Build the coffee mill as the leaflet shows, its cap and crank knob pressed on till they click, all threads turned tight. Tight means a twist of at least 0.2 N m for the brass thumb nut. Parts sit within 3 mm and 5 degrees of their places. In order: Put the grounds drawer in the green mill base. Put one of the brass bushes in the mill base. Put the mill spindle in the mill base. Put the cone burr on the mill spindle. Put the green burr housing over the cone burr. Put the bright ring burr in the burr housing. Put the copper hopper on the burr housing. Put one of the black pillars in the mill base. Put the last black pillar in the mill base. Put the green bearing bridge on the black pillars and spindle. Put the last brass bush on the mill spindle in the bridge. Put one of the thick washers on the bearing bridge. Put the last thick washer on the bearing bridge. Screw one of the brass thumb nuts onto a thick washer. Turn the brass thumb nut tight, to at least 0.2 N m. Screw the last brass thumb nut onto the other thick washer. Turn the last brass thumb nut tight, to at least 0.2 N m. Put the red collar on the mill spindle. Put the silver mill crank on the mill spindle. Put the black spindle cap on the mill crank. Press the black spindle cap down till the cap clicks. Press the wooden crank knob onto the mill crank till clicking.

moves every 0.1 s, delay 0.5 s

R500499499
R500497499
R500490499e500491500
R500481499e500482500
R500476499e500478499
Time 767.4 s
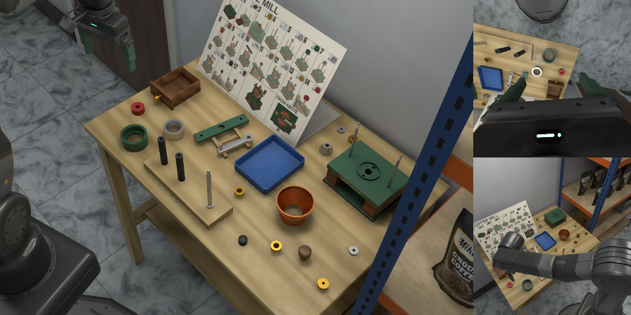C551 R428710492500600500414500550110e391612417

R499476499e500479499
R499479499e500479500
R500485499e501480502
hold
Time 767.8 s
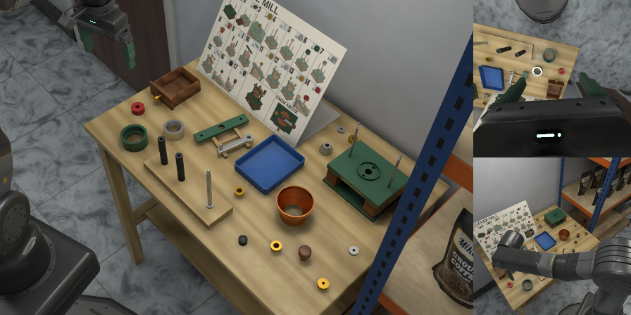C551 R428706492500600500414500550110e391608416

hold
hold
hold
hold
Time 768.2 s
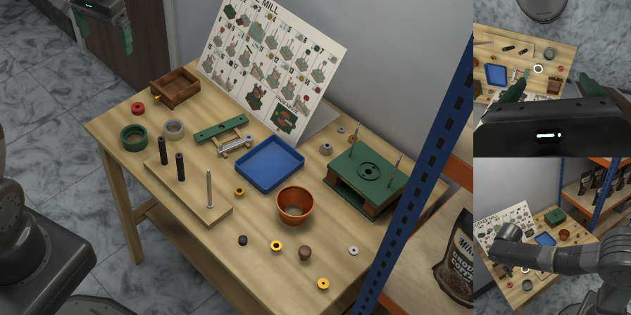C551 R428697492500600500414500550110e391599417

B501499499
B510495495
B524489489
B537483483
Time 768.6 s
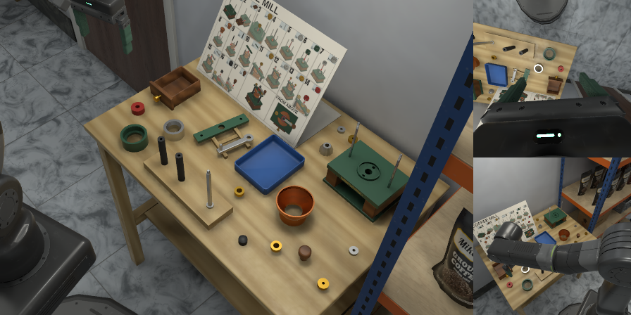C551 R428697492500600500414500550110e391599417

B544479480
B543479480
R500499499 B535483483
B522490489
hold
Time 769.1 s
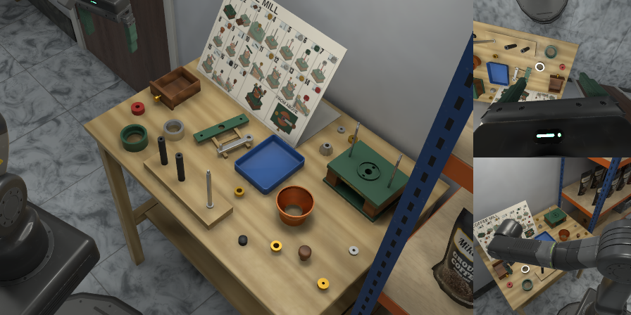C551 R436696495500600500415500552110e401599422

hold
hold
hold
hold
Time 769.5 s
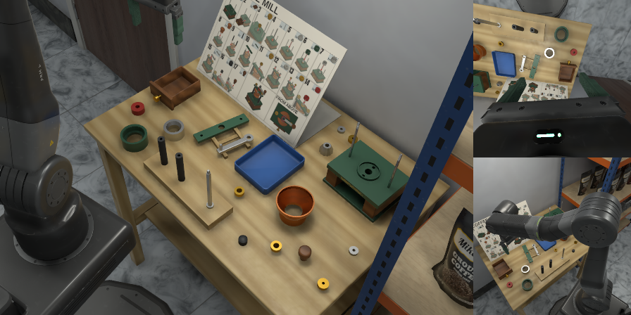C551 R460697502500600500418500557110e417599430

hold
hold
R508502495
R518505491
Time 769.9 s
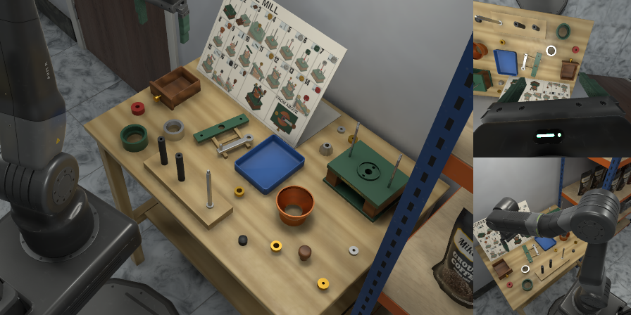C551 R459697502500600500418500557110e417599430

R529509486
R537512483500499500500
R542513480
R544513480
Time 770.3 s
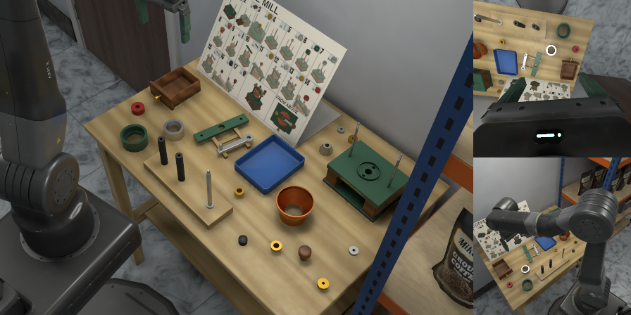C551 R460697502500600500418500557110e417599430

R544513479500499499500
R544514479
R544514479500499500500
R544514479500499500500
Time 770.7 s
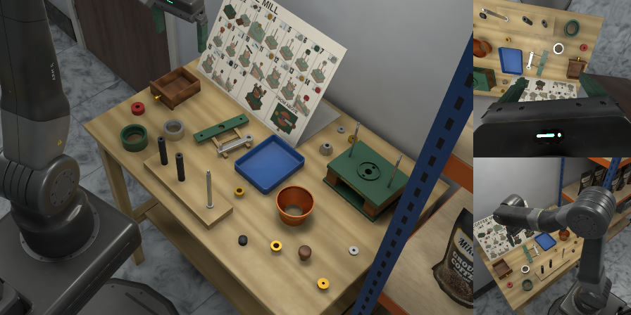C551 R474701496500600500417500556110e423600432

R544513479
R544513480500499499500
R544514479
R544514479
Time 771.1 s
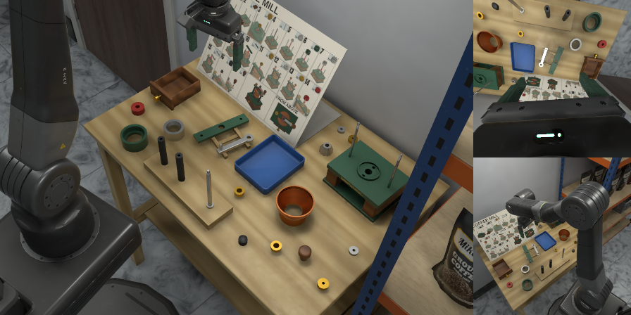C551 R491707488500600500417500556110e431602434

R544513479500499499500
R543513480
R543513480
R541513481500499499500
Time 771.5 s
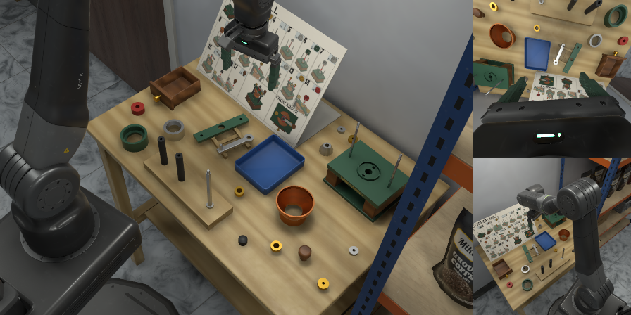C551 R513714478499600500416499554110e446608438

R535511483
R528508486
R519505490
R511503494
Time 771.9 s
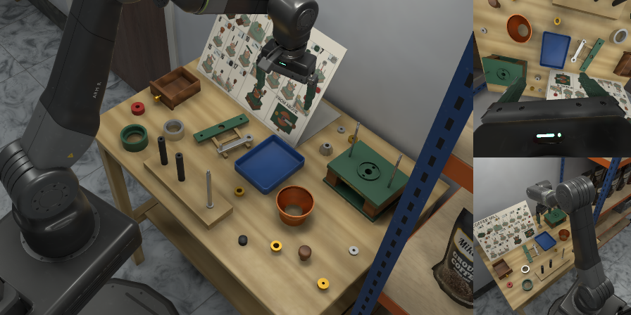C551 R530719471499600500415499553110e457614438

R504501497
hold
hold
hold
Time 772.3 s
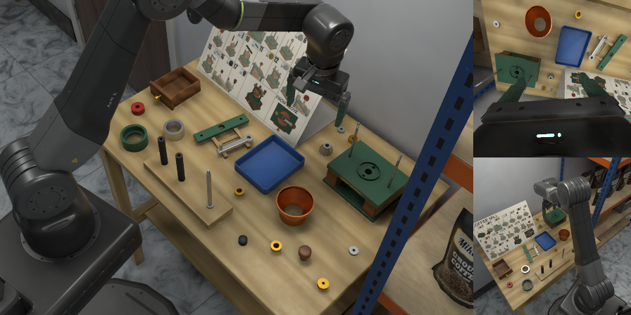C551 R546725463500600500415500552110e469621438

hold
R498498500
hold
R498498500
R498499500
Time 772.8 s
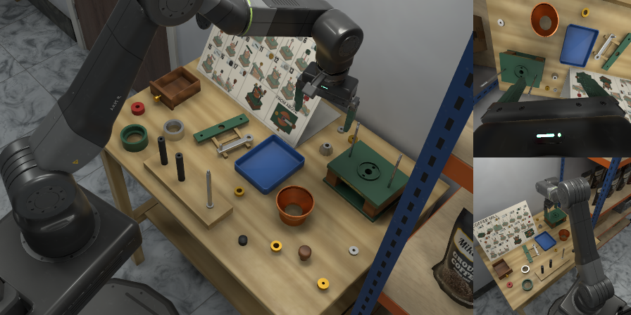C551 R549726462500600500415500553110e471623438

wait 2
R498490499
R498484498
R495495492
R492514486
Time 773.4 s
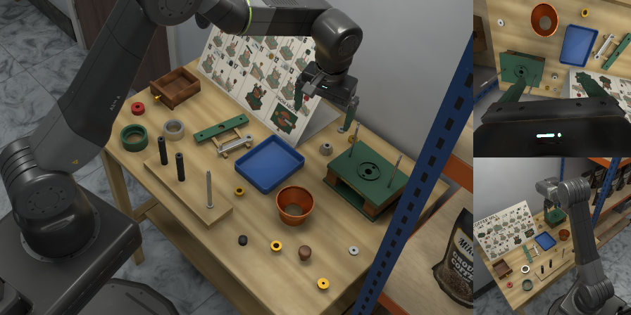C551 R549725462500600500415500553110e471623438

R489529479500499500500
R487538475
R486542472500499500500
R486543471
R485544471500499500500
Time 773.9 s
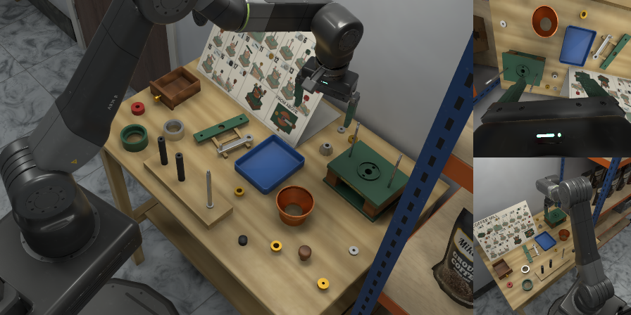C551 R548723459500600500415500553110e469621436

R485542471
R487537475
R490530479500499500497
R492522485
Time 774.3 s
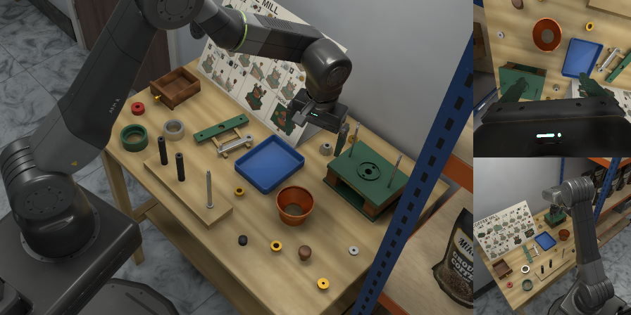C551 R544738450500600500414500551110e472622434

R495513491
R496505496
R498501498
hold
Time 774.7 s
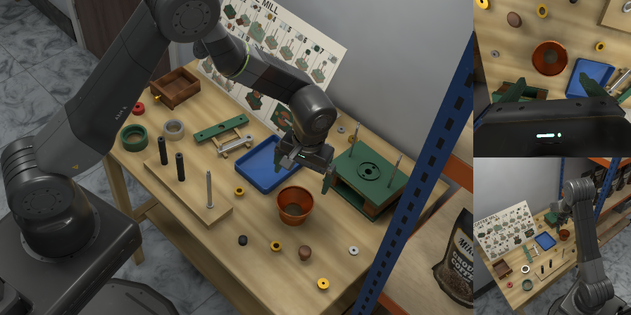C551 R538758437500600501414499550110e480628431

hold
hold
hold
R499509500
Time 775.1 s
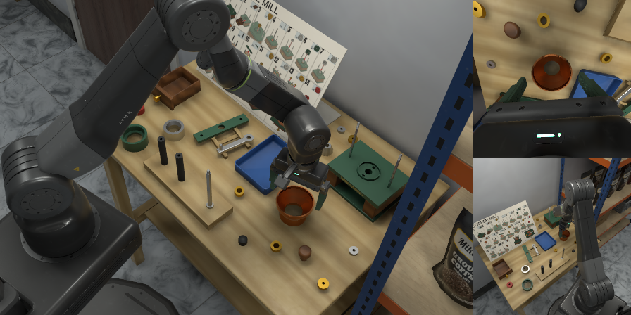C551 R536763434500600501413499550107e482629430

R499518500
R499519501
R498514500
R498507500
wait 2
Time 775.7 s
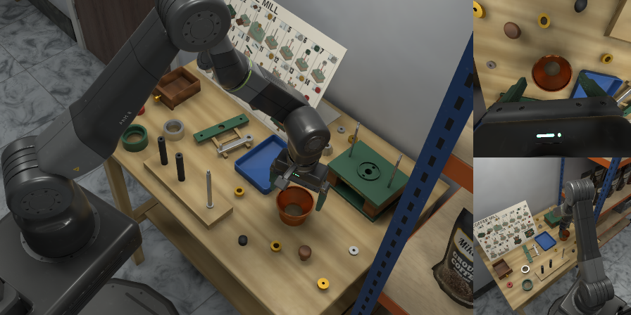C551 R536765433500600500413499550107e482630431

R499499500500500499460
R499499500500500500460
R499499500500500500460
R499499499500500500460
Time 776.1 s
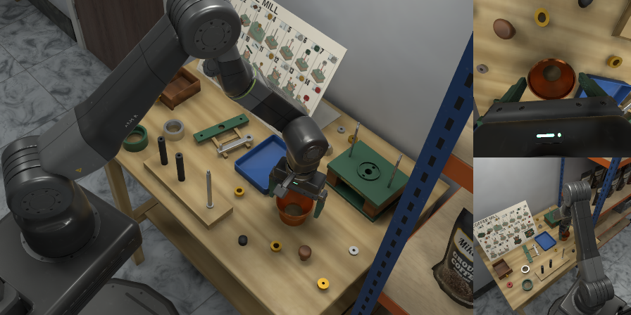C551 R536772434499600500413499550107e486635432

R498499499500500500490
R499499500500500500490
R499498500500500500490
R498491500
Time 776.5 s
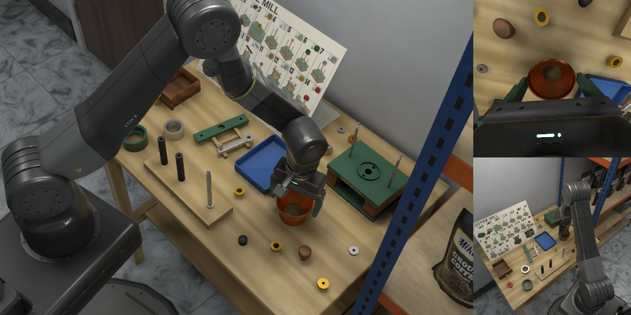C551 R536772434500600500413500550092e486635432

R495484499
R485486497
R476493495
R469498494
R467501494
R473503495
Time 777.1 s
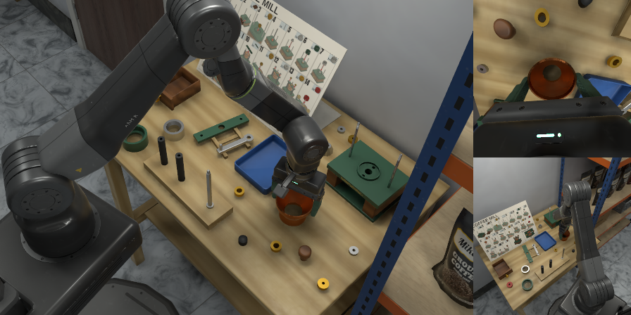C551 R536769434499600500413499550092e484632432

R483505497
R492508498
R496509499
hold
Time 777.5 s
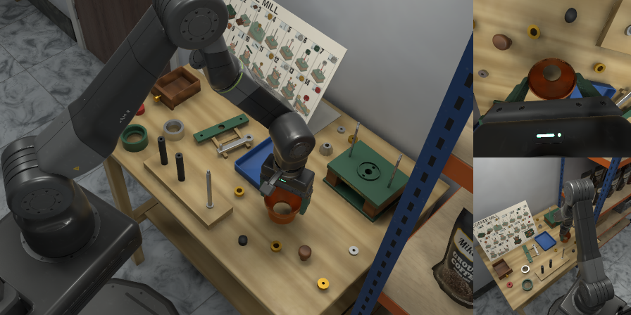C551 R525767432500600501413500550092e479627431

R499500500
hold
hold
R499499499500500499510
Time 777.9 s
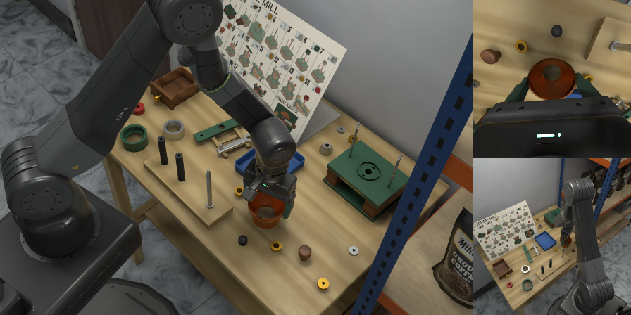C551 R519771430499600500413499550092e480628432

hold
R498499500
hold
R499496500
R499489500
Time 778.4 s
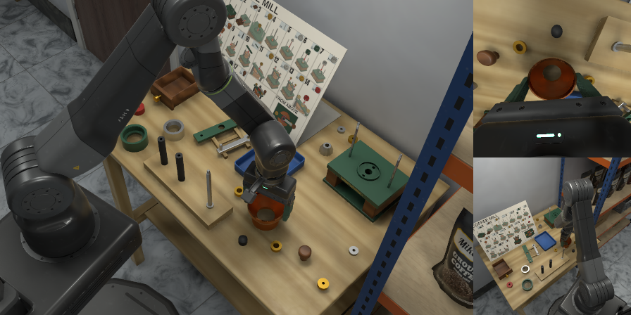C551 R519771430500600500413499550092e480629432

R499482500
R498478500
R498480499
R499486500
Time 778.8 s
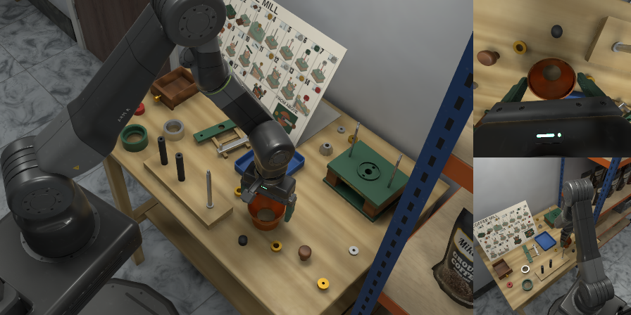C551 R519771430500600500413500550102e480628432

R499492500
R499496500
hold
hold
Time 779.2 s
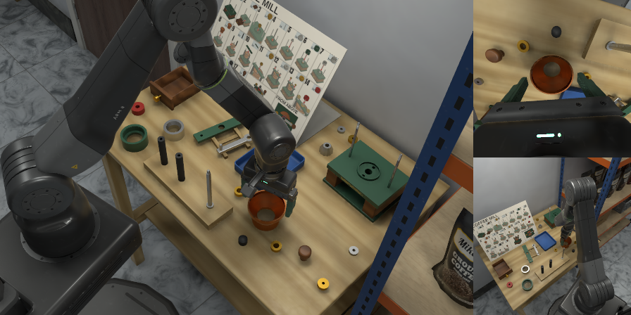C551 R519764430500600501413500550102e474623430

B499496500
B496484500
B493470500
R501500497500500501500 B491463499
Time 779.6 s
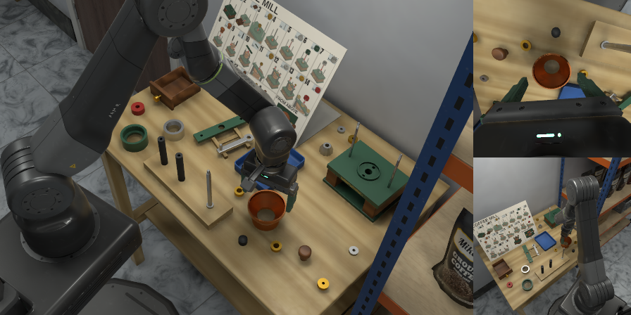C551 R519761430500600500413500550102e473621429

B492467499
B495480500
hold
hold
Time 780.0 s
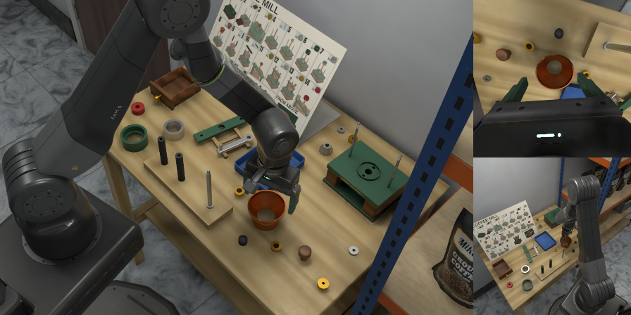C551 R523761426501600500413500550102e477621425

hold
hold
hold
hold
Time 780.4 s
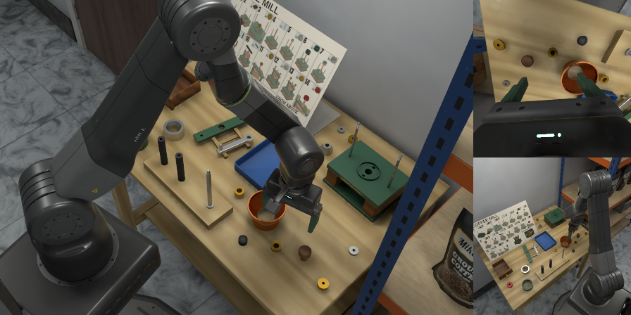C551 R530761418499600500413499550102e484621417

hold
R498490500
R497483502
R492485509
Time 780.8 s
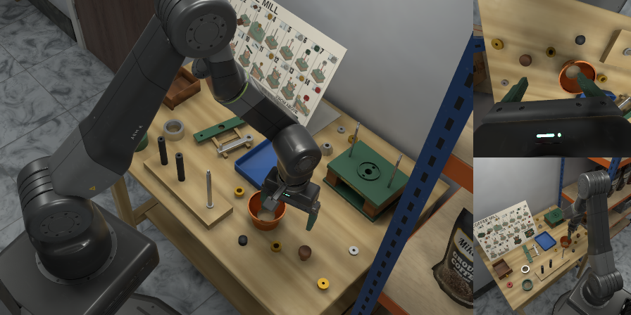C551 R530761418499600500413499550102e484622417

R485493517500501500500
R478499527500502500500
R473502534500503500500
R470503539500503500500
R468504541500503500503
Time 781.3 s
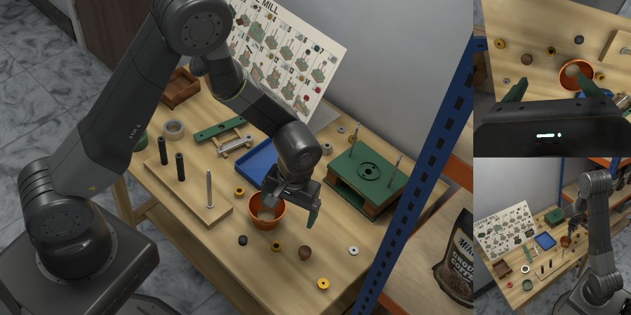C551 R529757419500600500413500550102e480619417

R467504542500503500500
R467504542501503500500
R467504541501503500500
R467504541501503500500
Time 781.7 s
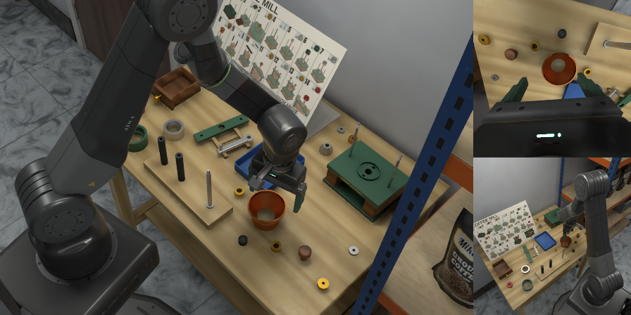C551 R520757432500600500415500553102e474617426

R468503541500503500500
R468503541500503500500
R468504541501503501500
R468504541501503501503
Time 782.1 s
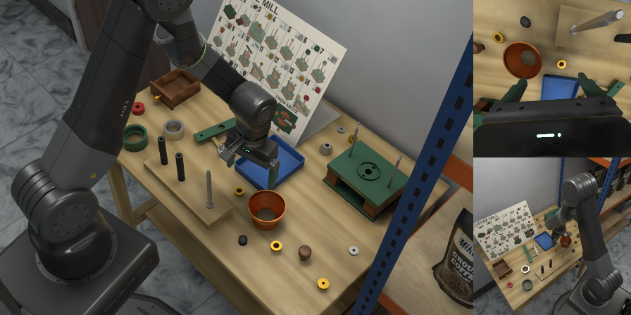C551 R508758448500600500417500556105e467617434

R468504541501503500500
R468504541501503500500
R468503542501503500500
R468503541500503500500
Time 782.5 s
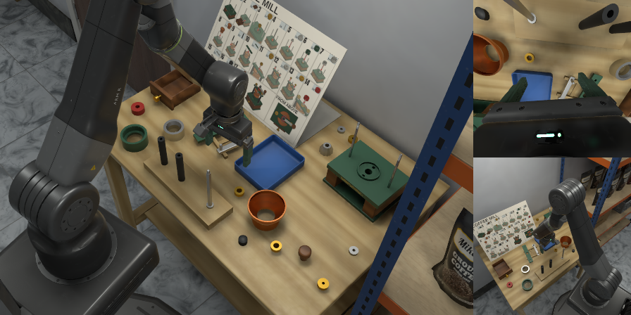C551 R492761468500600499421501561105e456619448

R468504541500503500500
R469504541501503501500
R469504541501503501500
R469503540500503500500
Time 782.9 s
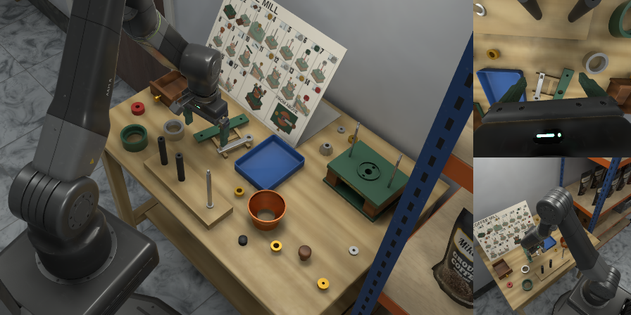C551 R479763487500600500424500564108e446622457

R468503540500503500500
R470504539501503500500
R474503533501503500500
R479502527
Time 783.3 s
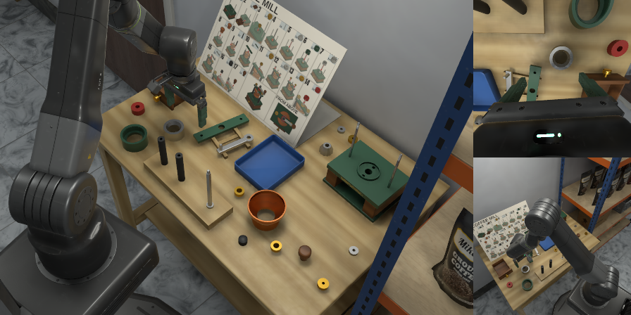C551 R466764503500600500426501568108e438626464

R486501519501501501500
R491500511
R496499504
R499500500500500500500
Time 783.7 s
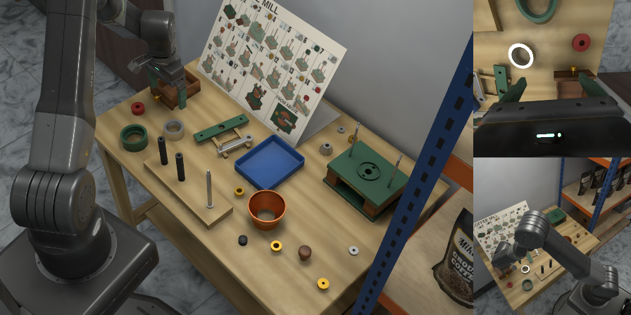C551 R452766523501600500430501571108e428634473

R500500499
hold
hold
hold
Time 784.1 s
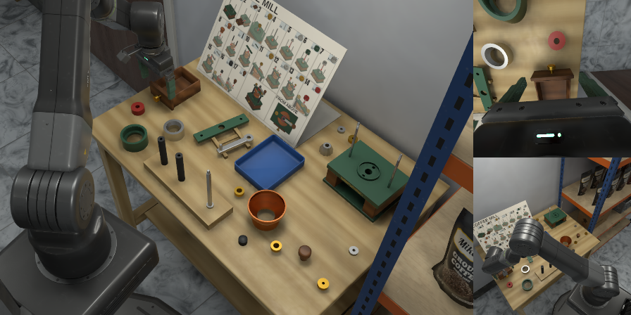C551 R446767530500600500431500573108e425636476

R501499498
R502499498
R502499498
hold
hold
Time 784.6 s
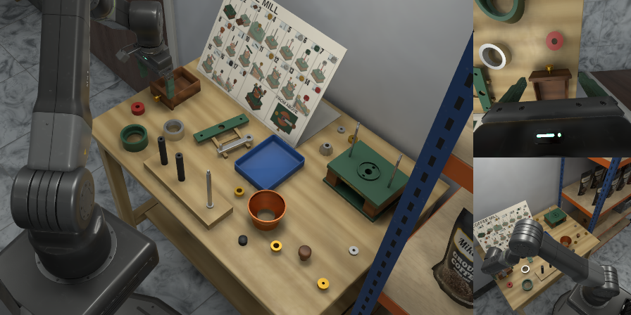C551 R446767531500600500431500573108e425636476

R501507497
R501515496
R501520497
R501520498
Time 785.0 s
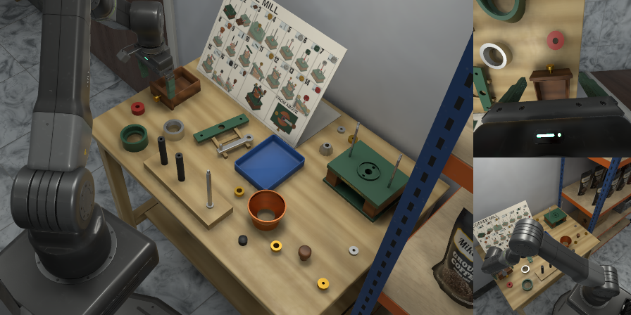C551 R446767530500600500431500573108e425636476

R500517498
R500511498
hold
hold
R500499499500500500460
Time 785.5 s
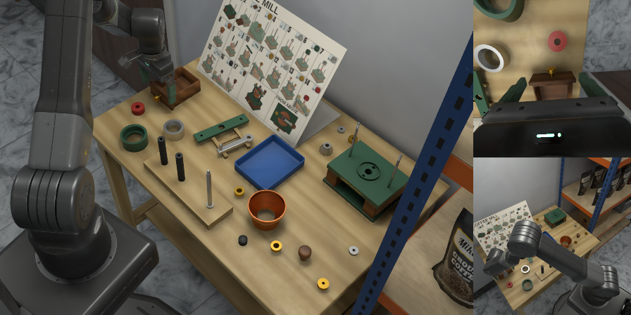C551 R447774530500600500431500573108e426641479

R500499499500500500460
R500499499501500500460
R500499499501500500460
R501497499500500500490
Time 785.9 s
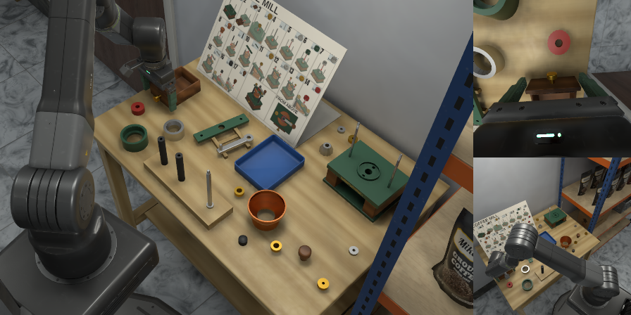C551 R447778529500600500431500573108e426643481

R501489498500500500490
R503481496500500500490
R510482489
R518487481
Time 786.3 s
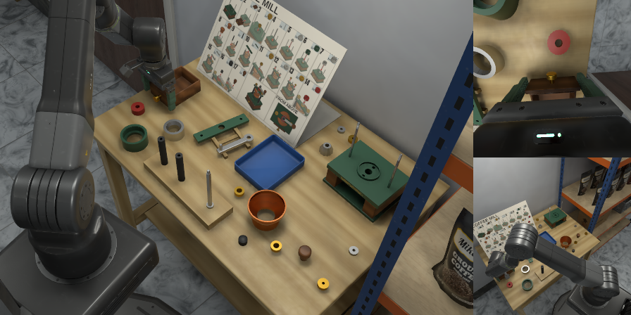C551 R446778529500600500431500573100e426643481

R526491472500501500500
R532492466
R535492462500501500500
R536490461
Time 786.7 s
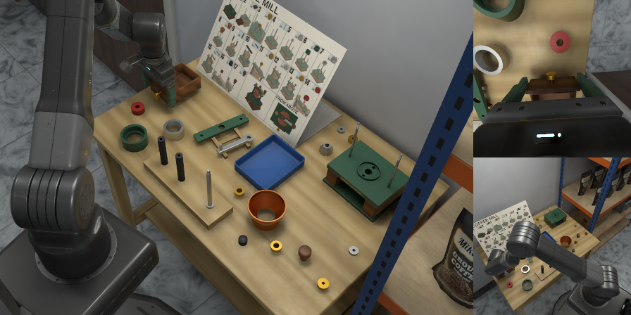C551 R447773528500600500431500572100e426640479

R536489460
R536489461
R535490461499501500500
R535492461
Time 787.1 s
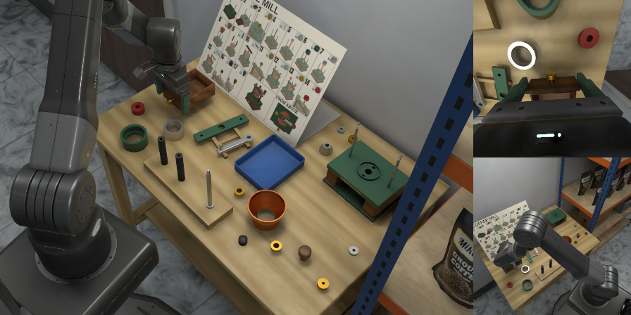C551 R461769514500600500432500573100e435632471

R536494461
R537496461
R536497461
R536498461500501500500
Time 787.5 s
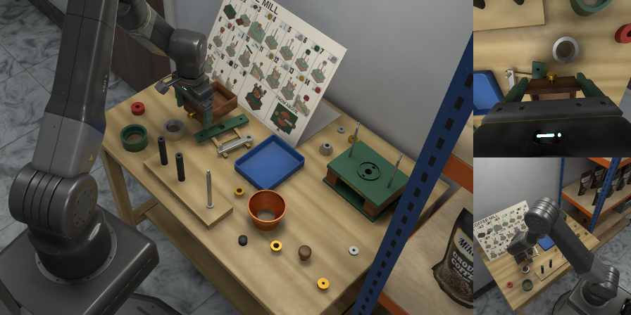C551 R475766499500600500432500574100e443628464

R536498461
R536498460
R535498460
R535498461499501500500
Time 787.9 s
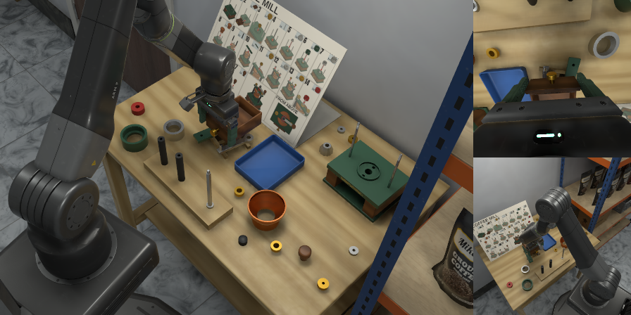C551 R493764480499600499433500574100e457624453

R536498461
R536498462
R536498461
R536499461
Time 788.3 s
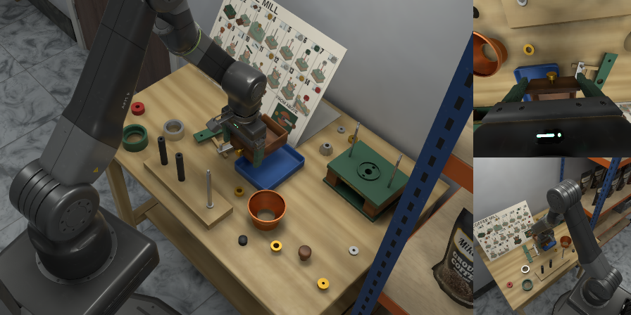C551 R508763463499600500433499575100e468623444

R535499461
R534500463499501499500
R531504466
R527509470
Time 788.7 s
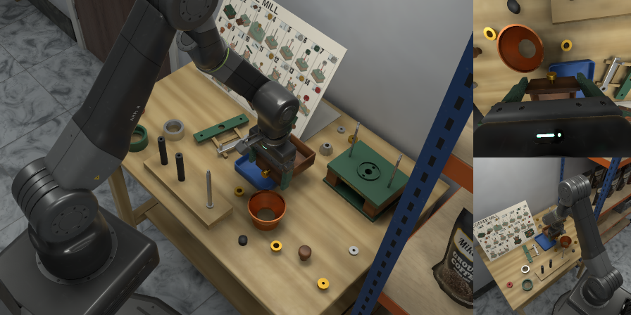C551 R524763446498600499434499575100e479625434

R521516477500500500500
R514522484
R507520492
R502513497
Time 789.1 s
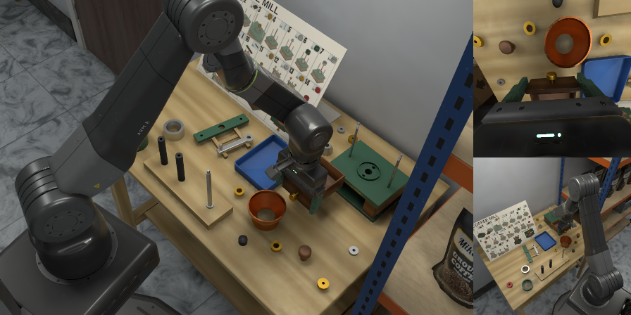C551 R539764430498600498435500576100e489628424

R499506499
hold
hold
hold
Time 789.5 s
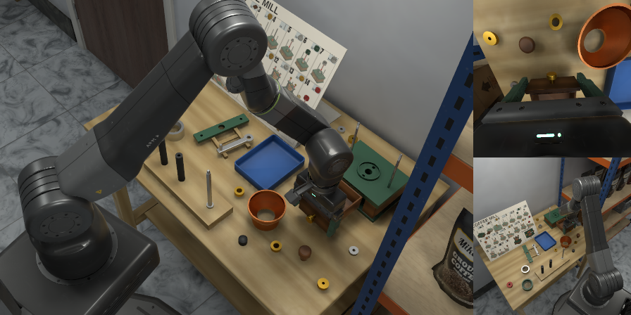C551 R547772422497600498435500576100e497636421

hold
hold
R498498501
R498498502
hold
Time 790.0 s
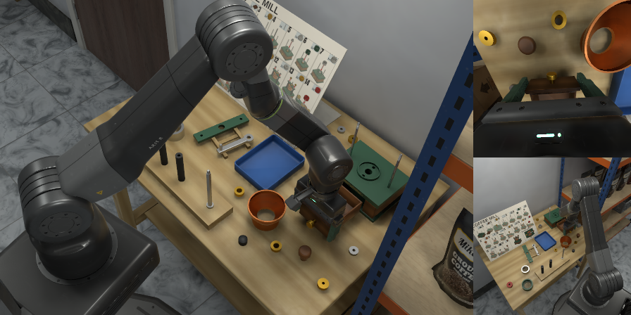C551 R547774422498600498435500576100e498637421

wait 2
R503499502
R507499505500499500500
R510500509
R512499511
R518499516
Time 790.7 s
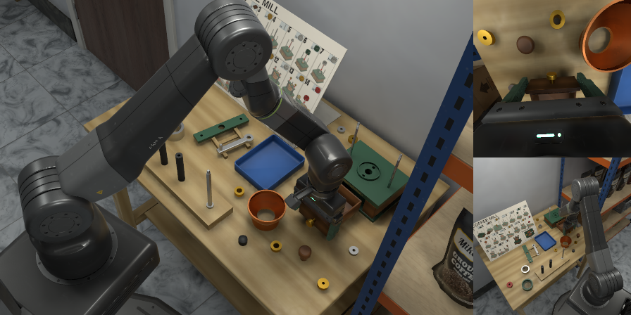C551 R546774423498600498435500576100e498637422

R523499521
R526500524501500498500
R525501523
R522501519502500498500
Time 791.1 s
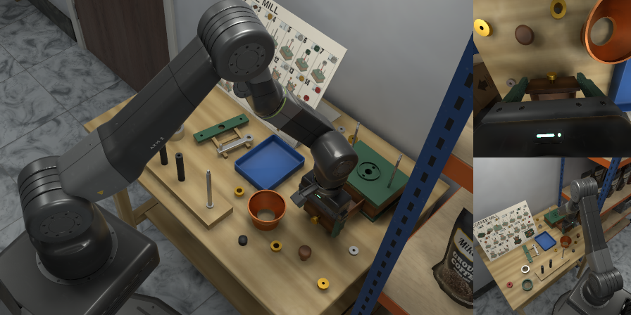C551 R550774425497600498434500575100e499639423

R517500515
R511499511
R507499508
R503499504
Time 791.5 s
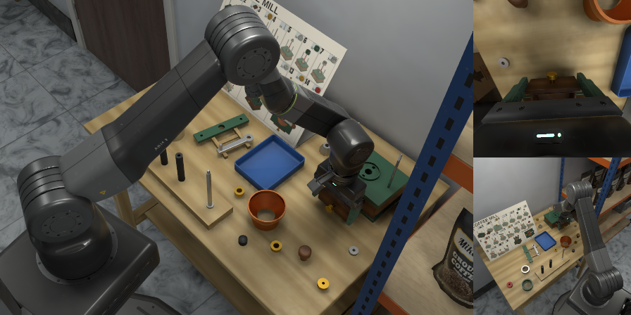C551 R562775436499600499434500575100e502646428

hold
hold
R499499500500499500510
hold
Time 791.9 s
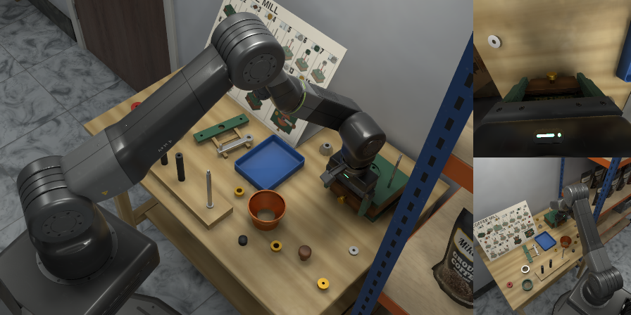C551 R568775441500600500434500575100e504650430

hold
hold
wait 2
R497496498
R493490494
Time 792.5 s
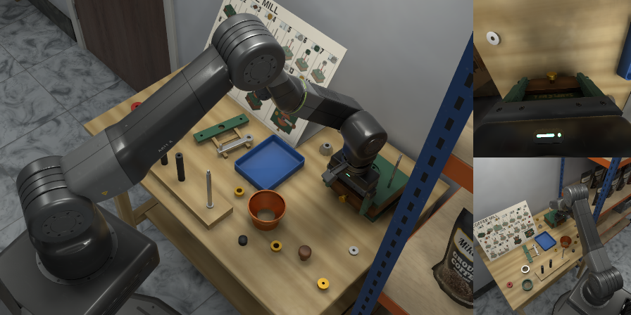C551 R568775441499600500434500575100e504650430

R491482493
R494474496
R493471496500497500495
R489471492500491500500
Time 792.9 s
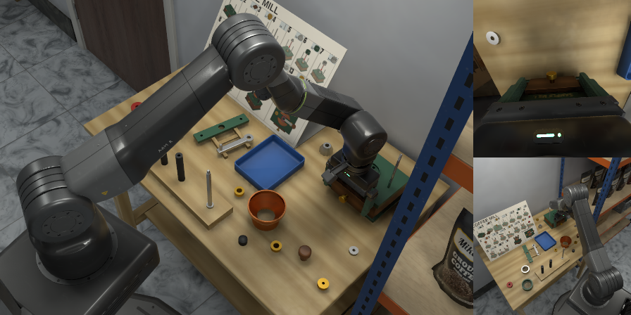C551 R568775441500600500434500575110e504650430

R481479486500483500483
R472492481500475500500
R466502476500469500486
R461505472500465500500
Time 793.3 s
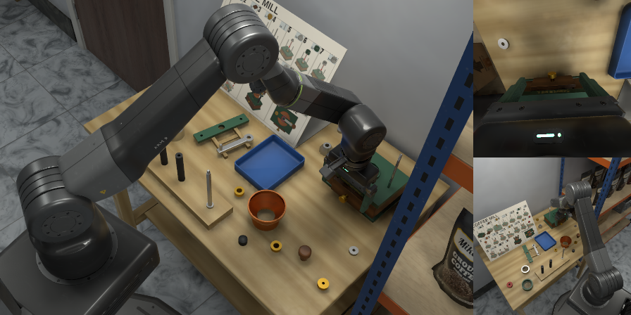C551 R565765439500600500432500574110e499642427

R459506471500462500485
R458506471500461500500
R459509472500463500488
R461513473500465500500
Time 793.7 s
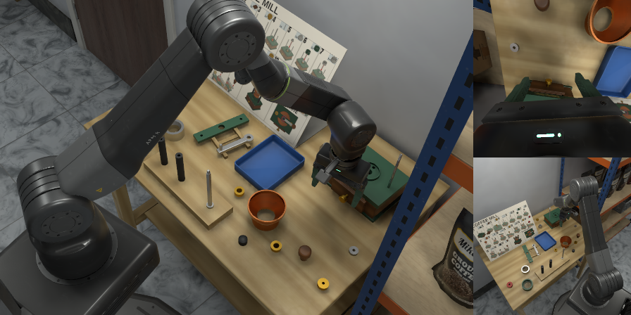C551 R557760432500600500414500551083e495634424

R467517477500470500493
R474519482500476500500
R482517487499483500500
R488512492499489500500
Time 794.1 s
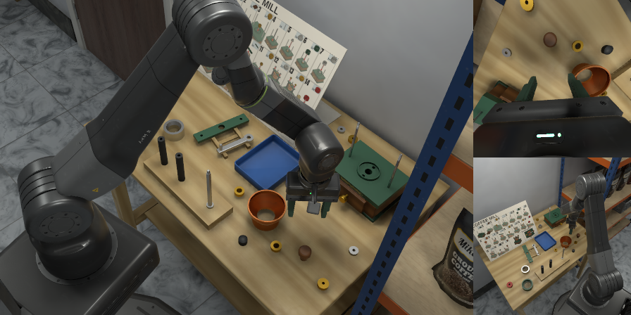C551 R537764418500600500400500491052e489626418

R493506496500494500500
R496502498
R498500500500500500497
hold
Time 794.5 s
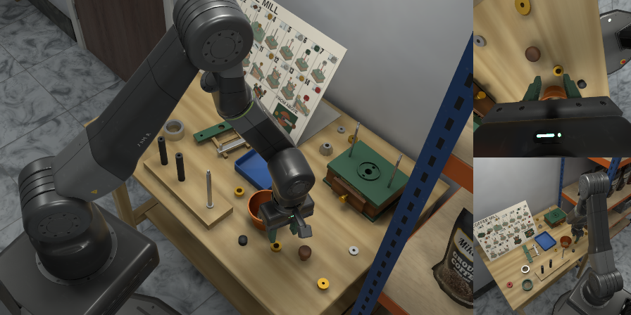C551 R526771411500600501410500457045e490627416

R499499500
hold
hold
hold
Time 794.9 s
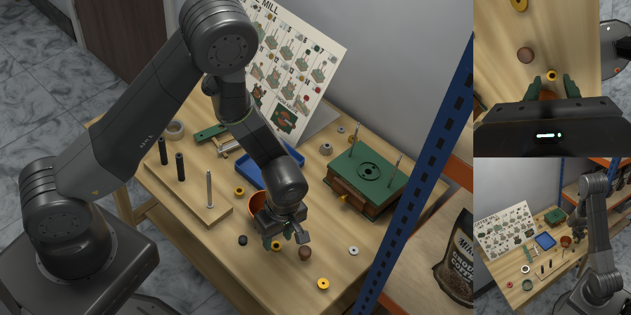C551 R524774409500600500413500450045e492628416

R499506500
R498511500
R499511501
R499508501
hold
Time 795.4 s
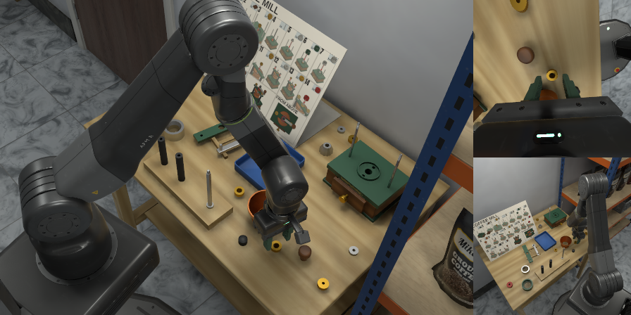C551 R524774409500600500413500450042e492628416

hold
hold
R499499499500500499460
R499499499500500499460
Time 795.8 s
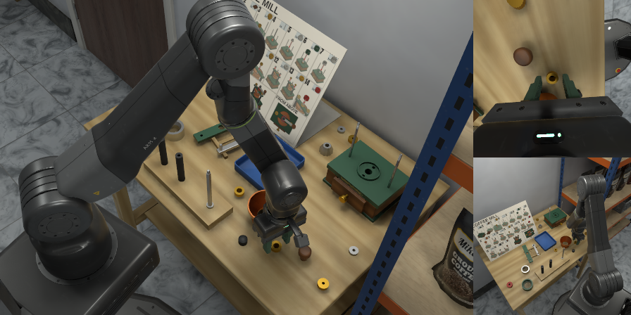C551 R524779410499600500413500450042e495632417

R499499500500500500460
hold
R498500500500500500469
hold
R499495500
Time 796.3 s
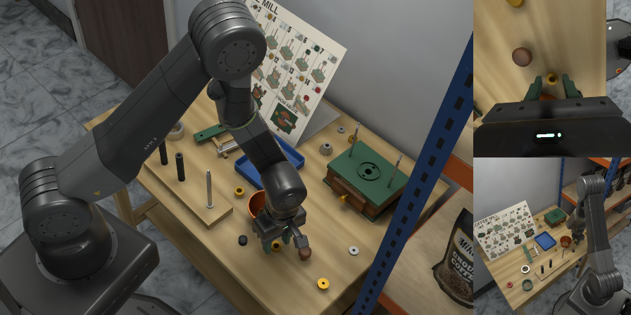C551 R524779409500600500413500450042e495632417

R500486500
R505481504
R512483510
R523485518
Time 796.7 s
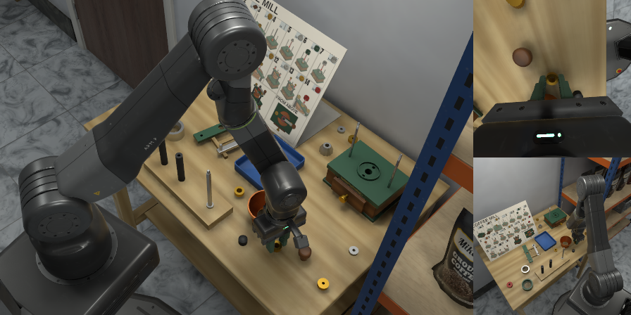C551 R524779409500600500413500450025e495632417

R532486525
R537486529
R539486531
R540485532
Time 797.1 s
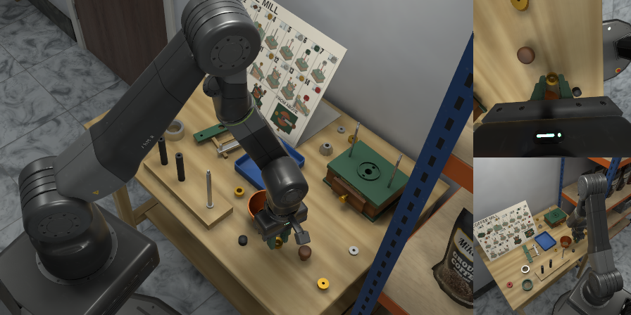C551 R526773411500600500413500450025e492628417

R540484531
R540484531
R540484531
R540485531
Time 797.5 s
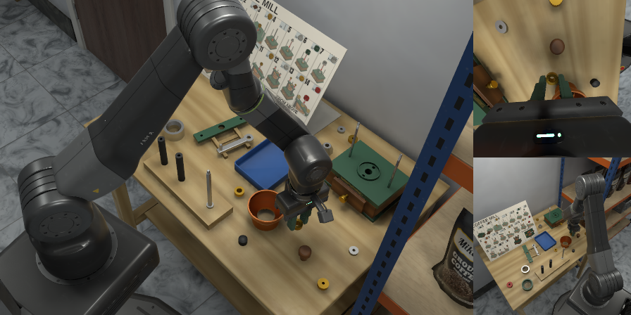C551 R541768422500600500413500450025e492630421

R540486531500499500500
R536487528
R530489524
R523492518501500499500
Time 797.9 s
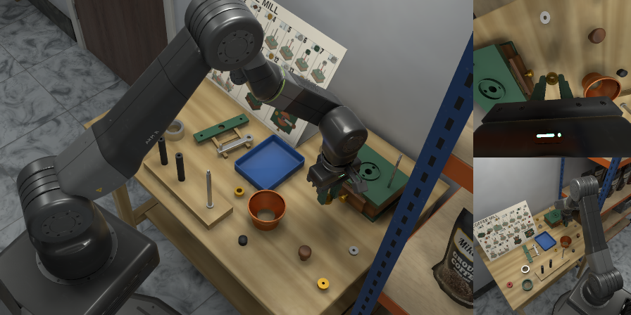C551 R559761435500600500413500450025e496636426

R515494512
R508496506
hold
hold
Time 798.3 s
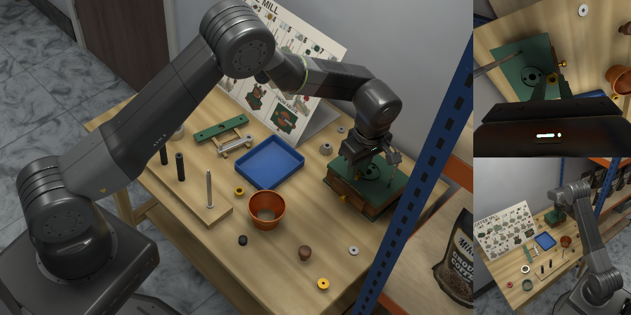C551 R576756448499600499414499449025e501647431

hold
R499499500
R499500500
R499506501
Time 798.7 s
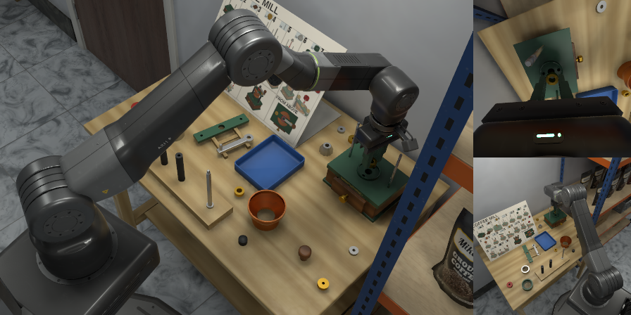C551 R582754453500600500414500449025e503650432

R498512501
R499514500
R499510499
R499506499
R498504500
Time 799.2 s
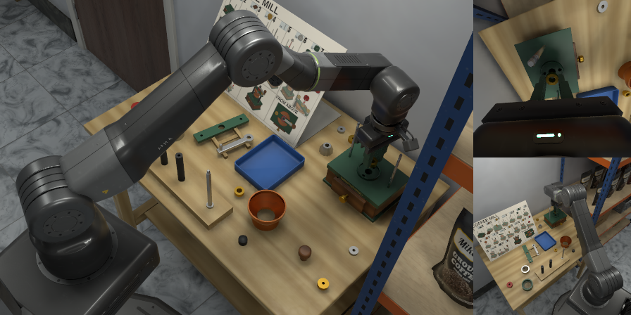C551 R582755453500600500414500449025e503651432

R498502501
R498500501
R498499501
R498500501
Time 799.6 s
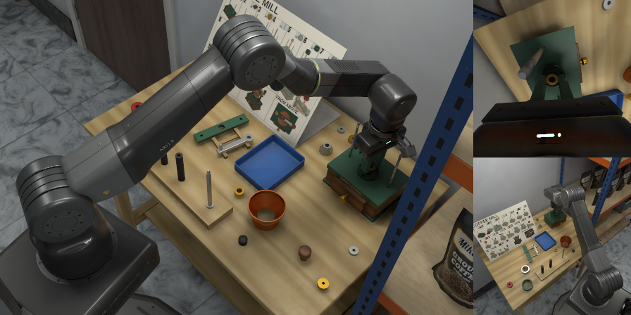C551 R582760453500600500414500449025e504653433

R498501500
R499503499
hold
R500501499
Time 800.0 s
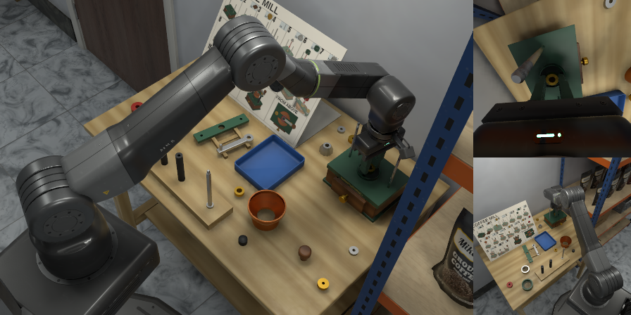C551 R582761453500600500414500449025e505654433

hold
hold
R499500500500500500510
hold
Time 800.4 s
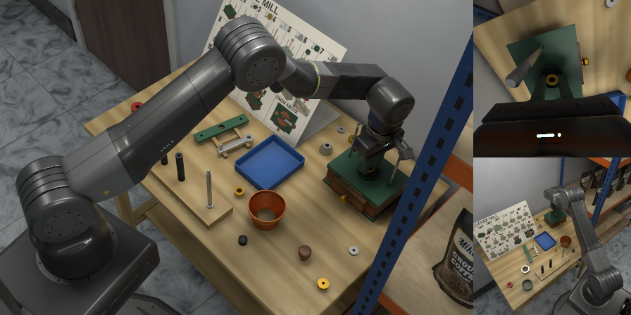C551 R582762453500600500414500449025e505655433

hold
hold
hold
hold
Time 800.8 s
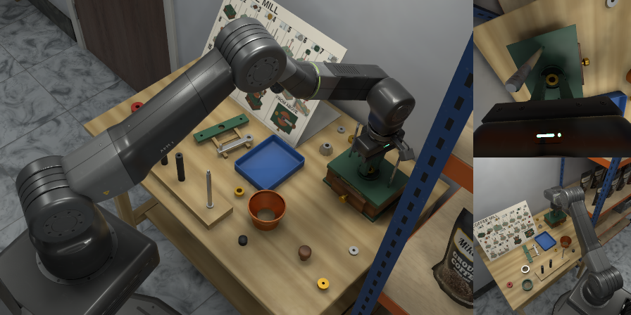C551 R582762453500600500414500449025e505655433

R501498502
R501489501
R498479501
R486472499500501499500
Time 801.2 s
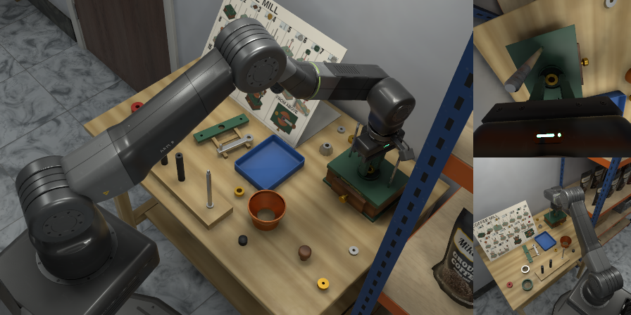C551 R581762453499600500414499449033e505655434

R473475495500502499500
R462481493500504499500
R453488491500505500500
R448491490500505500497
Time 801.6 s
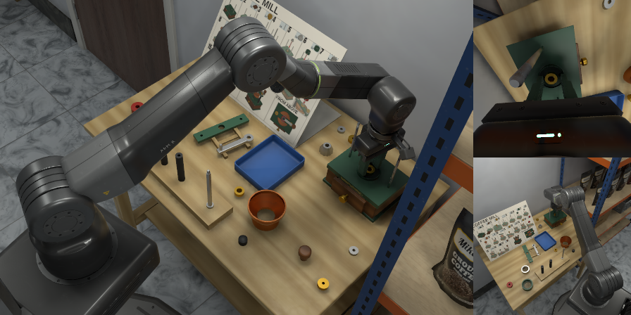C551 R582760453499600500414499449035e505655433

R446490490500505500497
R446489490500505501497
R446490490500505501500
R446490491500505500500
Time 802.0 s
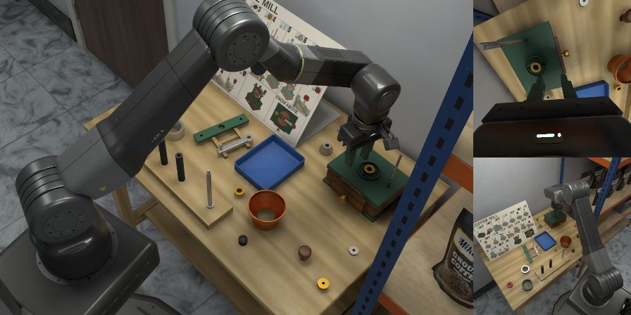C551 R566750450500600500411500454035e494637431

R446490491500505500500
R446490490500504501500
R446490490500505501500
R446490490500505501500
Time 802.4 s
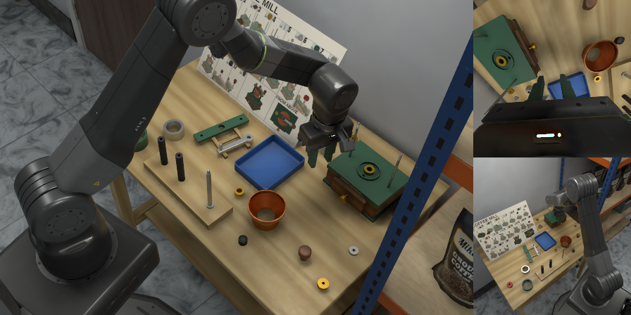C551 R546747447500600500408500460032e483625428

R446490490500505500500
R447490490499505500500
R449491490499505501500
R455493491500504501500
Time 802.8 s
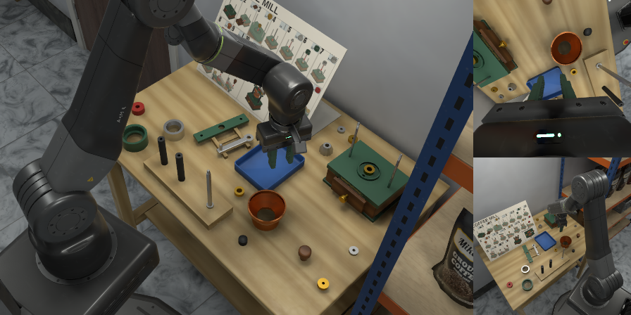C551 R520742442500600501405501468032e465611423

R463495493500503501500
R473497495500502501500
R483498497
R492499499500501500500
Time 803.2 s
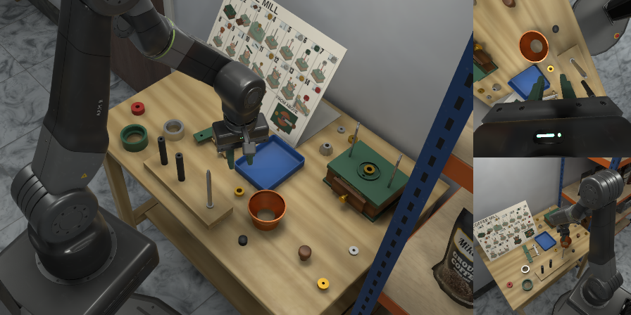C551 R500739439501600500403501474032e453605419

hold
hold
hold
hold
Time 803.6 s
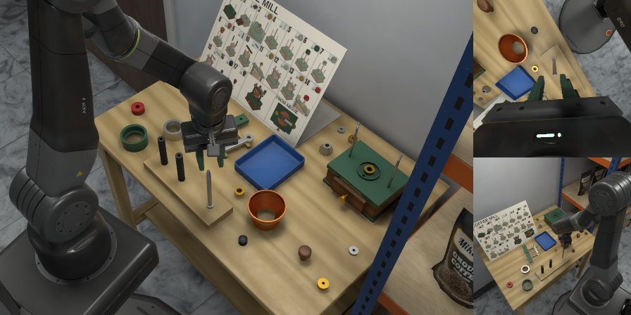C551 R486737436500600500402500478032e442600415

hold
hold
R500500499
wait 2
R499500500
hold
R500504500
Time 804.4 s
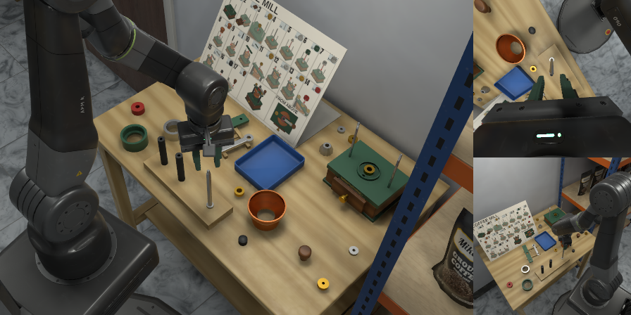C551 R485737436500600500402500479032e440600414

R500512500
R500519500
R500525500
R500527499
R500525499
R500520500
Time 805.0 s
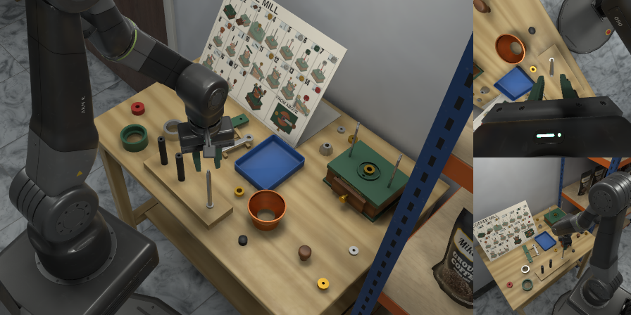C551 R485738436500600500402500479032e441600415

R499514500
R499508499
hold
hold
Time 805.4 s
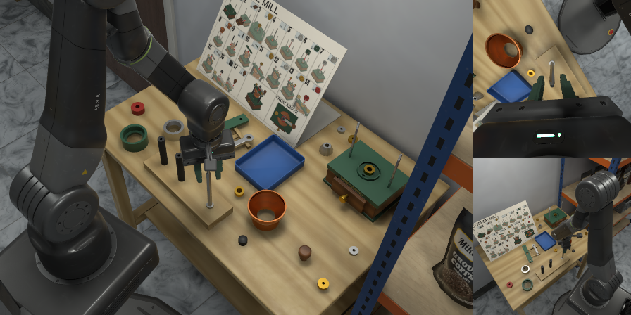C551 R485751436500600500402500479032e452606425

R499499500500500500468
hold
hold
hold
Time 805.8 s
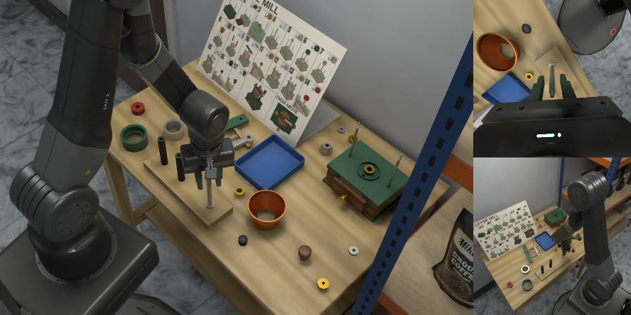C551 R485755436500600500402500479032e455609429

hold
hold
R500498500
R500490499
R500480499
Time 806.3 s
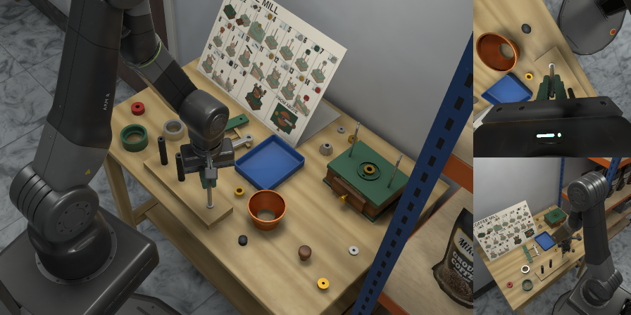C551 R485755436500600500402500479010e455609429

R504471500
R511467502
R523472504
R535480506
R544485508
R549487509500501500500
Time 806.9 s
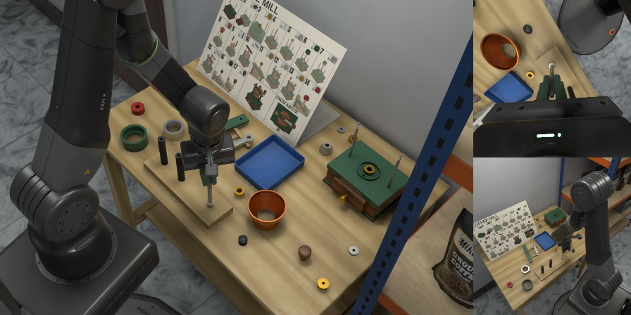C551 R485749436500600500402500479010e449605422

R550490509
R550493509
R551495509
R551495509
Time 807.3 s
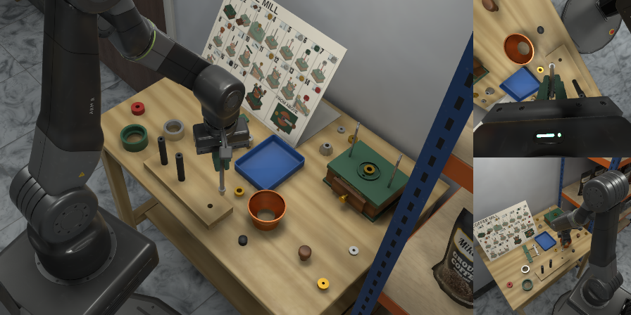C551 R497738438500600500402500479010e450604418

R550495509500501499500
R550494509
R550494509
R550495509
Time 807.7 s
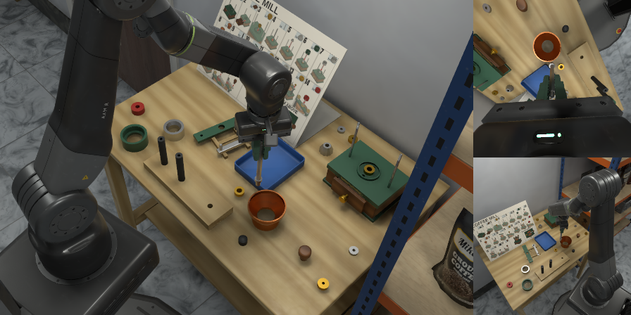C551 R517735441499600500402499480010e459607420

R550495509501501499500
R549494509
R548494508
R546495508
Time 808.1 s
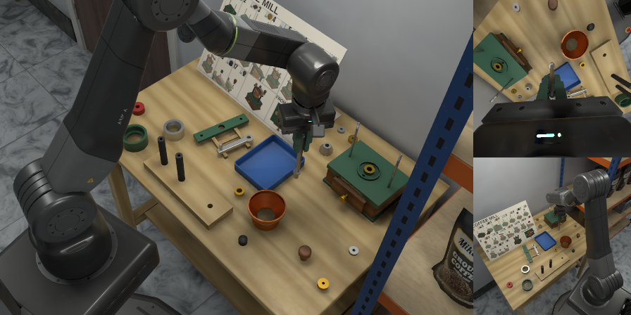C551 R539733445499600499402499481010e472615423

R538496507
R529498505
R518502503
R509505502
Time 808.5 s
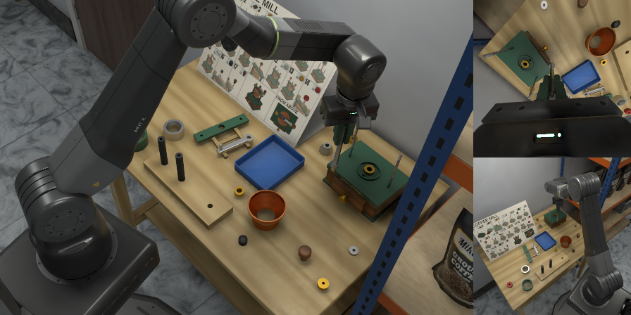C551 R565730450500600500402500481010e488629427

R502504501
hold
hold
R499498500
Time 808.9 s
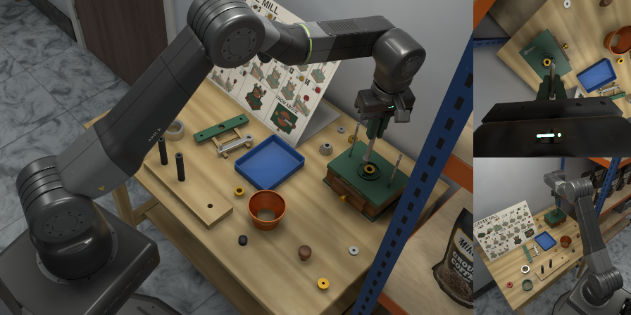C551 R580730452500600500402500481010e497640429

R499499500
R499504500
R499510500
R499512500
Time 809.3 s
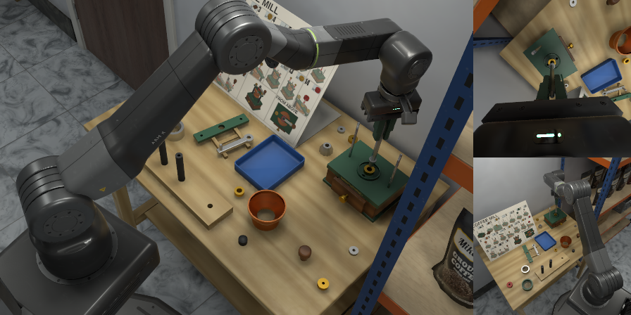C551 R582732453500600500402500481010e498641430

R499511500
R498510500
R498510500
R499506500
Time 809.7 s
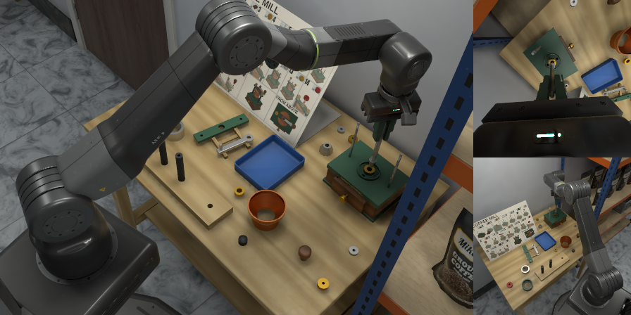C551 R582733453500600500402500481010e498641430

hold
hold
hold
hold
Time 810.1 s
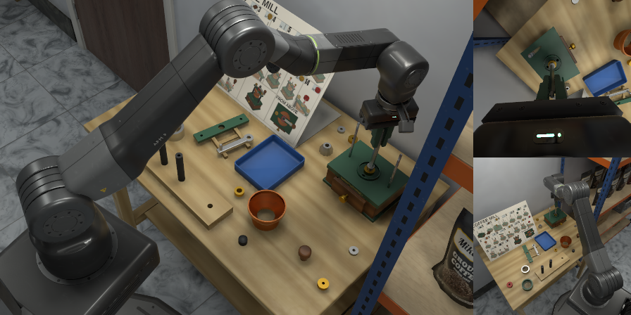C551 R582739453500600500402500481010e499644431

hold
R498498500
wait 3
R499499499500501500510
R499499499500501500508
R498499500500500500500
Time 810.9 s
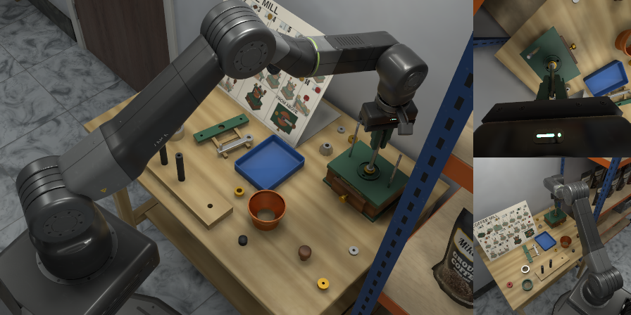C551 R582740453500600500402500481010e500644431

hold
hold
hold
hold
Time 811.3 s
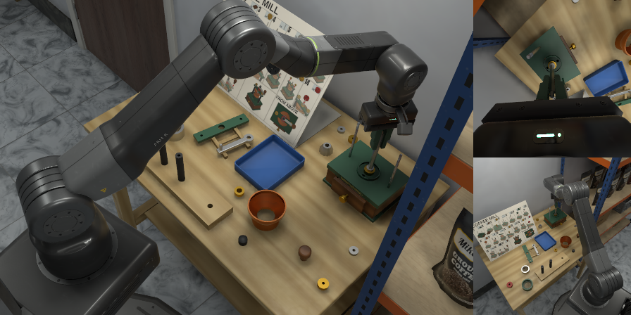C551 R582740453500600500402500482010e500644431

hold
R499493499
R499483499
R499472499
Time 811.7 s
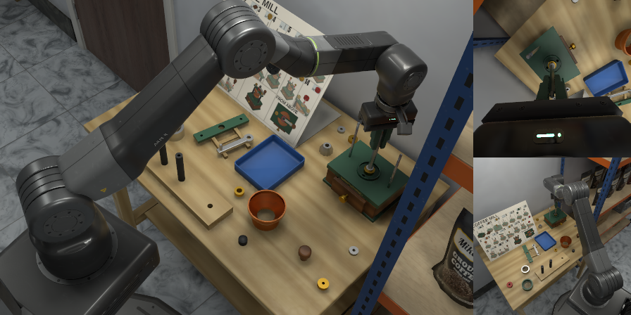C551 R582740453500600500402500482018e500644431

R498464500
R498465501
R497472502
R495485505501502500505
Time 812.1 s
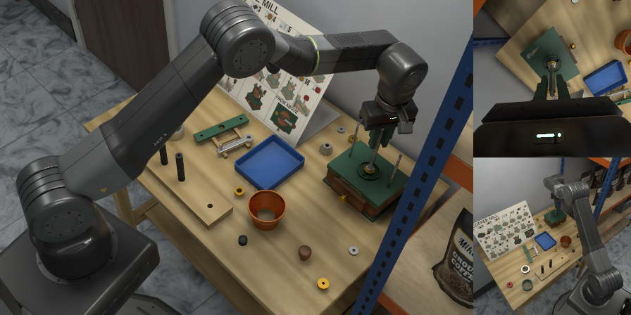C551 R582738453500600500402500482018e499644431

R492496511502504500500
R488503516502505501510
R486505520503506501500
R483510524504508500509
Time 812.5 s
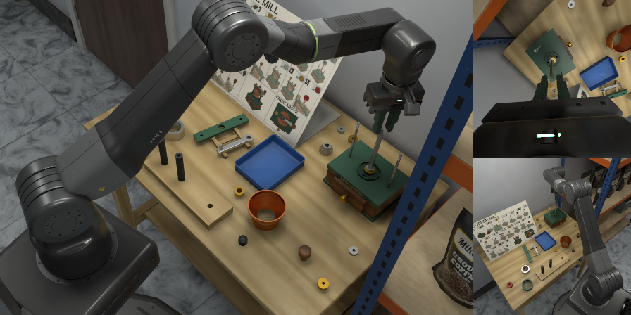C551 R582723453500600500402500482018e496638429

R480518528505510500500
R479528529505510500506
R481538528504509500500
R483544524504508500505
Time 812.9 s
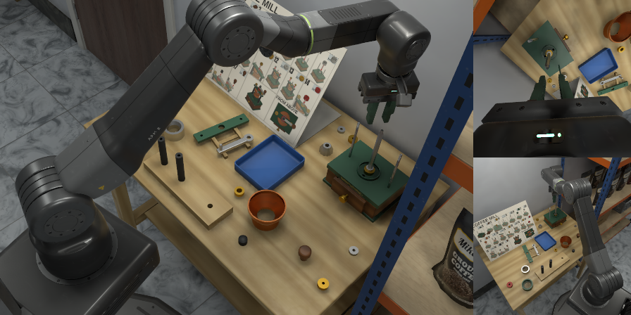C551 R579723459499600503401500488028e494637430

R485547522504507500500
R487548518503506499503
R488548517503505499500
R489545514503504499500
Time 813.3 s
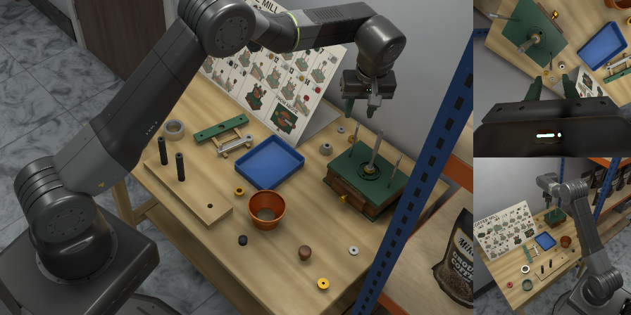C551 R571733471500600510400500502041e491636435

R492539511502504499500
R494529507501503500503
R496519505501502500500
R497510502
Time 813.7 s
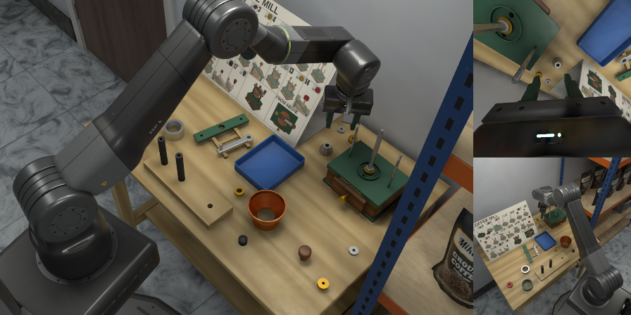C551 R565757481502599515401500513049e493645443

hold
R499499500
hold
hold
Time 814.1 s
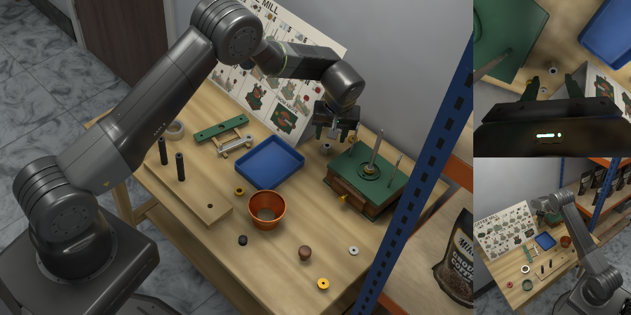C551 R562771485503599517402500518052e495652447

R498506500
R498513500
R499518500
R499517500
R499513500
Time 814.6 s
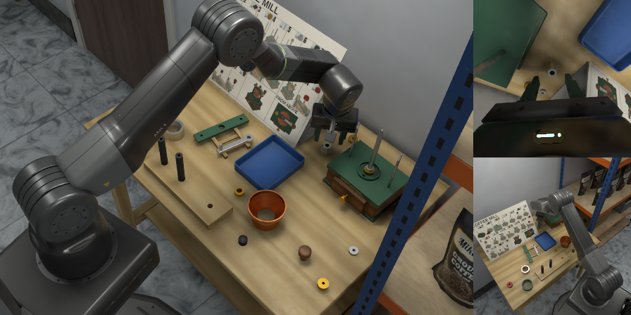C551 R562772485503599517402500518052e495653447

R498509500
hold
R499500499
R499499499500500500460
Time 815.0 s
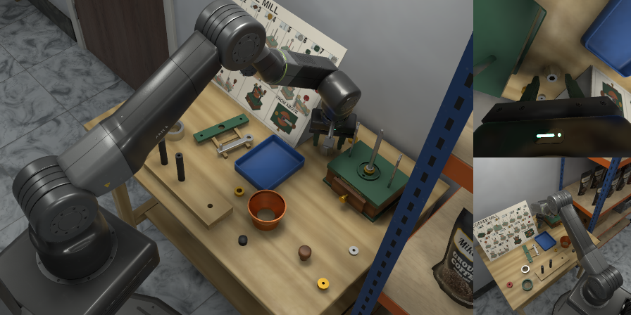C551 R562779485503599517402500518052e497657449

R499499499500500500460
R499499500500500500460
R499499500
hold
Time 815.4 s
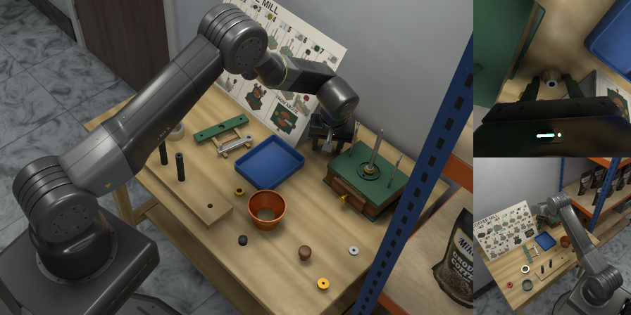C551 R562782485503599517402500518052e498659449

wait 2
R499499500500500500460
R499499500500500500490
R499499500500500499490
R499497499500500499490
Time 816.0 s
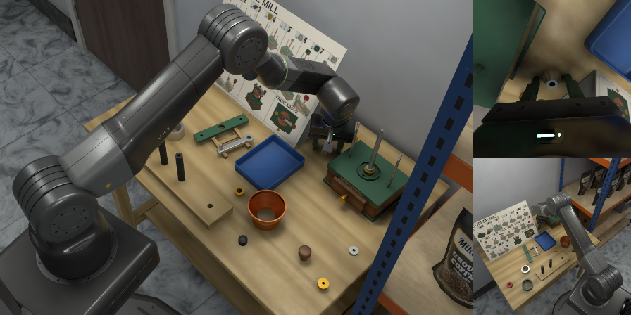C551 R562782485503599517402500518044e498659449

R499488499
R498476499
R497462496
R495452493
R494448491
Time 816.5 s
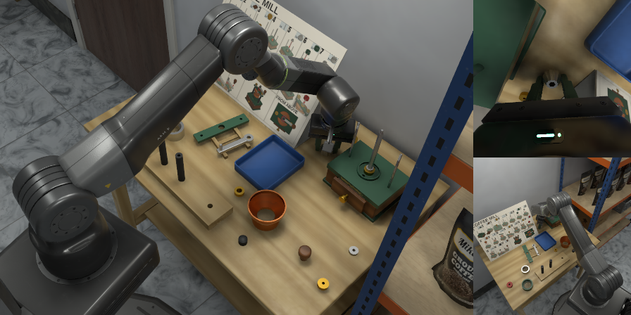C551 R562782485503599517402500518036e498659449

R494451491
R493461490
R492471488
R489485483
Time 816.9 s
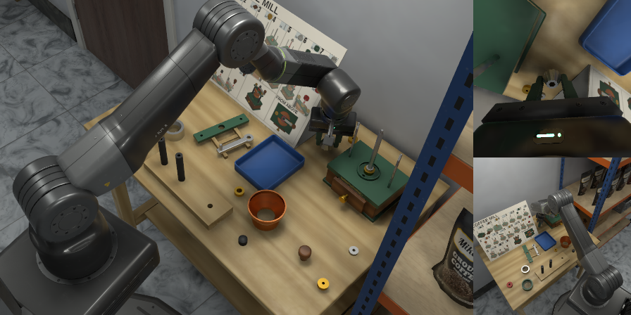C551 R561770484504598517402501518036e493648446

R487497478
R484511474
R482521470
R480529467
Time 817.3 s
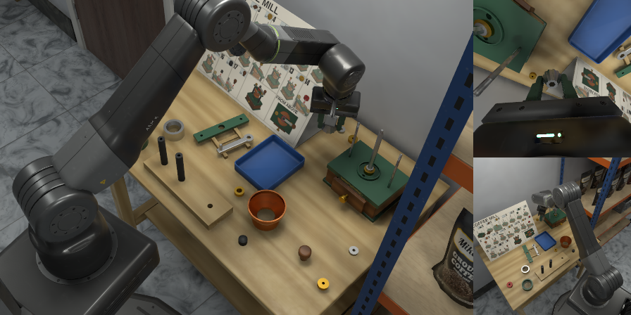C551 R559752481504598517402501518036e488638441

R480535467
R482539470
R485540476
R489536483
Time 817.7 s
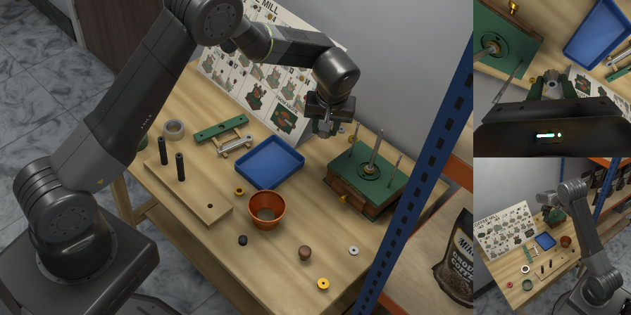C551 R554751472504598517402500518036e486632437

R493530489
R496521495
R497513498
R498505500500500500500
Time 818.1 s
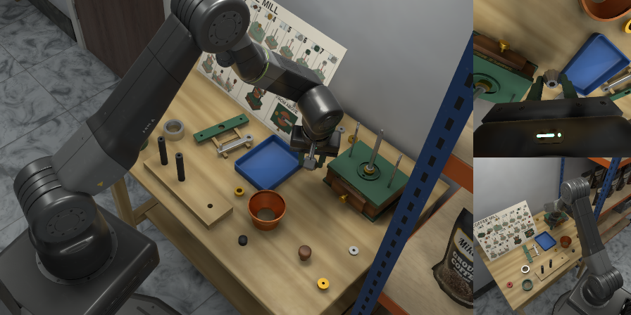C551 R546766458503598517402500518036e489634434

hold
R499499500
hold
R499499500500500500510
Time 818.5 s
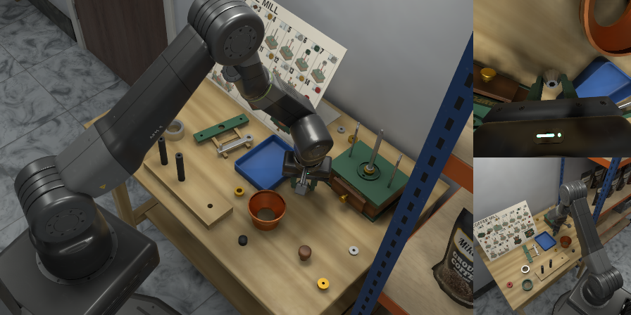C551 R543781453503599517402500518036e496642435

R499499500500500500509
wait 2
R499497500
R499489500
R499481499
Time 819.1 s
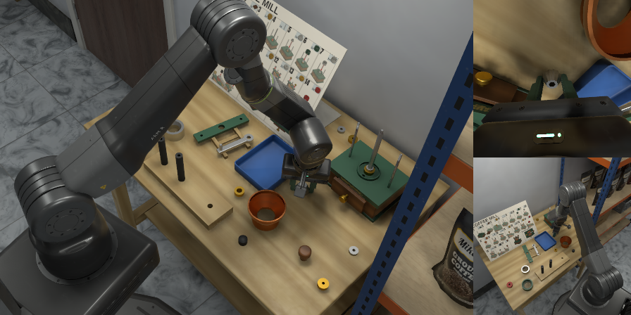C551 R543782453503599517402500518036e496642435

R499476499
R499478499500502500500
R499488499498508500500
R499498499496516501500
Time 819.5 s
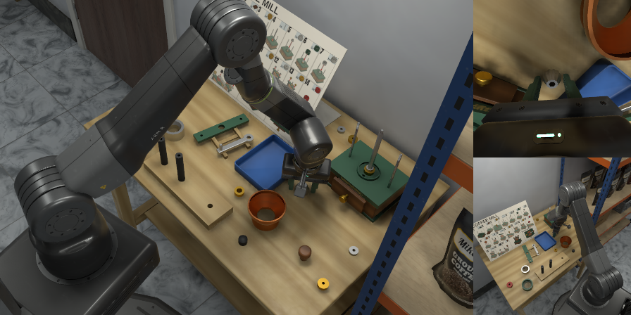C551 R543781453503599517402500518045e496642435

R499501498494524502500
R499500496492531504500
R498499496492536506500
R498499497492538506503
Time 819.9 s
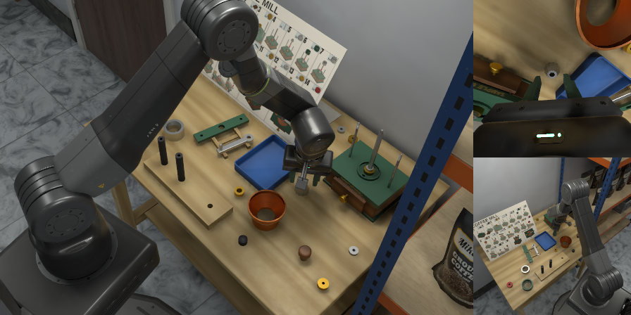C551 R543773453503598517402500519045e492636433

R498499497492539507500
R497499498494539509500
R497499498496539510500
R497499498497539510500
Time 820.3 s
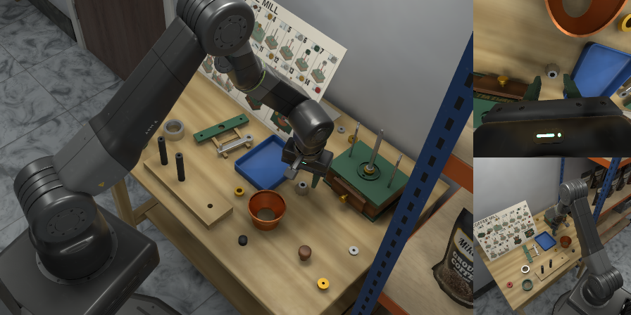C551 R543772451503600505418499557045e491637436

R496499500499539510500
R496499501500538511500
R497498501502538511500
R498498503503539510503
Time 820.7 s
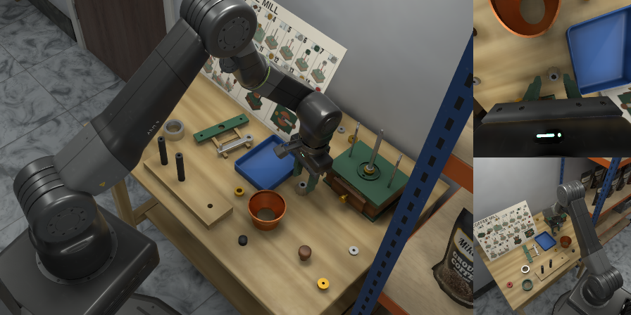C551 R543772451493600497456500590048e492640438

R498498503505539509500
R499498503506538509500
R500498503507537508500
R501498503508536506500
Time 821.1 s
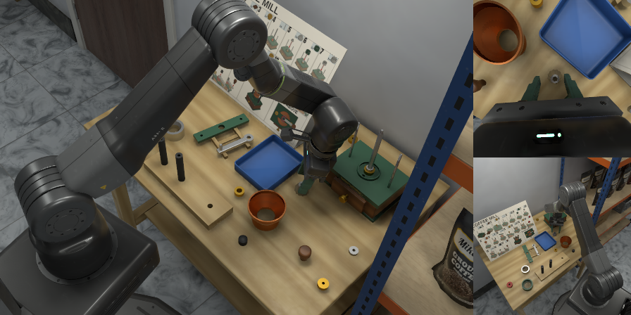C551 R541772451475597505520500598048e498644433

R502497502508532504500
R501497502507526503500
R500498501505518502500
R500499500503511501500
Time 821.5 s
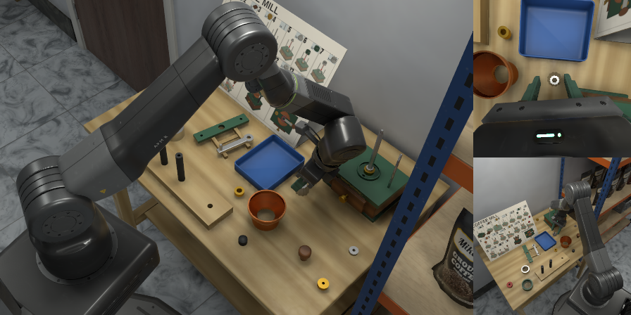C551 R541772452472592529571500570051e501643426

R500499500502505500500
R499499501501502500500
R499499500
hold
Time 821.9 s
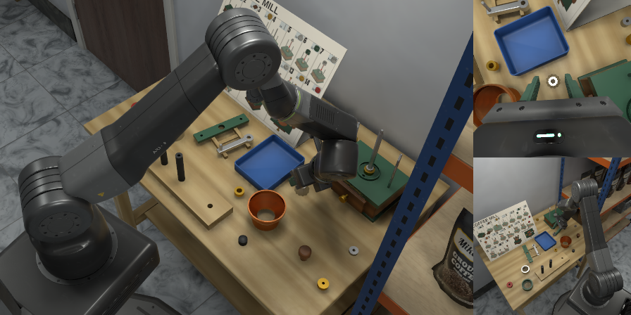C551 R542771453483586548595500533051e502641420

R499500500
R499506499
R499512499
R499517499
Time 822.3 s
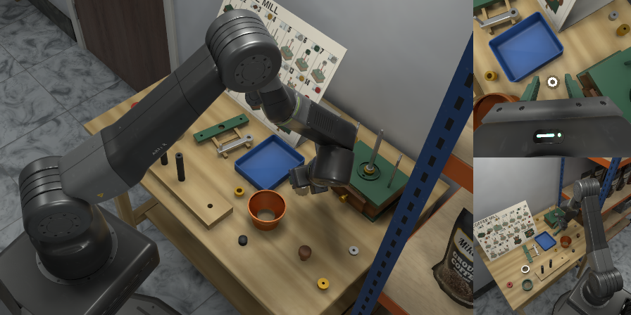C551 R543771453487585552597500525051e502641419

R498518499
R498514500
R499509500500500500460
R499503500500500500460
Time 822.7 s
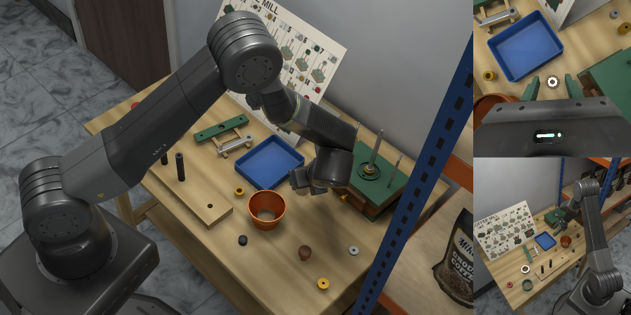C551 R543774453486585552597500525051e503643419

R499500499500500500460
hold
R499500500500500499490
R499499500500500499490
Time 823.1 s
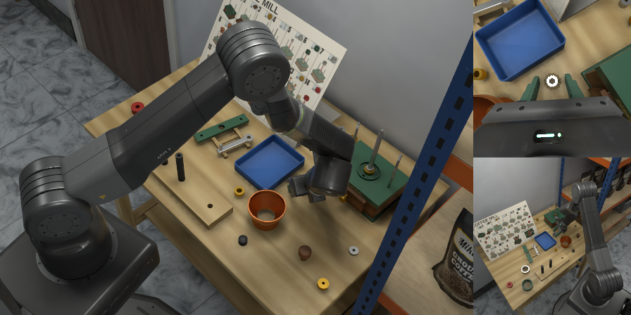C551 R542780453486585552597500525051e506647420

R499498500500500500490
R499490500
R500479500500501500500
R505467500500505500500
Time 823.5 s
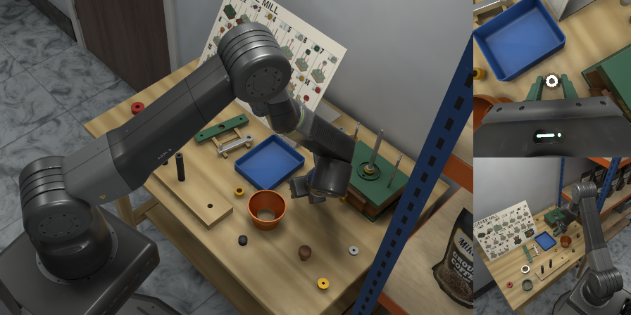C551 R543781453486585552597500526037e506648420

R512458501500510500500
R519454501500515500500
R523453501500518500500
R526453501500520500500
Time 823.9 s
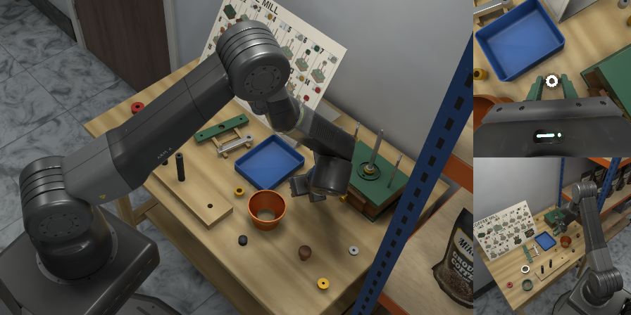C551 R543778453486585552597500525037e506647420

R527454501500520500500
R526454501500520499500
R526454501500521499500
R526454501500521500500
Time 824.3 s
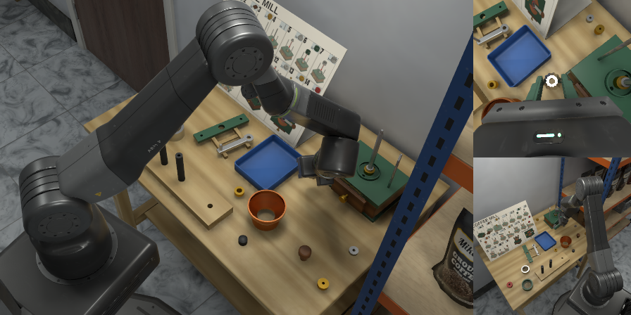C551 R551758453497585553600500504037e496633417

R525456501500520500500
R523462500500519499500
R523469500500518499500
R524482500500519500500
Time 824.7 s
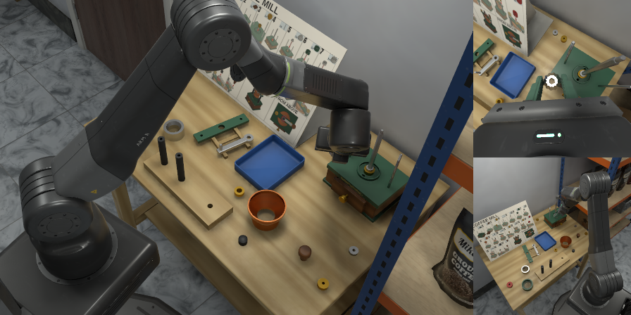C551 R563738454514585551596500474037e487623414

R524492500500519500500
R518499500500515499500
R511500499500510499500
R504500499
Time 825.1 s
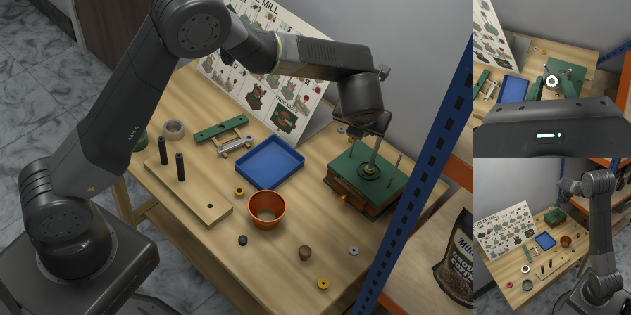C551 R574722454528585545585500447037e481619415

R500499500500502500500
hold
hold
hold
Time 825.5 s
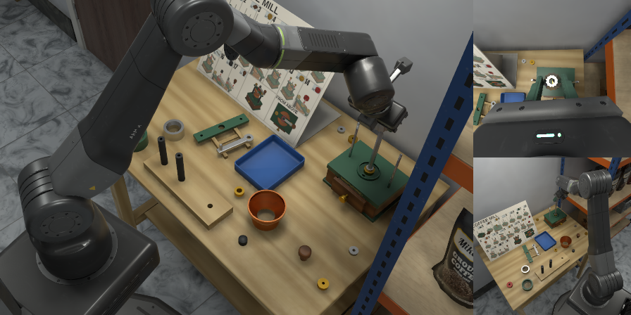C551 R583721454537585538571500430037e483621417

hold
R499503499
R499508499
R499509500
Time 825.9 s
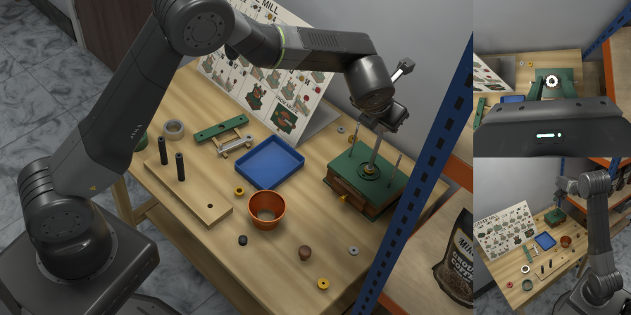C551 R583721454538585537570500428037e483621417

R498508500
R498507500
R499506499
R499506499
R498506500
R498503500
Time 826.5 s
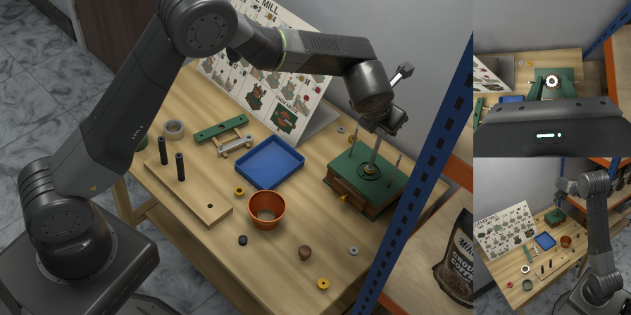C551 R583724454538585537570500428037e485622418

hold
hold
R499508500
R499518500
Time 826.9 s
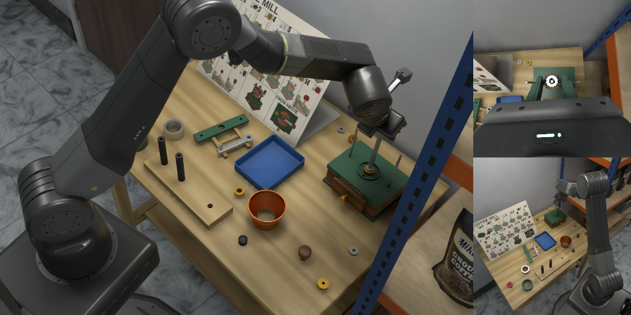C551 R583728454538585537570500428037e486624418

R499528500
R499532499
R498536499
R498535500
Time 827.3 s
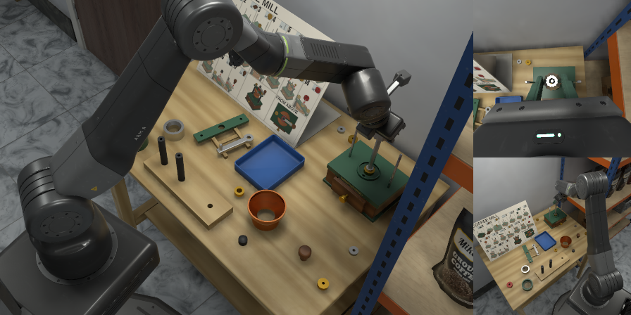C551 R583729454538585537570500428037e486624419

R498532500
R498528499
R498520499
R499512500
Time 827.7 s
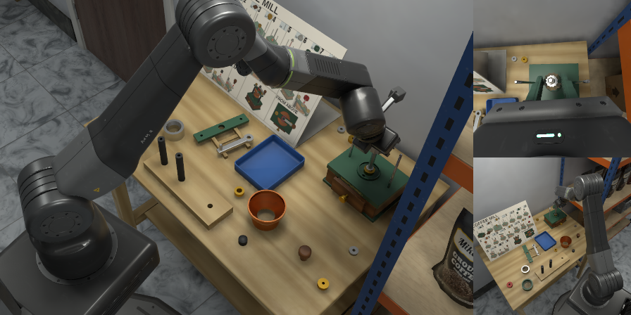C551 R583744454538585537570500428037e493631421

R499504500
hold
hold
R499500500500500500510
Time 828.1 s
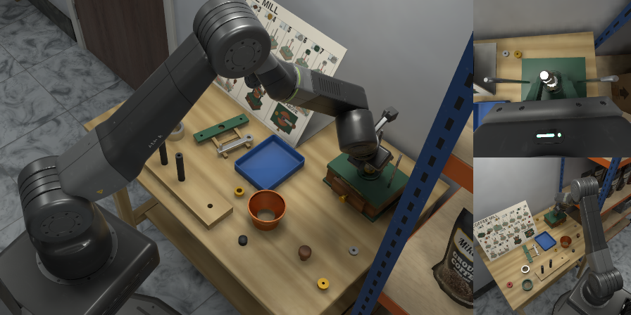C551 R583756454538585537570500428037e497636423

R499500500500500500508
hold
hold
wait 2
R498493499
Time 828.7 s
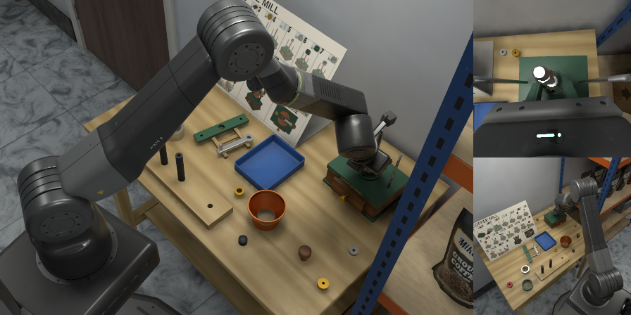C551 R583758454538585537570500428037e499638423

R498483499
R499469500
R499458500
R498451500
R498448500
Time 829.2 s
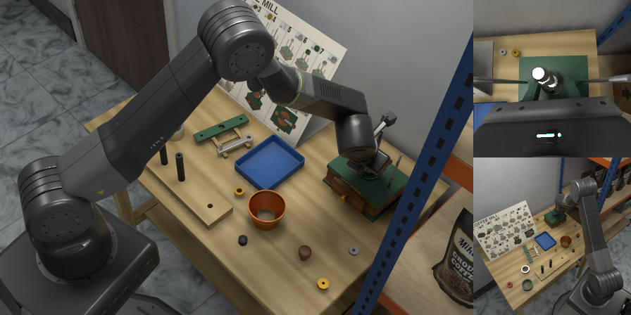C551 R583758454538585537570500428045e498638423

R499452500
R499459500
R496470501500498500500
R490481502500496499500
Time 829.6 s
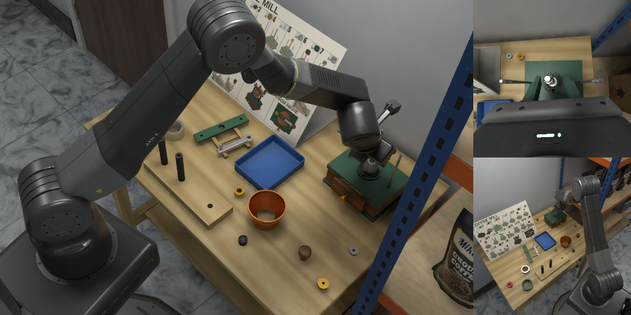C551 R583744454538585537570500428045e491629420

R481490505501492499503
R469496509501486500500
R459501512500481500506
R452506515501478499500
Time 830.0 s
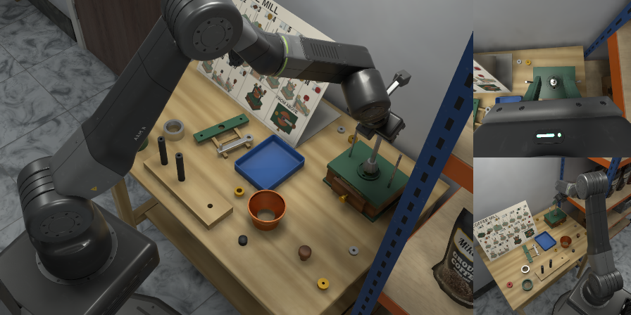C551 R583725454538585537570500429045e484622418

R448510515501476499503
R446511515501476500500
R445511515501475500504
R444511515501475500500
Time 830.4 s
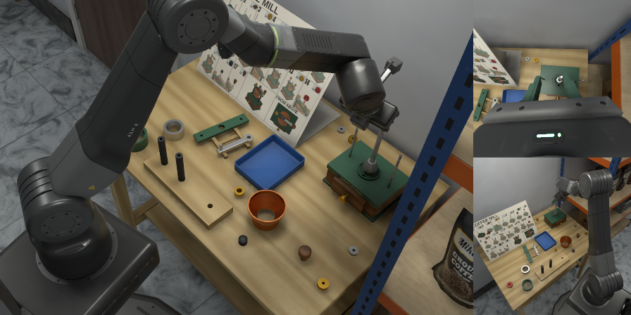C551 R575722456533584542578500438046e480618417

R444511514501475501503
R444512514501475501500
R444512514501475501504
R443512513501475501500
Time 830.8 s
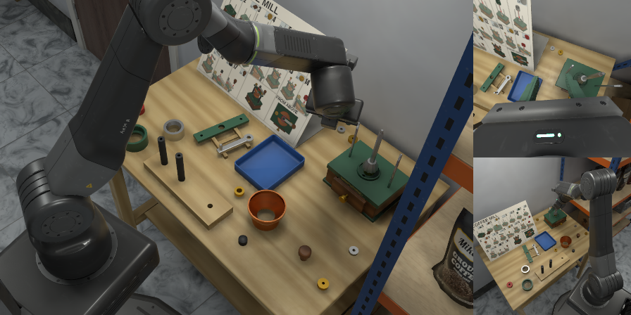C551 R554726463518584552595499468054e474614416

R444511512501474501503
R445511512501474501500
R445512513501475501503
R444512512501475501500
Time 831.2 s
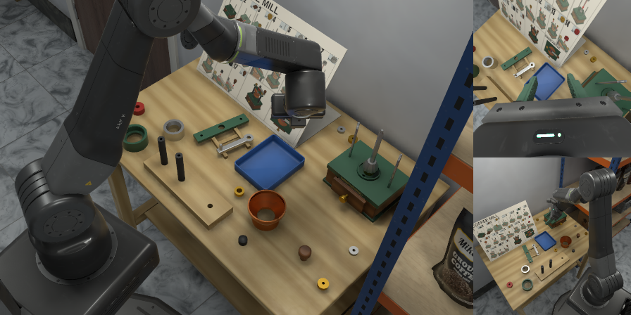C551 R530731469498583556600499504061e470613418

R445511511501475501504
R445511511501475501500
R446512511501476501503
R446512510501476501500
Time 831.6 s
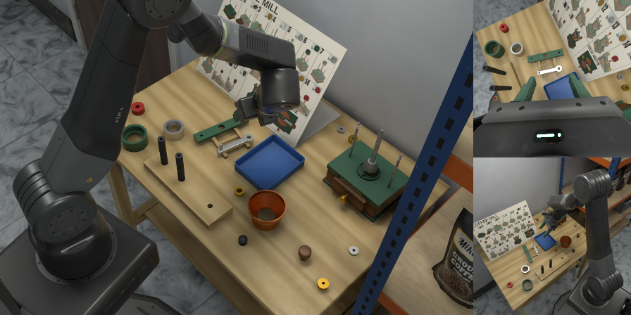C551 R504737476474582551589500546071e466613426

R447511510501475501503
R447511510500475501500
R450513509500477501503
R455518508500479501500
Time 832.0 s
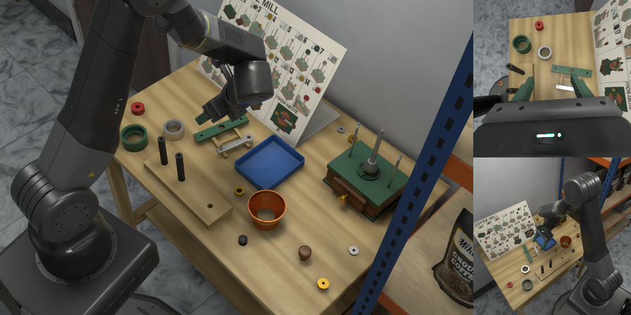C551 R483741481458581541569500572075e463614432

R460525507500481502500
R463531507501482501500
R466532506501484501504
R471528504500487501500
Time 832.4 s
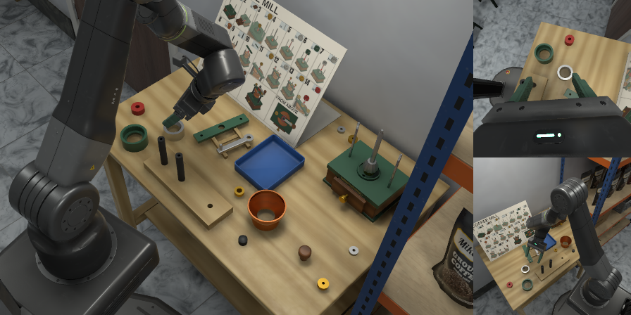C551 R460747486445580523538500592081e456617444

R479522503500490501500
R486514502500493500500
R492507500500496500500
R497502500
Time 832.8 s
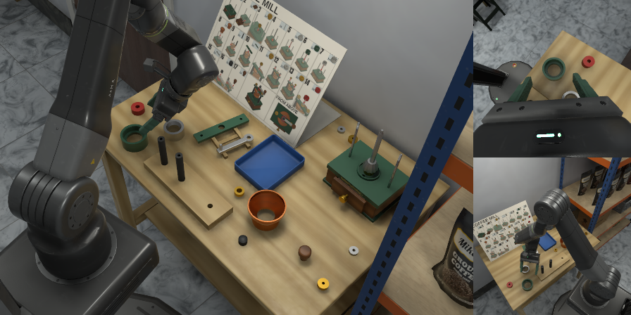C551 R440759490439579504506500600088e449628462

hold
hold
hold
hold
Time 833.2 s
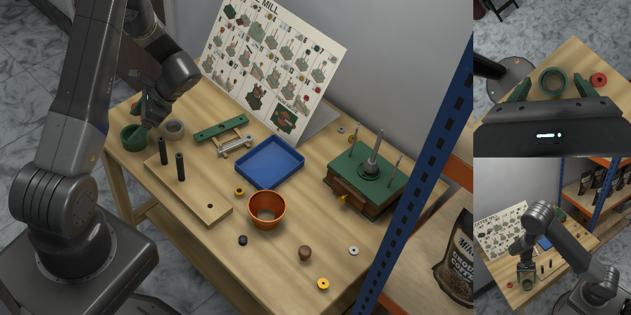C551 R431768492439579495492500600088e445634469

hold
R501500498
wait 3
R500506499
R499513499
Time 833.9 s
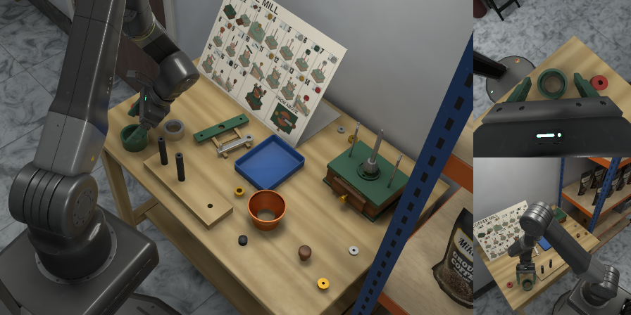C551 R431768492439579494491500600088e445634469

R500518499
R500519499
R500515499
R500510499501500500460
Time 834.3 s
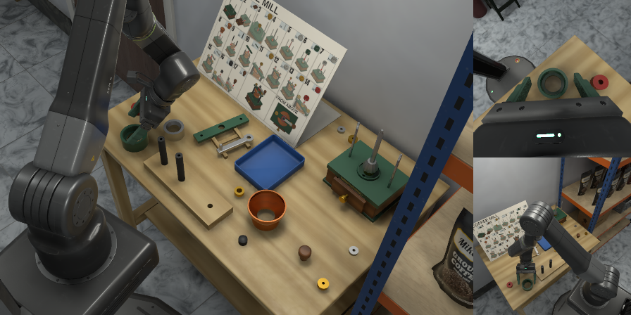C551 R431769491439579495491500600088e446634469

R500505499501500500460
R500501499500500500460
R500499499500500500460
R500499499500500500490
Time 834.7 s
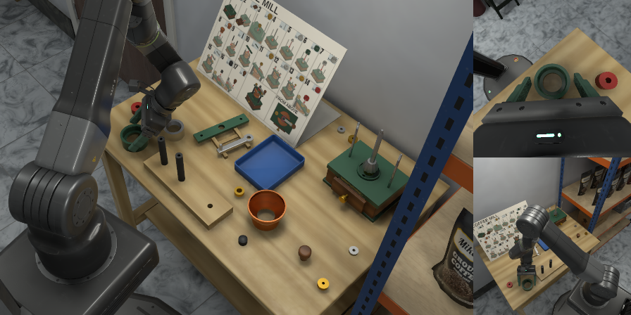C551 R431777491439579494491500600088e447640474

R500499499500500500490
R500497499500500500490
R501489499
R503479498500502500500
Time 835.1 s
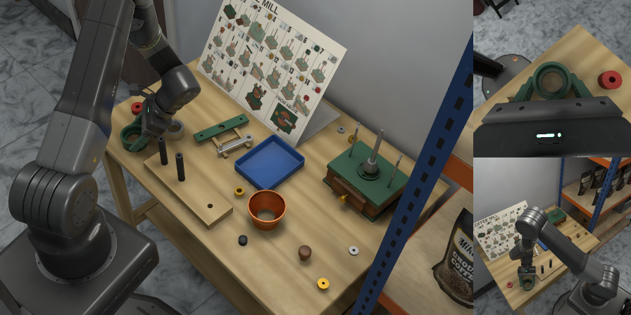C551 R431779491438579495491500600071e448642475

R511472496500506500500
R521469494500511500500
R531465493500515500500
R536463492500517500500
R540464491500519500500
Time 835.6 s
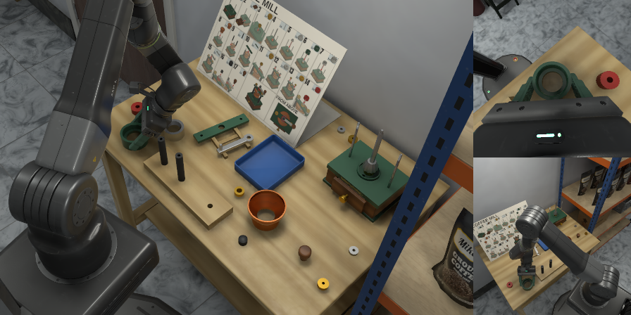C551 R432774491439579496493500600071e447639473

R542467491500521500500
R546474490500523500500
R549480489500524500500
R551484489500525500500
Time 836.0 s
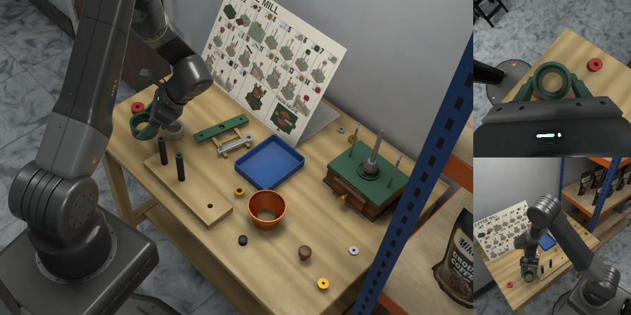C551 R444760489439579508514500599071e453627459

R552485489500525500500
R553485489500525500500
R553484488500525500500
R553484488501526500500
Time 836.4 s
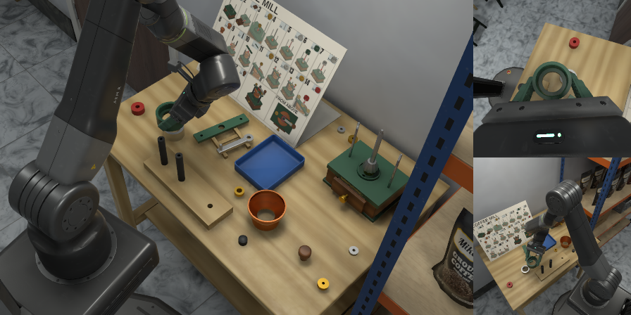C551 R464749485446579528546500589071e461619443

R552484488501526500500
R553485487500525499500
R553484487500525499500
R553484487500525500500
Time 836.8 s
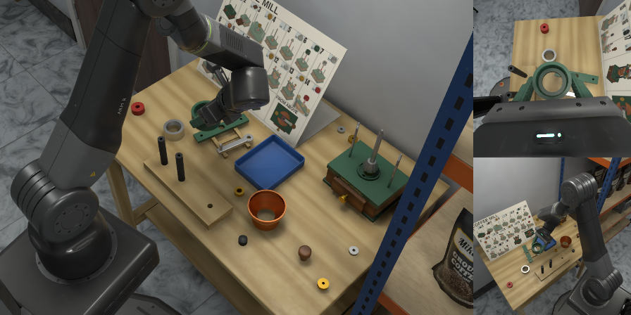C551 R487742480460579546576500565071e467615431

R553484487500525500500
R554485486500526500500
R553484486500526499500
R553484486500525499500
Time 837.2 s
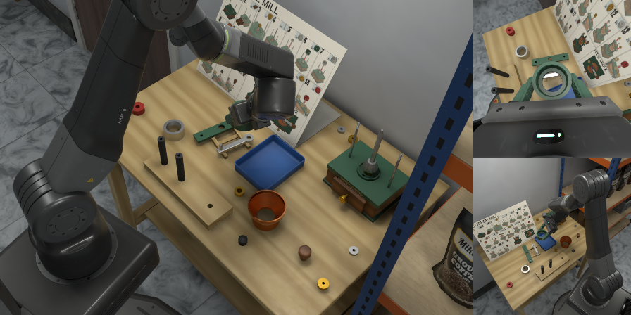C551 R508737475478579558593500536071e470614423

R553484485500525499500
R553484485500526500500
R553484484500526500500
R552485485499525499500
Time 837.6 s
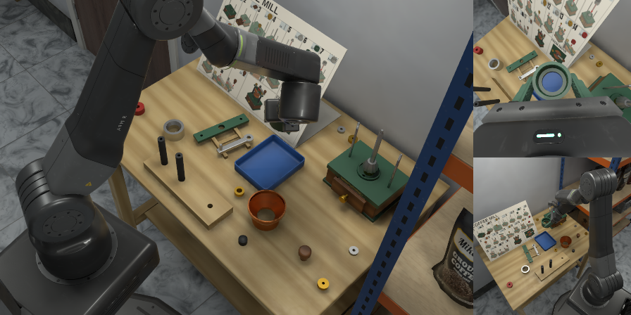C551 R532731469501579562600501498071e472613417

R551486485499525499500
R545489487500522499500
R536493489500518499500
R525496492500513499500
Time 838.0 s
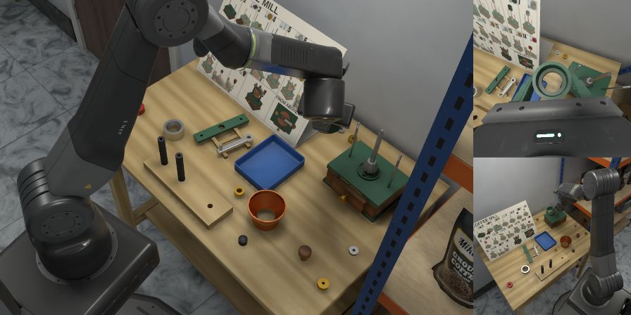C551 R556724462524579557592501460071e474613414

R515498495500509499500
R507498498
hold
hold
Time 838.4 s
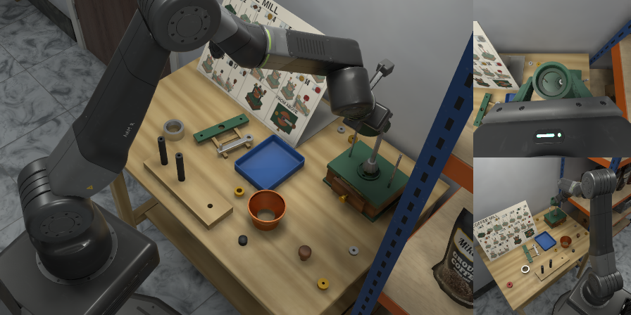C551 R579720455543579544571501429071e479617415

hold
hold
hold
R497498500
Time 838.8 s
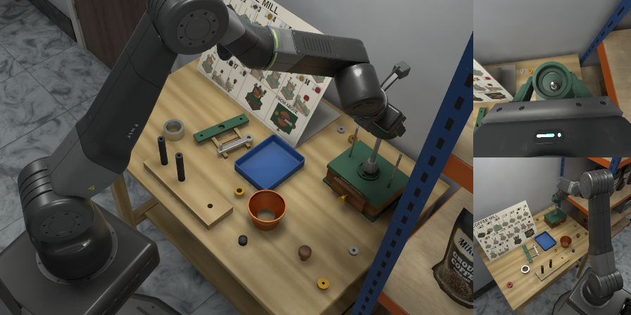C551 R583719454547579540565500424071e481619416

hold
R497498500
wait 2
R499506500499500500500
R499515500497501501500
R499524500
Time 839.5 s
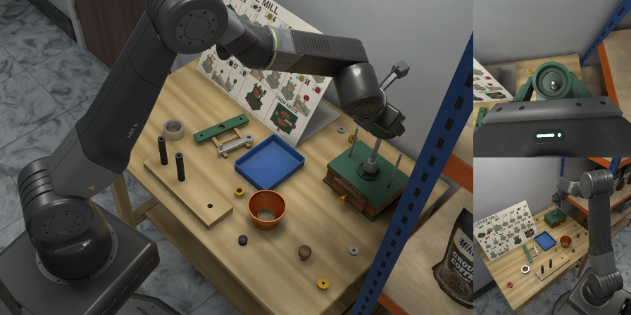C551 R583720454547579540565500424071e481619416

R498531500
R498535499
R498536499
R498537500
R498537500
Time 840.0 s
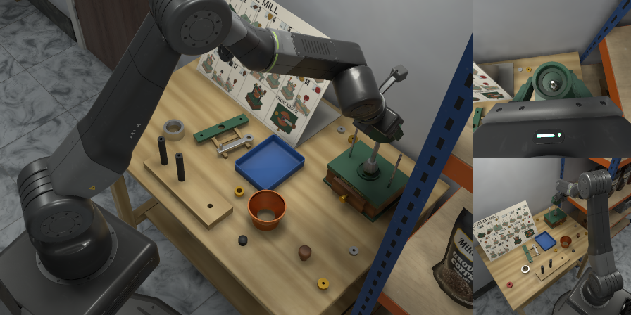C551 R583724454546580538565499424071e482620417

R498534499
R499530499
R498523499
R498515499
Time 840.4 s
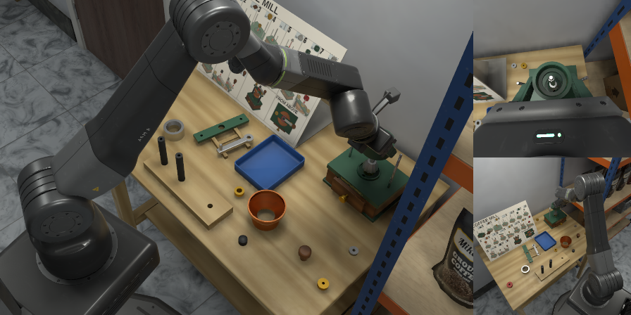C551 R583740454546580538564499424071e489627420

R498509500
R499506500
R499503500
hold
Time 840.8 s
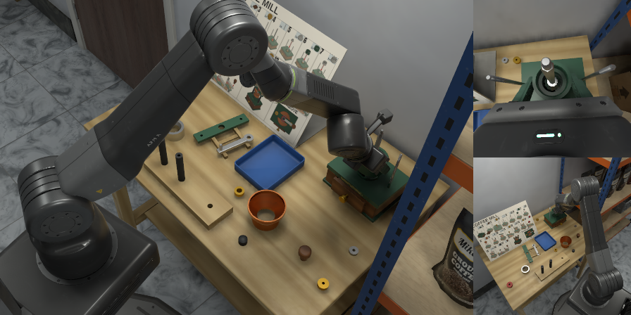C551 R583757454546580538564499424071e497636423

hold
R499500499500500500510
R499500499500500500509
hold
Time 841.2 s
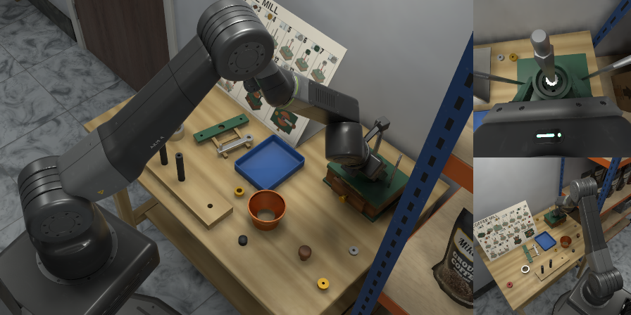C551 R583760454546580538564499424071e499639423

hold
hold
R498499500
R498493500
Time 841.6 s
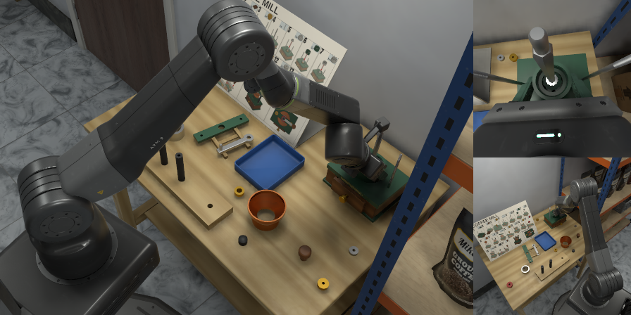C551 R583760454546580538564499424071e499639423

R498483500
R499469500
R499456500
R498448500
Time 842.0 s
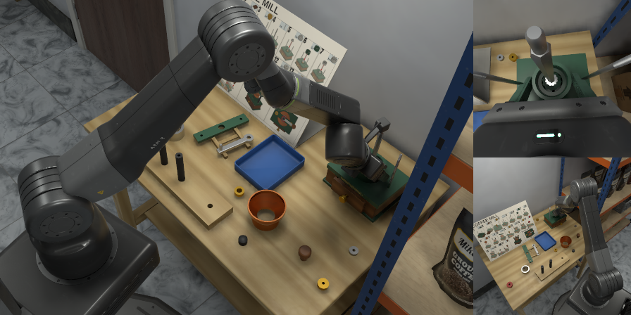C551 R583760454546580538564499424080e499639423

R498446500
R498450500500499500500
R496457501
R488466504500496500500
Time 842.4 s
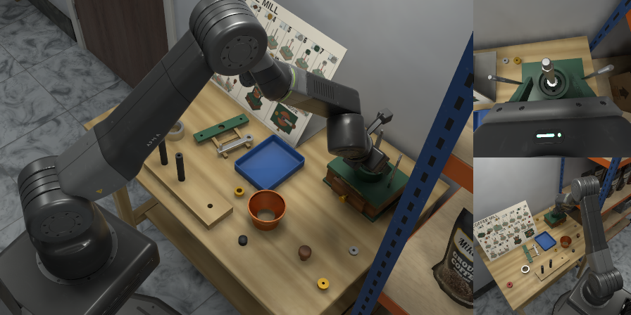C551 R583748454546580538564499424080e493632421

R476474509499491501500
R467485513499488501500
R461497515500486500500
R456509517500484500500
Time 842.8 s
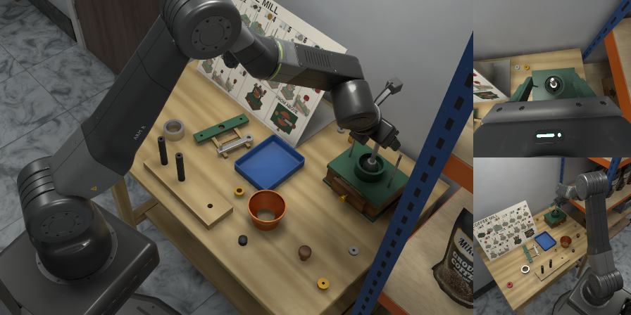C551 R582727454546580539565499424080e483621418

R452516519499482501500
R449520519499481501497
R448521519500480501500
R448521519500480501500
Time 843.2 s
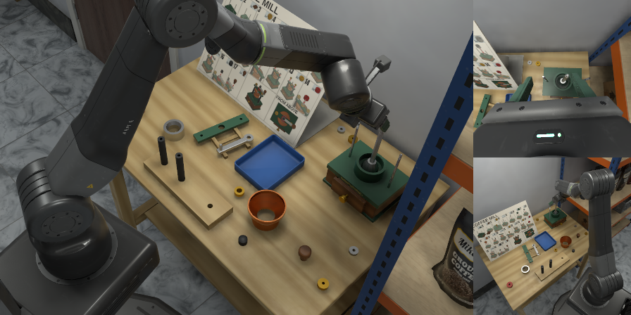C551 R570721459539581545577499436080e475615417

R448521518499481501500
R448522518499481501500
R448522518499481501500
R448521518499481500500
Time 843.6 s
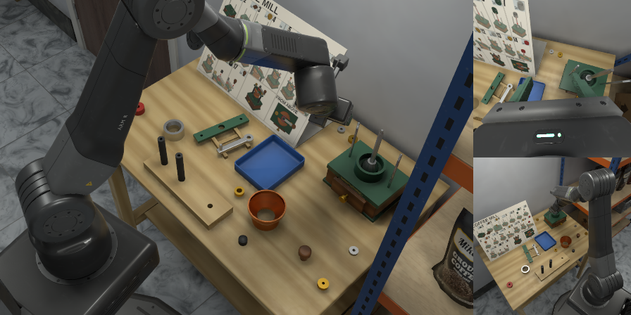C551 R549729468524582553591499459080e472613419

R448520518500480500500
R449521518500480501497
R449522517499481501500
R448521517499481500500
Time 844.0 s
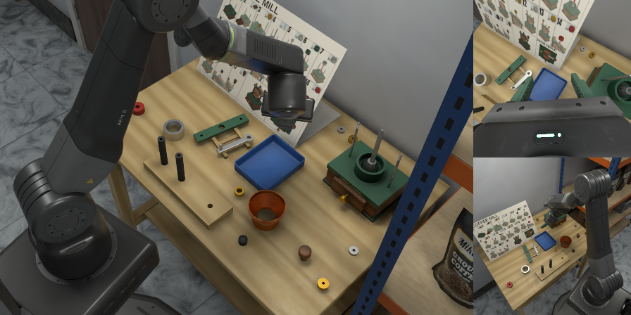C551 R529738475510582556599499483077e470614422

R448520517499481500500
R449521516499481500500
R449521516499481500500
R449521516499481500500
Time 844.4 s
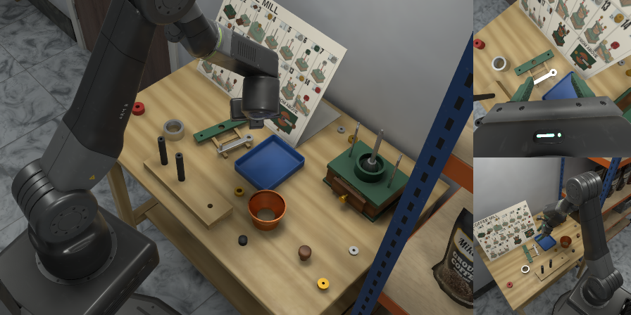C551 R507747483493583555599499513077e469616429

R450521516500481500500
R454519514500483500500
R461516512499485500500
R471512509500489500497
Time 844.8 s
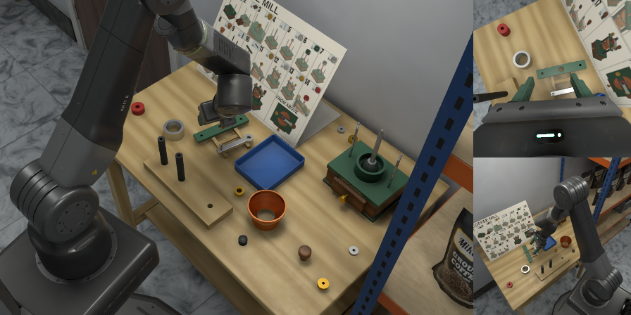C551 R482758492477584549590500544074e465621443

R482509505500493500497
R491506502500496500497
hold
R499500499
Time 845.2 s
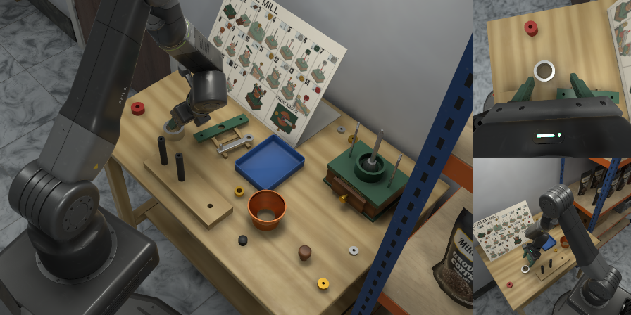C551 R465766498467585541577500563074e461626453

hold
hold
hold
hold
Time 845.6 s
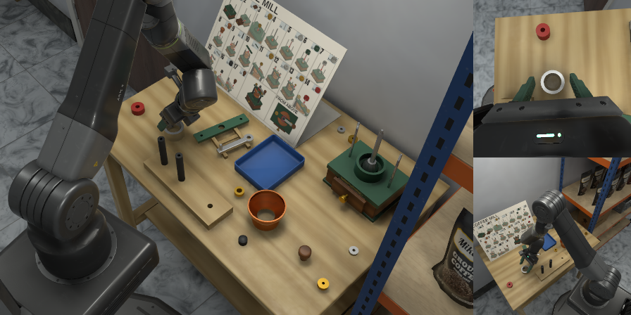C551 R458770500463585537571500571071e458630459

hold
R500499499
R501499499
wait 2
R500500499
hold
R500501499
R499507499
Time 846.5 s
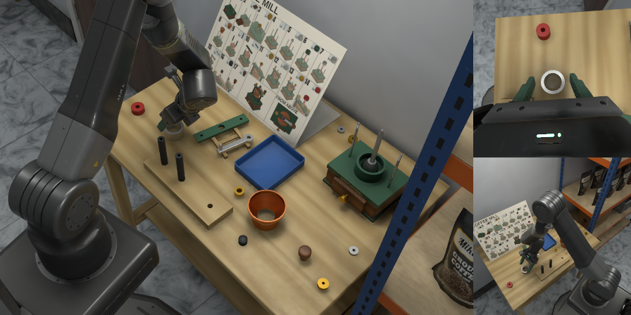C551 R458769500463585537571500571071e458630459

R499514499
R499515499
R500512499
R500506499
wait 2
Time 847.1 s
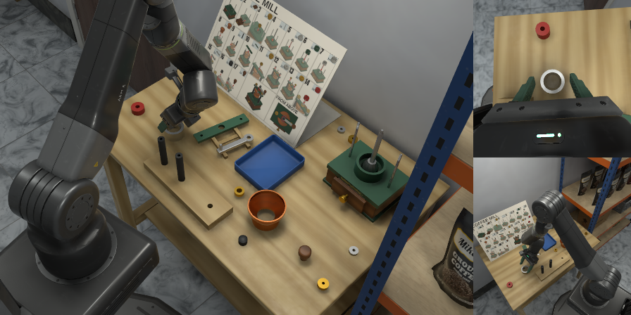C551 R458772500463585537571500571071e460632461

R499499500500500500460
R500499500500500500460
R500499499500500500460
R500500499500500500460
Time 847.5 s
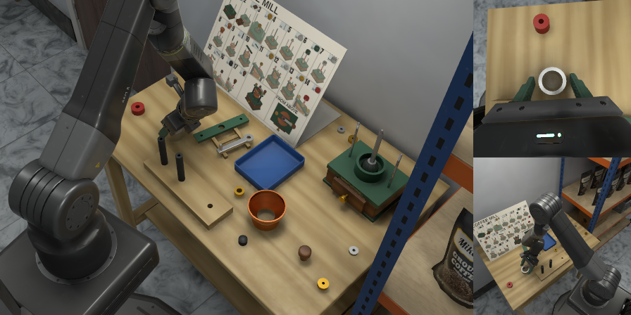C551 R458776500463585537571500571071e461635463

R499500499500500500490
R499500499500500500490
R499498499500500500490
R499490499
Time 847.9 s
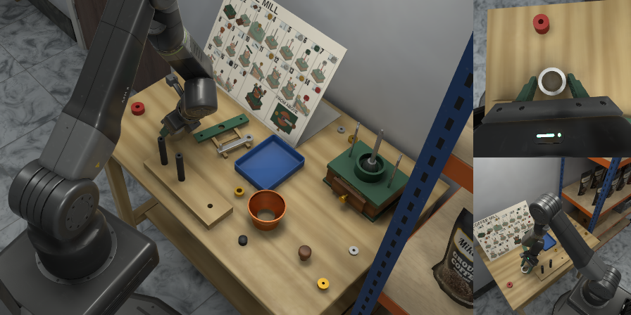C551 R458776500463585537571500571054e461635463

R501481499500501500500
R507478497500503500500
R516479494500505500500
R527480490500509500500
R536480487501512500500
R542479485501514500500
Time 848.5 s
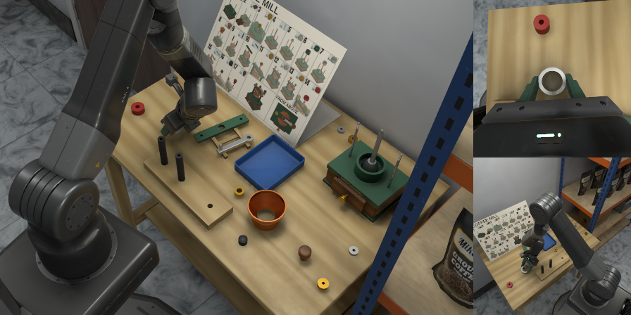C551 R458774500463585537571500571054e459632461

R545478483500515500500
R546478483500516500500
R547477483500516500500
R547477484500516500500
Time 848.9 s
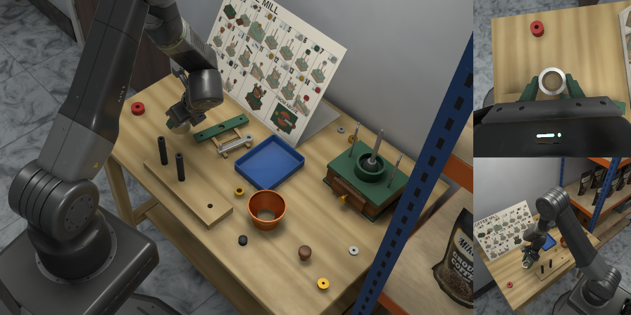C551 R467765497467585541578500563054e462625452

R546477484500516499500
R546477483500516499500
R546477483500516500500
R547477483500516500500
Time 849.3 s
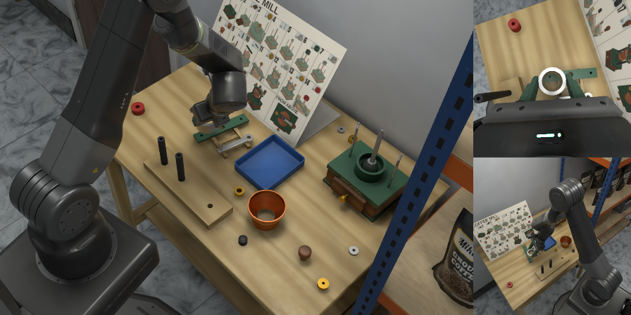C551 R487756490477585548590500543054e467620440

R546477483500516500500
R546477482500516499500
R546477482500516499500
R546477483500516500500
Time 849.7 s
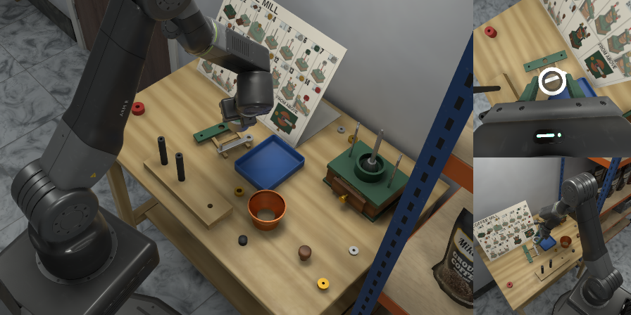C551 R507746482489585552598500520054e469616430

R546477483500516500500
R546477482500516499500
R546477482500516499500
R546477482500516499500
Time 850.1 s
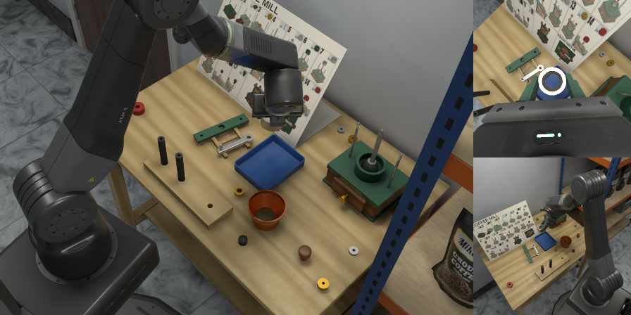C551 R528737475502585553600500496054e471614422

R546477482500516500500
R545477482500516500500
R543480483500516499500
R539488484500514499500
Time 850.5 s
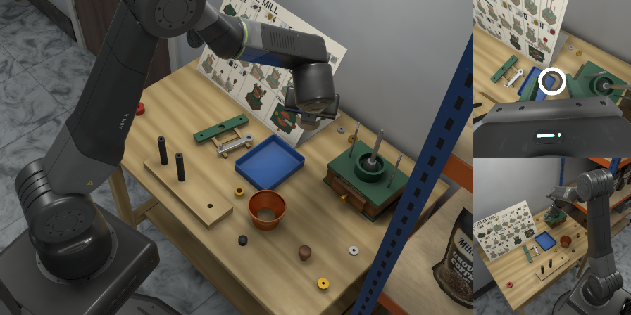C551 R546728468513585551597500475054e473614419

R532495487500511499500
R522500490500508499500
R513501494500505499500
R505501497500503500500
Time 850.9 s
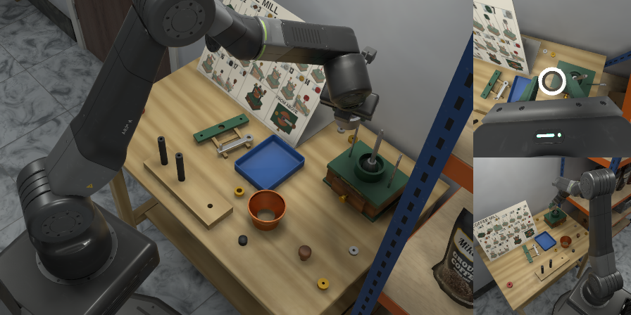C551 R569718459526585546587501450054e478617416

hold
hold
hold
hold
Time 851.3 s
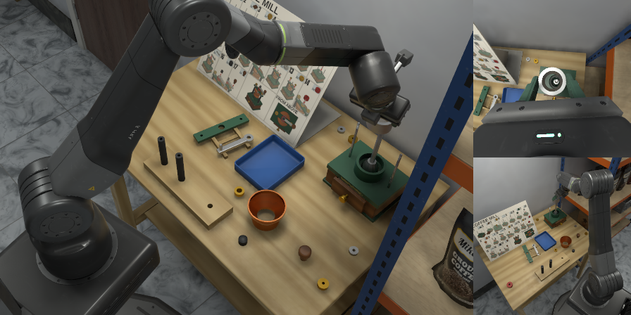C551 R582717454533585541578500438054e483620416

hold
R497498500
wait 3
R499507500
R498517500
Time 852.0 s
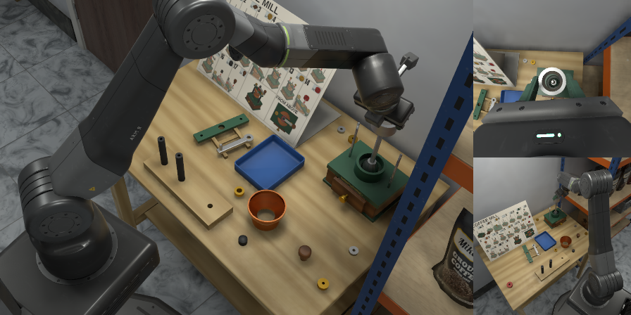C551 R583717454533585541577500436054e483620416

R498526500
R499532500
R498536500
R498536499
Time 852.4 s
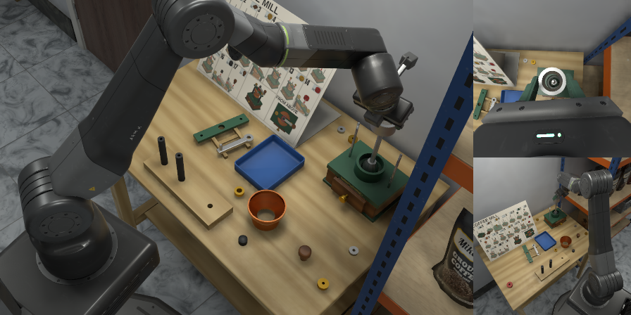C551 R583718454533585541577500436054e484621416

R498534499
R498531499
R498524500
R499517500
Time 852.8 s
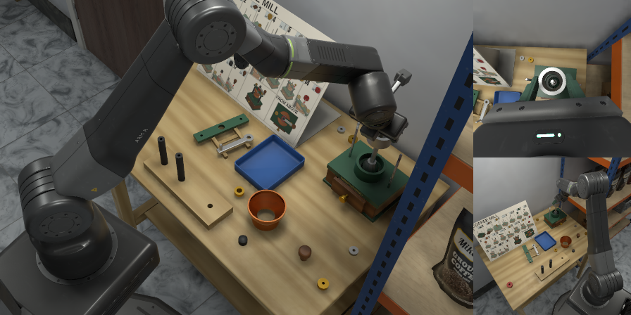C551 R583733454533585541577500436054e489626418

R499512500
R498511499
R498510499
R499508499
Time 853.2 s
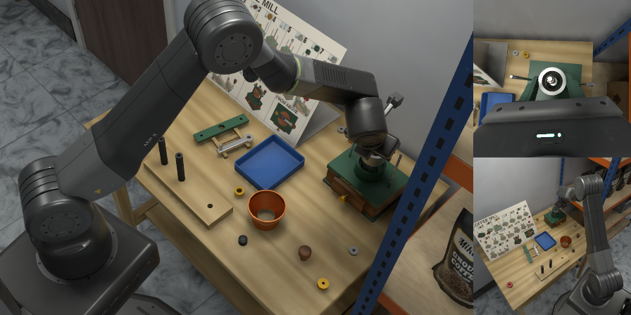C551 R583745454533585541577500436054e494631419

R499504500
hold
hold
R498500500500500500510
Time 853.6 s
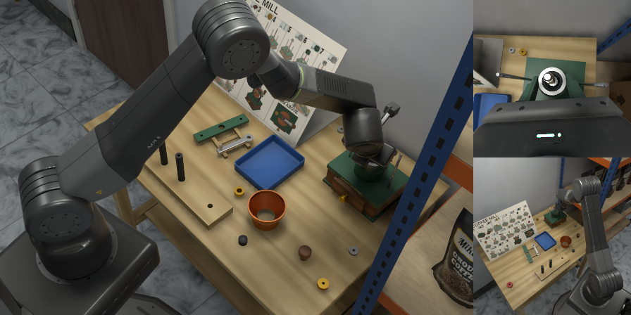C551 R583752454533585541577500436054e497636421

hold
hold
hold
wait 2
R499497500
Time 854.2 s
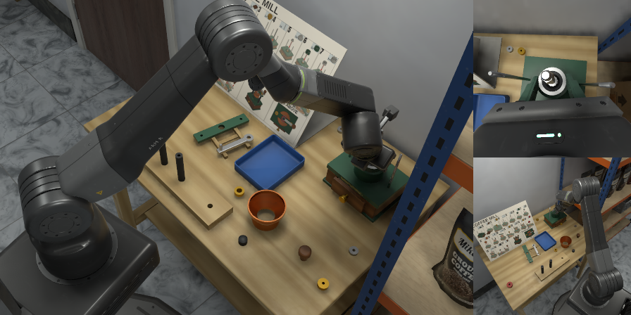C551 R583754454534585541577500436054e498636421

R499489500
R499478500
R498466499
R499458499
R499458500
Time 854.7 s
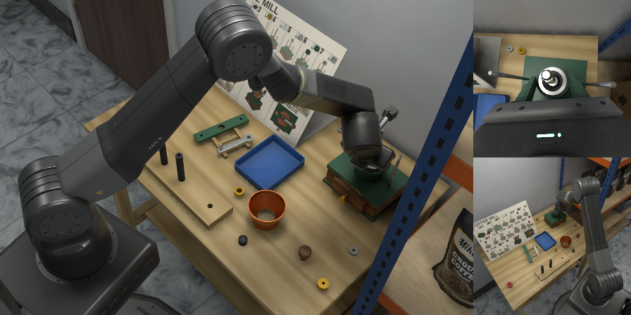C551 R583754454533585541577500436064e498636421

R498463500
R496474499499499500500
R493485497499499501505
R485498495497499502500
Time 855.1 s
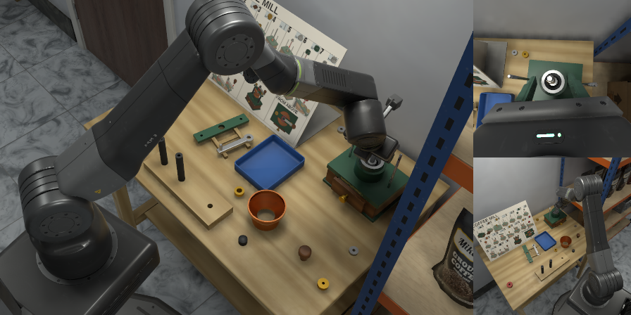C551 R583741454534585541577500436064e492630419

R476509491495499503511
R465517488494498505500
R459521485493497506510
R455524483491496507500
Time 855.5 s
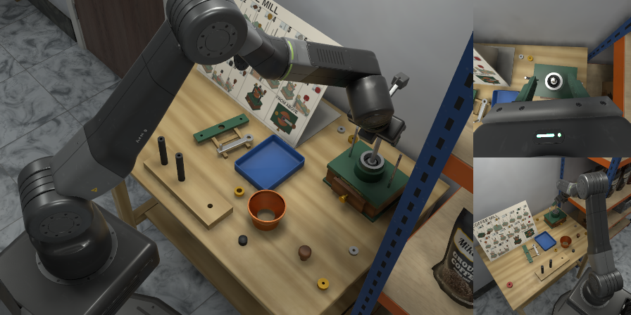C551 R582730454533585540577500437064e488625418

R454525483490497507506
R454524484490497507500
R454524483491497507507
R454525482491497506500
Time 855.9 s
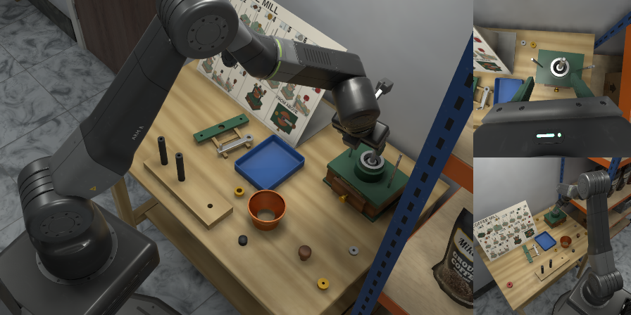C551 R570735449527590535579500439082e484622417

R454524483490496506506
R455523483490496506500
R456522484491497506504
R462519485492498505500
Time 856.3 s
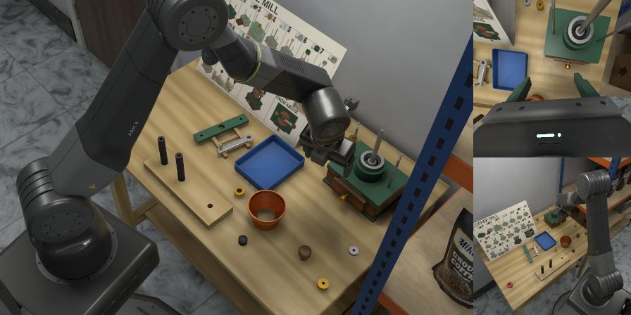C551 R548747441514597521582500443095e480619419

R469516488493498504500
R478511492496498503500
R486506495497499502500
R493502497
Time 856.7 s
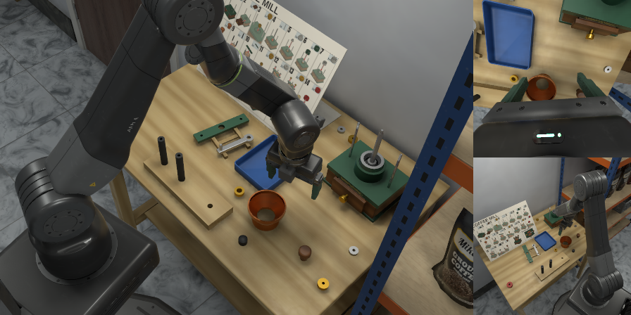C551 R529758434505600508585500448105e479620423

hold
hold
hold
hold
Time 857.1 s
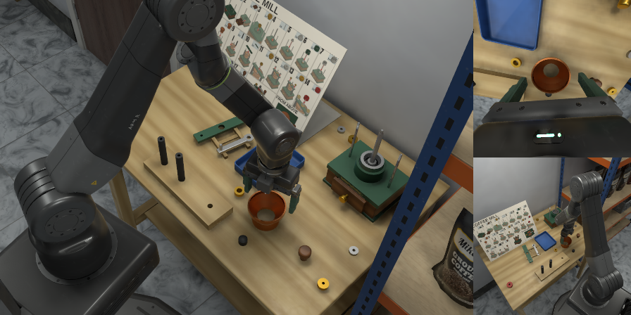C551 R520763430500600500586500450105e479621426

hold
R500500500
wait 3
R498509499
R498519499
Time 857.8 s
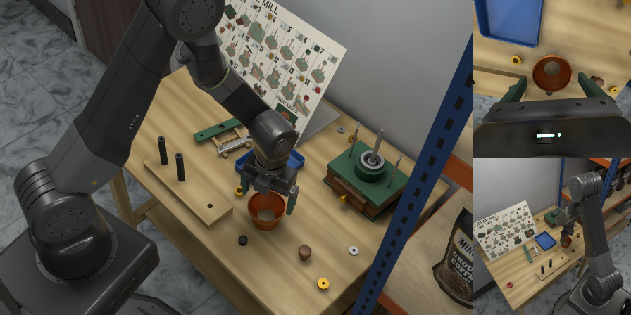C551 R519763430500600500586500450105e479621426

R498520499
R499514500
R499507500
hold
hold
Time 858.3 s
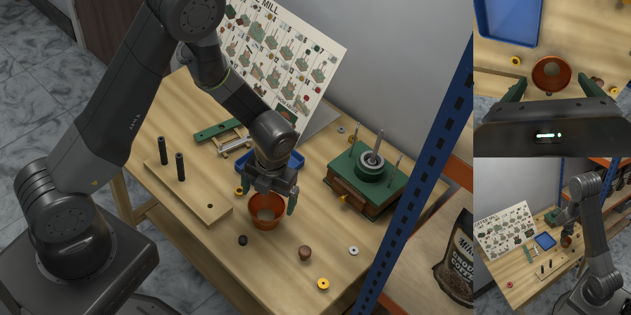C551 R519766430500600500586500450105e482624428

R498499499500500500460
R499499499500500500460
R499499499500500500460
R499499500
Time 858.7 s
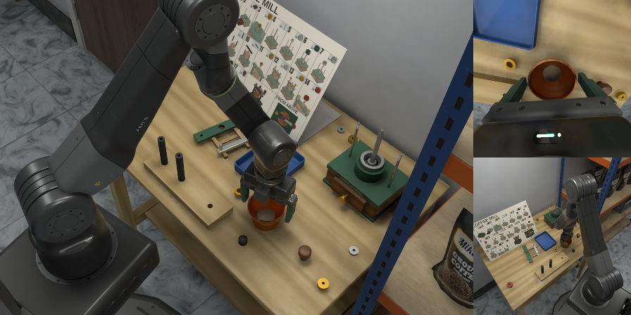C551 R519772430500600500586500450105e484627429

hold
R499499500500500500460
R499497500500500500490
R499488500500500500490
R501478501500500499490
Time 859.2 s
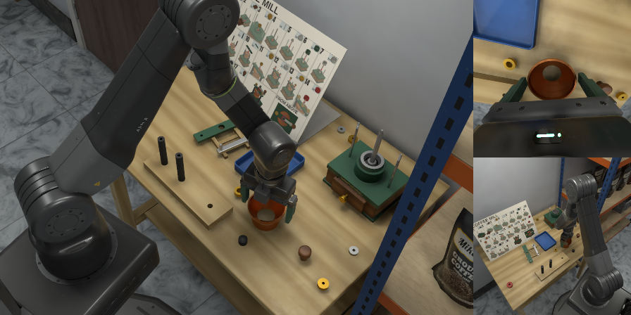C551 R519772430500600500586500450092e485627429

R509469503500499499500
R520464507500498500500
R529462511500498500500
R534461513500497500500
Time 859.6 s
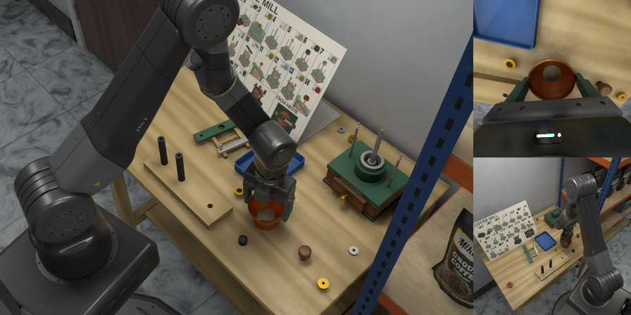C551 R519770430500600500586500450092e483626429

R536461513500497500500
R536461513501497500500
R535461513501497500500
R535461513500497499500
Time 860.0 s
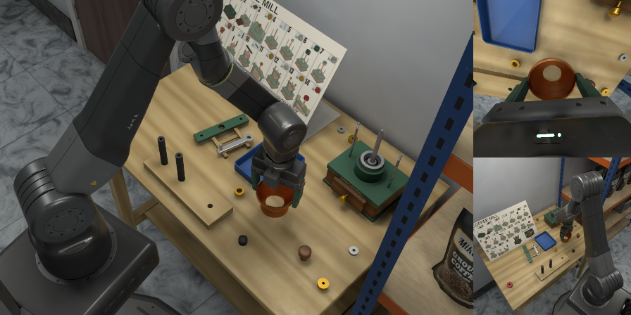C551 R527756433500600500588500452092e477619424

R536461513500497499500
R536461513500497500500
R535461513500497500500
R535462513500497499500
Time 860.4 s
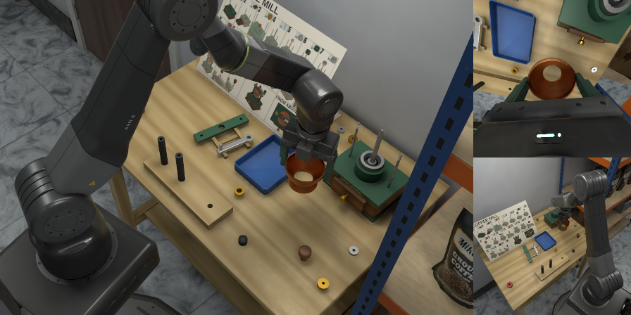C551 R541741438500600500589501455092e477618422

R534466513500497499500
R532473512500497500500
R532486512500497500500
R530496512500497499500
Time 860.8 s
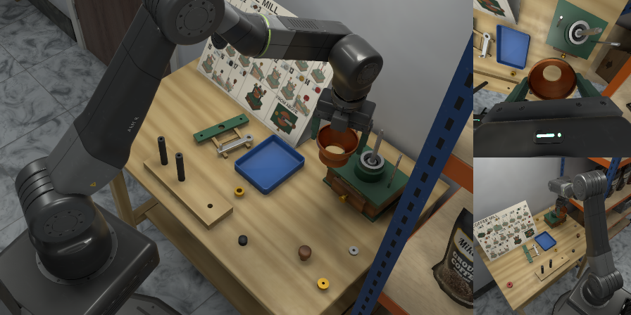C551 R558724444499600500591501460092e479619422

R523502509
R514502505501499499500
R505500502501499500500
hold
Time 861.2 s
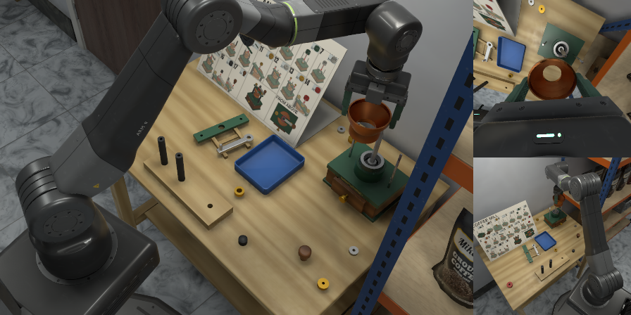C551 R575711450499600500593500464092e488629426

hold
hold
R499508500500500499500
R499518500501500499500
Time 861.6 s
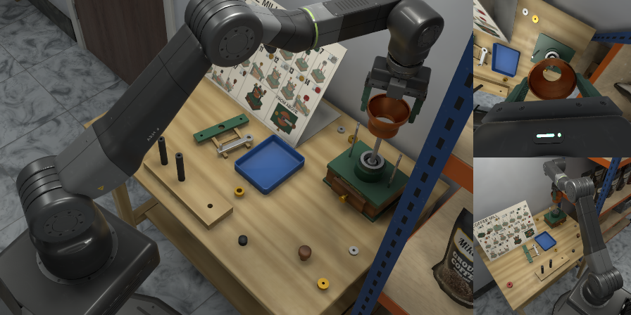C551 R582713453500600500594500467092e494636428

R498528500
R498534499
R498538499
R499537500
R498532500
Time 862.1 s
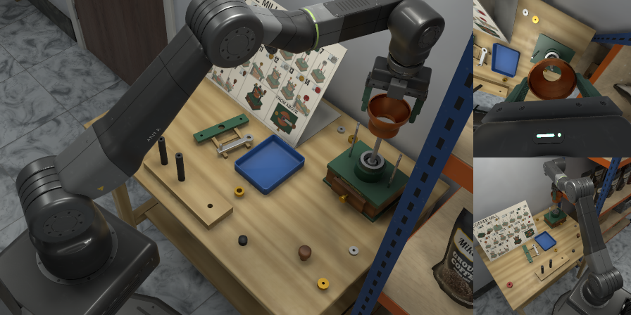C551 R582715453500600500594500467092e495636428

R498525500
R498517499
R499511499
R499509499
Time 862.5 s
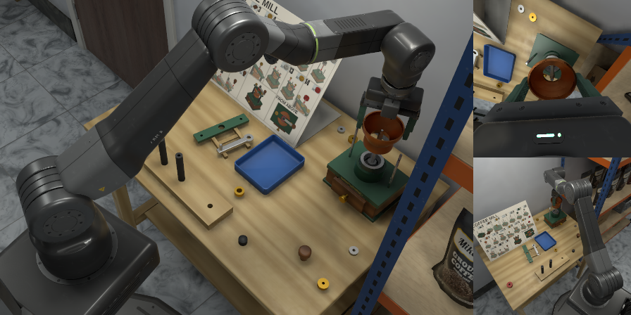C551 R582731453500600501594500467092e498641430

R499508500
R498504500
R498500500
hold
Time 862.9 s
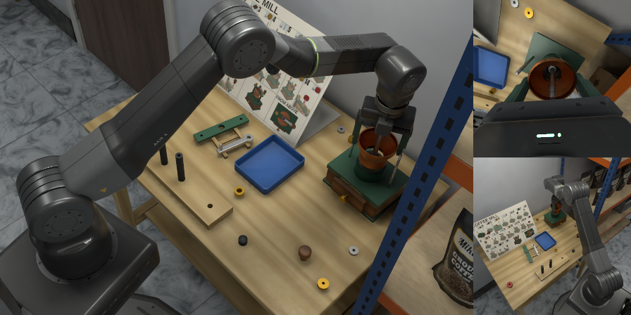C551 R582742453500600501594500467092e500645431

hold
R499500500500500500510
R499500500500500500508
hold
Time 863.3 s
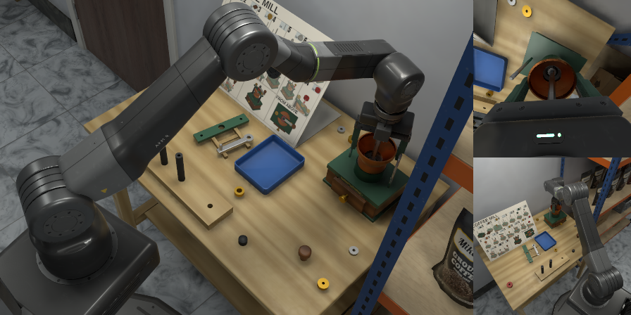C551 R582745453500600501594500467092e501646431

hold
hold
hold
R498492499
R498482500
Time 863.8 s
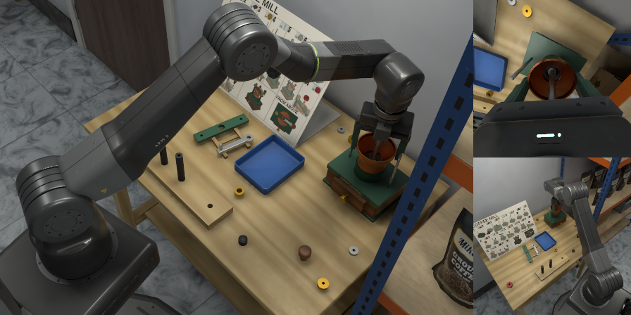C551 R582745453500600501594500467096e501646431

R494471500
R488462501500499499500
R483460502500498500496
R480465502500498500500
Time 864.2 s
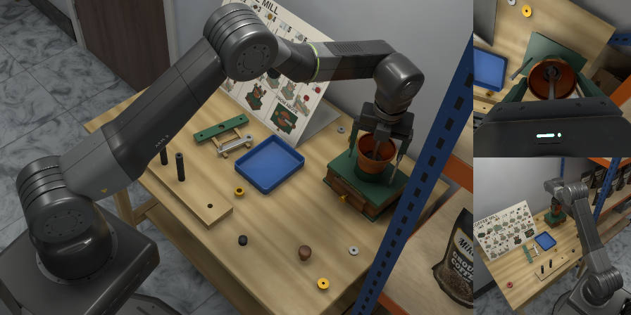C551 R582745453500600501594500467100e500645431

R478476502500498500493
R476486502500497500500
R469496504500496500495
R460502505500496500500
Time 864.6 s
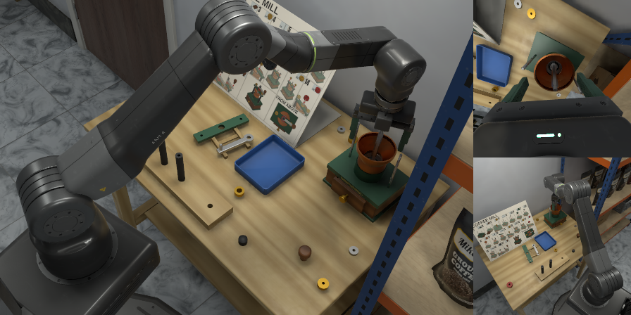C551 R579732453501600501595499468100e494637429

R452506505500495501494
R447509506500494501500
R446511506500494500494
R445512506500494500500
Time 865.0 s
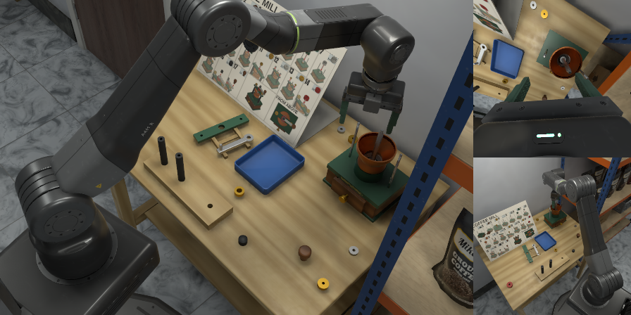C551 R571723454501600501596499471093e488629428

R445512506500494500494
R445511507499494500500
R445511506499494501494
R446512506500494501500
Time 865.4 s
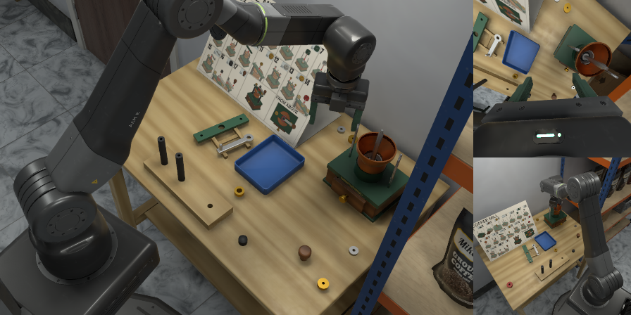C551 R552726457500600501598500478082e476620428

R446512506500494500494
R446511506500494500500
R445511506500493501494
R446512506500493501500
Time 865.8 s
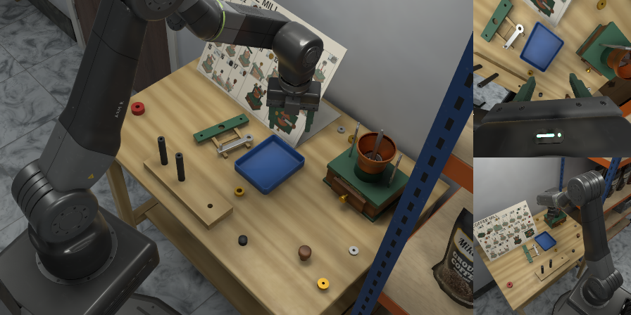C551 R528731460501600501599499487070e464613428

R446512506500494500494
R446512506500494500500
R446512506500494501494
R447512506500494501500
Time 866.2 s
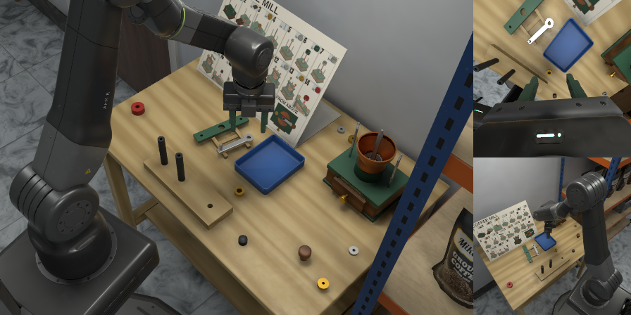C551 R505737463501600500600499497058e453608430

R451510505501495501496
R457509504501495501500
R468507503500496500500
R479505502
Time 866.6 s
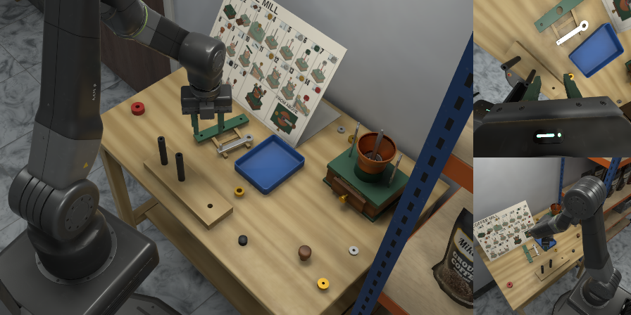C551 R478743466501600500600499508040e440606433

R488502501500499501500
hold
hold
R500500500
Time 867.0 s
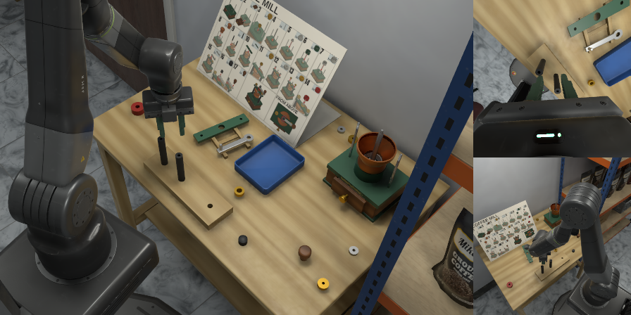C551 R460747468500600500599500515036e433606436

hold
hold
hold
R501500499
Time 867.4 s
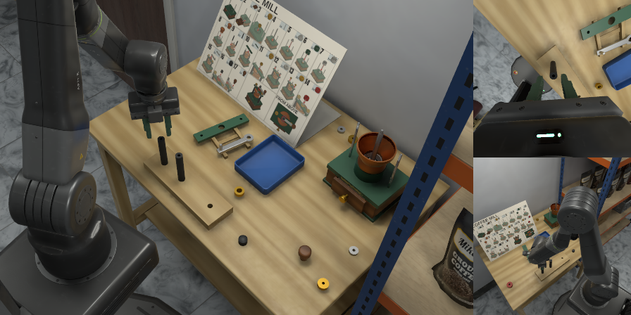C551 R454749469500600500599500517036e430606438

hold
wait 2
R501507499
R502516498
R501522498
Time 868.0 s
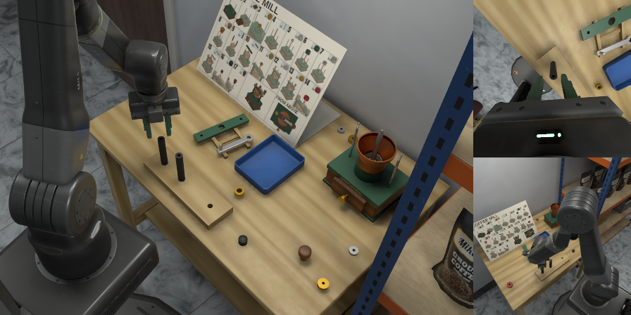C551 R454749469500600500599500517036e430606438

R500523499
R500518500
R500512499
R500505499
hold
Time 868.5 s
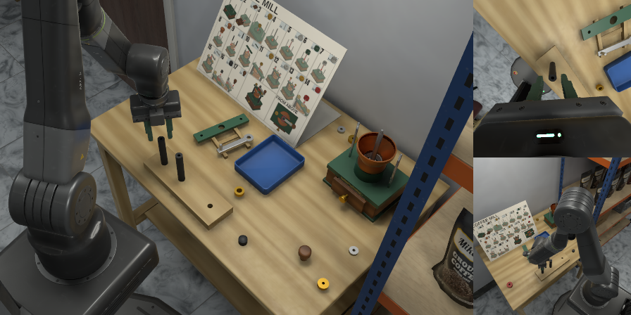C551 R455753469500600500599500517036e432610444

hold
R500499499500500500464
hold
hold
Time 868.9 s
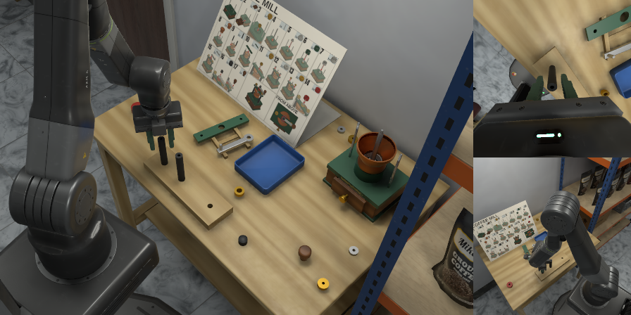C551 R455761469500600500599500517036e433614450

hold
hold
hold
R500495499
R500485499
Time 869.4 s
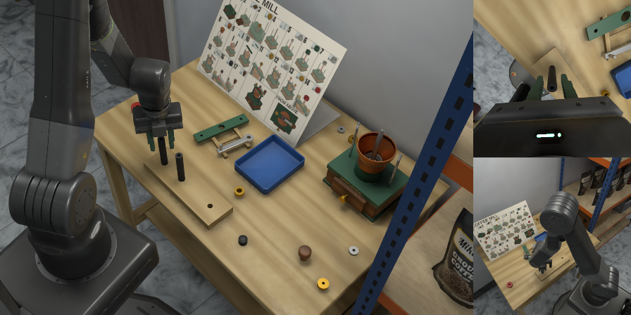C551 R455761469500600500599500517018e433614450

R502476499
R505472499500499500500
R514475498500498500500
R526481498500496500500
R537485499500495500500
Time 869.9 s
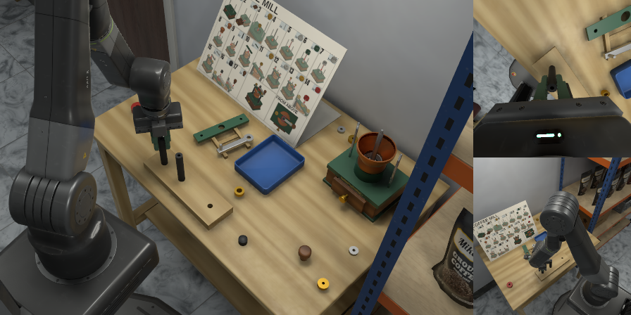C551 R455759469500600500599500517017e432612447

R545486498500494500500
R549485498500494499500
R550484498500494499500
R550484498500493499500
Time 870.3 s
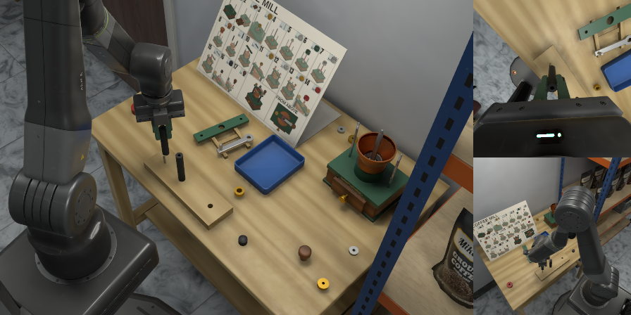C551 R459748469500600500598500519017e434606437

R550484498500493499500
R550483498500494499500
R549483498500494500500
R549484497500493500500
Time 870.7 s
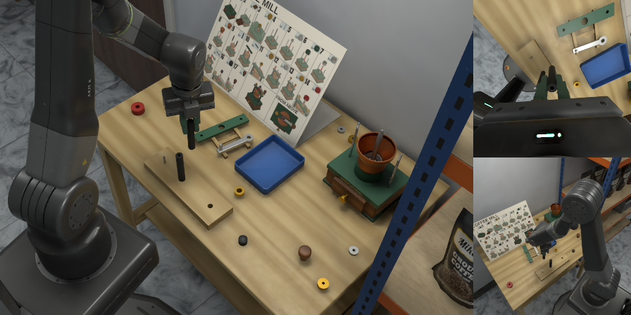C551 R476743468499600500596501527017e440606433

R549484497500493499500
R549483498500493499500
R549484498500494500500
R549484498500494500500
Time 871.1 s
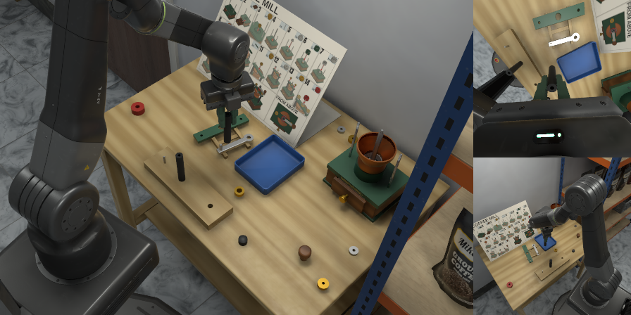C551 R501735467500600500593500537017e451608430

R549484498500493499500
R548483498500493499500
R548483498500494499500
R549484498500494499500
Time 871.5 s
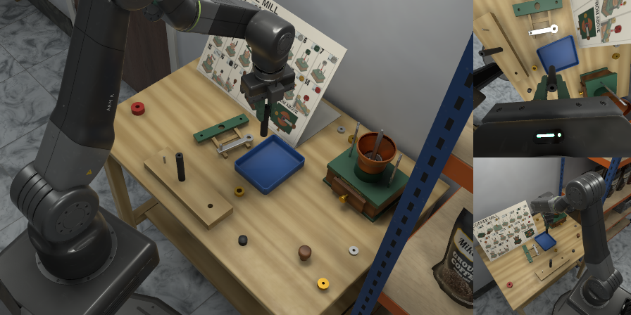C551 R523728467500600500588500547017e462612430

R548484498500494500500
R543485498500494500500
R536487498500495499500
R526490499500496499500
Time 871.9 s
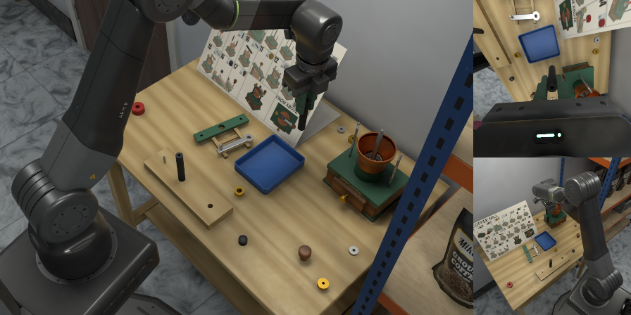C551 R542722466500600500584500554017e470617431

R517493499
R509496500500499500500
hold
R499499500
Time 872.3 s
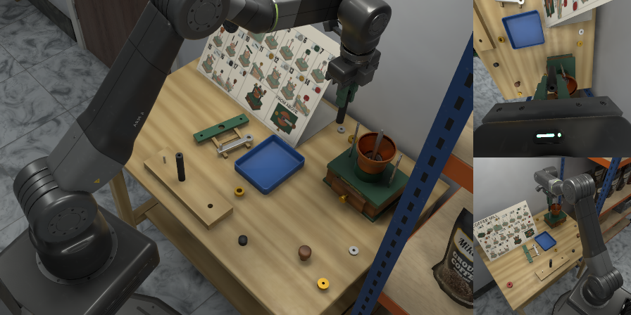C551 R565715465499600500578501563017e484628432

hold
hold
hold
hold
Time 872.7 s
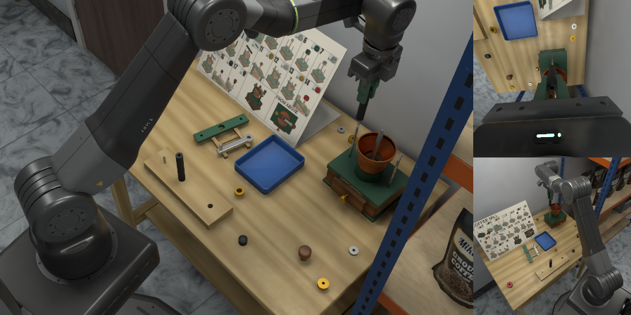C551 R572713465500600500576500565017e488632433

R497498500
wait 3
R499505500
R498510500
R498510500
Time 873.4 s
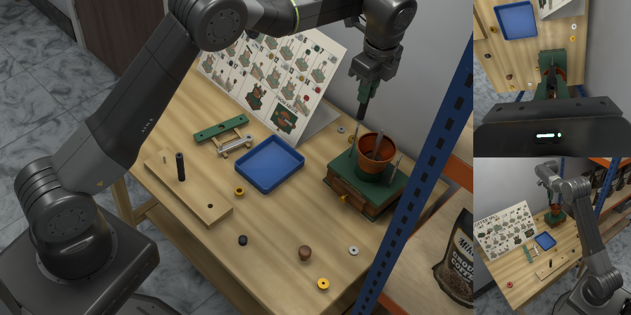C551 R572712465500600500576500565017e487632433

R498507500
R498507500
R499506500
hold
hold
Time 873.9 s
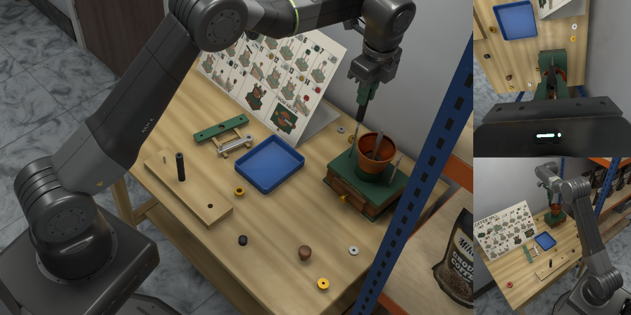C551 R572715465499600500576501565017e488632433

R498499499
hold
R498500500
R498506500
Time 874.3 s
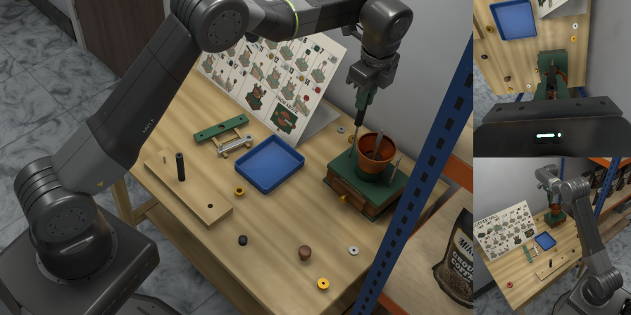C551 R572719465500600500576500565017e489633434

R499515500
R499526500
R498533500
R498536500
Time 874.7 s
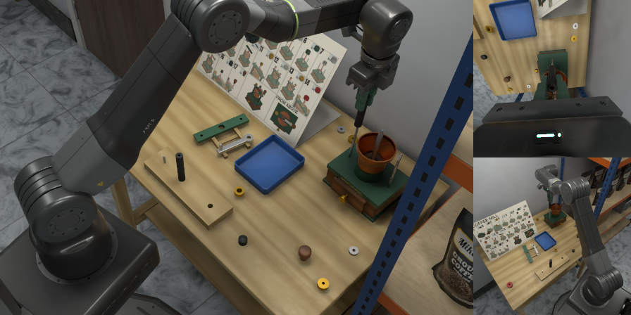C551 R572719465500600500576500565017e488633434

R498536500
R498534500
R498530500
R498521500
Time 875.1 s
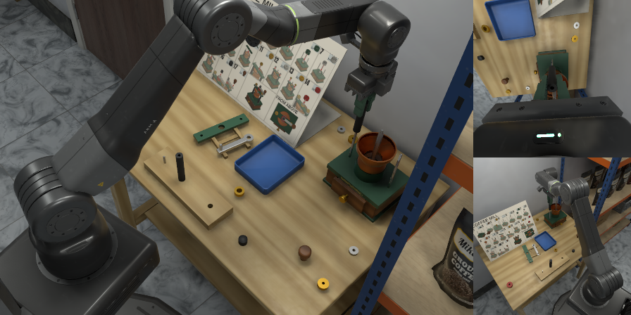C551 R572727465499600500576501565017e491636435

R498512500
R499505500
hold
hold
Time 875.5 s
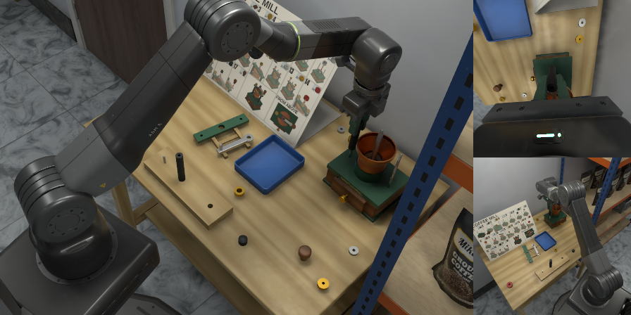C551 R572743465500600500576500565017e494642437

R498499500500500500510
R498499500500500500509
hold
hold
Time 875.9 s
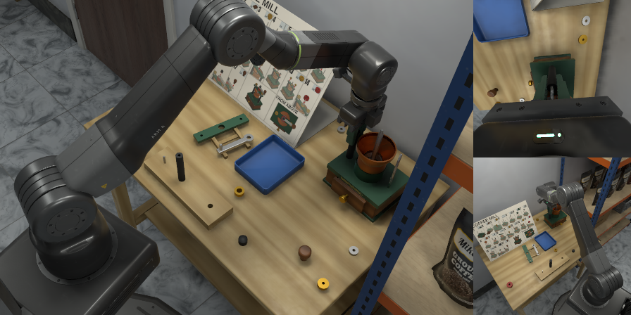C551 R572748465500600500576500565017e495644438

hold
R499499499
R499497499
R499489499
R499478500
R499466500
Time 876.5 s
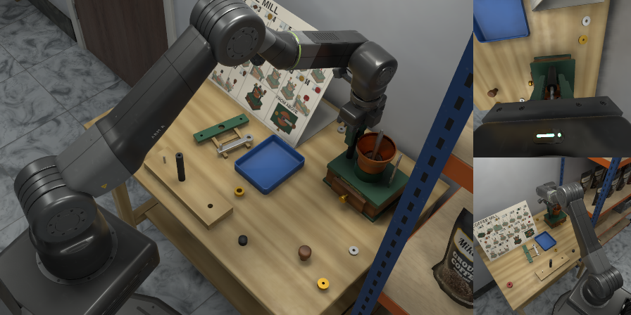C551 R572748465500600500576501565026e495644438

R498461500
R498464500
R496474499
R489487499
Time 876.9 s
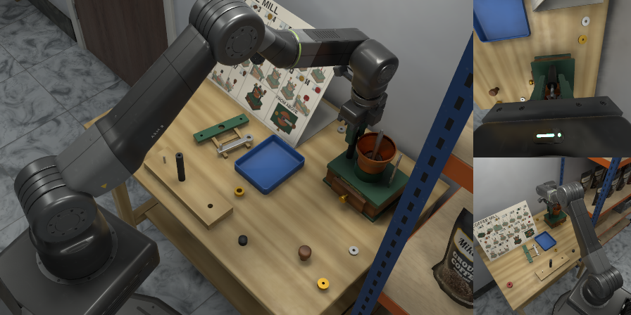C551 R572744465500600500576500565026e494642437

R480499498
R468504497
R458505496500500500503
R451506496
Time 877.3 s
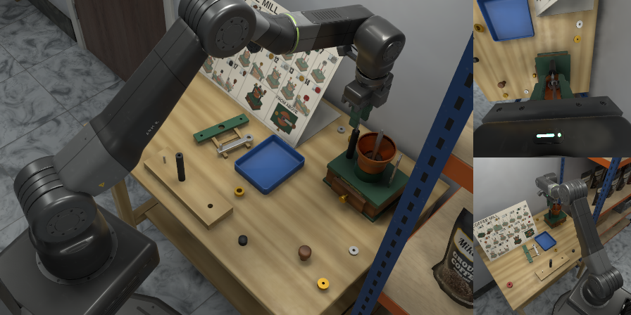C551 R571729465500600500576500565026e491636435

R447509496
R446510495
R446509495500500500500
R446509495
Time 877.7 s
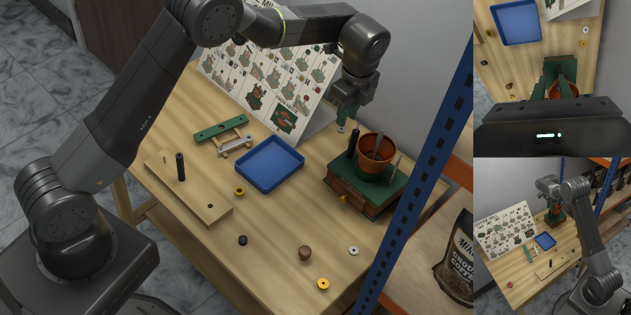C551 R559731464500600500576500565026e483628433

R446509495
R447510495
R447510495500500500503
R446510495
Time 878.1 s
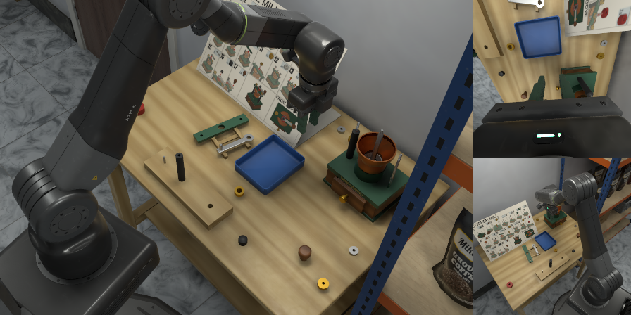C551 R536735462500600500576500565029e470618432

R446509495
R447509495
R447509495
R447510494500501501500
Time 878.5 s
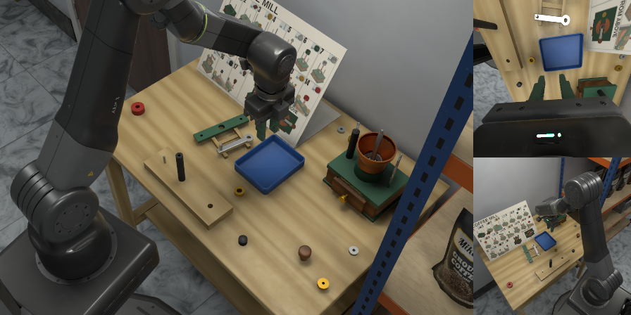C551 R516739460500600500576500565029e462613431

R449509495
R455508496
R463507496500500500503
R475505497
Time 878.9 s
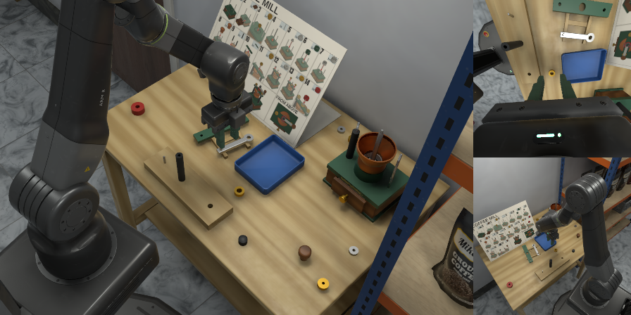C551 R490744458501600500576500565032e448607431

R484502498
R492501499
R498500499501500501503
R500500499501500501503
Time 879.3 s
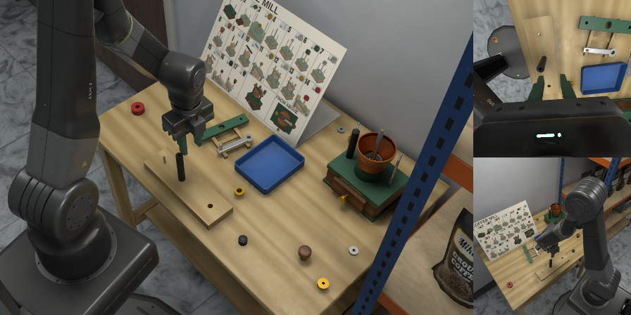C551 R470748457501600499577500564032e439605432

R500500499500500500503
R500500500500500500503
hold
hold
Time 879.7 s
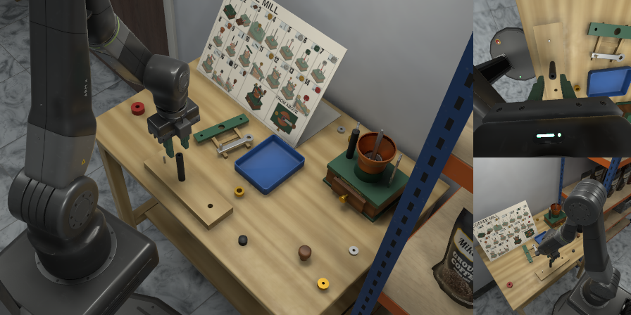C551 R466748456500600500577500564032e437605432

hold
hold
hold
hold
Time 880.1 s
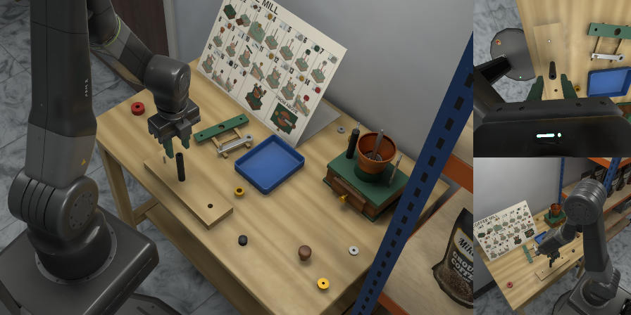C551 R466749456500600500577500564035e437605432

hold
hold
R500500499
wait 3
R501508499
R501516499
R500522499
R500523499
R500518499
R500512499
hold
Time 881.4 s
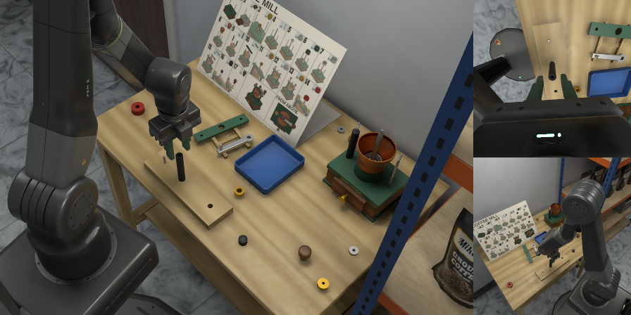C551 R467752456500600500577500564035e439607436

R499501499
hold
R500500499500500500465
hold
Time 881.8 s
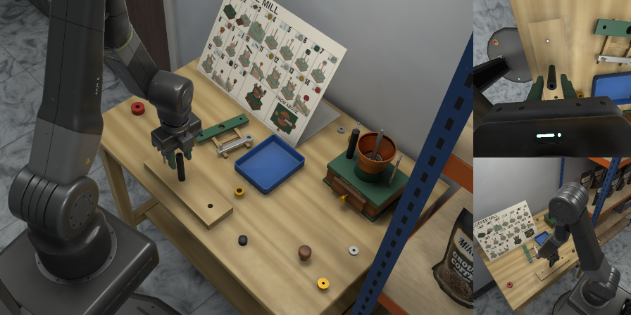C551 R467760456500600500577500564035e443612443

hold
hold
hold
hold
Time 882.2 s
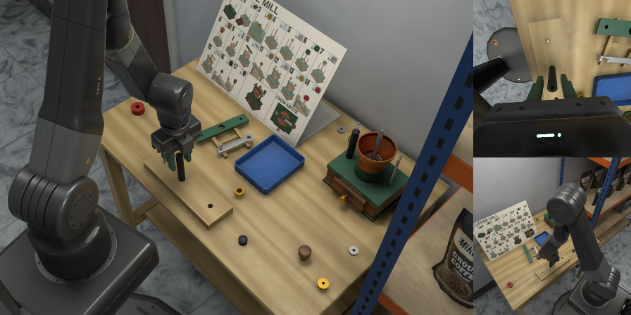C551 R467761456500600500577500564035e444613445

R499493499
R499483499
R502475499
R507472499
R518475497
R530482496
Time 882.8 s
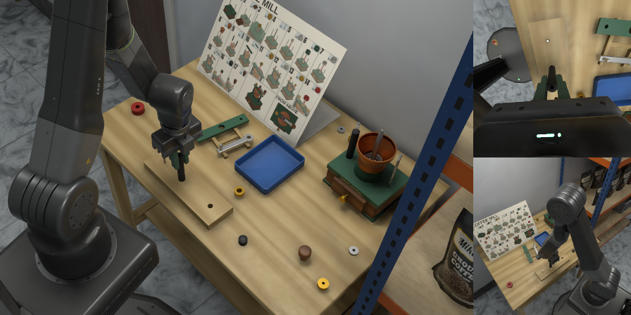C551 R467761456500600500577500564018e443612444

R541486495
R549485495
R552484494
R552484493
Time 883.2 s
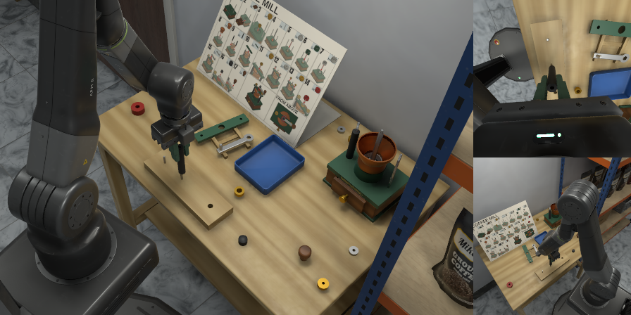C551 R469750456500600500577500564018e440606433

R552484493
R553484493
R553484494
R552484494500499499500
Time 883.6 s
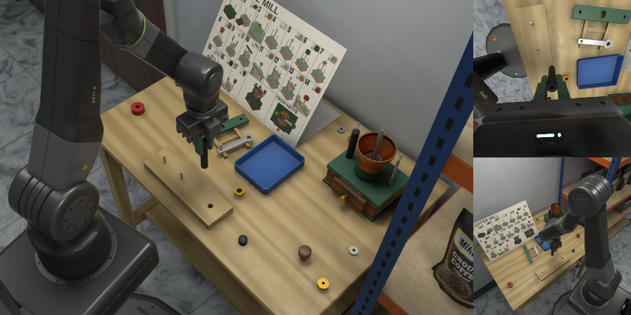C551 R488743454499600500577500564018e448606427

R551484494
R551484494
R551484494
R552484494
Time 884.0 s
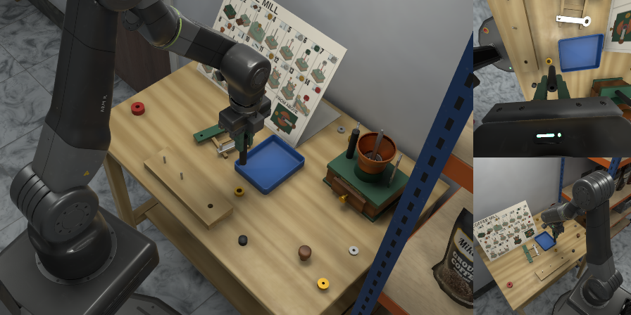C551 R511736451499600500577500564018e458608424

R552484493
R551484493
R551483494
R551483494
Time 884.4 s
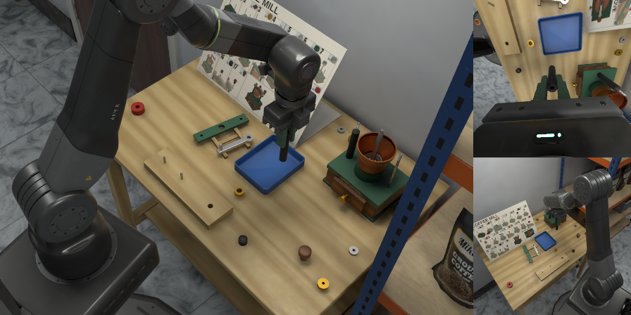C551 R534730448500600500576500565018e468613423

R551484494
R550484494
R546485494
R539487495
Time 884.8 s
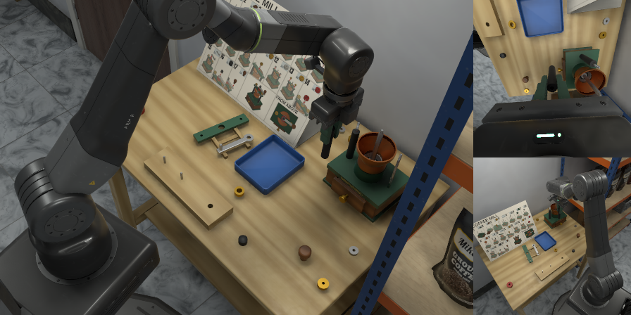C551 R557723445500600500576500565018e480621423

R530490496
R520493498
R510495499
R503497499
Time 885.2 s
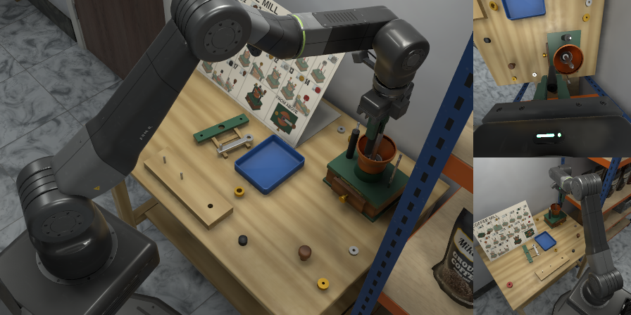C551 R580716443499600500576500565018e494633423

hold
hold
hold
hold
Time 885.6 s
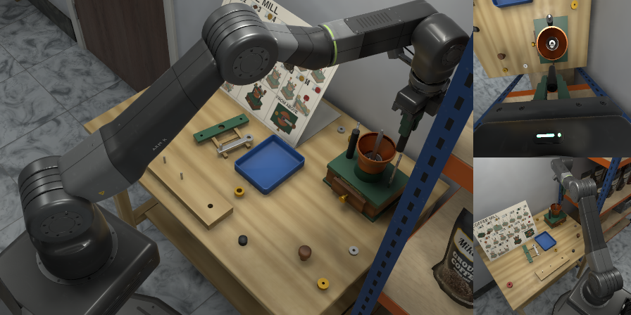C551 R592713441500600500576500565018e501642423

hold
R497498500
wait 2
R498499500
hold
R498500500
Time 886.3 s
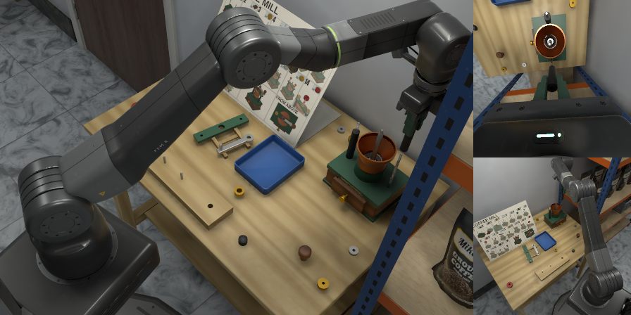C551 R592713441500600500576500565018e501642423

R499504500
R499509500
R499510500
R498508500
R498507500
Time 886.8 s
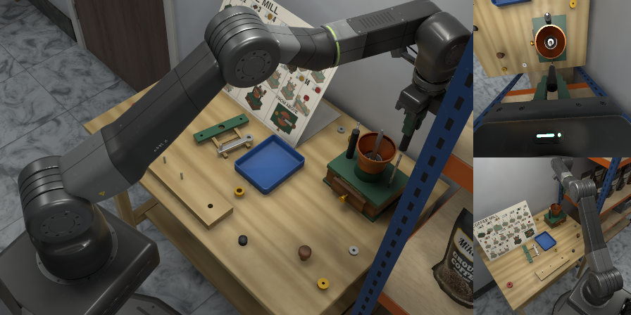C551 R592712441500600500576500565018e501642423

R498505500
R498503500
hold
hold
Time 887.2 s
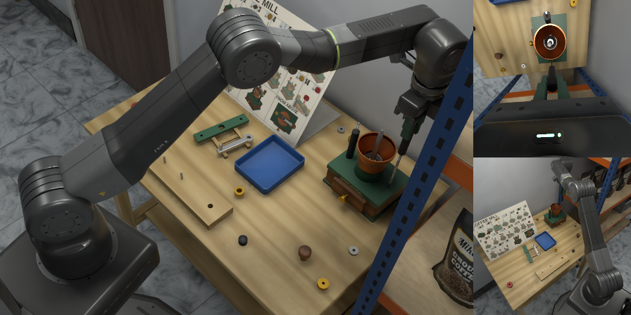C551 R592717441500600500576500565018e502643424

hold
R498508500
R498519500
R499529500
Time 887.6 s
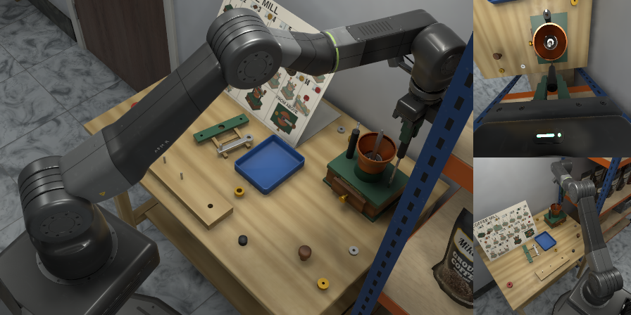C551 R592719441500600500576500565018e502643424

R499533500
R498536500
R498535500
R498532500
R499527500
R499520500
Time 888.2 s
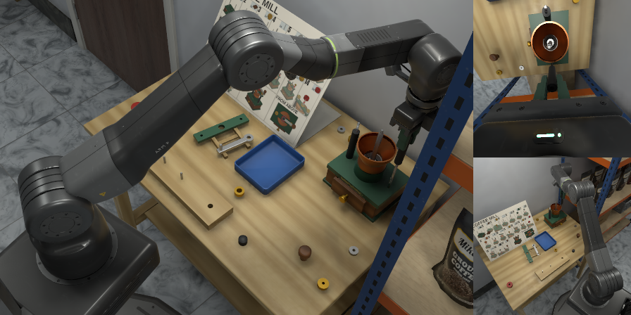C551 R592726441500600500576500565018e503645424

R498513500
hold
hold
R499499501
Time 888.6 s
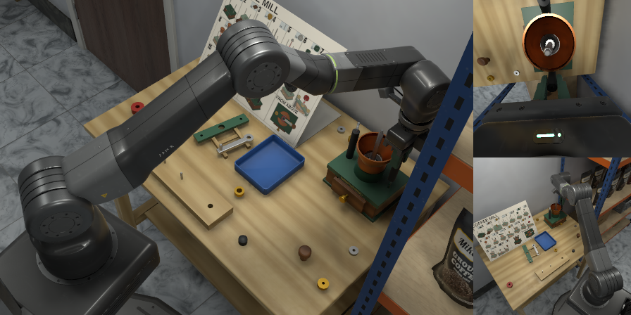C551 R592743441500600500576500565018e507652425

hold
hold
R498499500500499500510
R498499500500499500509
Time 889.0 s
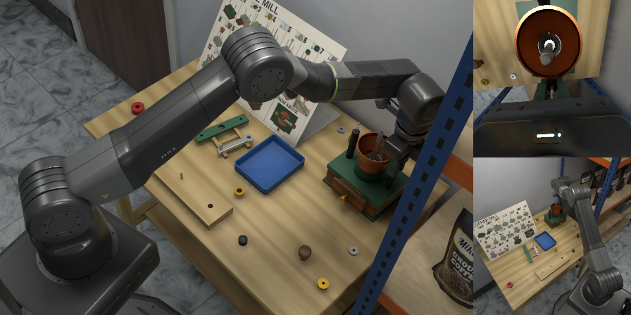C551 R592748441500600500576500565018e507653426

hold
hold
hold
hold
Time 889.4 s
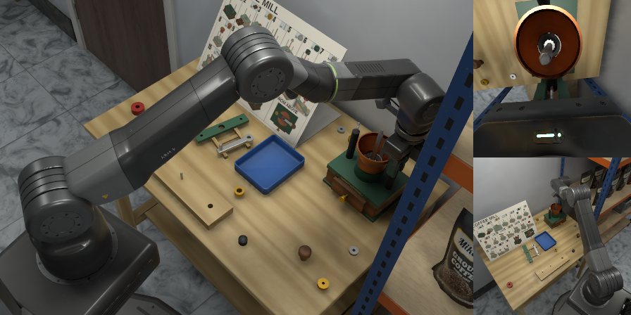C551 R592748441500600500576500565018e508653426

R499497499
R499488500
R499478500
R499466500
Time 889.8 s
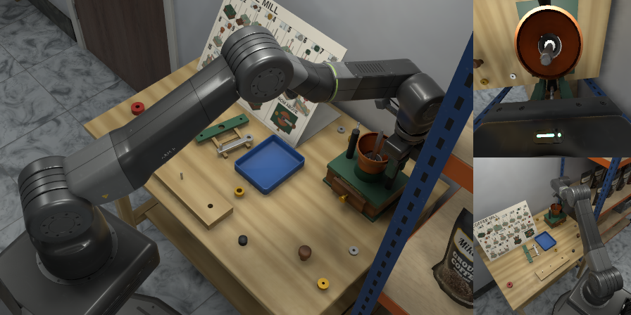C551 R592748441500600500576500565027e508653426

R498458500
R493459502500498499500
R487464506500496499500
R477474512500492500500
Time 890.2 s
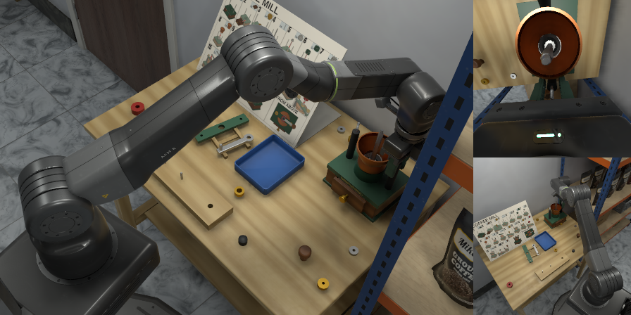C551 R592745441500600500576500565027e507651426

R470483517500489501503
R465491520500487500500
R464497520500486500504
R466503518500487500500
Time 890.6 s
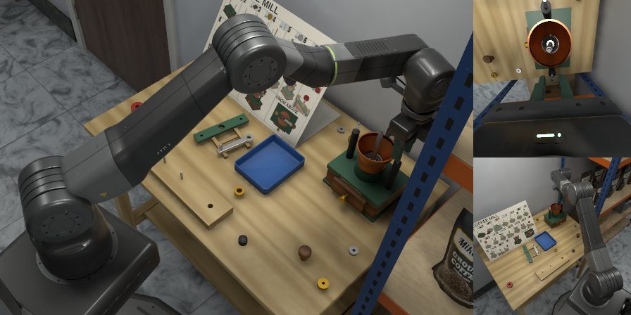C551 R591729442501600500574499567027e501643425

R470509517500489500500
R467516518500488500500
R462521521500486500504
R459523523500484500500
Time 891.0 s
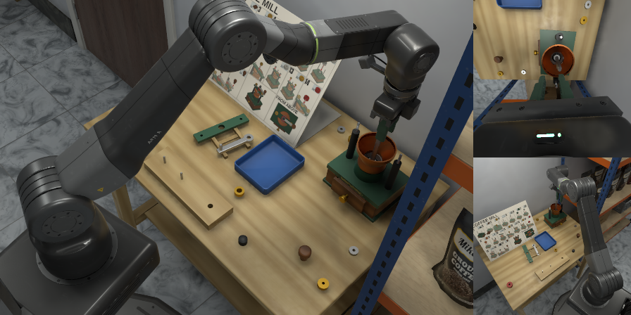C551 R580723449501600500564499577029e494635426

R459523524500484500500
R459523523500484500500
R458524523500484501503
R458524523500484501500
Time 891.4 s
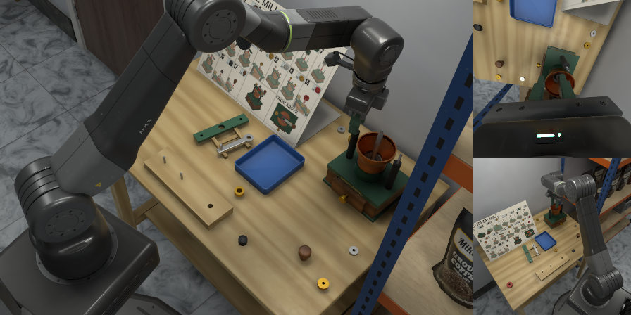C551 R564728458501600500546499589035e484627431

R458524523500485500500
R459523523500485500500
R459523523500484500504
R459524523500484500500
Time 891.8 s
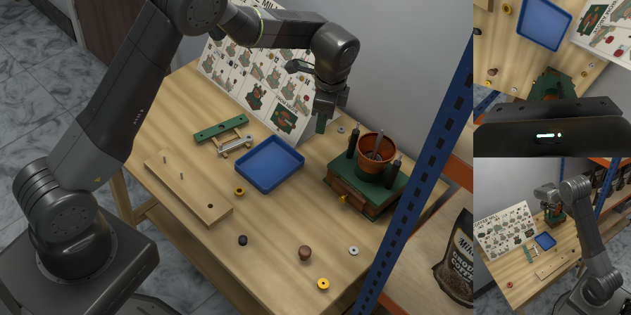C551 R549738467501600500526500597035e479626436

R458524523500484500500
R458524523500484500500
R459524523501484500503
R460524523501485501500
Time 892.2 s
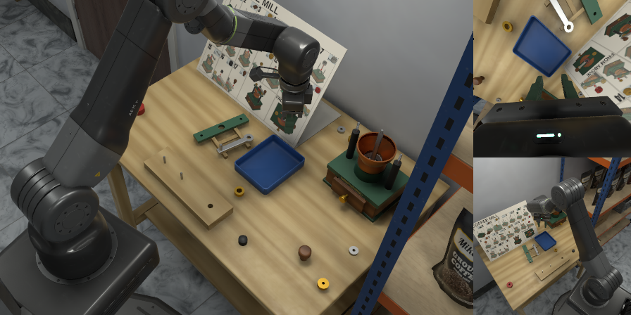C551 R529750479500600500500500600042e471626446

R461522522500485501500
R466519519500487500500
R472516515500489500500
R480511510500492500500
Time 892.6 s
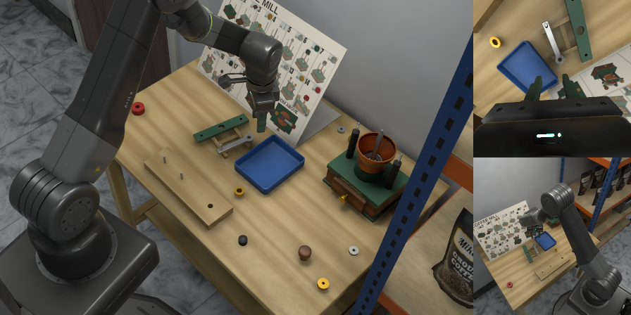C551 R511761489501600500475501597045e464630456

R488507506501495500500
R494502502
R498500500
hold
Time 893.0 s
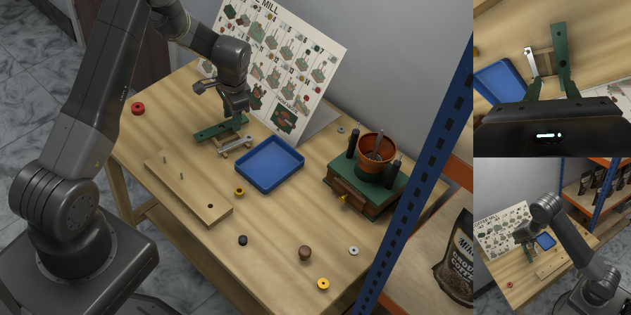C551 R497769498500600500457500590045e459634463

hold
hold
hold
R501500499
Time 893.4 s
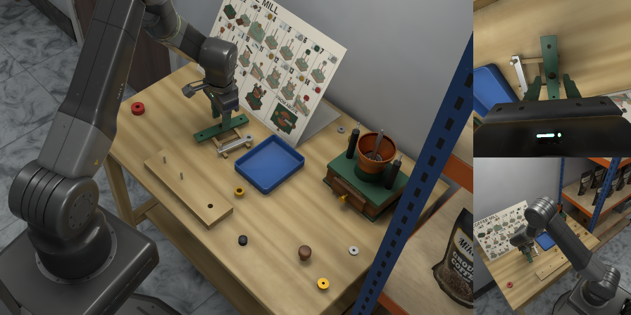C551 R491773501500600500450500586045e455636467

hold
R501499499
R500499499
hold
R499501499
R499507499
R500513499
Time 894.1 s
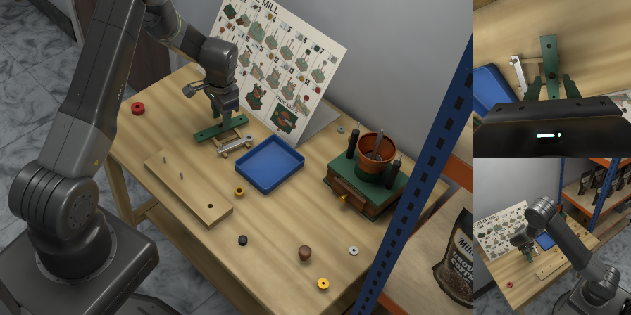C551 R491773501500600500450500587045e456636467

R500513499
R500509499
R499505499
hold
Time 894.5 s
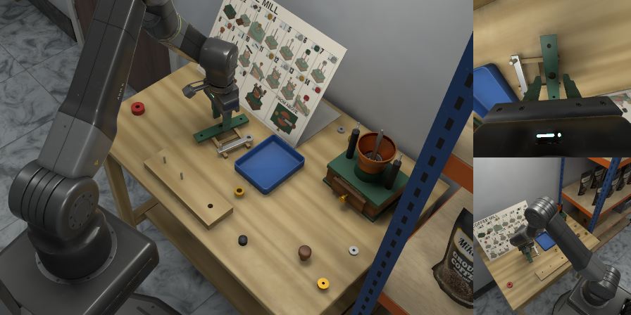C551 R491774501500600500450500587045e456637467

hold
R500499499500500500460
R500499499500500500460
R500499499500500500460
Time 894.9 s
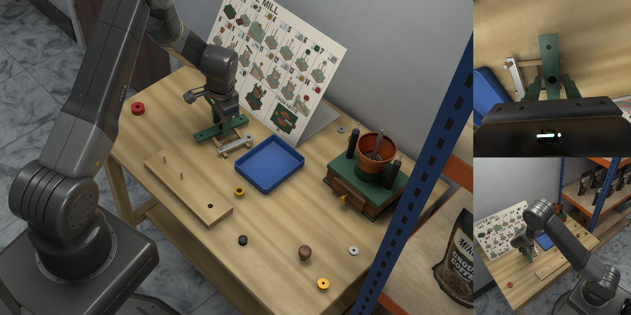C551 R491779501500600500450500587045e457639469

hold
R500499499500500500470
hold
R500498499
R500489499
R502479498500501500500
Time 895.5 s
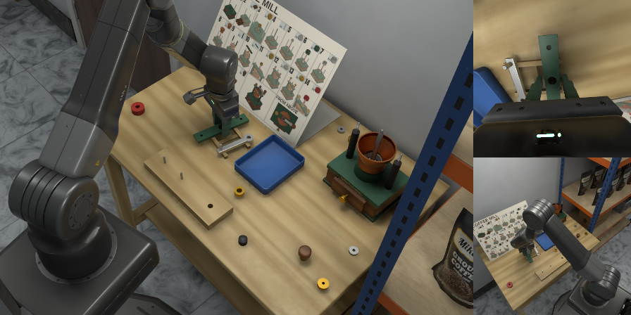C551 R491779501500600500450500587030e457640469

R509474494500504500500
R518472489500508500500
R528471485500513500500
R535470482500515500500
R538471480500516500500
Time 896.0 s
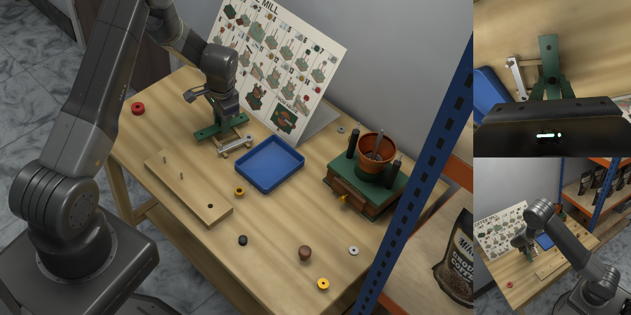C551 R491776501500600500450500587030e457639469

R538471479500517500500
R538470479500517500500
R538470479500517499500
R538471479500517499500
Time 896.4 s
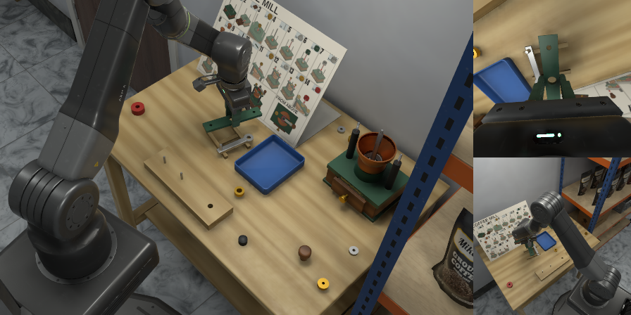C551 R503763495500600500466500594030e461630458

R538471480500517500500
R538470480500517500500
R538470479500517500500
R538470479500516500500
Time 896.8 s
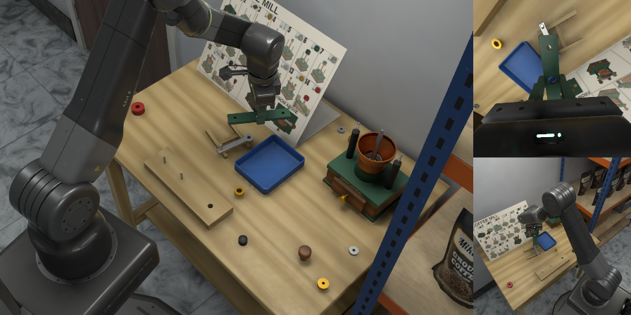C551 R520750486500600500491500600030e467625448

R538471479499516499500
R538473479499517499500
R539475479500518500500
R541478478500519500500
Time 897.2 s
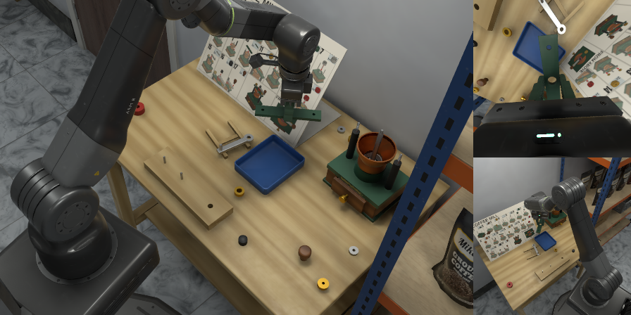C551 R537738477499600500517500599030e472623440

R542482477500519500500
R543489477500519499500
R541495478500518499500
R535498481500516499500
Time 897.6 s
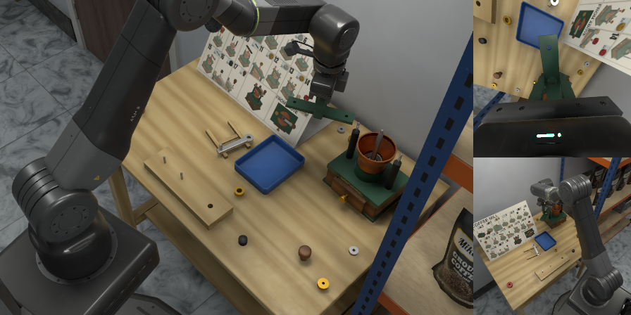C551 R554726468500600500542500591030e479625434

R528498484500513499500
R518500489500508500500
R509502494500504500500
R503501498
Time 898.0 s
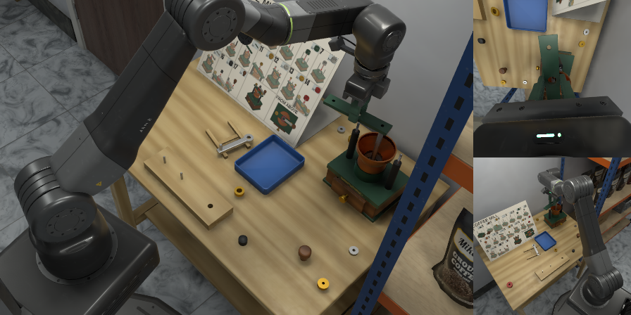C551 R573722458500600500566500575030e490632430

R499499500500501499500
R498498500
hold
hold
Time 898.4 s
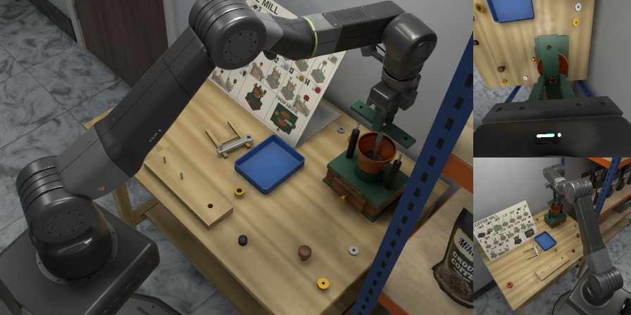C551 R582722453499600500575500566030e495638429

hold
hold
R497498500
hold
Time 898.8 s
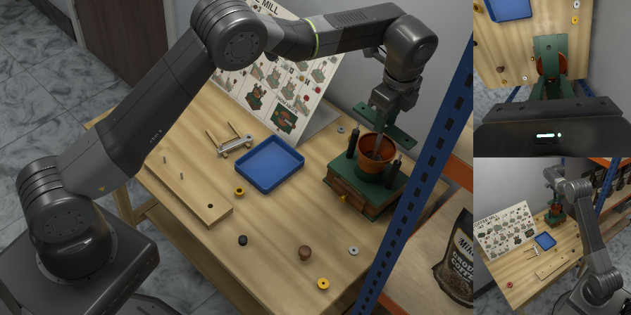C551 R582723453500600500576500565030e496638429

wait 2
R499506500
R499515500
R498519500
R498518500
R498514500
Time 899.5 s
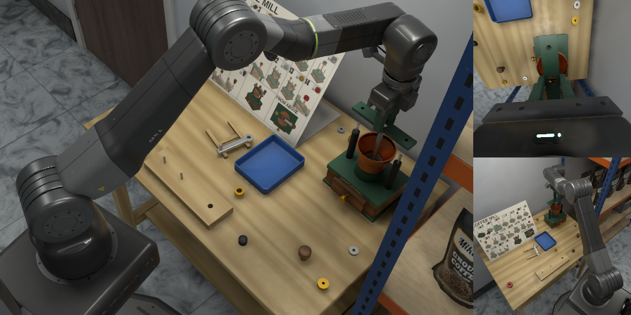C551 R582722453500600500576500565030e496638429

R499510499
R499512499
R498516500
R498515500
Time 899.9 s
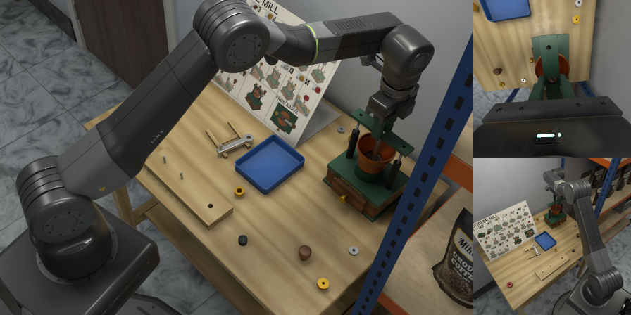C551 R582729453500600500576500565030e497640430

R498510500
R499505500
hold
hold
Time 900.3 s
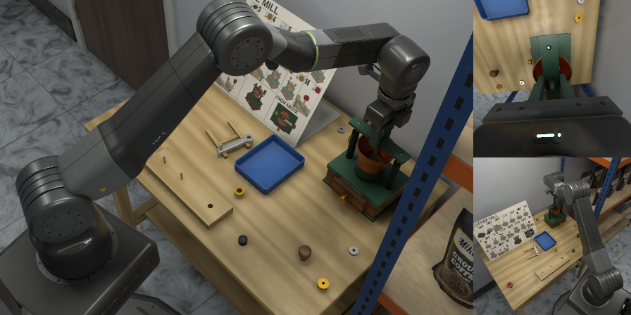C551 R582737453500600500576500565030e499643430

R498499500500500500510
R498499500500500500508
hold
hold
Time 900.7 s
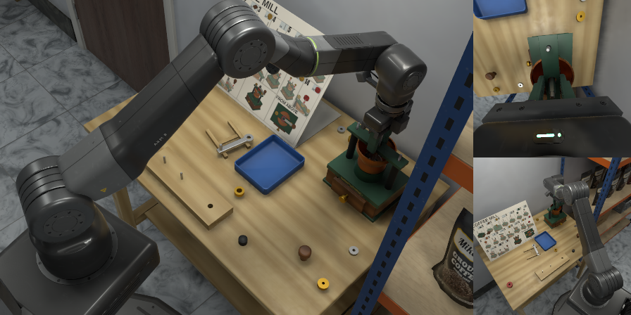C551 R582740453500600500576500565030e499644431

R499497499
R499489499
R499478500
R498467500
R497462499500499500500
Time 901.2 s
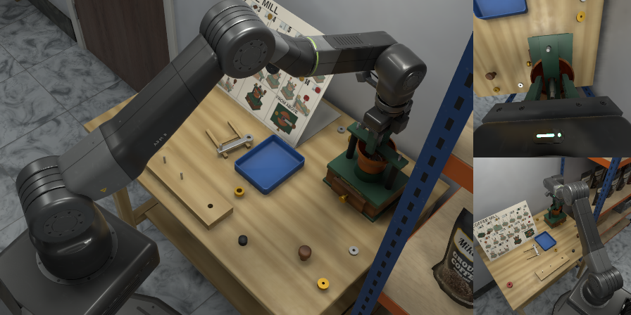C551 R582740453500600500576500565040e499644431

R490468499500496500500
R480479499500492500500
R469496498500487500500
R461510497500484500500
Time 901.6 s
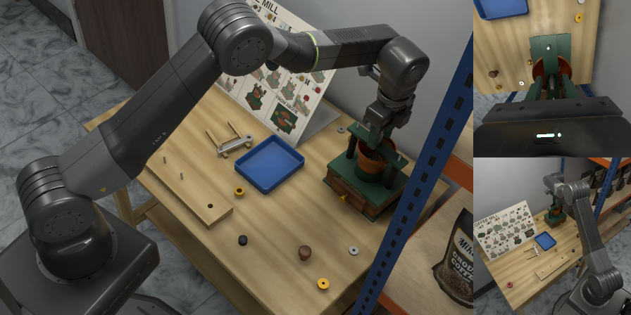C551 R582732453500600500576500565038e497641430

R457522497500482500500
R455528497500481500500
R455531497500481501500
R455531497500481501503
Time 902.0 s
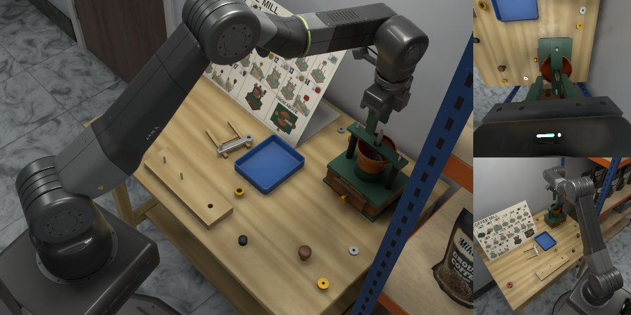C551 R577722453500600500570500571038e493635428

R456531497500481500500
R455531496500481500500
R455531497500481500500
R456531497500481500500
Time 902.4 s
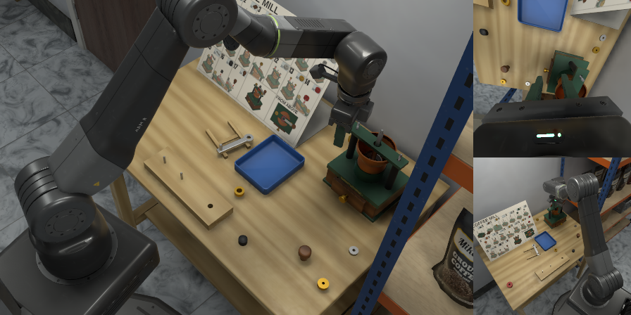C551 R558733452500600500548500588038e484625428

R456531497500481500500
R455531497500481500500
R455531497500481500500
R457530497500482500500
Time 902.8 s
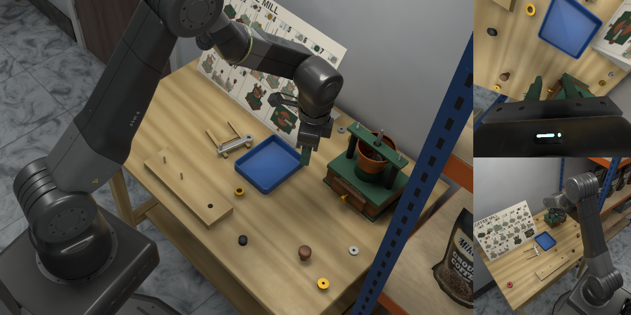C551 R539747450500600500521500598041e478622429

R463526497500484500500
R470521497500487500500
R478515498500491500500
R486509498500494500500
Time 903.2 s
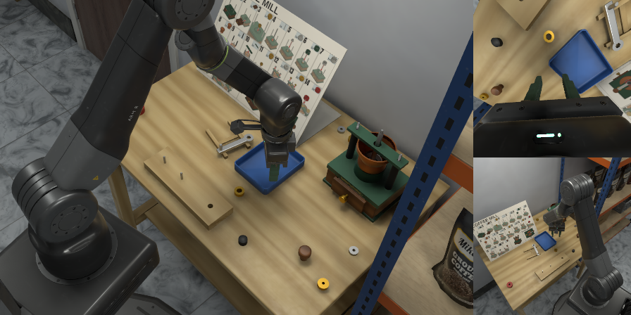C551 R520761449500600500491500600041e475622434

R493504499
hold
hold
hold
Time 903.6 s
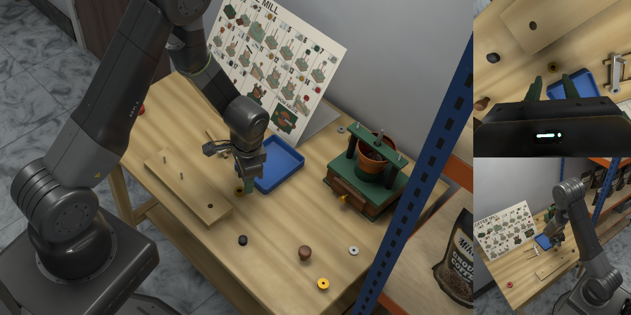C551 R505772448500600500470500595041e474626442

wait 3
R500500499
hold
hold
R499499500
R499500500
R499507500
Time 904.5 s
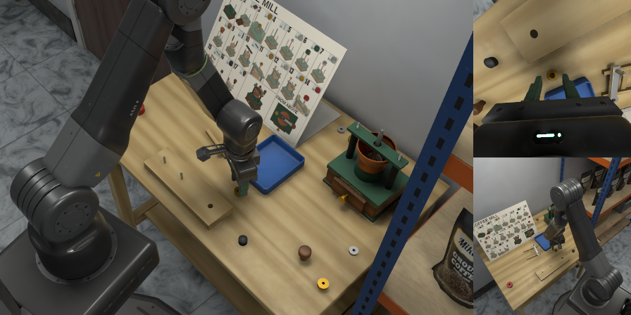C551 R503774448500600500466500594041e474627444

R499513500
R500513500
R499510500
R499505499
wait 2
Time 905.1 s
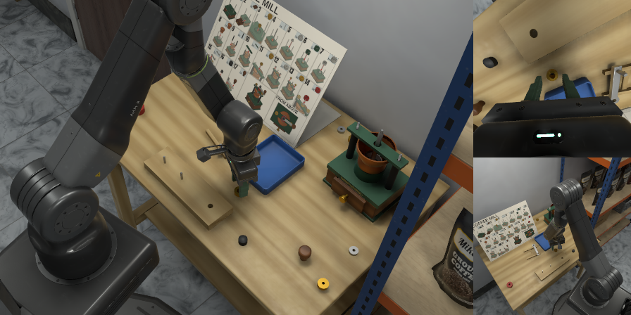C551 R503776448500600500466500594041e476630445

R499499500500500500460
hold
hold
hold
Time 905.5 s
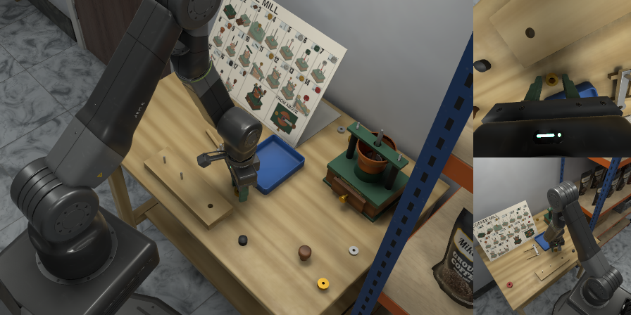C551 R503780448500600500466500594041e477632447

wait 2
R500498499
R500490499
R502481500
R510477500
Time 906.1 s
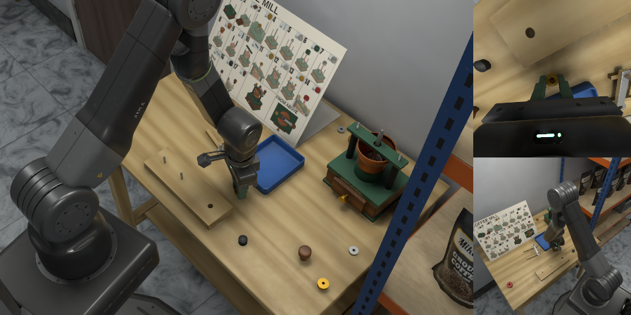C551 R503780448500600500466500594025e477632447

R520477501
R531474502
R538471502
R541470502
R541470502
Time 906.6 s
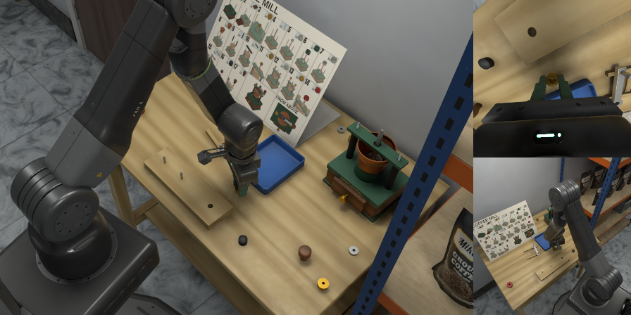C551 R504774449500600500466500594025e475627443

R542469502500499500500
R542468502
R542469503
R542469503
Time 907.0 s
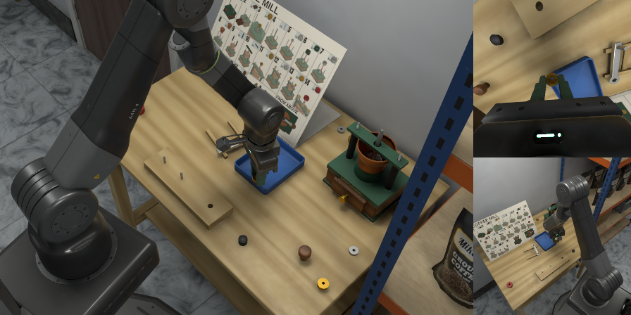C551 R516765449500600500466500594025e475624437

R541469503
R541469502
R541470502
R542470502
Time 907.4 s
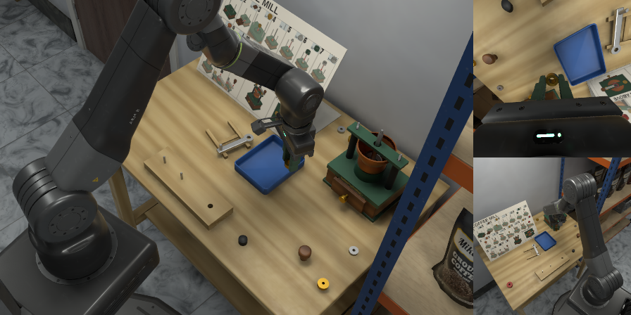C551 R537750450499600500465500594025e479623430

R541469503
R539470502
R534475502
R528480502
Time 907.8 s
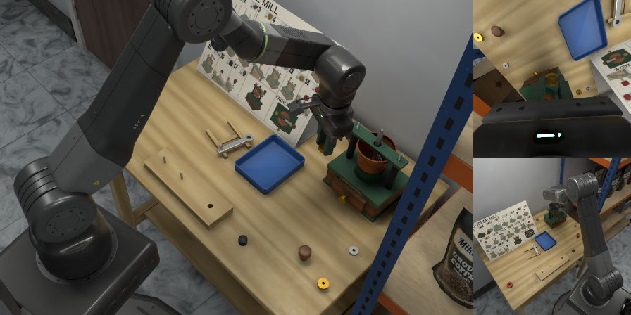C551 R556737451499600500465500594025e484626428

R519486501
R511491500
R504496500
hold
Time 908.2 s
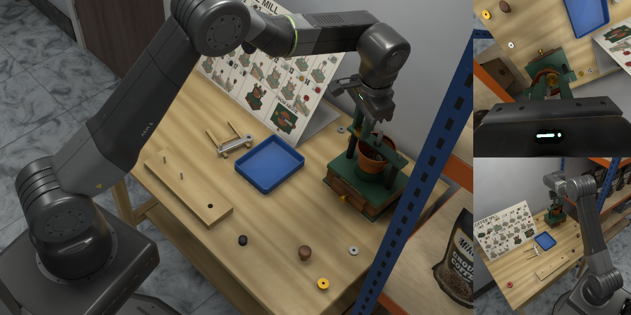C551 R574724452499600500465500594025e492633428

R499499500
hold
R499500500
R498505500
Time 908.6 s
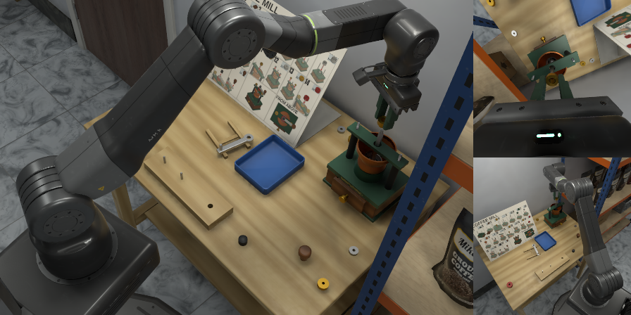C551 R582719453499600500465500594025e495637429

R498512501
R499514501
R499513500
R498511499
R498510499
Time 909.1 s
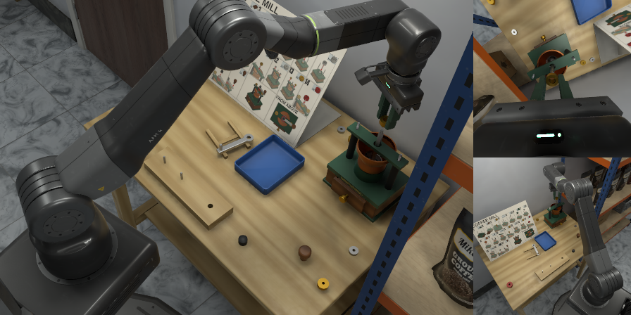C551 R582719453500600500465500594025e496638429

R498514500
R499518500
R498516500
R498511499
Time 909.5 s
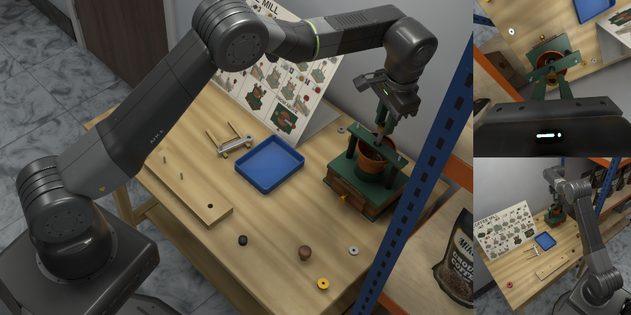C551 R582726453500600500465500594025e497640429

R498507499
R499504500
hold
R500500501
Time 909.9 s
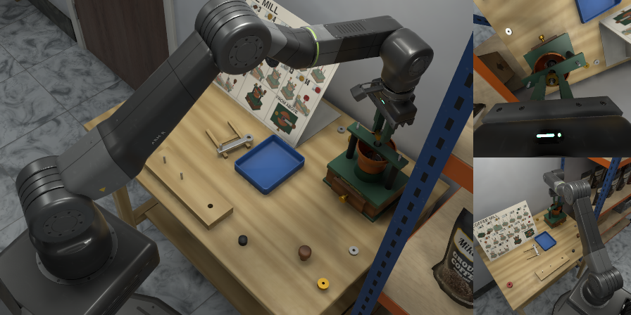C551 R582732453500600500465500594025e498642430

hold
R500500500
R499501500
R498502500
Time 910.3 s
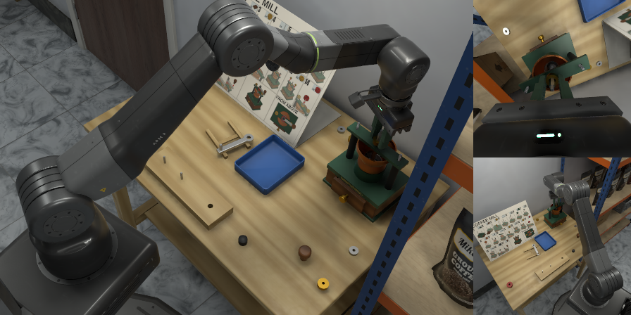C551 R582736453500600500465500594025e499643430

R498502500
R499501500
hold
hold
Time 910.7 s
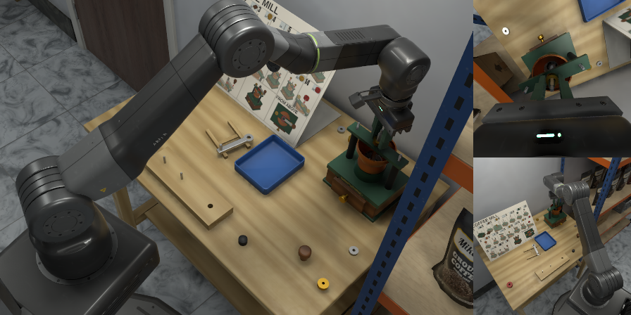C551 R582736453499600500465500594025e499644431

R499500499500499499510
hold
R498500500500500500500
hold
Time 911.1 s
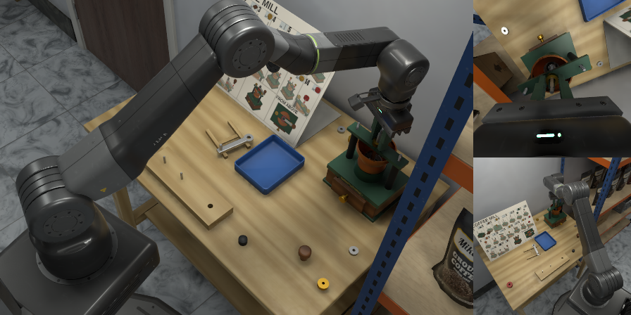C551 R582737453500600500465500594025e499644431

hold
hold
R499492499
R499482499
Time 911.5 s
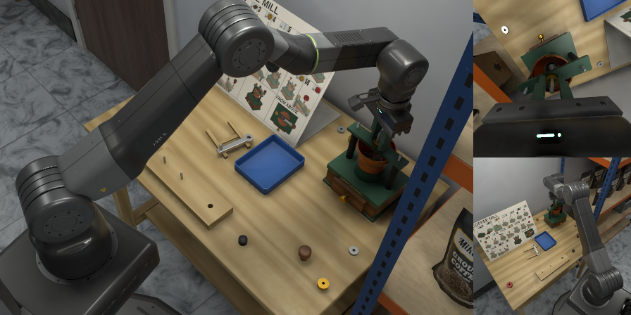C551 R582737453500600500465500594025e499643431

R498472500
R498466500
R498470501500501500500
R498481504500504501500
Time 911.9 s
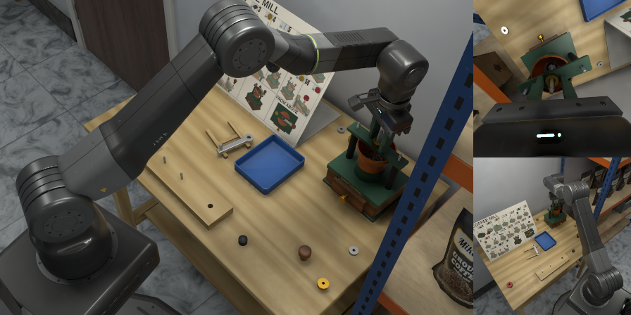C551 R582737453500600500465500594035e499643431

R497492510499509503500
R495498518499515506500
R493502523499519507500
R493504524499521507500
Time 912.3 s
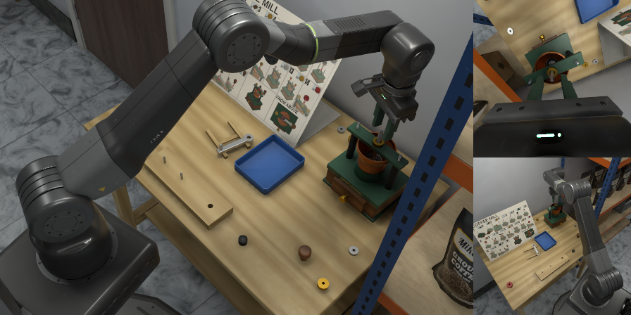C551 R582724453500600500465500594035e496639429

R492509528500524508500
R492517533501528510500
R491526539502531511503
R490531543503534511500
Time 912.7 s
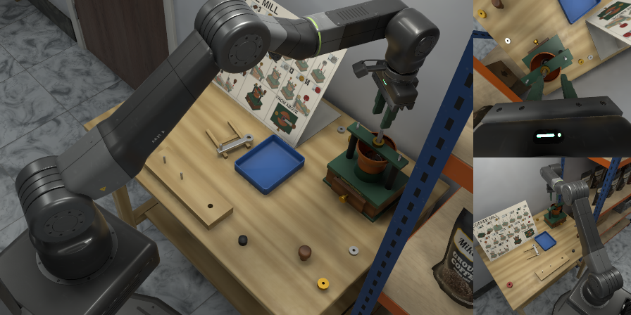C551 R581723459494600499481500598035e497642432

R490533545505535511500
R492534544507535511500
R494535543508534509500
R495536541509532507500
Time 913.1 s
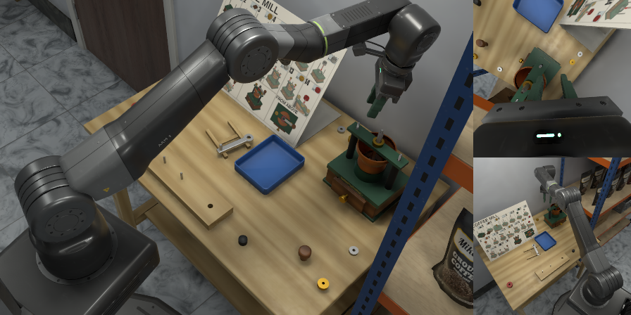C551 R578730475479598506526500596035e503658440

R495538532508525505500
R497543518505515502500
R499545507503507500500
R499541502501503500500
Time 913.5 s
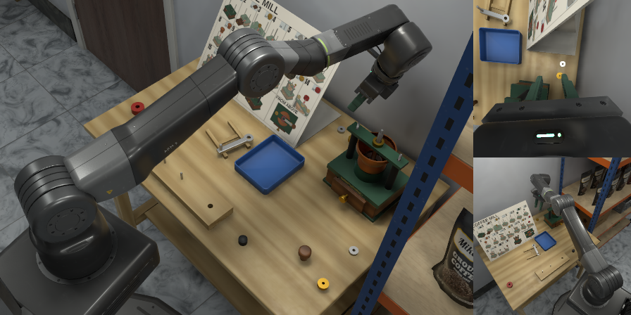C551 R575746494472592527571501571038e506671445

R499532500
R499521500
R499511499
hold
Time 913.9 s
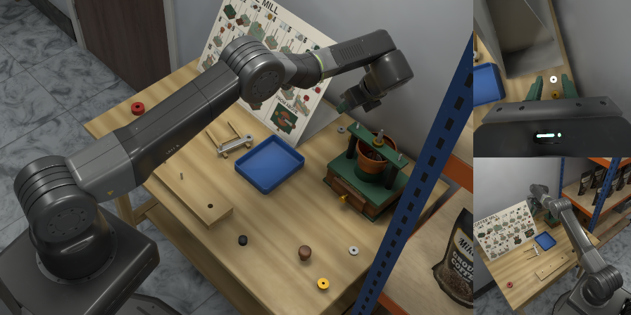C551 R574764504476588540586500551038e507677447

hold
hold
R499499500
R499500500
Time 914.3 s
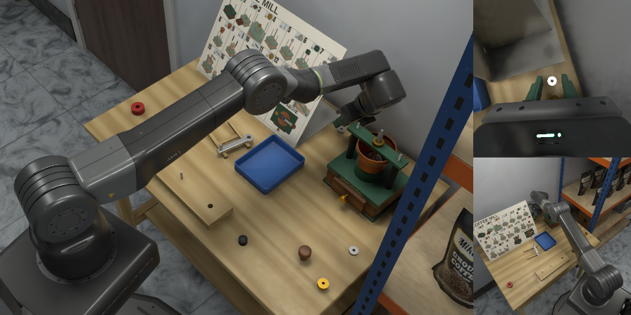C551 R574775504476588540587501550038e508684447

R498506500
R498512499
R498513499
R498509500
R499503500
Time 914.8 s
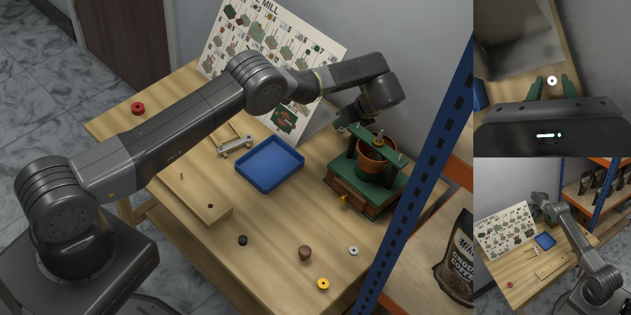C551 R574775504476588541587500550038e509685447

R499500500
hold
R499499500500500500462
hold
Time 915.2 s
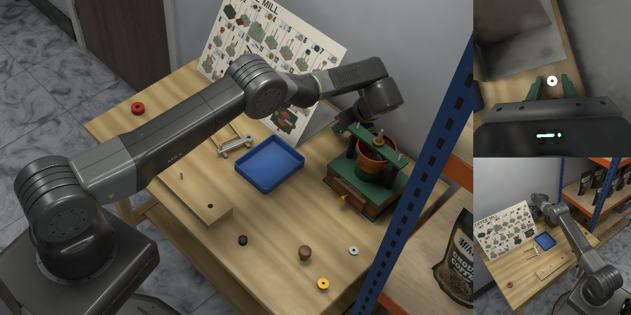C551 R574780503476588540587501550038e509688448

hold
R498499499
hold
hold
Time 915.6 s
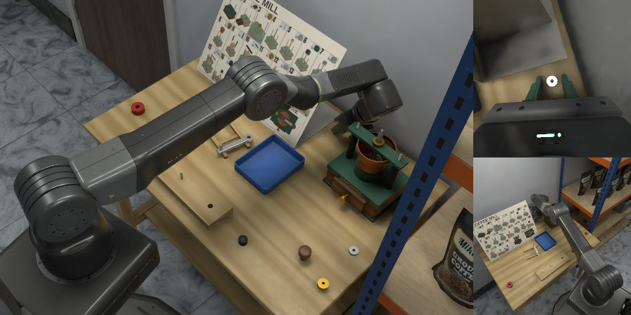C551 R574781504476588540587500550038e509688448

R499497500
R499489500
R499479500
R498466500
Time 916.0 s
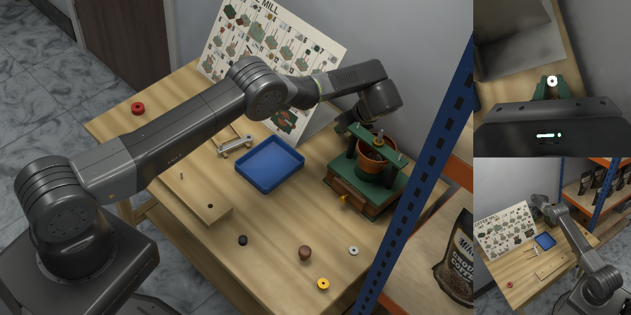C551 R574781504476588540587501550020e509689448

R498457499
R499451498
R499451495
R498455485500501500500
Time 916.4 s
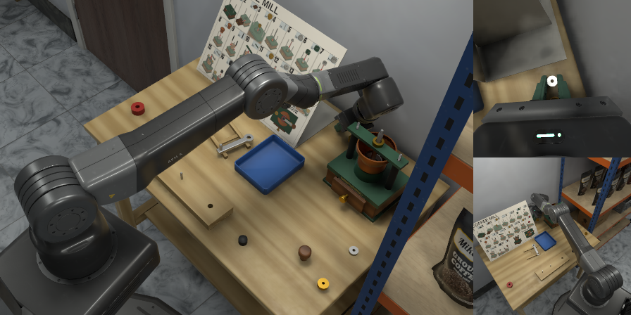C551 R574777504476588541587500550020e509685447

R498460474500503500500
R498465465500504500500
R499468460500504500500
R499469459500504500500
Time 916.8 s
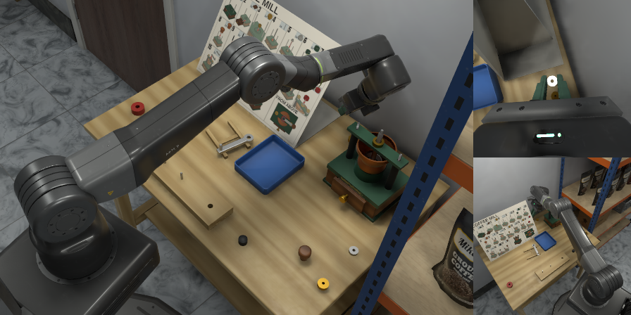C551 R574757503477588541587500550020e506672445

R498469459500504500500
R498470459500505500500
R498472461499505500500
R498476466499503500500
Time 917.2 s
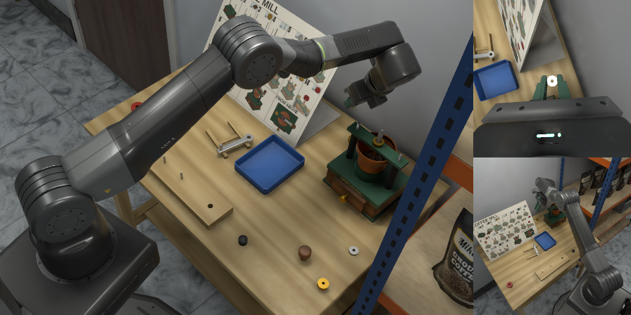C551 R574743491479588542589500545020e504658439

R498482472500502500500
R499488480500502500500
R499491487
R498495494
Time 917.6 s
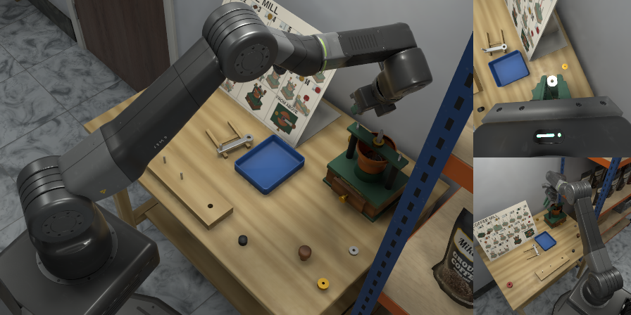C551 R574731473482588544592500539020e500644428

hold
R499499500500501500500
hold
R498499499500500500500
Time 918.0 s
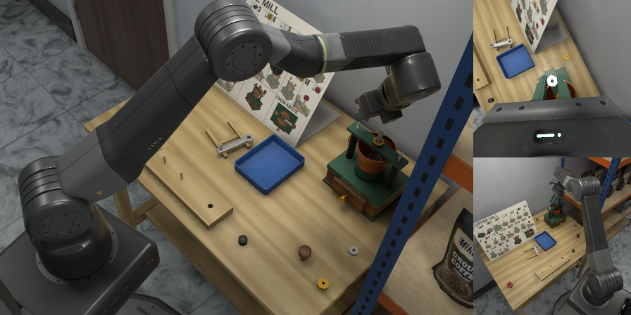C551 R573724462484588544593500536020e498636421

R498499500
R496502506
R494505511
R494508510
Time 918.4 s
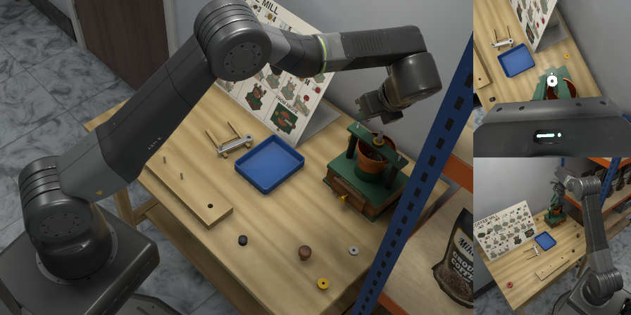C551 R573723462484588544594500535020e497635420

R496510507
R498513503
R499514500
R499514499
R498513500
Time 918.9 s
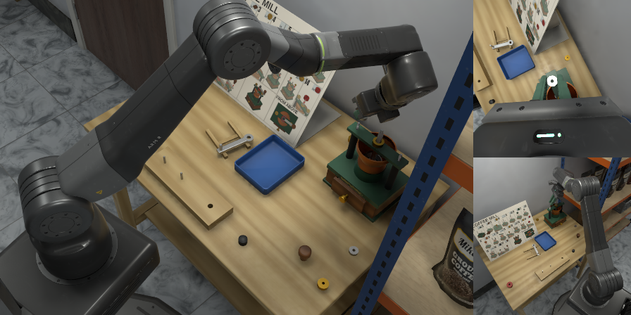C551 R572725465484588544594500535020e497636421

R498512500
R499510500
R499506499
hold
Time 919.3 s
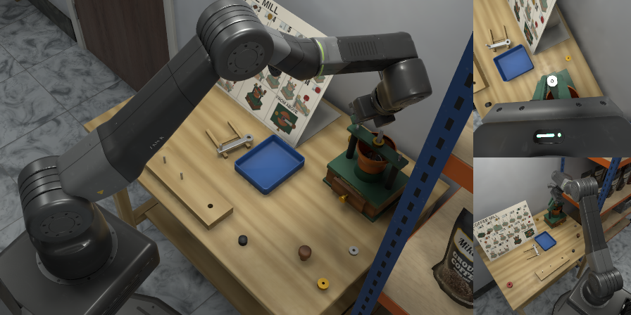C551 R572732466483588544594500535020e499638423

hold
hold
R499500500500500500510
hold
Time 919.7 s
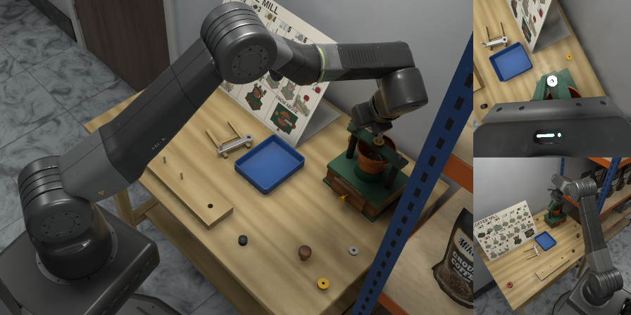C551 R572736466483588544594500535020e500640423

hold
hold
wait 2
R498493500
R498483500
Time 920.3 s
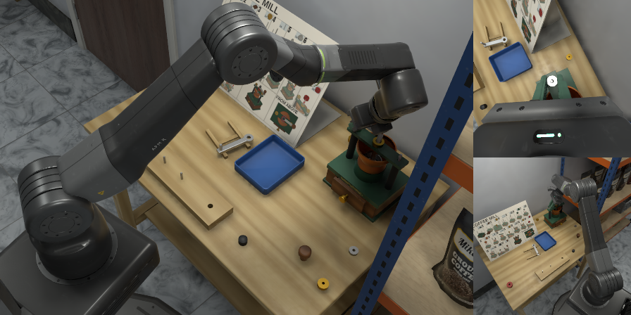C551 R572736466483588544594500535023e500640423

R498474494499499499500
R498471485497497499500
R498473476494496498503
R498481470493495497500
R497490469493495497500
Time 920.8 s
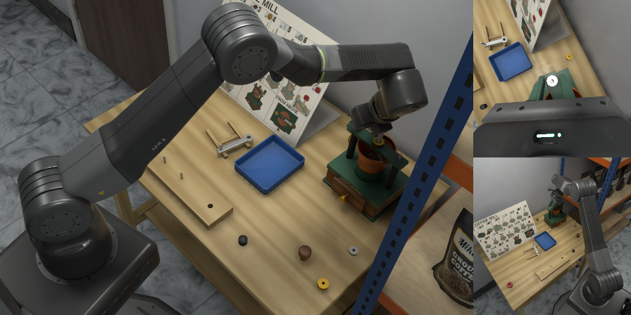C551 R572735466483588544594500535030e499639423

R497500472494496497500
R498511475494496497500
R498521474494495497500
R498530471494495497500
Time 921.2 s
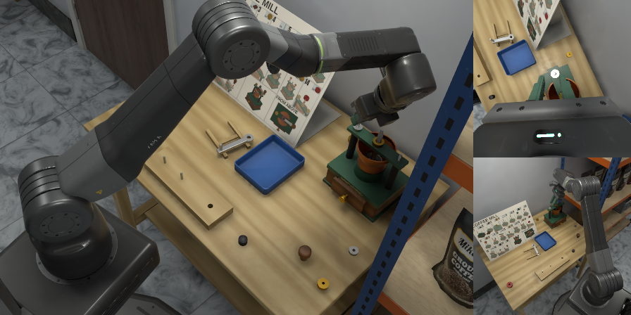C551 R572725460484590539592500538030e496634420

R498536467493495496500
R498540465492494495503
R497542466493494495500
R497543468493495496500
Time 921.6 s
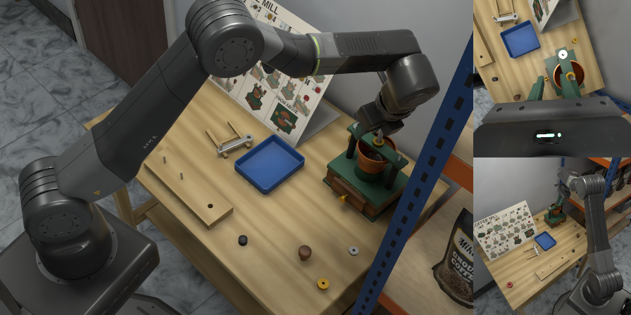C551 R571726446486595529589500545033e495632417

R498543468493495496500
R499543469493495495505
R499542469494495495500
R498538472494495495500
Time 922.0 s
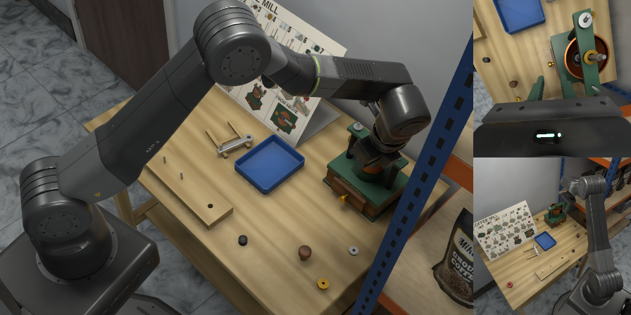C551 R571742432489598518585500553033e499635415

R498532476495496496500
R498524483496497497500
R499516488498498498500
R499508493499499498500
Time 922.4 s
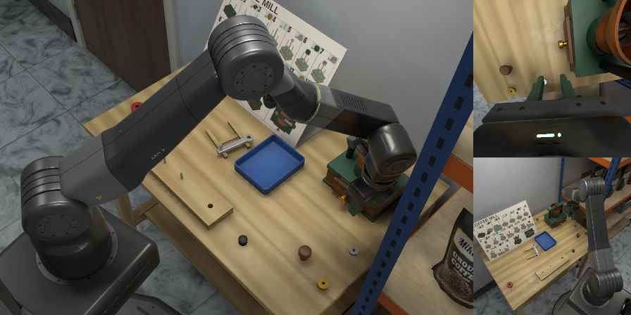C551 R570759420494599509581500559033e503640413

hold
hold
R499499500
hold
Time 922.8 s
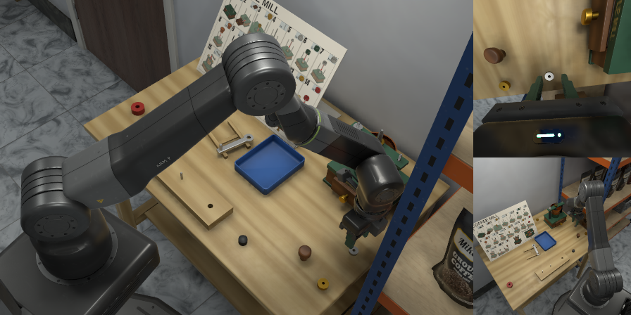C551 R570774410499600501577500564038e508647411

R499503499
R498510499
R498513499
R499510500
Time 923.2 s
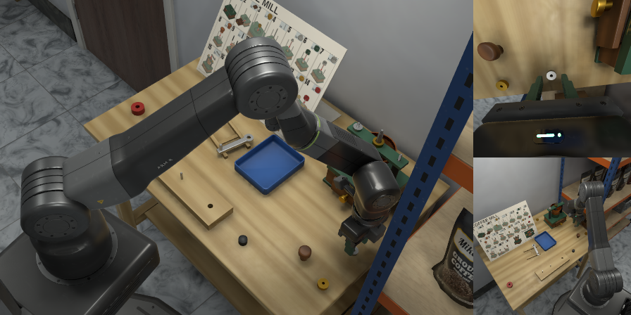C551 R570776408500600500577500564038e509648411

R499506500
hold
hold
R499499500500500500462
hold
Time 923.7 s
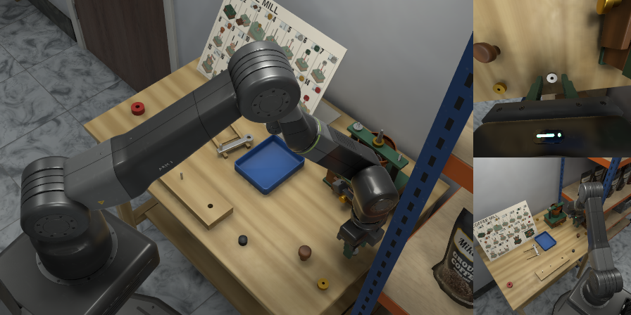C551 R570781408500600500577500564038e510651411

hold
hold
hold
hold
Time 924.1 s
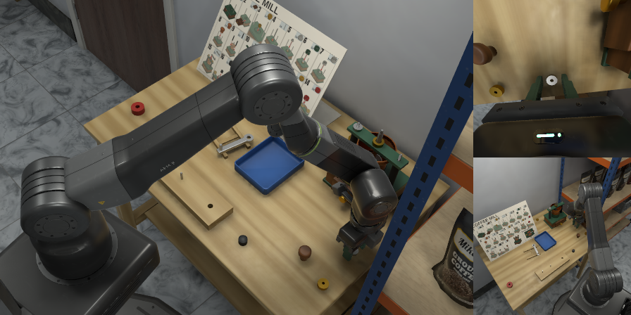C551 R570782408500600500577500564038e511651411

R499497500
R499488500
R500479501
R504470508
R510465515
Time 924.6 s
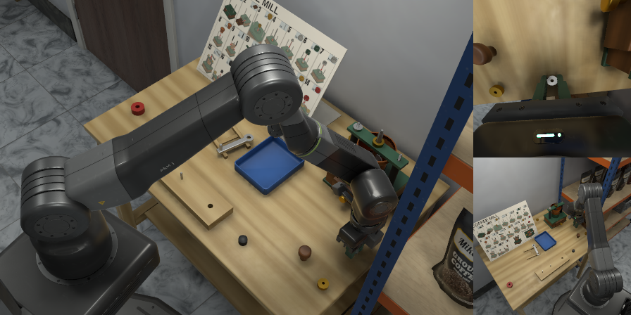C551 R570782408500600500577500564020e511651411

R513460521
R515457524
R516456524
R517456524
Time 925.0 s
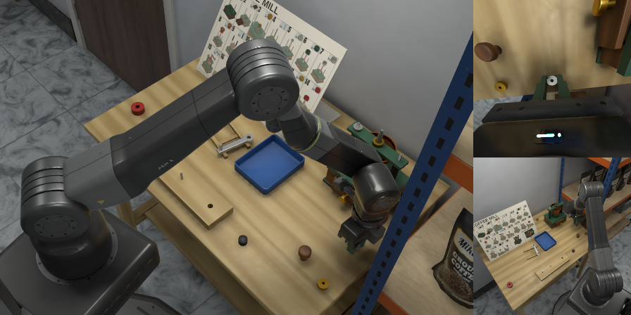C551 R570776408500600500577500564020e509648411

R516456525
R516456525500499500500
R516457525
R516460525
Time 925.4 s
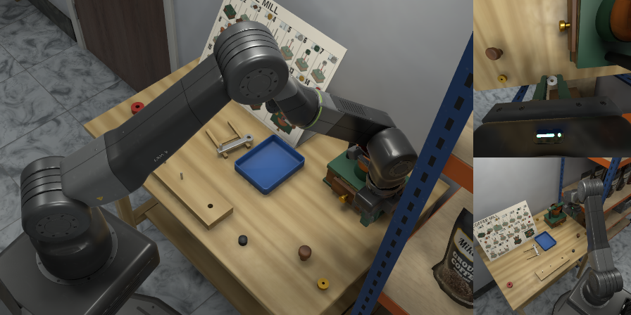C551 R578756419500600500577500564020e504641415

R516467523
R514476521
R510485516
R506491511
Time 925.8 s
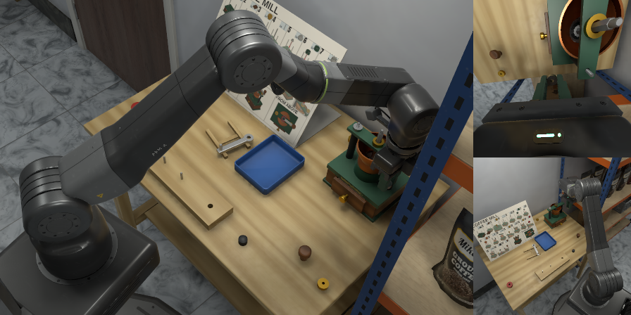C551 R585740428500600500576500565020e502640418

R502496505
hold
hold
hold
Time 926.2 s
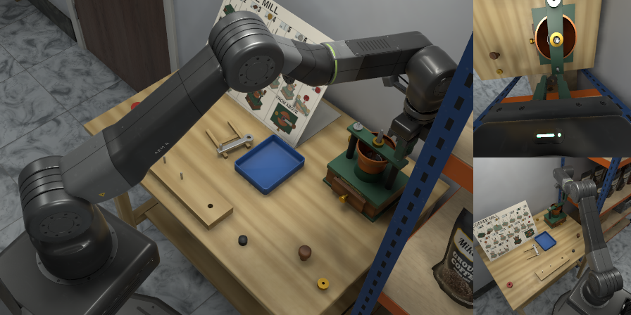C551 R592727439500600500576500565020e503645423

R499498500
R498502501
R496508503
R496512503
R497513501
R498513500
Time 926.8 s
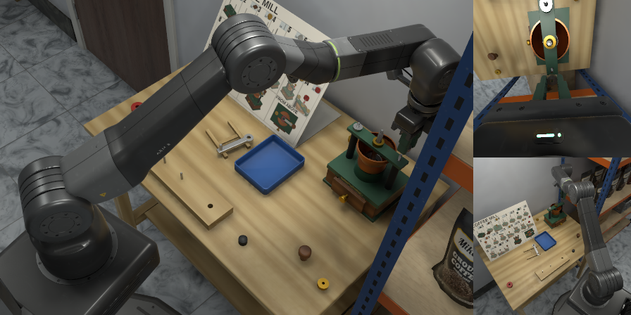C551 R593726440500600500576500565020e504646424

R498513499
R499512500
R499511500
R499508500
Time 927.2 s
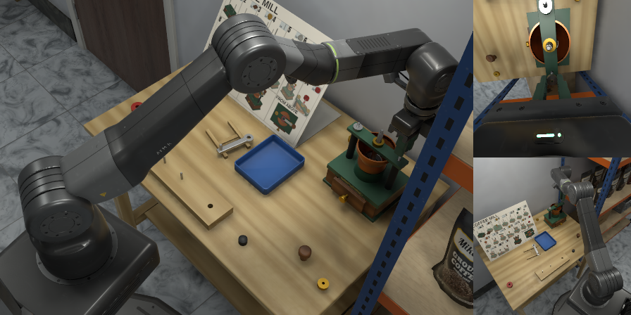C551 R592730441500600500576500565020e504647424

hold
hold
hold
hold
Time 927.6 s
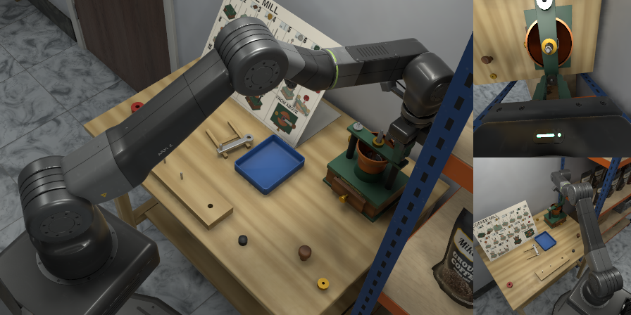C551 R592737441500600500576500565020e505649425

hold
R498498500
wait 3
R498499500500500500510
hold
hold
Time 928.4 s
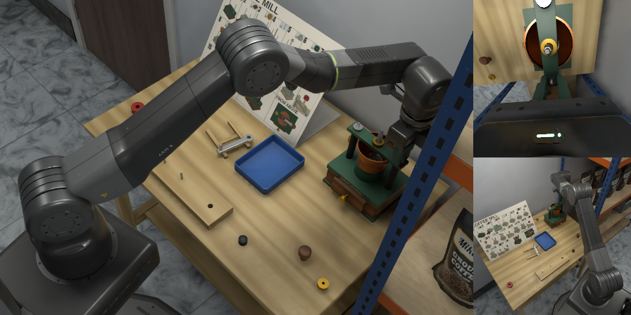C551 R592738441500600500576500565020e505649425

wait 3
R499493499
R499484499
R497476497
R494474495
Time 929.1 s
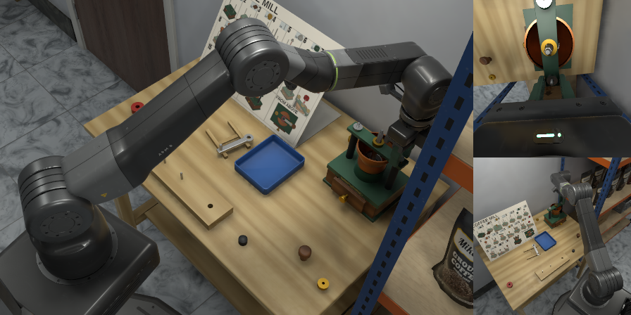C551 R592738441500600500576500565030e505649425

R489481488500499500503
R483494480500498500500
R478508473500498500500
R475520470500497500500
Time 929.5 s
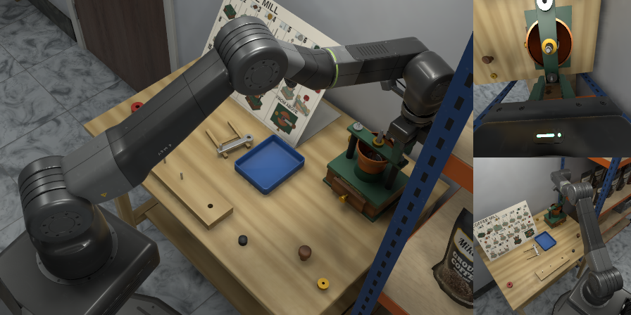C551 R592732441500600500576500565030e504647424

R474527468500497500500
R473529468500497500500
R473529467500497500504
R473530468500497500500
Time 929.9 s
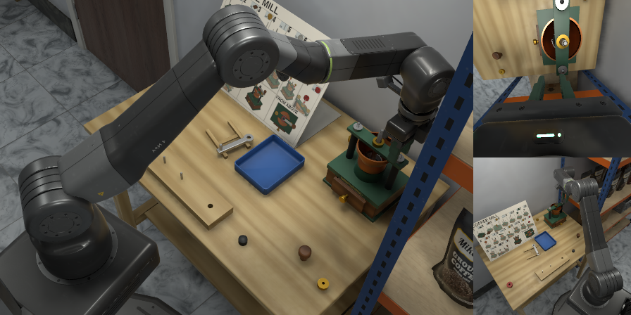C551 R585729433500600500575500567033e499638420

R474530468499498500500
R474530468499498500500
R474531467500497500503
R473530468500497500500
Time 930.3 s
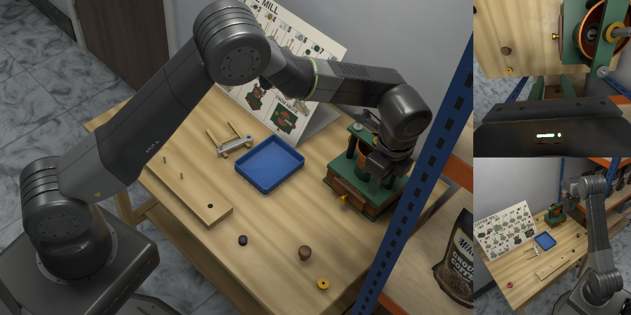C551 R576740421500600500572500570037e497633415

R474530468500497500500
R474529469
R477527471500498500500
R481522475499498500500
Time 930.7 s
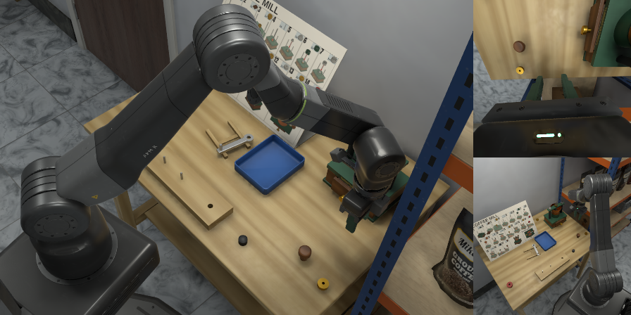C551 R563756405500600500569500573040e497632408

R487517481499498500503
R492511488
R495506494
R498502498
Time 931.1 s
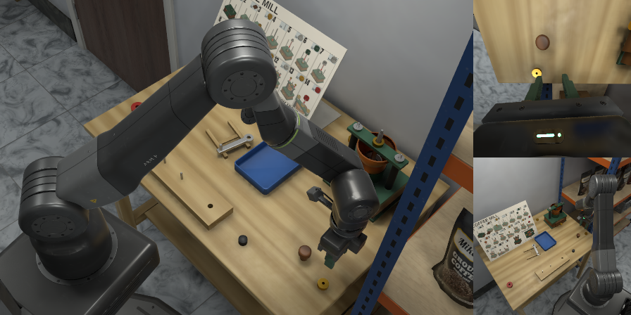C551 R553769392500600501566500575040e501634401

R499500499
hold
hold
hold
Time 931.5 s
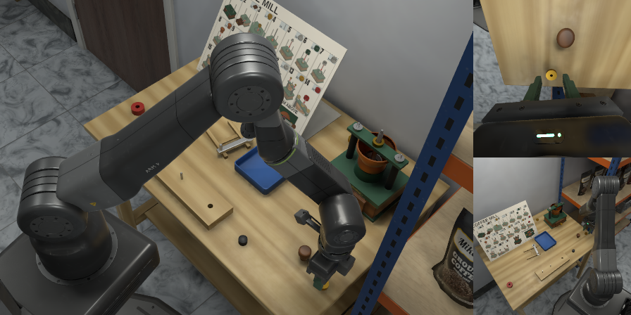C551 R549774386500600500564500576043e502636399

hold
R499508501
R499516501
R500516500
R500511500500500499460
R499505500500500499460
R498501500500500500460
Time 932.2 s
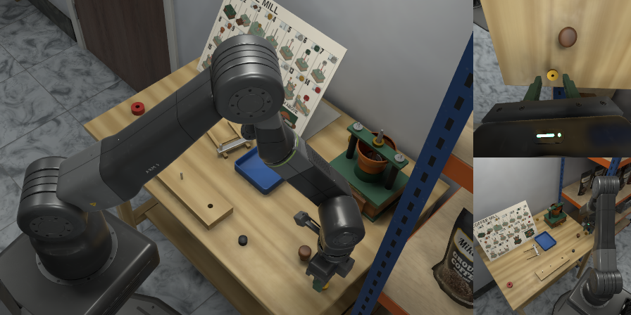C551 R549775386500600500564500576043e504637399

hold
R499499500500500500474
hold
R499498500
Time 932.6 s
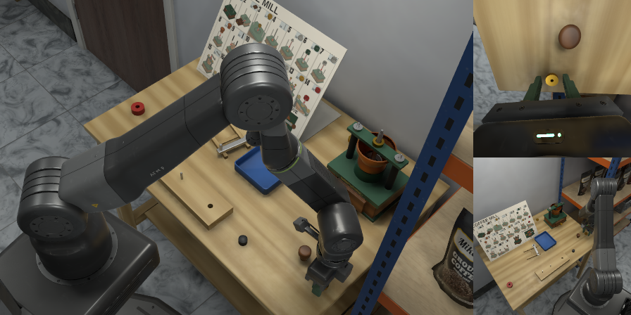C551 R549781386500600500564500576043e506641399

R499491499
R499484500500499500500
R498486505501495500500
R498491512500489500500
R500491517500481500500
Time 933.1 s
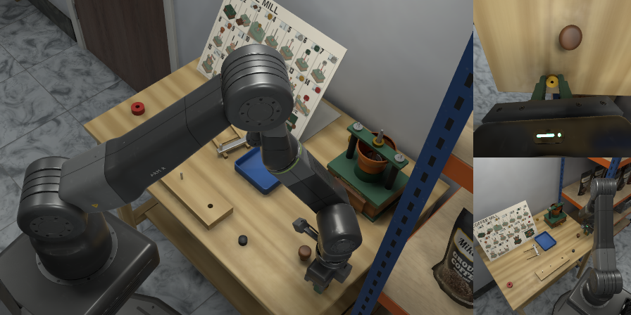C551 R549782386500600500564501576024e506641399

R502488520500474500500
R504484523500467500500
R506481526500462500500
R507479527501460500500
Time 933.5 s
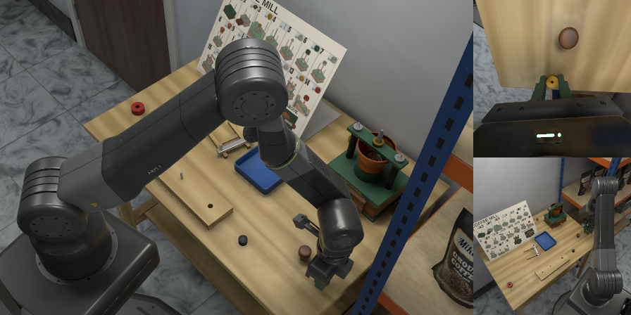C551 R549777387500600500562500579024e504638399

R507480527501459500500
R507480527500459500500
R506480528500459500500
R506479528500458500500
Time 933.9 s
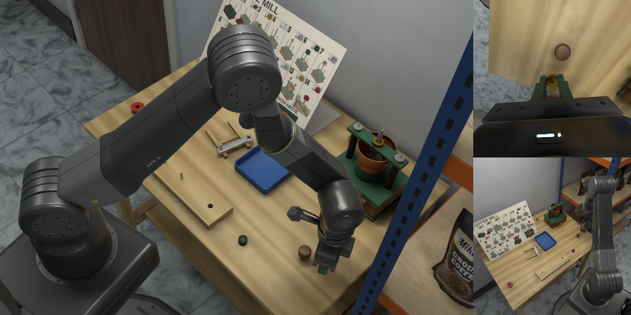C551 R551771397500600500521500598024e500634406

R506480527500458500500
R507480527501459499500
R507480527501459500500
R507479527500459500500
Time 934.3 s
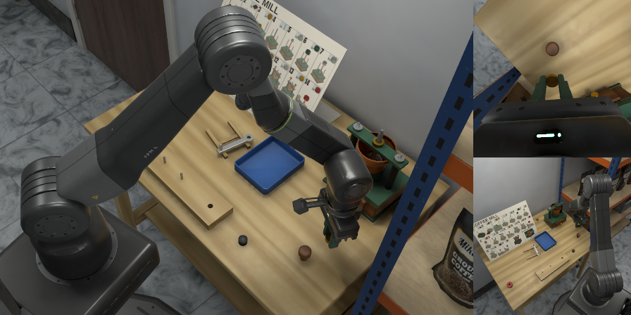C551 R554763409500600500461500592024e496631412

R507479527500459500500
R507480527500459500500
R507480527500458500500
R506480527501458500500
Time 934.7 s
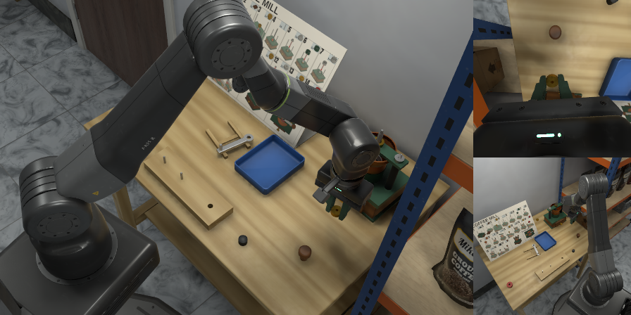C551 R558754421500600500414500551024e492629417

R506480527501459500500
R507480527500459499500
R507480528500459499500
R506481527500459500500
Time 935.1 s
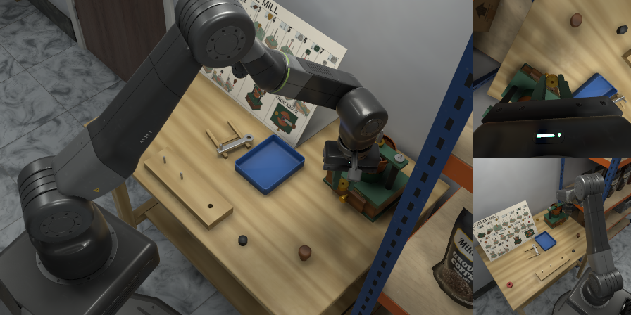C551 R561746433499600500400499491024e490628422

R506482527500459500500
R507481527501459500500
R506481526501460500500
R505484522500465500500
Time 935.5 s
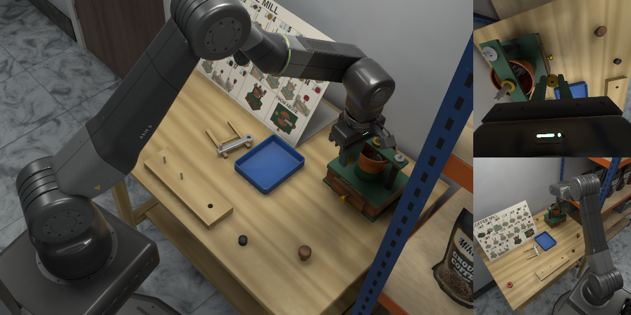C551 R565737445500600500425500434024e488629426

R504487518500472500500
R503491513501480500500
R501494508501488499500
R499496504500494500500
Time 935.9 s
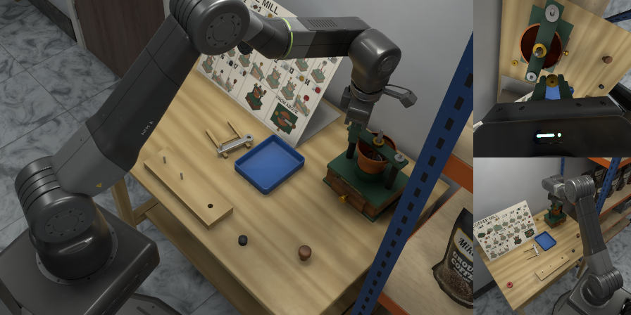C551 R568729457500600500477500403024e488631431

R499497501
hold
hold
R501504500500500499500
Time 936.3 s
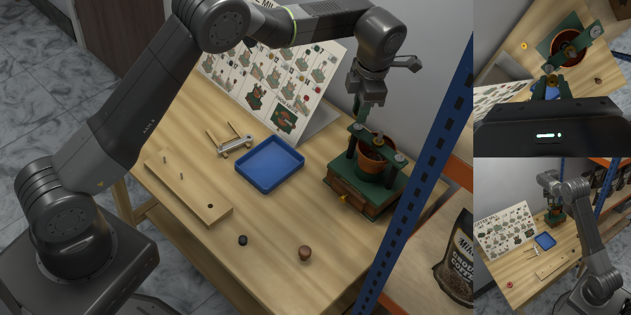C551 R571725464500600500515500401024e489633434

R503509501
R502513501
R500514500
R498512499
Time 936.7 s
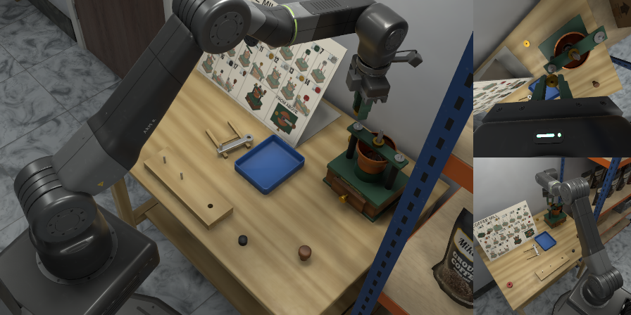C551 R571724465499600500518500402024e489634434

R498509500
R499507500
R499507500
R498504500
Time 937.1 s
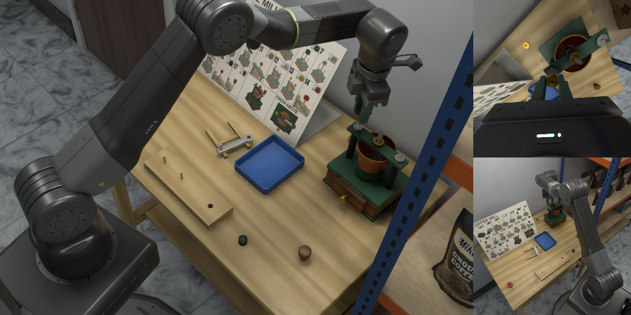C551 R572729465500600500518500402024e491636435

R498500500
hold
hold
R498500500500524500500
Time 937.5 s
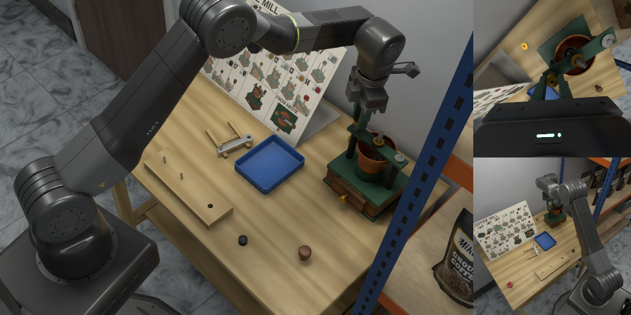C551 R572733465500600500518500402024e492638435

R498500500500549500500
R498500500500558500500
R498500500500558500500
R498500500500559500500
R498500500500559500500
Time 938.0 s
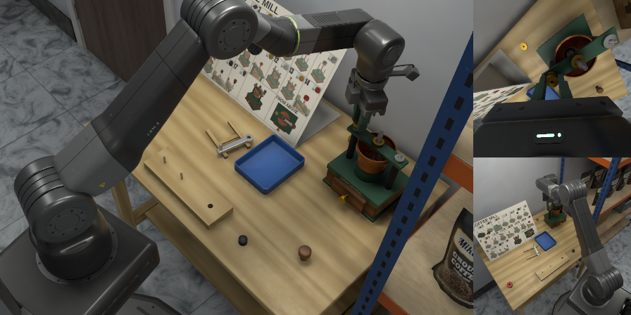C551 R572734465500600500518500402024e492638436

R498500500500559500500
R498500500500559500500
R498500500500559500500
R498500500500558500500
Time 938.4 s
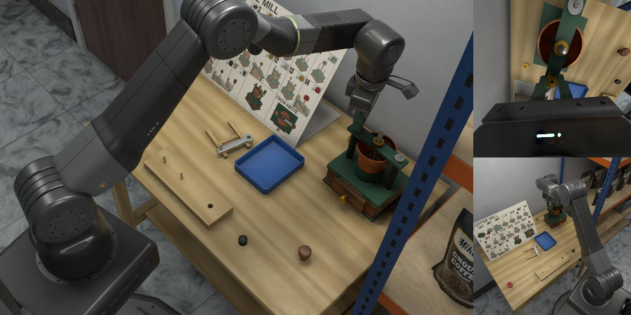C551 R572734465500600500435500424024e492638436

R498500500500558500500
R498500500500559500500
R498500500500559500500
R499500500500559500500
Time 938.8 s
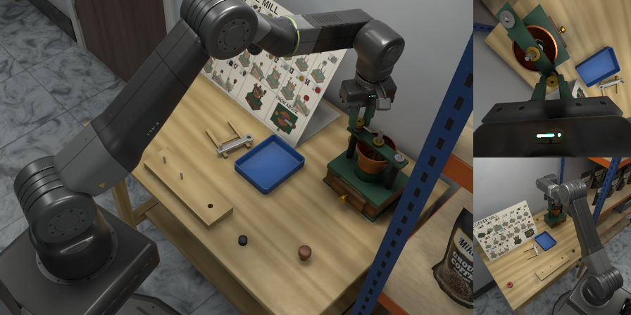C551 R572734464500600500400500502024e492638436

R499500500500559500500
R499500500500559500500
R499500500500559500500
R499500500500559500500
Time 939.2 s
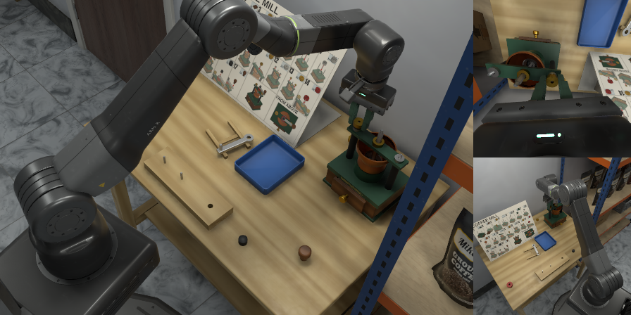C551 R572734465500600500437500578024e492638436

R499500500500558500500
R499500500500558500500
R499500500500559500500
R499500500500559500500
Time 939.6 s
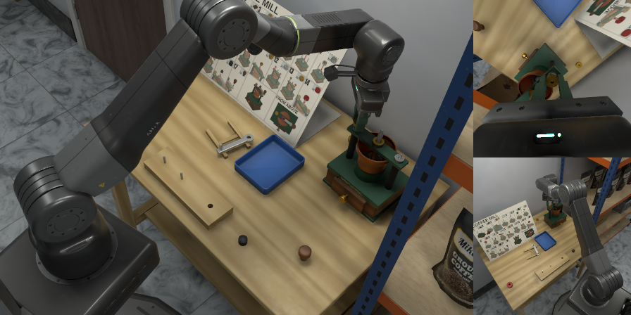C551 R572734465500600500520500598024e492638436

R499500500500559500500
R499500500500558500500
R499500500500558500500
R498500500500555500500
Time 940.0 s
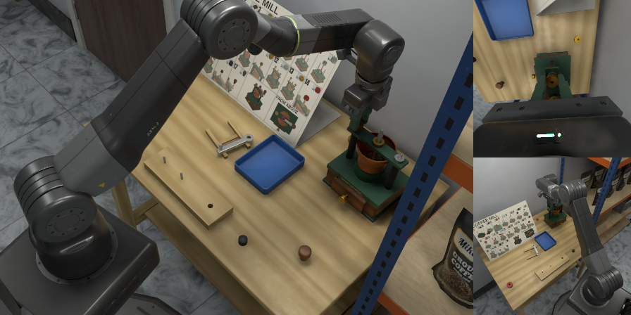C551 R572734465500600500582500557024e492638436

R498500500500535500500
hold
R498500500500502500500
hold
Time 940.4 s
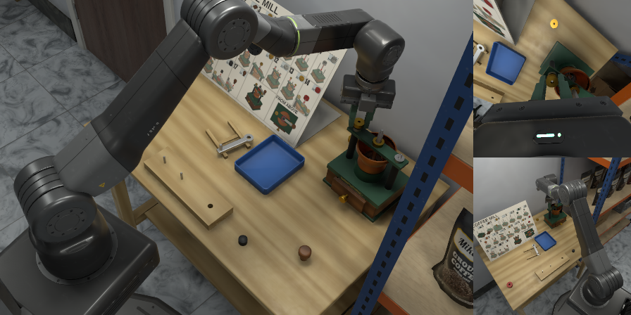C551 R572734465500600500593500463024e492638436

R498500500500500500510
hold
hold
hold
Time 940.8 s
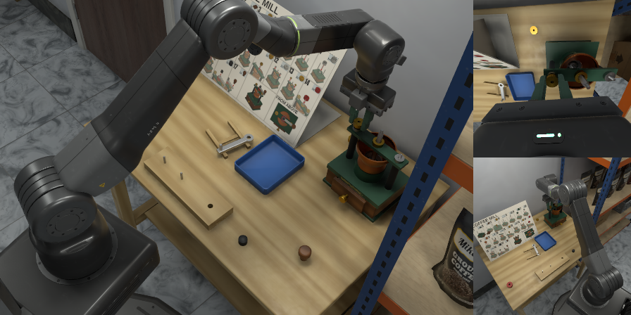C551 R572734465500600500570500428024e492638436

hold
R499498499
R499498499500496500500
R499498499500477500500
R499498499500456500500
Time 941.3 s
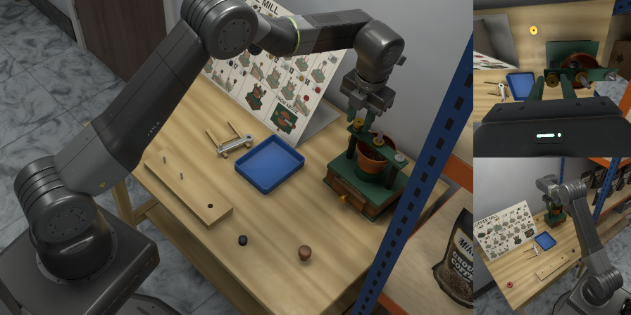C551 R572735465500600500570500428034e492638436

R498498500500447500500
R498499500500445500500
R499499500500444500500
R499499500500445500500
R499499500501445500500
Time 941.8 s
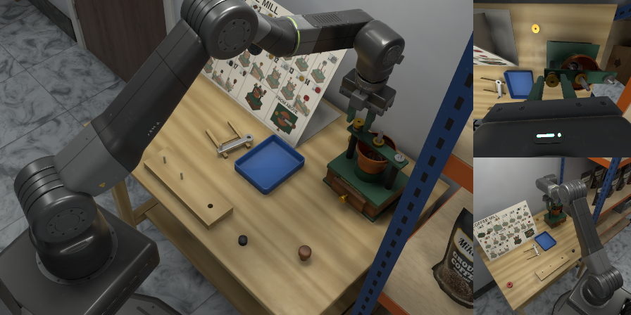C551 R572734465500600500585500447034e492638436

R498499500501445500500
R498499499500445499500
R499499499500445499500
R499499500500445500500
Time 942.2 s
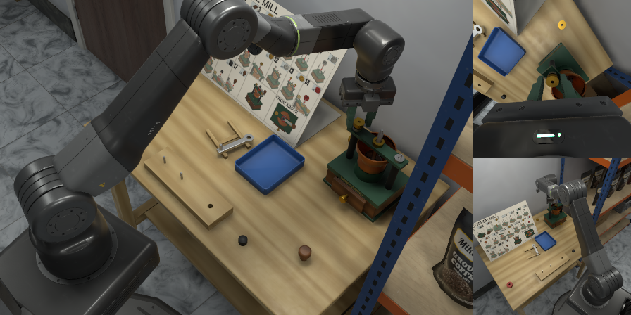C551 R572734465500600500596500527034e492638436

R499499500500445500500
R498499500500444500500
R498499499500444500500
R498499499500445500500
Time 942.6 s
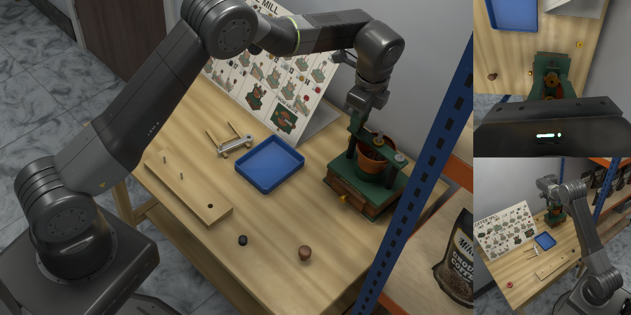C551 R572734465500600500545500589034e492638435

R499499500500445500500
R499499500500445499500
R499499500500445499500
R498498500500445500500
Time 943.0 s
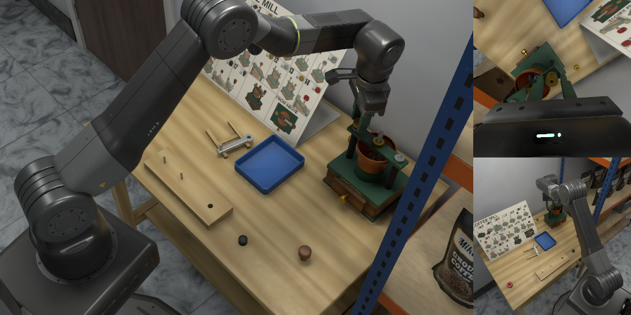C551 R572734465500600500464500593034e492638435

R498499500500445500500
R499499499500445499500
R499499499500445499500
R498499500500445500500
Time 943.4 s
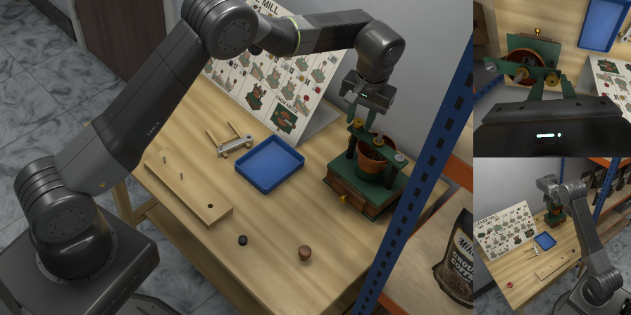C551 R572735465500600500411500546034e492638435

R498499500500444500500
R499499500500444500500
R499499500500445499500
R499499500500445499500
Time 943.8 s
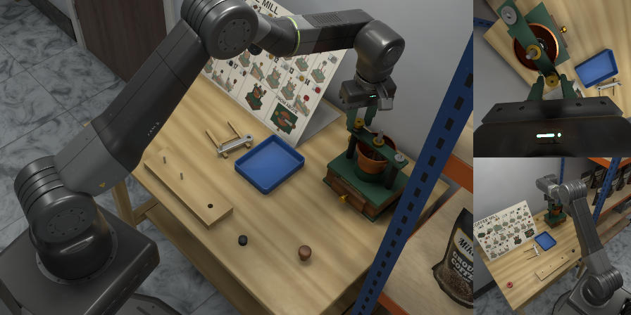C551 R572734465500600500406500466034e492638435

R498498500500449500467
R498499499500468500500
hold
R499499500500498500500
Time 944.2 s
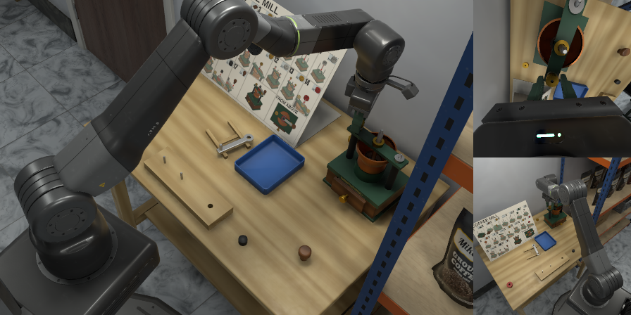C551 R572734465500600500463500407034e492638436

hold
hold
hold
hold
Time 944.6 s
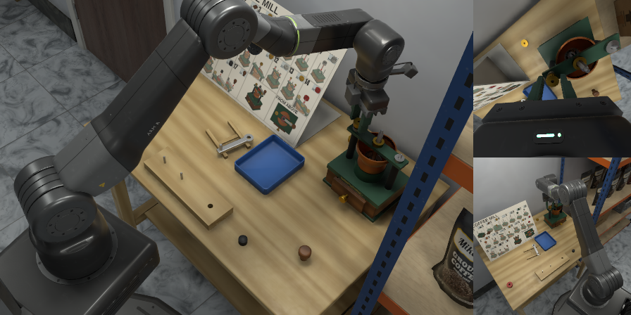C551 R572734465500600500530500405034e492638436

R499498500500524500500
R499498500500547500500
R499498500500555500500
R499498500500555499500
R499498500500555499500
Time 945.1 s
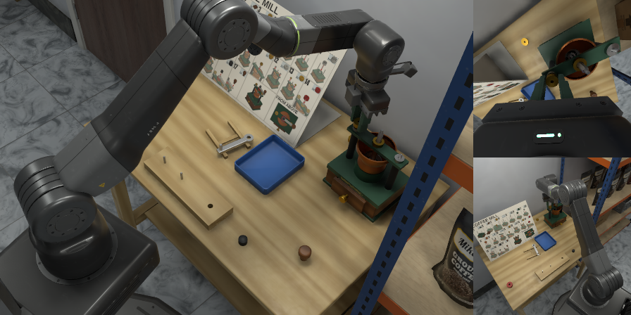C551 R572735465500600500532500405025e492638436

R499498500500555500500
R499498500500555500500
R499498500500555500500
R499498500500555500500
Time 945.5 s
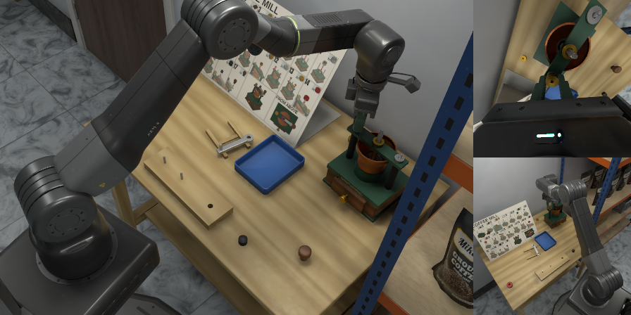C551 R572735465500600500467500406025e492638436

R499498500500555500500
R499498500500556500500
R498498500500556500500
R498498500500555500500
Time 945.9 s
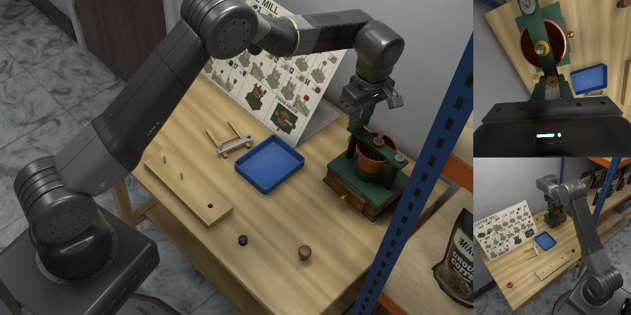C551 R572735465500600500405500470025e492638436

R498498500500555500500
R498498500500555500500
R498498500500555500500
R498498500500555500500
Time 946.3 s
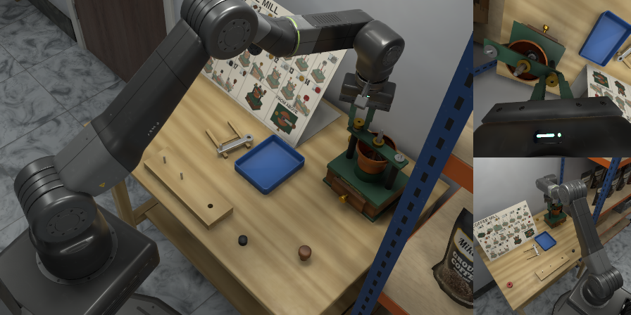C551 R572735465500600500409500542025e492638436

R498498500500555500500
R498498500500556500500
R498498500500556500500
R498498500500555500500
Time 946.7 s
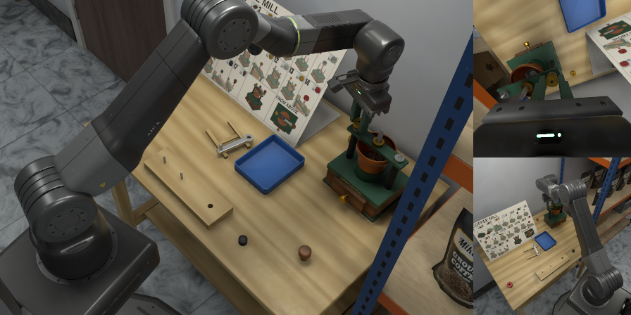C551 R572735465500600500479500598025e492638436

R498498500500555500500
R498498500500555500500
R498498500500555500500
R498498500500555500500
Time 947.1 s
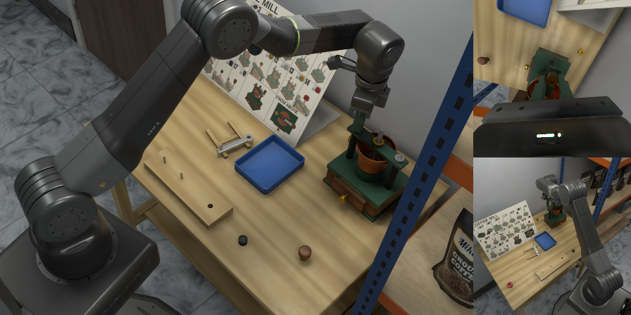C551 R572735465500600500559500581025e492638436

R499498500500556500500
R499498500500556500500
R499498500500551500500
R499498500500532500500
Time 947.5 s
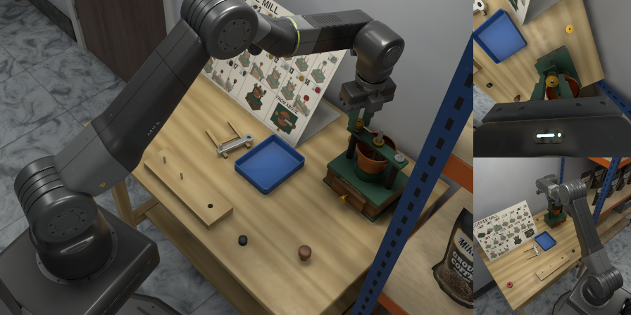C551 R572735465500600500599500512025e492638436

hold
R499498500500502500500
hold
hold
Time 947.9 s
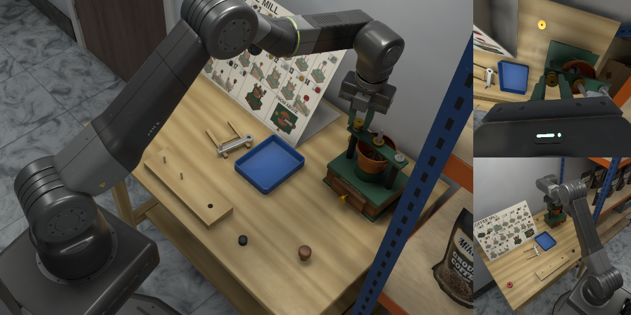C551 R572735465500600500577500436025e492638436

R499498500500500500510
R499498500500500500508
hold
R498499500
R498500500501496499500
R498499500501477499500
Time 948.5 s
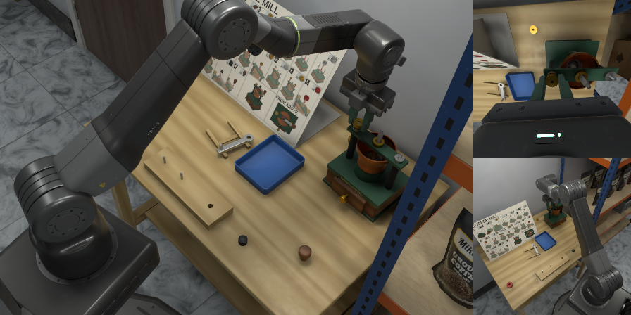C551 R572735465500600500570500428025e492638436

R498499499500456500500
R499499499499447500500
R499499500500445500500
R498499500500444500500
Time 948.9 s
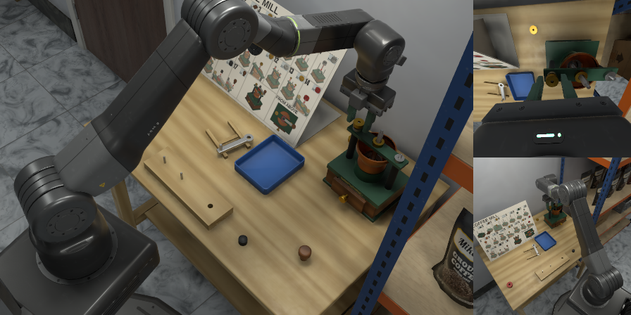C551 R572735465500600500570500429033e492638436

R498499499500445500500
R498499500500445500500
R499499500500445500500
R499499500500445500500
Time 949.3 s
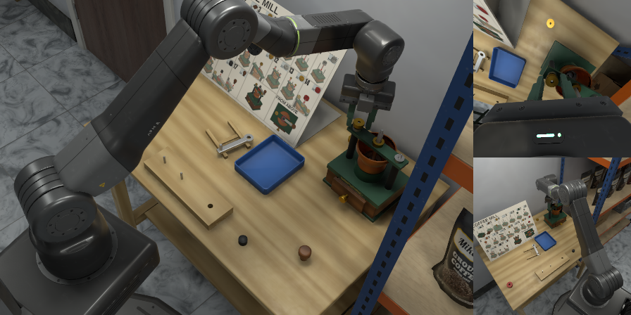C551 R572735465500600500600500495033e492638436

R499499499500445500500
R498499499500445500500
R498499500500444500500
R499498500500444500500
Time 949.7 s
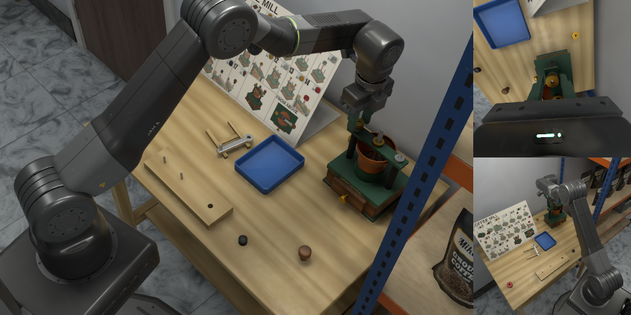C551 R572735465500600500571500571033e492638436

R499499500500445500500
R499499500500445500500
R498499500500445499500
R498499500500445499500
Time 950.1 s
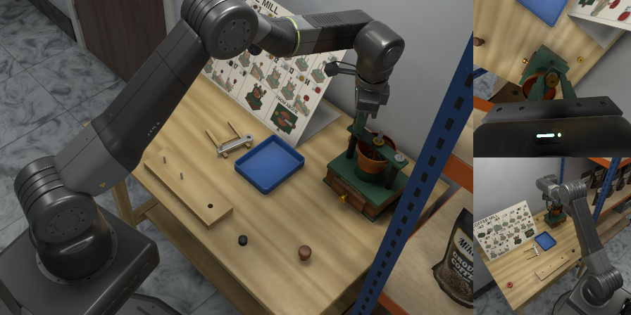C551 R572735465500600500495500600033e492638436

R498499500500445500500
R499499499500445500500
R499499499500445500500
R499498500500445500500
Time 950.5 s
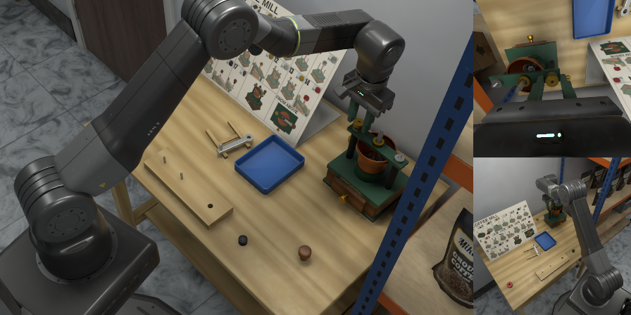C551 R572735465500600500423500564033e492638436

R499499500500444500500
R499499500500444499500
R498499500500445499500
R498498500500445500500
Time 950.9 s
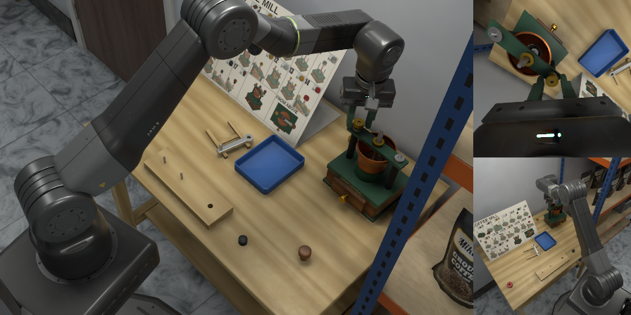C551 R572735465500600500401500486033e492638436

R499499499500445500500
R499499499500445500500
R498499500500449500500
R498499500500468500500
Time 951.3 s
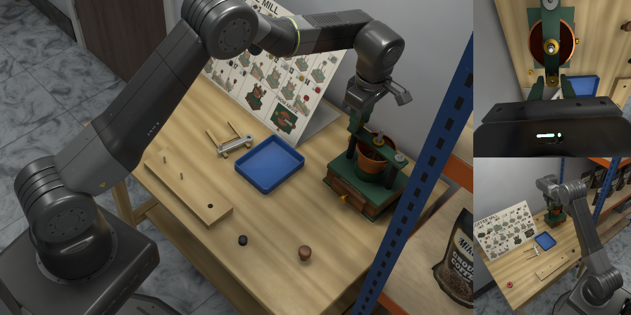C551 R572735465500600500444500417033e492638436

R499499500500488500500
hold
R499499500500500500467
hold
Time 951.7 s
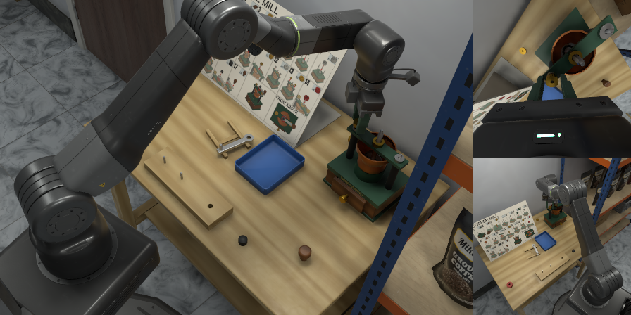C551 R572735465500600500513500401033e492638436

hold
hold
hold
hold
hold
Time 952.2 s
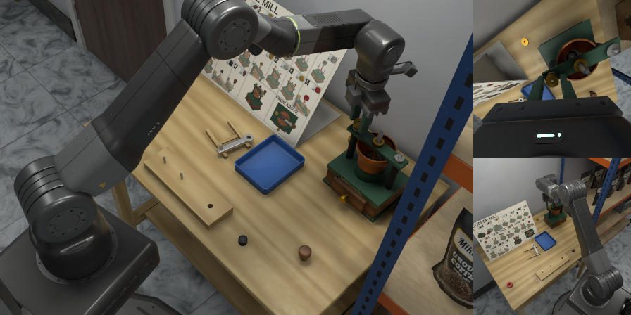C551 R572735465500600500532500405033e492638436

hold
R498499500500524499500
R498499500500547499500
R498499500500555500500
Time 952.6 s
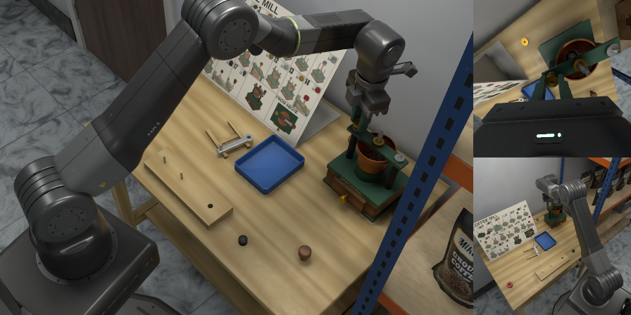C551 R572735465500600500532500405024e492638436

R498499500500555500500
R498499500500555500500
R498499500500555500500
R498499500500555500500
R498499500500555500500
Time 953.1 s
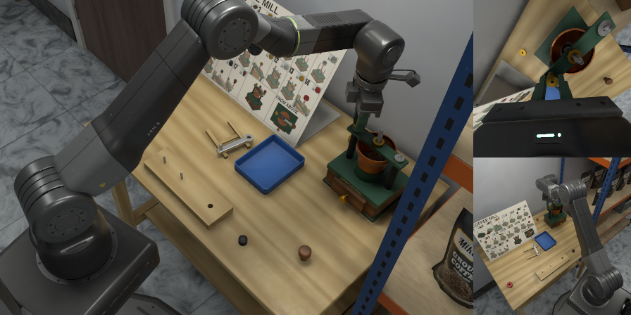C551 R572735465500600500488500401024e492638436

R498499500500556500500
R498499500500556500500
R499499500500555500500
R499499500500555500500
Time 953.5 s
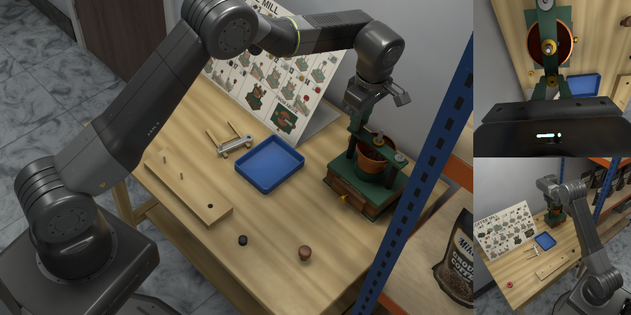C551 R572735465500600500413500451024e492638436

R499499500500555500500
R499499500500555500500
R499499500500555500500
R499499500500556500500
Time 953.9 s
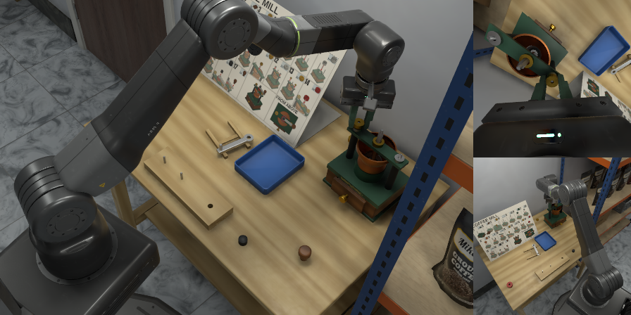C551 R572735465500600500402500522024e492638436

R499499500500556500500
R499499500500555500500
R499499500500555500500
R499499500500555500500
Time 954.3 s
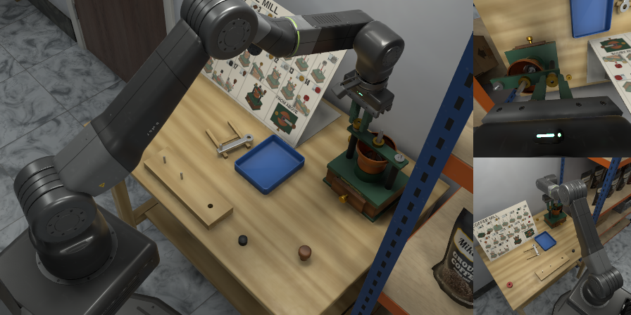C551 R572735465500600500450500587024e492638436

R499499500500555500500
R499499500500555500500
R499499500500556500500
R499499500500556500500
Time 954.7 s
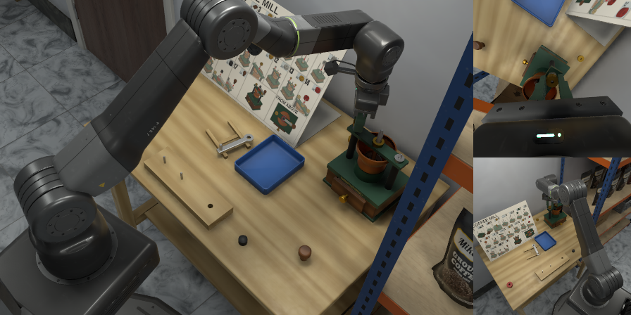C551 R572735465500600500531500595024e492638436

R499499500500555500500
R499499500500555500500
R498499500500555500500
R498499500500552500500
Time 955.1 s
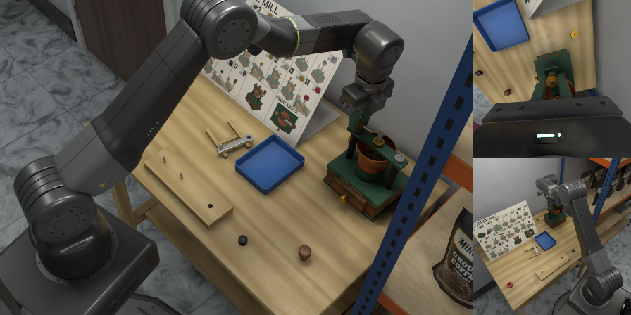C551 R572735465500600500591500542024e492638436

R498499500500532500500
R498499500500511500500
hold
hold
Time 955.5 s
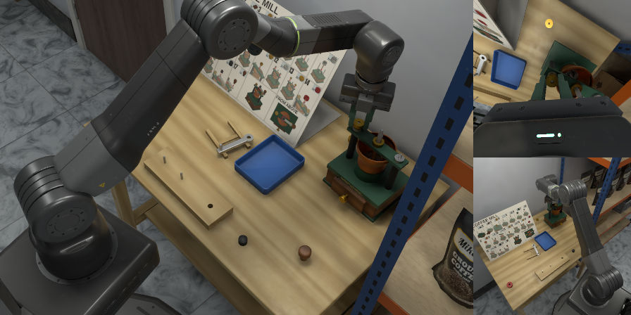C551 R572735465500600500587500451024e492638436

R498499500500500500510
hold
hold
hold
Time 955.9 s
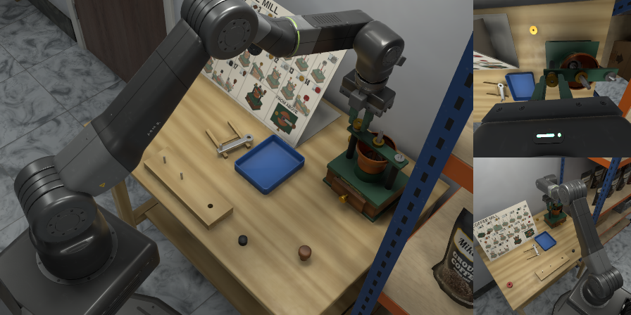C551 R572735465500600500570500428024e492638436

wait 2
R499499499500496500500
R499499499500477500500
R499499499500457500500
R499499500500447500500
R499499500500445500500
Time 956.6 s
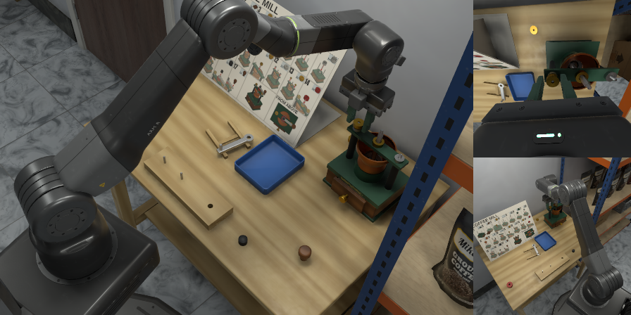C551 R572735465500600500570500428034e492638436

R499498500500444500500
R498498500500445500500
R498499500501445500500
R499499499501445500500
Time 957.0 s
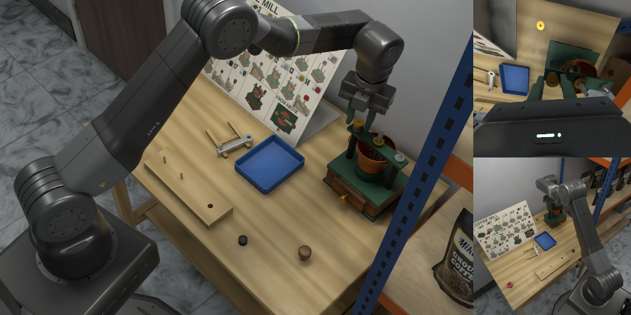C551 R572735465500600500594500465034e492638436

R499499499500445500500
R499499500500445500500
R498499500500444500500
R498499499500444499500
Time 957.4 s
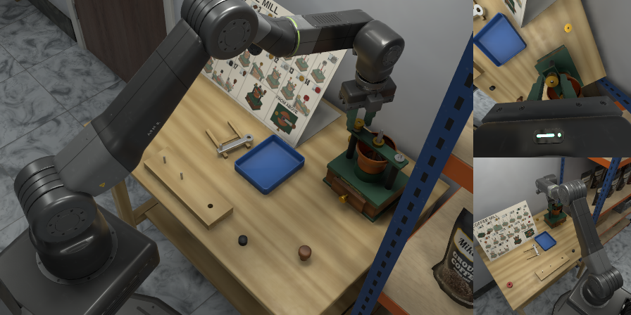C551 R572735465500600500589500545034e492638436

R499499500500445499500
R499499500500445500500
R499499500500445500500
R498499499500445500500
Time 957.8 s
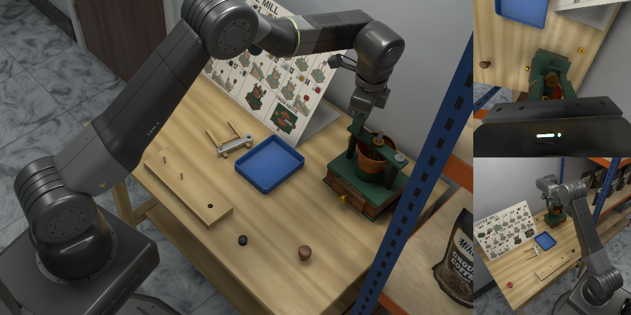C551 R572735465500600500536500593034e492638436

R498499499500445500500
R499499500500445500500
R499499500500445499500
R498499500500445499500
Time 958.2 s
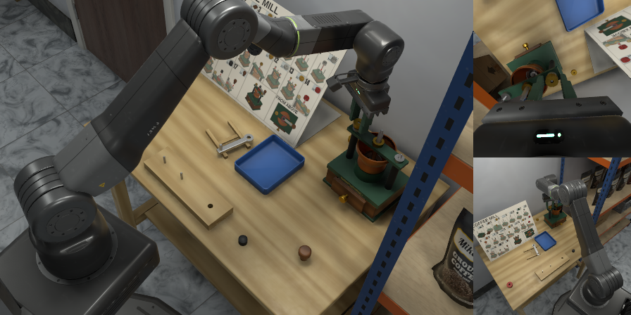C551 R572735465500600500455500589034e492638436

R498498500500445500500
R499499500500444500500
R499499499500444500500
R499499499500445499500
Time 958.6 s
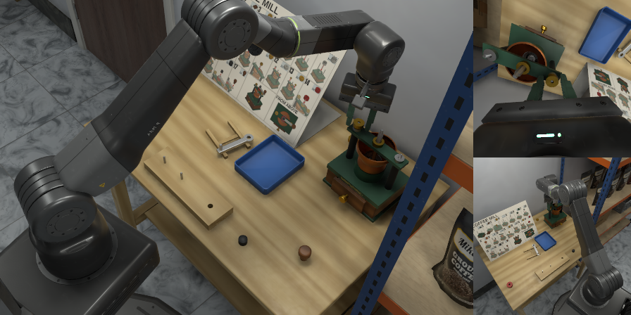C551 R572735465499600500404499527034e492638436

R499499500500445499500
R498499500500445500500
R498499500500445500500
R499499500500449500500
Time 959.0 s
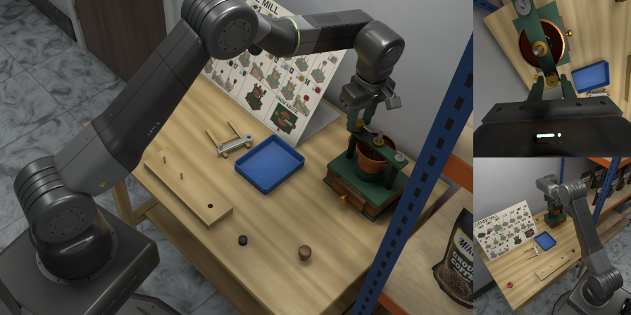C551 R572735465500600500421500438034e492638436

R499498500500468500500
R498499500500488500500
hold
R499499500500500500467
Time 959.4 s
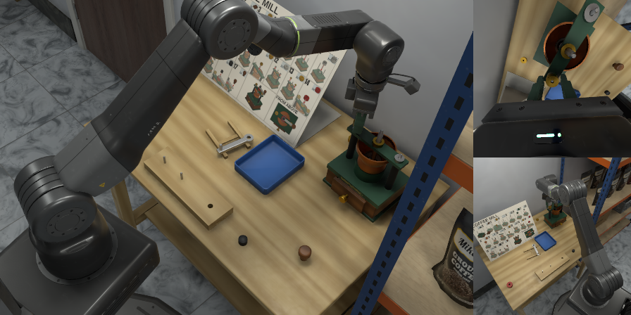C551 R572735465500600500482500402034e492638436

hold
hold
R498499499
hold
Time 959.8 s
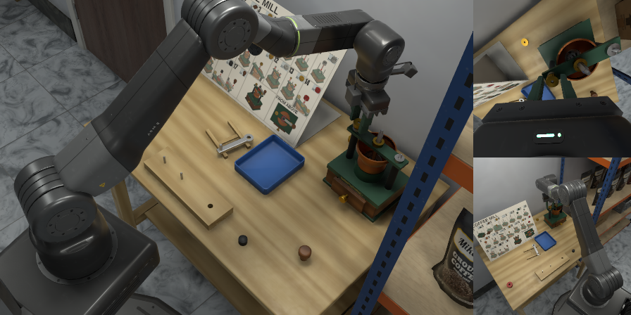C551 R572735465500600500532500405034e492638436

hold
hold
hold
R498499500501523500500
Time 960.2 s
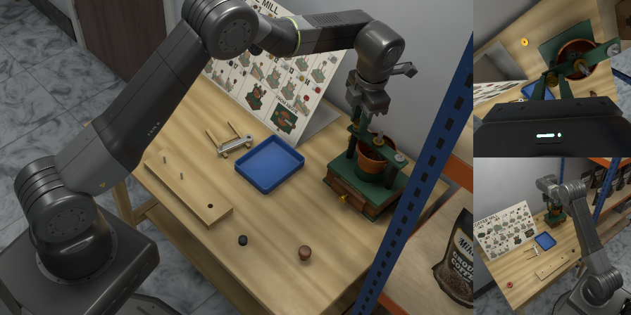C551 R572735465500600500532500405025e492638436

R498499500501547500500
R498499500500555500500
R498499500500555500500
R498499500500555500500
R498499500500555500500
R498499500500555500500
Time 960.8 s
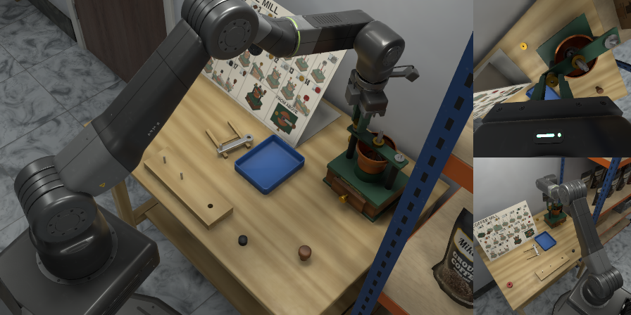C551 R572735465500600500508500400025e492638436

R498499500500556500500
R498499500500556500500
R498499500500555500500
R499499500500555500500
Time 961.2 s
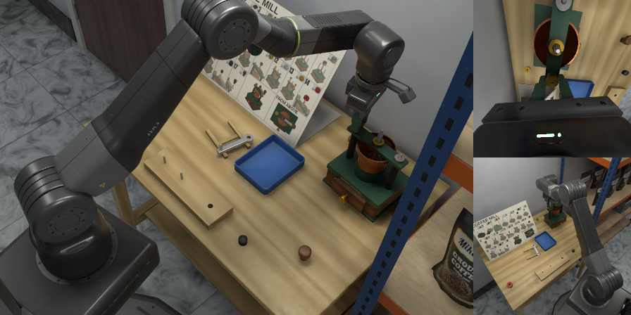C551 R572735465500600500432500427025e492638436

R499499501500555500500
R499499501500555500500
R499499501500555500500
R499499500500555500500
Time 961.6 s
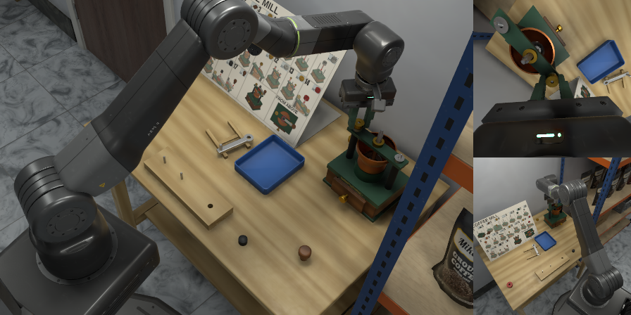C551 R572735465500600500401500511025e492638436

R499499500500556500500
R499499500500556500500
R499499500500555499500
R499499500500555499500
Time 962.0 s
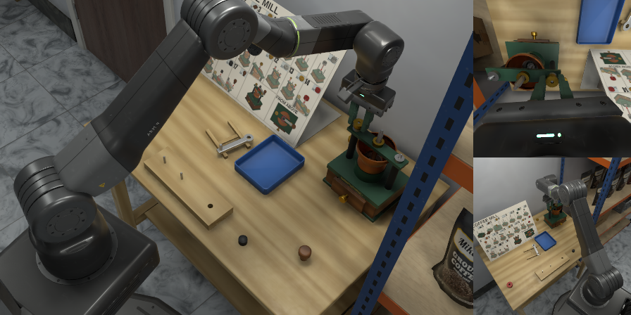C551 R572735465500600500433500574025e492638436

R499499500500555500500
R499499500500555500500
R499499500500556500500
R499499500500556500500
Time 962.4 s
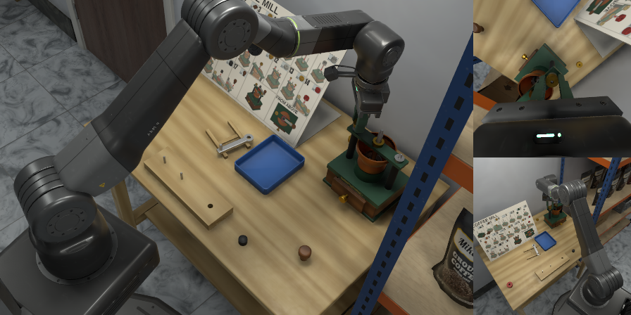C551 R572735465500600500521500598025e492638436

R499499500500555500500
R499499500500555500500
R499499500500555500500
R498499499500555500500
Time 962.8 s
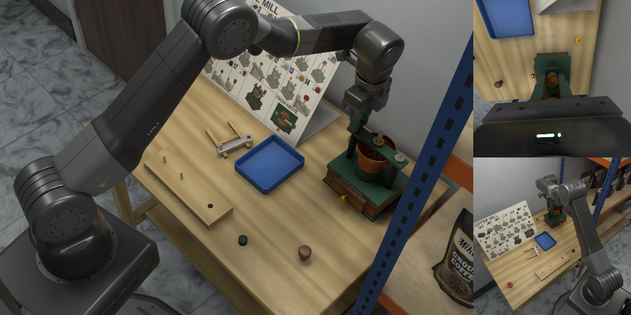C551 R572735465500600500586500550025e492638436

R498499499500552500500
R498499500500532500500
R498499500500511500500
R498499500500502500500
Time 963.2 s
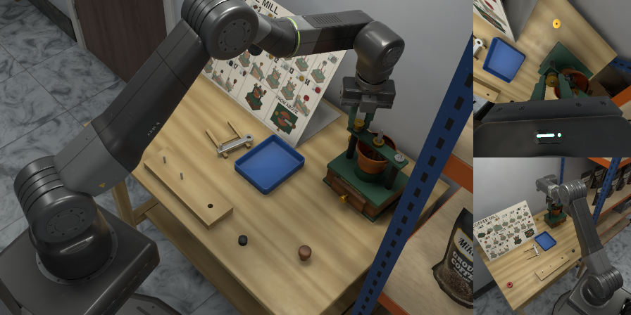C551 R572735465500600500595500470025e492638436

hold
R498499500500500500510
R498499500500500500508
hold
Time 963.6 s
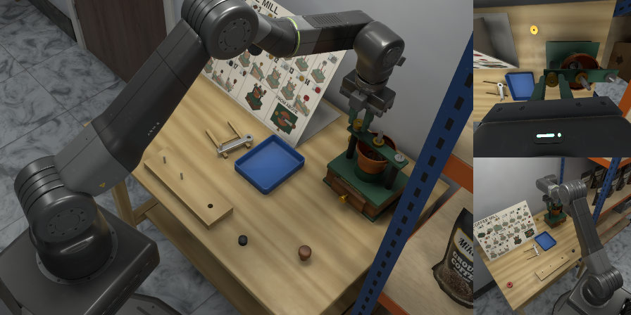C551 R572735465500600500570500429025e492638436

hold
R499499499500496500500
R499499499500476500500
R499499499500455500500
R499498500500445499500
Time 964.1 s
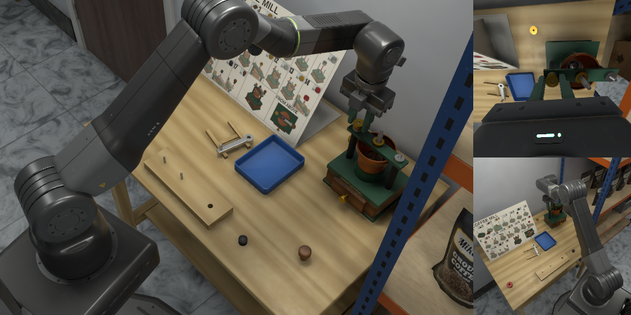C551 R572735465500600500570500428035e492638436

R499498500500443499500
R498499500500443500500
R498499500500443500500
R499499500500443500500
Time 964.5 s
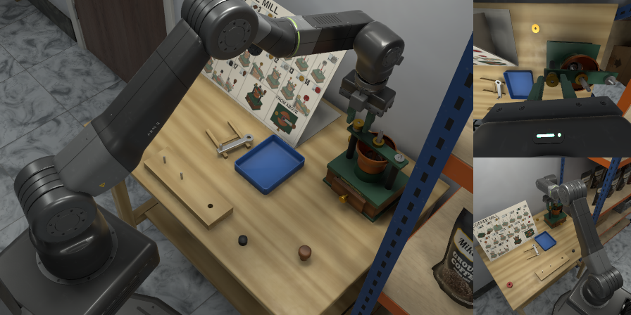C551 R572735465500600500585500447033e492638436

R499499499500443500500
R499499499500443500500
R498499500500443500500
R498499500500443500500
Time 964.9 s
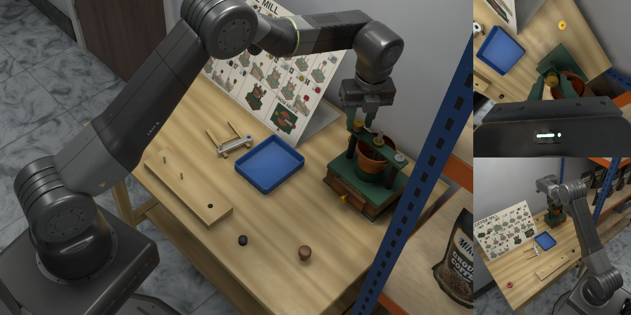C551 R572735465500600500596500529033e492638436

R498499500500443500500
R499499499500443500500
R499499500500443500500
R499499500500443499500
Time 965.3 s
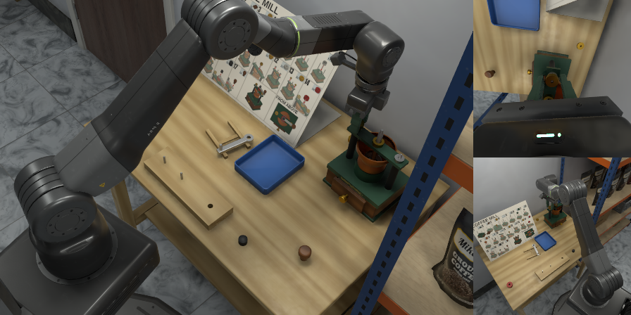C551 R572735465500600500550500587033e492638436

R498499500500443499500
R498498499500443500500
R499499500500443500500
R499499500500443500500
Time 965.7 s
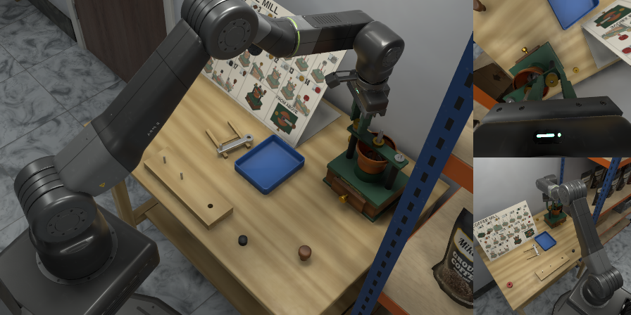C551 R572735465500600500467500594033e492638436

R498499500500443500500
R498499500500443499500
R499499499500447499467
R499499499500467500500
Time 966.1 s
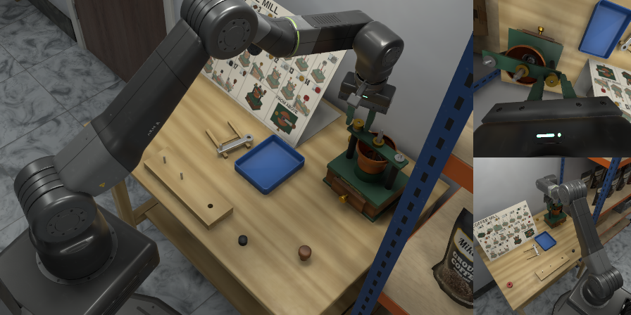C551 R572735465500600500403500526033e492638436

R499499500500488500500
hold
hold
hold
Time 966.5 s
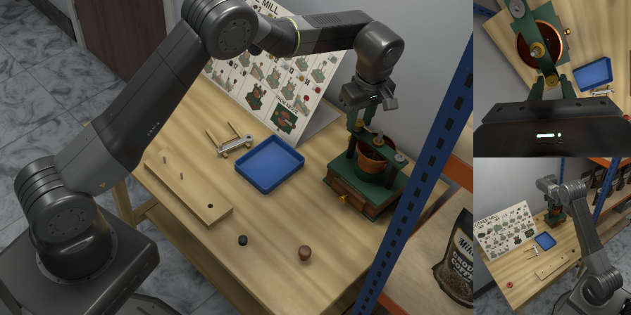C551 R572735465500600500412500453033e492638436

hold
hold
R499499500500522500500
R499499500500545500500
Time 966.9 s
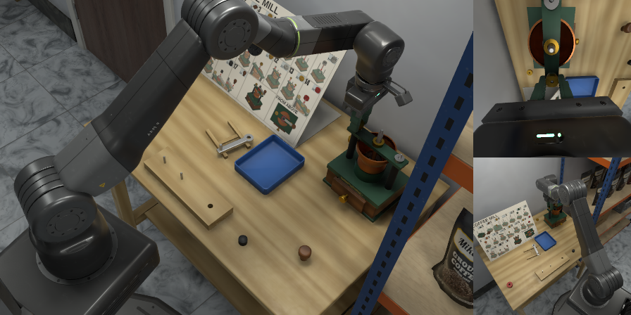C551 R572735465500600500429500429025e492638436

R499499500500553500500
R499499500500553500500
R498499500500554500500
R498499500500554500500
R499499500500554500500
R499499500500553500500
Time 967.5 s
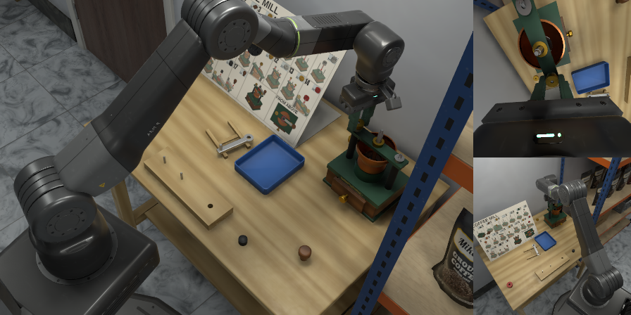C551 R572735465500600500407500464025e492638436

R499499500500553500500
R499499500500553500500
R499499500500553500500
R498499500500554500500
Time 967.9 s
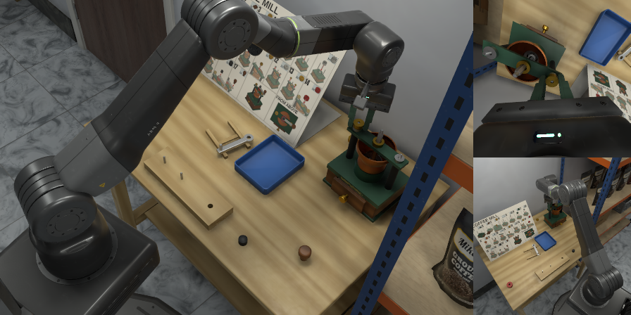C551 R572735465500600500414500552025e492638436

R498499500500554500500
R498499500500550500500
R498499500500531500500
R498499500500512500500
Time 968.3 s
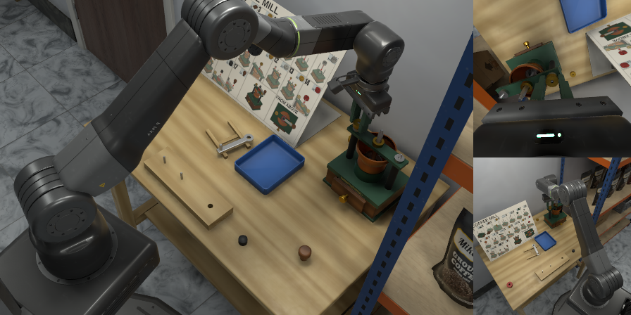C551 R572735465500600500477500597025e492638436

hold
hold
R499499500500501500511
hold
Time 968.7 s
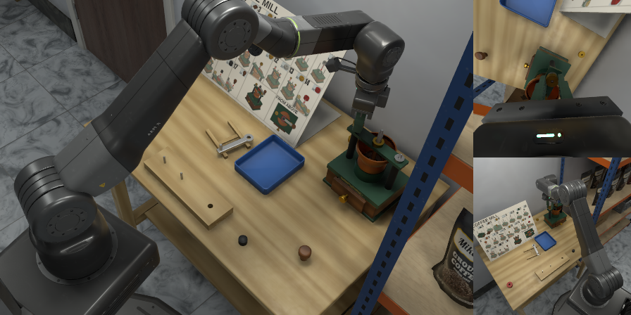C551 R572735465500600500541500591024e492638436

hold
hold
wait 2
R498497500
R498489500
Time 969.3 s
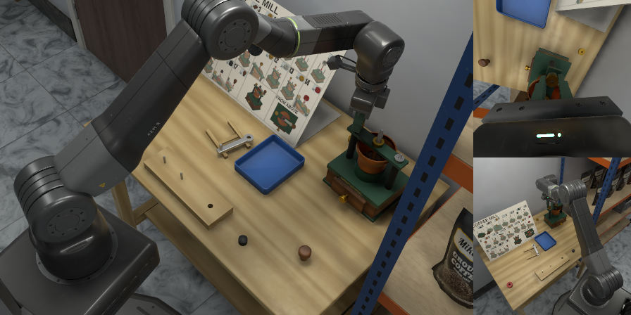C551 R572735465500600500543500590024e492639436

R498481500
R499482502501501500500
R500490505501504501503
R502497512502508503500
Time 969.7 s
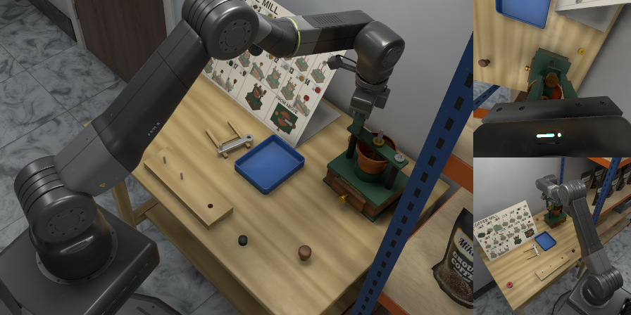C551 R572735465500600500543501590035e492638436

R504499519503512506500
R506499525505515507500
R506500527505516507500
R504505523504513505500
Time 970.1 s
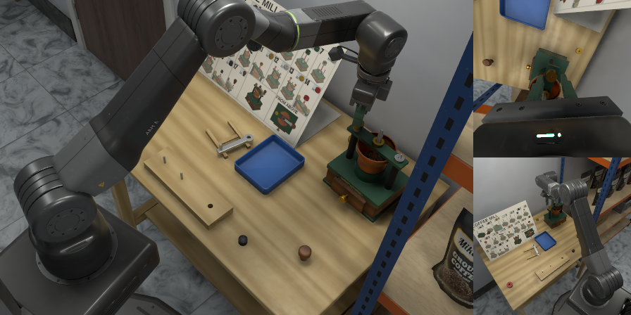C551 R572729466499600501545500589035e491637435

R503513518504511504503
R504524518505512504500
R506534522506514505500
R506542527507515505500
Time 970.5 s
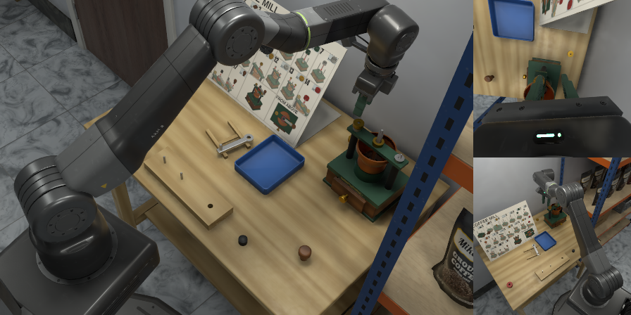C551 R575729476490599508563500577038e497646439

R506545527507515504500
R504548519505511503500
R502550510503506501500
R500546503502503500500
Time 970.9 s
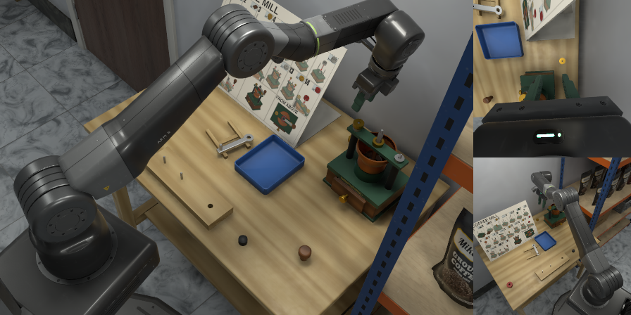C551 R577737483486598515575500566041e500654441

R499537501
R499526499
R499516500
R499507499
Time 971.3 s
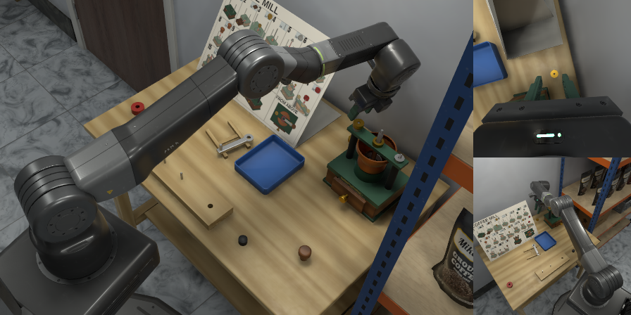C551 R580761493484595526586501551041e507674446

hold
hold
R498499500
R498501500
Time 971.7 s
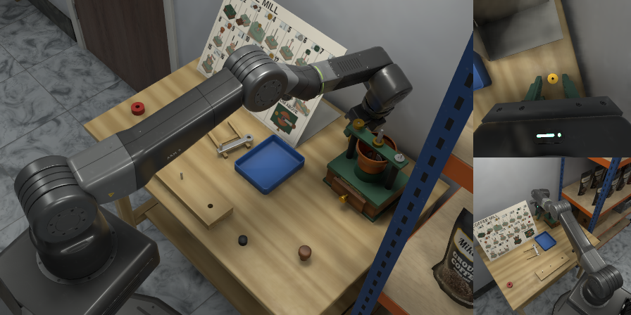C551 R580773494484595527587500550041e508681446

R499507500
R499514500
R499516500
R499511500500500500460
R499505500
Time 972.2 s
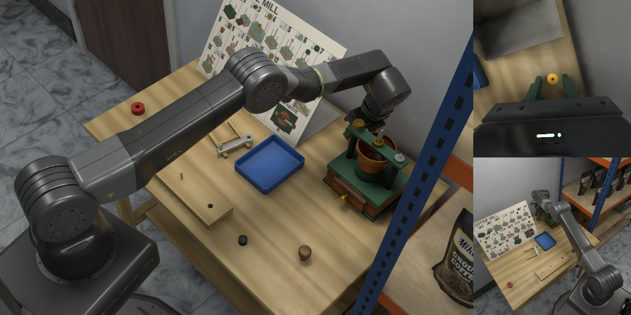C551 R580774493485595527587500550041e508682446

hold
hold
hold
hold
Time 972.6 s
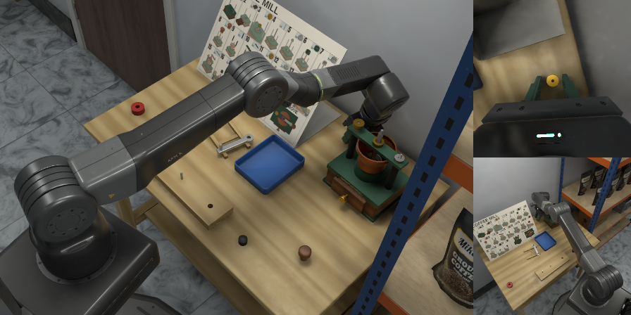C551 R580780494484595527587500550041e509687447

R498497499
R498488499
R499476500
R499462500
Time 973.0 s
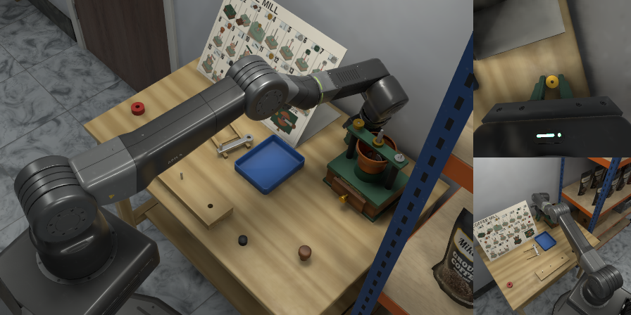C551 R580781494484595527587500550025e509687447

R498453498500497500500
R495450492500488500500
R493451487500478500500
R492454481500467500500
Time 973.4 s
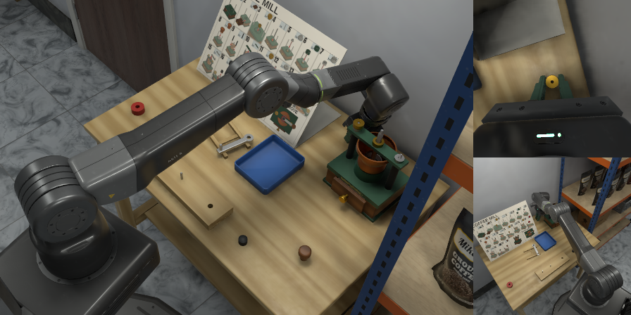C551 R580778494484595527587500550025e509686447

R490456477500460500500
R490457475500457500500
R491458475499458500500
R492464477499463501500
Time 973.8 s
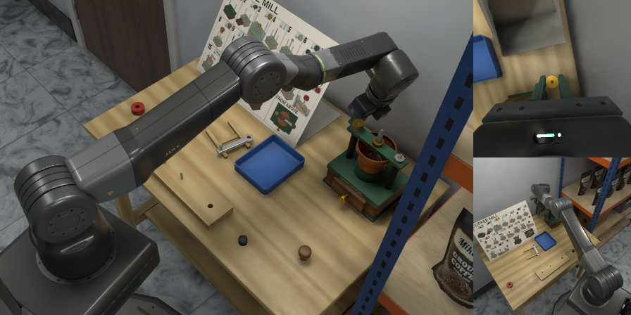C551 R579756491481595524577500564025e507672444

R493471481499469501500
R495481483500471500500
R497488484500470500500
R499492482499465500500
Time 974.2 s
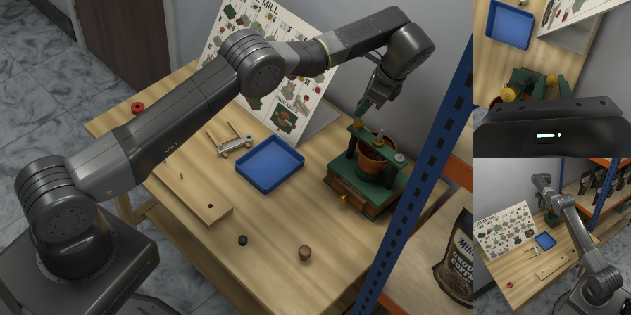C551 R576737481471595509526499596025e506668443

R501492480499460500500
R502491479500458500500
R502490479500457500500
R503490479500456499500
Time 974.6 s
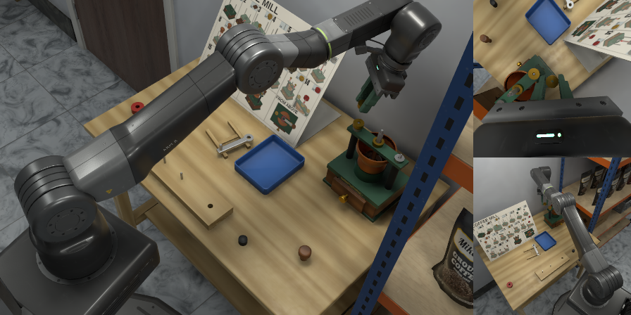C551 R574728473470595495480499598025e505665443

R503491480500456499500
R504492480500457500500
R504494481500457500500
R505497481500457499500
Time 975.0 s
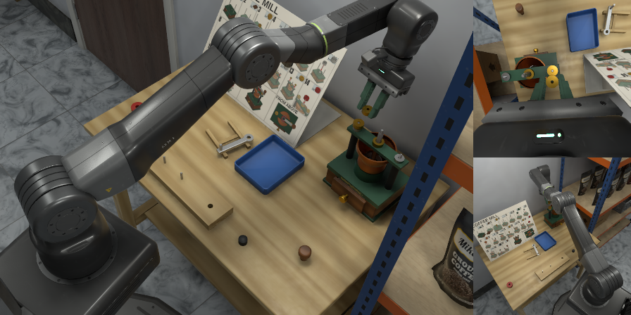C551 R576725464478595478427499568025e502660443

R504498482500457499500
R506499484500456499500
R508499486500456500500
R510498487500457500500
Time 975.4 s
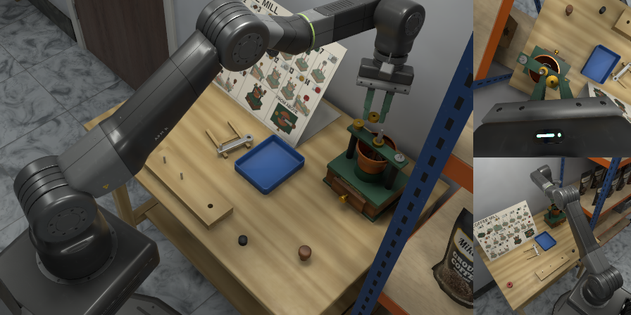C551 R578722456496595470400499509025e496646440

R512498488500457499500
R511499489500457499500
R510499489500458500500
R509498490500463500500
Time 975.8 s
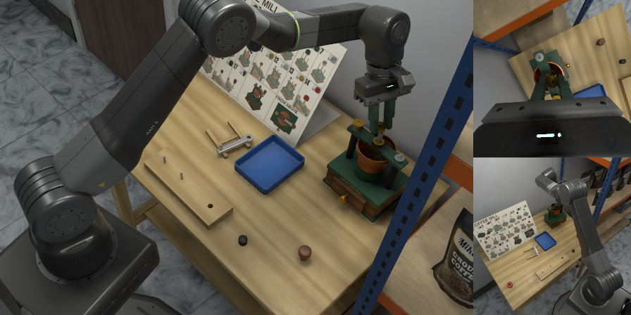C551 R581722449516595474416500446025e490635434

R508498492500469500500
R504499495500478500500
R502499497500486500500
R500498499500493499500
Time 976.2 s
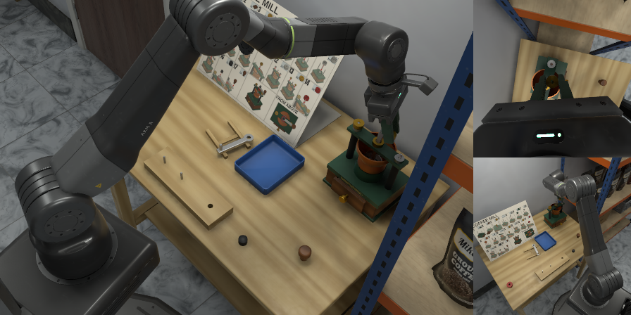C551 R586722444529595489465500406025e488629427

hold
hold
hold
R504502500
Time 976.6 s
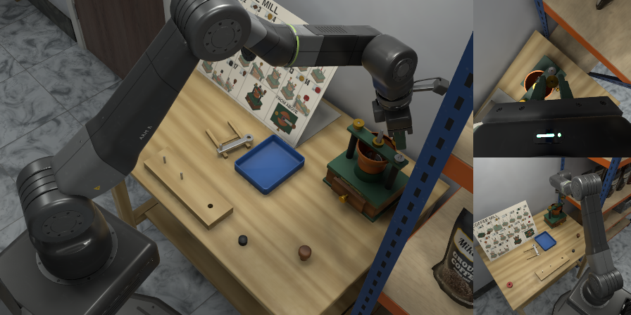C551 R589722441531595499499500400025e489628423

R508505500
R508508500
R504509500
R501512500
R499514500
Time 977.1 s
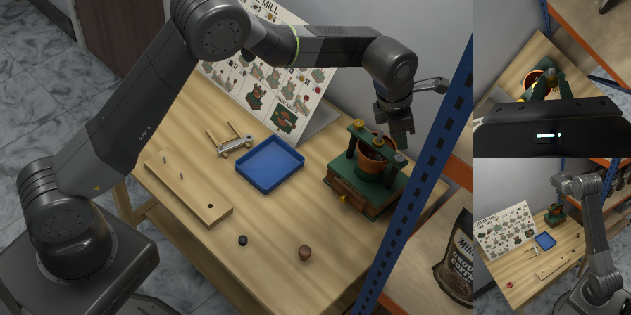C551 R590722441531595500501500400025e490628423

R499513500
R499509499
R498507499
R498508499
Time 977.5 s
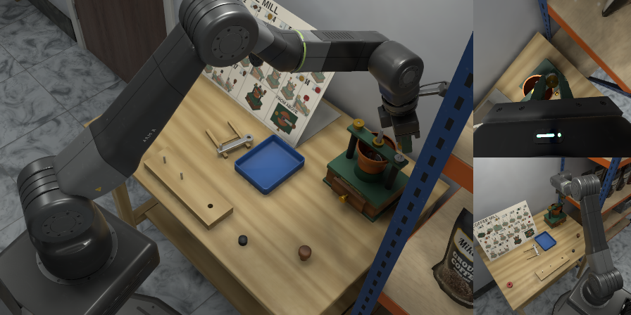C551 R593726441531595500501500400025e493632423

R498508499500500501500
hold
hold
R498499501
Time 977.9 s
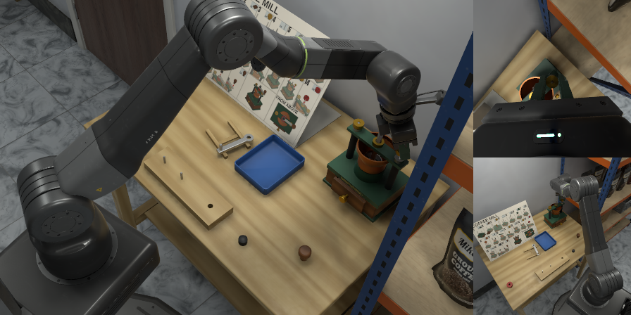C551 R593731442532595500501500400025e494633424

R498498501500500500510
R498498501500500500509
hold
hold
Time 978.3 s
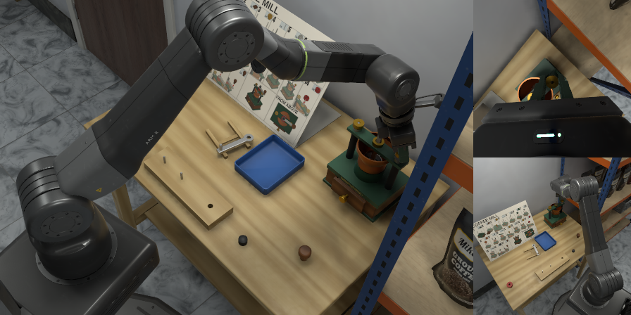C551 R593734441531595500501500400025e495635424

hold
hold
R498499499500500501479
R498499499500500506500
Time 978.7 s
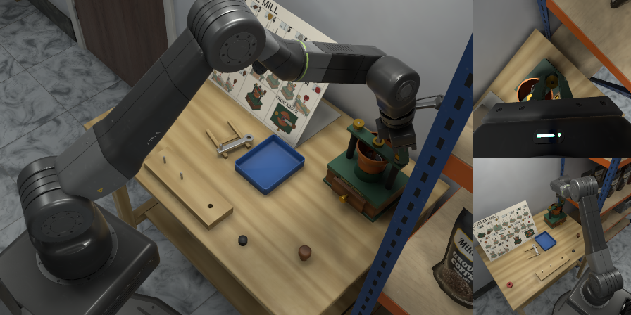C551 R593734441531595500500500400030e495635424

R498500500500500512500
R497500500500499516500
R497500500501499516509
R497500500501499514500
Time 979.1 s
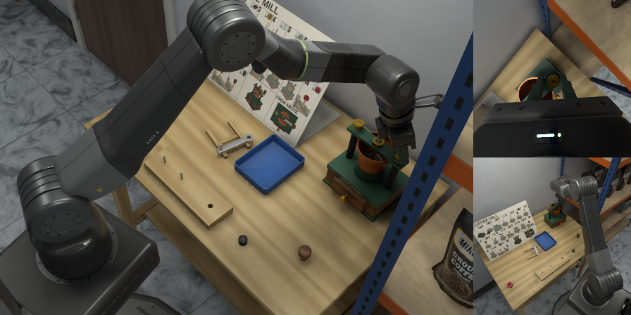C551 R593734441531595500500499400026e495635424

R497500500500498510500
R497500500500492505500
R497500500500486502500
R499499499500489500500
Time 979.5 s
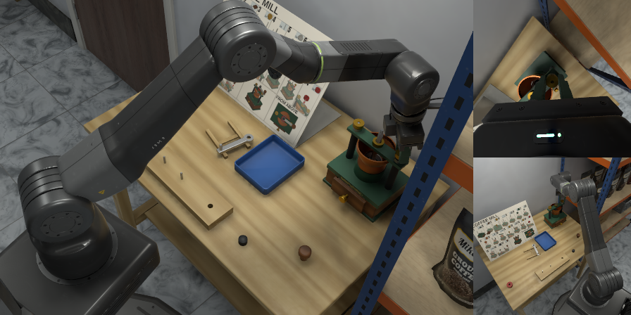C551 R593734441510600500500500400024e501643424

hold
hold
R498499500500500500467
hold
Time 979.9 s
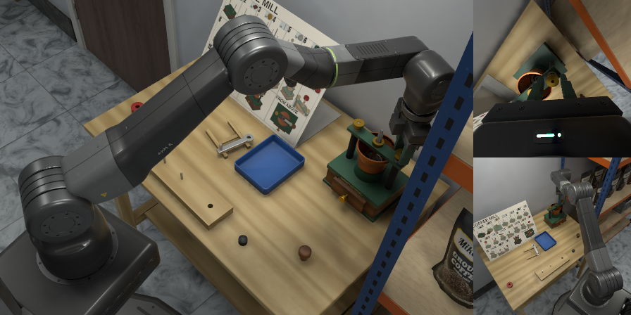C551 R592734441500600500508500400033e504648425

hold
hold
hold
hold
R499499500500523500500
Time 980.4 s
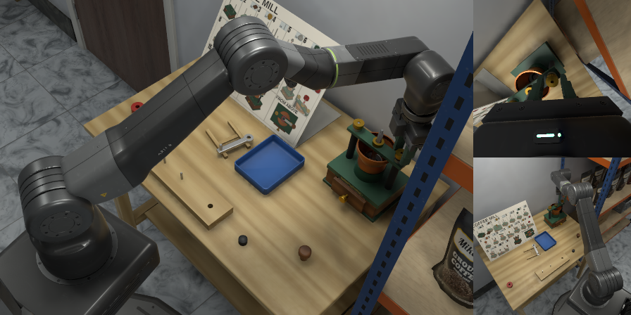C551 R592734441500600500515500401033e505648425

R499499500500546500500
R499499500500555500500
R499499500500555500500
R499499500500555500500
R499499500500555499500
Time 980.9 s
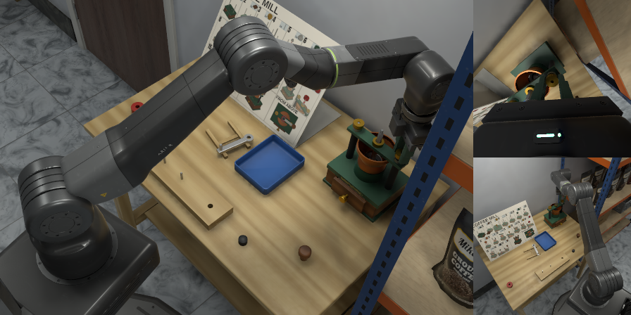C551 R592734441500600500511500401025e505648425

R499499500500556500500
R499499500500556500500
R499499500500555500500
R499499500500555500500
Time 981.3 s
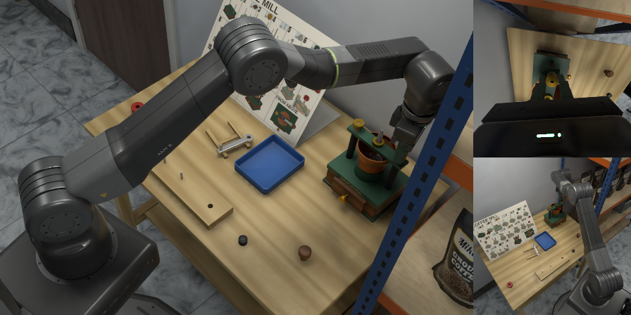C551 R592734441499600500435500424025e505648425

R499499500500555500500
R499499500500555500500
R499499500500555500500
R499499500500556500500
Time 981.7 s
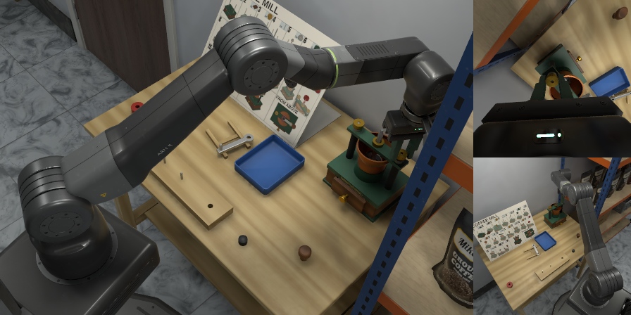C551 R592734441500600500400500498025e505648425

R499499500500556500500
R499499500500555500500
R499499500500555500500
R499499500500555500500
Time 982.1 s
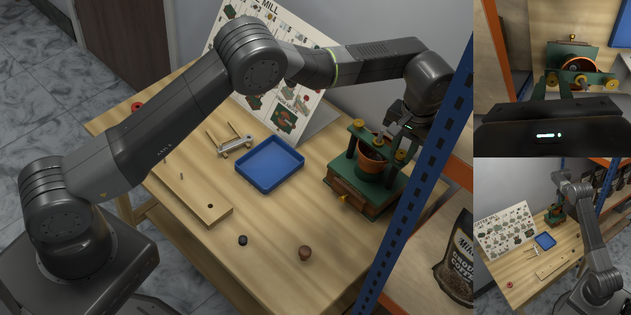C551 R592734441500600500438500579025e505648425

R499499500500555499500
R499499500500555499500
R499499500500556500500
R499499500500556500500
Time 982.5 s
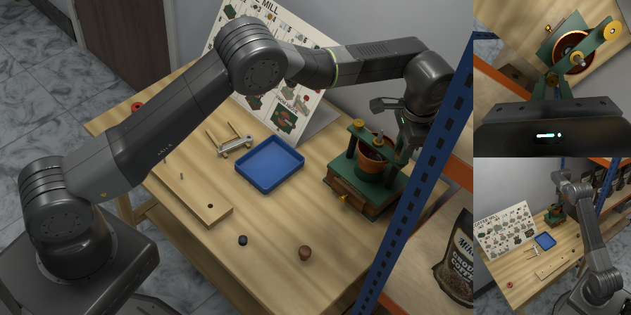C551 R592734441499600500517500599025e505648425

R499499500500555500500
R499499500500555500500
R499499500500555499500
R499499500500555499500
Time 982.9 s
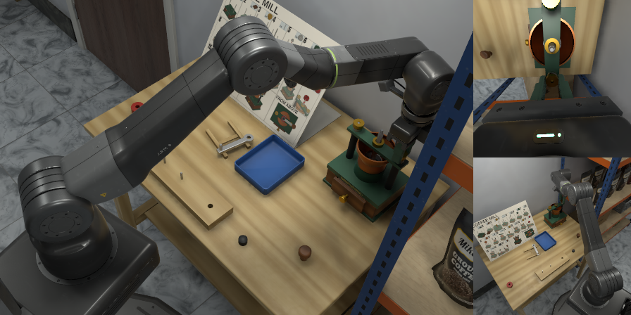C551 R592734441500600500578500562025e505648425

R499499500500555500500
R499499500500552500500
R498499499500533500500
hold
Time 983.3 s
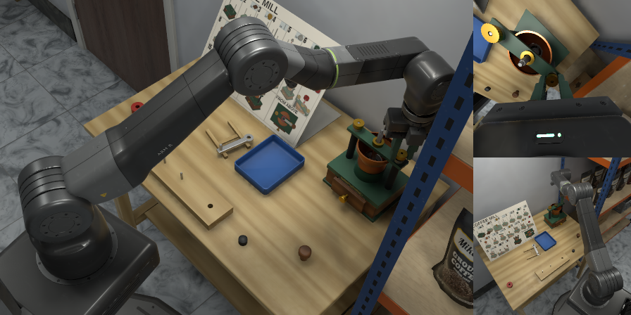C551 R592734441500600500599500484025e505648425

hold
hold
R498499499500500500510
hold
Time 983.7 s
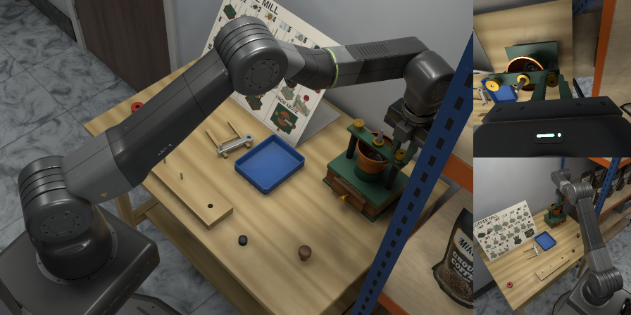C551 R592734441500600500558500418024e505648425

hold
hold
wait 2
R499499500500488500500
R499499500500466500500
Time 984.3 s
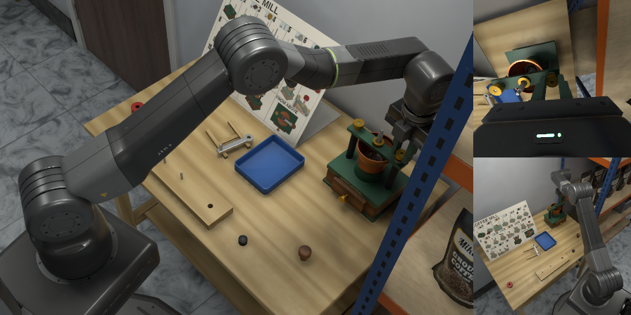C551 R592734441500600500556500417029e505648425

R498499500500450500500
R498499500500445500500
R499498500500445499500
R499499500500445500500
R498499500500444500500
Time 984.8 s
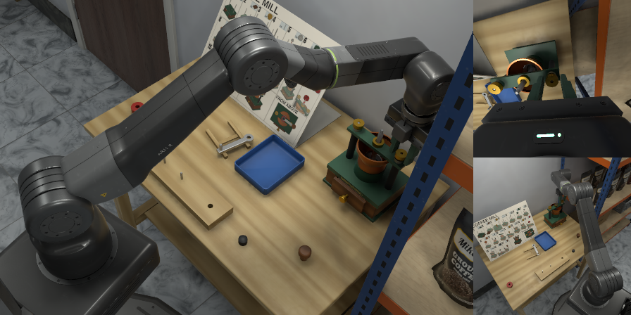C551 R592734441500600500567500426034e505648425

R498499500500444500500
R499498499500445500500
R499499499500445500500
R499499500500445500500
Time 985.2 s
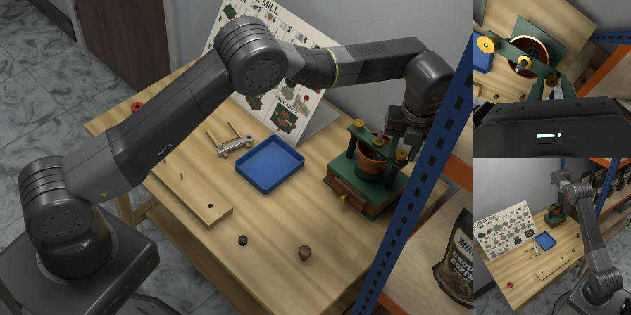C551 R592734441500600500599500488034e505648425

R498499500500445500500
R498499500500445500500
R498499499500445500500
R499498499500445500500
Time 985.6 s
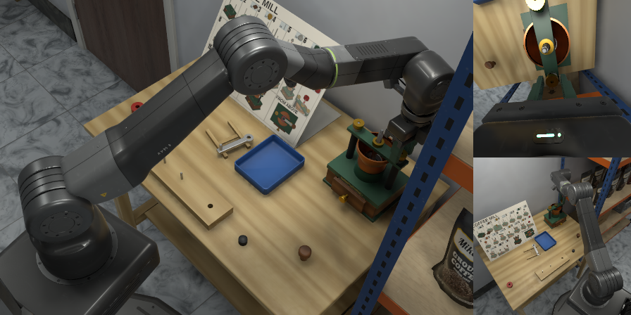C551 R592734441500600500568500573034e505648425

R499499500500445500500
R499499500500445500500
R498499500500444500500
R498499500500444500500
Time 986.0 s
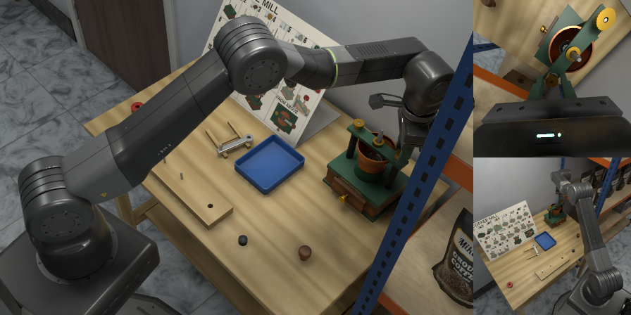C551 R592735441500600500502500600034e505648425

R498499500500445500500
R499499500500445500500
R499498499500445499500
R499499499500445499500
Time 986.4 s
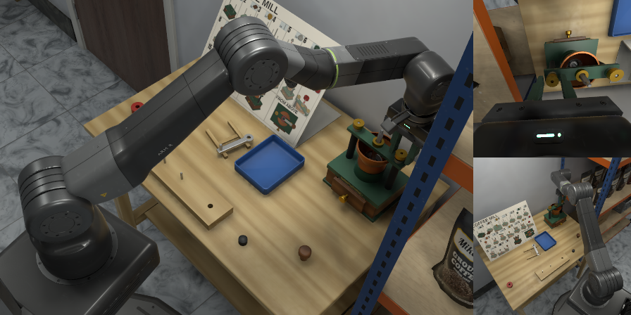C551 R592734441500600500421500561034e505648425

R498499500500445500500
R498499500500445500500
R499499500500445500500
R499498499500445500500
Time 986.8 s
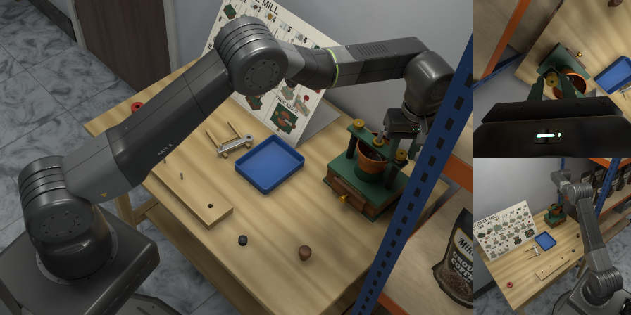C551 R592734441500600500402500482034e505648425

R499499500500445500500
R498499500500457500500
R498499500500479500500
hold
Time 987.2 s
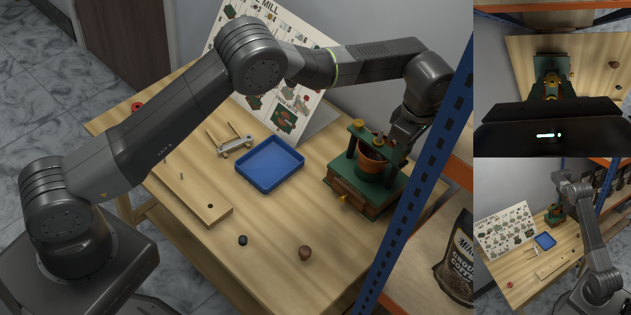C551 R592734441500600500447500415034e505648425

hold
R499499499501500500467
hold
hold
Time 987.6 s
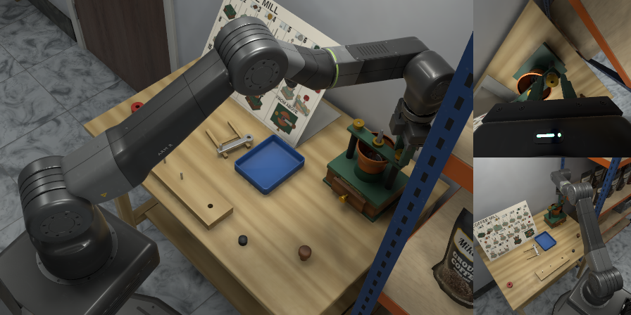C551 R592735441500600499513500401034e505648425

hold
hold
hold
hold
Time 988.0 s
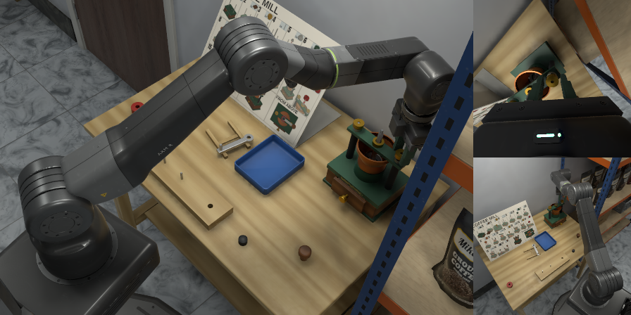C551 R592734441500600500515500401034e505648425

hold
R498499500499523500500
R498499500499547500500
R498499500500555500500
R498499500500555500500
R498499500500555500500
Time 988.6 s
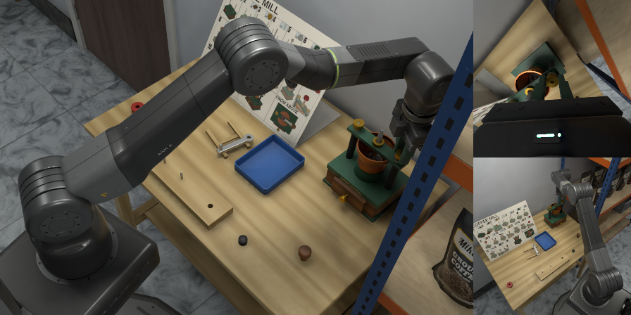C551 R592734441500600501515501401025e505648425

R498499500500555500500
R498499500500555500500
R499499500500555500500
R499499500500555500500
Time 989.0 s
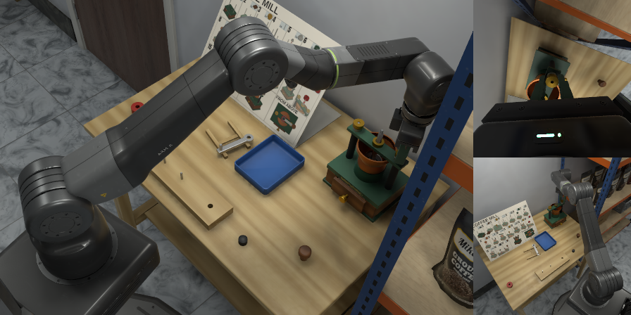C551 R592735441500600500443500418025e505648425

R499499500500555500500
R499499500500556500500
R499499501500556500500
R499499500500555500500
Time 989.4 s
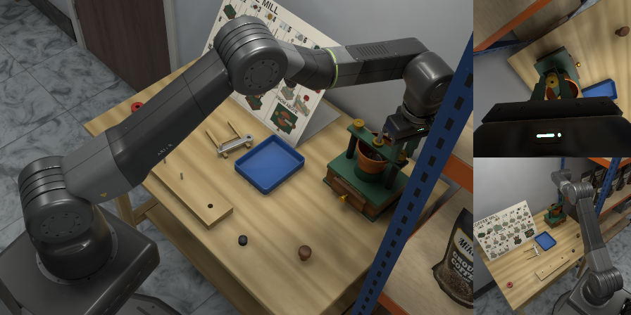C551 R592735441500600500401500487025e505648424

R499499500500555500500
R499499500500555500500
R499499500501555500500
R499499500501556500500
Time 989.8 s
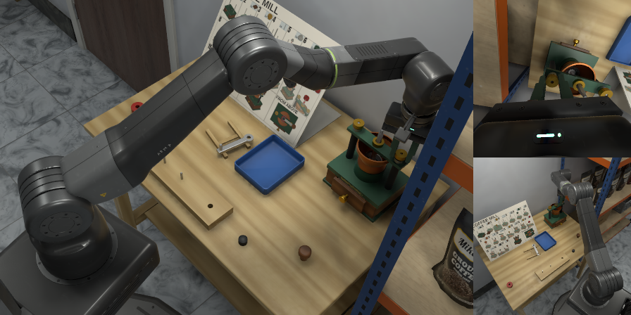C551 R592735441500600500424500565025e505648425

R500499500500556500500
R499499500500555500500
R499499500500555499500
R499499500500555499500
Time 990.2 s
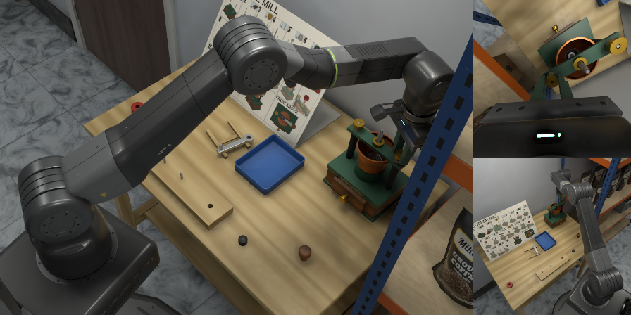C551 R592735441500600500496500600025e505648425

R499499499500555500500
R499499499500555500500
R499499499500556500500
R499499499500556500500
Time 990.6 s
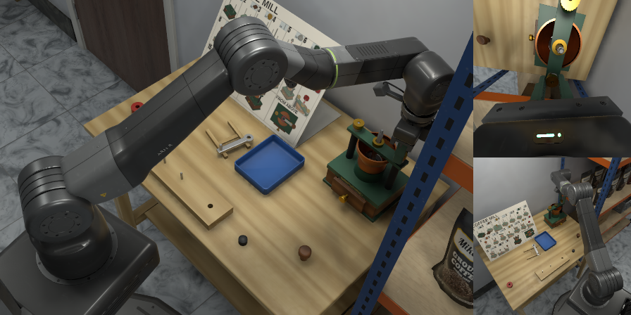C551 R592735441500600500571500570025e505648425

R499499499500555500500
R499499499500555500500
R499499499500552500500
R498499499500532500500
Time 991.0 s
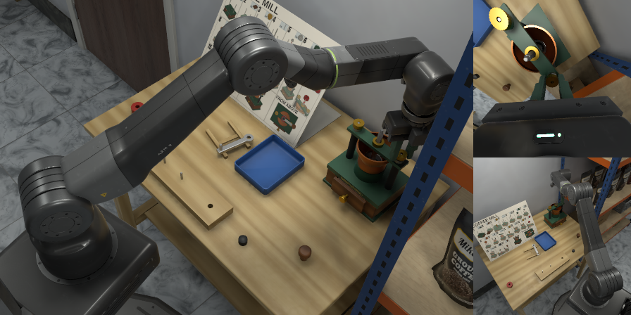C551 R592735441500600500600500505025e505648425

R498499500500511500500
hold
hold
R498499499500500500510
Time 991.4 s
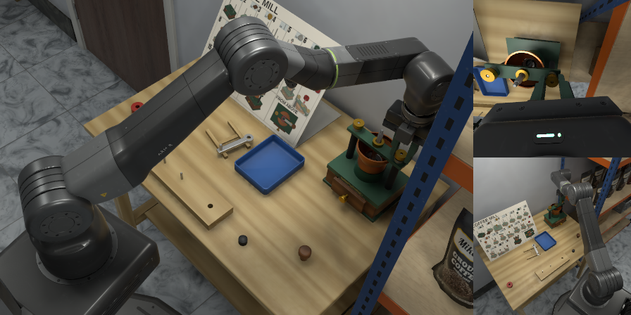C551 R592735441500600500564500423025e505648425

R498499499500500500508
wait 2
R499498500500496500500
R499498500500477500500
R499499500500456500500
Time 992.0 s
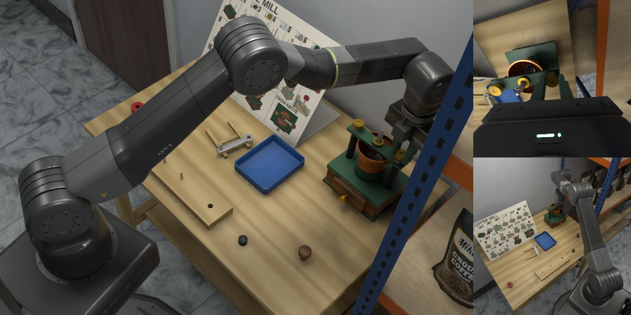C551 R592735441500600500556500417025e505648425

R498499500500447500500
R498499500500445500500
R499499500500445499500
R499499500500445499500
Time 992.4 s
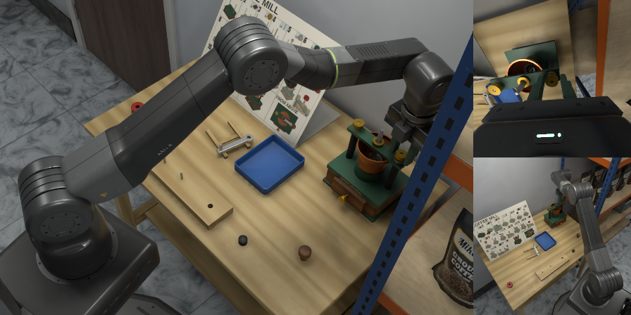C551 R592735441500600500562500421033e505648425

R498499500500444500500
R498499500500444500500
R499499499500445500500
R499498499500445500500
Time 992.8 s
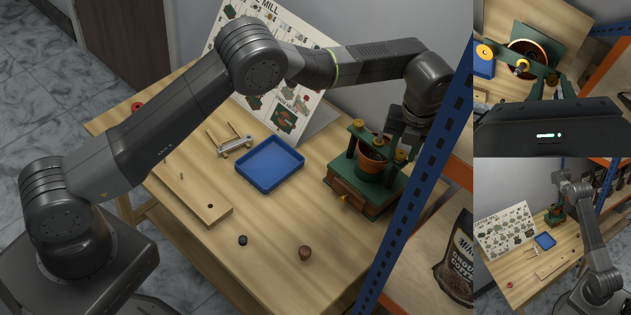C551 R592735441500600500598500478033e505648425

R499499500500445500500
R498499500500445500500
R498499500500445500500
R499498500500445500500
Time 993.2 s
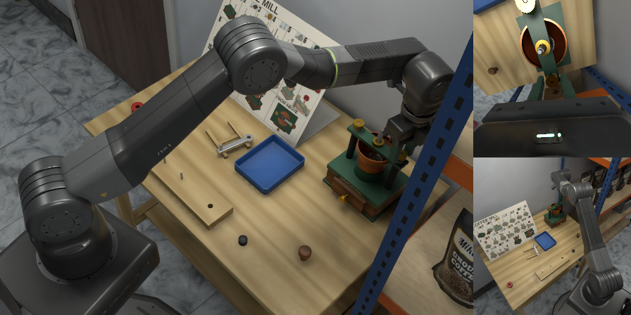C551 R592735441500600500581500558033e505648425

R499499500500445500500
R498499499500445500500
R498499499500445500500
R499498500500444499500
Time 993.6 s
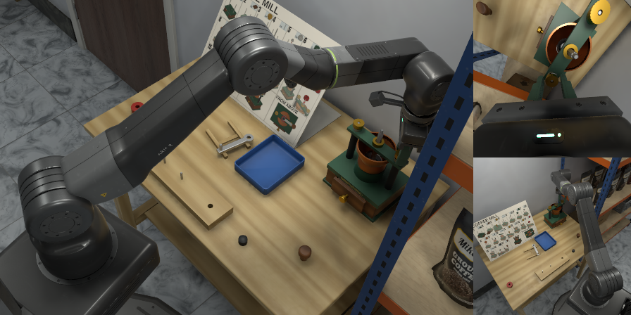C551 R592735441500600500502500600033e505648425

R499499500500444499500
R498499500500445500500
R498499500500445500500
R499499500500445500500
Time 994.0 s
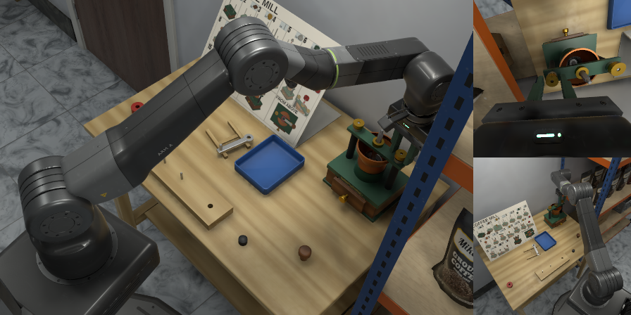C551 R592735441500600500428500569033e505648425

R499499499500445500500
R498499499500445499500
R498499499500445499500
R498498500500445500500
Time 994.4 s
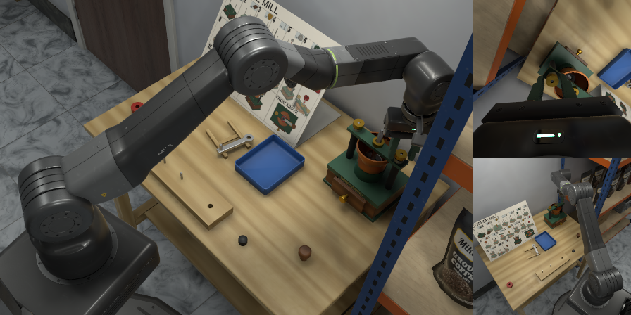C551 R592735441500600500400500492033e505648425

R499499500500445500500
R499499500500448500500
R499499500500468500500
R499499500500489500500
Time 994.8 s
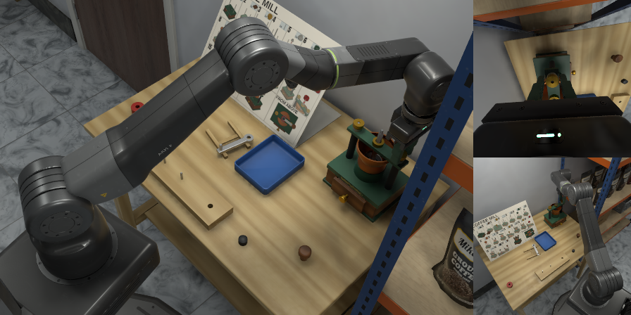C551 R592735441500600500438500421033e505648425

hold
R498498499500500500467
hold
hold
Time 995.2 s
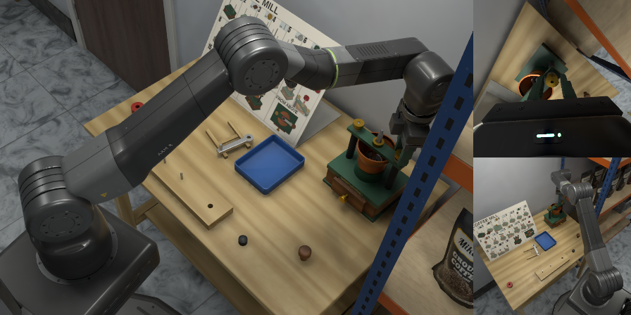C551 R592735441500600500505500400033e505648425

hold
hold
hold
hold
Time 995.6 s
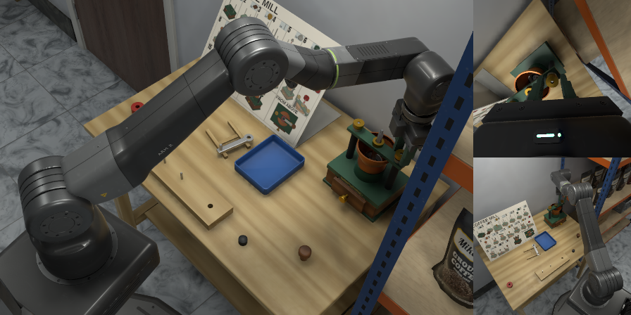C551 R592735441500600500515500401033e505648425

hold
R499499500500523499500
R499499500500546499500
R498499500500555500500
R498499500500555500500
R498499500500555500500
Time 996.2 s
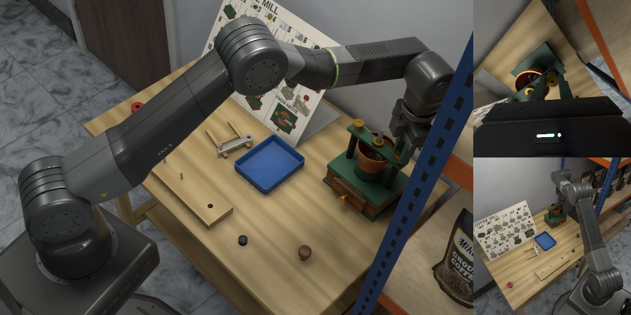C551 R592735441499600500514500401024e505648425

R498499500500555500500
R499499500500555500500
R499499500500555500500
R499499500500556500500
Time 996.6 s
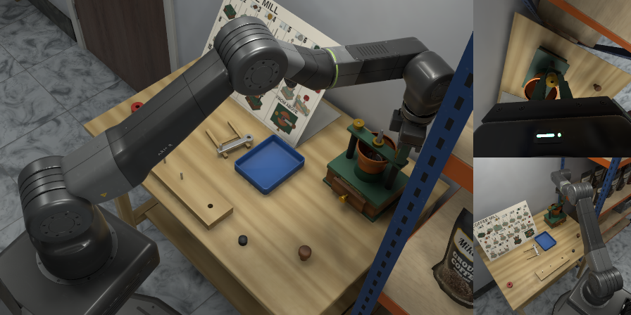C551 R592735441500600500451500413024e505648425

R499499500500556500500
R499499500500555500500
R499499500500555500500
R499499500500555500500
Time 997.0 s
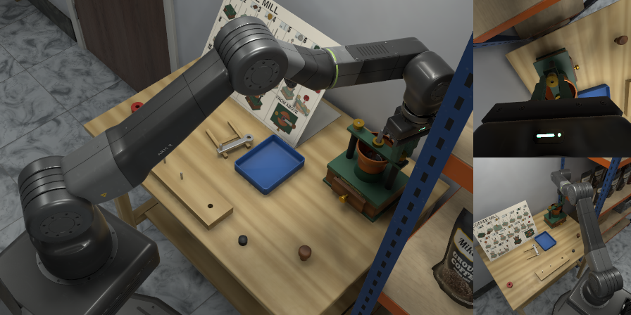C551 R592735441500600500406500467024e505648425

R499499500500555500500
R499499500500555500500
R499499500500556500500
R499499500500556500500
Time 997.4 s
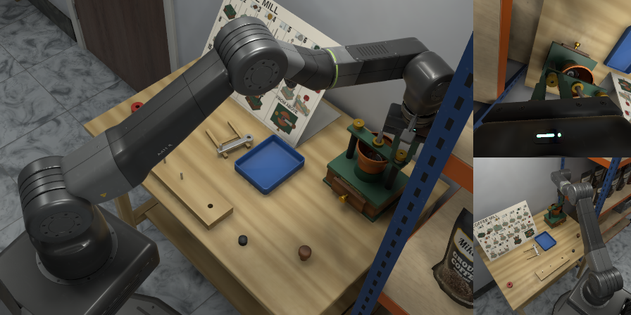C551 R592735441500600500417500556024e505648425

R499499500500555500500
R499499500500555500500
R499499500500555500500
R499499500500555500500
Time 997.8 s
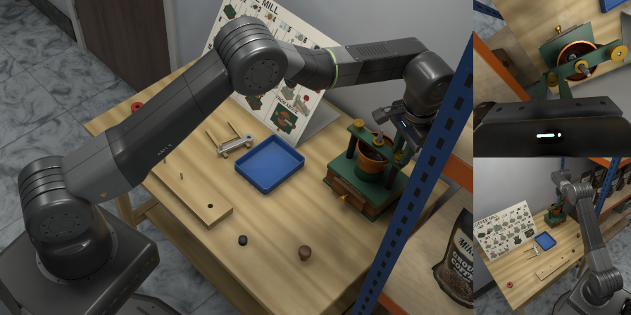C551 R592735441500600500486500599024e505648425

R499499499500555500500
R499499499500556500500
R499499499500556500500
R499499499500555500500
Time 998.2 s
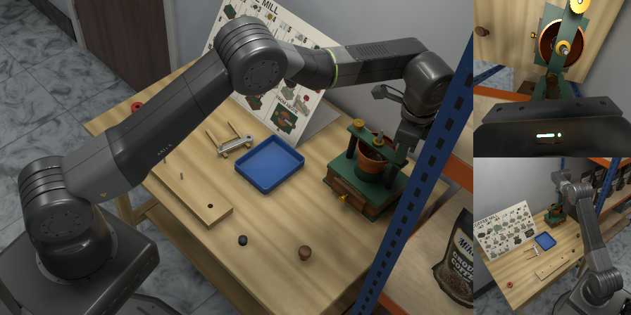C551 R592735441500600500564500577024e505648425

R499499499500555500500
R499499499500555500500
R499499500500552500500
R498499500500532500500
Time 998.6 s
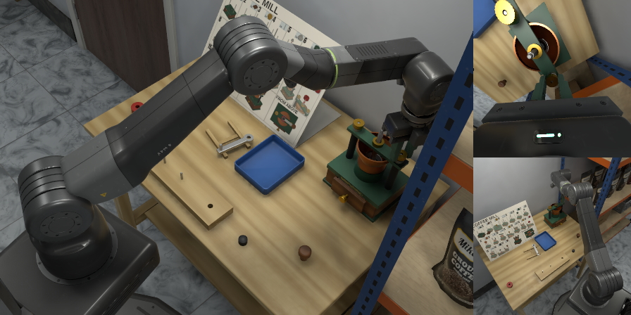C551 R592735441500600500600500504024e505648425

R498499500500511500500
hold
hold
R498499499500500500510
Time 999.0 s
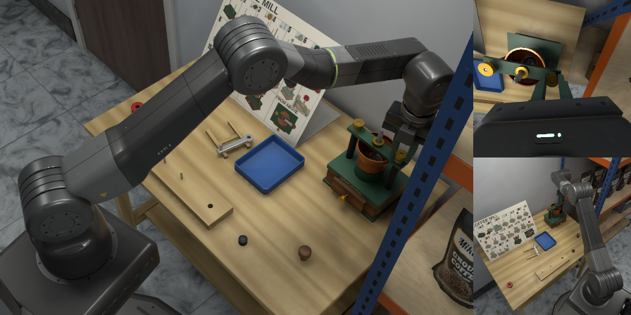C551 R592735441500600500571500430024e505648425

hold
hold
hold
R499499500500496500500
R499499500500477500500
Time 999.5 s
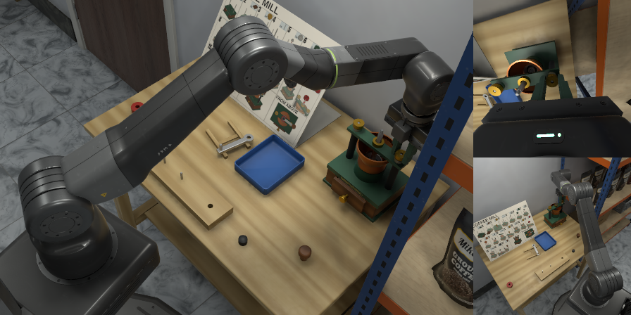C551 R592735441500600500557500418024e505648425

R499499500500456500500
R499499500500447500500
R498499500500445500500
R498499500500445500500
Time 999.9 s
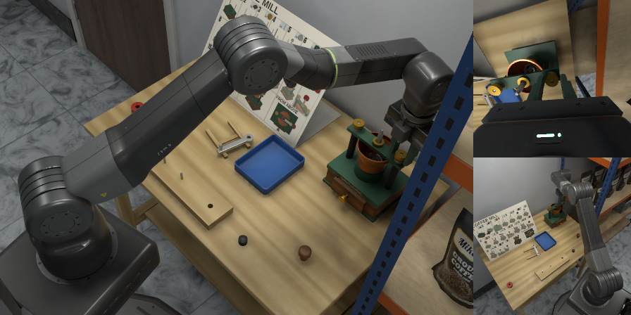C551 R592735441500600500558500419034e505648425

R499498500500445500500
R499499500500445500500
R498499499500445500500
R498499499500445500500
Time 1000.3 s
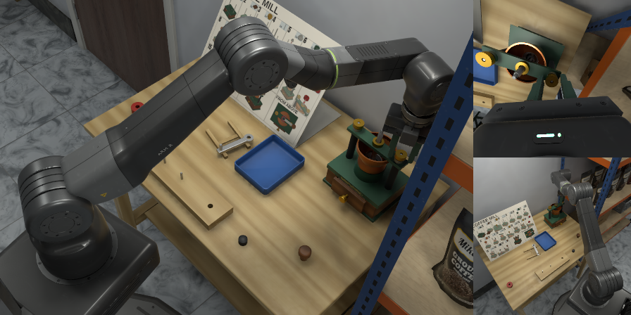C551 R592735441500600500598500478034e505648425

R499498500500444500500
R499499500500444500500
R498499500500445500500
R498499500500445500500
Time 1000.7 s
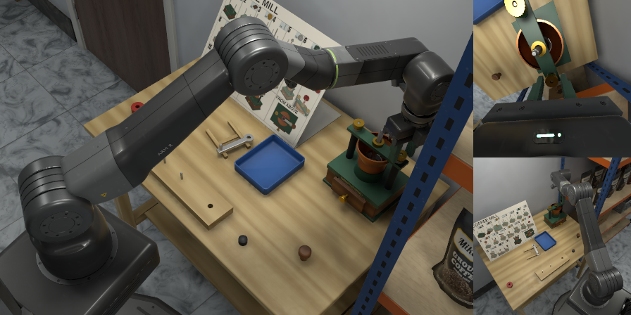C551 R592735441500600500582500557034e505648425

R499498500500445500500
R499499499500445500500
R498499499500445500500
R498499500500445500500
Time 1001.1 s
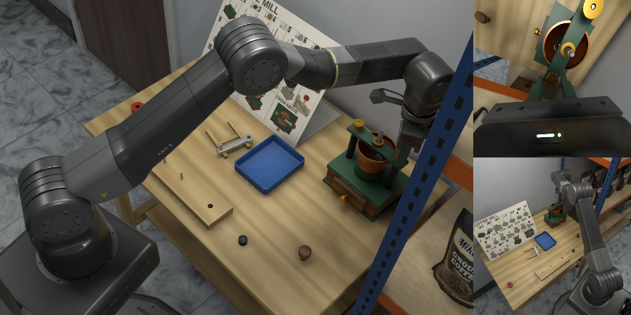C551 R592735441500600500512500599034e505648425

R499499500500445500500
R499499500500445500500
R498499499500445500500
R498498500500444500500
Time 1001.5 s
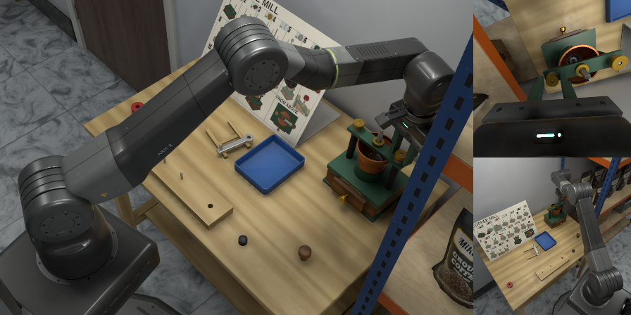C551 R592735441500600500443500582034e505648425

R499498500500444499500
R499499500500445499500
R498499499500445500500
R498499500500445500500
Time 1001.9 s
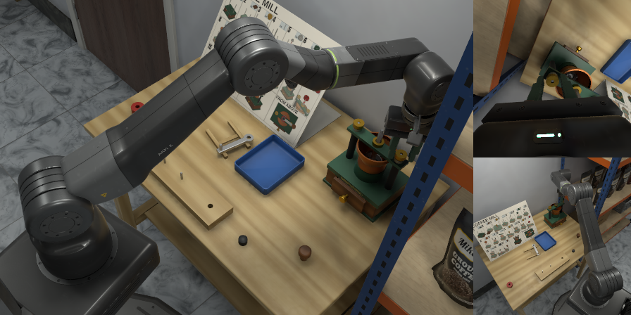C551 R592735441500600500401500514034e505648425

R499499500500445500500
R499499500500445500500
R499499499500449500500
R498499499501468500500
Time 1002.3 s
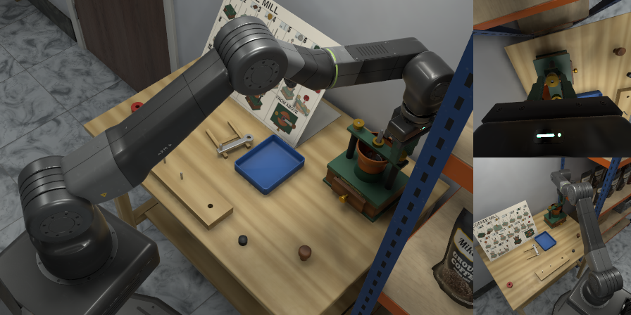C551 R592735441500600500431500428034e505648425

R498499500501488500500
hold
R499499500500500500467
hold
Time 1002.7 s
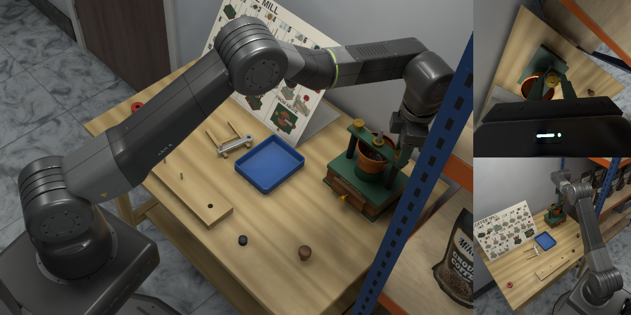C551 R592735441500600500504500400034e505648425

hold
hold
hold
hold
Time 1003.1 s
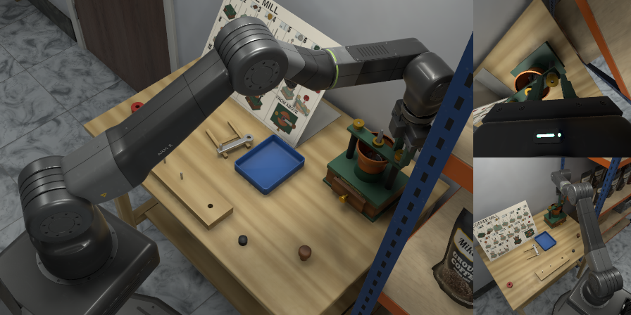C551 R592735441500600500515500401034e505648425

hold
hold
R498498500500523500500
R498498500499547500500
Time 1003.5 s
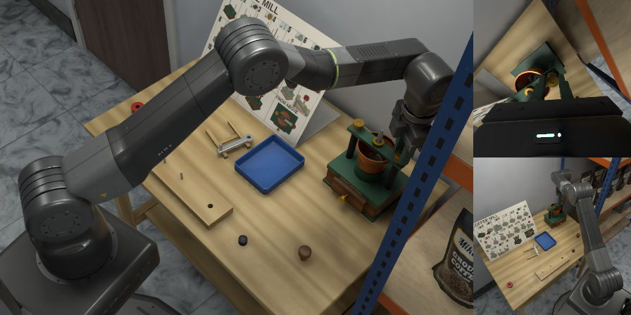C551 R592735441500600500515500401025e505648425

R498498500499555500500
R498498500500555500500
R498498500500555500500
R499498500500555500500
R499498500500555500500
R499498500500555500500
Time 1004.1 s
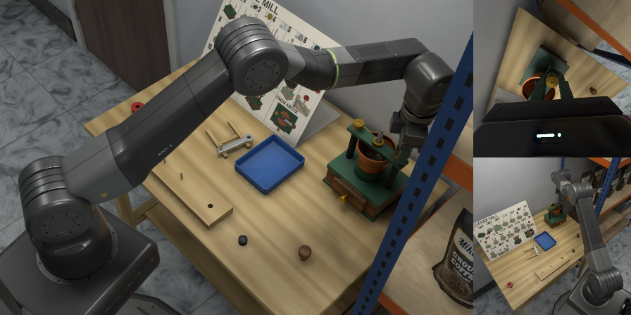C551 R592735441500600500461500408025e505648425

R499498500500556500500
R499498500500556500500
R499498500500555500500
R499498500500555500500
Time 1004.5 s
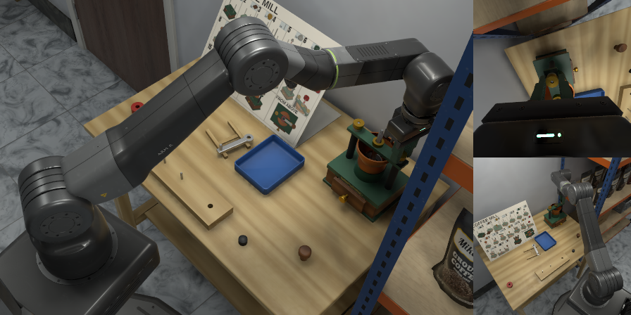C551 R592735441500600500406500467025e505648425

R499498500500555500500
R499498500500555500500
R499498500500555500500
R499498500500556500500
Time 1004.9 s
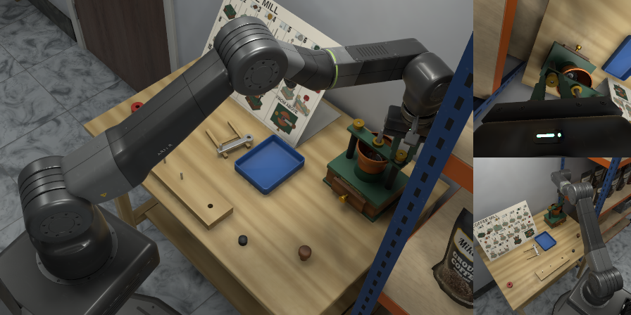C551 R592735441500600500412500547025e505648425

R499498500500556500500
R499498500500555500500
R499498500500555500500
R499498500500555499500
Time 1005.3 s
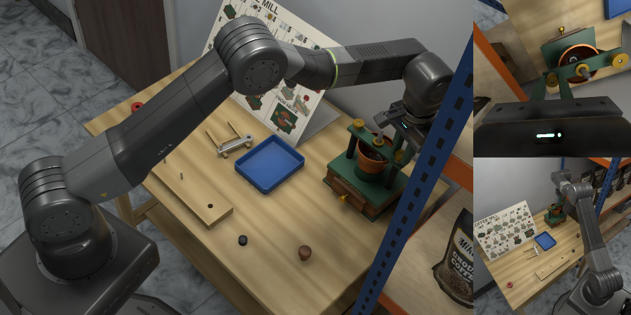C551 R592735441500600500475500597025e505648425

R499498500500555499500
R499498499500555500500
R499498499500556500500
R499498499500556500500
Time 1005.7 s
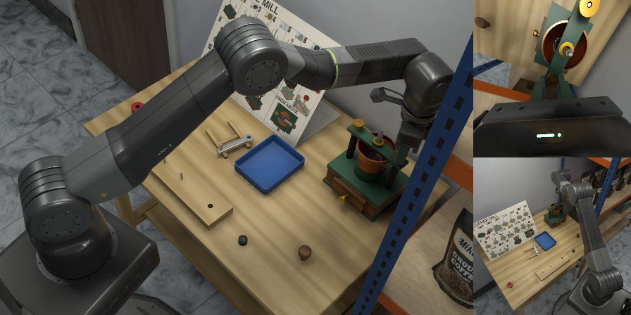C551 R592735441499600500555500583025e505648425

R499498499500555500500
R499498499500555500500
R499498499500555500500
R499498500500552500500
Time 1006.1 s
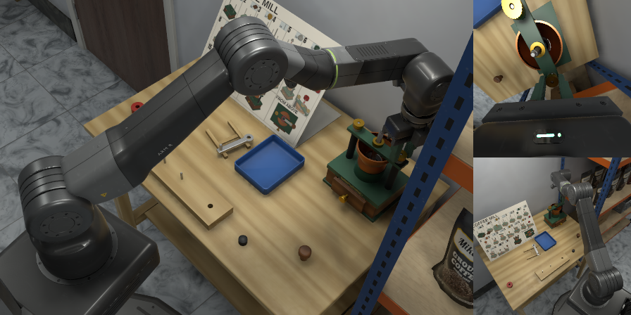C551 R592735441500600500597500525025e505648425

R498498500500532500500
R498498500500511500500
R498498500500502500500
hold
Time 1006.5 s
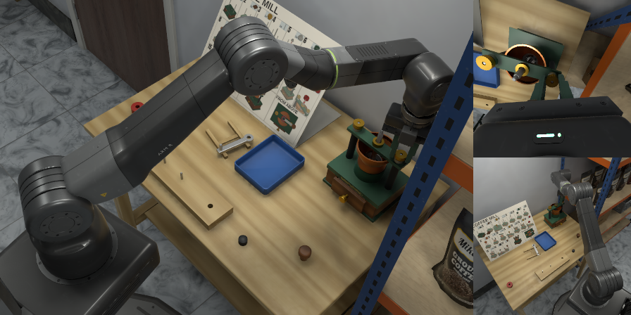C551 R592735441500600500584500445025e505648425

R498498499500500500510
R499498499500500500508
hold
R498499500
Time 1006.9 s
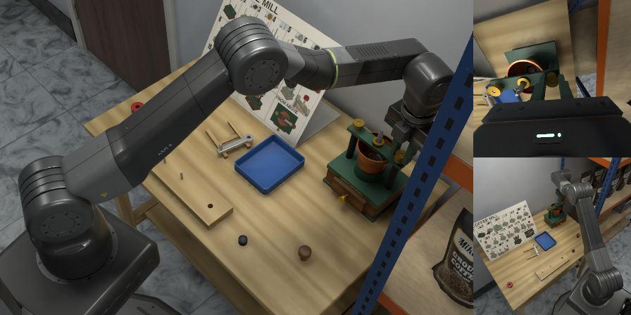C551 R592735441500600500557500418025e505648425

R498500500500496500500
R498499500500476500500
R499499500500455500500
R499499500500445500500
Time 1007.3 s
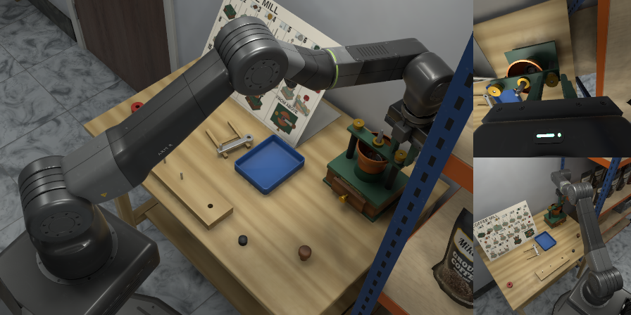C551 R592735441500600500556500417033e505648425

R498499500500443500500
R498499500500443500500
R498499499500443500500
R499499499500443500500
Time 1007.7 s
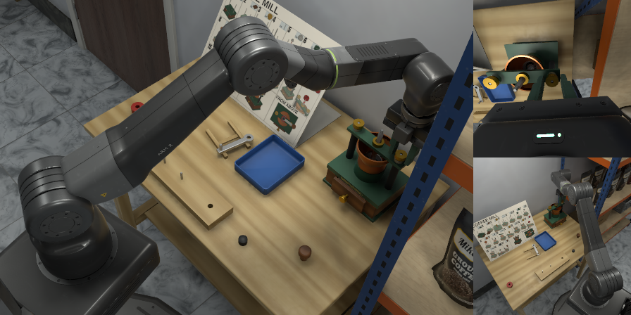C551 R592735441500600500581500442033e505648425

R499498500500443500500
R499499500500443500500
R498499500500443500500
R498499499501443500500
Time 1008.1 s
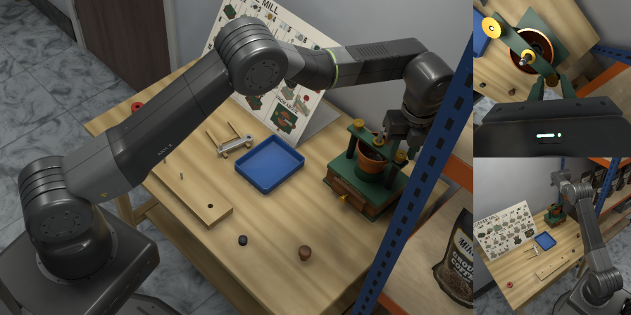C551 R592735441500600500599500513033e505648425

R498498500501443500500
R499499500500443500500
R499499500500443499500
R499499499500443499500
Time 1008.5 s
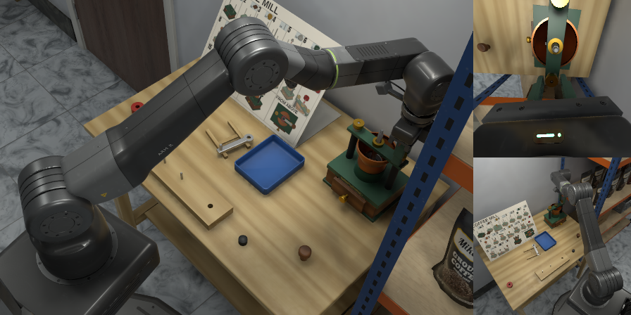C551 R592735441500600500546500589033e505648425

R498498499500443500500
R498499500500443500500
R499499500500443500500
R499499500500443499500
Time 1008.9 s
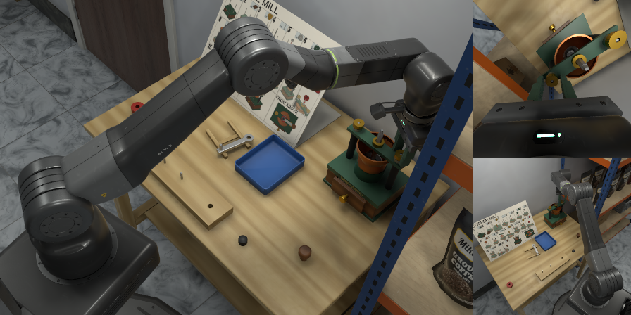C551 R592735441500600500473500596033e505648425

R498499500500443499500
R498498500500443500500
R499498500500447500467
R499499499500467500500
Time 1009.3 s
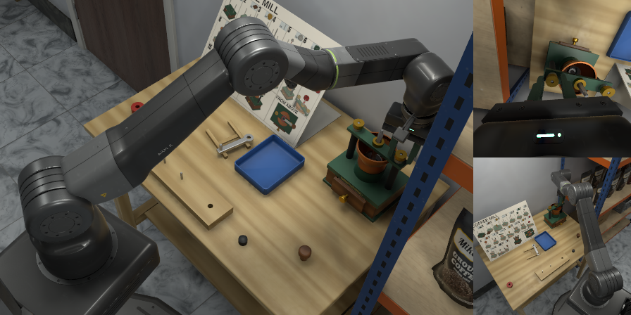C551 R592735441500600500409500542033e505648425

R498499499500488499500
hold
R499499500500500500500
hold
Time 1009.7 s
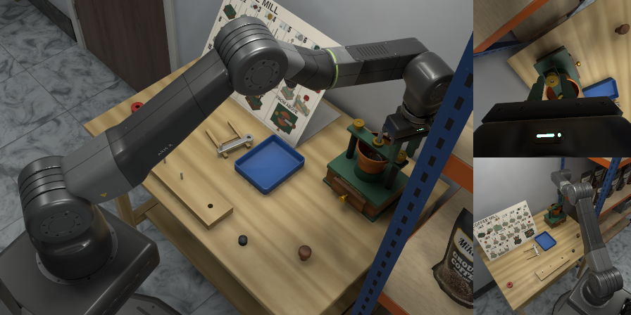C551 R592735441500600500413500451033e505648425

hold
hold
R499499500500522500500
R499499500500545500500
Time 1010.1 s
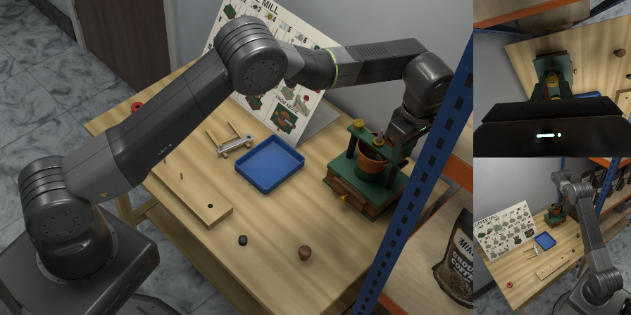C551 R592735441500600500418500442025e505648425

R499499500500553500500
R499499500500553500500
R499499500500554500500
R499499500500554500500
R499499500500554500500
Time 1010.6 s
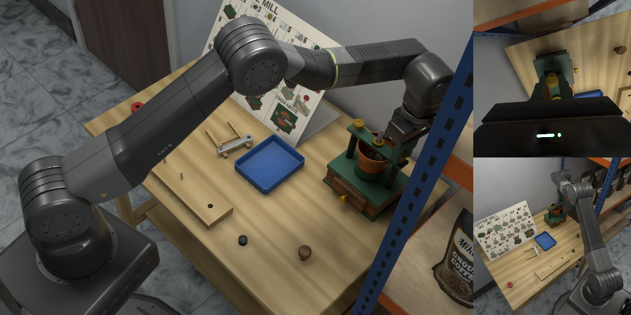C551 R592735441500600500408500462025e505648425

R499499500500554500500
R499499500500554500500
R499499500500554500500
R499499500500554500500
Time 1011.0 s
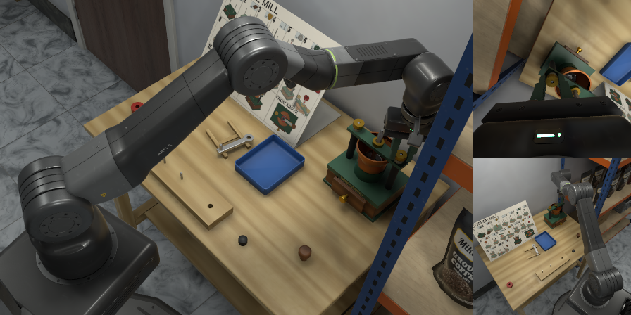C551 R592735441500600500408500540025e505648425

R499499500500554500500
R499499500500553500500
R498499500500549500500
R498499500500531500500
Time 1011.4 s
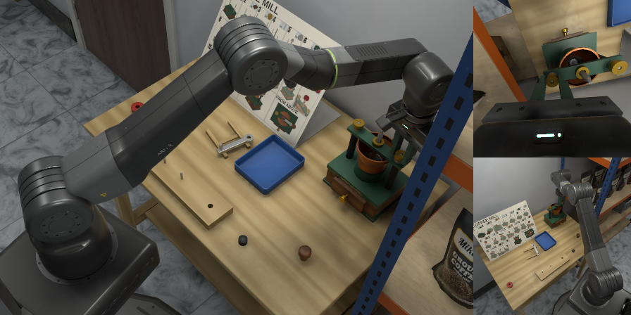C551 R592735441500600500455500589025e505648425

R498499500500512499500
hold
hold
R499499500501512500500
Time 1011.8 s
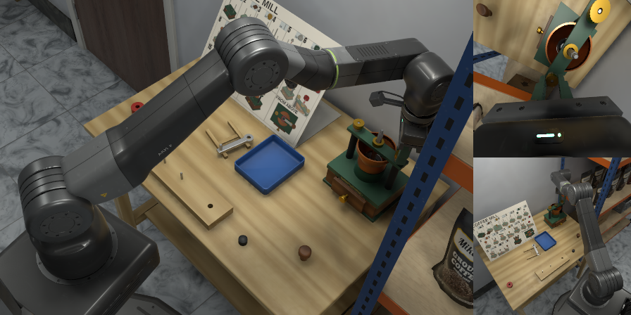C551 R592735441500600500542500591024e505649425

R499499500501522500500
R499499500500517500500
hold
hold
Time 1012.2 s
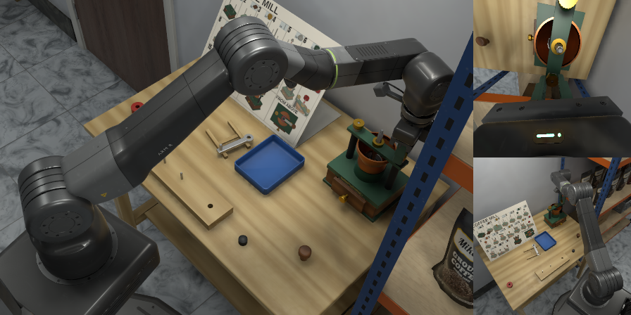C551 R592735441500600500558500582024e505648425

R498499500500513500500
R498499500500523500500
R499499500500517500500
hold
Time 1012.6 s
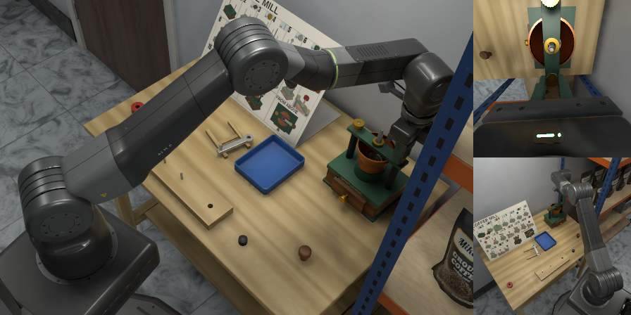C551 R592735441500600500573500569024e505648425

hold
R499499500500501499510
hold
hold
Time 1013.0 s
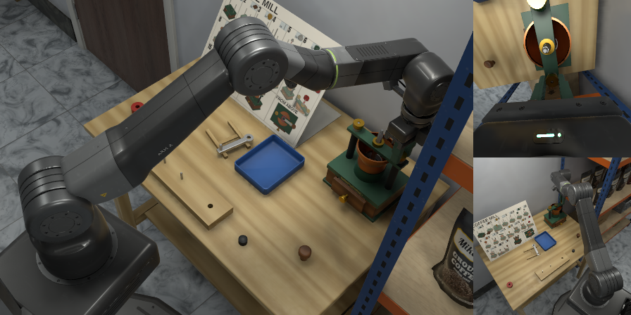C551 R592735441500600500585500553025e505648425

hold
R498497499
R498487500
R495478501
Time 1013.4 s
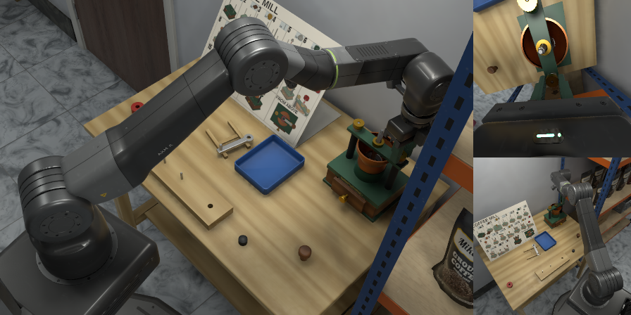C551 R592735441500600500586500551026e505648425

R486474506
R475476511500500500503
R463482517
R454489521
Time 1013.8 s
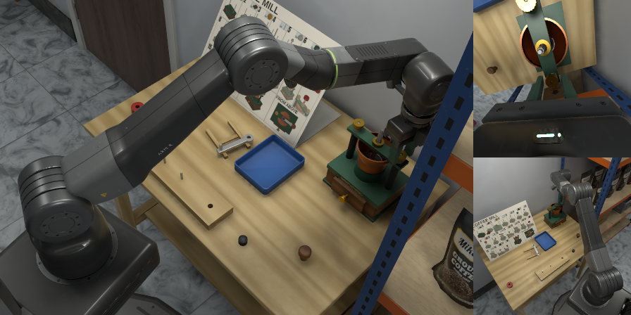C551 R592735441500600500586500551035e504647425

R450498523
R450505524
R451511524
R451514523500500501503
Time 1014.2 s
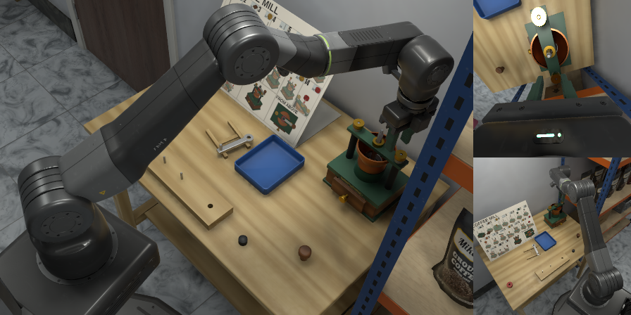C551 R585725445500600500586500550036e496637426

R451516522
R451516523
R451516523
R451517523
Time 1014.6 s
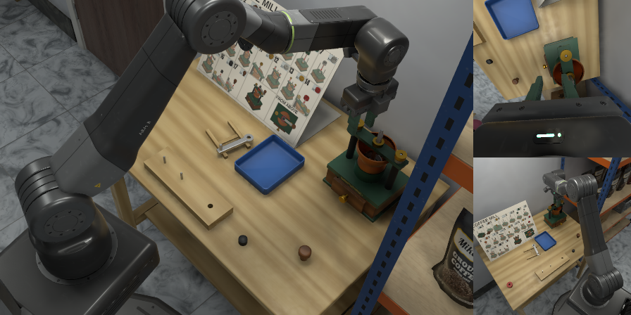C551 R564725455500600500586500551038e483625429

R452517523
R452516523501500500503
R451516522
R451516522500500500505
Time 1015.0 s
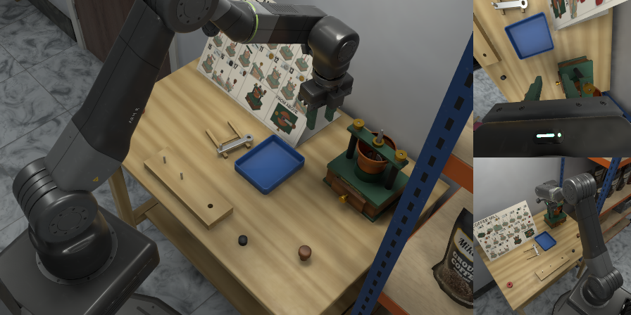C551 R543732465500600500586500551041e473620434

R452517523
R452517523
R452517522
R452516522
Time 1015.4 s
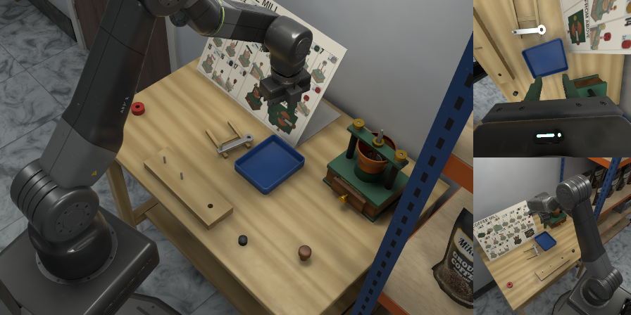C551 R525739474500600500586500551041e466619438

R452516523
R452517522501501500503
R452517522
R452517522500500501505
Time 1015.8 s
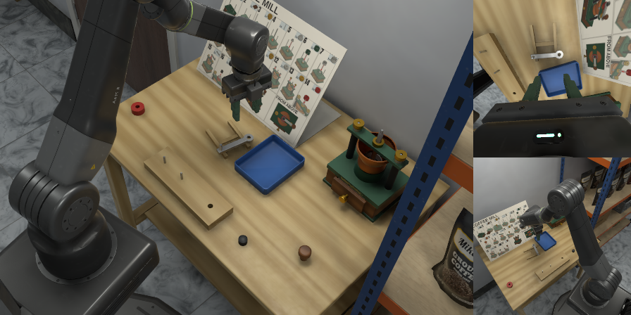C551 R504747485500600499586500551046e457618446

R453517523
R453517523501500500506
R452516522501500500500
R452516521
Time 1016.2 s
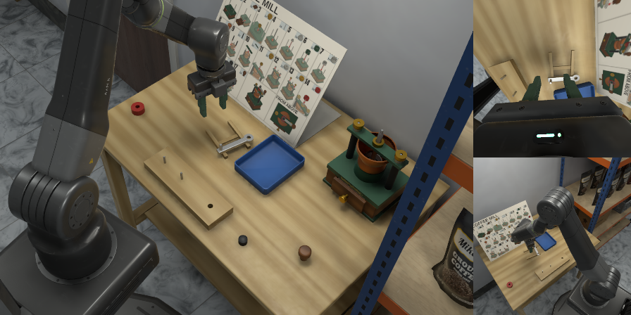C551 R481755496501600500587500550046e444621457

R453516522
R455516521
R460514519500500501503
R467511515
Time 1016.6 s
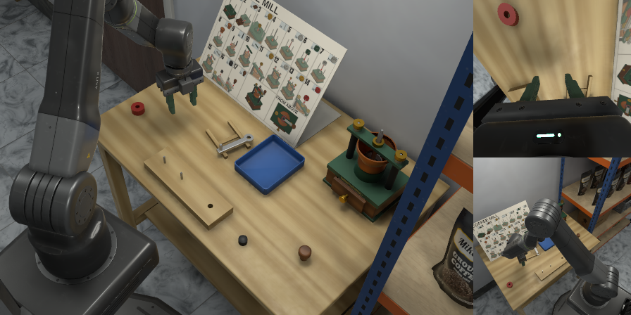C551 R460763506501600500587500550052e432626466

R477507510
R485505506501500500500
R493502502
hold
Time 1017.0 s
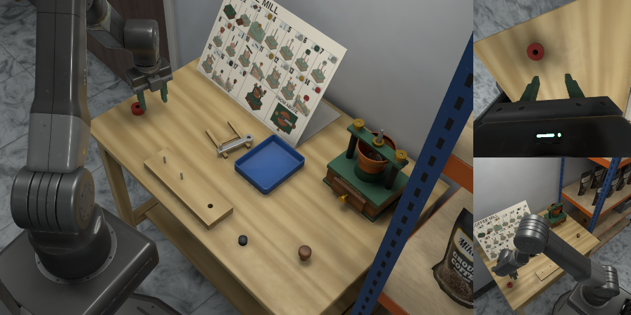C551 R440770516501600500587500550055e420633473

hold
hold
hold
R501499499
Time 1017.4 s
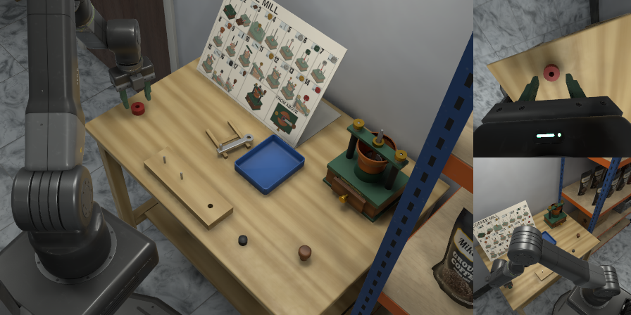C551 R431774521500600500587500550055e416636475

R502499498
hold
hold
hold
R500509499
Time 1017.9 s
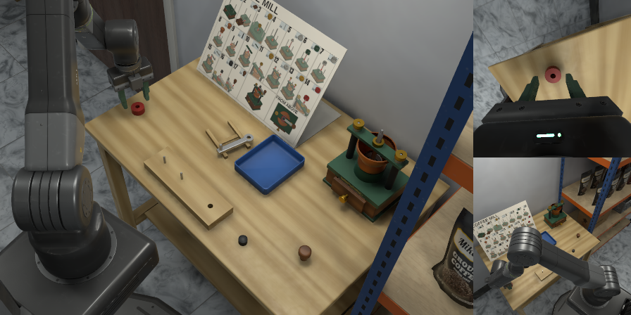C551 R431774521500600500587500550055e416636475

R501518499
R501519500
R500513499
R500506498
R500501499
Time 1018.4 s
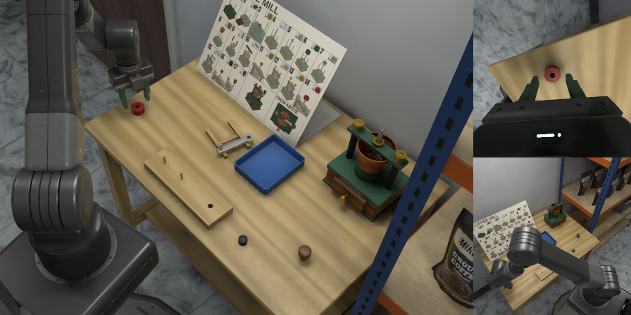C551 R431774521500600500587500550055e416637476

hold
R500499499500500500460
R500499499500500500460
R500499499500500500460
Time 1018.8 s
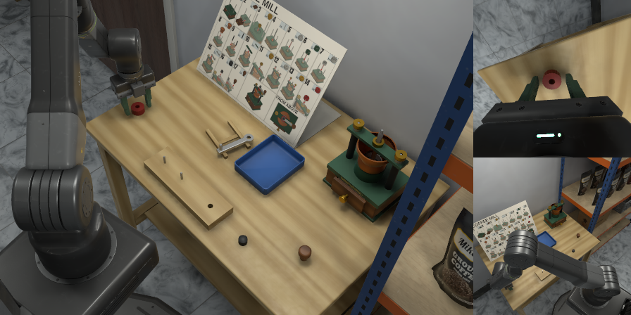C551 R431781521500600500587500550055e416641479

hold
R500499499500500500460
R500499499500500500490
R501494499500500500490
R502485498501500500490
R508480496
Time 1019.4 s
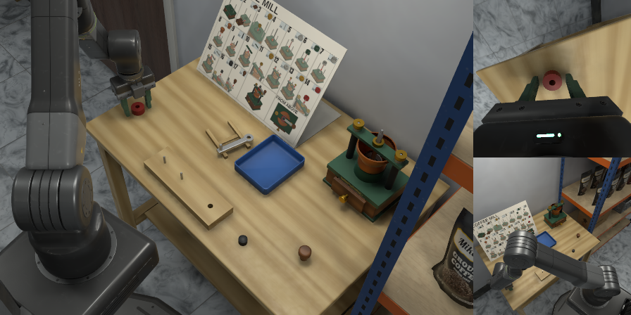C551 R431782521500600500587500550041e416641479

R517481491500500500500
R529483486
R539483482
R545482479
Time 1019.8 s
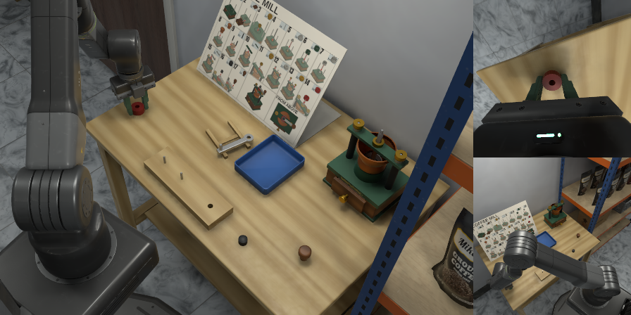C551 R432780521500600500587500550037e416639478

R548482477
R548482477
R548481478
R548481478
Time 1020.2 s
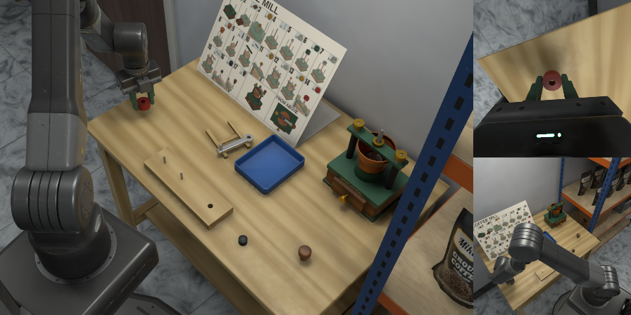C551 R441772517500600500587500550037e424633473

R548481478
R547482478
R547482478
R548482478
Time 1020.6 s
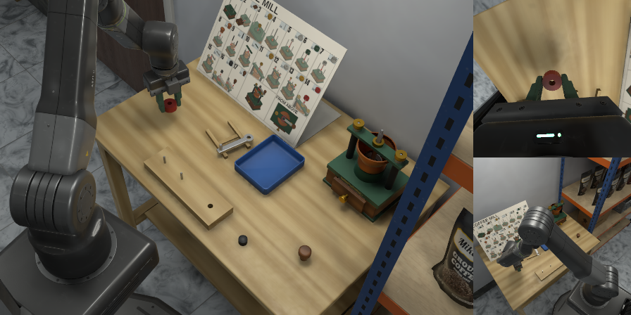C551 R461765507500600500587500550037e437626465

R548481478
R547481478
R547481478
R547482478
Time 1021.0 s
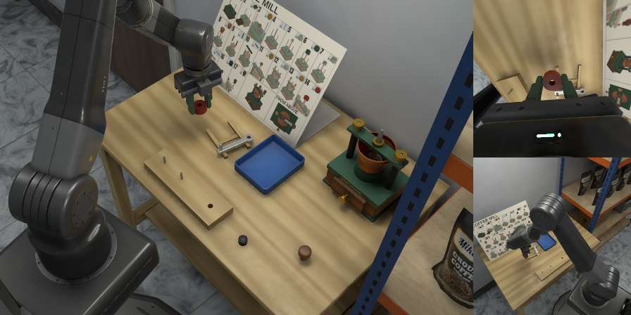C551 R480758499500600500587500550037e445623458

R547482478500499500500
R547482478
R547481478
R547481478
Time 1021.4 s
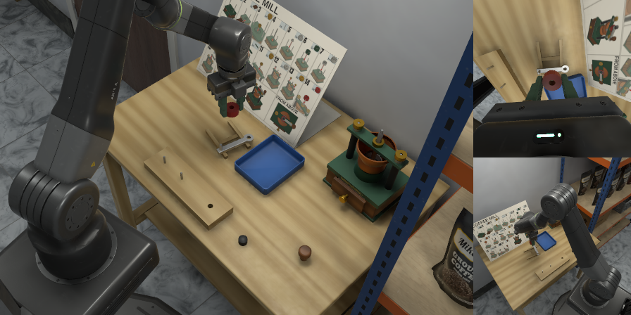C551 R501750490500600500587500550037e456620450

R547481479
R547482479
R547482478
R547482478
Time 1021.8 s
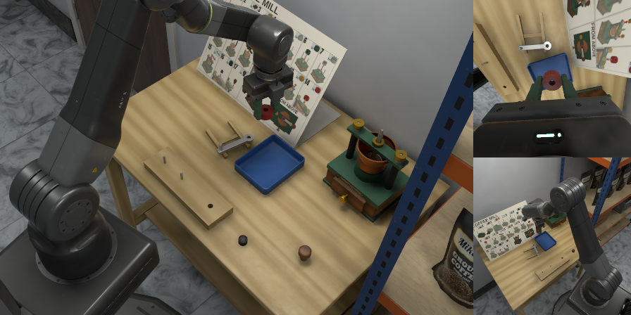C551 R524741479499600500586500551037e467621441

R547481478
R546481479
R545482479
R542483481
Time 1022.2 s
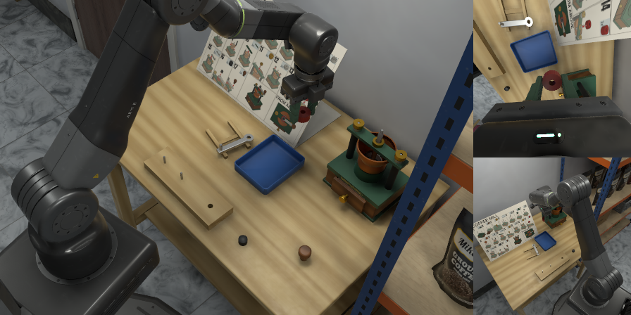C551 R545733470499600500586500551037e477624435

R536485483
R527488487
R518492491
R509495495
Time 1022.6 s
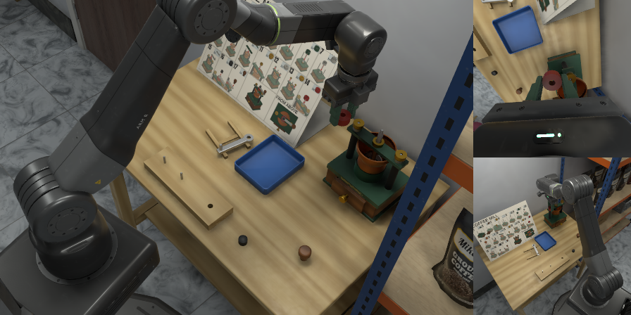C551 R566726460499600500586500551037e487630431

R502498498
R499498500
hold
hold
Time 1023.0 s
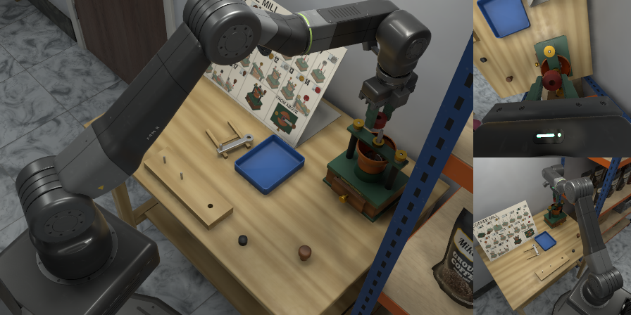C551 R581720454500600500586500551037e495637429

hold
hold
R497499501
hold
hold
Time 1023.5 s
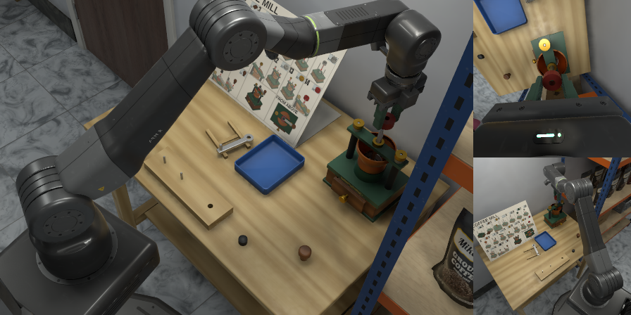C551 R582720453500600500586500551037e496638429

R498498500
hold
R498499500
R499505500
R499512500
R499514500
R498511500
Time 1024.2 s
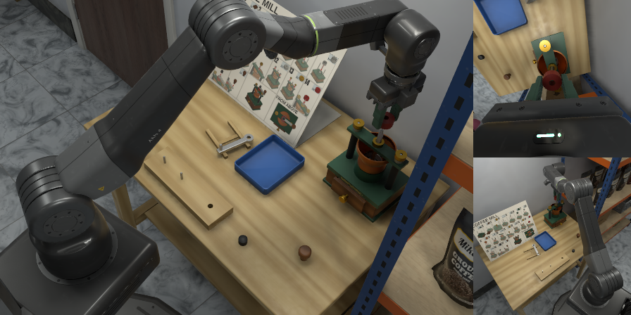C551 R582719453500600500586500551037e495637429

R498510500
R498509499
R498512499
R499515500
R499515500
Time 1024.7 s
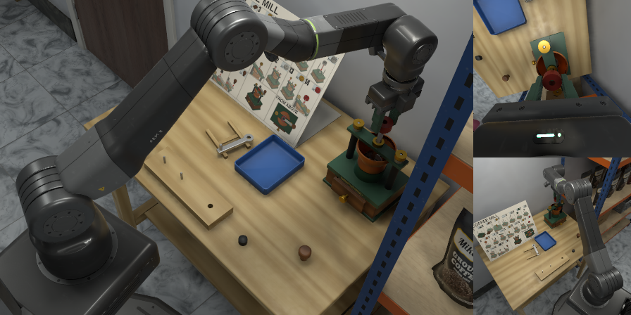C551 R582724453500600500586500551037e496639429

R499512500
R498507500
hold
hold
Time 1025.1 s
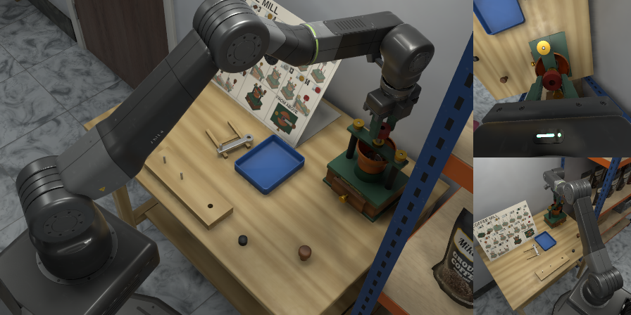C551 R582730453500600500586500551037e498641430

hold
R499499499500500500510
R499499499500500500509
hold
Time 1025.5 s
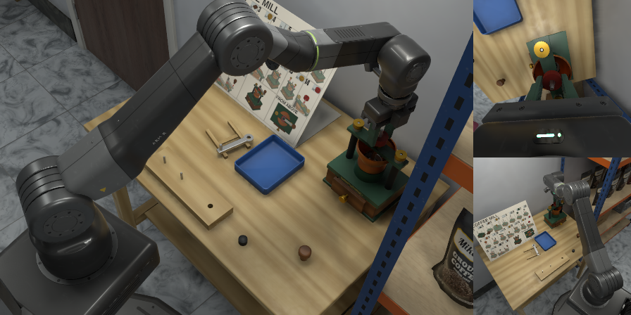C551 R582735453500600500586500551037e498642430

hold
R498498500
R498491500
R498481500
R496474501500498500500
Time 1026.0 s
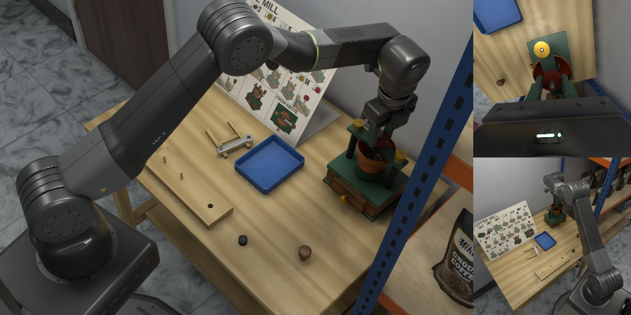C551 R582735453500600500586500551046e498642430

R492473503500496500500
R484481506500492500500
R475492509500487500497
R467503513500482499500
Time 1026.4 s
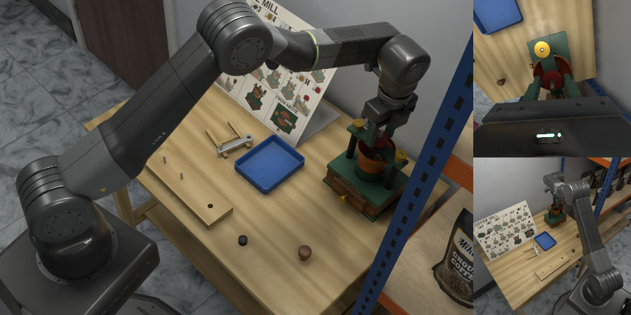C551 R582732453500600500586500551046e497641430

R460512516500478500500
R456519518500476500497
R456522518500476500496
R456524518500476500500
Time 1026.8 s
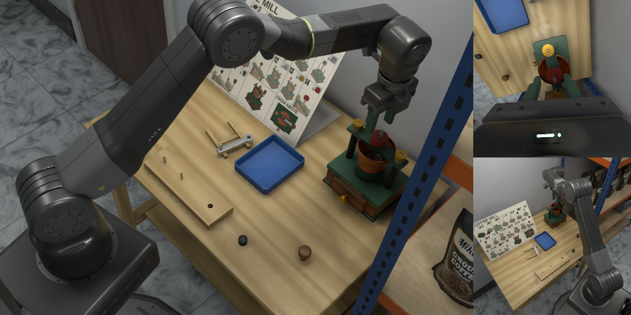C551 R577724455500600500581500558046e492634430

R457525518500477500500
R457526517500477500500
R457526517500477500497
R457526517500477500500
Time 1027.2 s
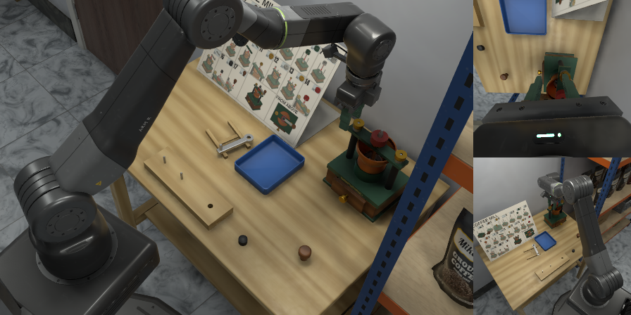C551 R563729462500600500561500579041e485629432

R458527517500476500500
R458527517500476500500
R458526517500477501497
R458526517500478501500
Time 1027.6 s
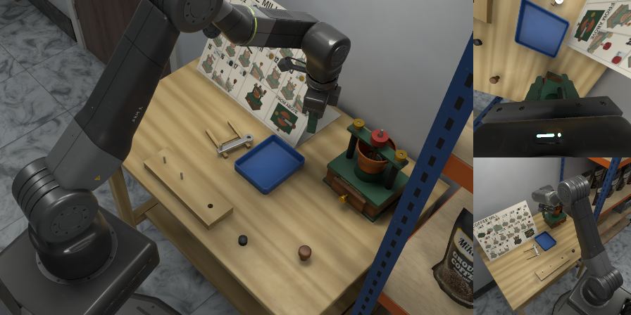C551 R542741471500600500525500597036e475625439

R459526516500478500500
R464523514501480500500
R470519512501483500500
R478513508500488500500
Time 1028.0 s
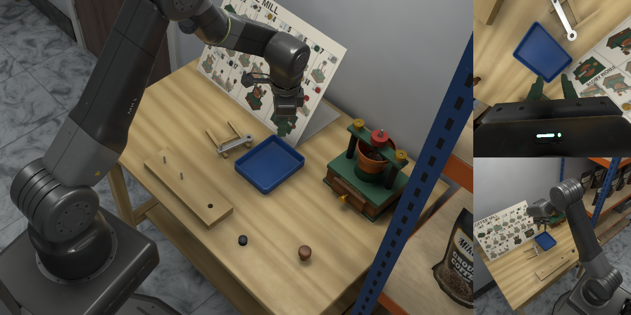C551 R524753478500600500490500599033e470626447

R485508505500492500500
R492504502
hold
hold
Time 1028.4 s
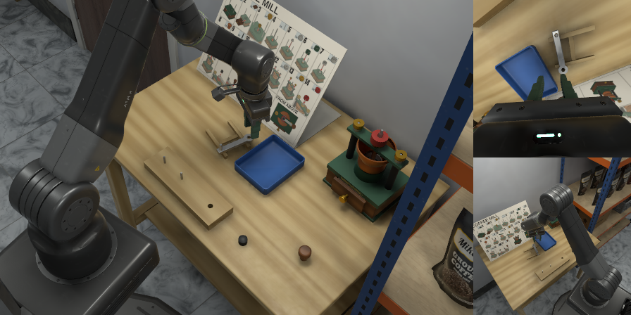C551 R509763485500600500462500593033e465629454

R500499500
hold
R500502499
R500509499500499500500
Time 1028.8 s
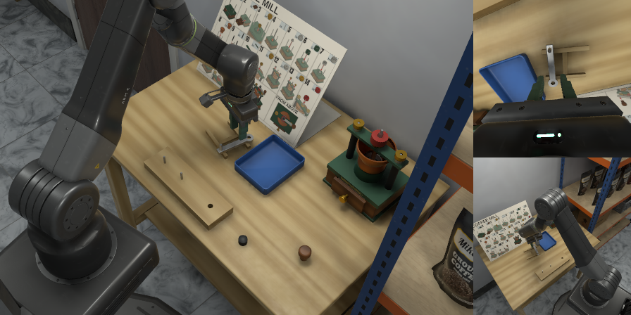C551 R502768488500600500450500587033e463631458

R500516500
R500521500
R499520499
R499515499
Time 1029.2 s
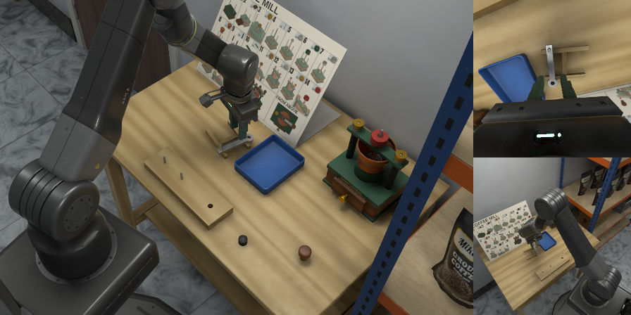C551 R502768488500600500450500587033e463631458

R499509499500500500467
hold
R500500500
hold
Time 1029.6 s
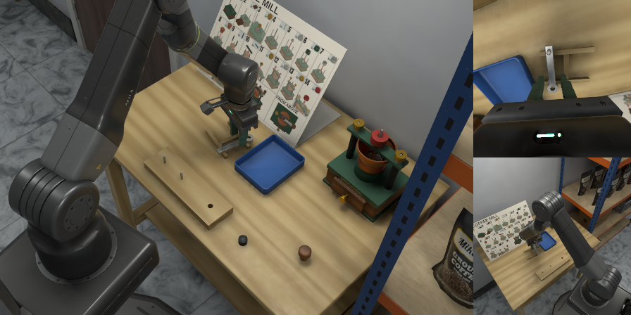C551 R503776488500600500450500586033e465637462

hold
hold
R500496499
R500487499
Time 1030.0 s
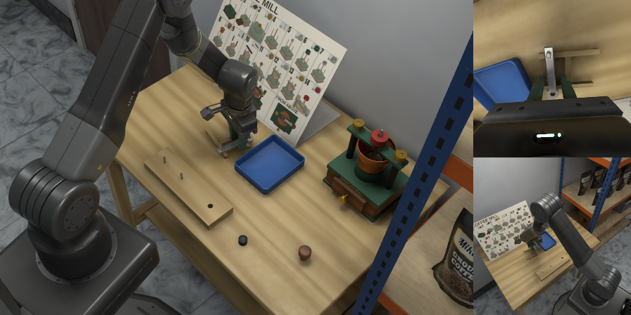C551 R502779488500600500450500586033e466638463

R504479497500497500500
R512476493500492500500
R522477488500487500500
R531475484500482500500
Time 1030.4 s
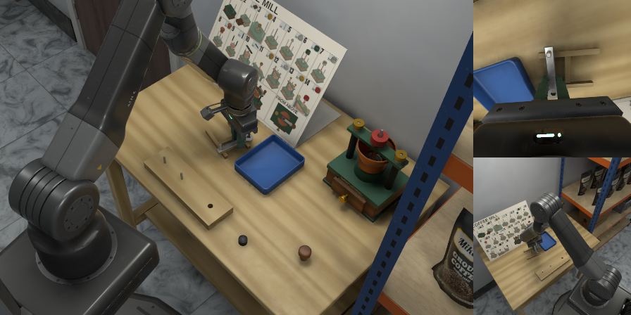C551 R503779488500600500450500586016e466639463

R537472482500478500500
R539471481500477500500
R539471481500476500500
R539471480500476500500
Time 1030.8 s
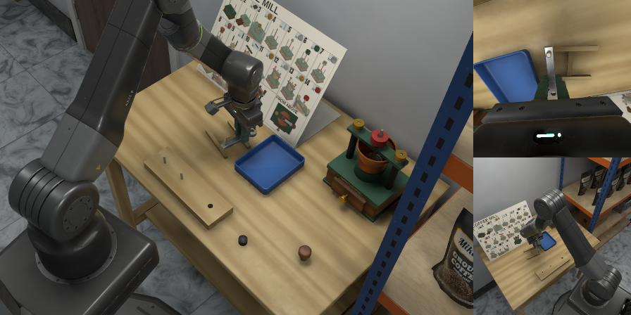C551 R508769485500600500440500580016e467632457

R540471480500476499500
R540470481500476499500
R539470481500477500500
R538471481500477500500
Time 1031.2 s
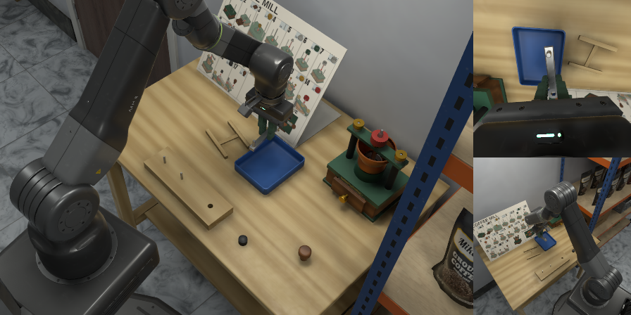C551 R525757477500600500417499555016e472628447

R539471481500476499500
R539471481499476499500
R539471480499476500500
R539472480500476500500
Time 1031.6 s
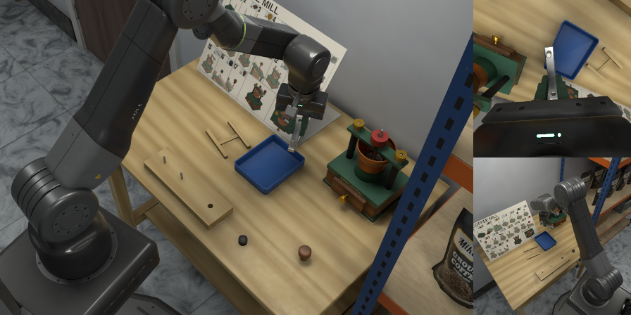C551 R540746470500600500404500526016e476627440

R540474480500476499500
R540478480500475499500
R539482481500476500500
R534488483500479500500
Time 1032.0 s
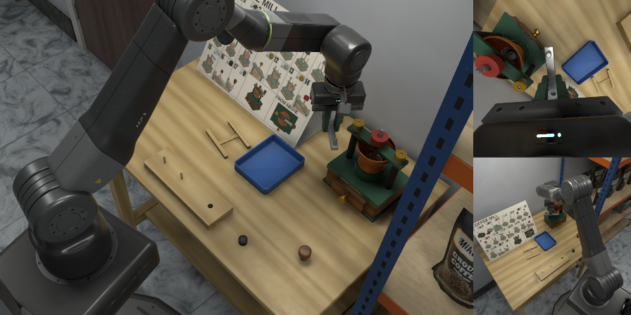C551 R558734461500600500400500491016e482627434

R527492486500483499500
R518494491500488499500
R510496495500493500500
R503498498500497500500
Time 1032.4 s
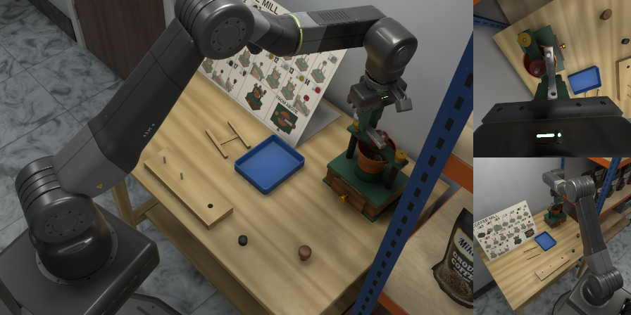C551 R576724453500600500411500455016e490632429

hold
hold
hold
R499505500
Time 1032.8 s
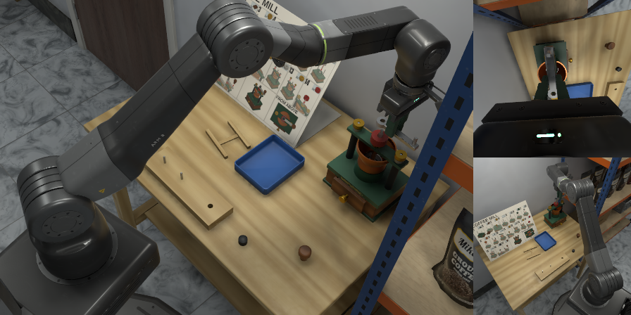C551 R587721447499600500423499436016e499641427

R499512500
R499513500
R498510500500499499500
R498508500
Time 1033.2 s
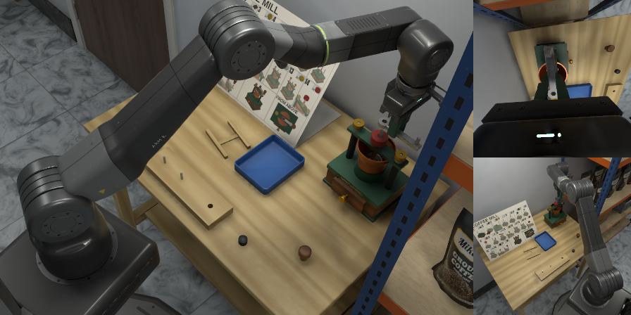C551 R587721447500600500424500435016e499641426

R498508500
R499508499
R499507499
R498503500
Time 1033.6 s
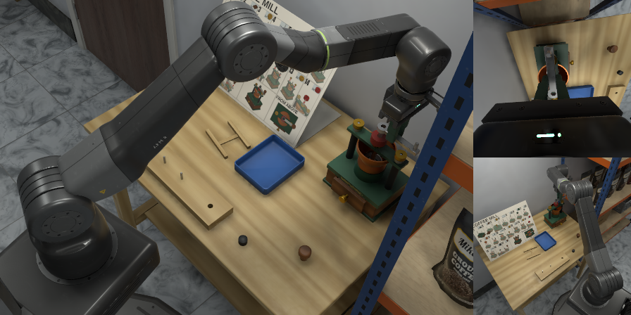C551 R587726447500600500424500435016e500642427

R498500500
hold
hold
R499499500500500500510
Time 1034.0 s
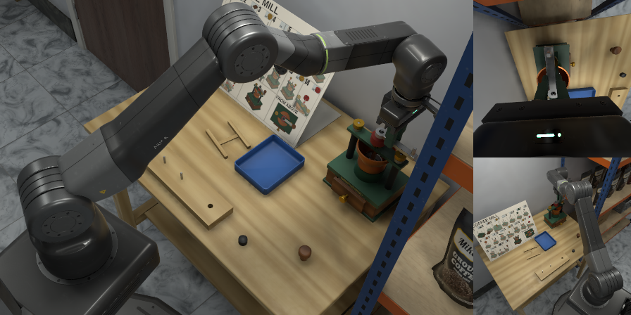C551 R587730447500600500424500434016e501643427

R499499500500500500508
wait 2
R498494499
R498485499
R497480499
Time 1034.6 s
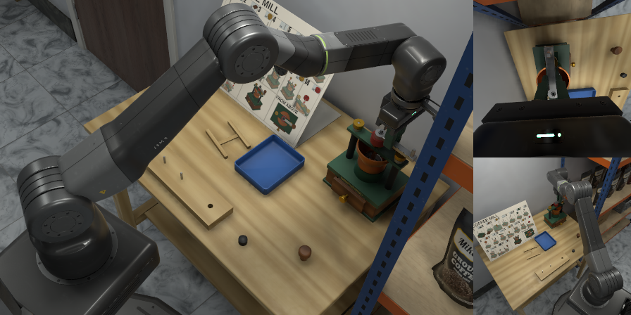C551 R587731447500600500424500434016e501644427

R494482498
R487488495
R478494492
R473500490500501500503
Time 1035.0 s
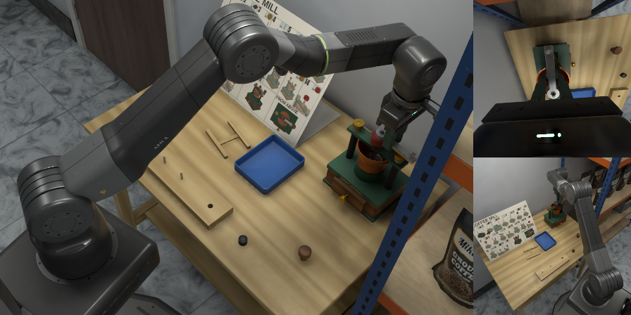C551 R587729447500600500424500434024e500643427

R473505489
R472512488
R467520487
R462525485500500500505
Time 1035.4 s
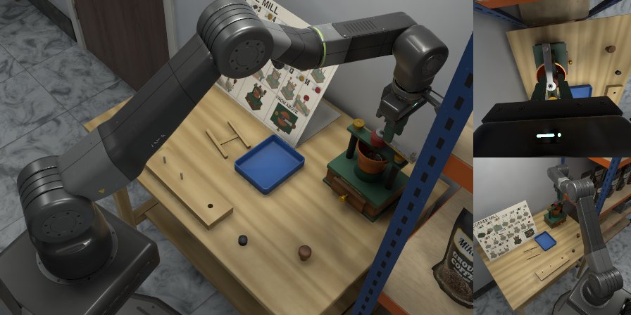C551 R584723446500600500424500434024e496636425

R459526484
R458527483
R457527483
R458528483500500500503
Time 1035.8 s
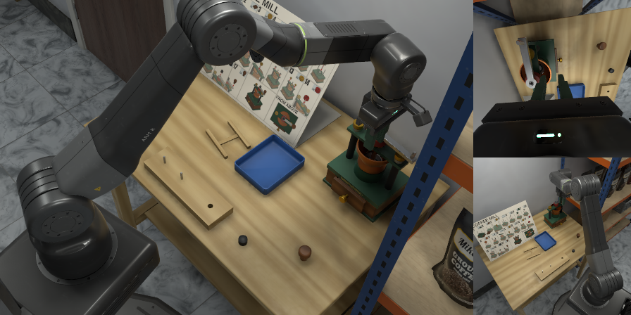C551 R572727441500600500424500435026e489628422

R458528483
R458527484
R458527484
R458528483500501500504
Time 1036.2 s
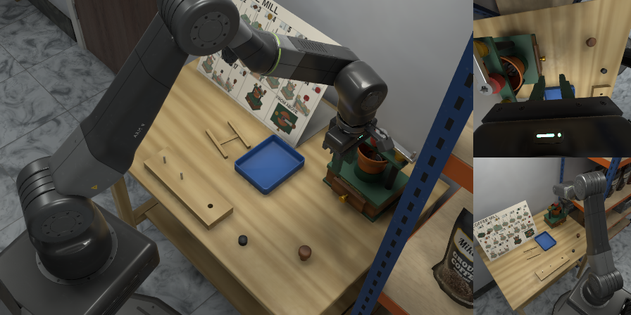C551 R554739434500600500424500435029e483621420

R458528483
R458527483
R458527483
R462524485
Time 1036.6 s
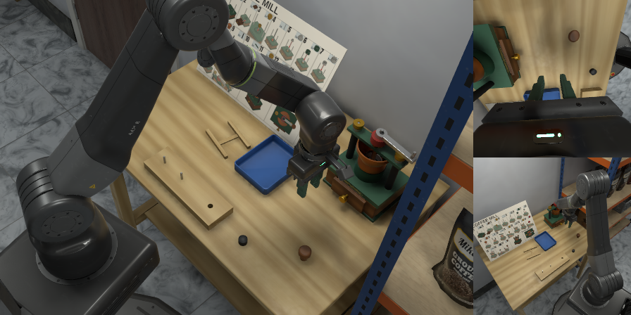C551 R537752427500600500424500435032e480619419

R468520487
R476516490500500500503
R484510493
R490505496
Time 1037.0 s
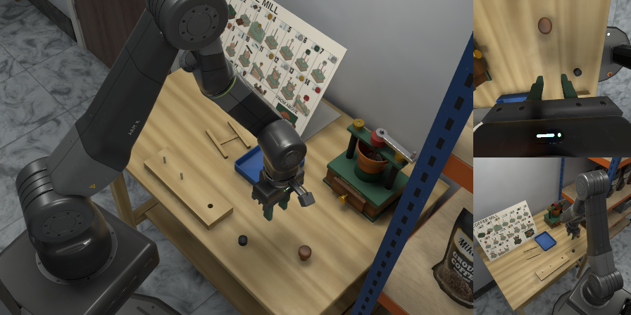C551 R519764420500600500423500436036e482621421

hold
R498500500
hold
hold
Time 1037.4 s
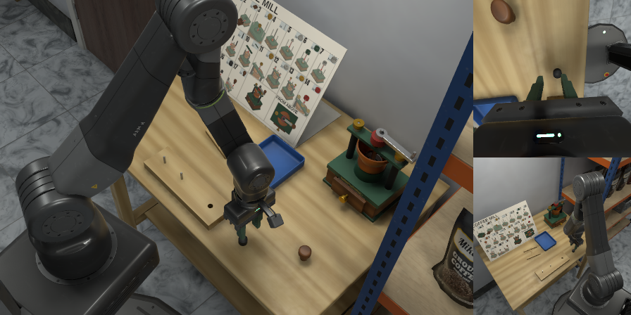C551 R507772415500600500423500436036e485624422

hold
hold
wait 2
R500500500
hold
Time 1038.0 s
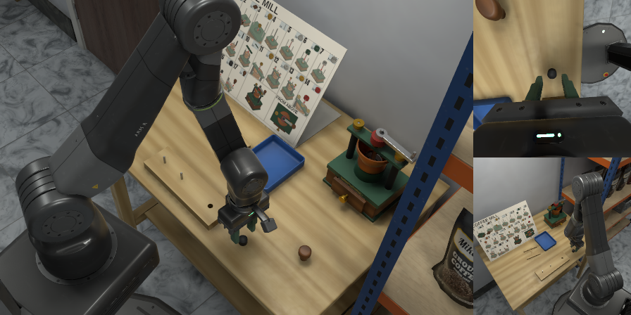C551 R505774414500600500423500436039e485625423

hold
hold
R499509500
R498518500
R499519500
R499513500
R499507500
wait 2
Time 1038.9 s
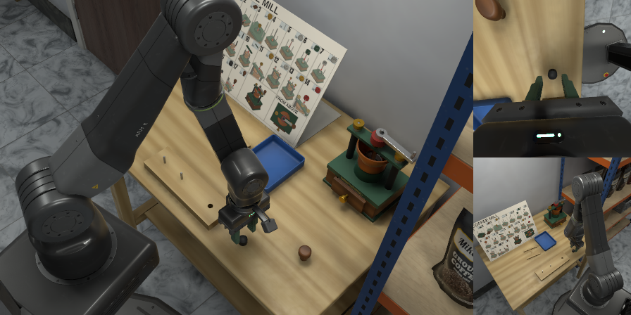C551 R505777414500600500423500436039e489628425

R499499500500500500462
hold
hold
hold
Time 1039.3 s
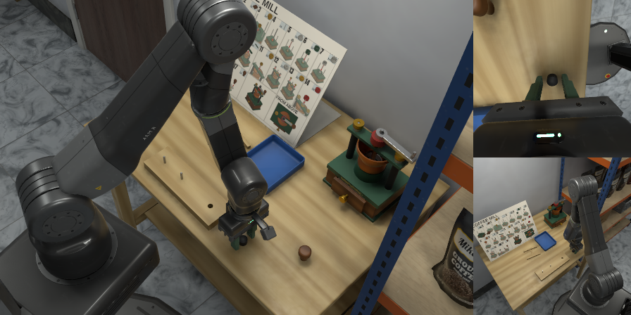C551 R505782414500600500423500436039e492632426

hold
hold
R499497500
R500489500
R502480501
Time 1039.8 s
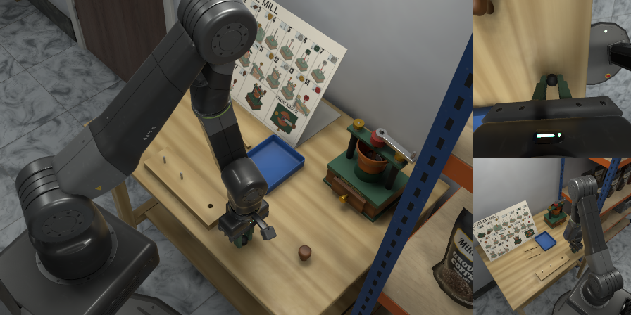C551 R505782414500600500423500436021e492632426

R510476506
R520476511
R530474516
R536470519
R539469521
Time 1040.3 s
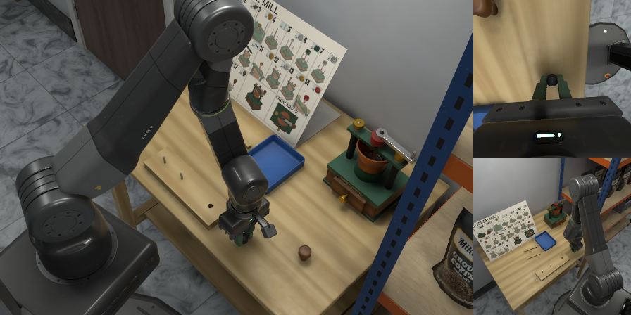C551 R506777415500600500423500436021e488628424

R540469521
R540468521
R539468521
R539469521
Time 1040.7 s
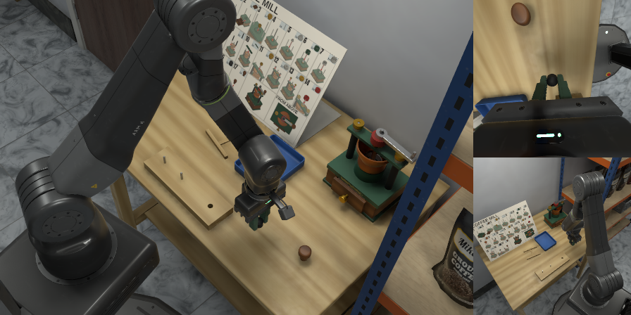C551 R516768420500600500423500436021e483623422

R539469521
R539468521
R539468521
R539469521500499500500
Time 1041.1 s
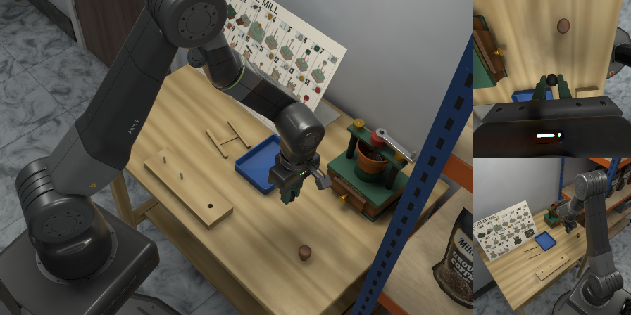C551 R536752430500600500423500436021e480620421

R539469521
R539469521
R538470520
R534474518
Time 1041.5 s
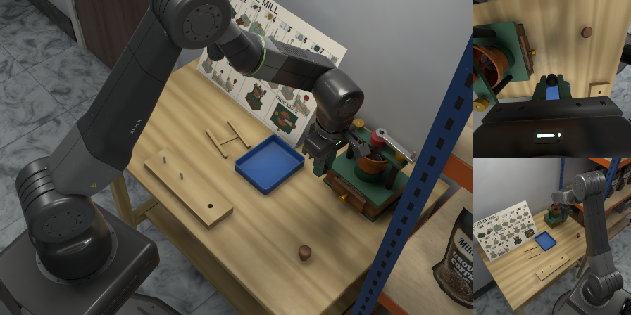C551 R551740438500600500423500436021e482621422

R528479515
R519486511
R512491507
R505495503
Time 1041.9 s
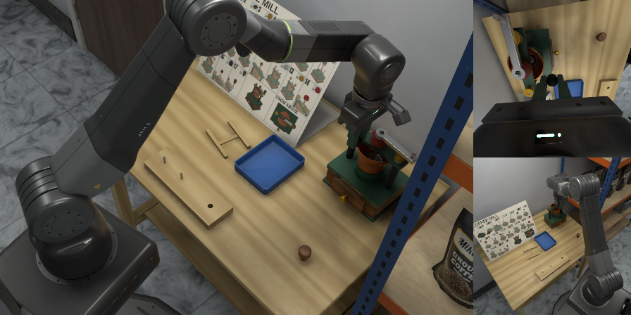C551 R571726448499600500424499435021e489630426

hold
hold
hold
hold
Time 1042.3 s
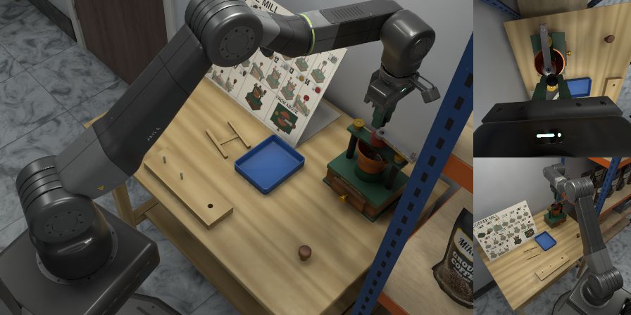C551 R581719454499600500424499435021e495637429

R501506498
R502513497
R501515498
R499512499
R498509500
R498507500
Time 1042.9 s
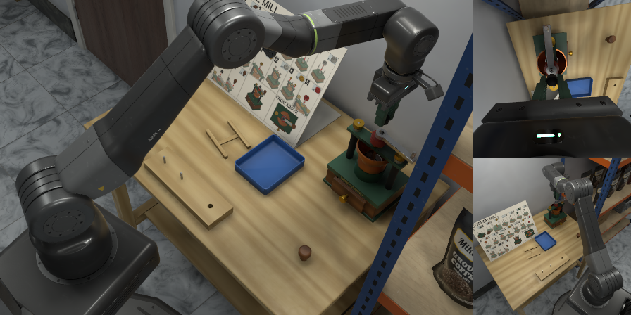C551 R582719454500600500424500435021e495638429

R498504500
hold
R499499500
hold
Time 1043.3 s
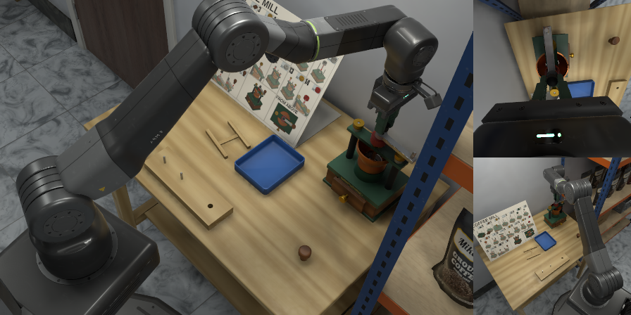C551 R582725453500600500424500435021e497639429

R499499500500500500510
R498499499500500499507
hold
R498498500
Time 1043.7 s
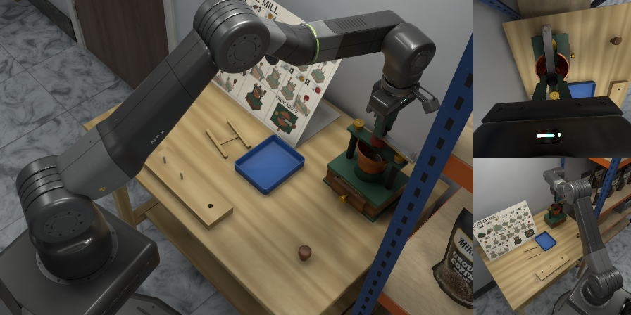C551 R582727453500600500424500435021e497640430

R499498500
R499492500
R499486500
R498485500
R498489500
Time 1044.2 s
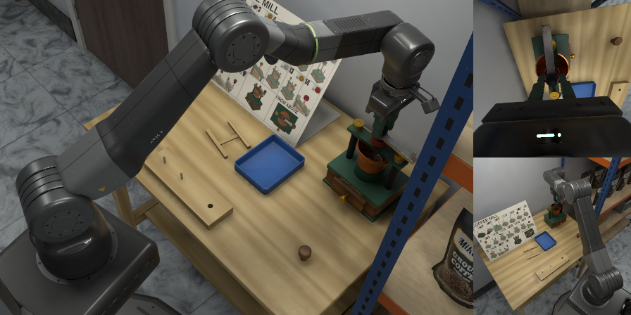C551 R582727453500600500424500435028e497640429

hold
R499497500
hold
R498499500500500500472
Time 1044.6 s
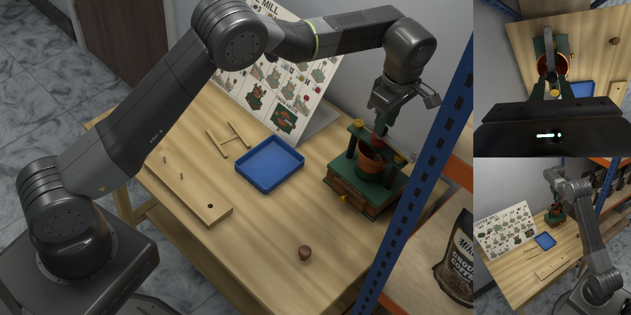C551 R582723453500600500424500435028e496638429

hold
hold
hold
hold
hold
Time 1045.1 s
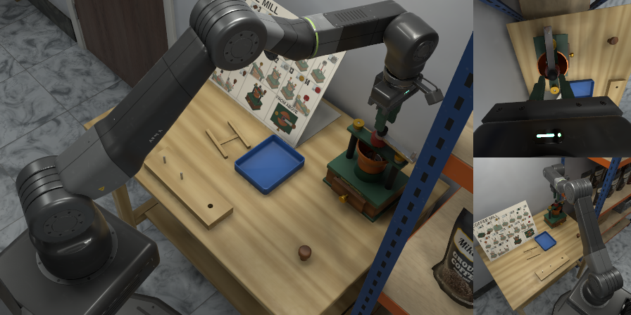C551 R582722453500600500424500435028e496638429

R499502499
R499506499
R498509500
R498509500
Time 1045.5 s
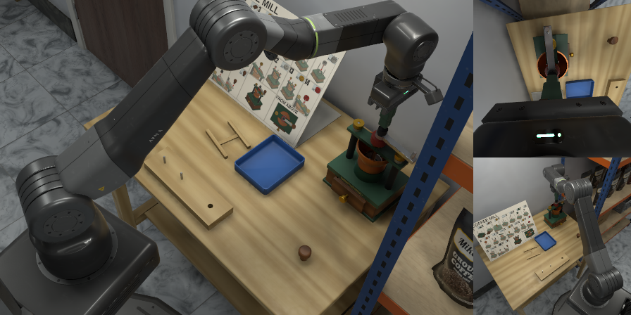C551 R582722453500600500424500435000e496638429

R499509500
R499509500
R499509500500500501500
hold
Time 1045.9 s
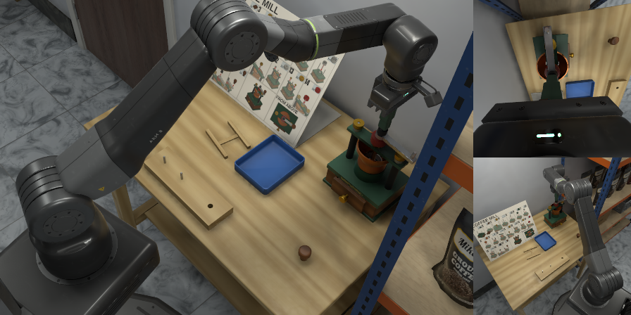C551 R582723453500600500424500435000e496639429

hold
hold
R498500499
R498491499
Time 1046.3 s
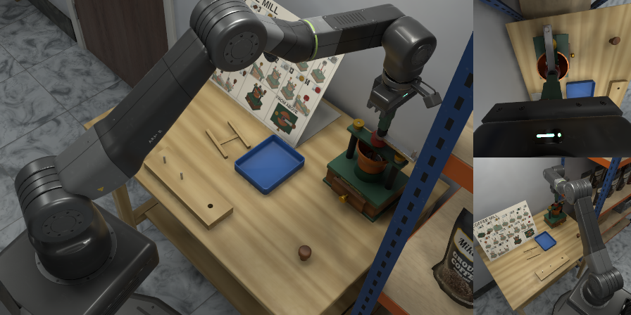C551 R582724453501600500424501435000e496639429

R497483498500501500500
R494480495500502499510
R488491488500504499507
R483506482500507500511
R479518476500510500500
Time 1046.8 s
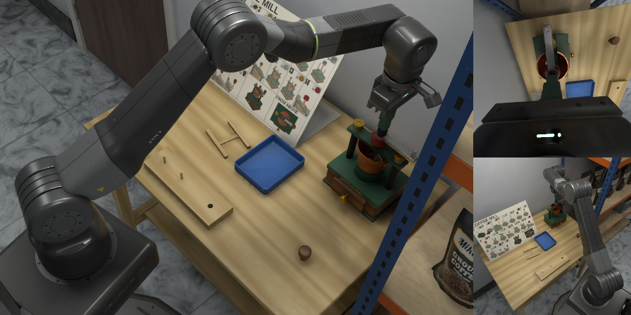C551 R582723453500600500424500435000e496639429

R476526472500512500511
R474530470500512500500
R474531470500512500506
R473532470500512500500
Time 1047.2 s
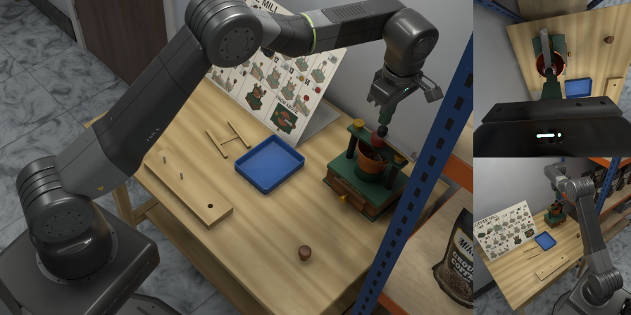C551 R579719450500600500421500439000e492633426

R473533470500512500506
R474533471500512500500
R474532470500512500506
R474532470499512500500
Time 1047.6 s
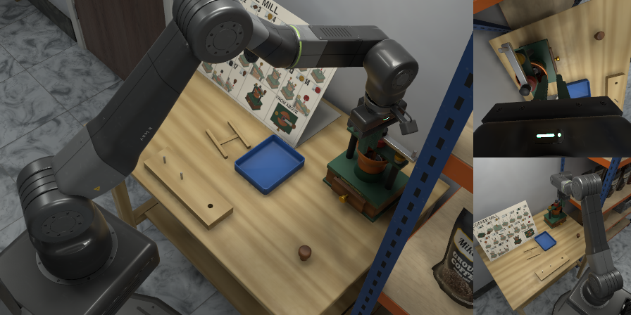C551 R571729439500600500413500451017e489628422

R474533470499513500506
R474532471500512500500
R475531472500511500504
R478527476500510500500
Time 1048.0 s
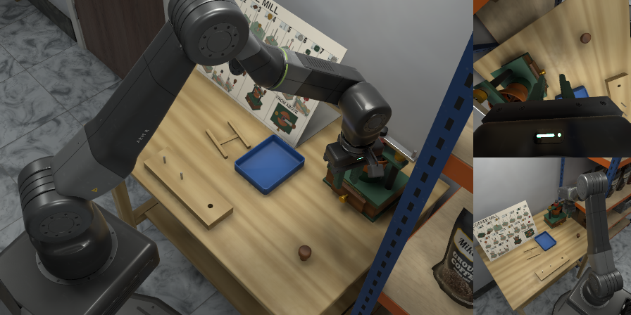C551 R558746425500600501404500470035e489625416

R482521480500508500500
R487514486500506500500
R491509491
R496504496500501500500
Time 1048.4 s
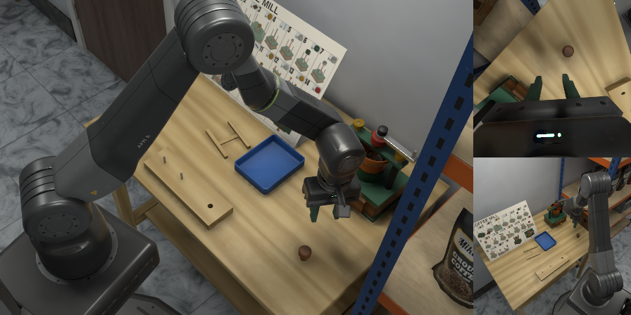C551 R547760412500600500401500488045e492627412

hold
R499499500
hold
R499500500
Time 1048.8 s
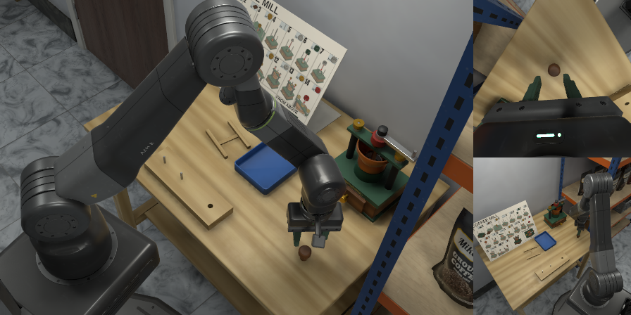C551 R541769405500600500400500500045e495630410

R499505500
R499511500
R499515500
R499516499
R499513499
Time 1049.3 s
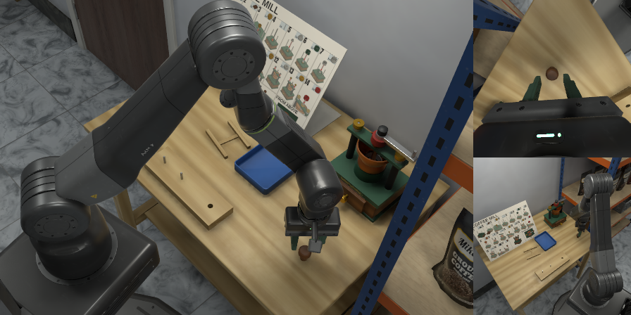C551 R540770404500600500400500500045e495630410

R499508500
R499503500
hold
hold
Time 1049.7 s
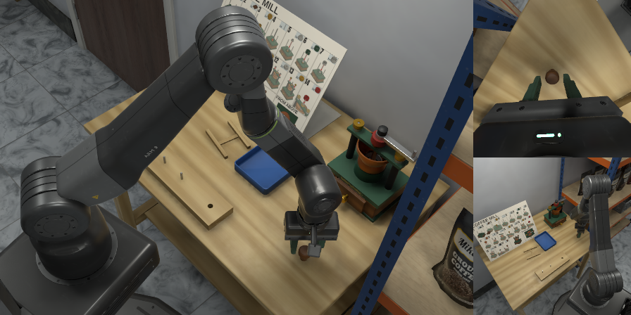C551 R540776404500600500400500500045e499634410

R498499500500500500460
R498499500500500500460
R499499500500500500460
hold
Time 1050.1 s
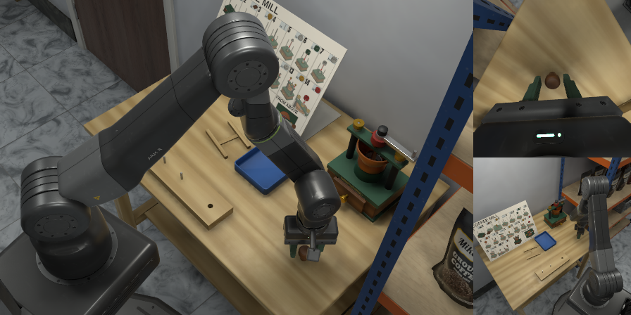C551 R540778404500600500400500500045e500636411

R499499500500500500471
hold
R499498500
R499489500500501499500
R501480501
R509474506500504500500
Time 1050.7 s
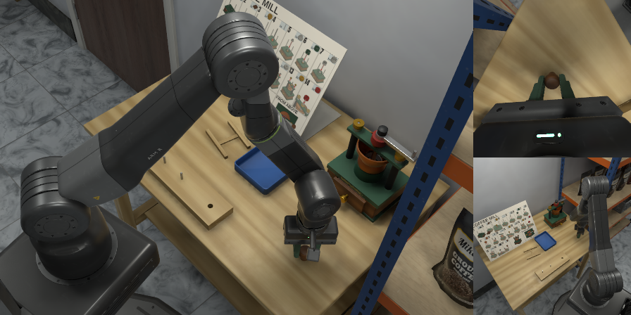C551 R540778404500600500400500500029e500636411

R518472511500508500500
R526468516500512500500
R530465519500514500500
R532463520500515500500
R533463520500515500500
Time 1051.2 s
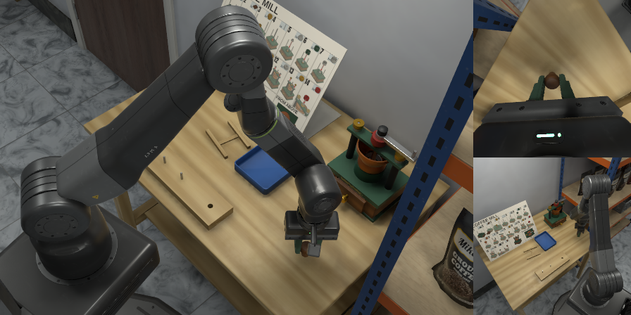C551 R542771405500600500400500503029e497631410

R533463520500515500500
R533463520500515500500
R533463520500515500500
R532464520500515500500
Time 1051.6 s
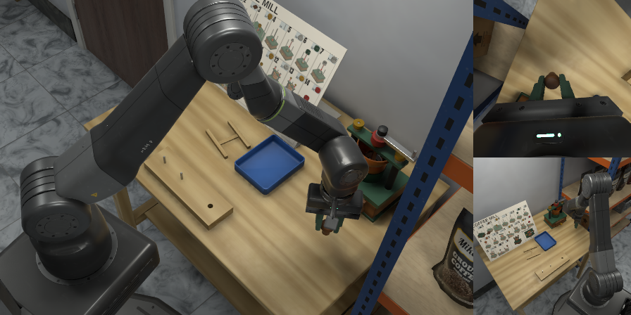C551 R553758412500600500402500520029e494629412

R532464520500515500500
R532463520500515499500
R532463519501514499500
R531465519501514500500
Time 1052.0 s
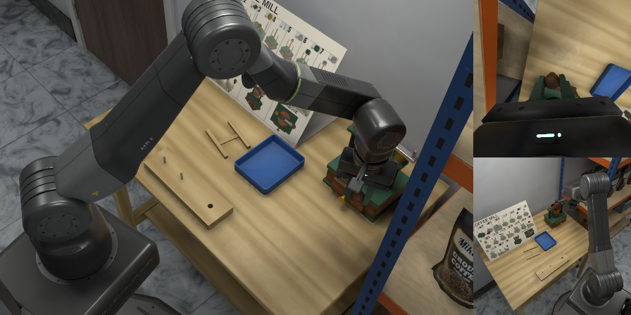C551 R568742420500600500409500542029e493629414

R528470517500513500500
R523476515500510500500
R515483510500507499500
R509489506500505499500
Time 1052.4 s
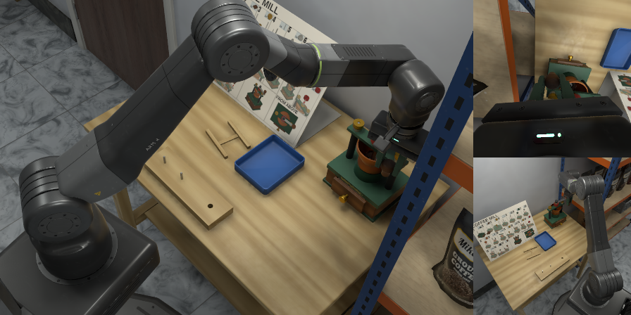C551 R583727429500600500421500561029e496633417

R504494502
hold
hold
R498499500
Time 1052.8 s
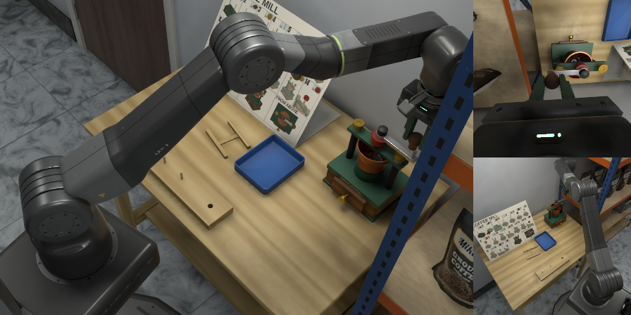C551 R595715436500600500433500574029e503643421

hold
hold
hold
R498498500
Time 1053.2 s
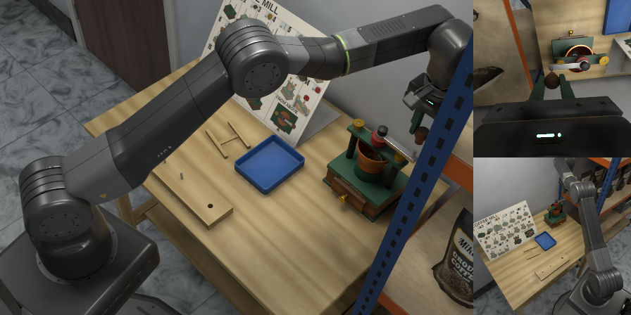C551 R597713437500600500435500576029e505647422

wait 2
R498499499
hold
R499502499501500501500
R499509498503500502500
R500513498503500503500
R499512498502500502500
R499509500
R498507500
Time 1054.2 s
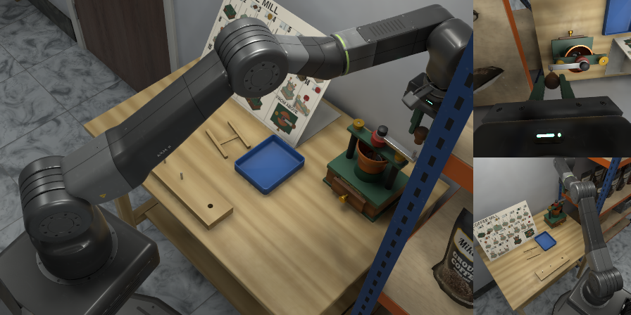C551 R597713437500600500435500576029e505647422

R498509500
R498512500
R499513500501500500500
R498512499502500501500
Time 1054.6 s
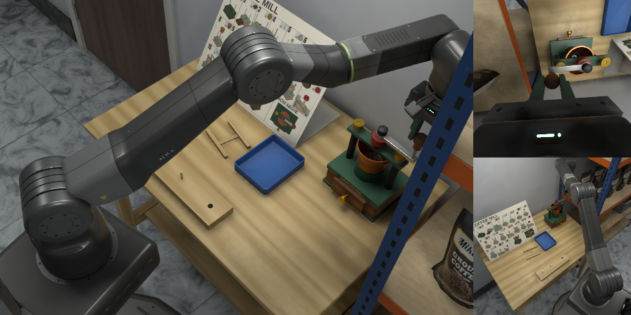C551 R597718436497600503435495576029e507650421

R498509499502500502500
R499507500
R499507500501500501500
hold
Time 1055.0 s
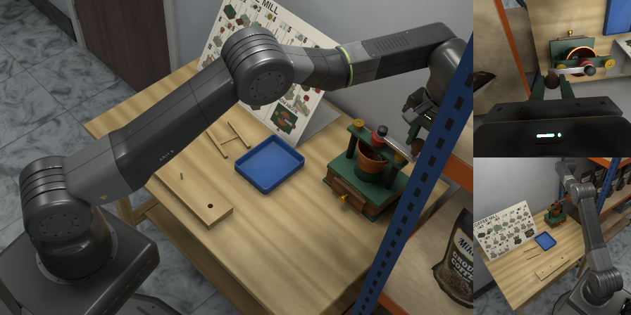C551 R597723437497600504435495576029e508651421

R498507500
hold
hold
R497501501498500498500
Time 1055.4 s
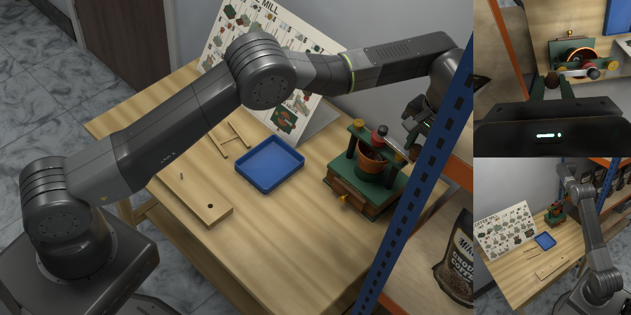C551 R597726436495600506435492576029e509653420

R495497501496500496500
R495494501495500496500
R495493501
R496496501
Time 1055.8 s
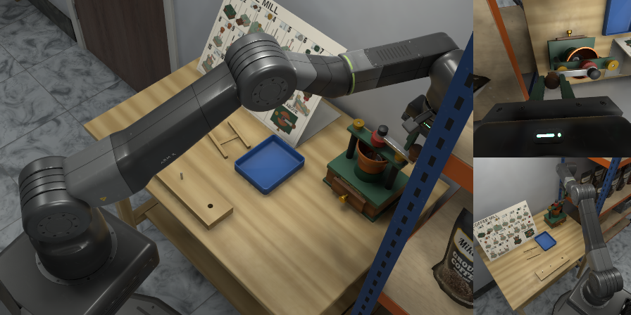C551 R597726436495600507435491576029e509653420

R498498500502500501500
R498499500502500502500
hold
hold
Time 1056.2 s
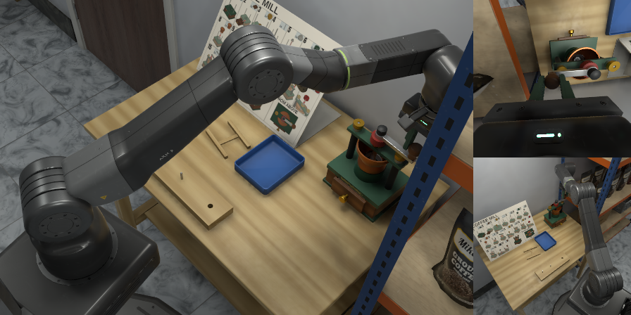C551 R596725437499600502435498576029e506649422

R499498499
R499499498501500500511
hold
hold
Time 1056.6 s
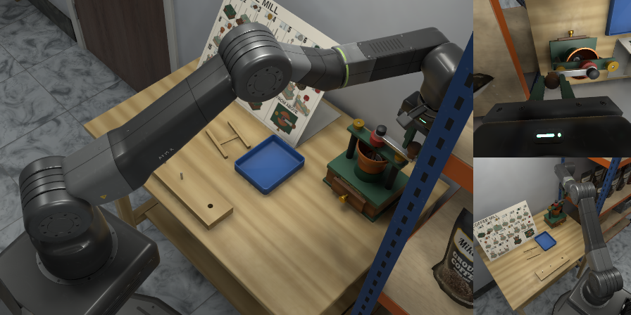C551 R596725437498600503435496576029e507649422

hold
R499498500
R499490500
R498482500500500500503
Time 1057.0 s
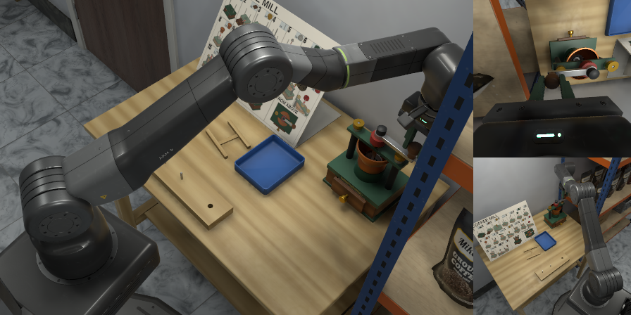C551 R596725437498600503435496576029e507649421

R496473499
R493468498500500500517
R485468496
R479471495500500500515
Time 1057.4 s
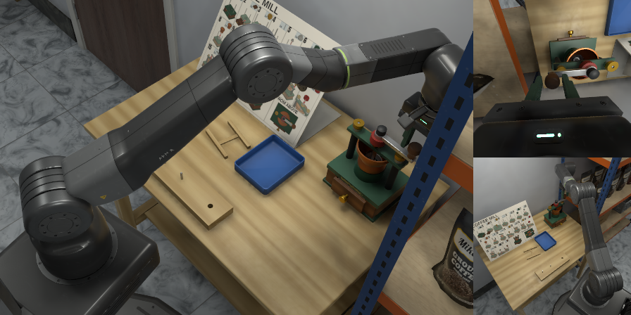C551 R596725437498600503435496576040e507649421

R477476494
R479482495500499500505
R484488496
R489491497
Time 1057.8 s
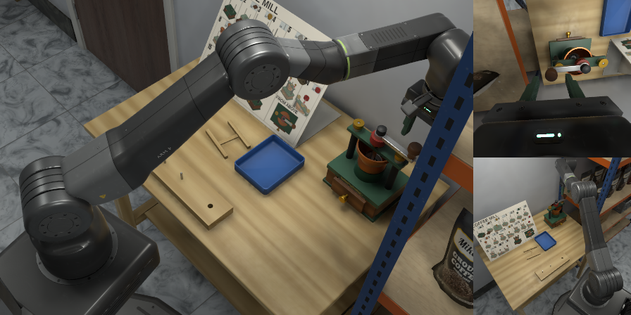C551 R595715436498600503435496576060e505646420

R494495498
hold
hold
hold
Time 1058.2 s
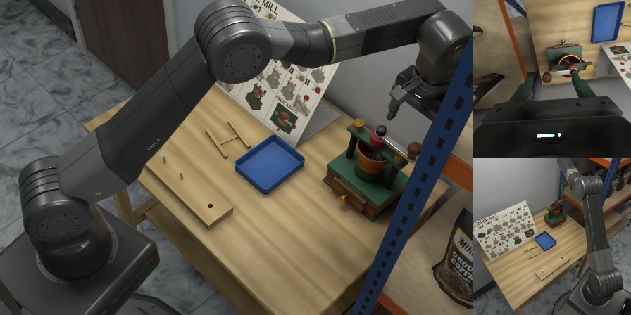C551 R586704434498600504435496576080e495632418

hold
hold
hold
hold
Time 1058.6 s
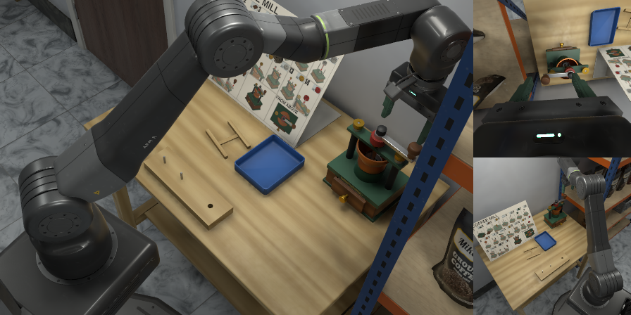C551 R584702433498600503435496576080e494631417

hold
hold
hold
hold
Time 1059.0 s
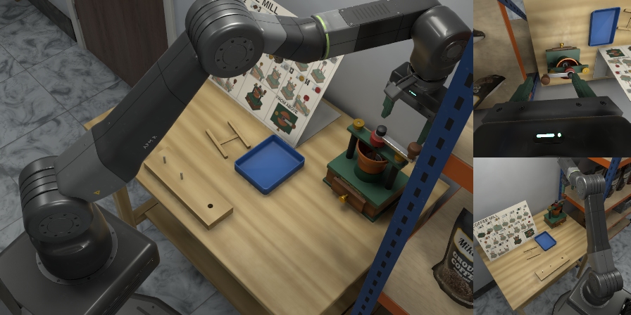C551 R584702433497600503435496576080e494631417

hold
hold
hold
hold
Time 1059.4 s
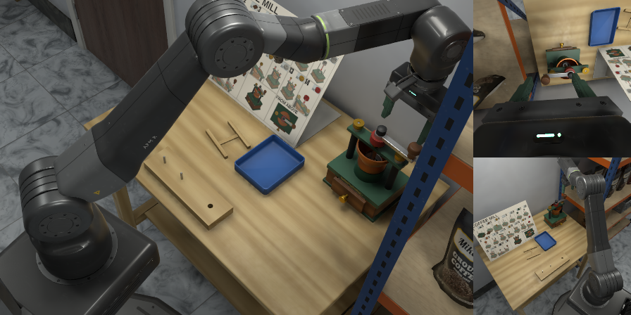C551 R584702433497600503435496576080e494631417

done
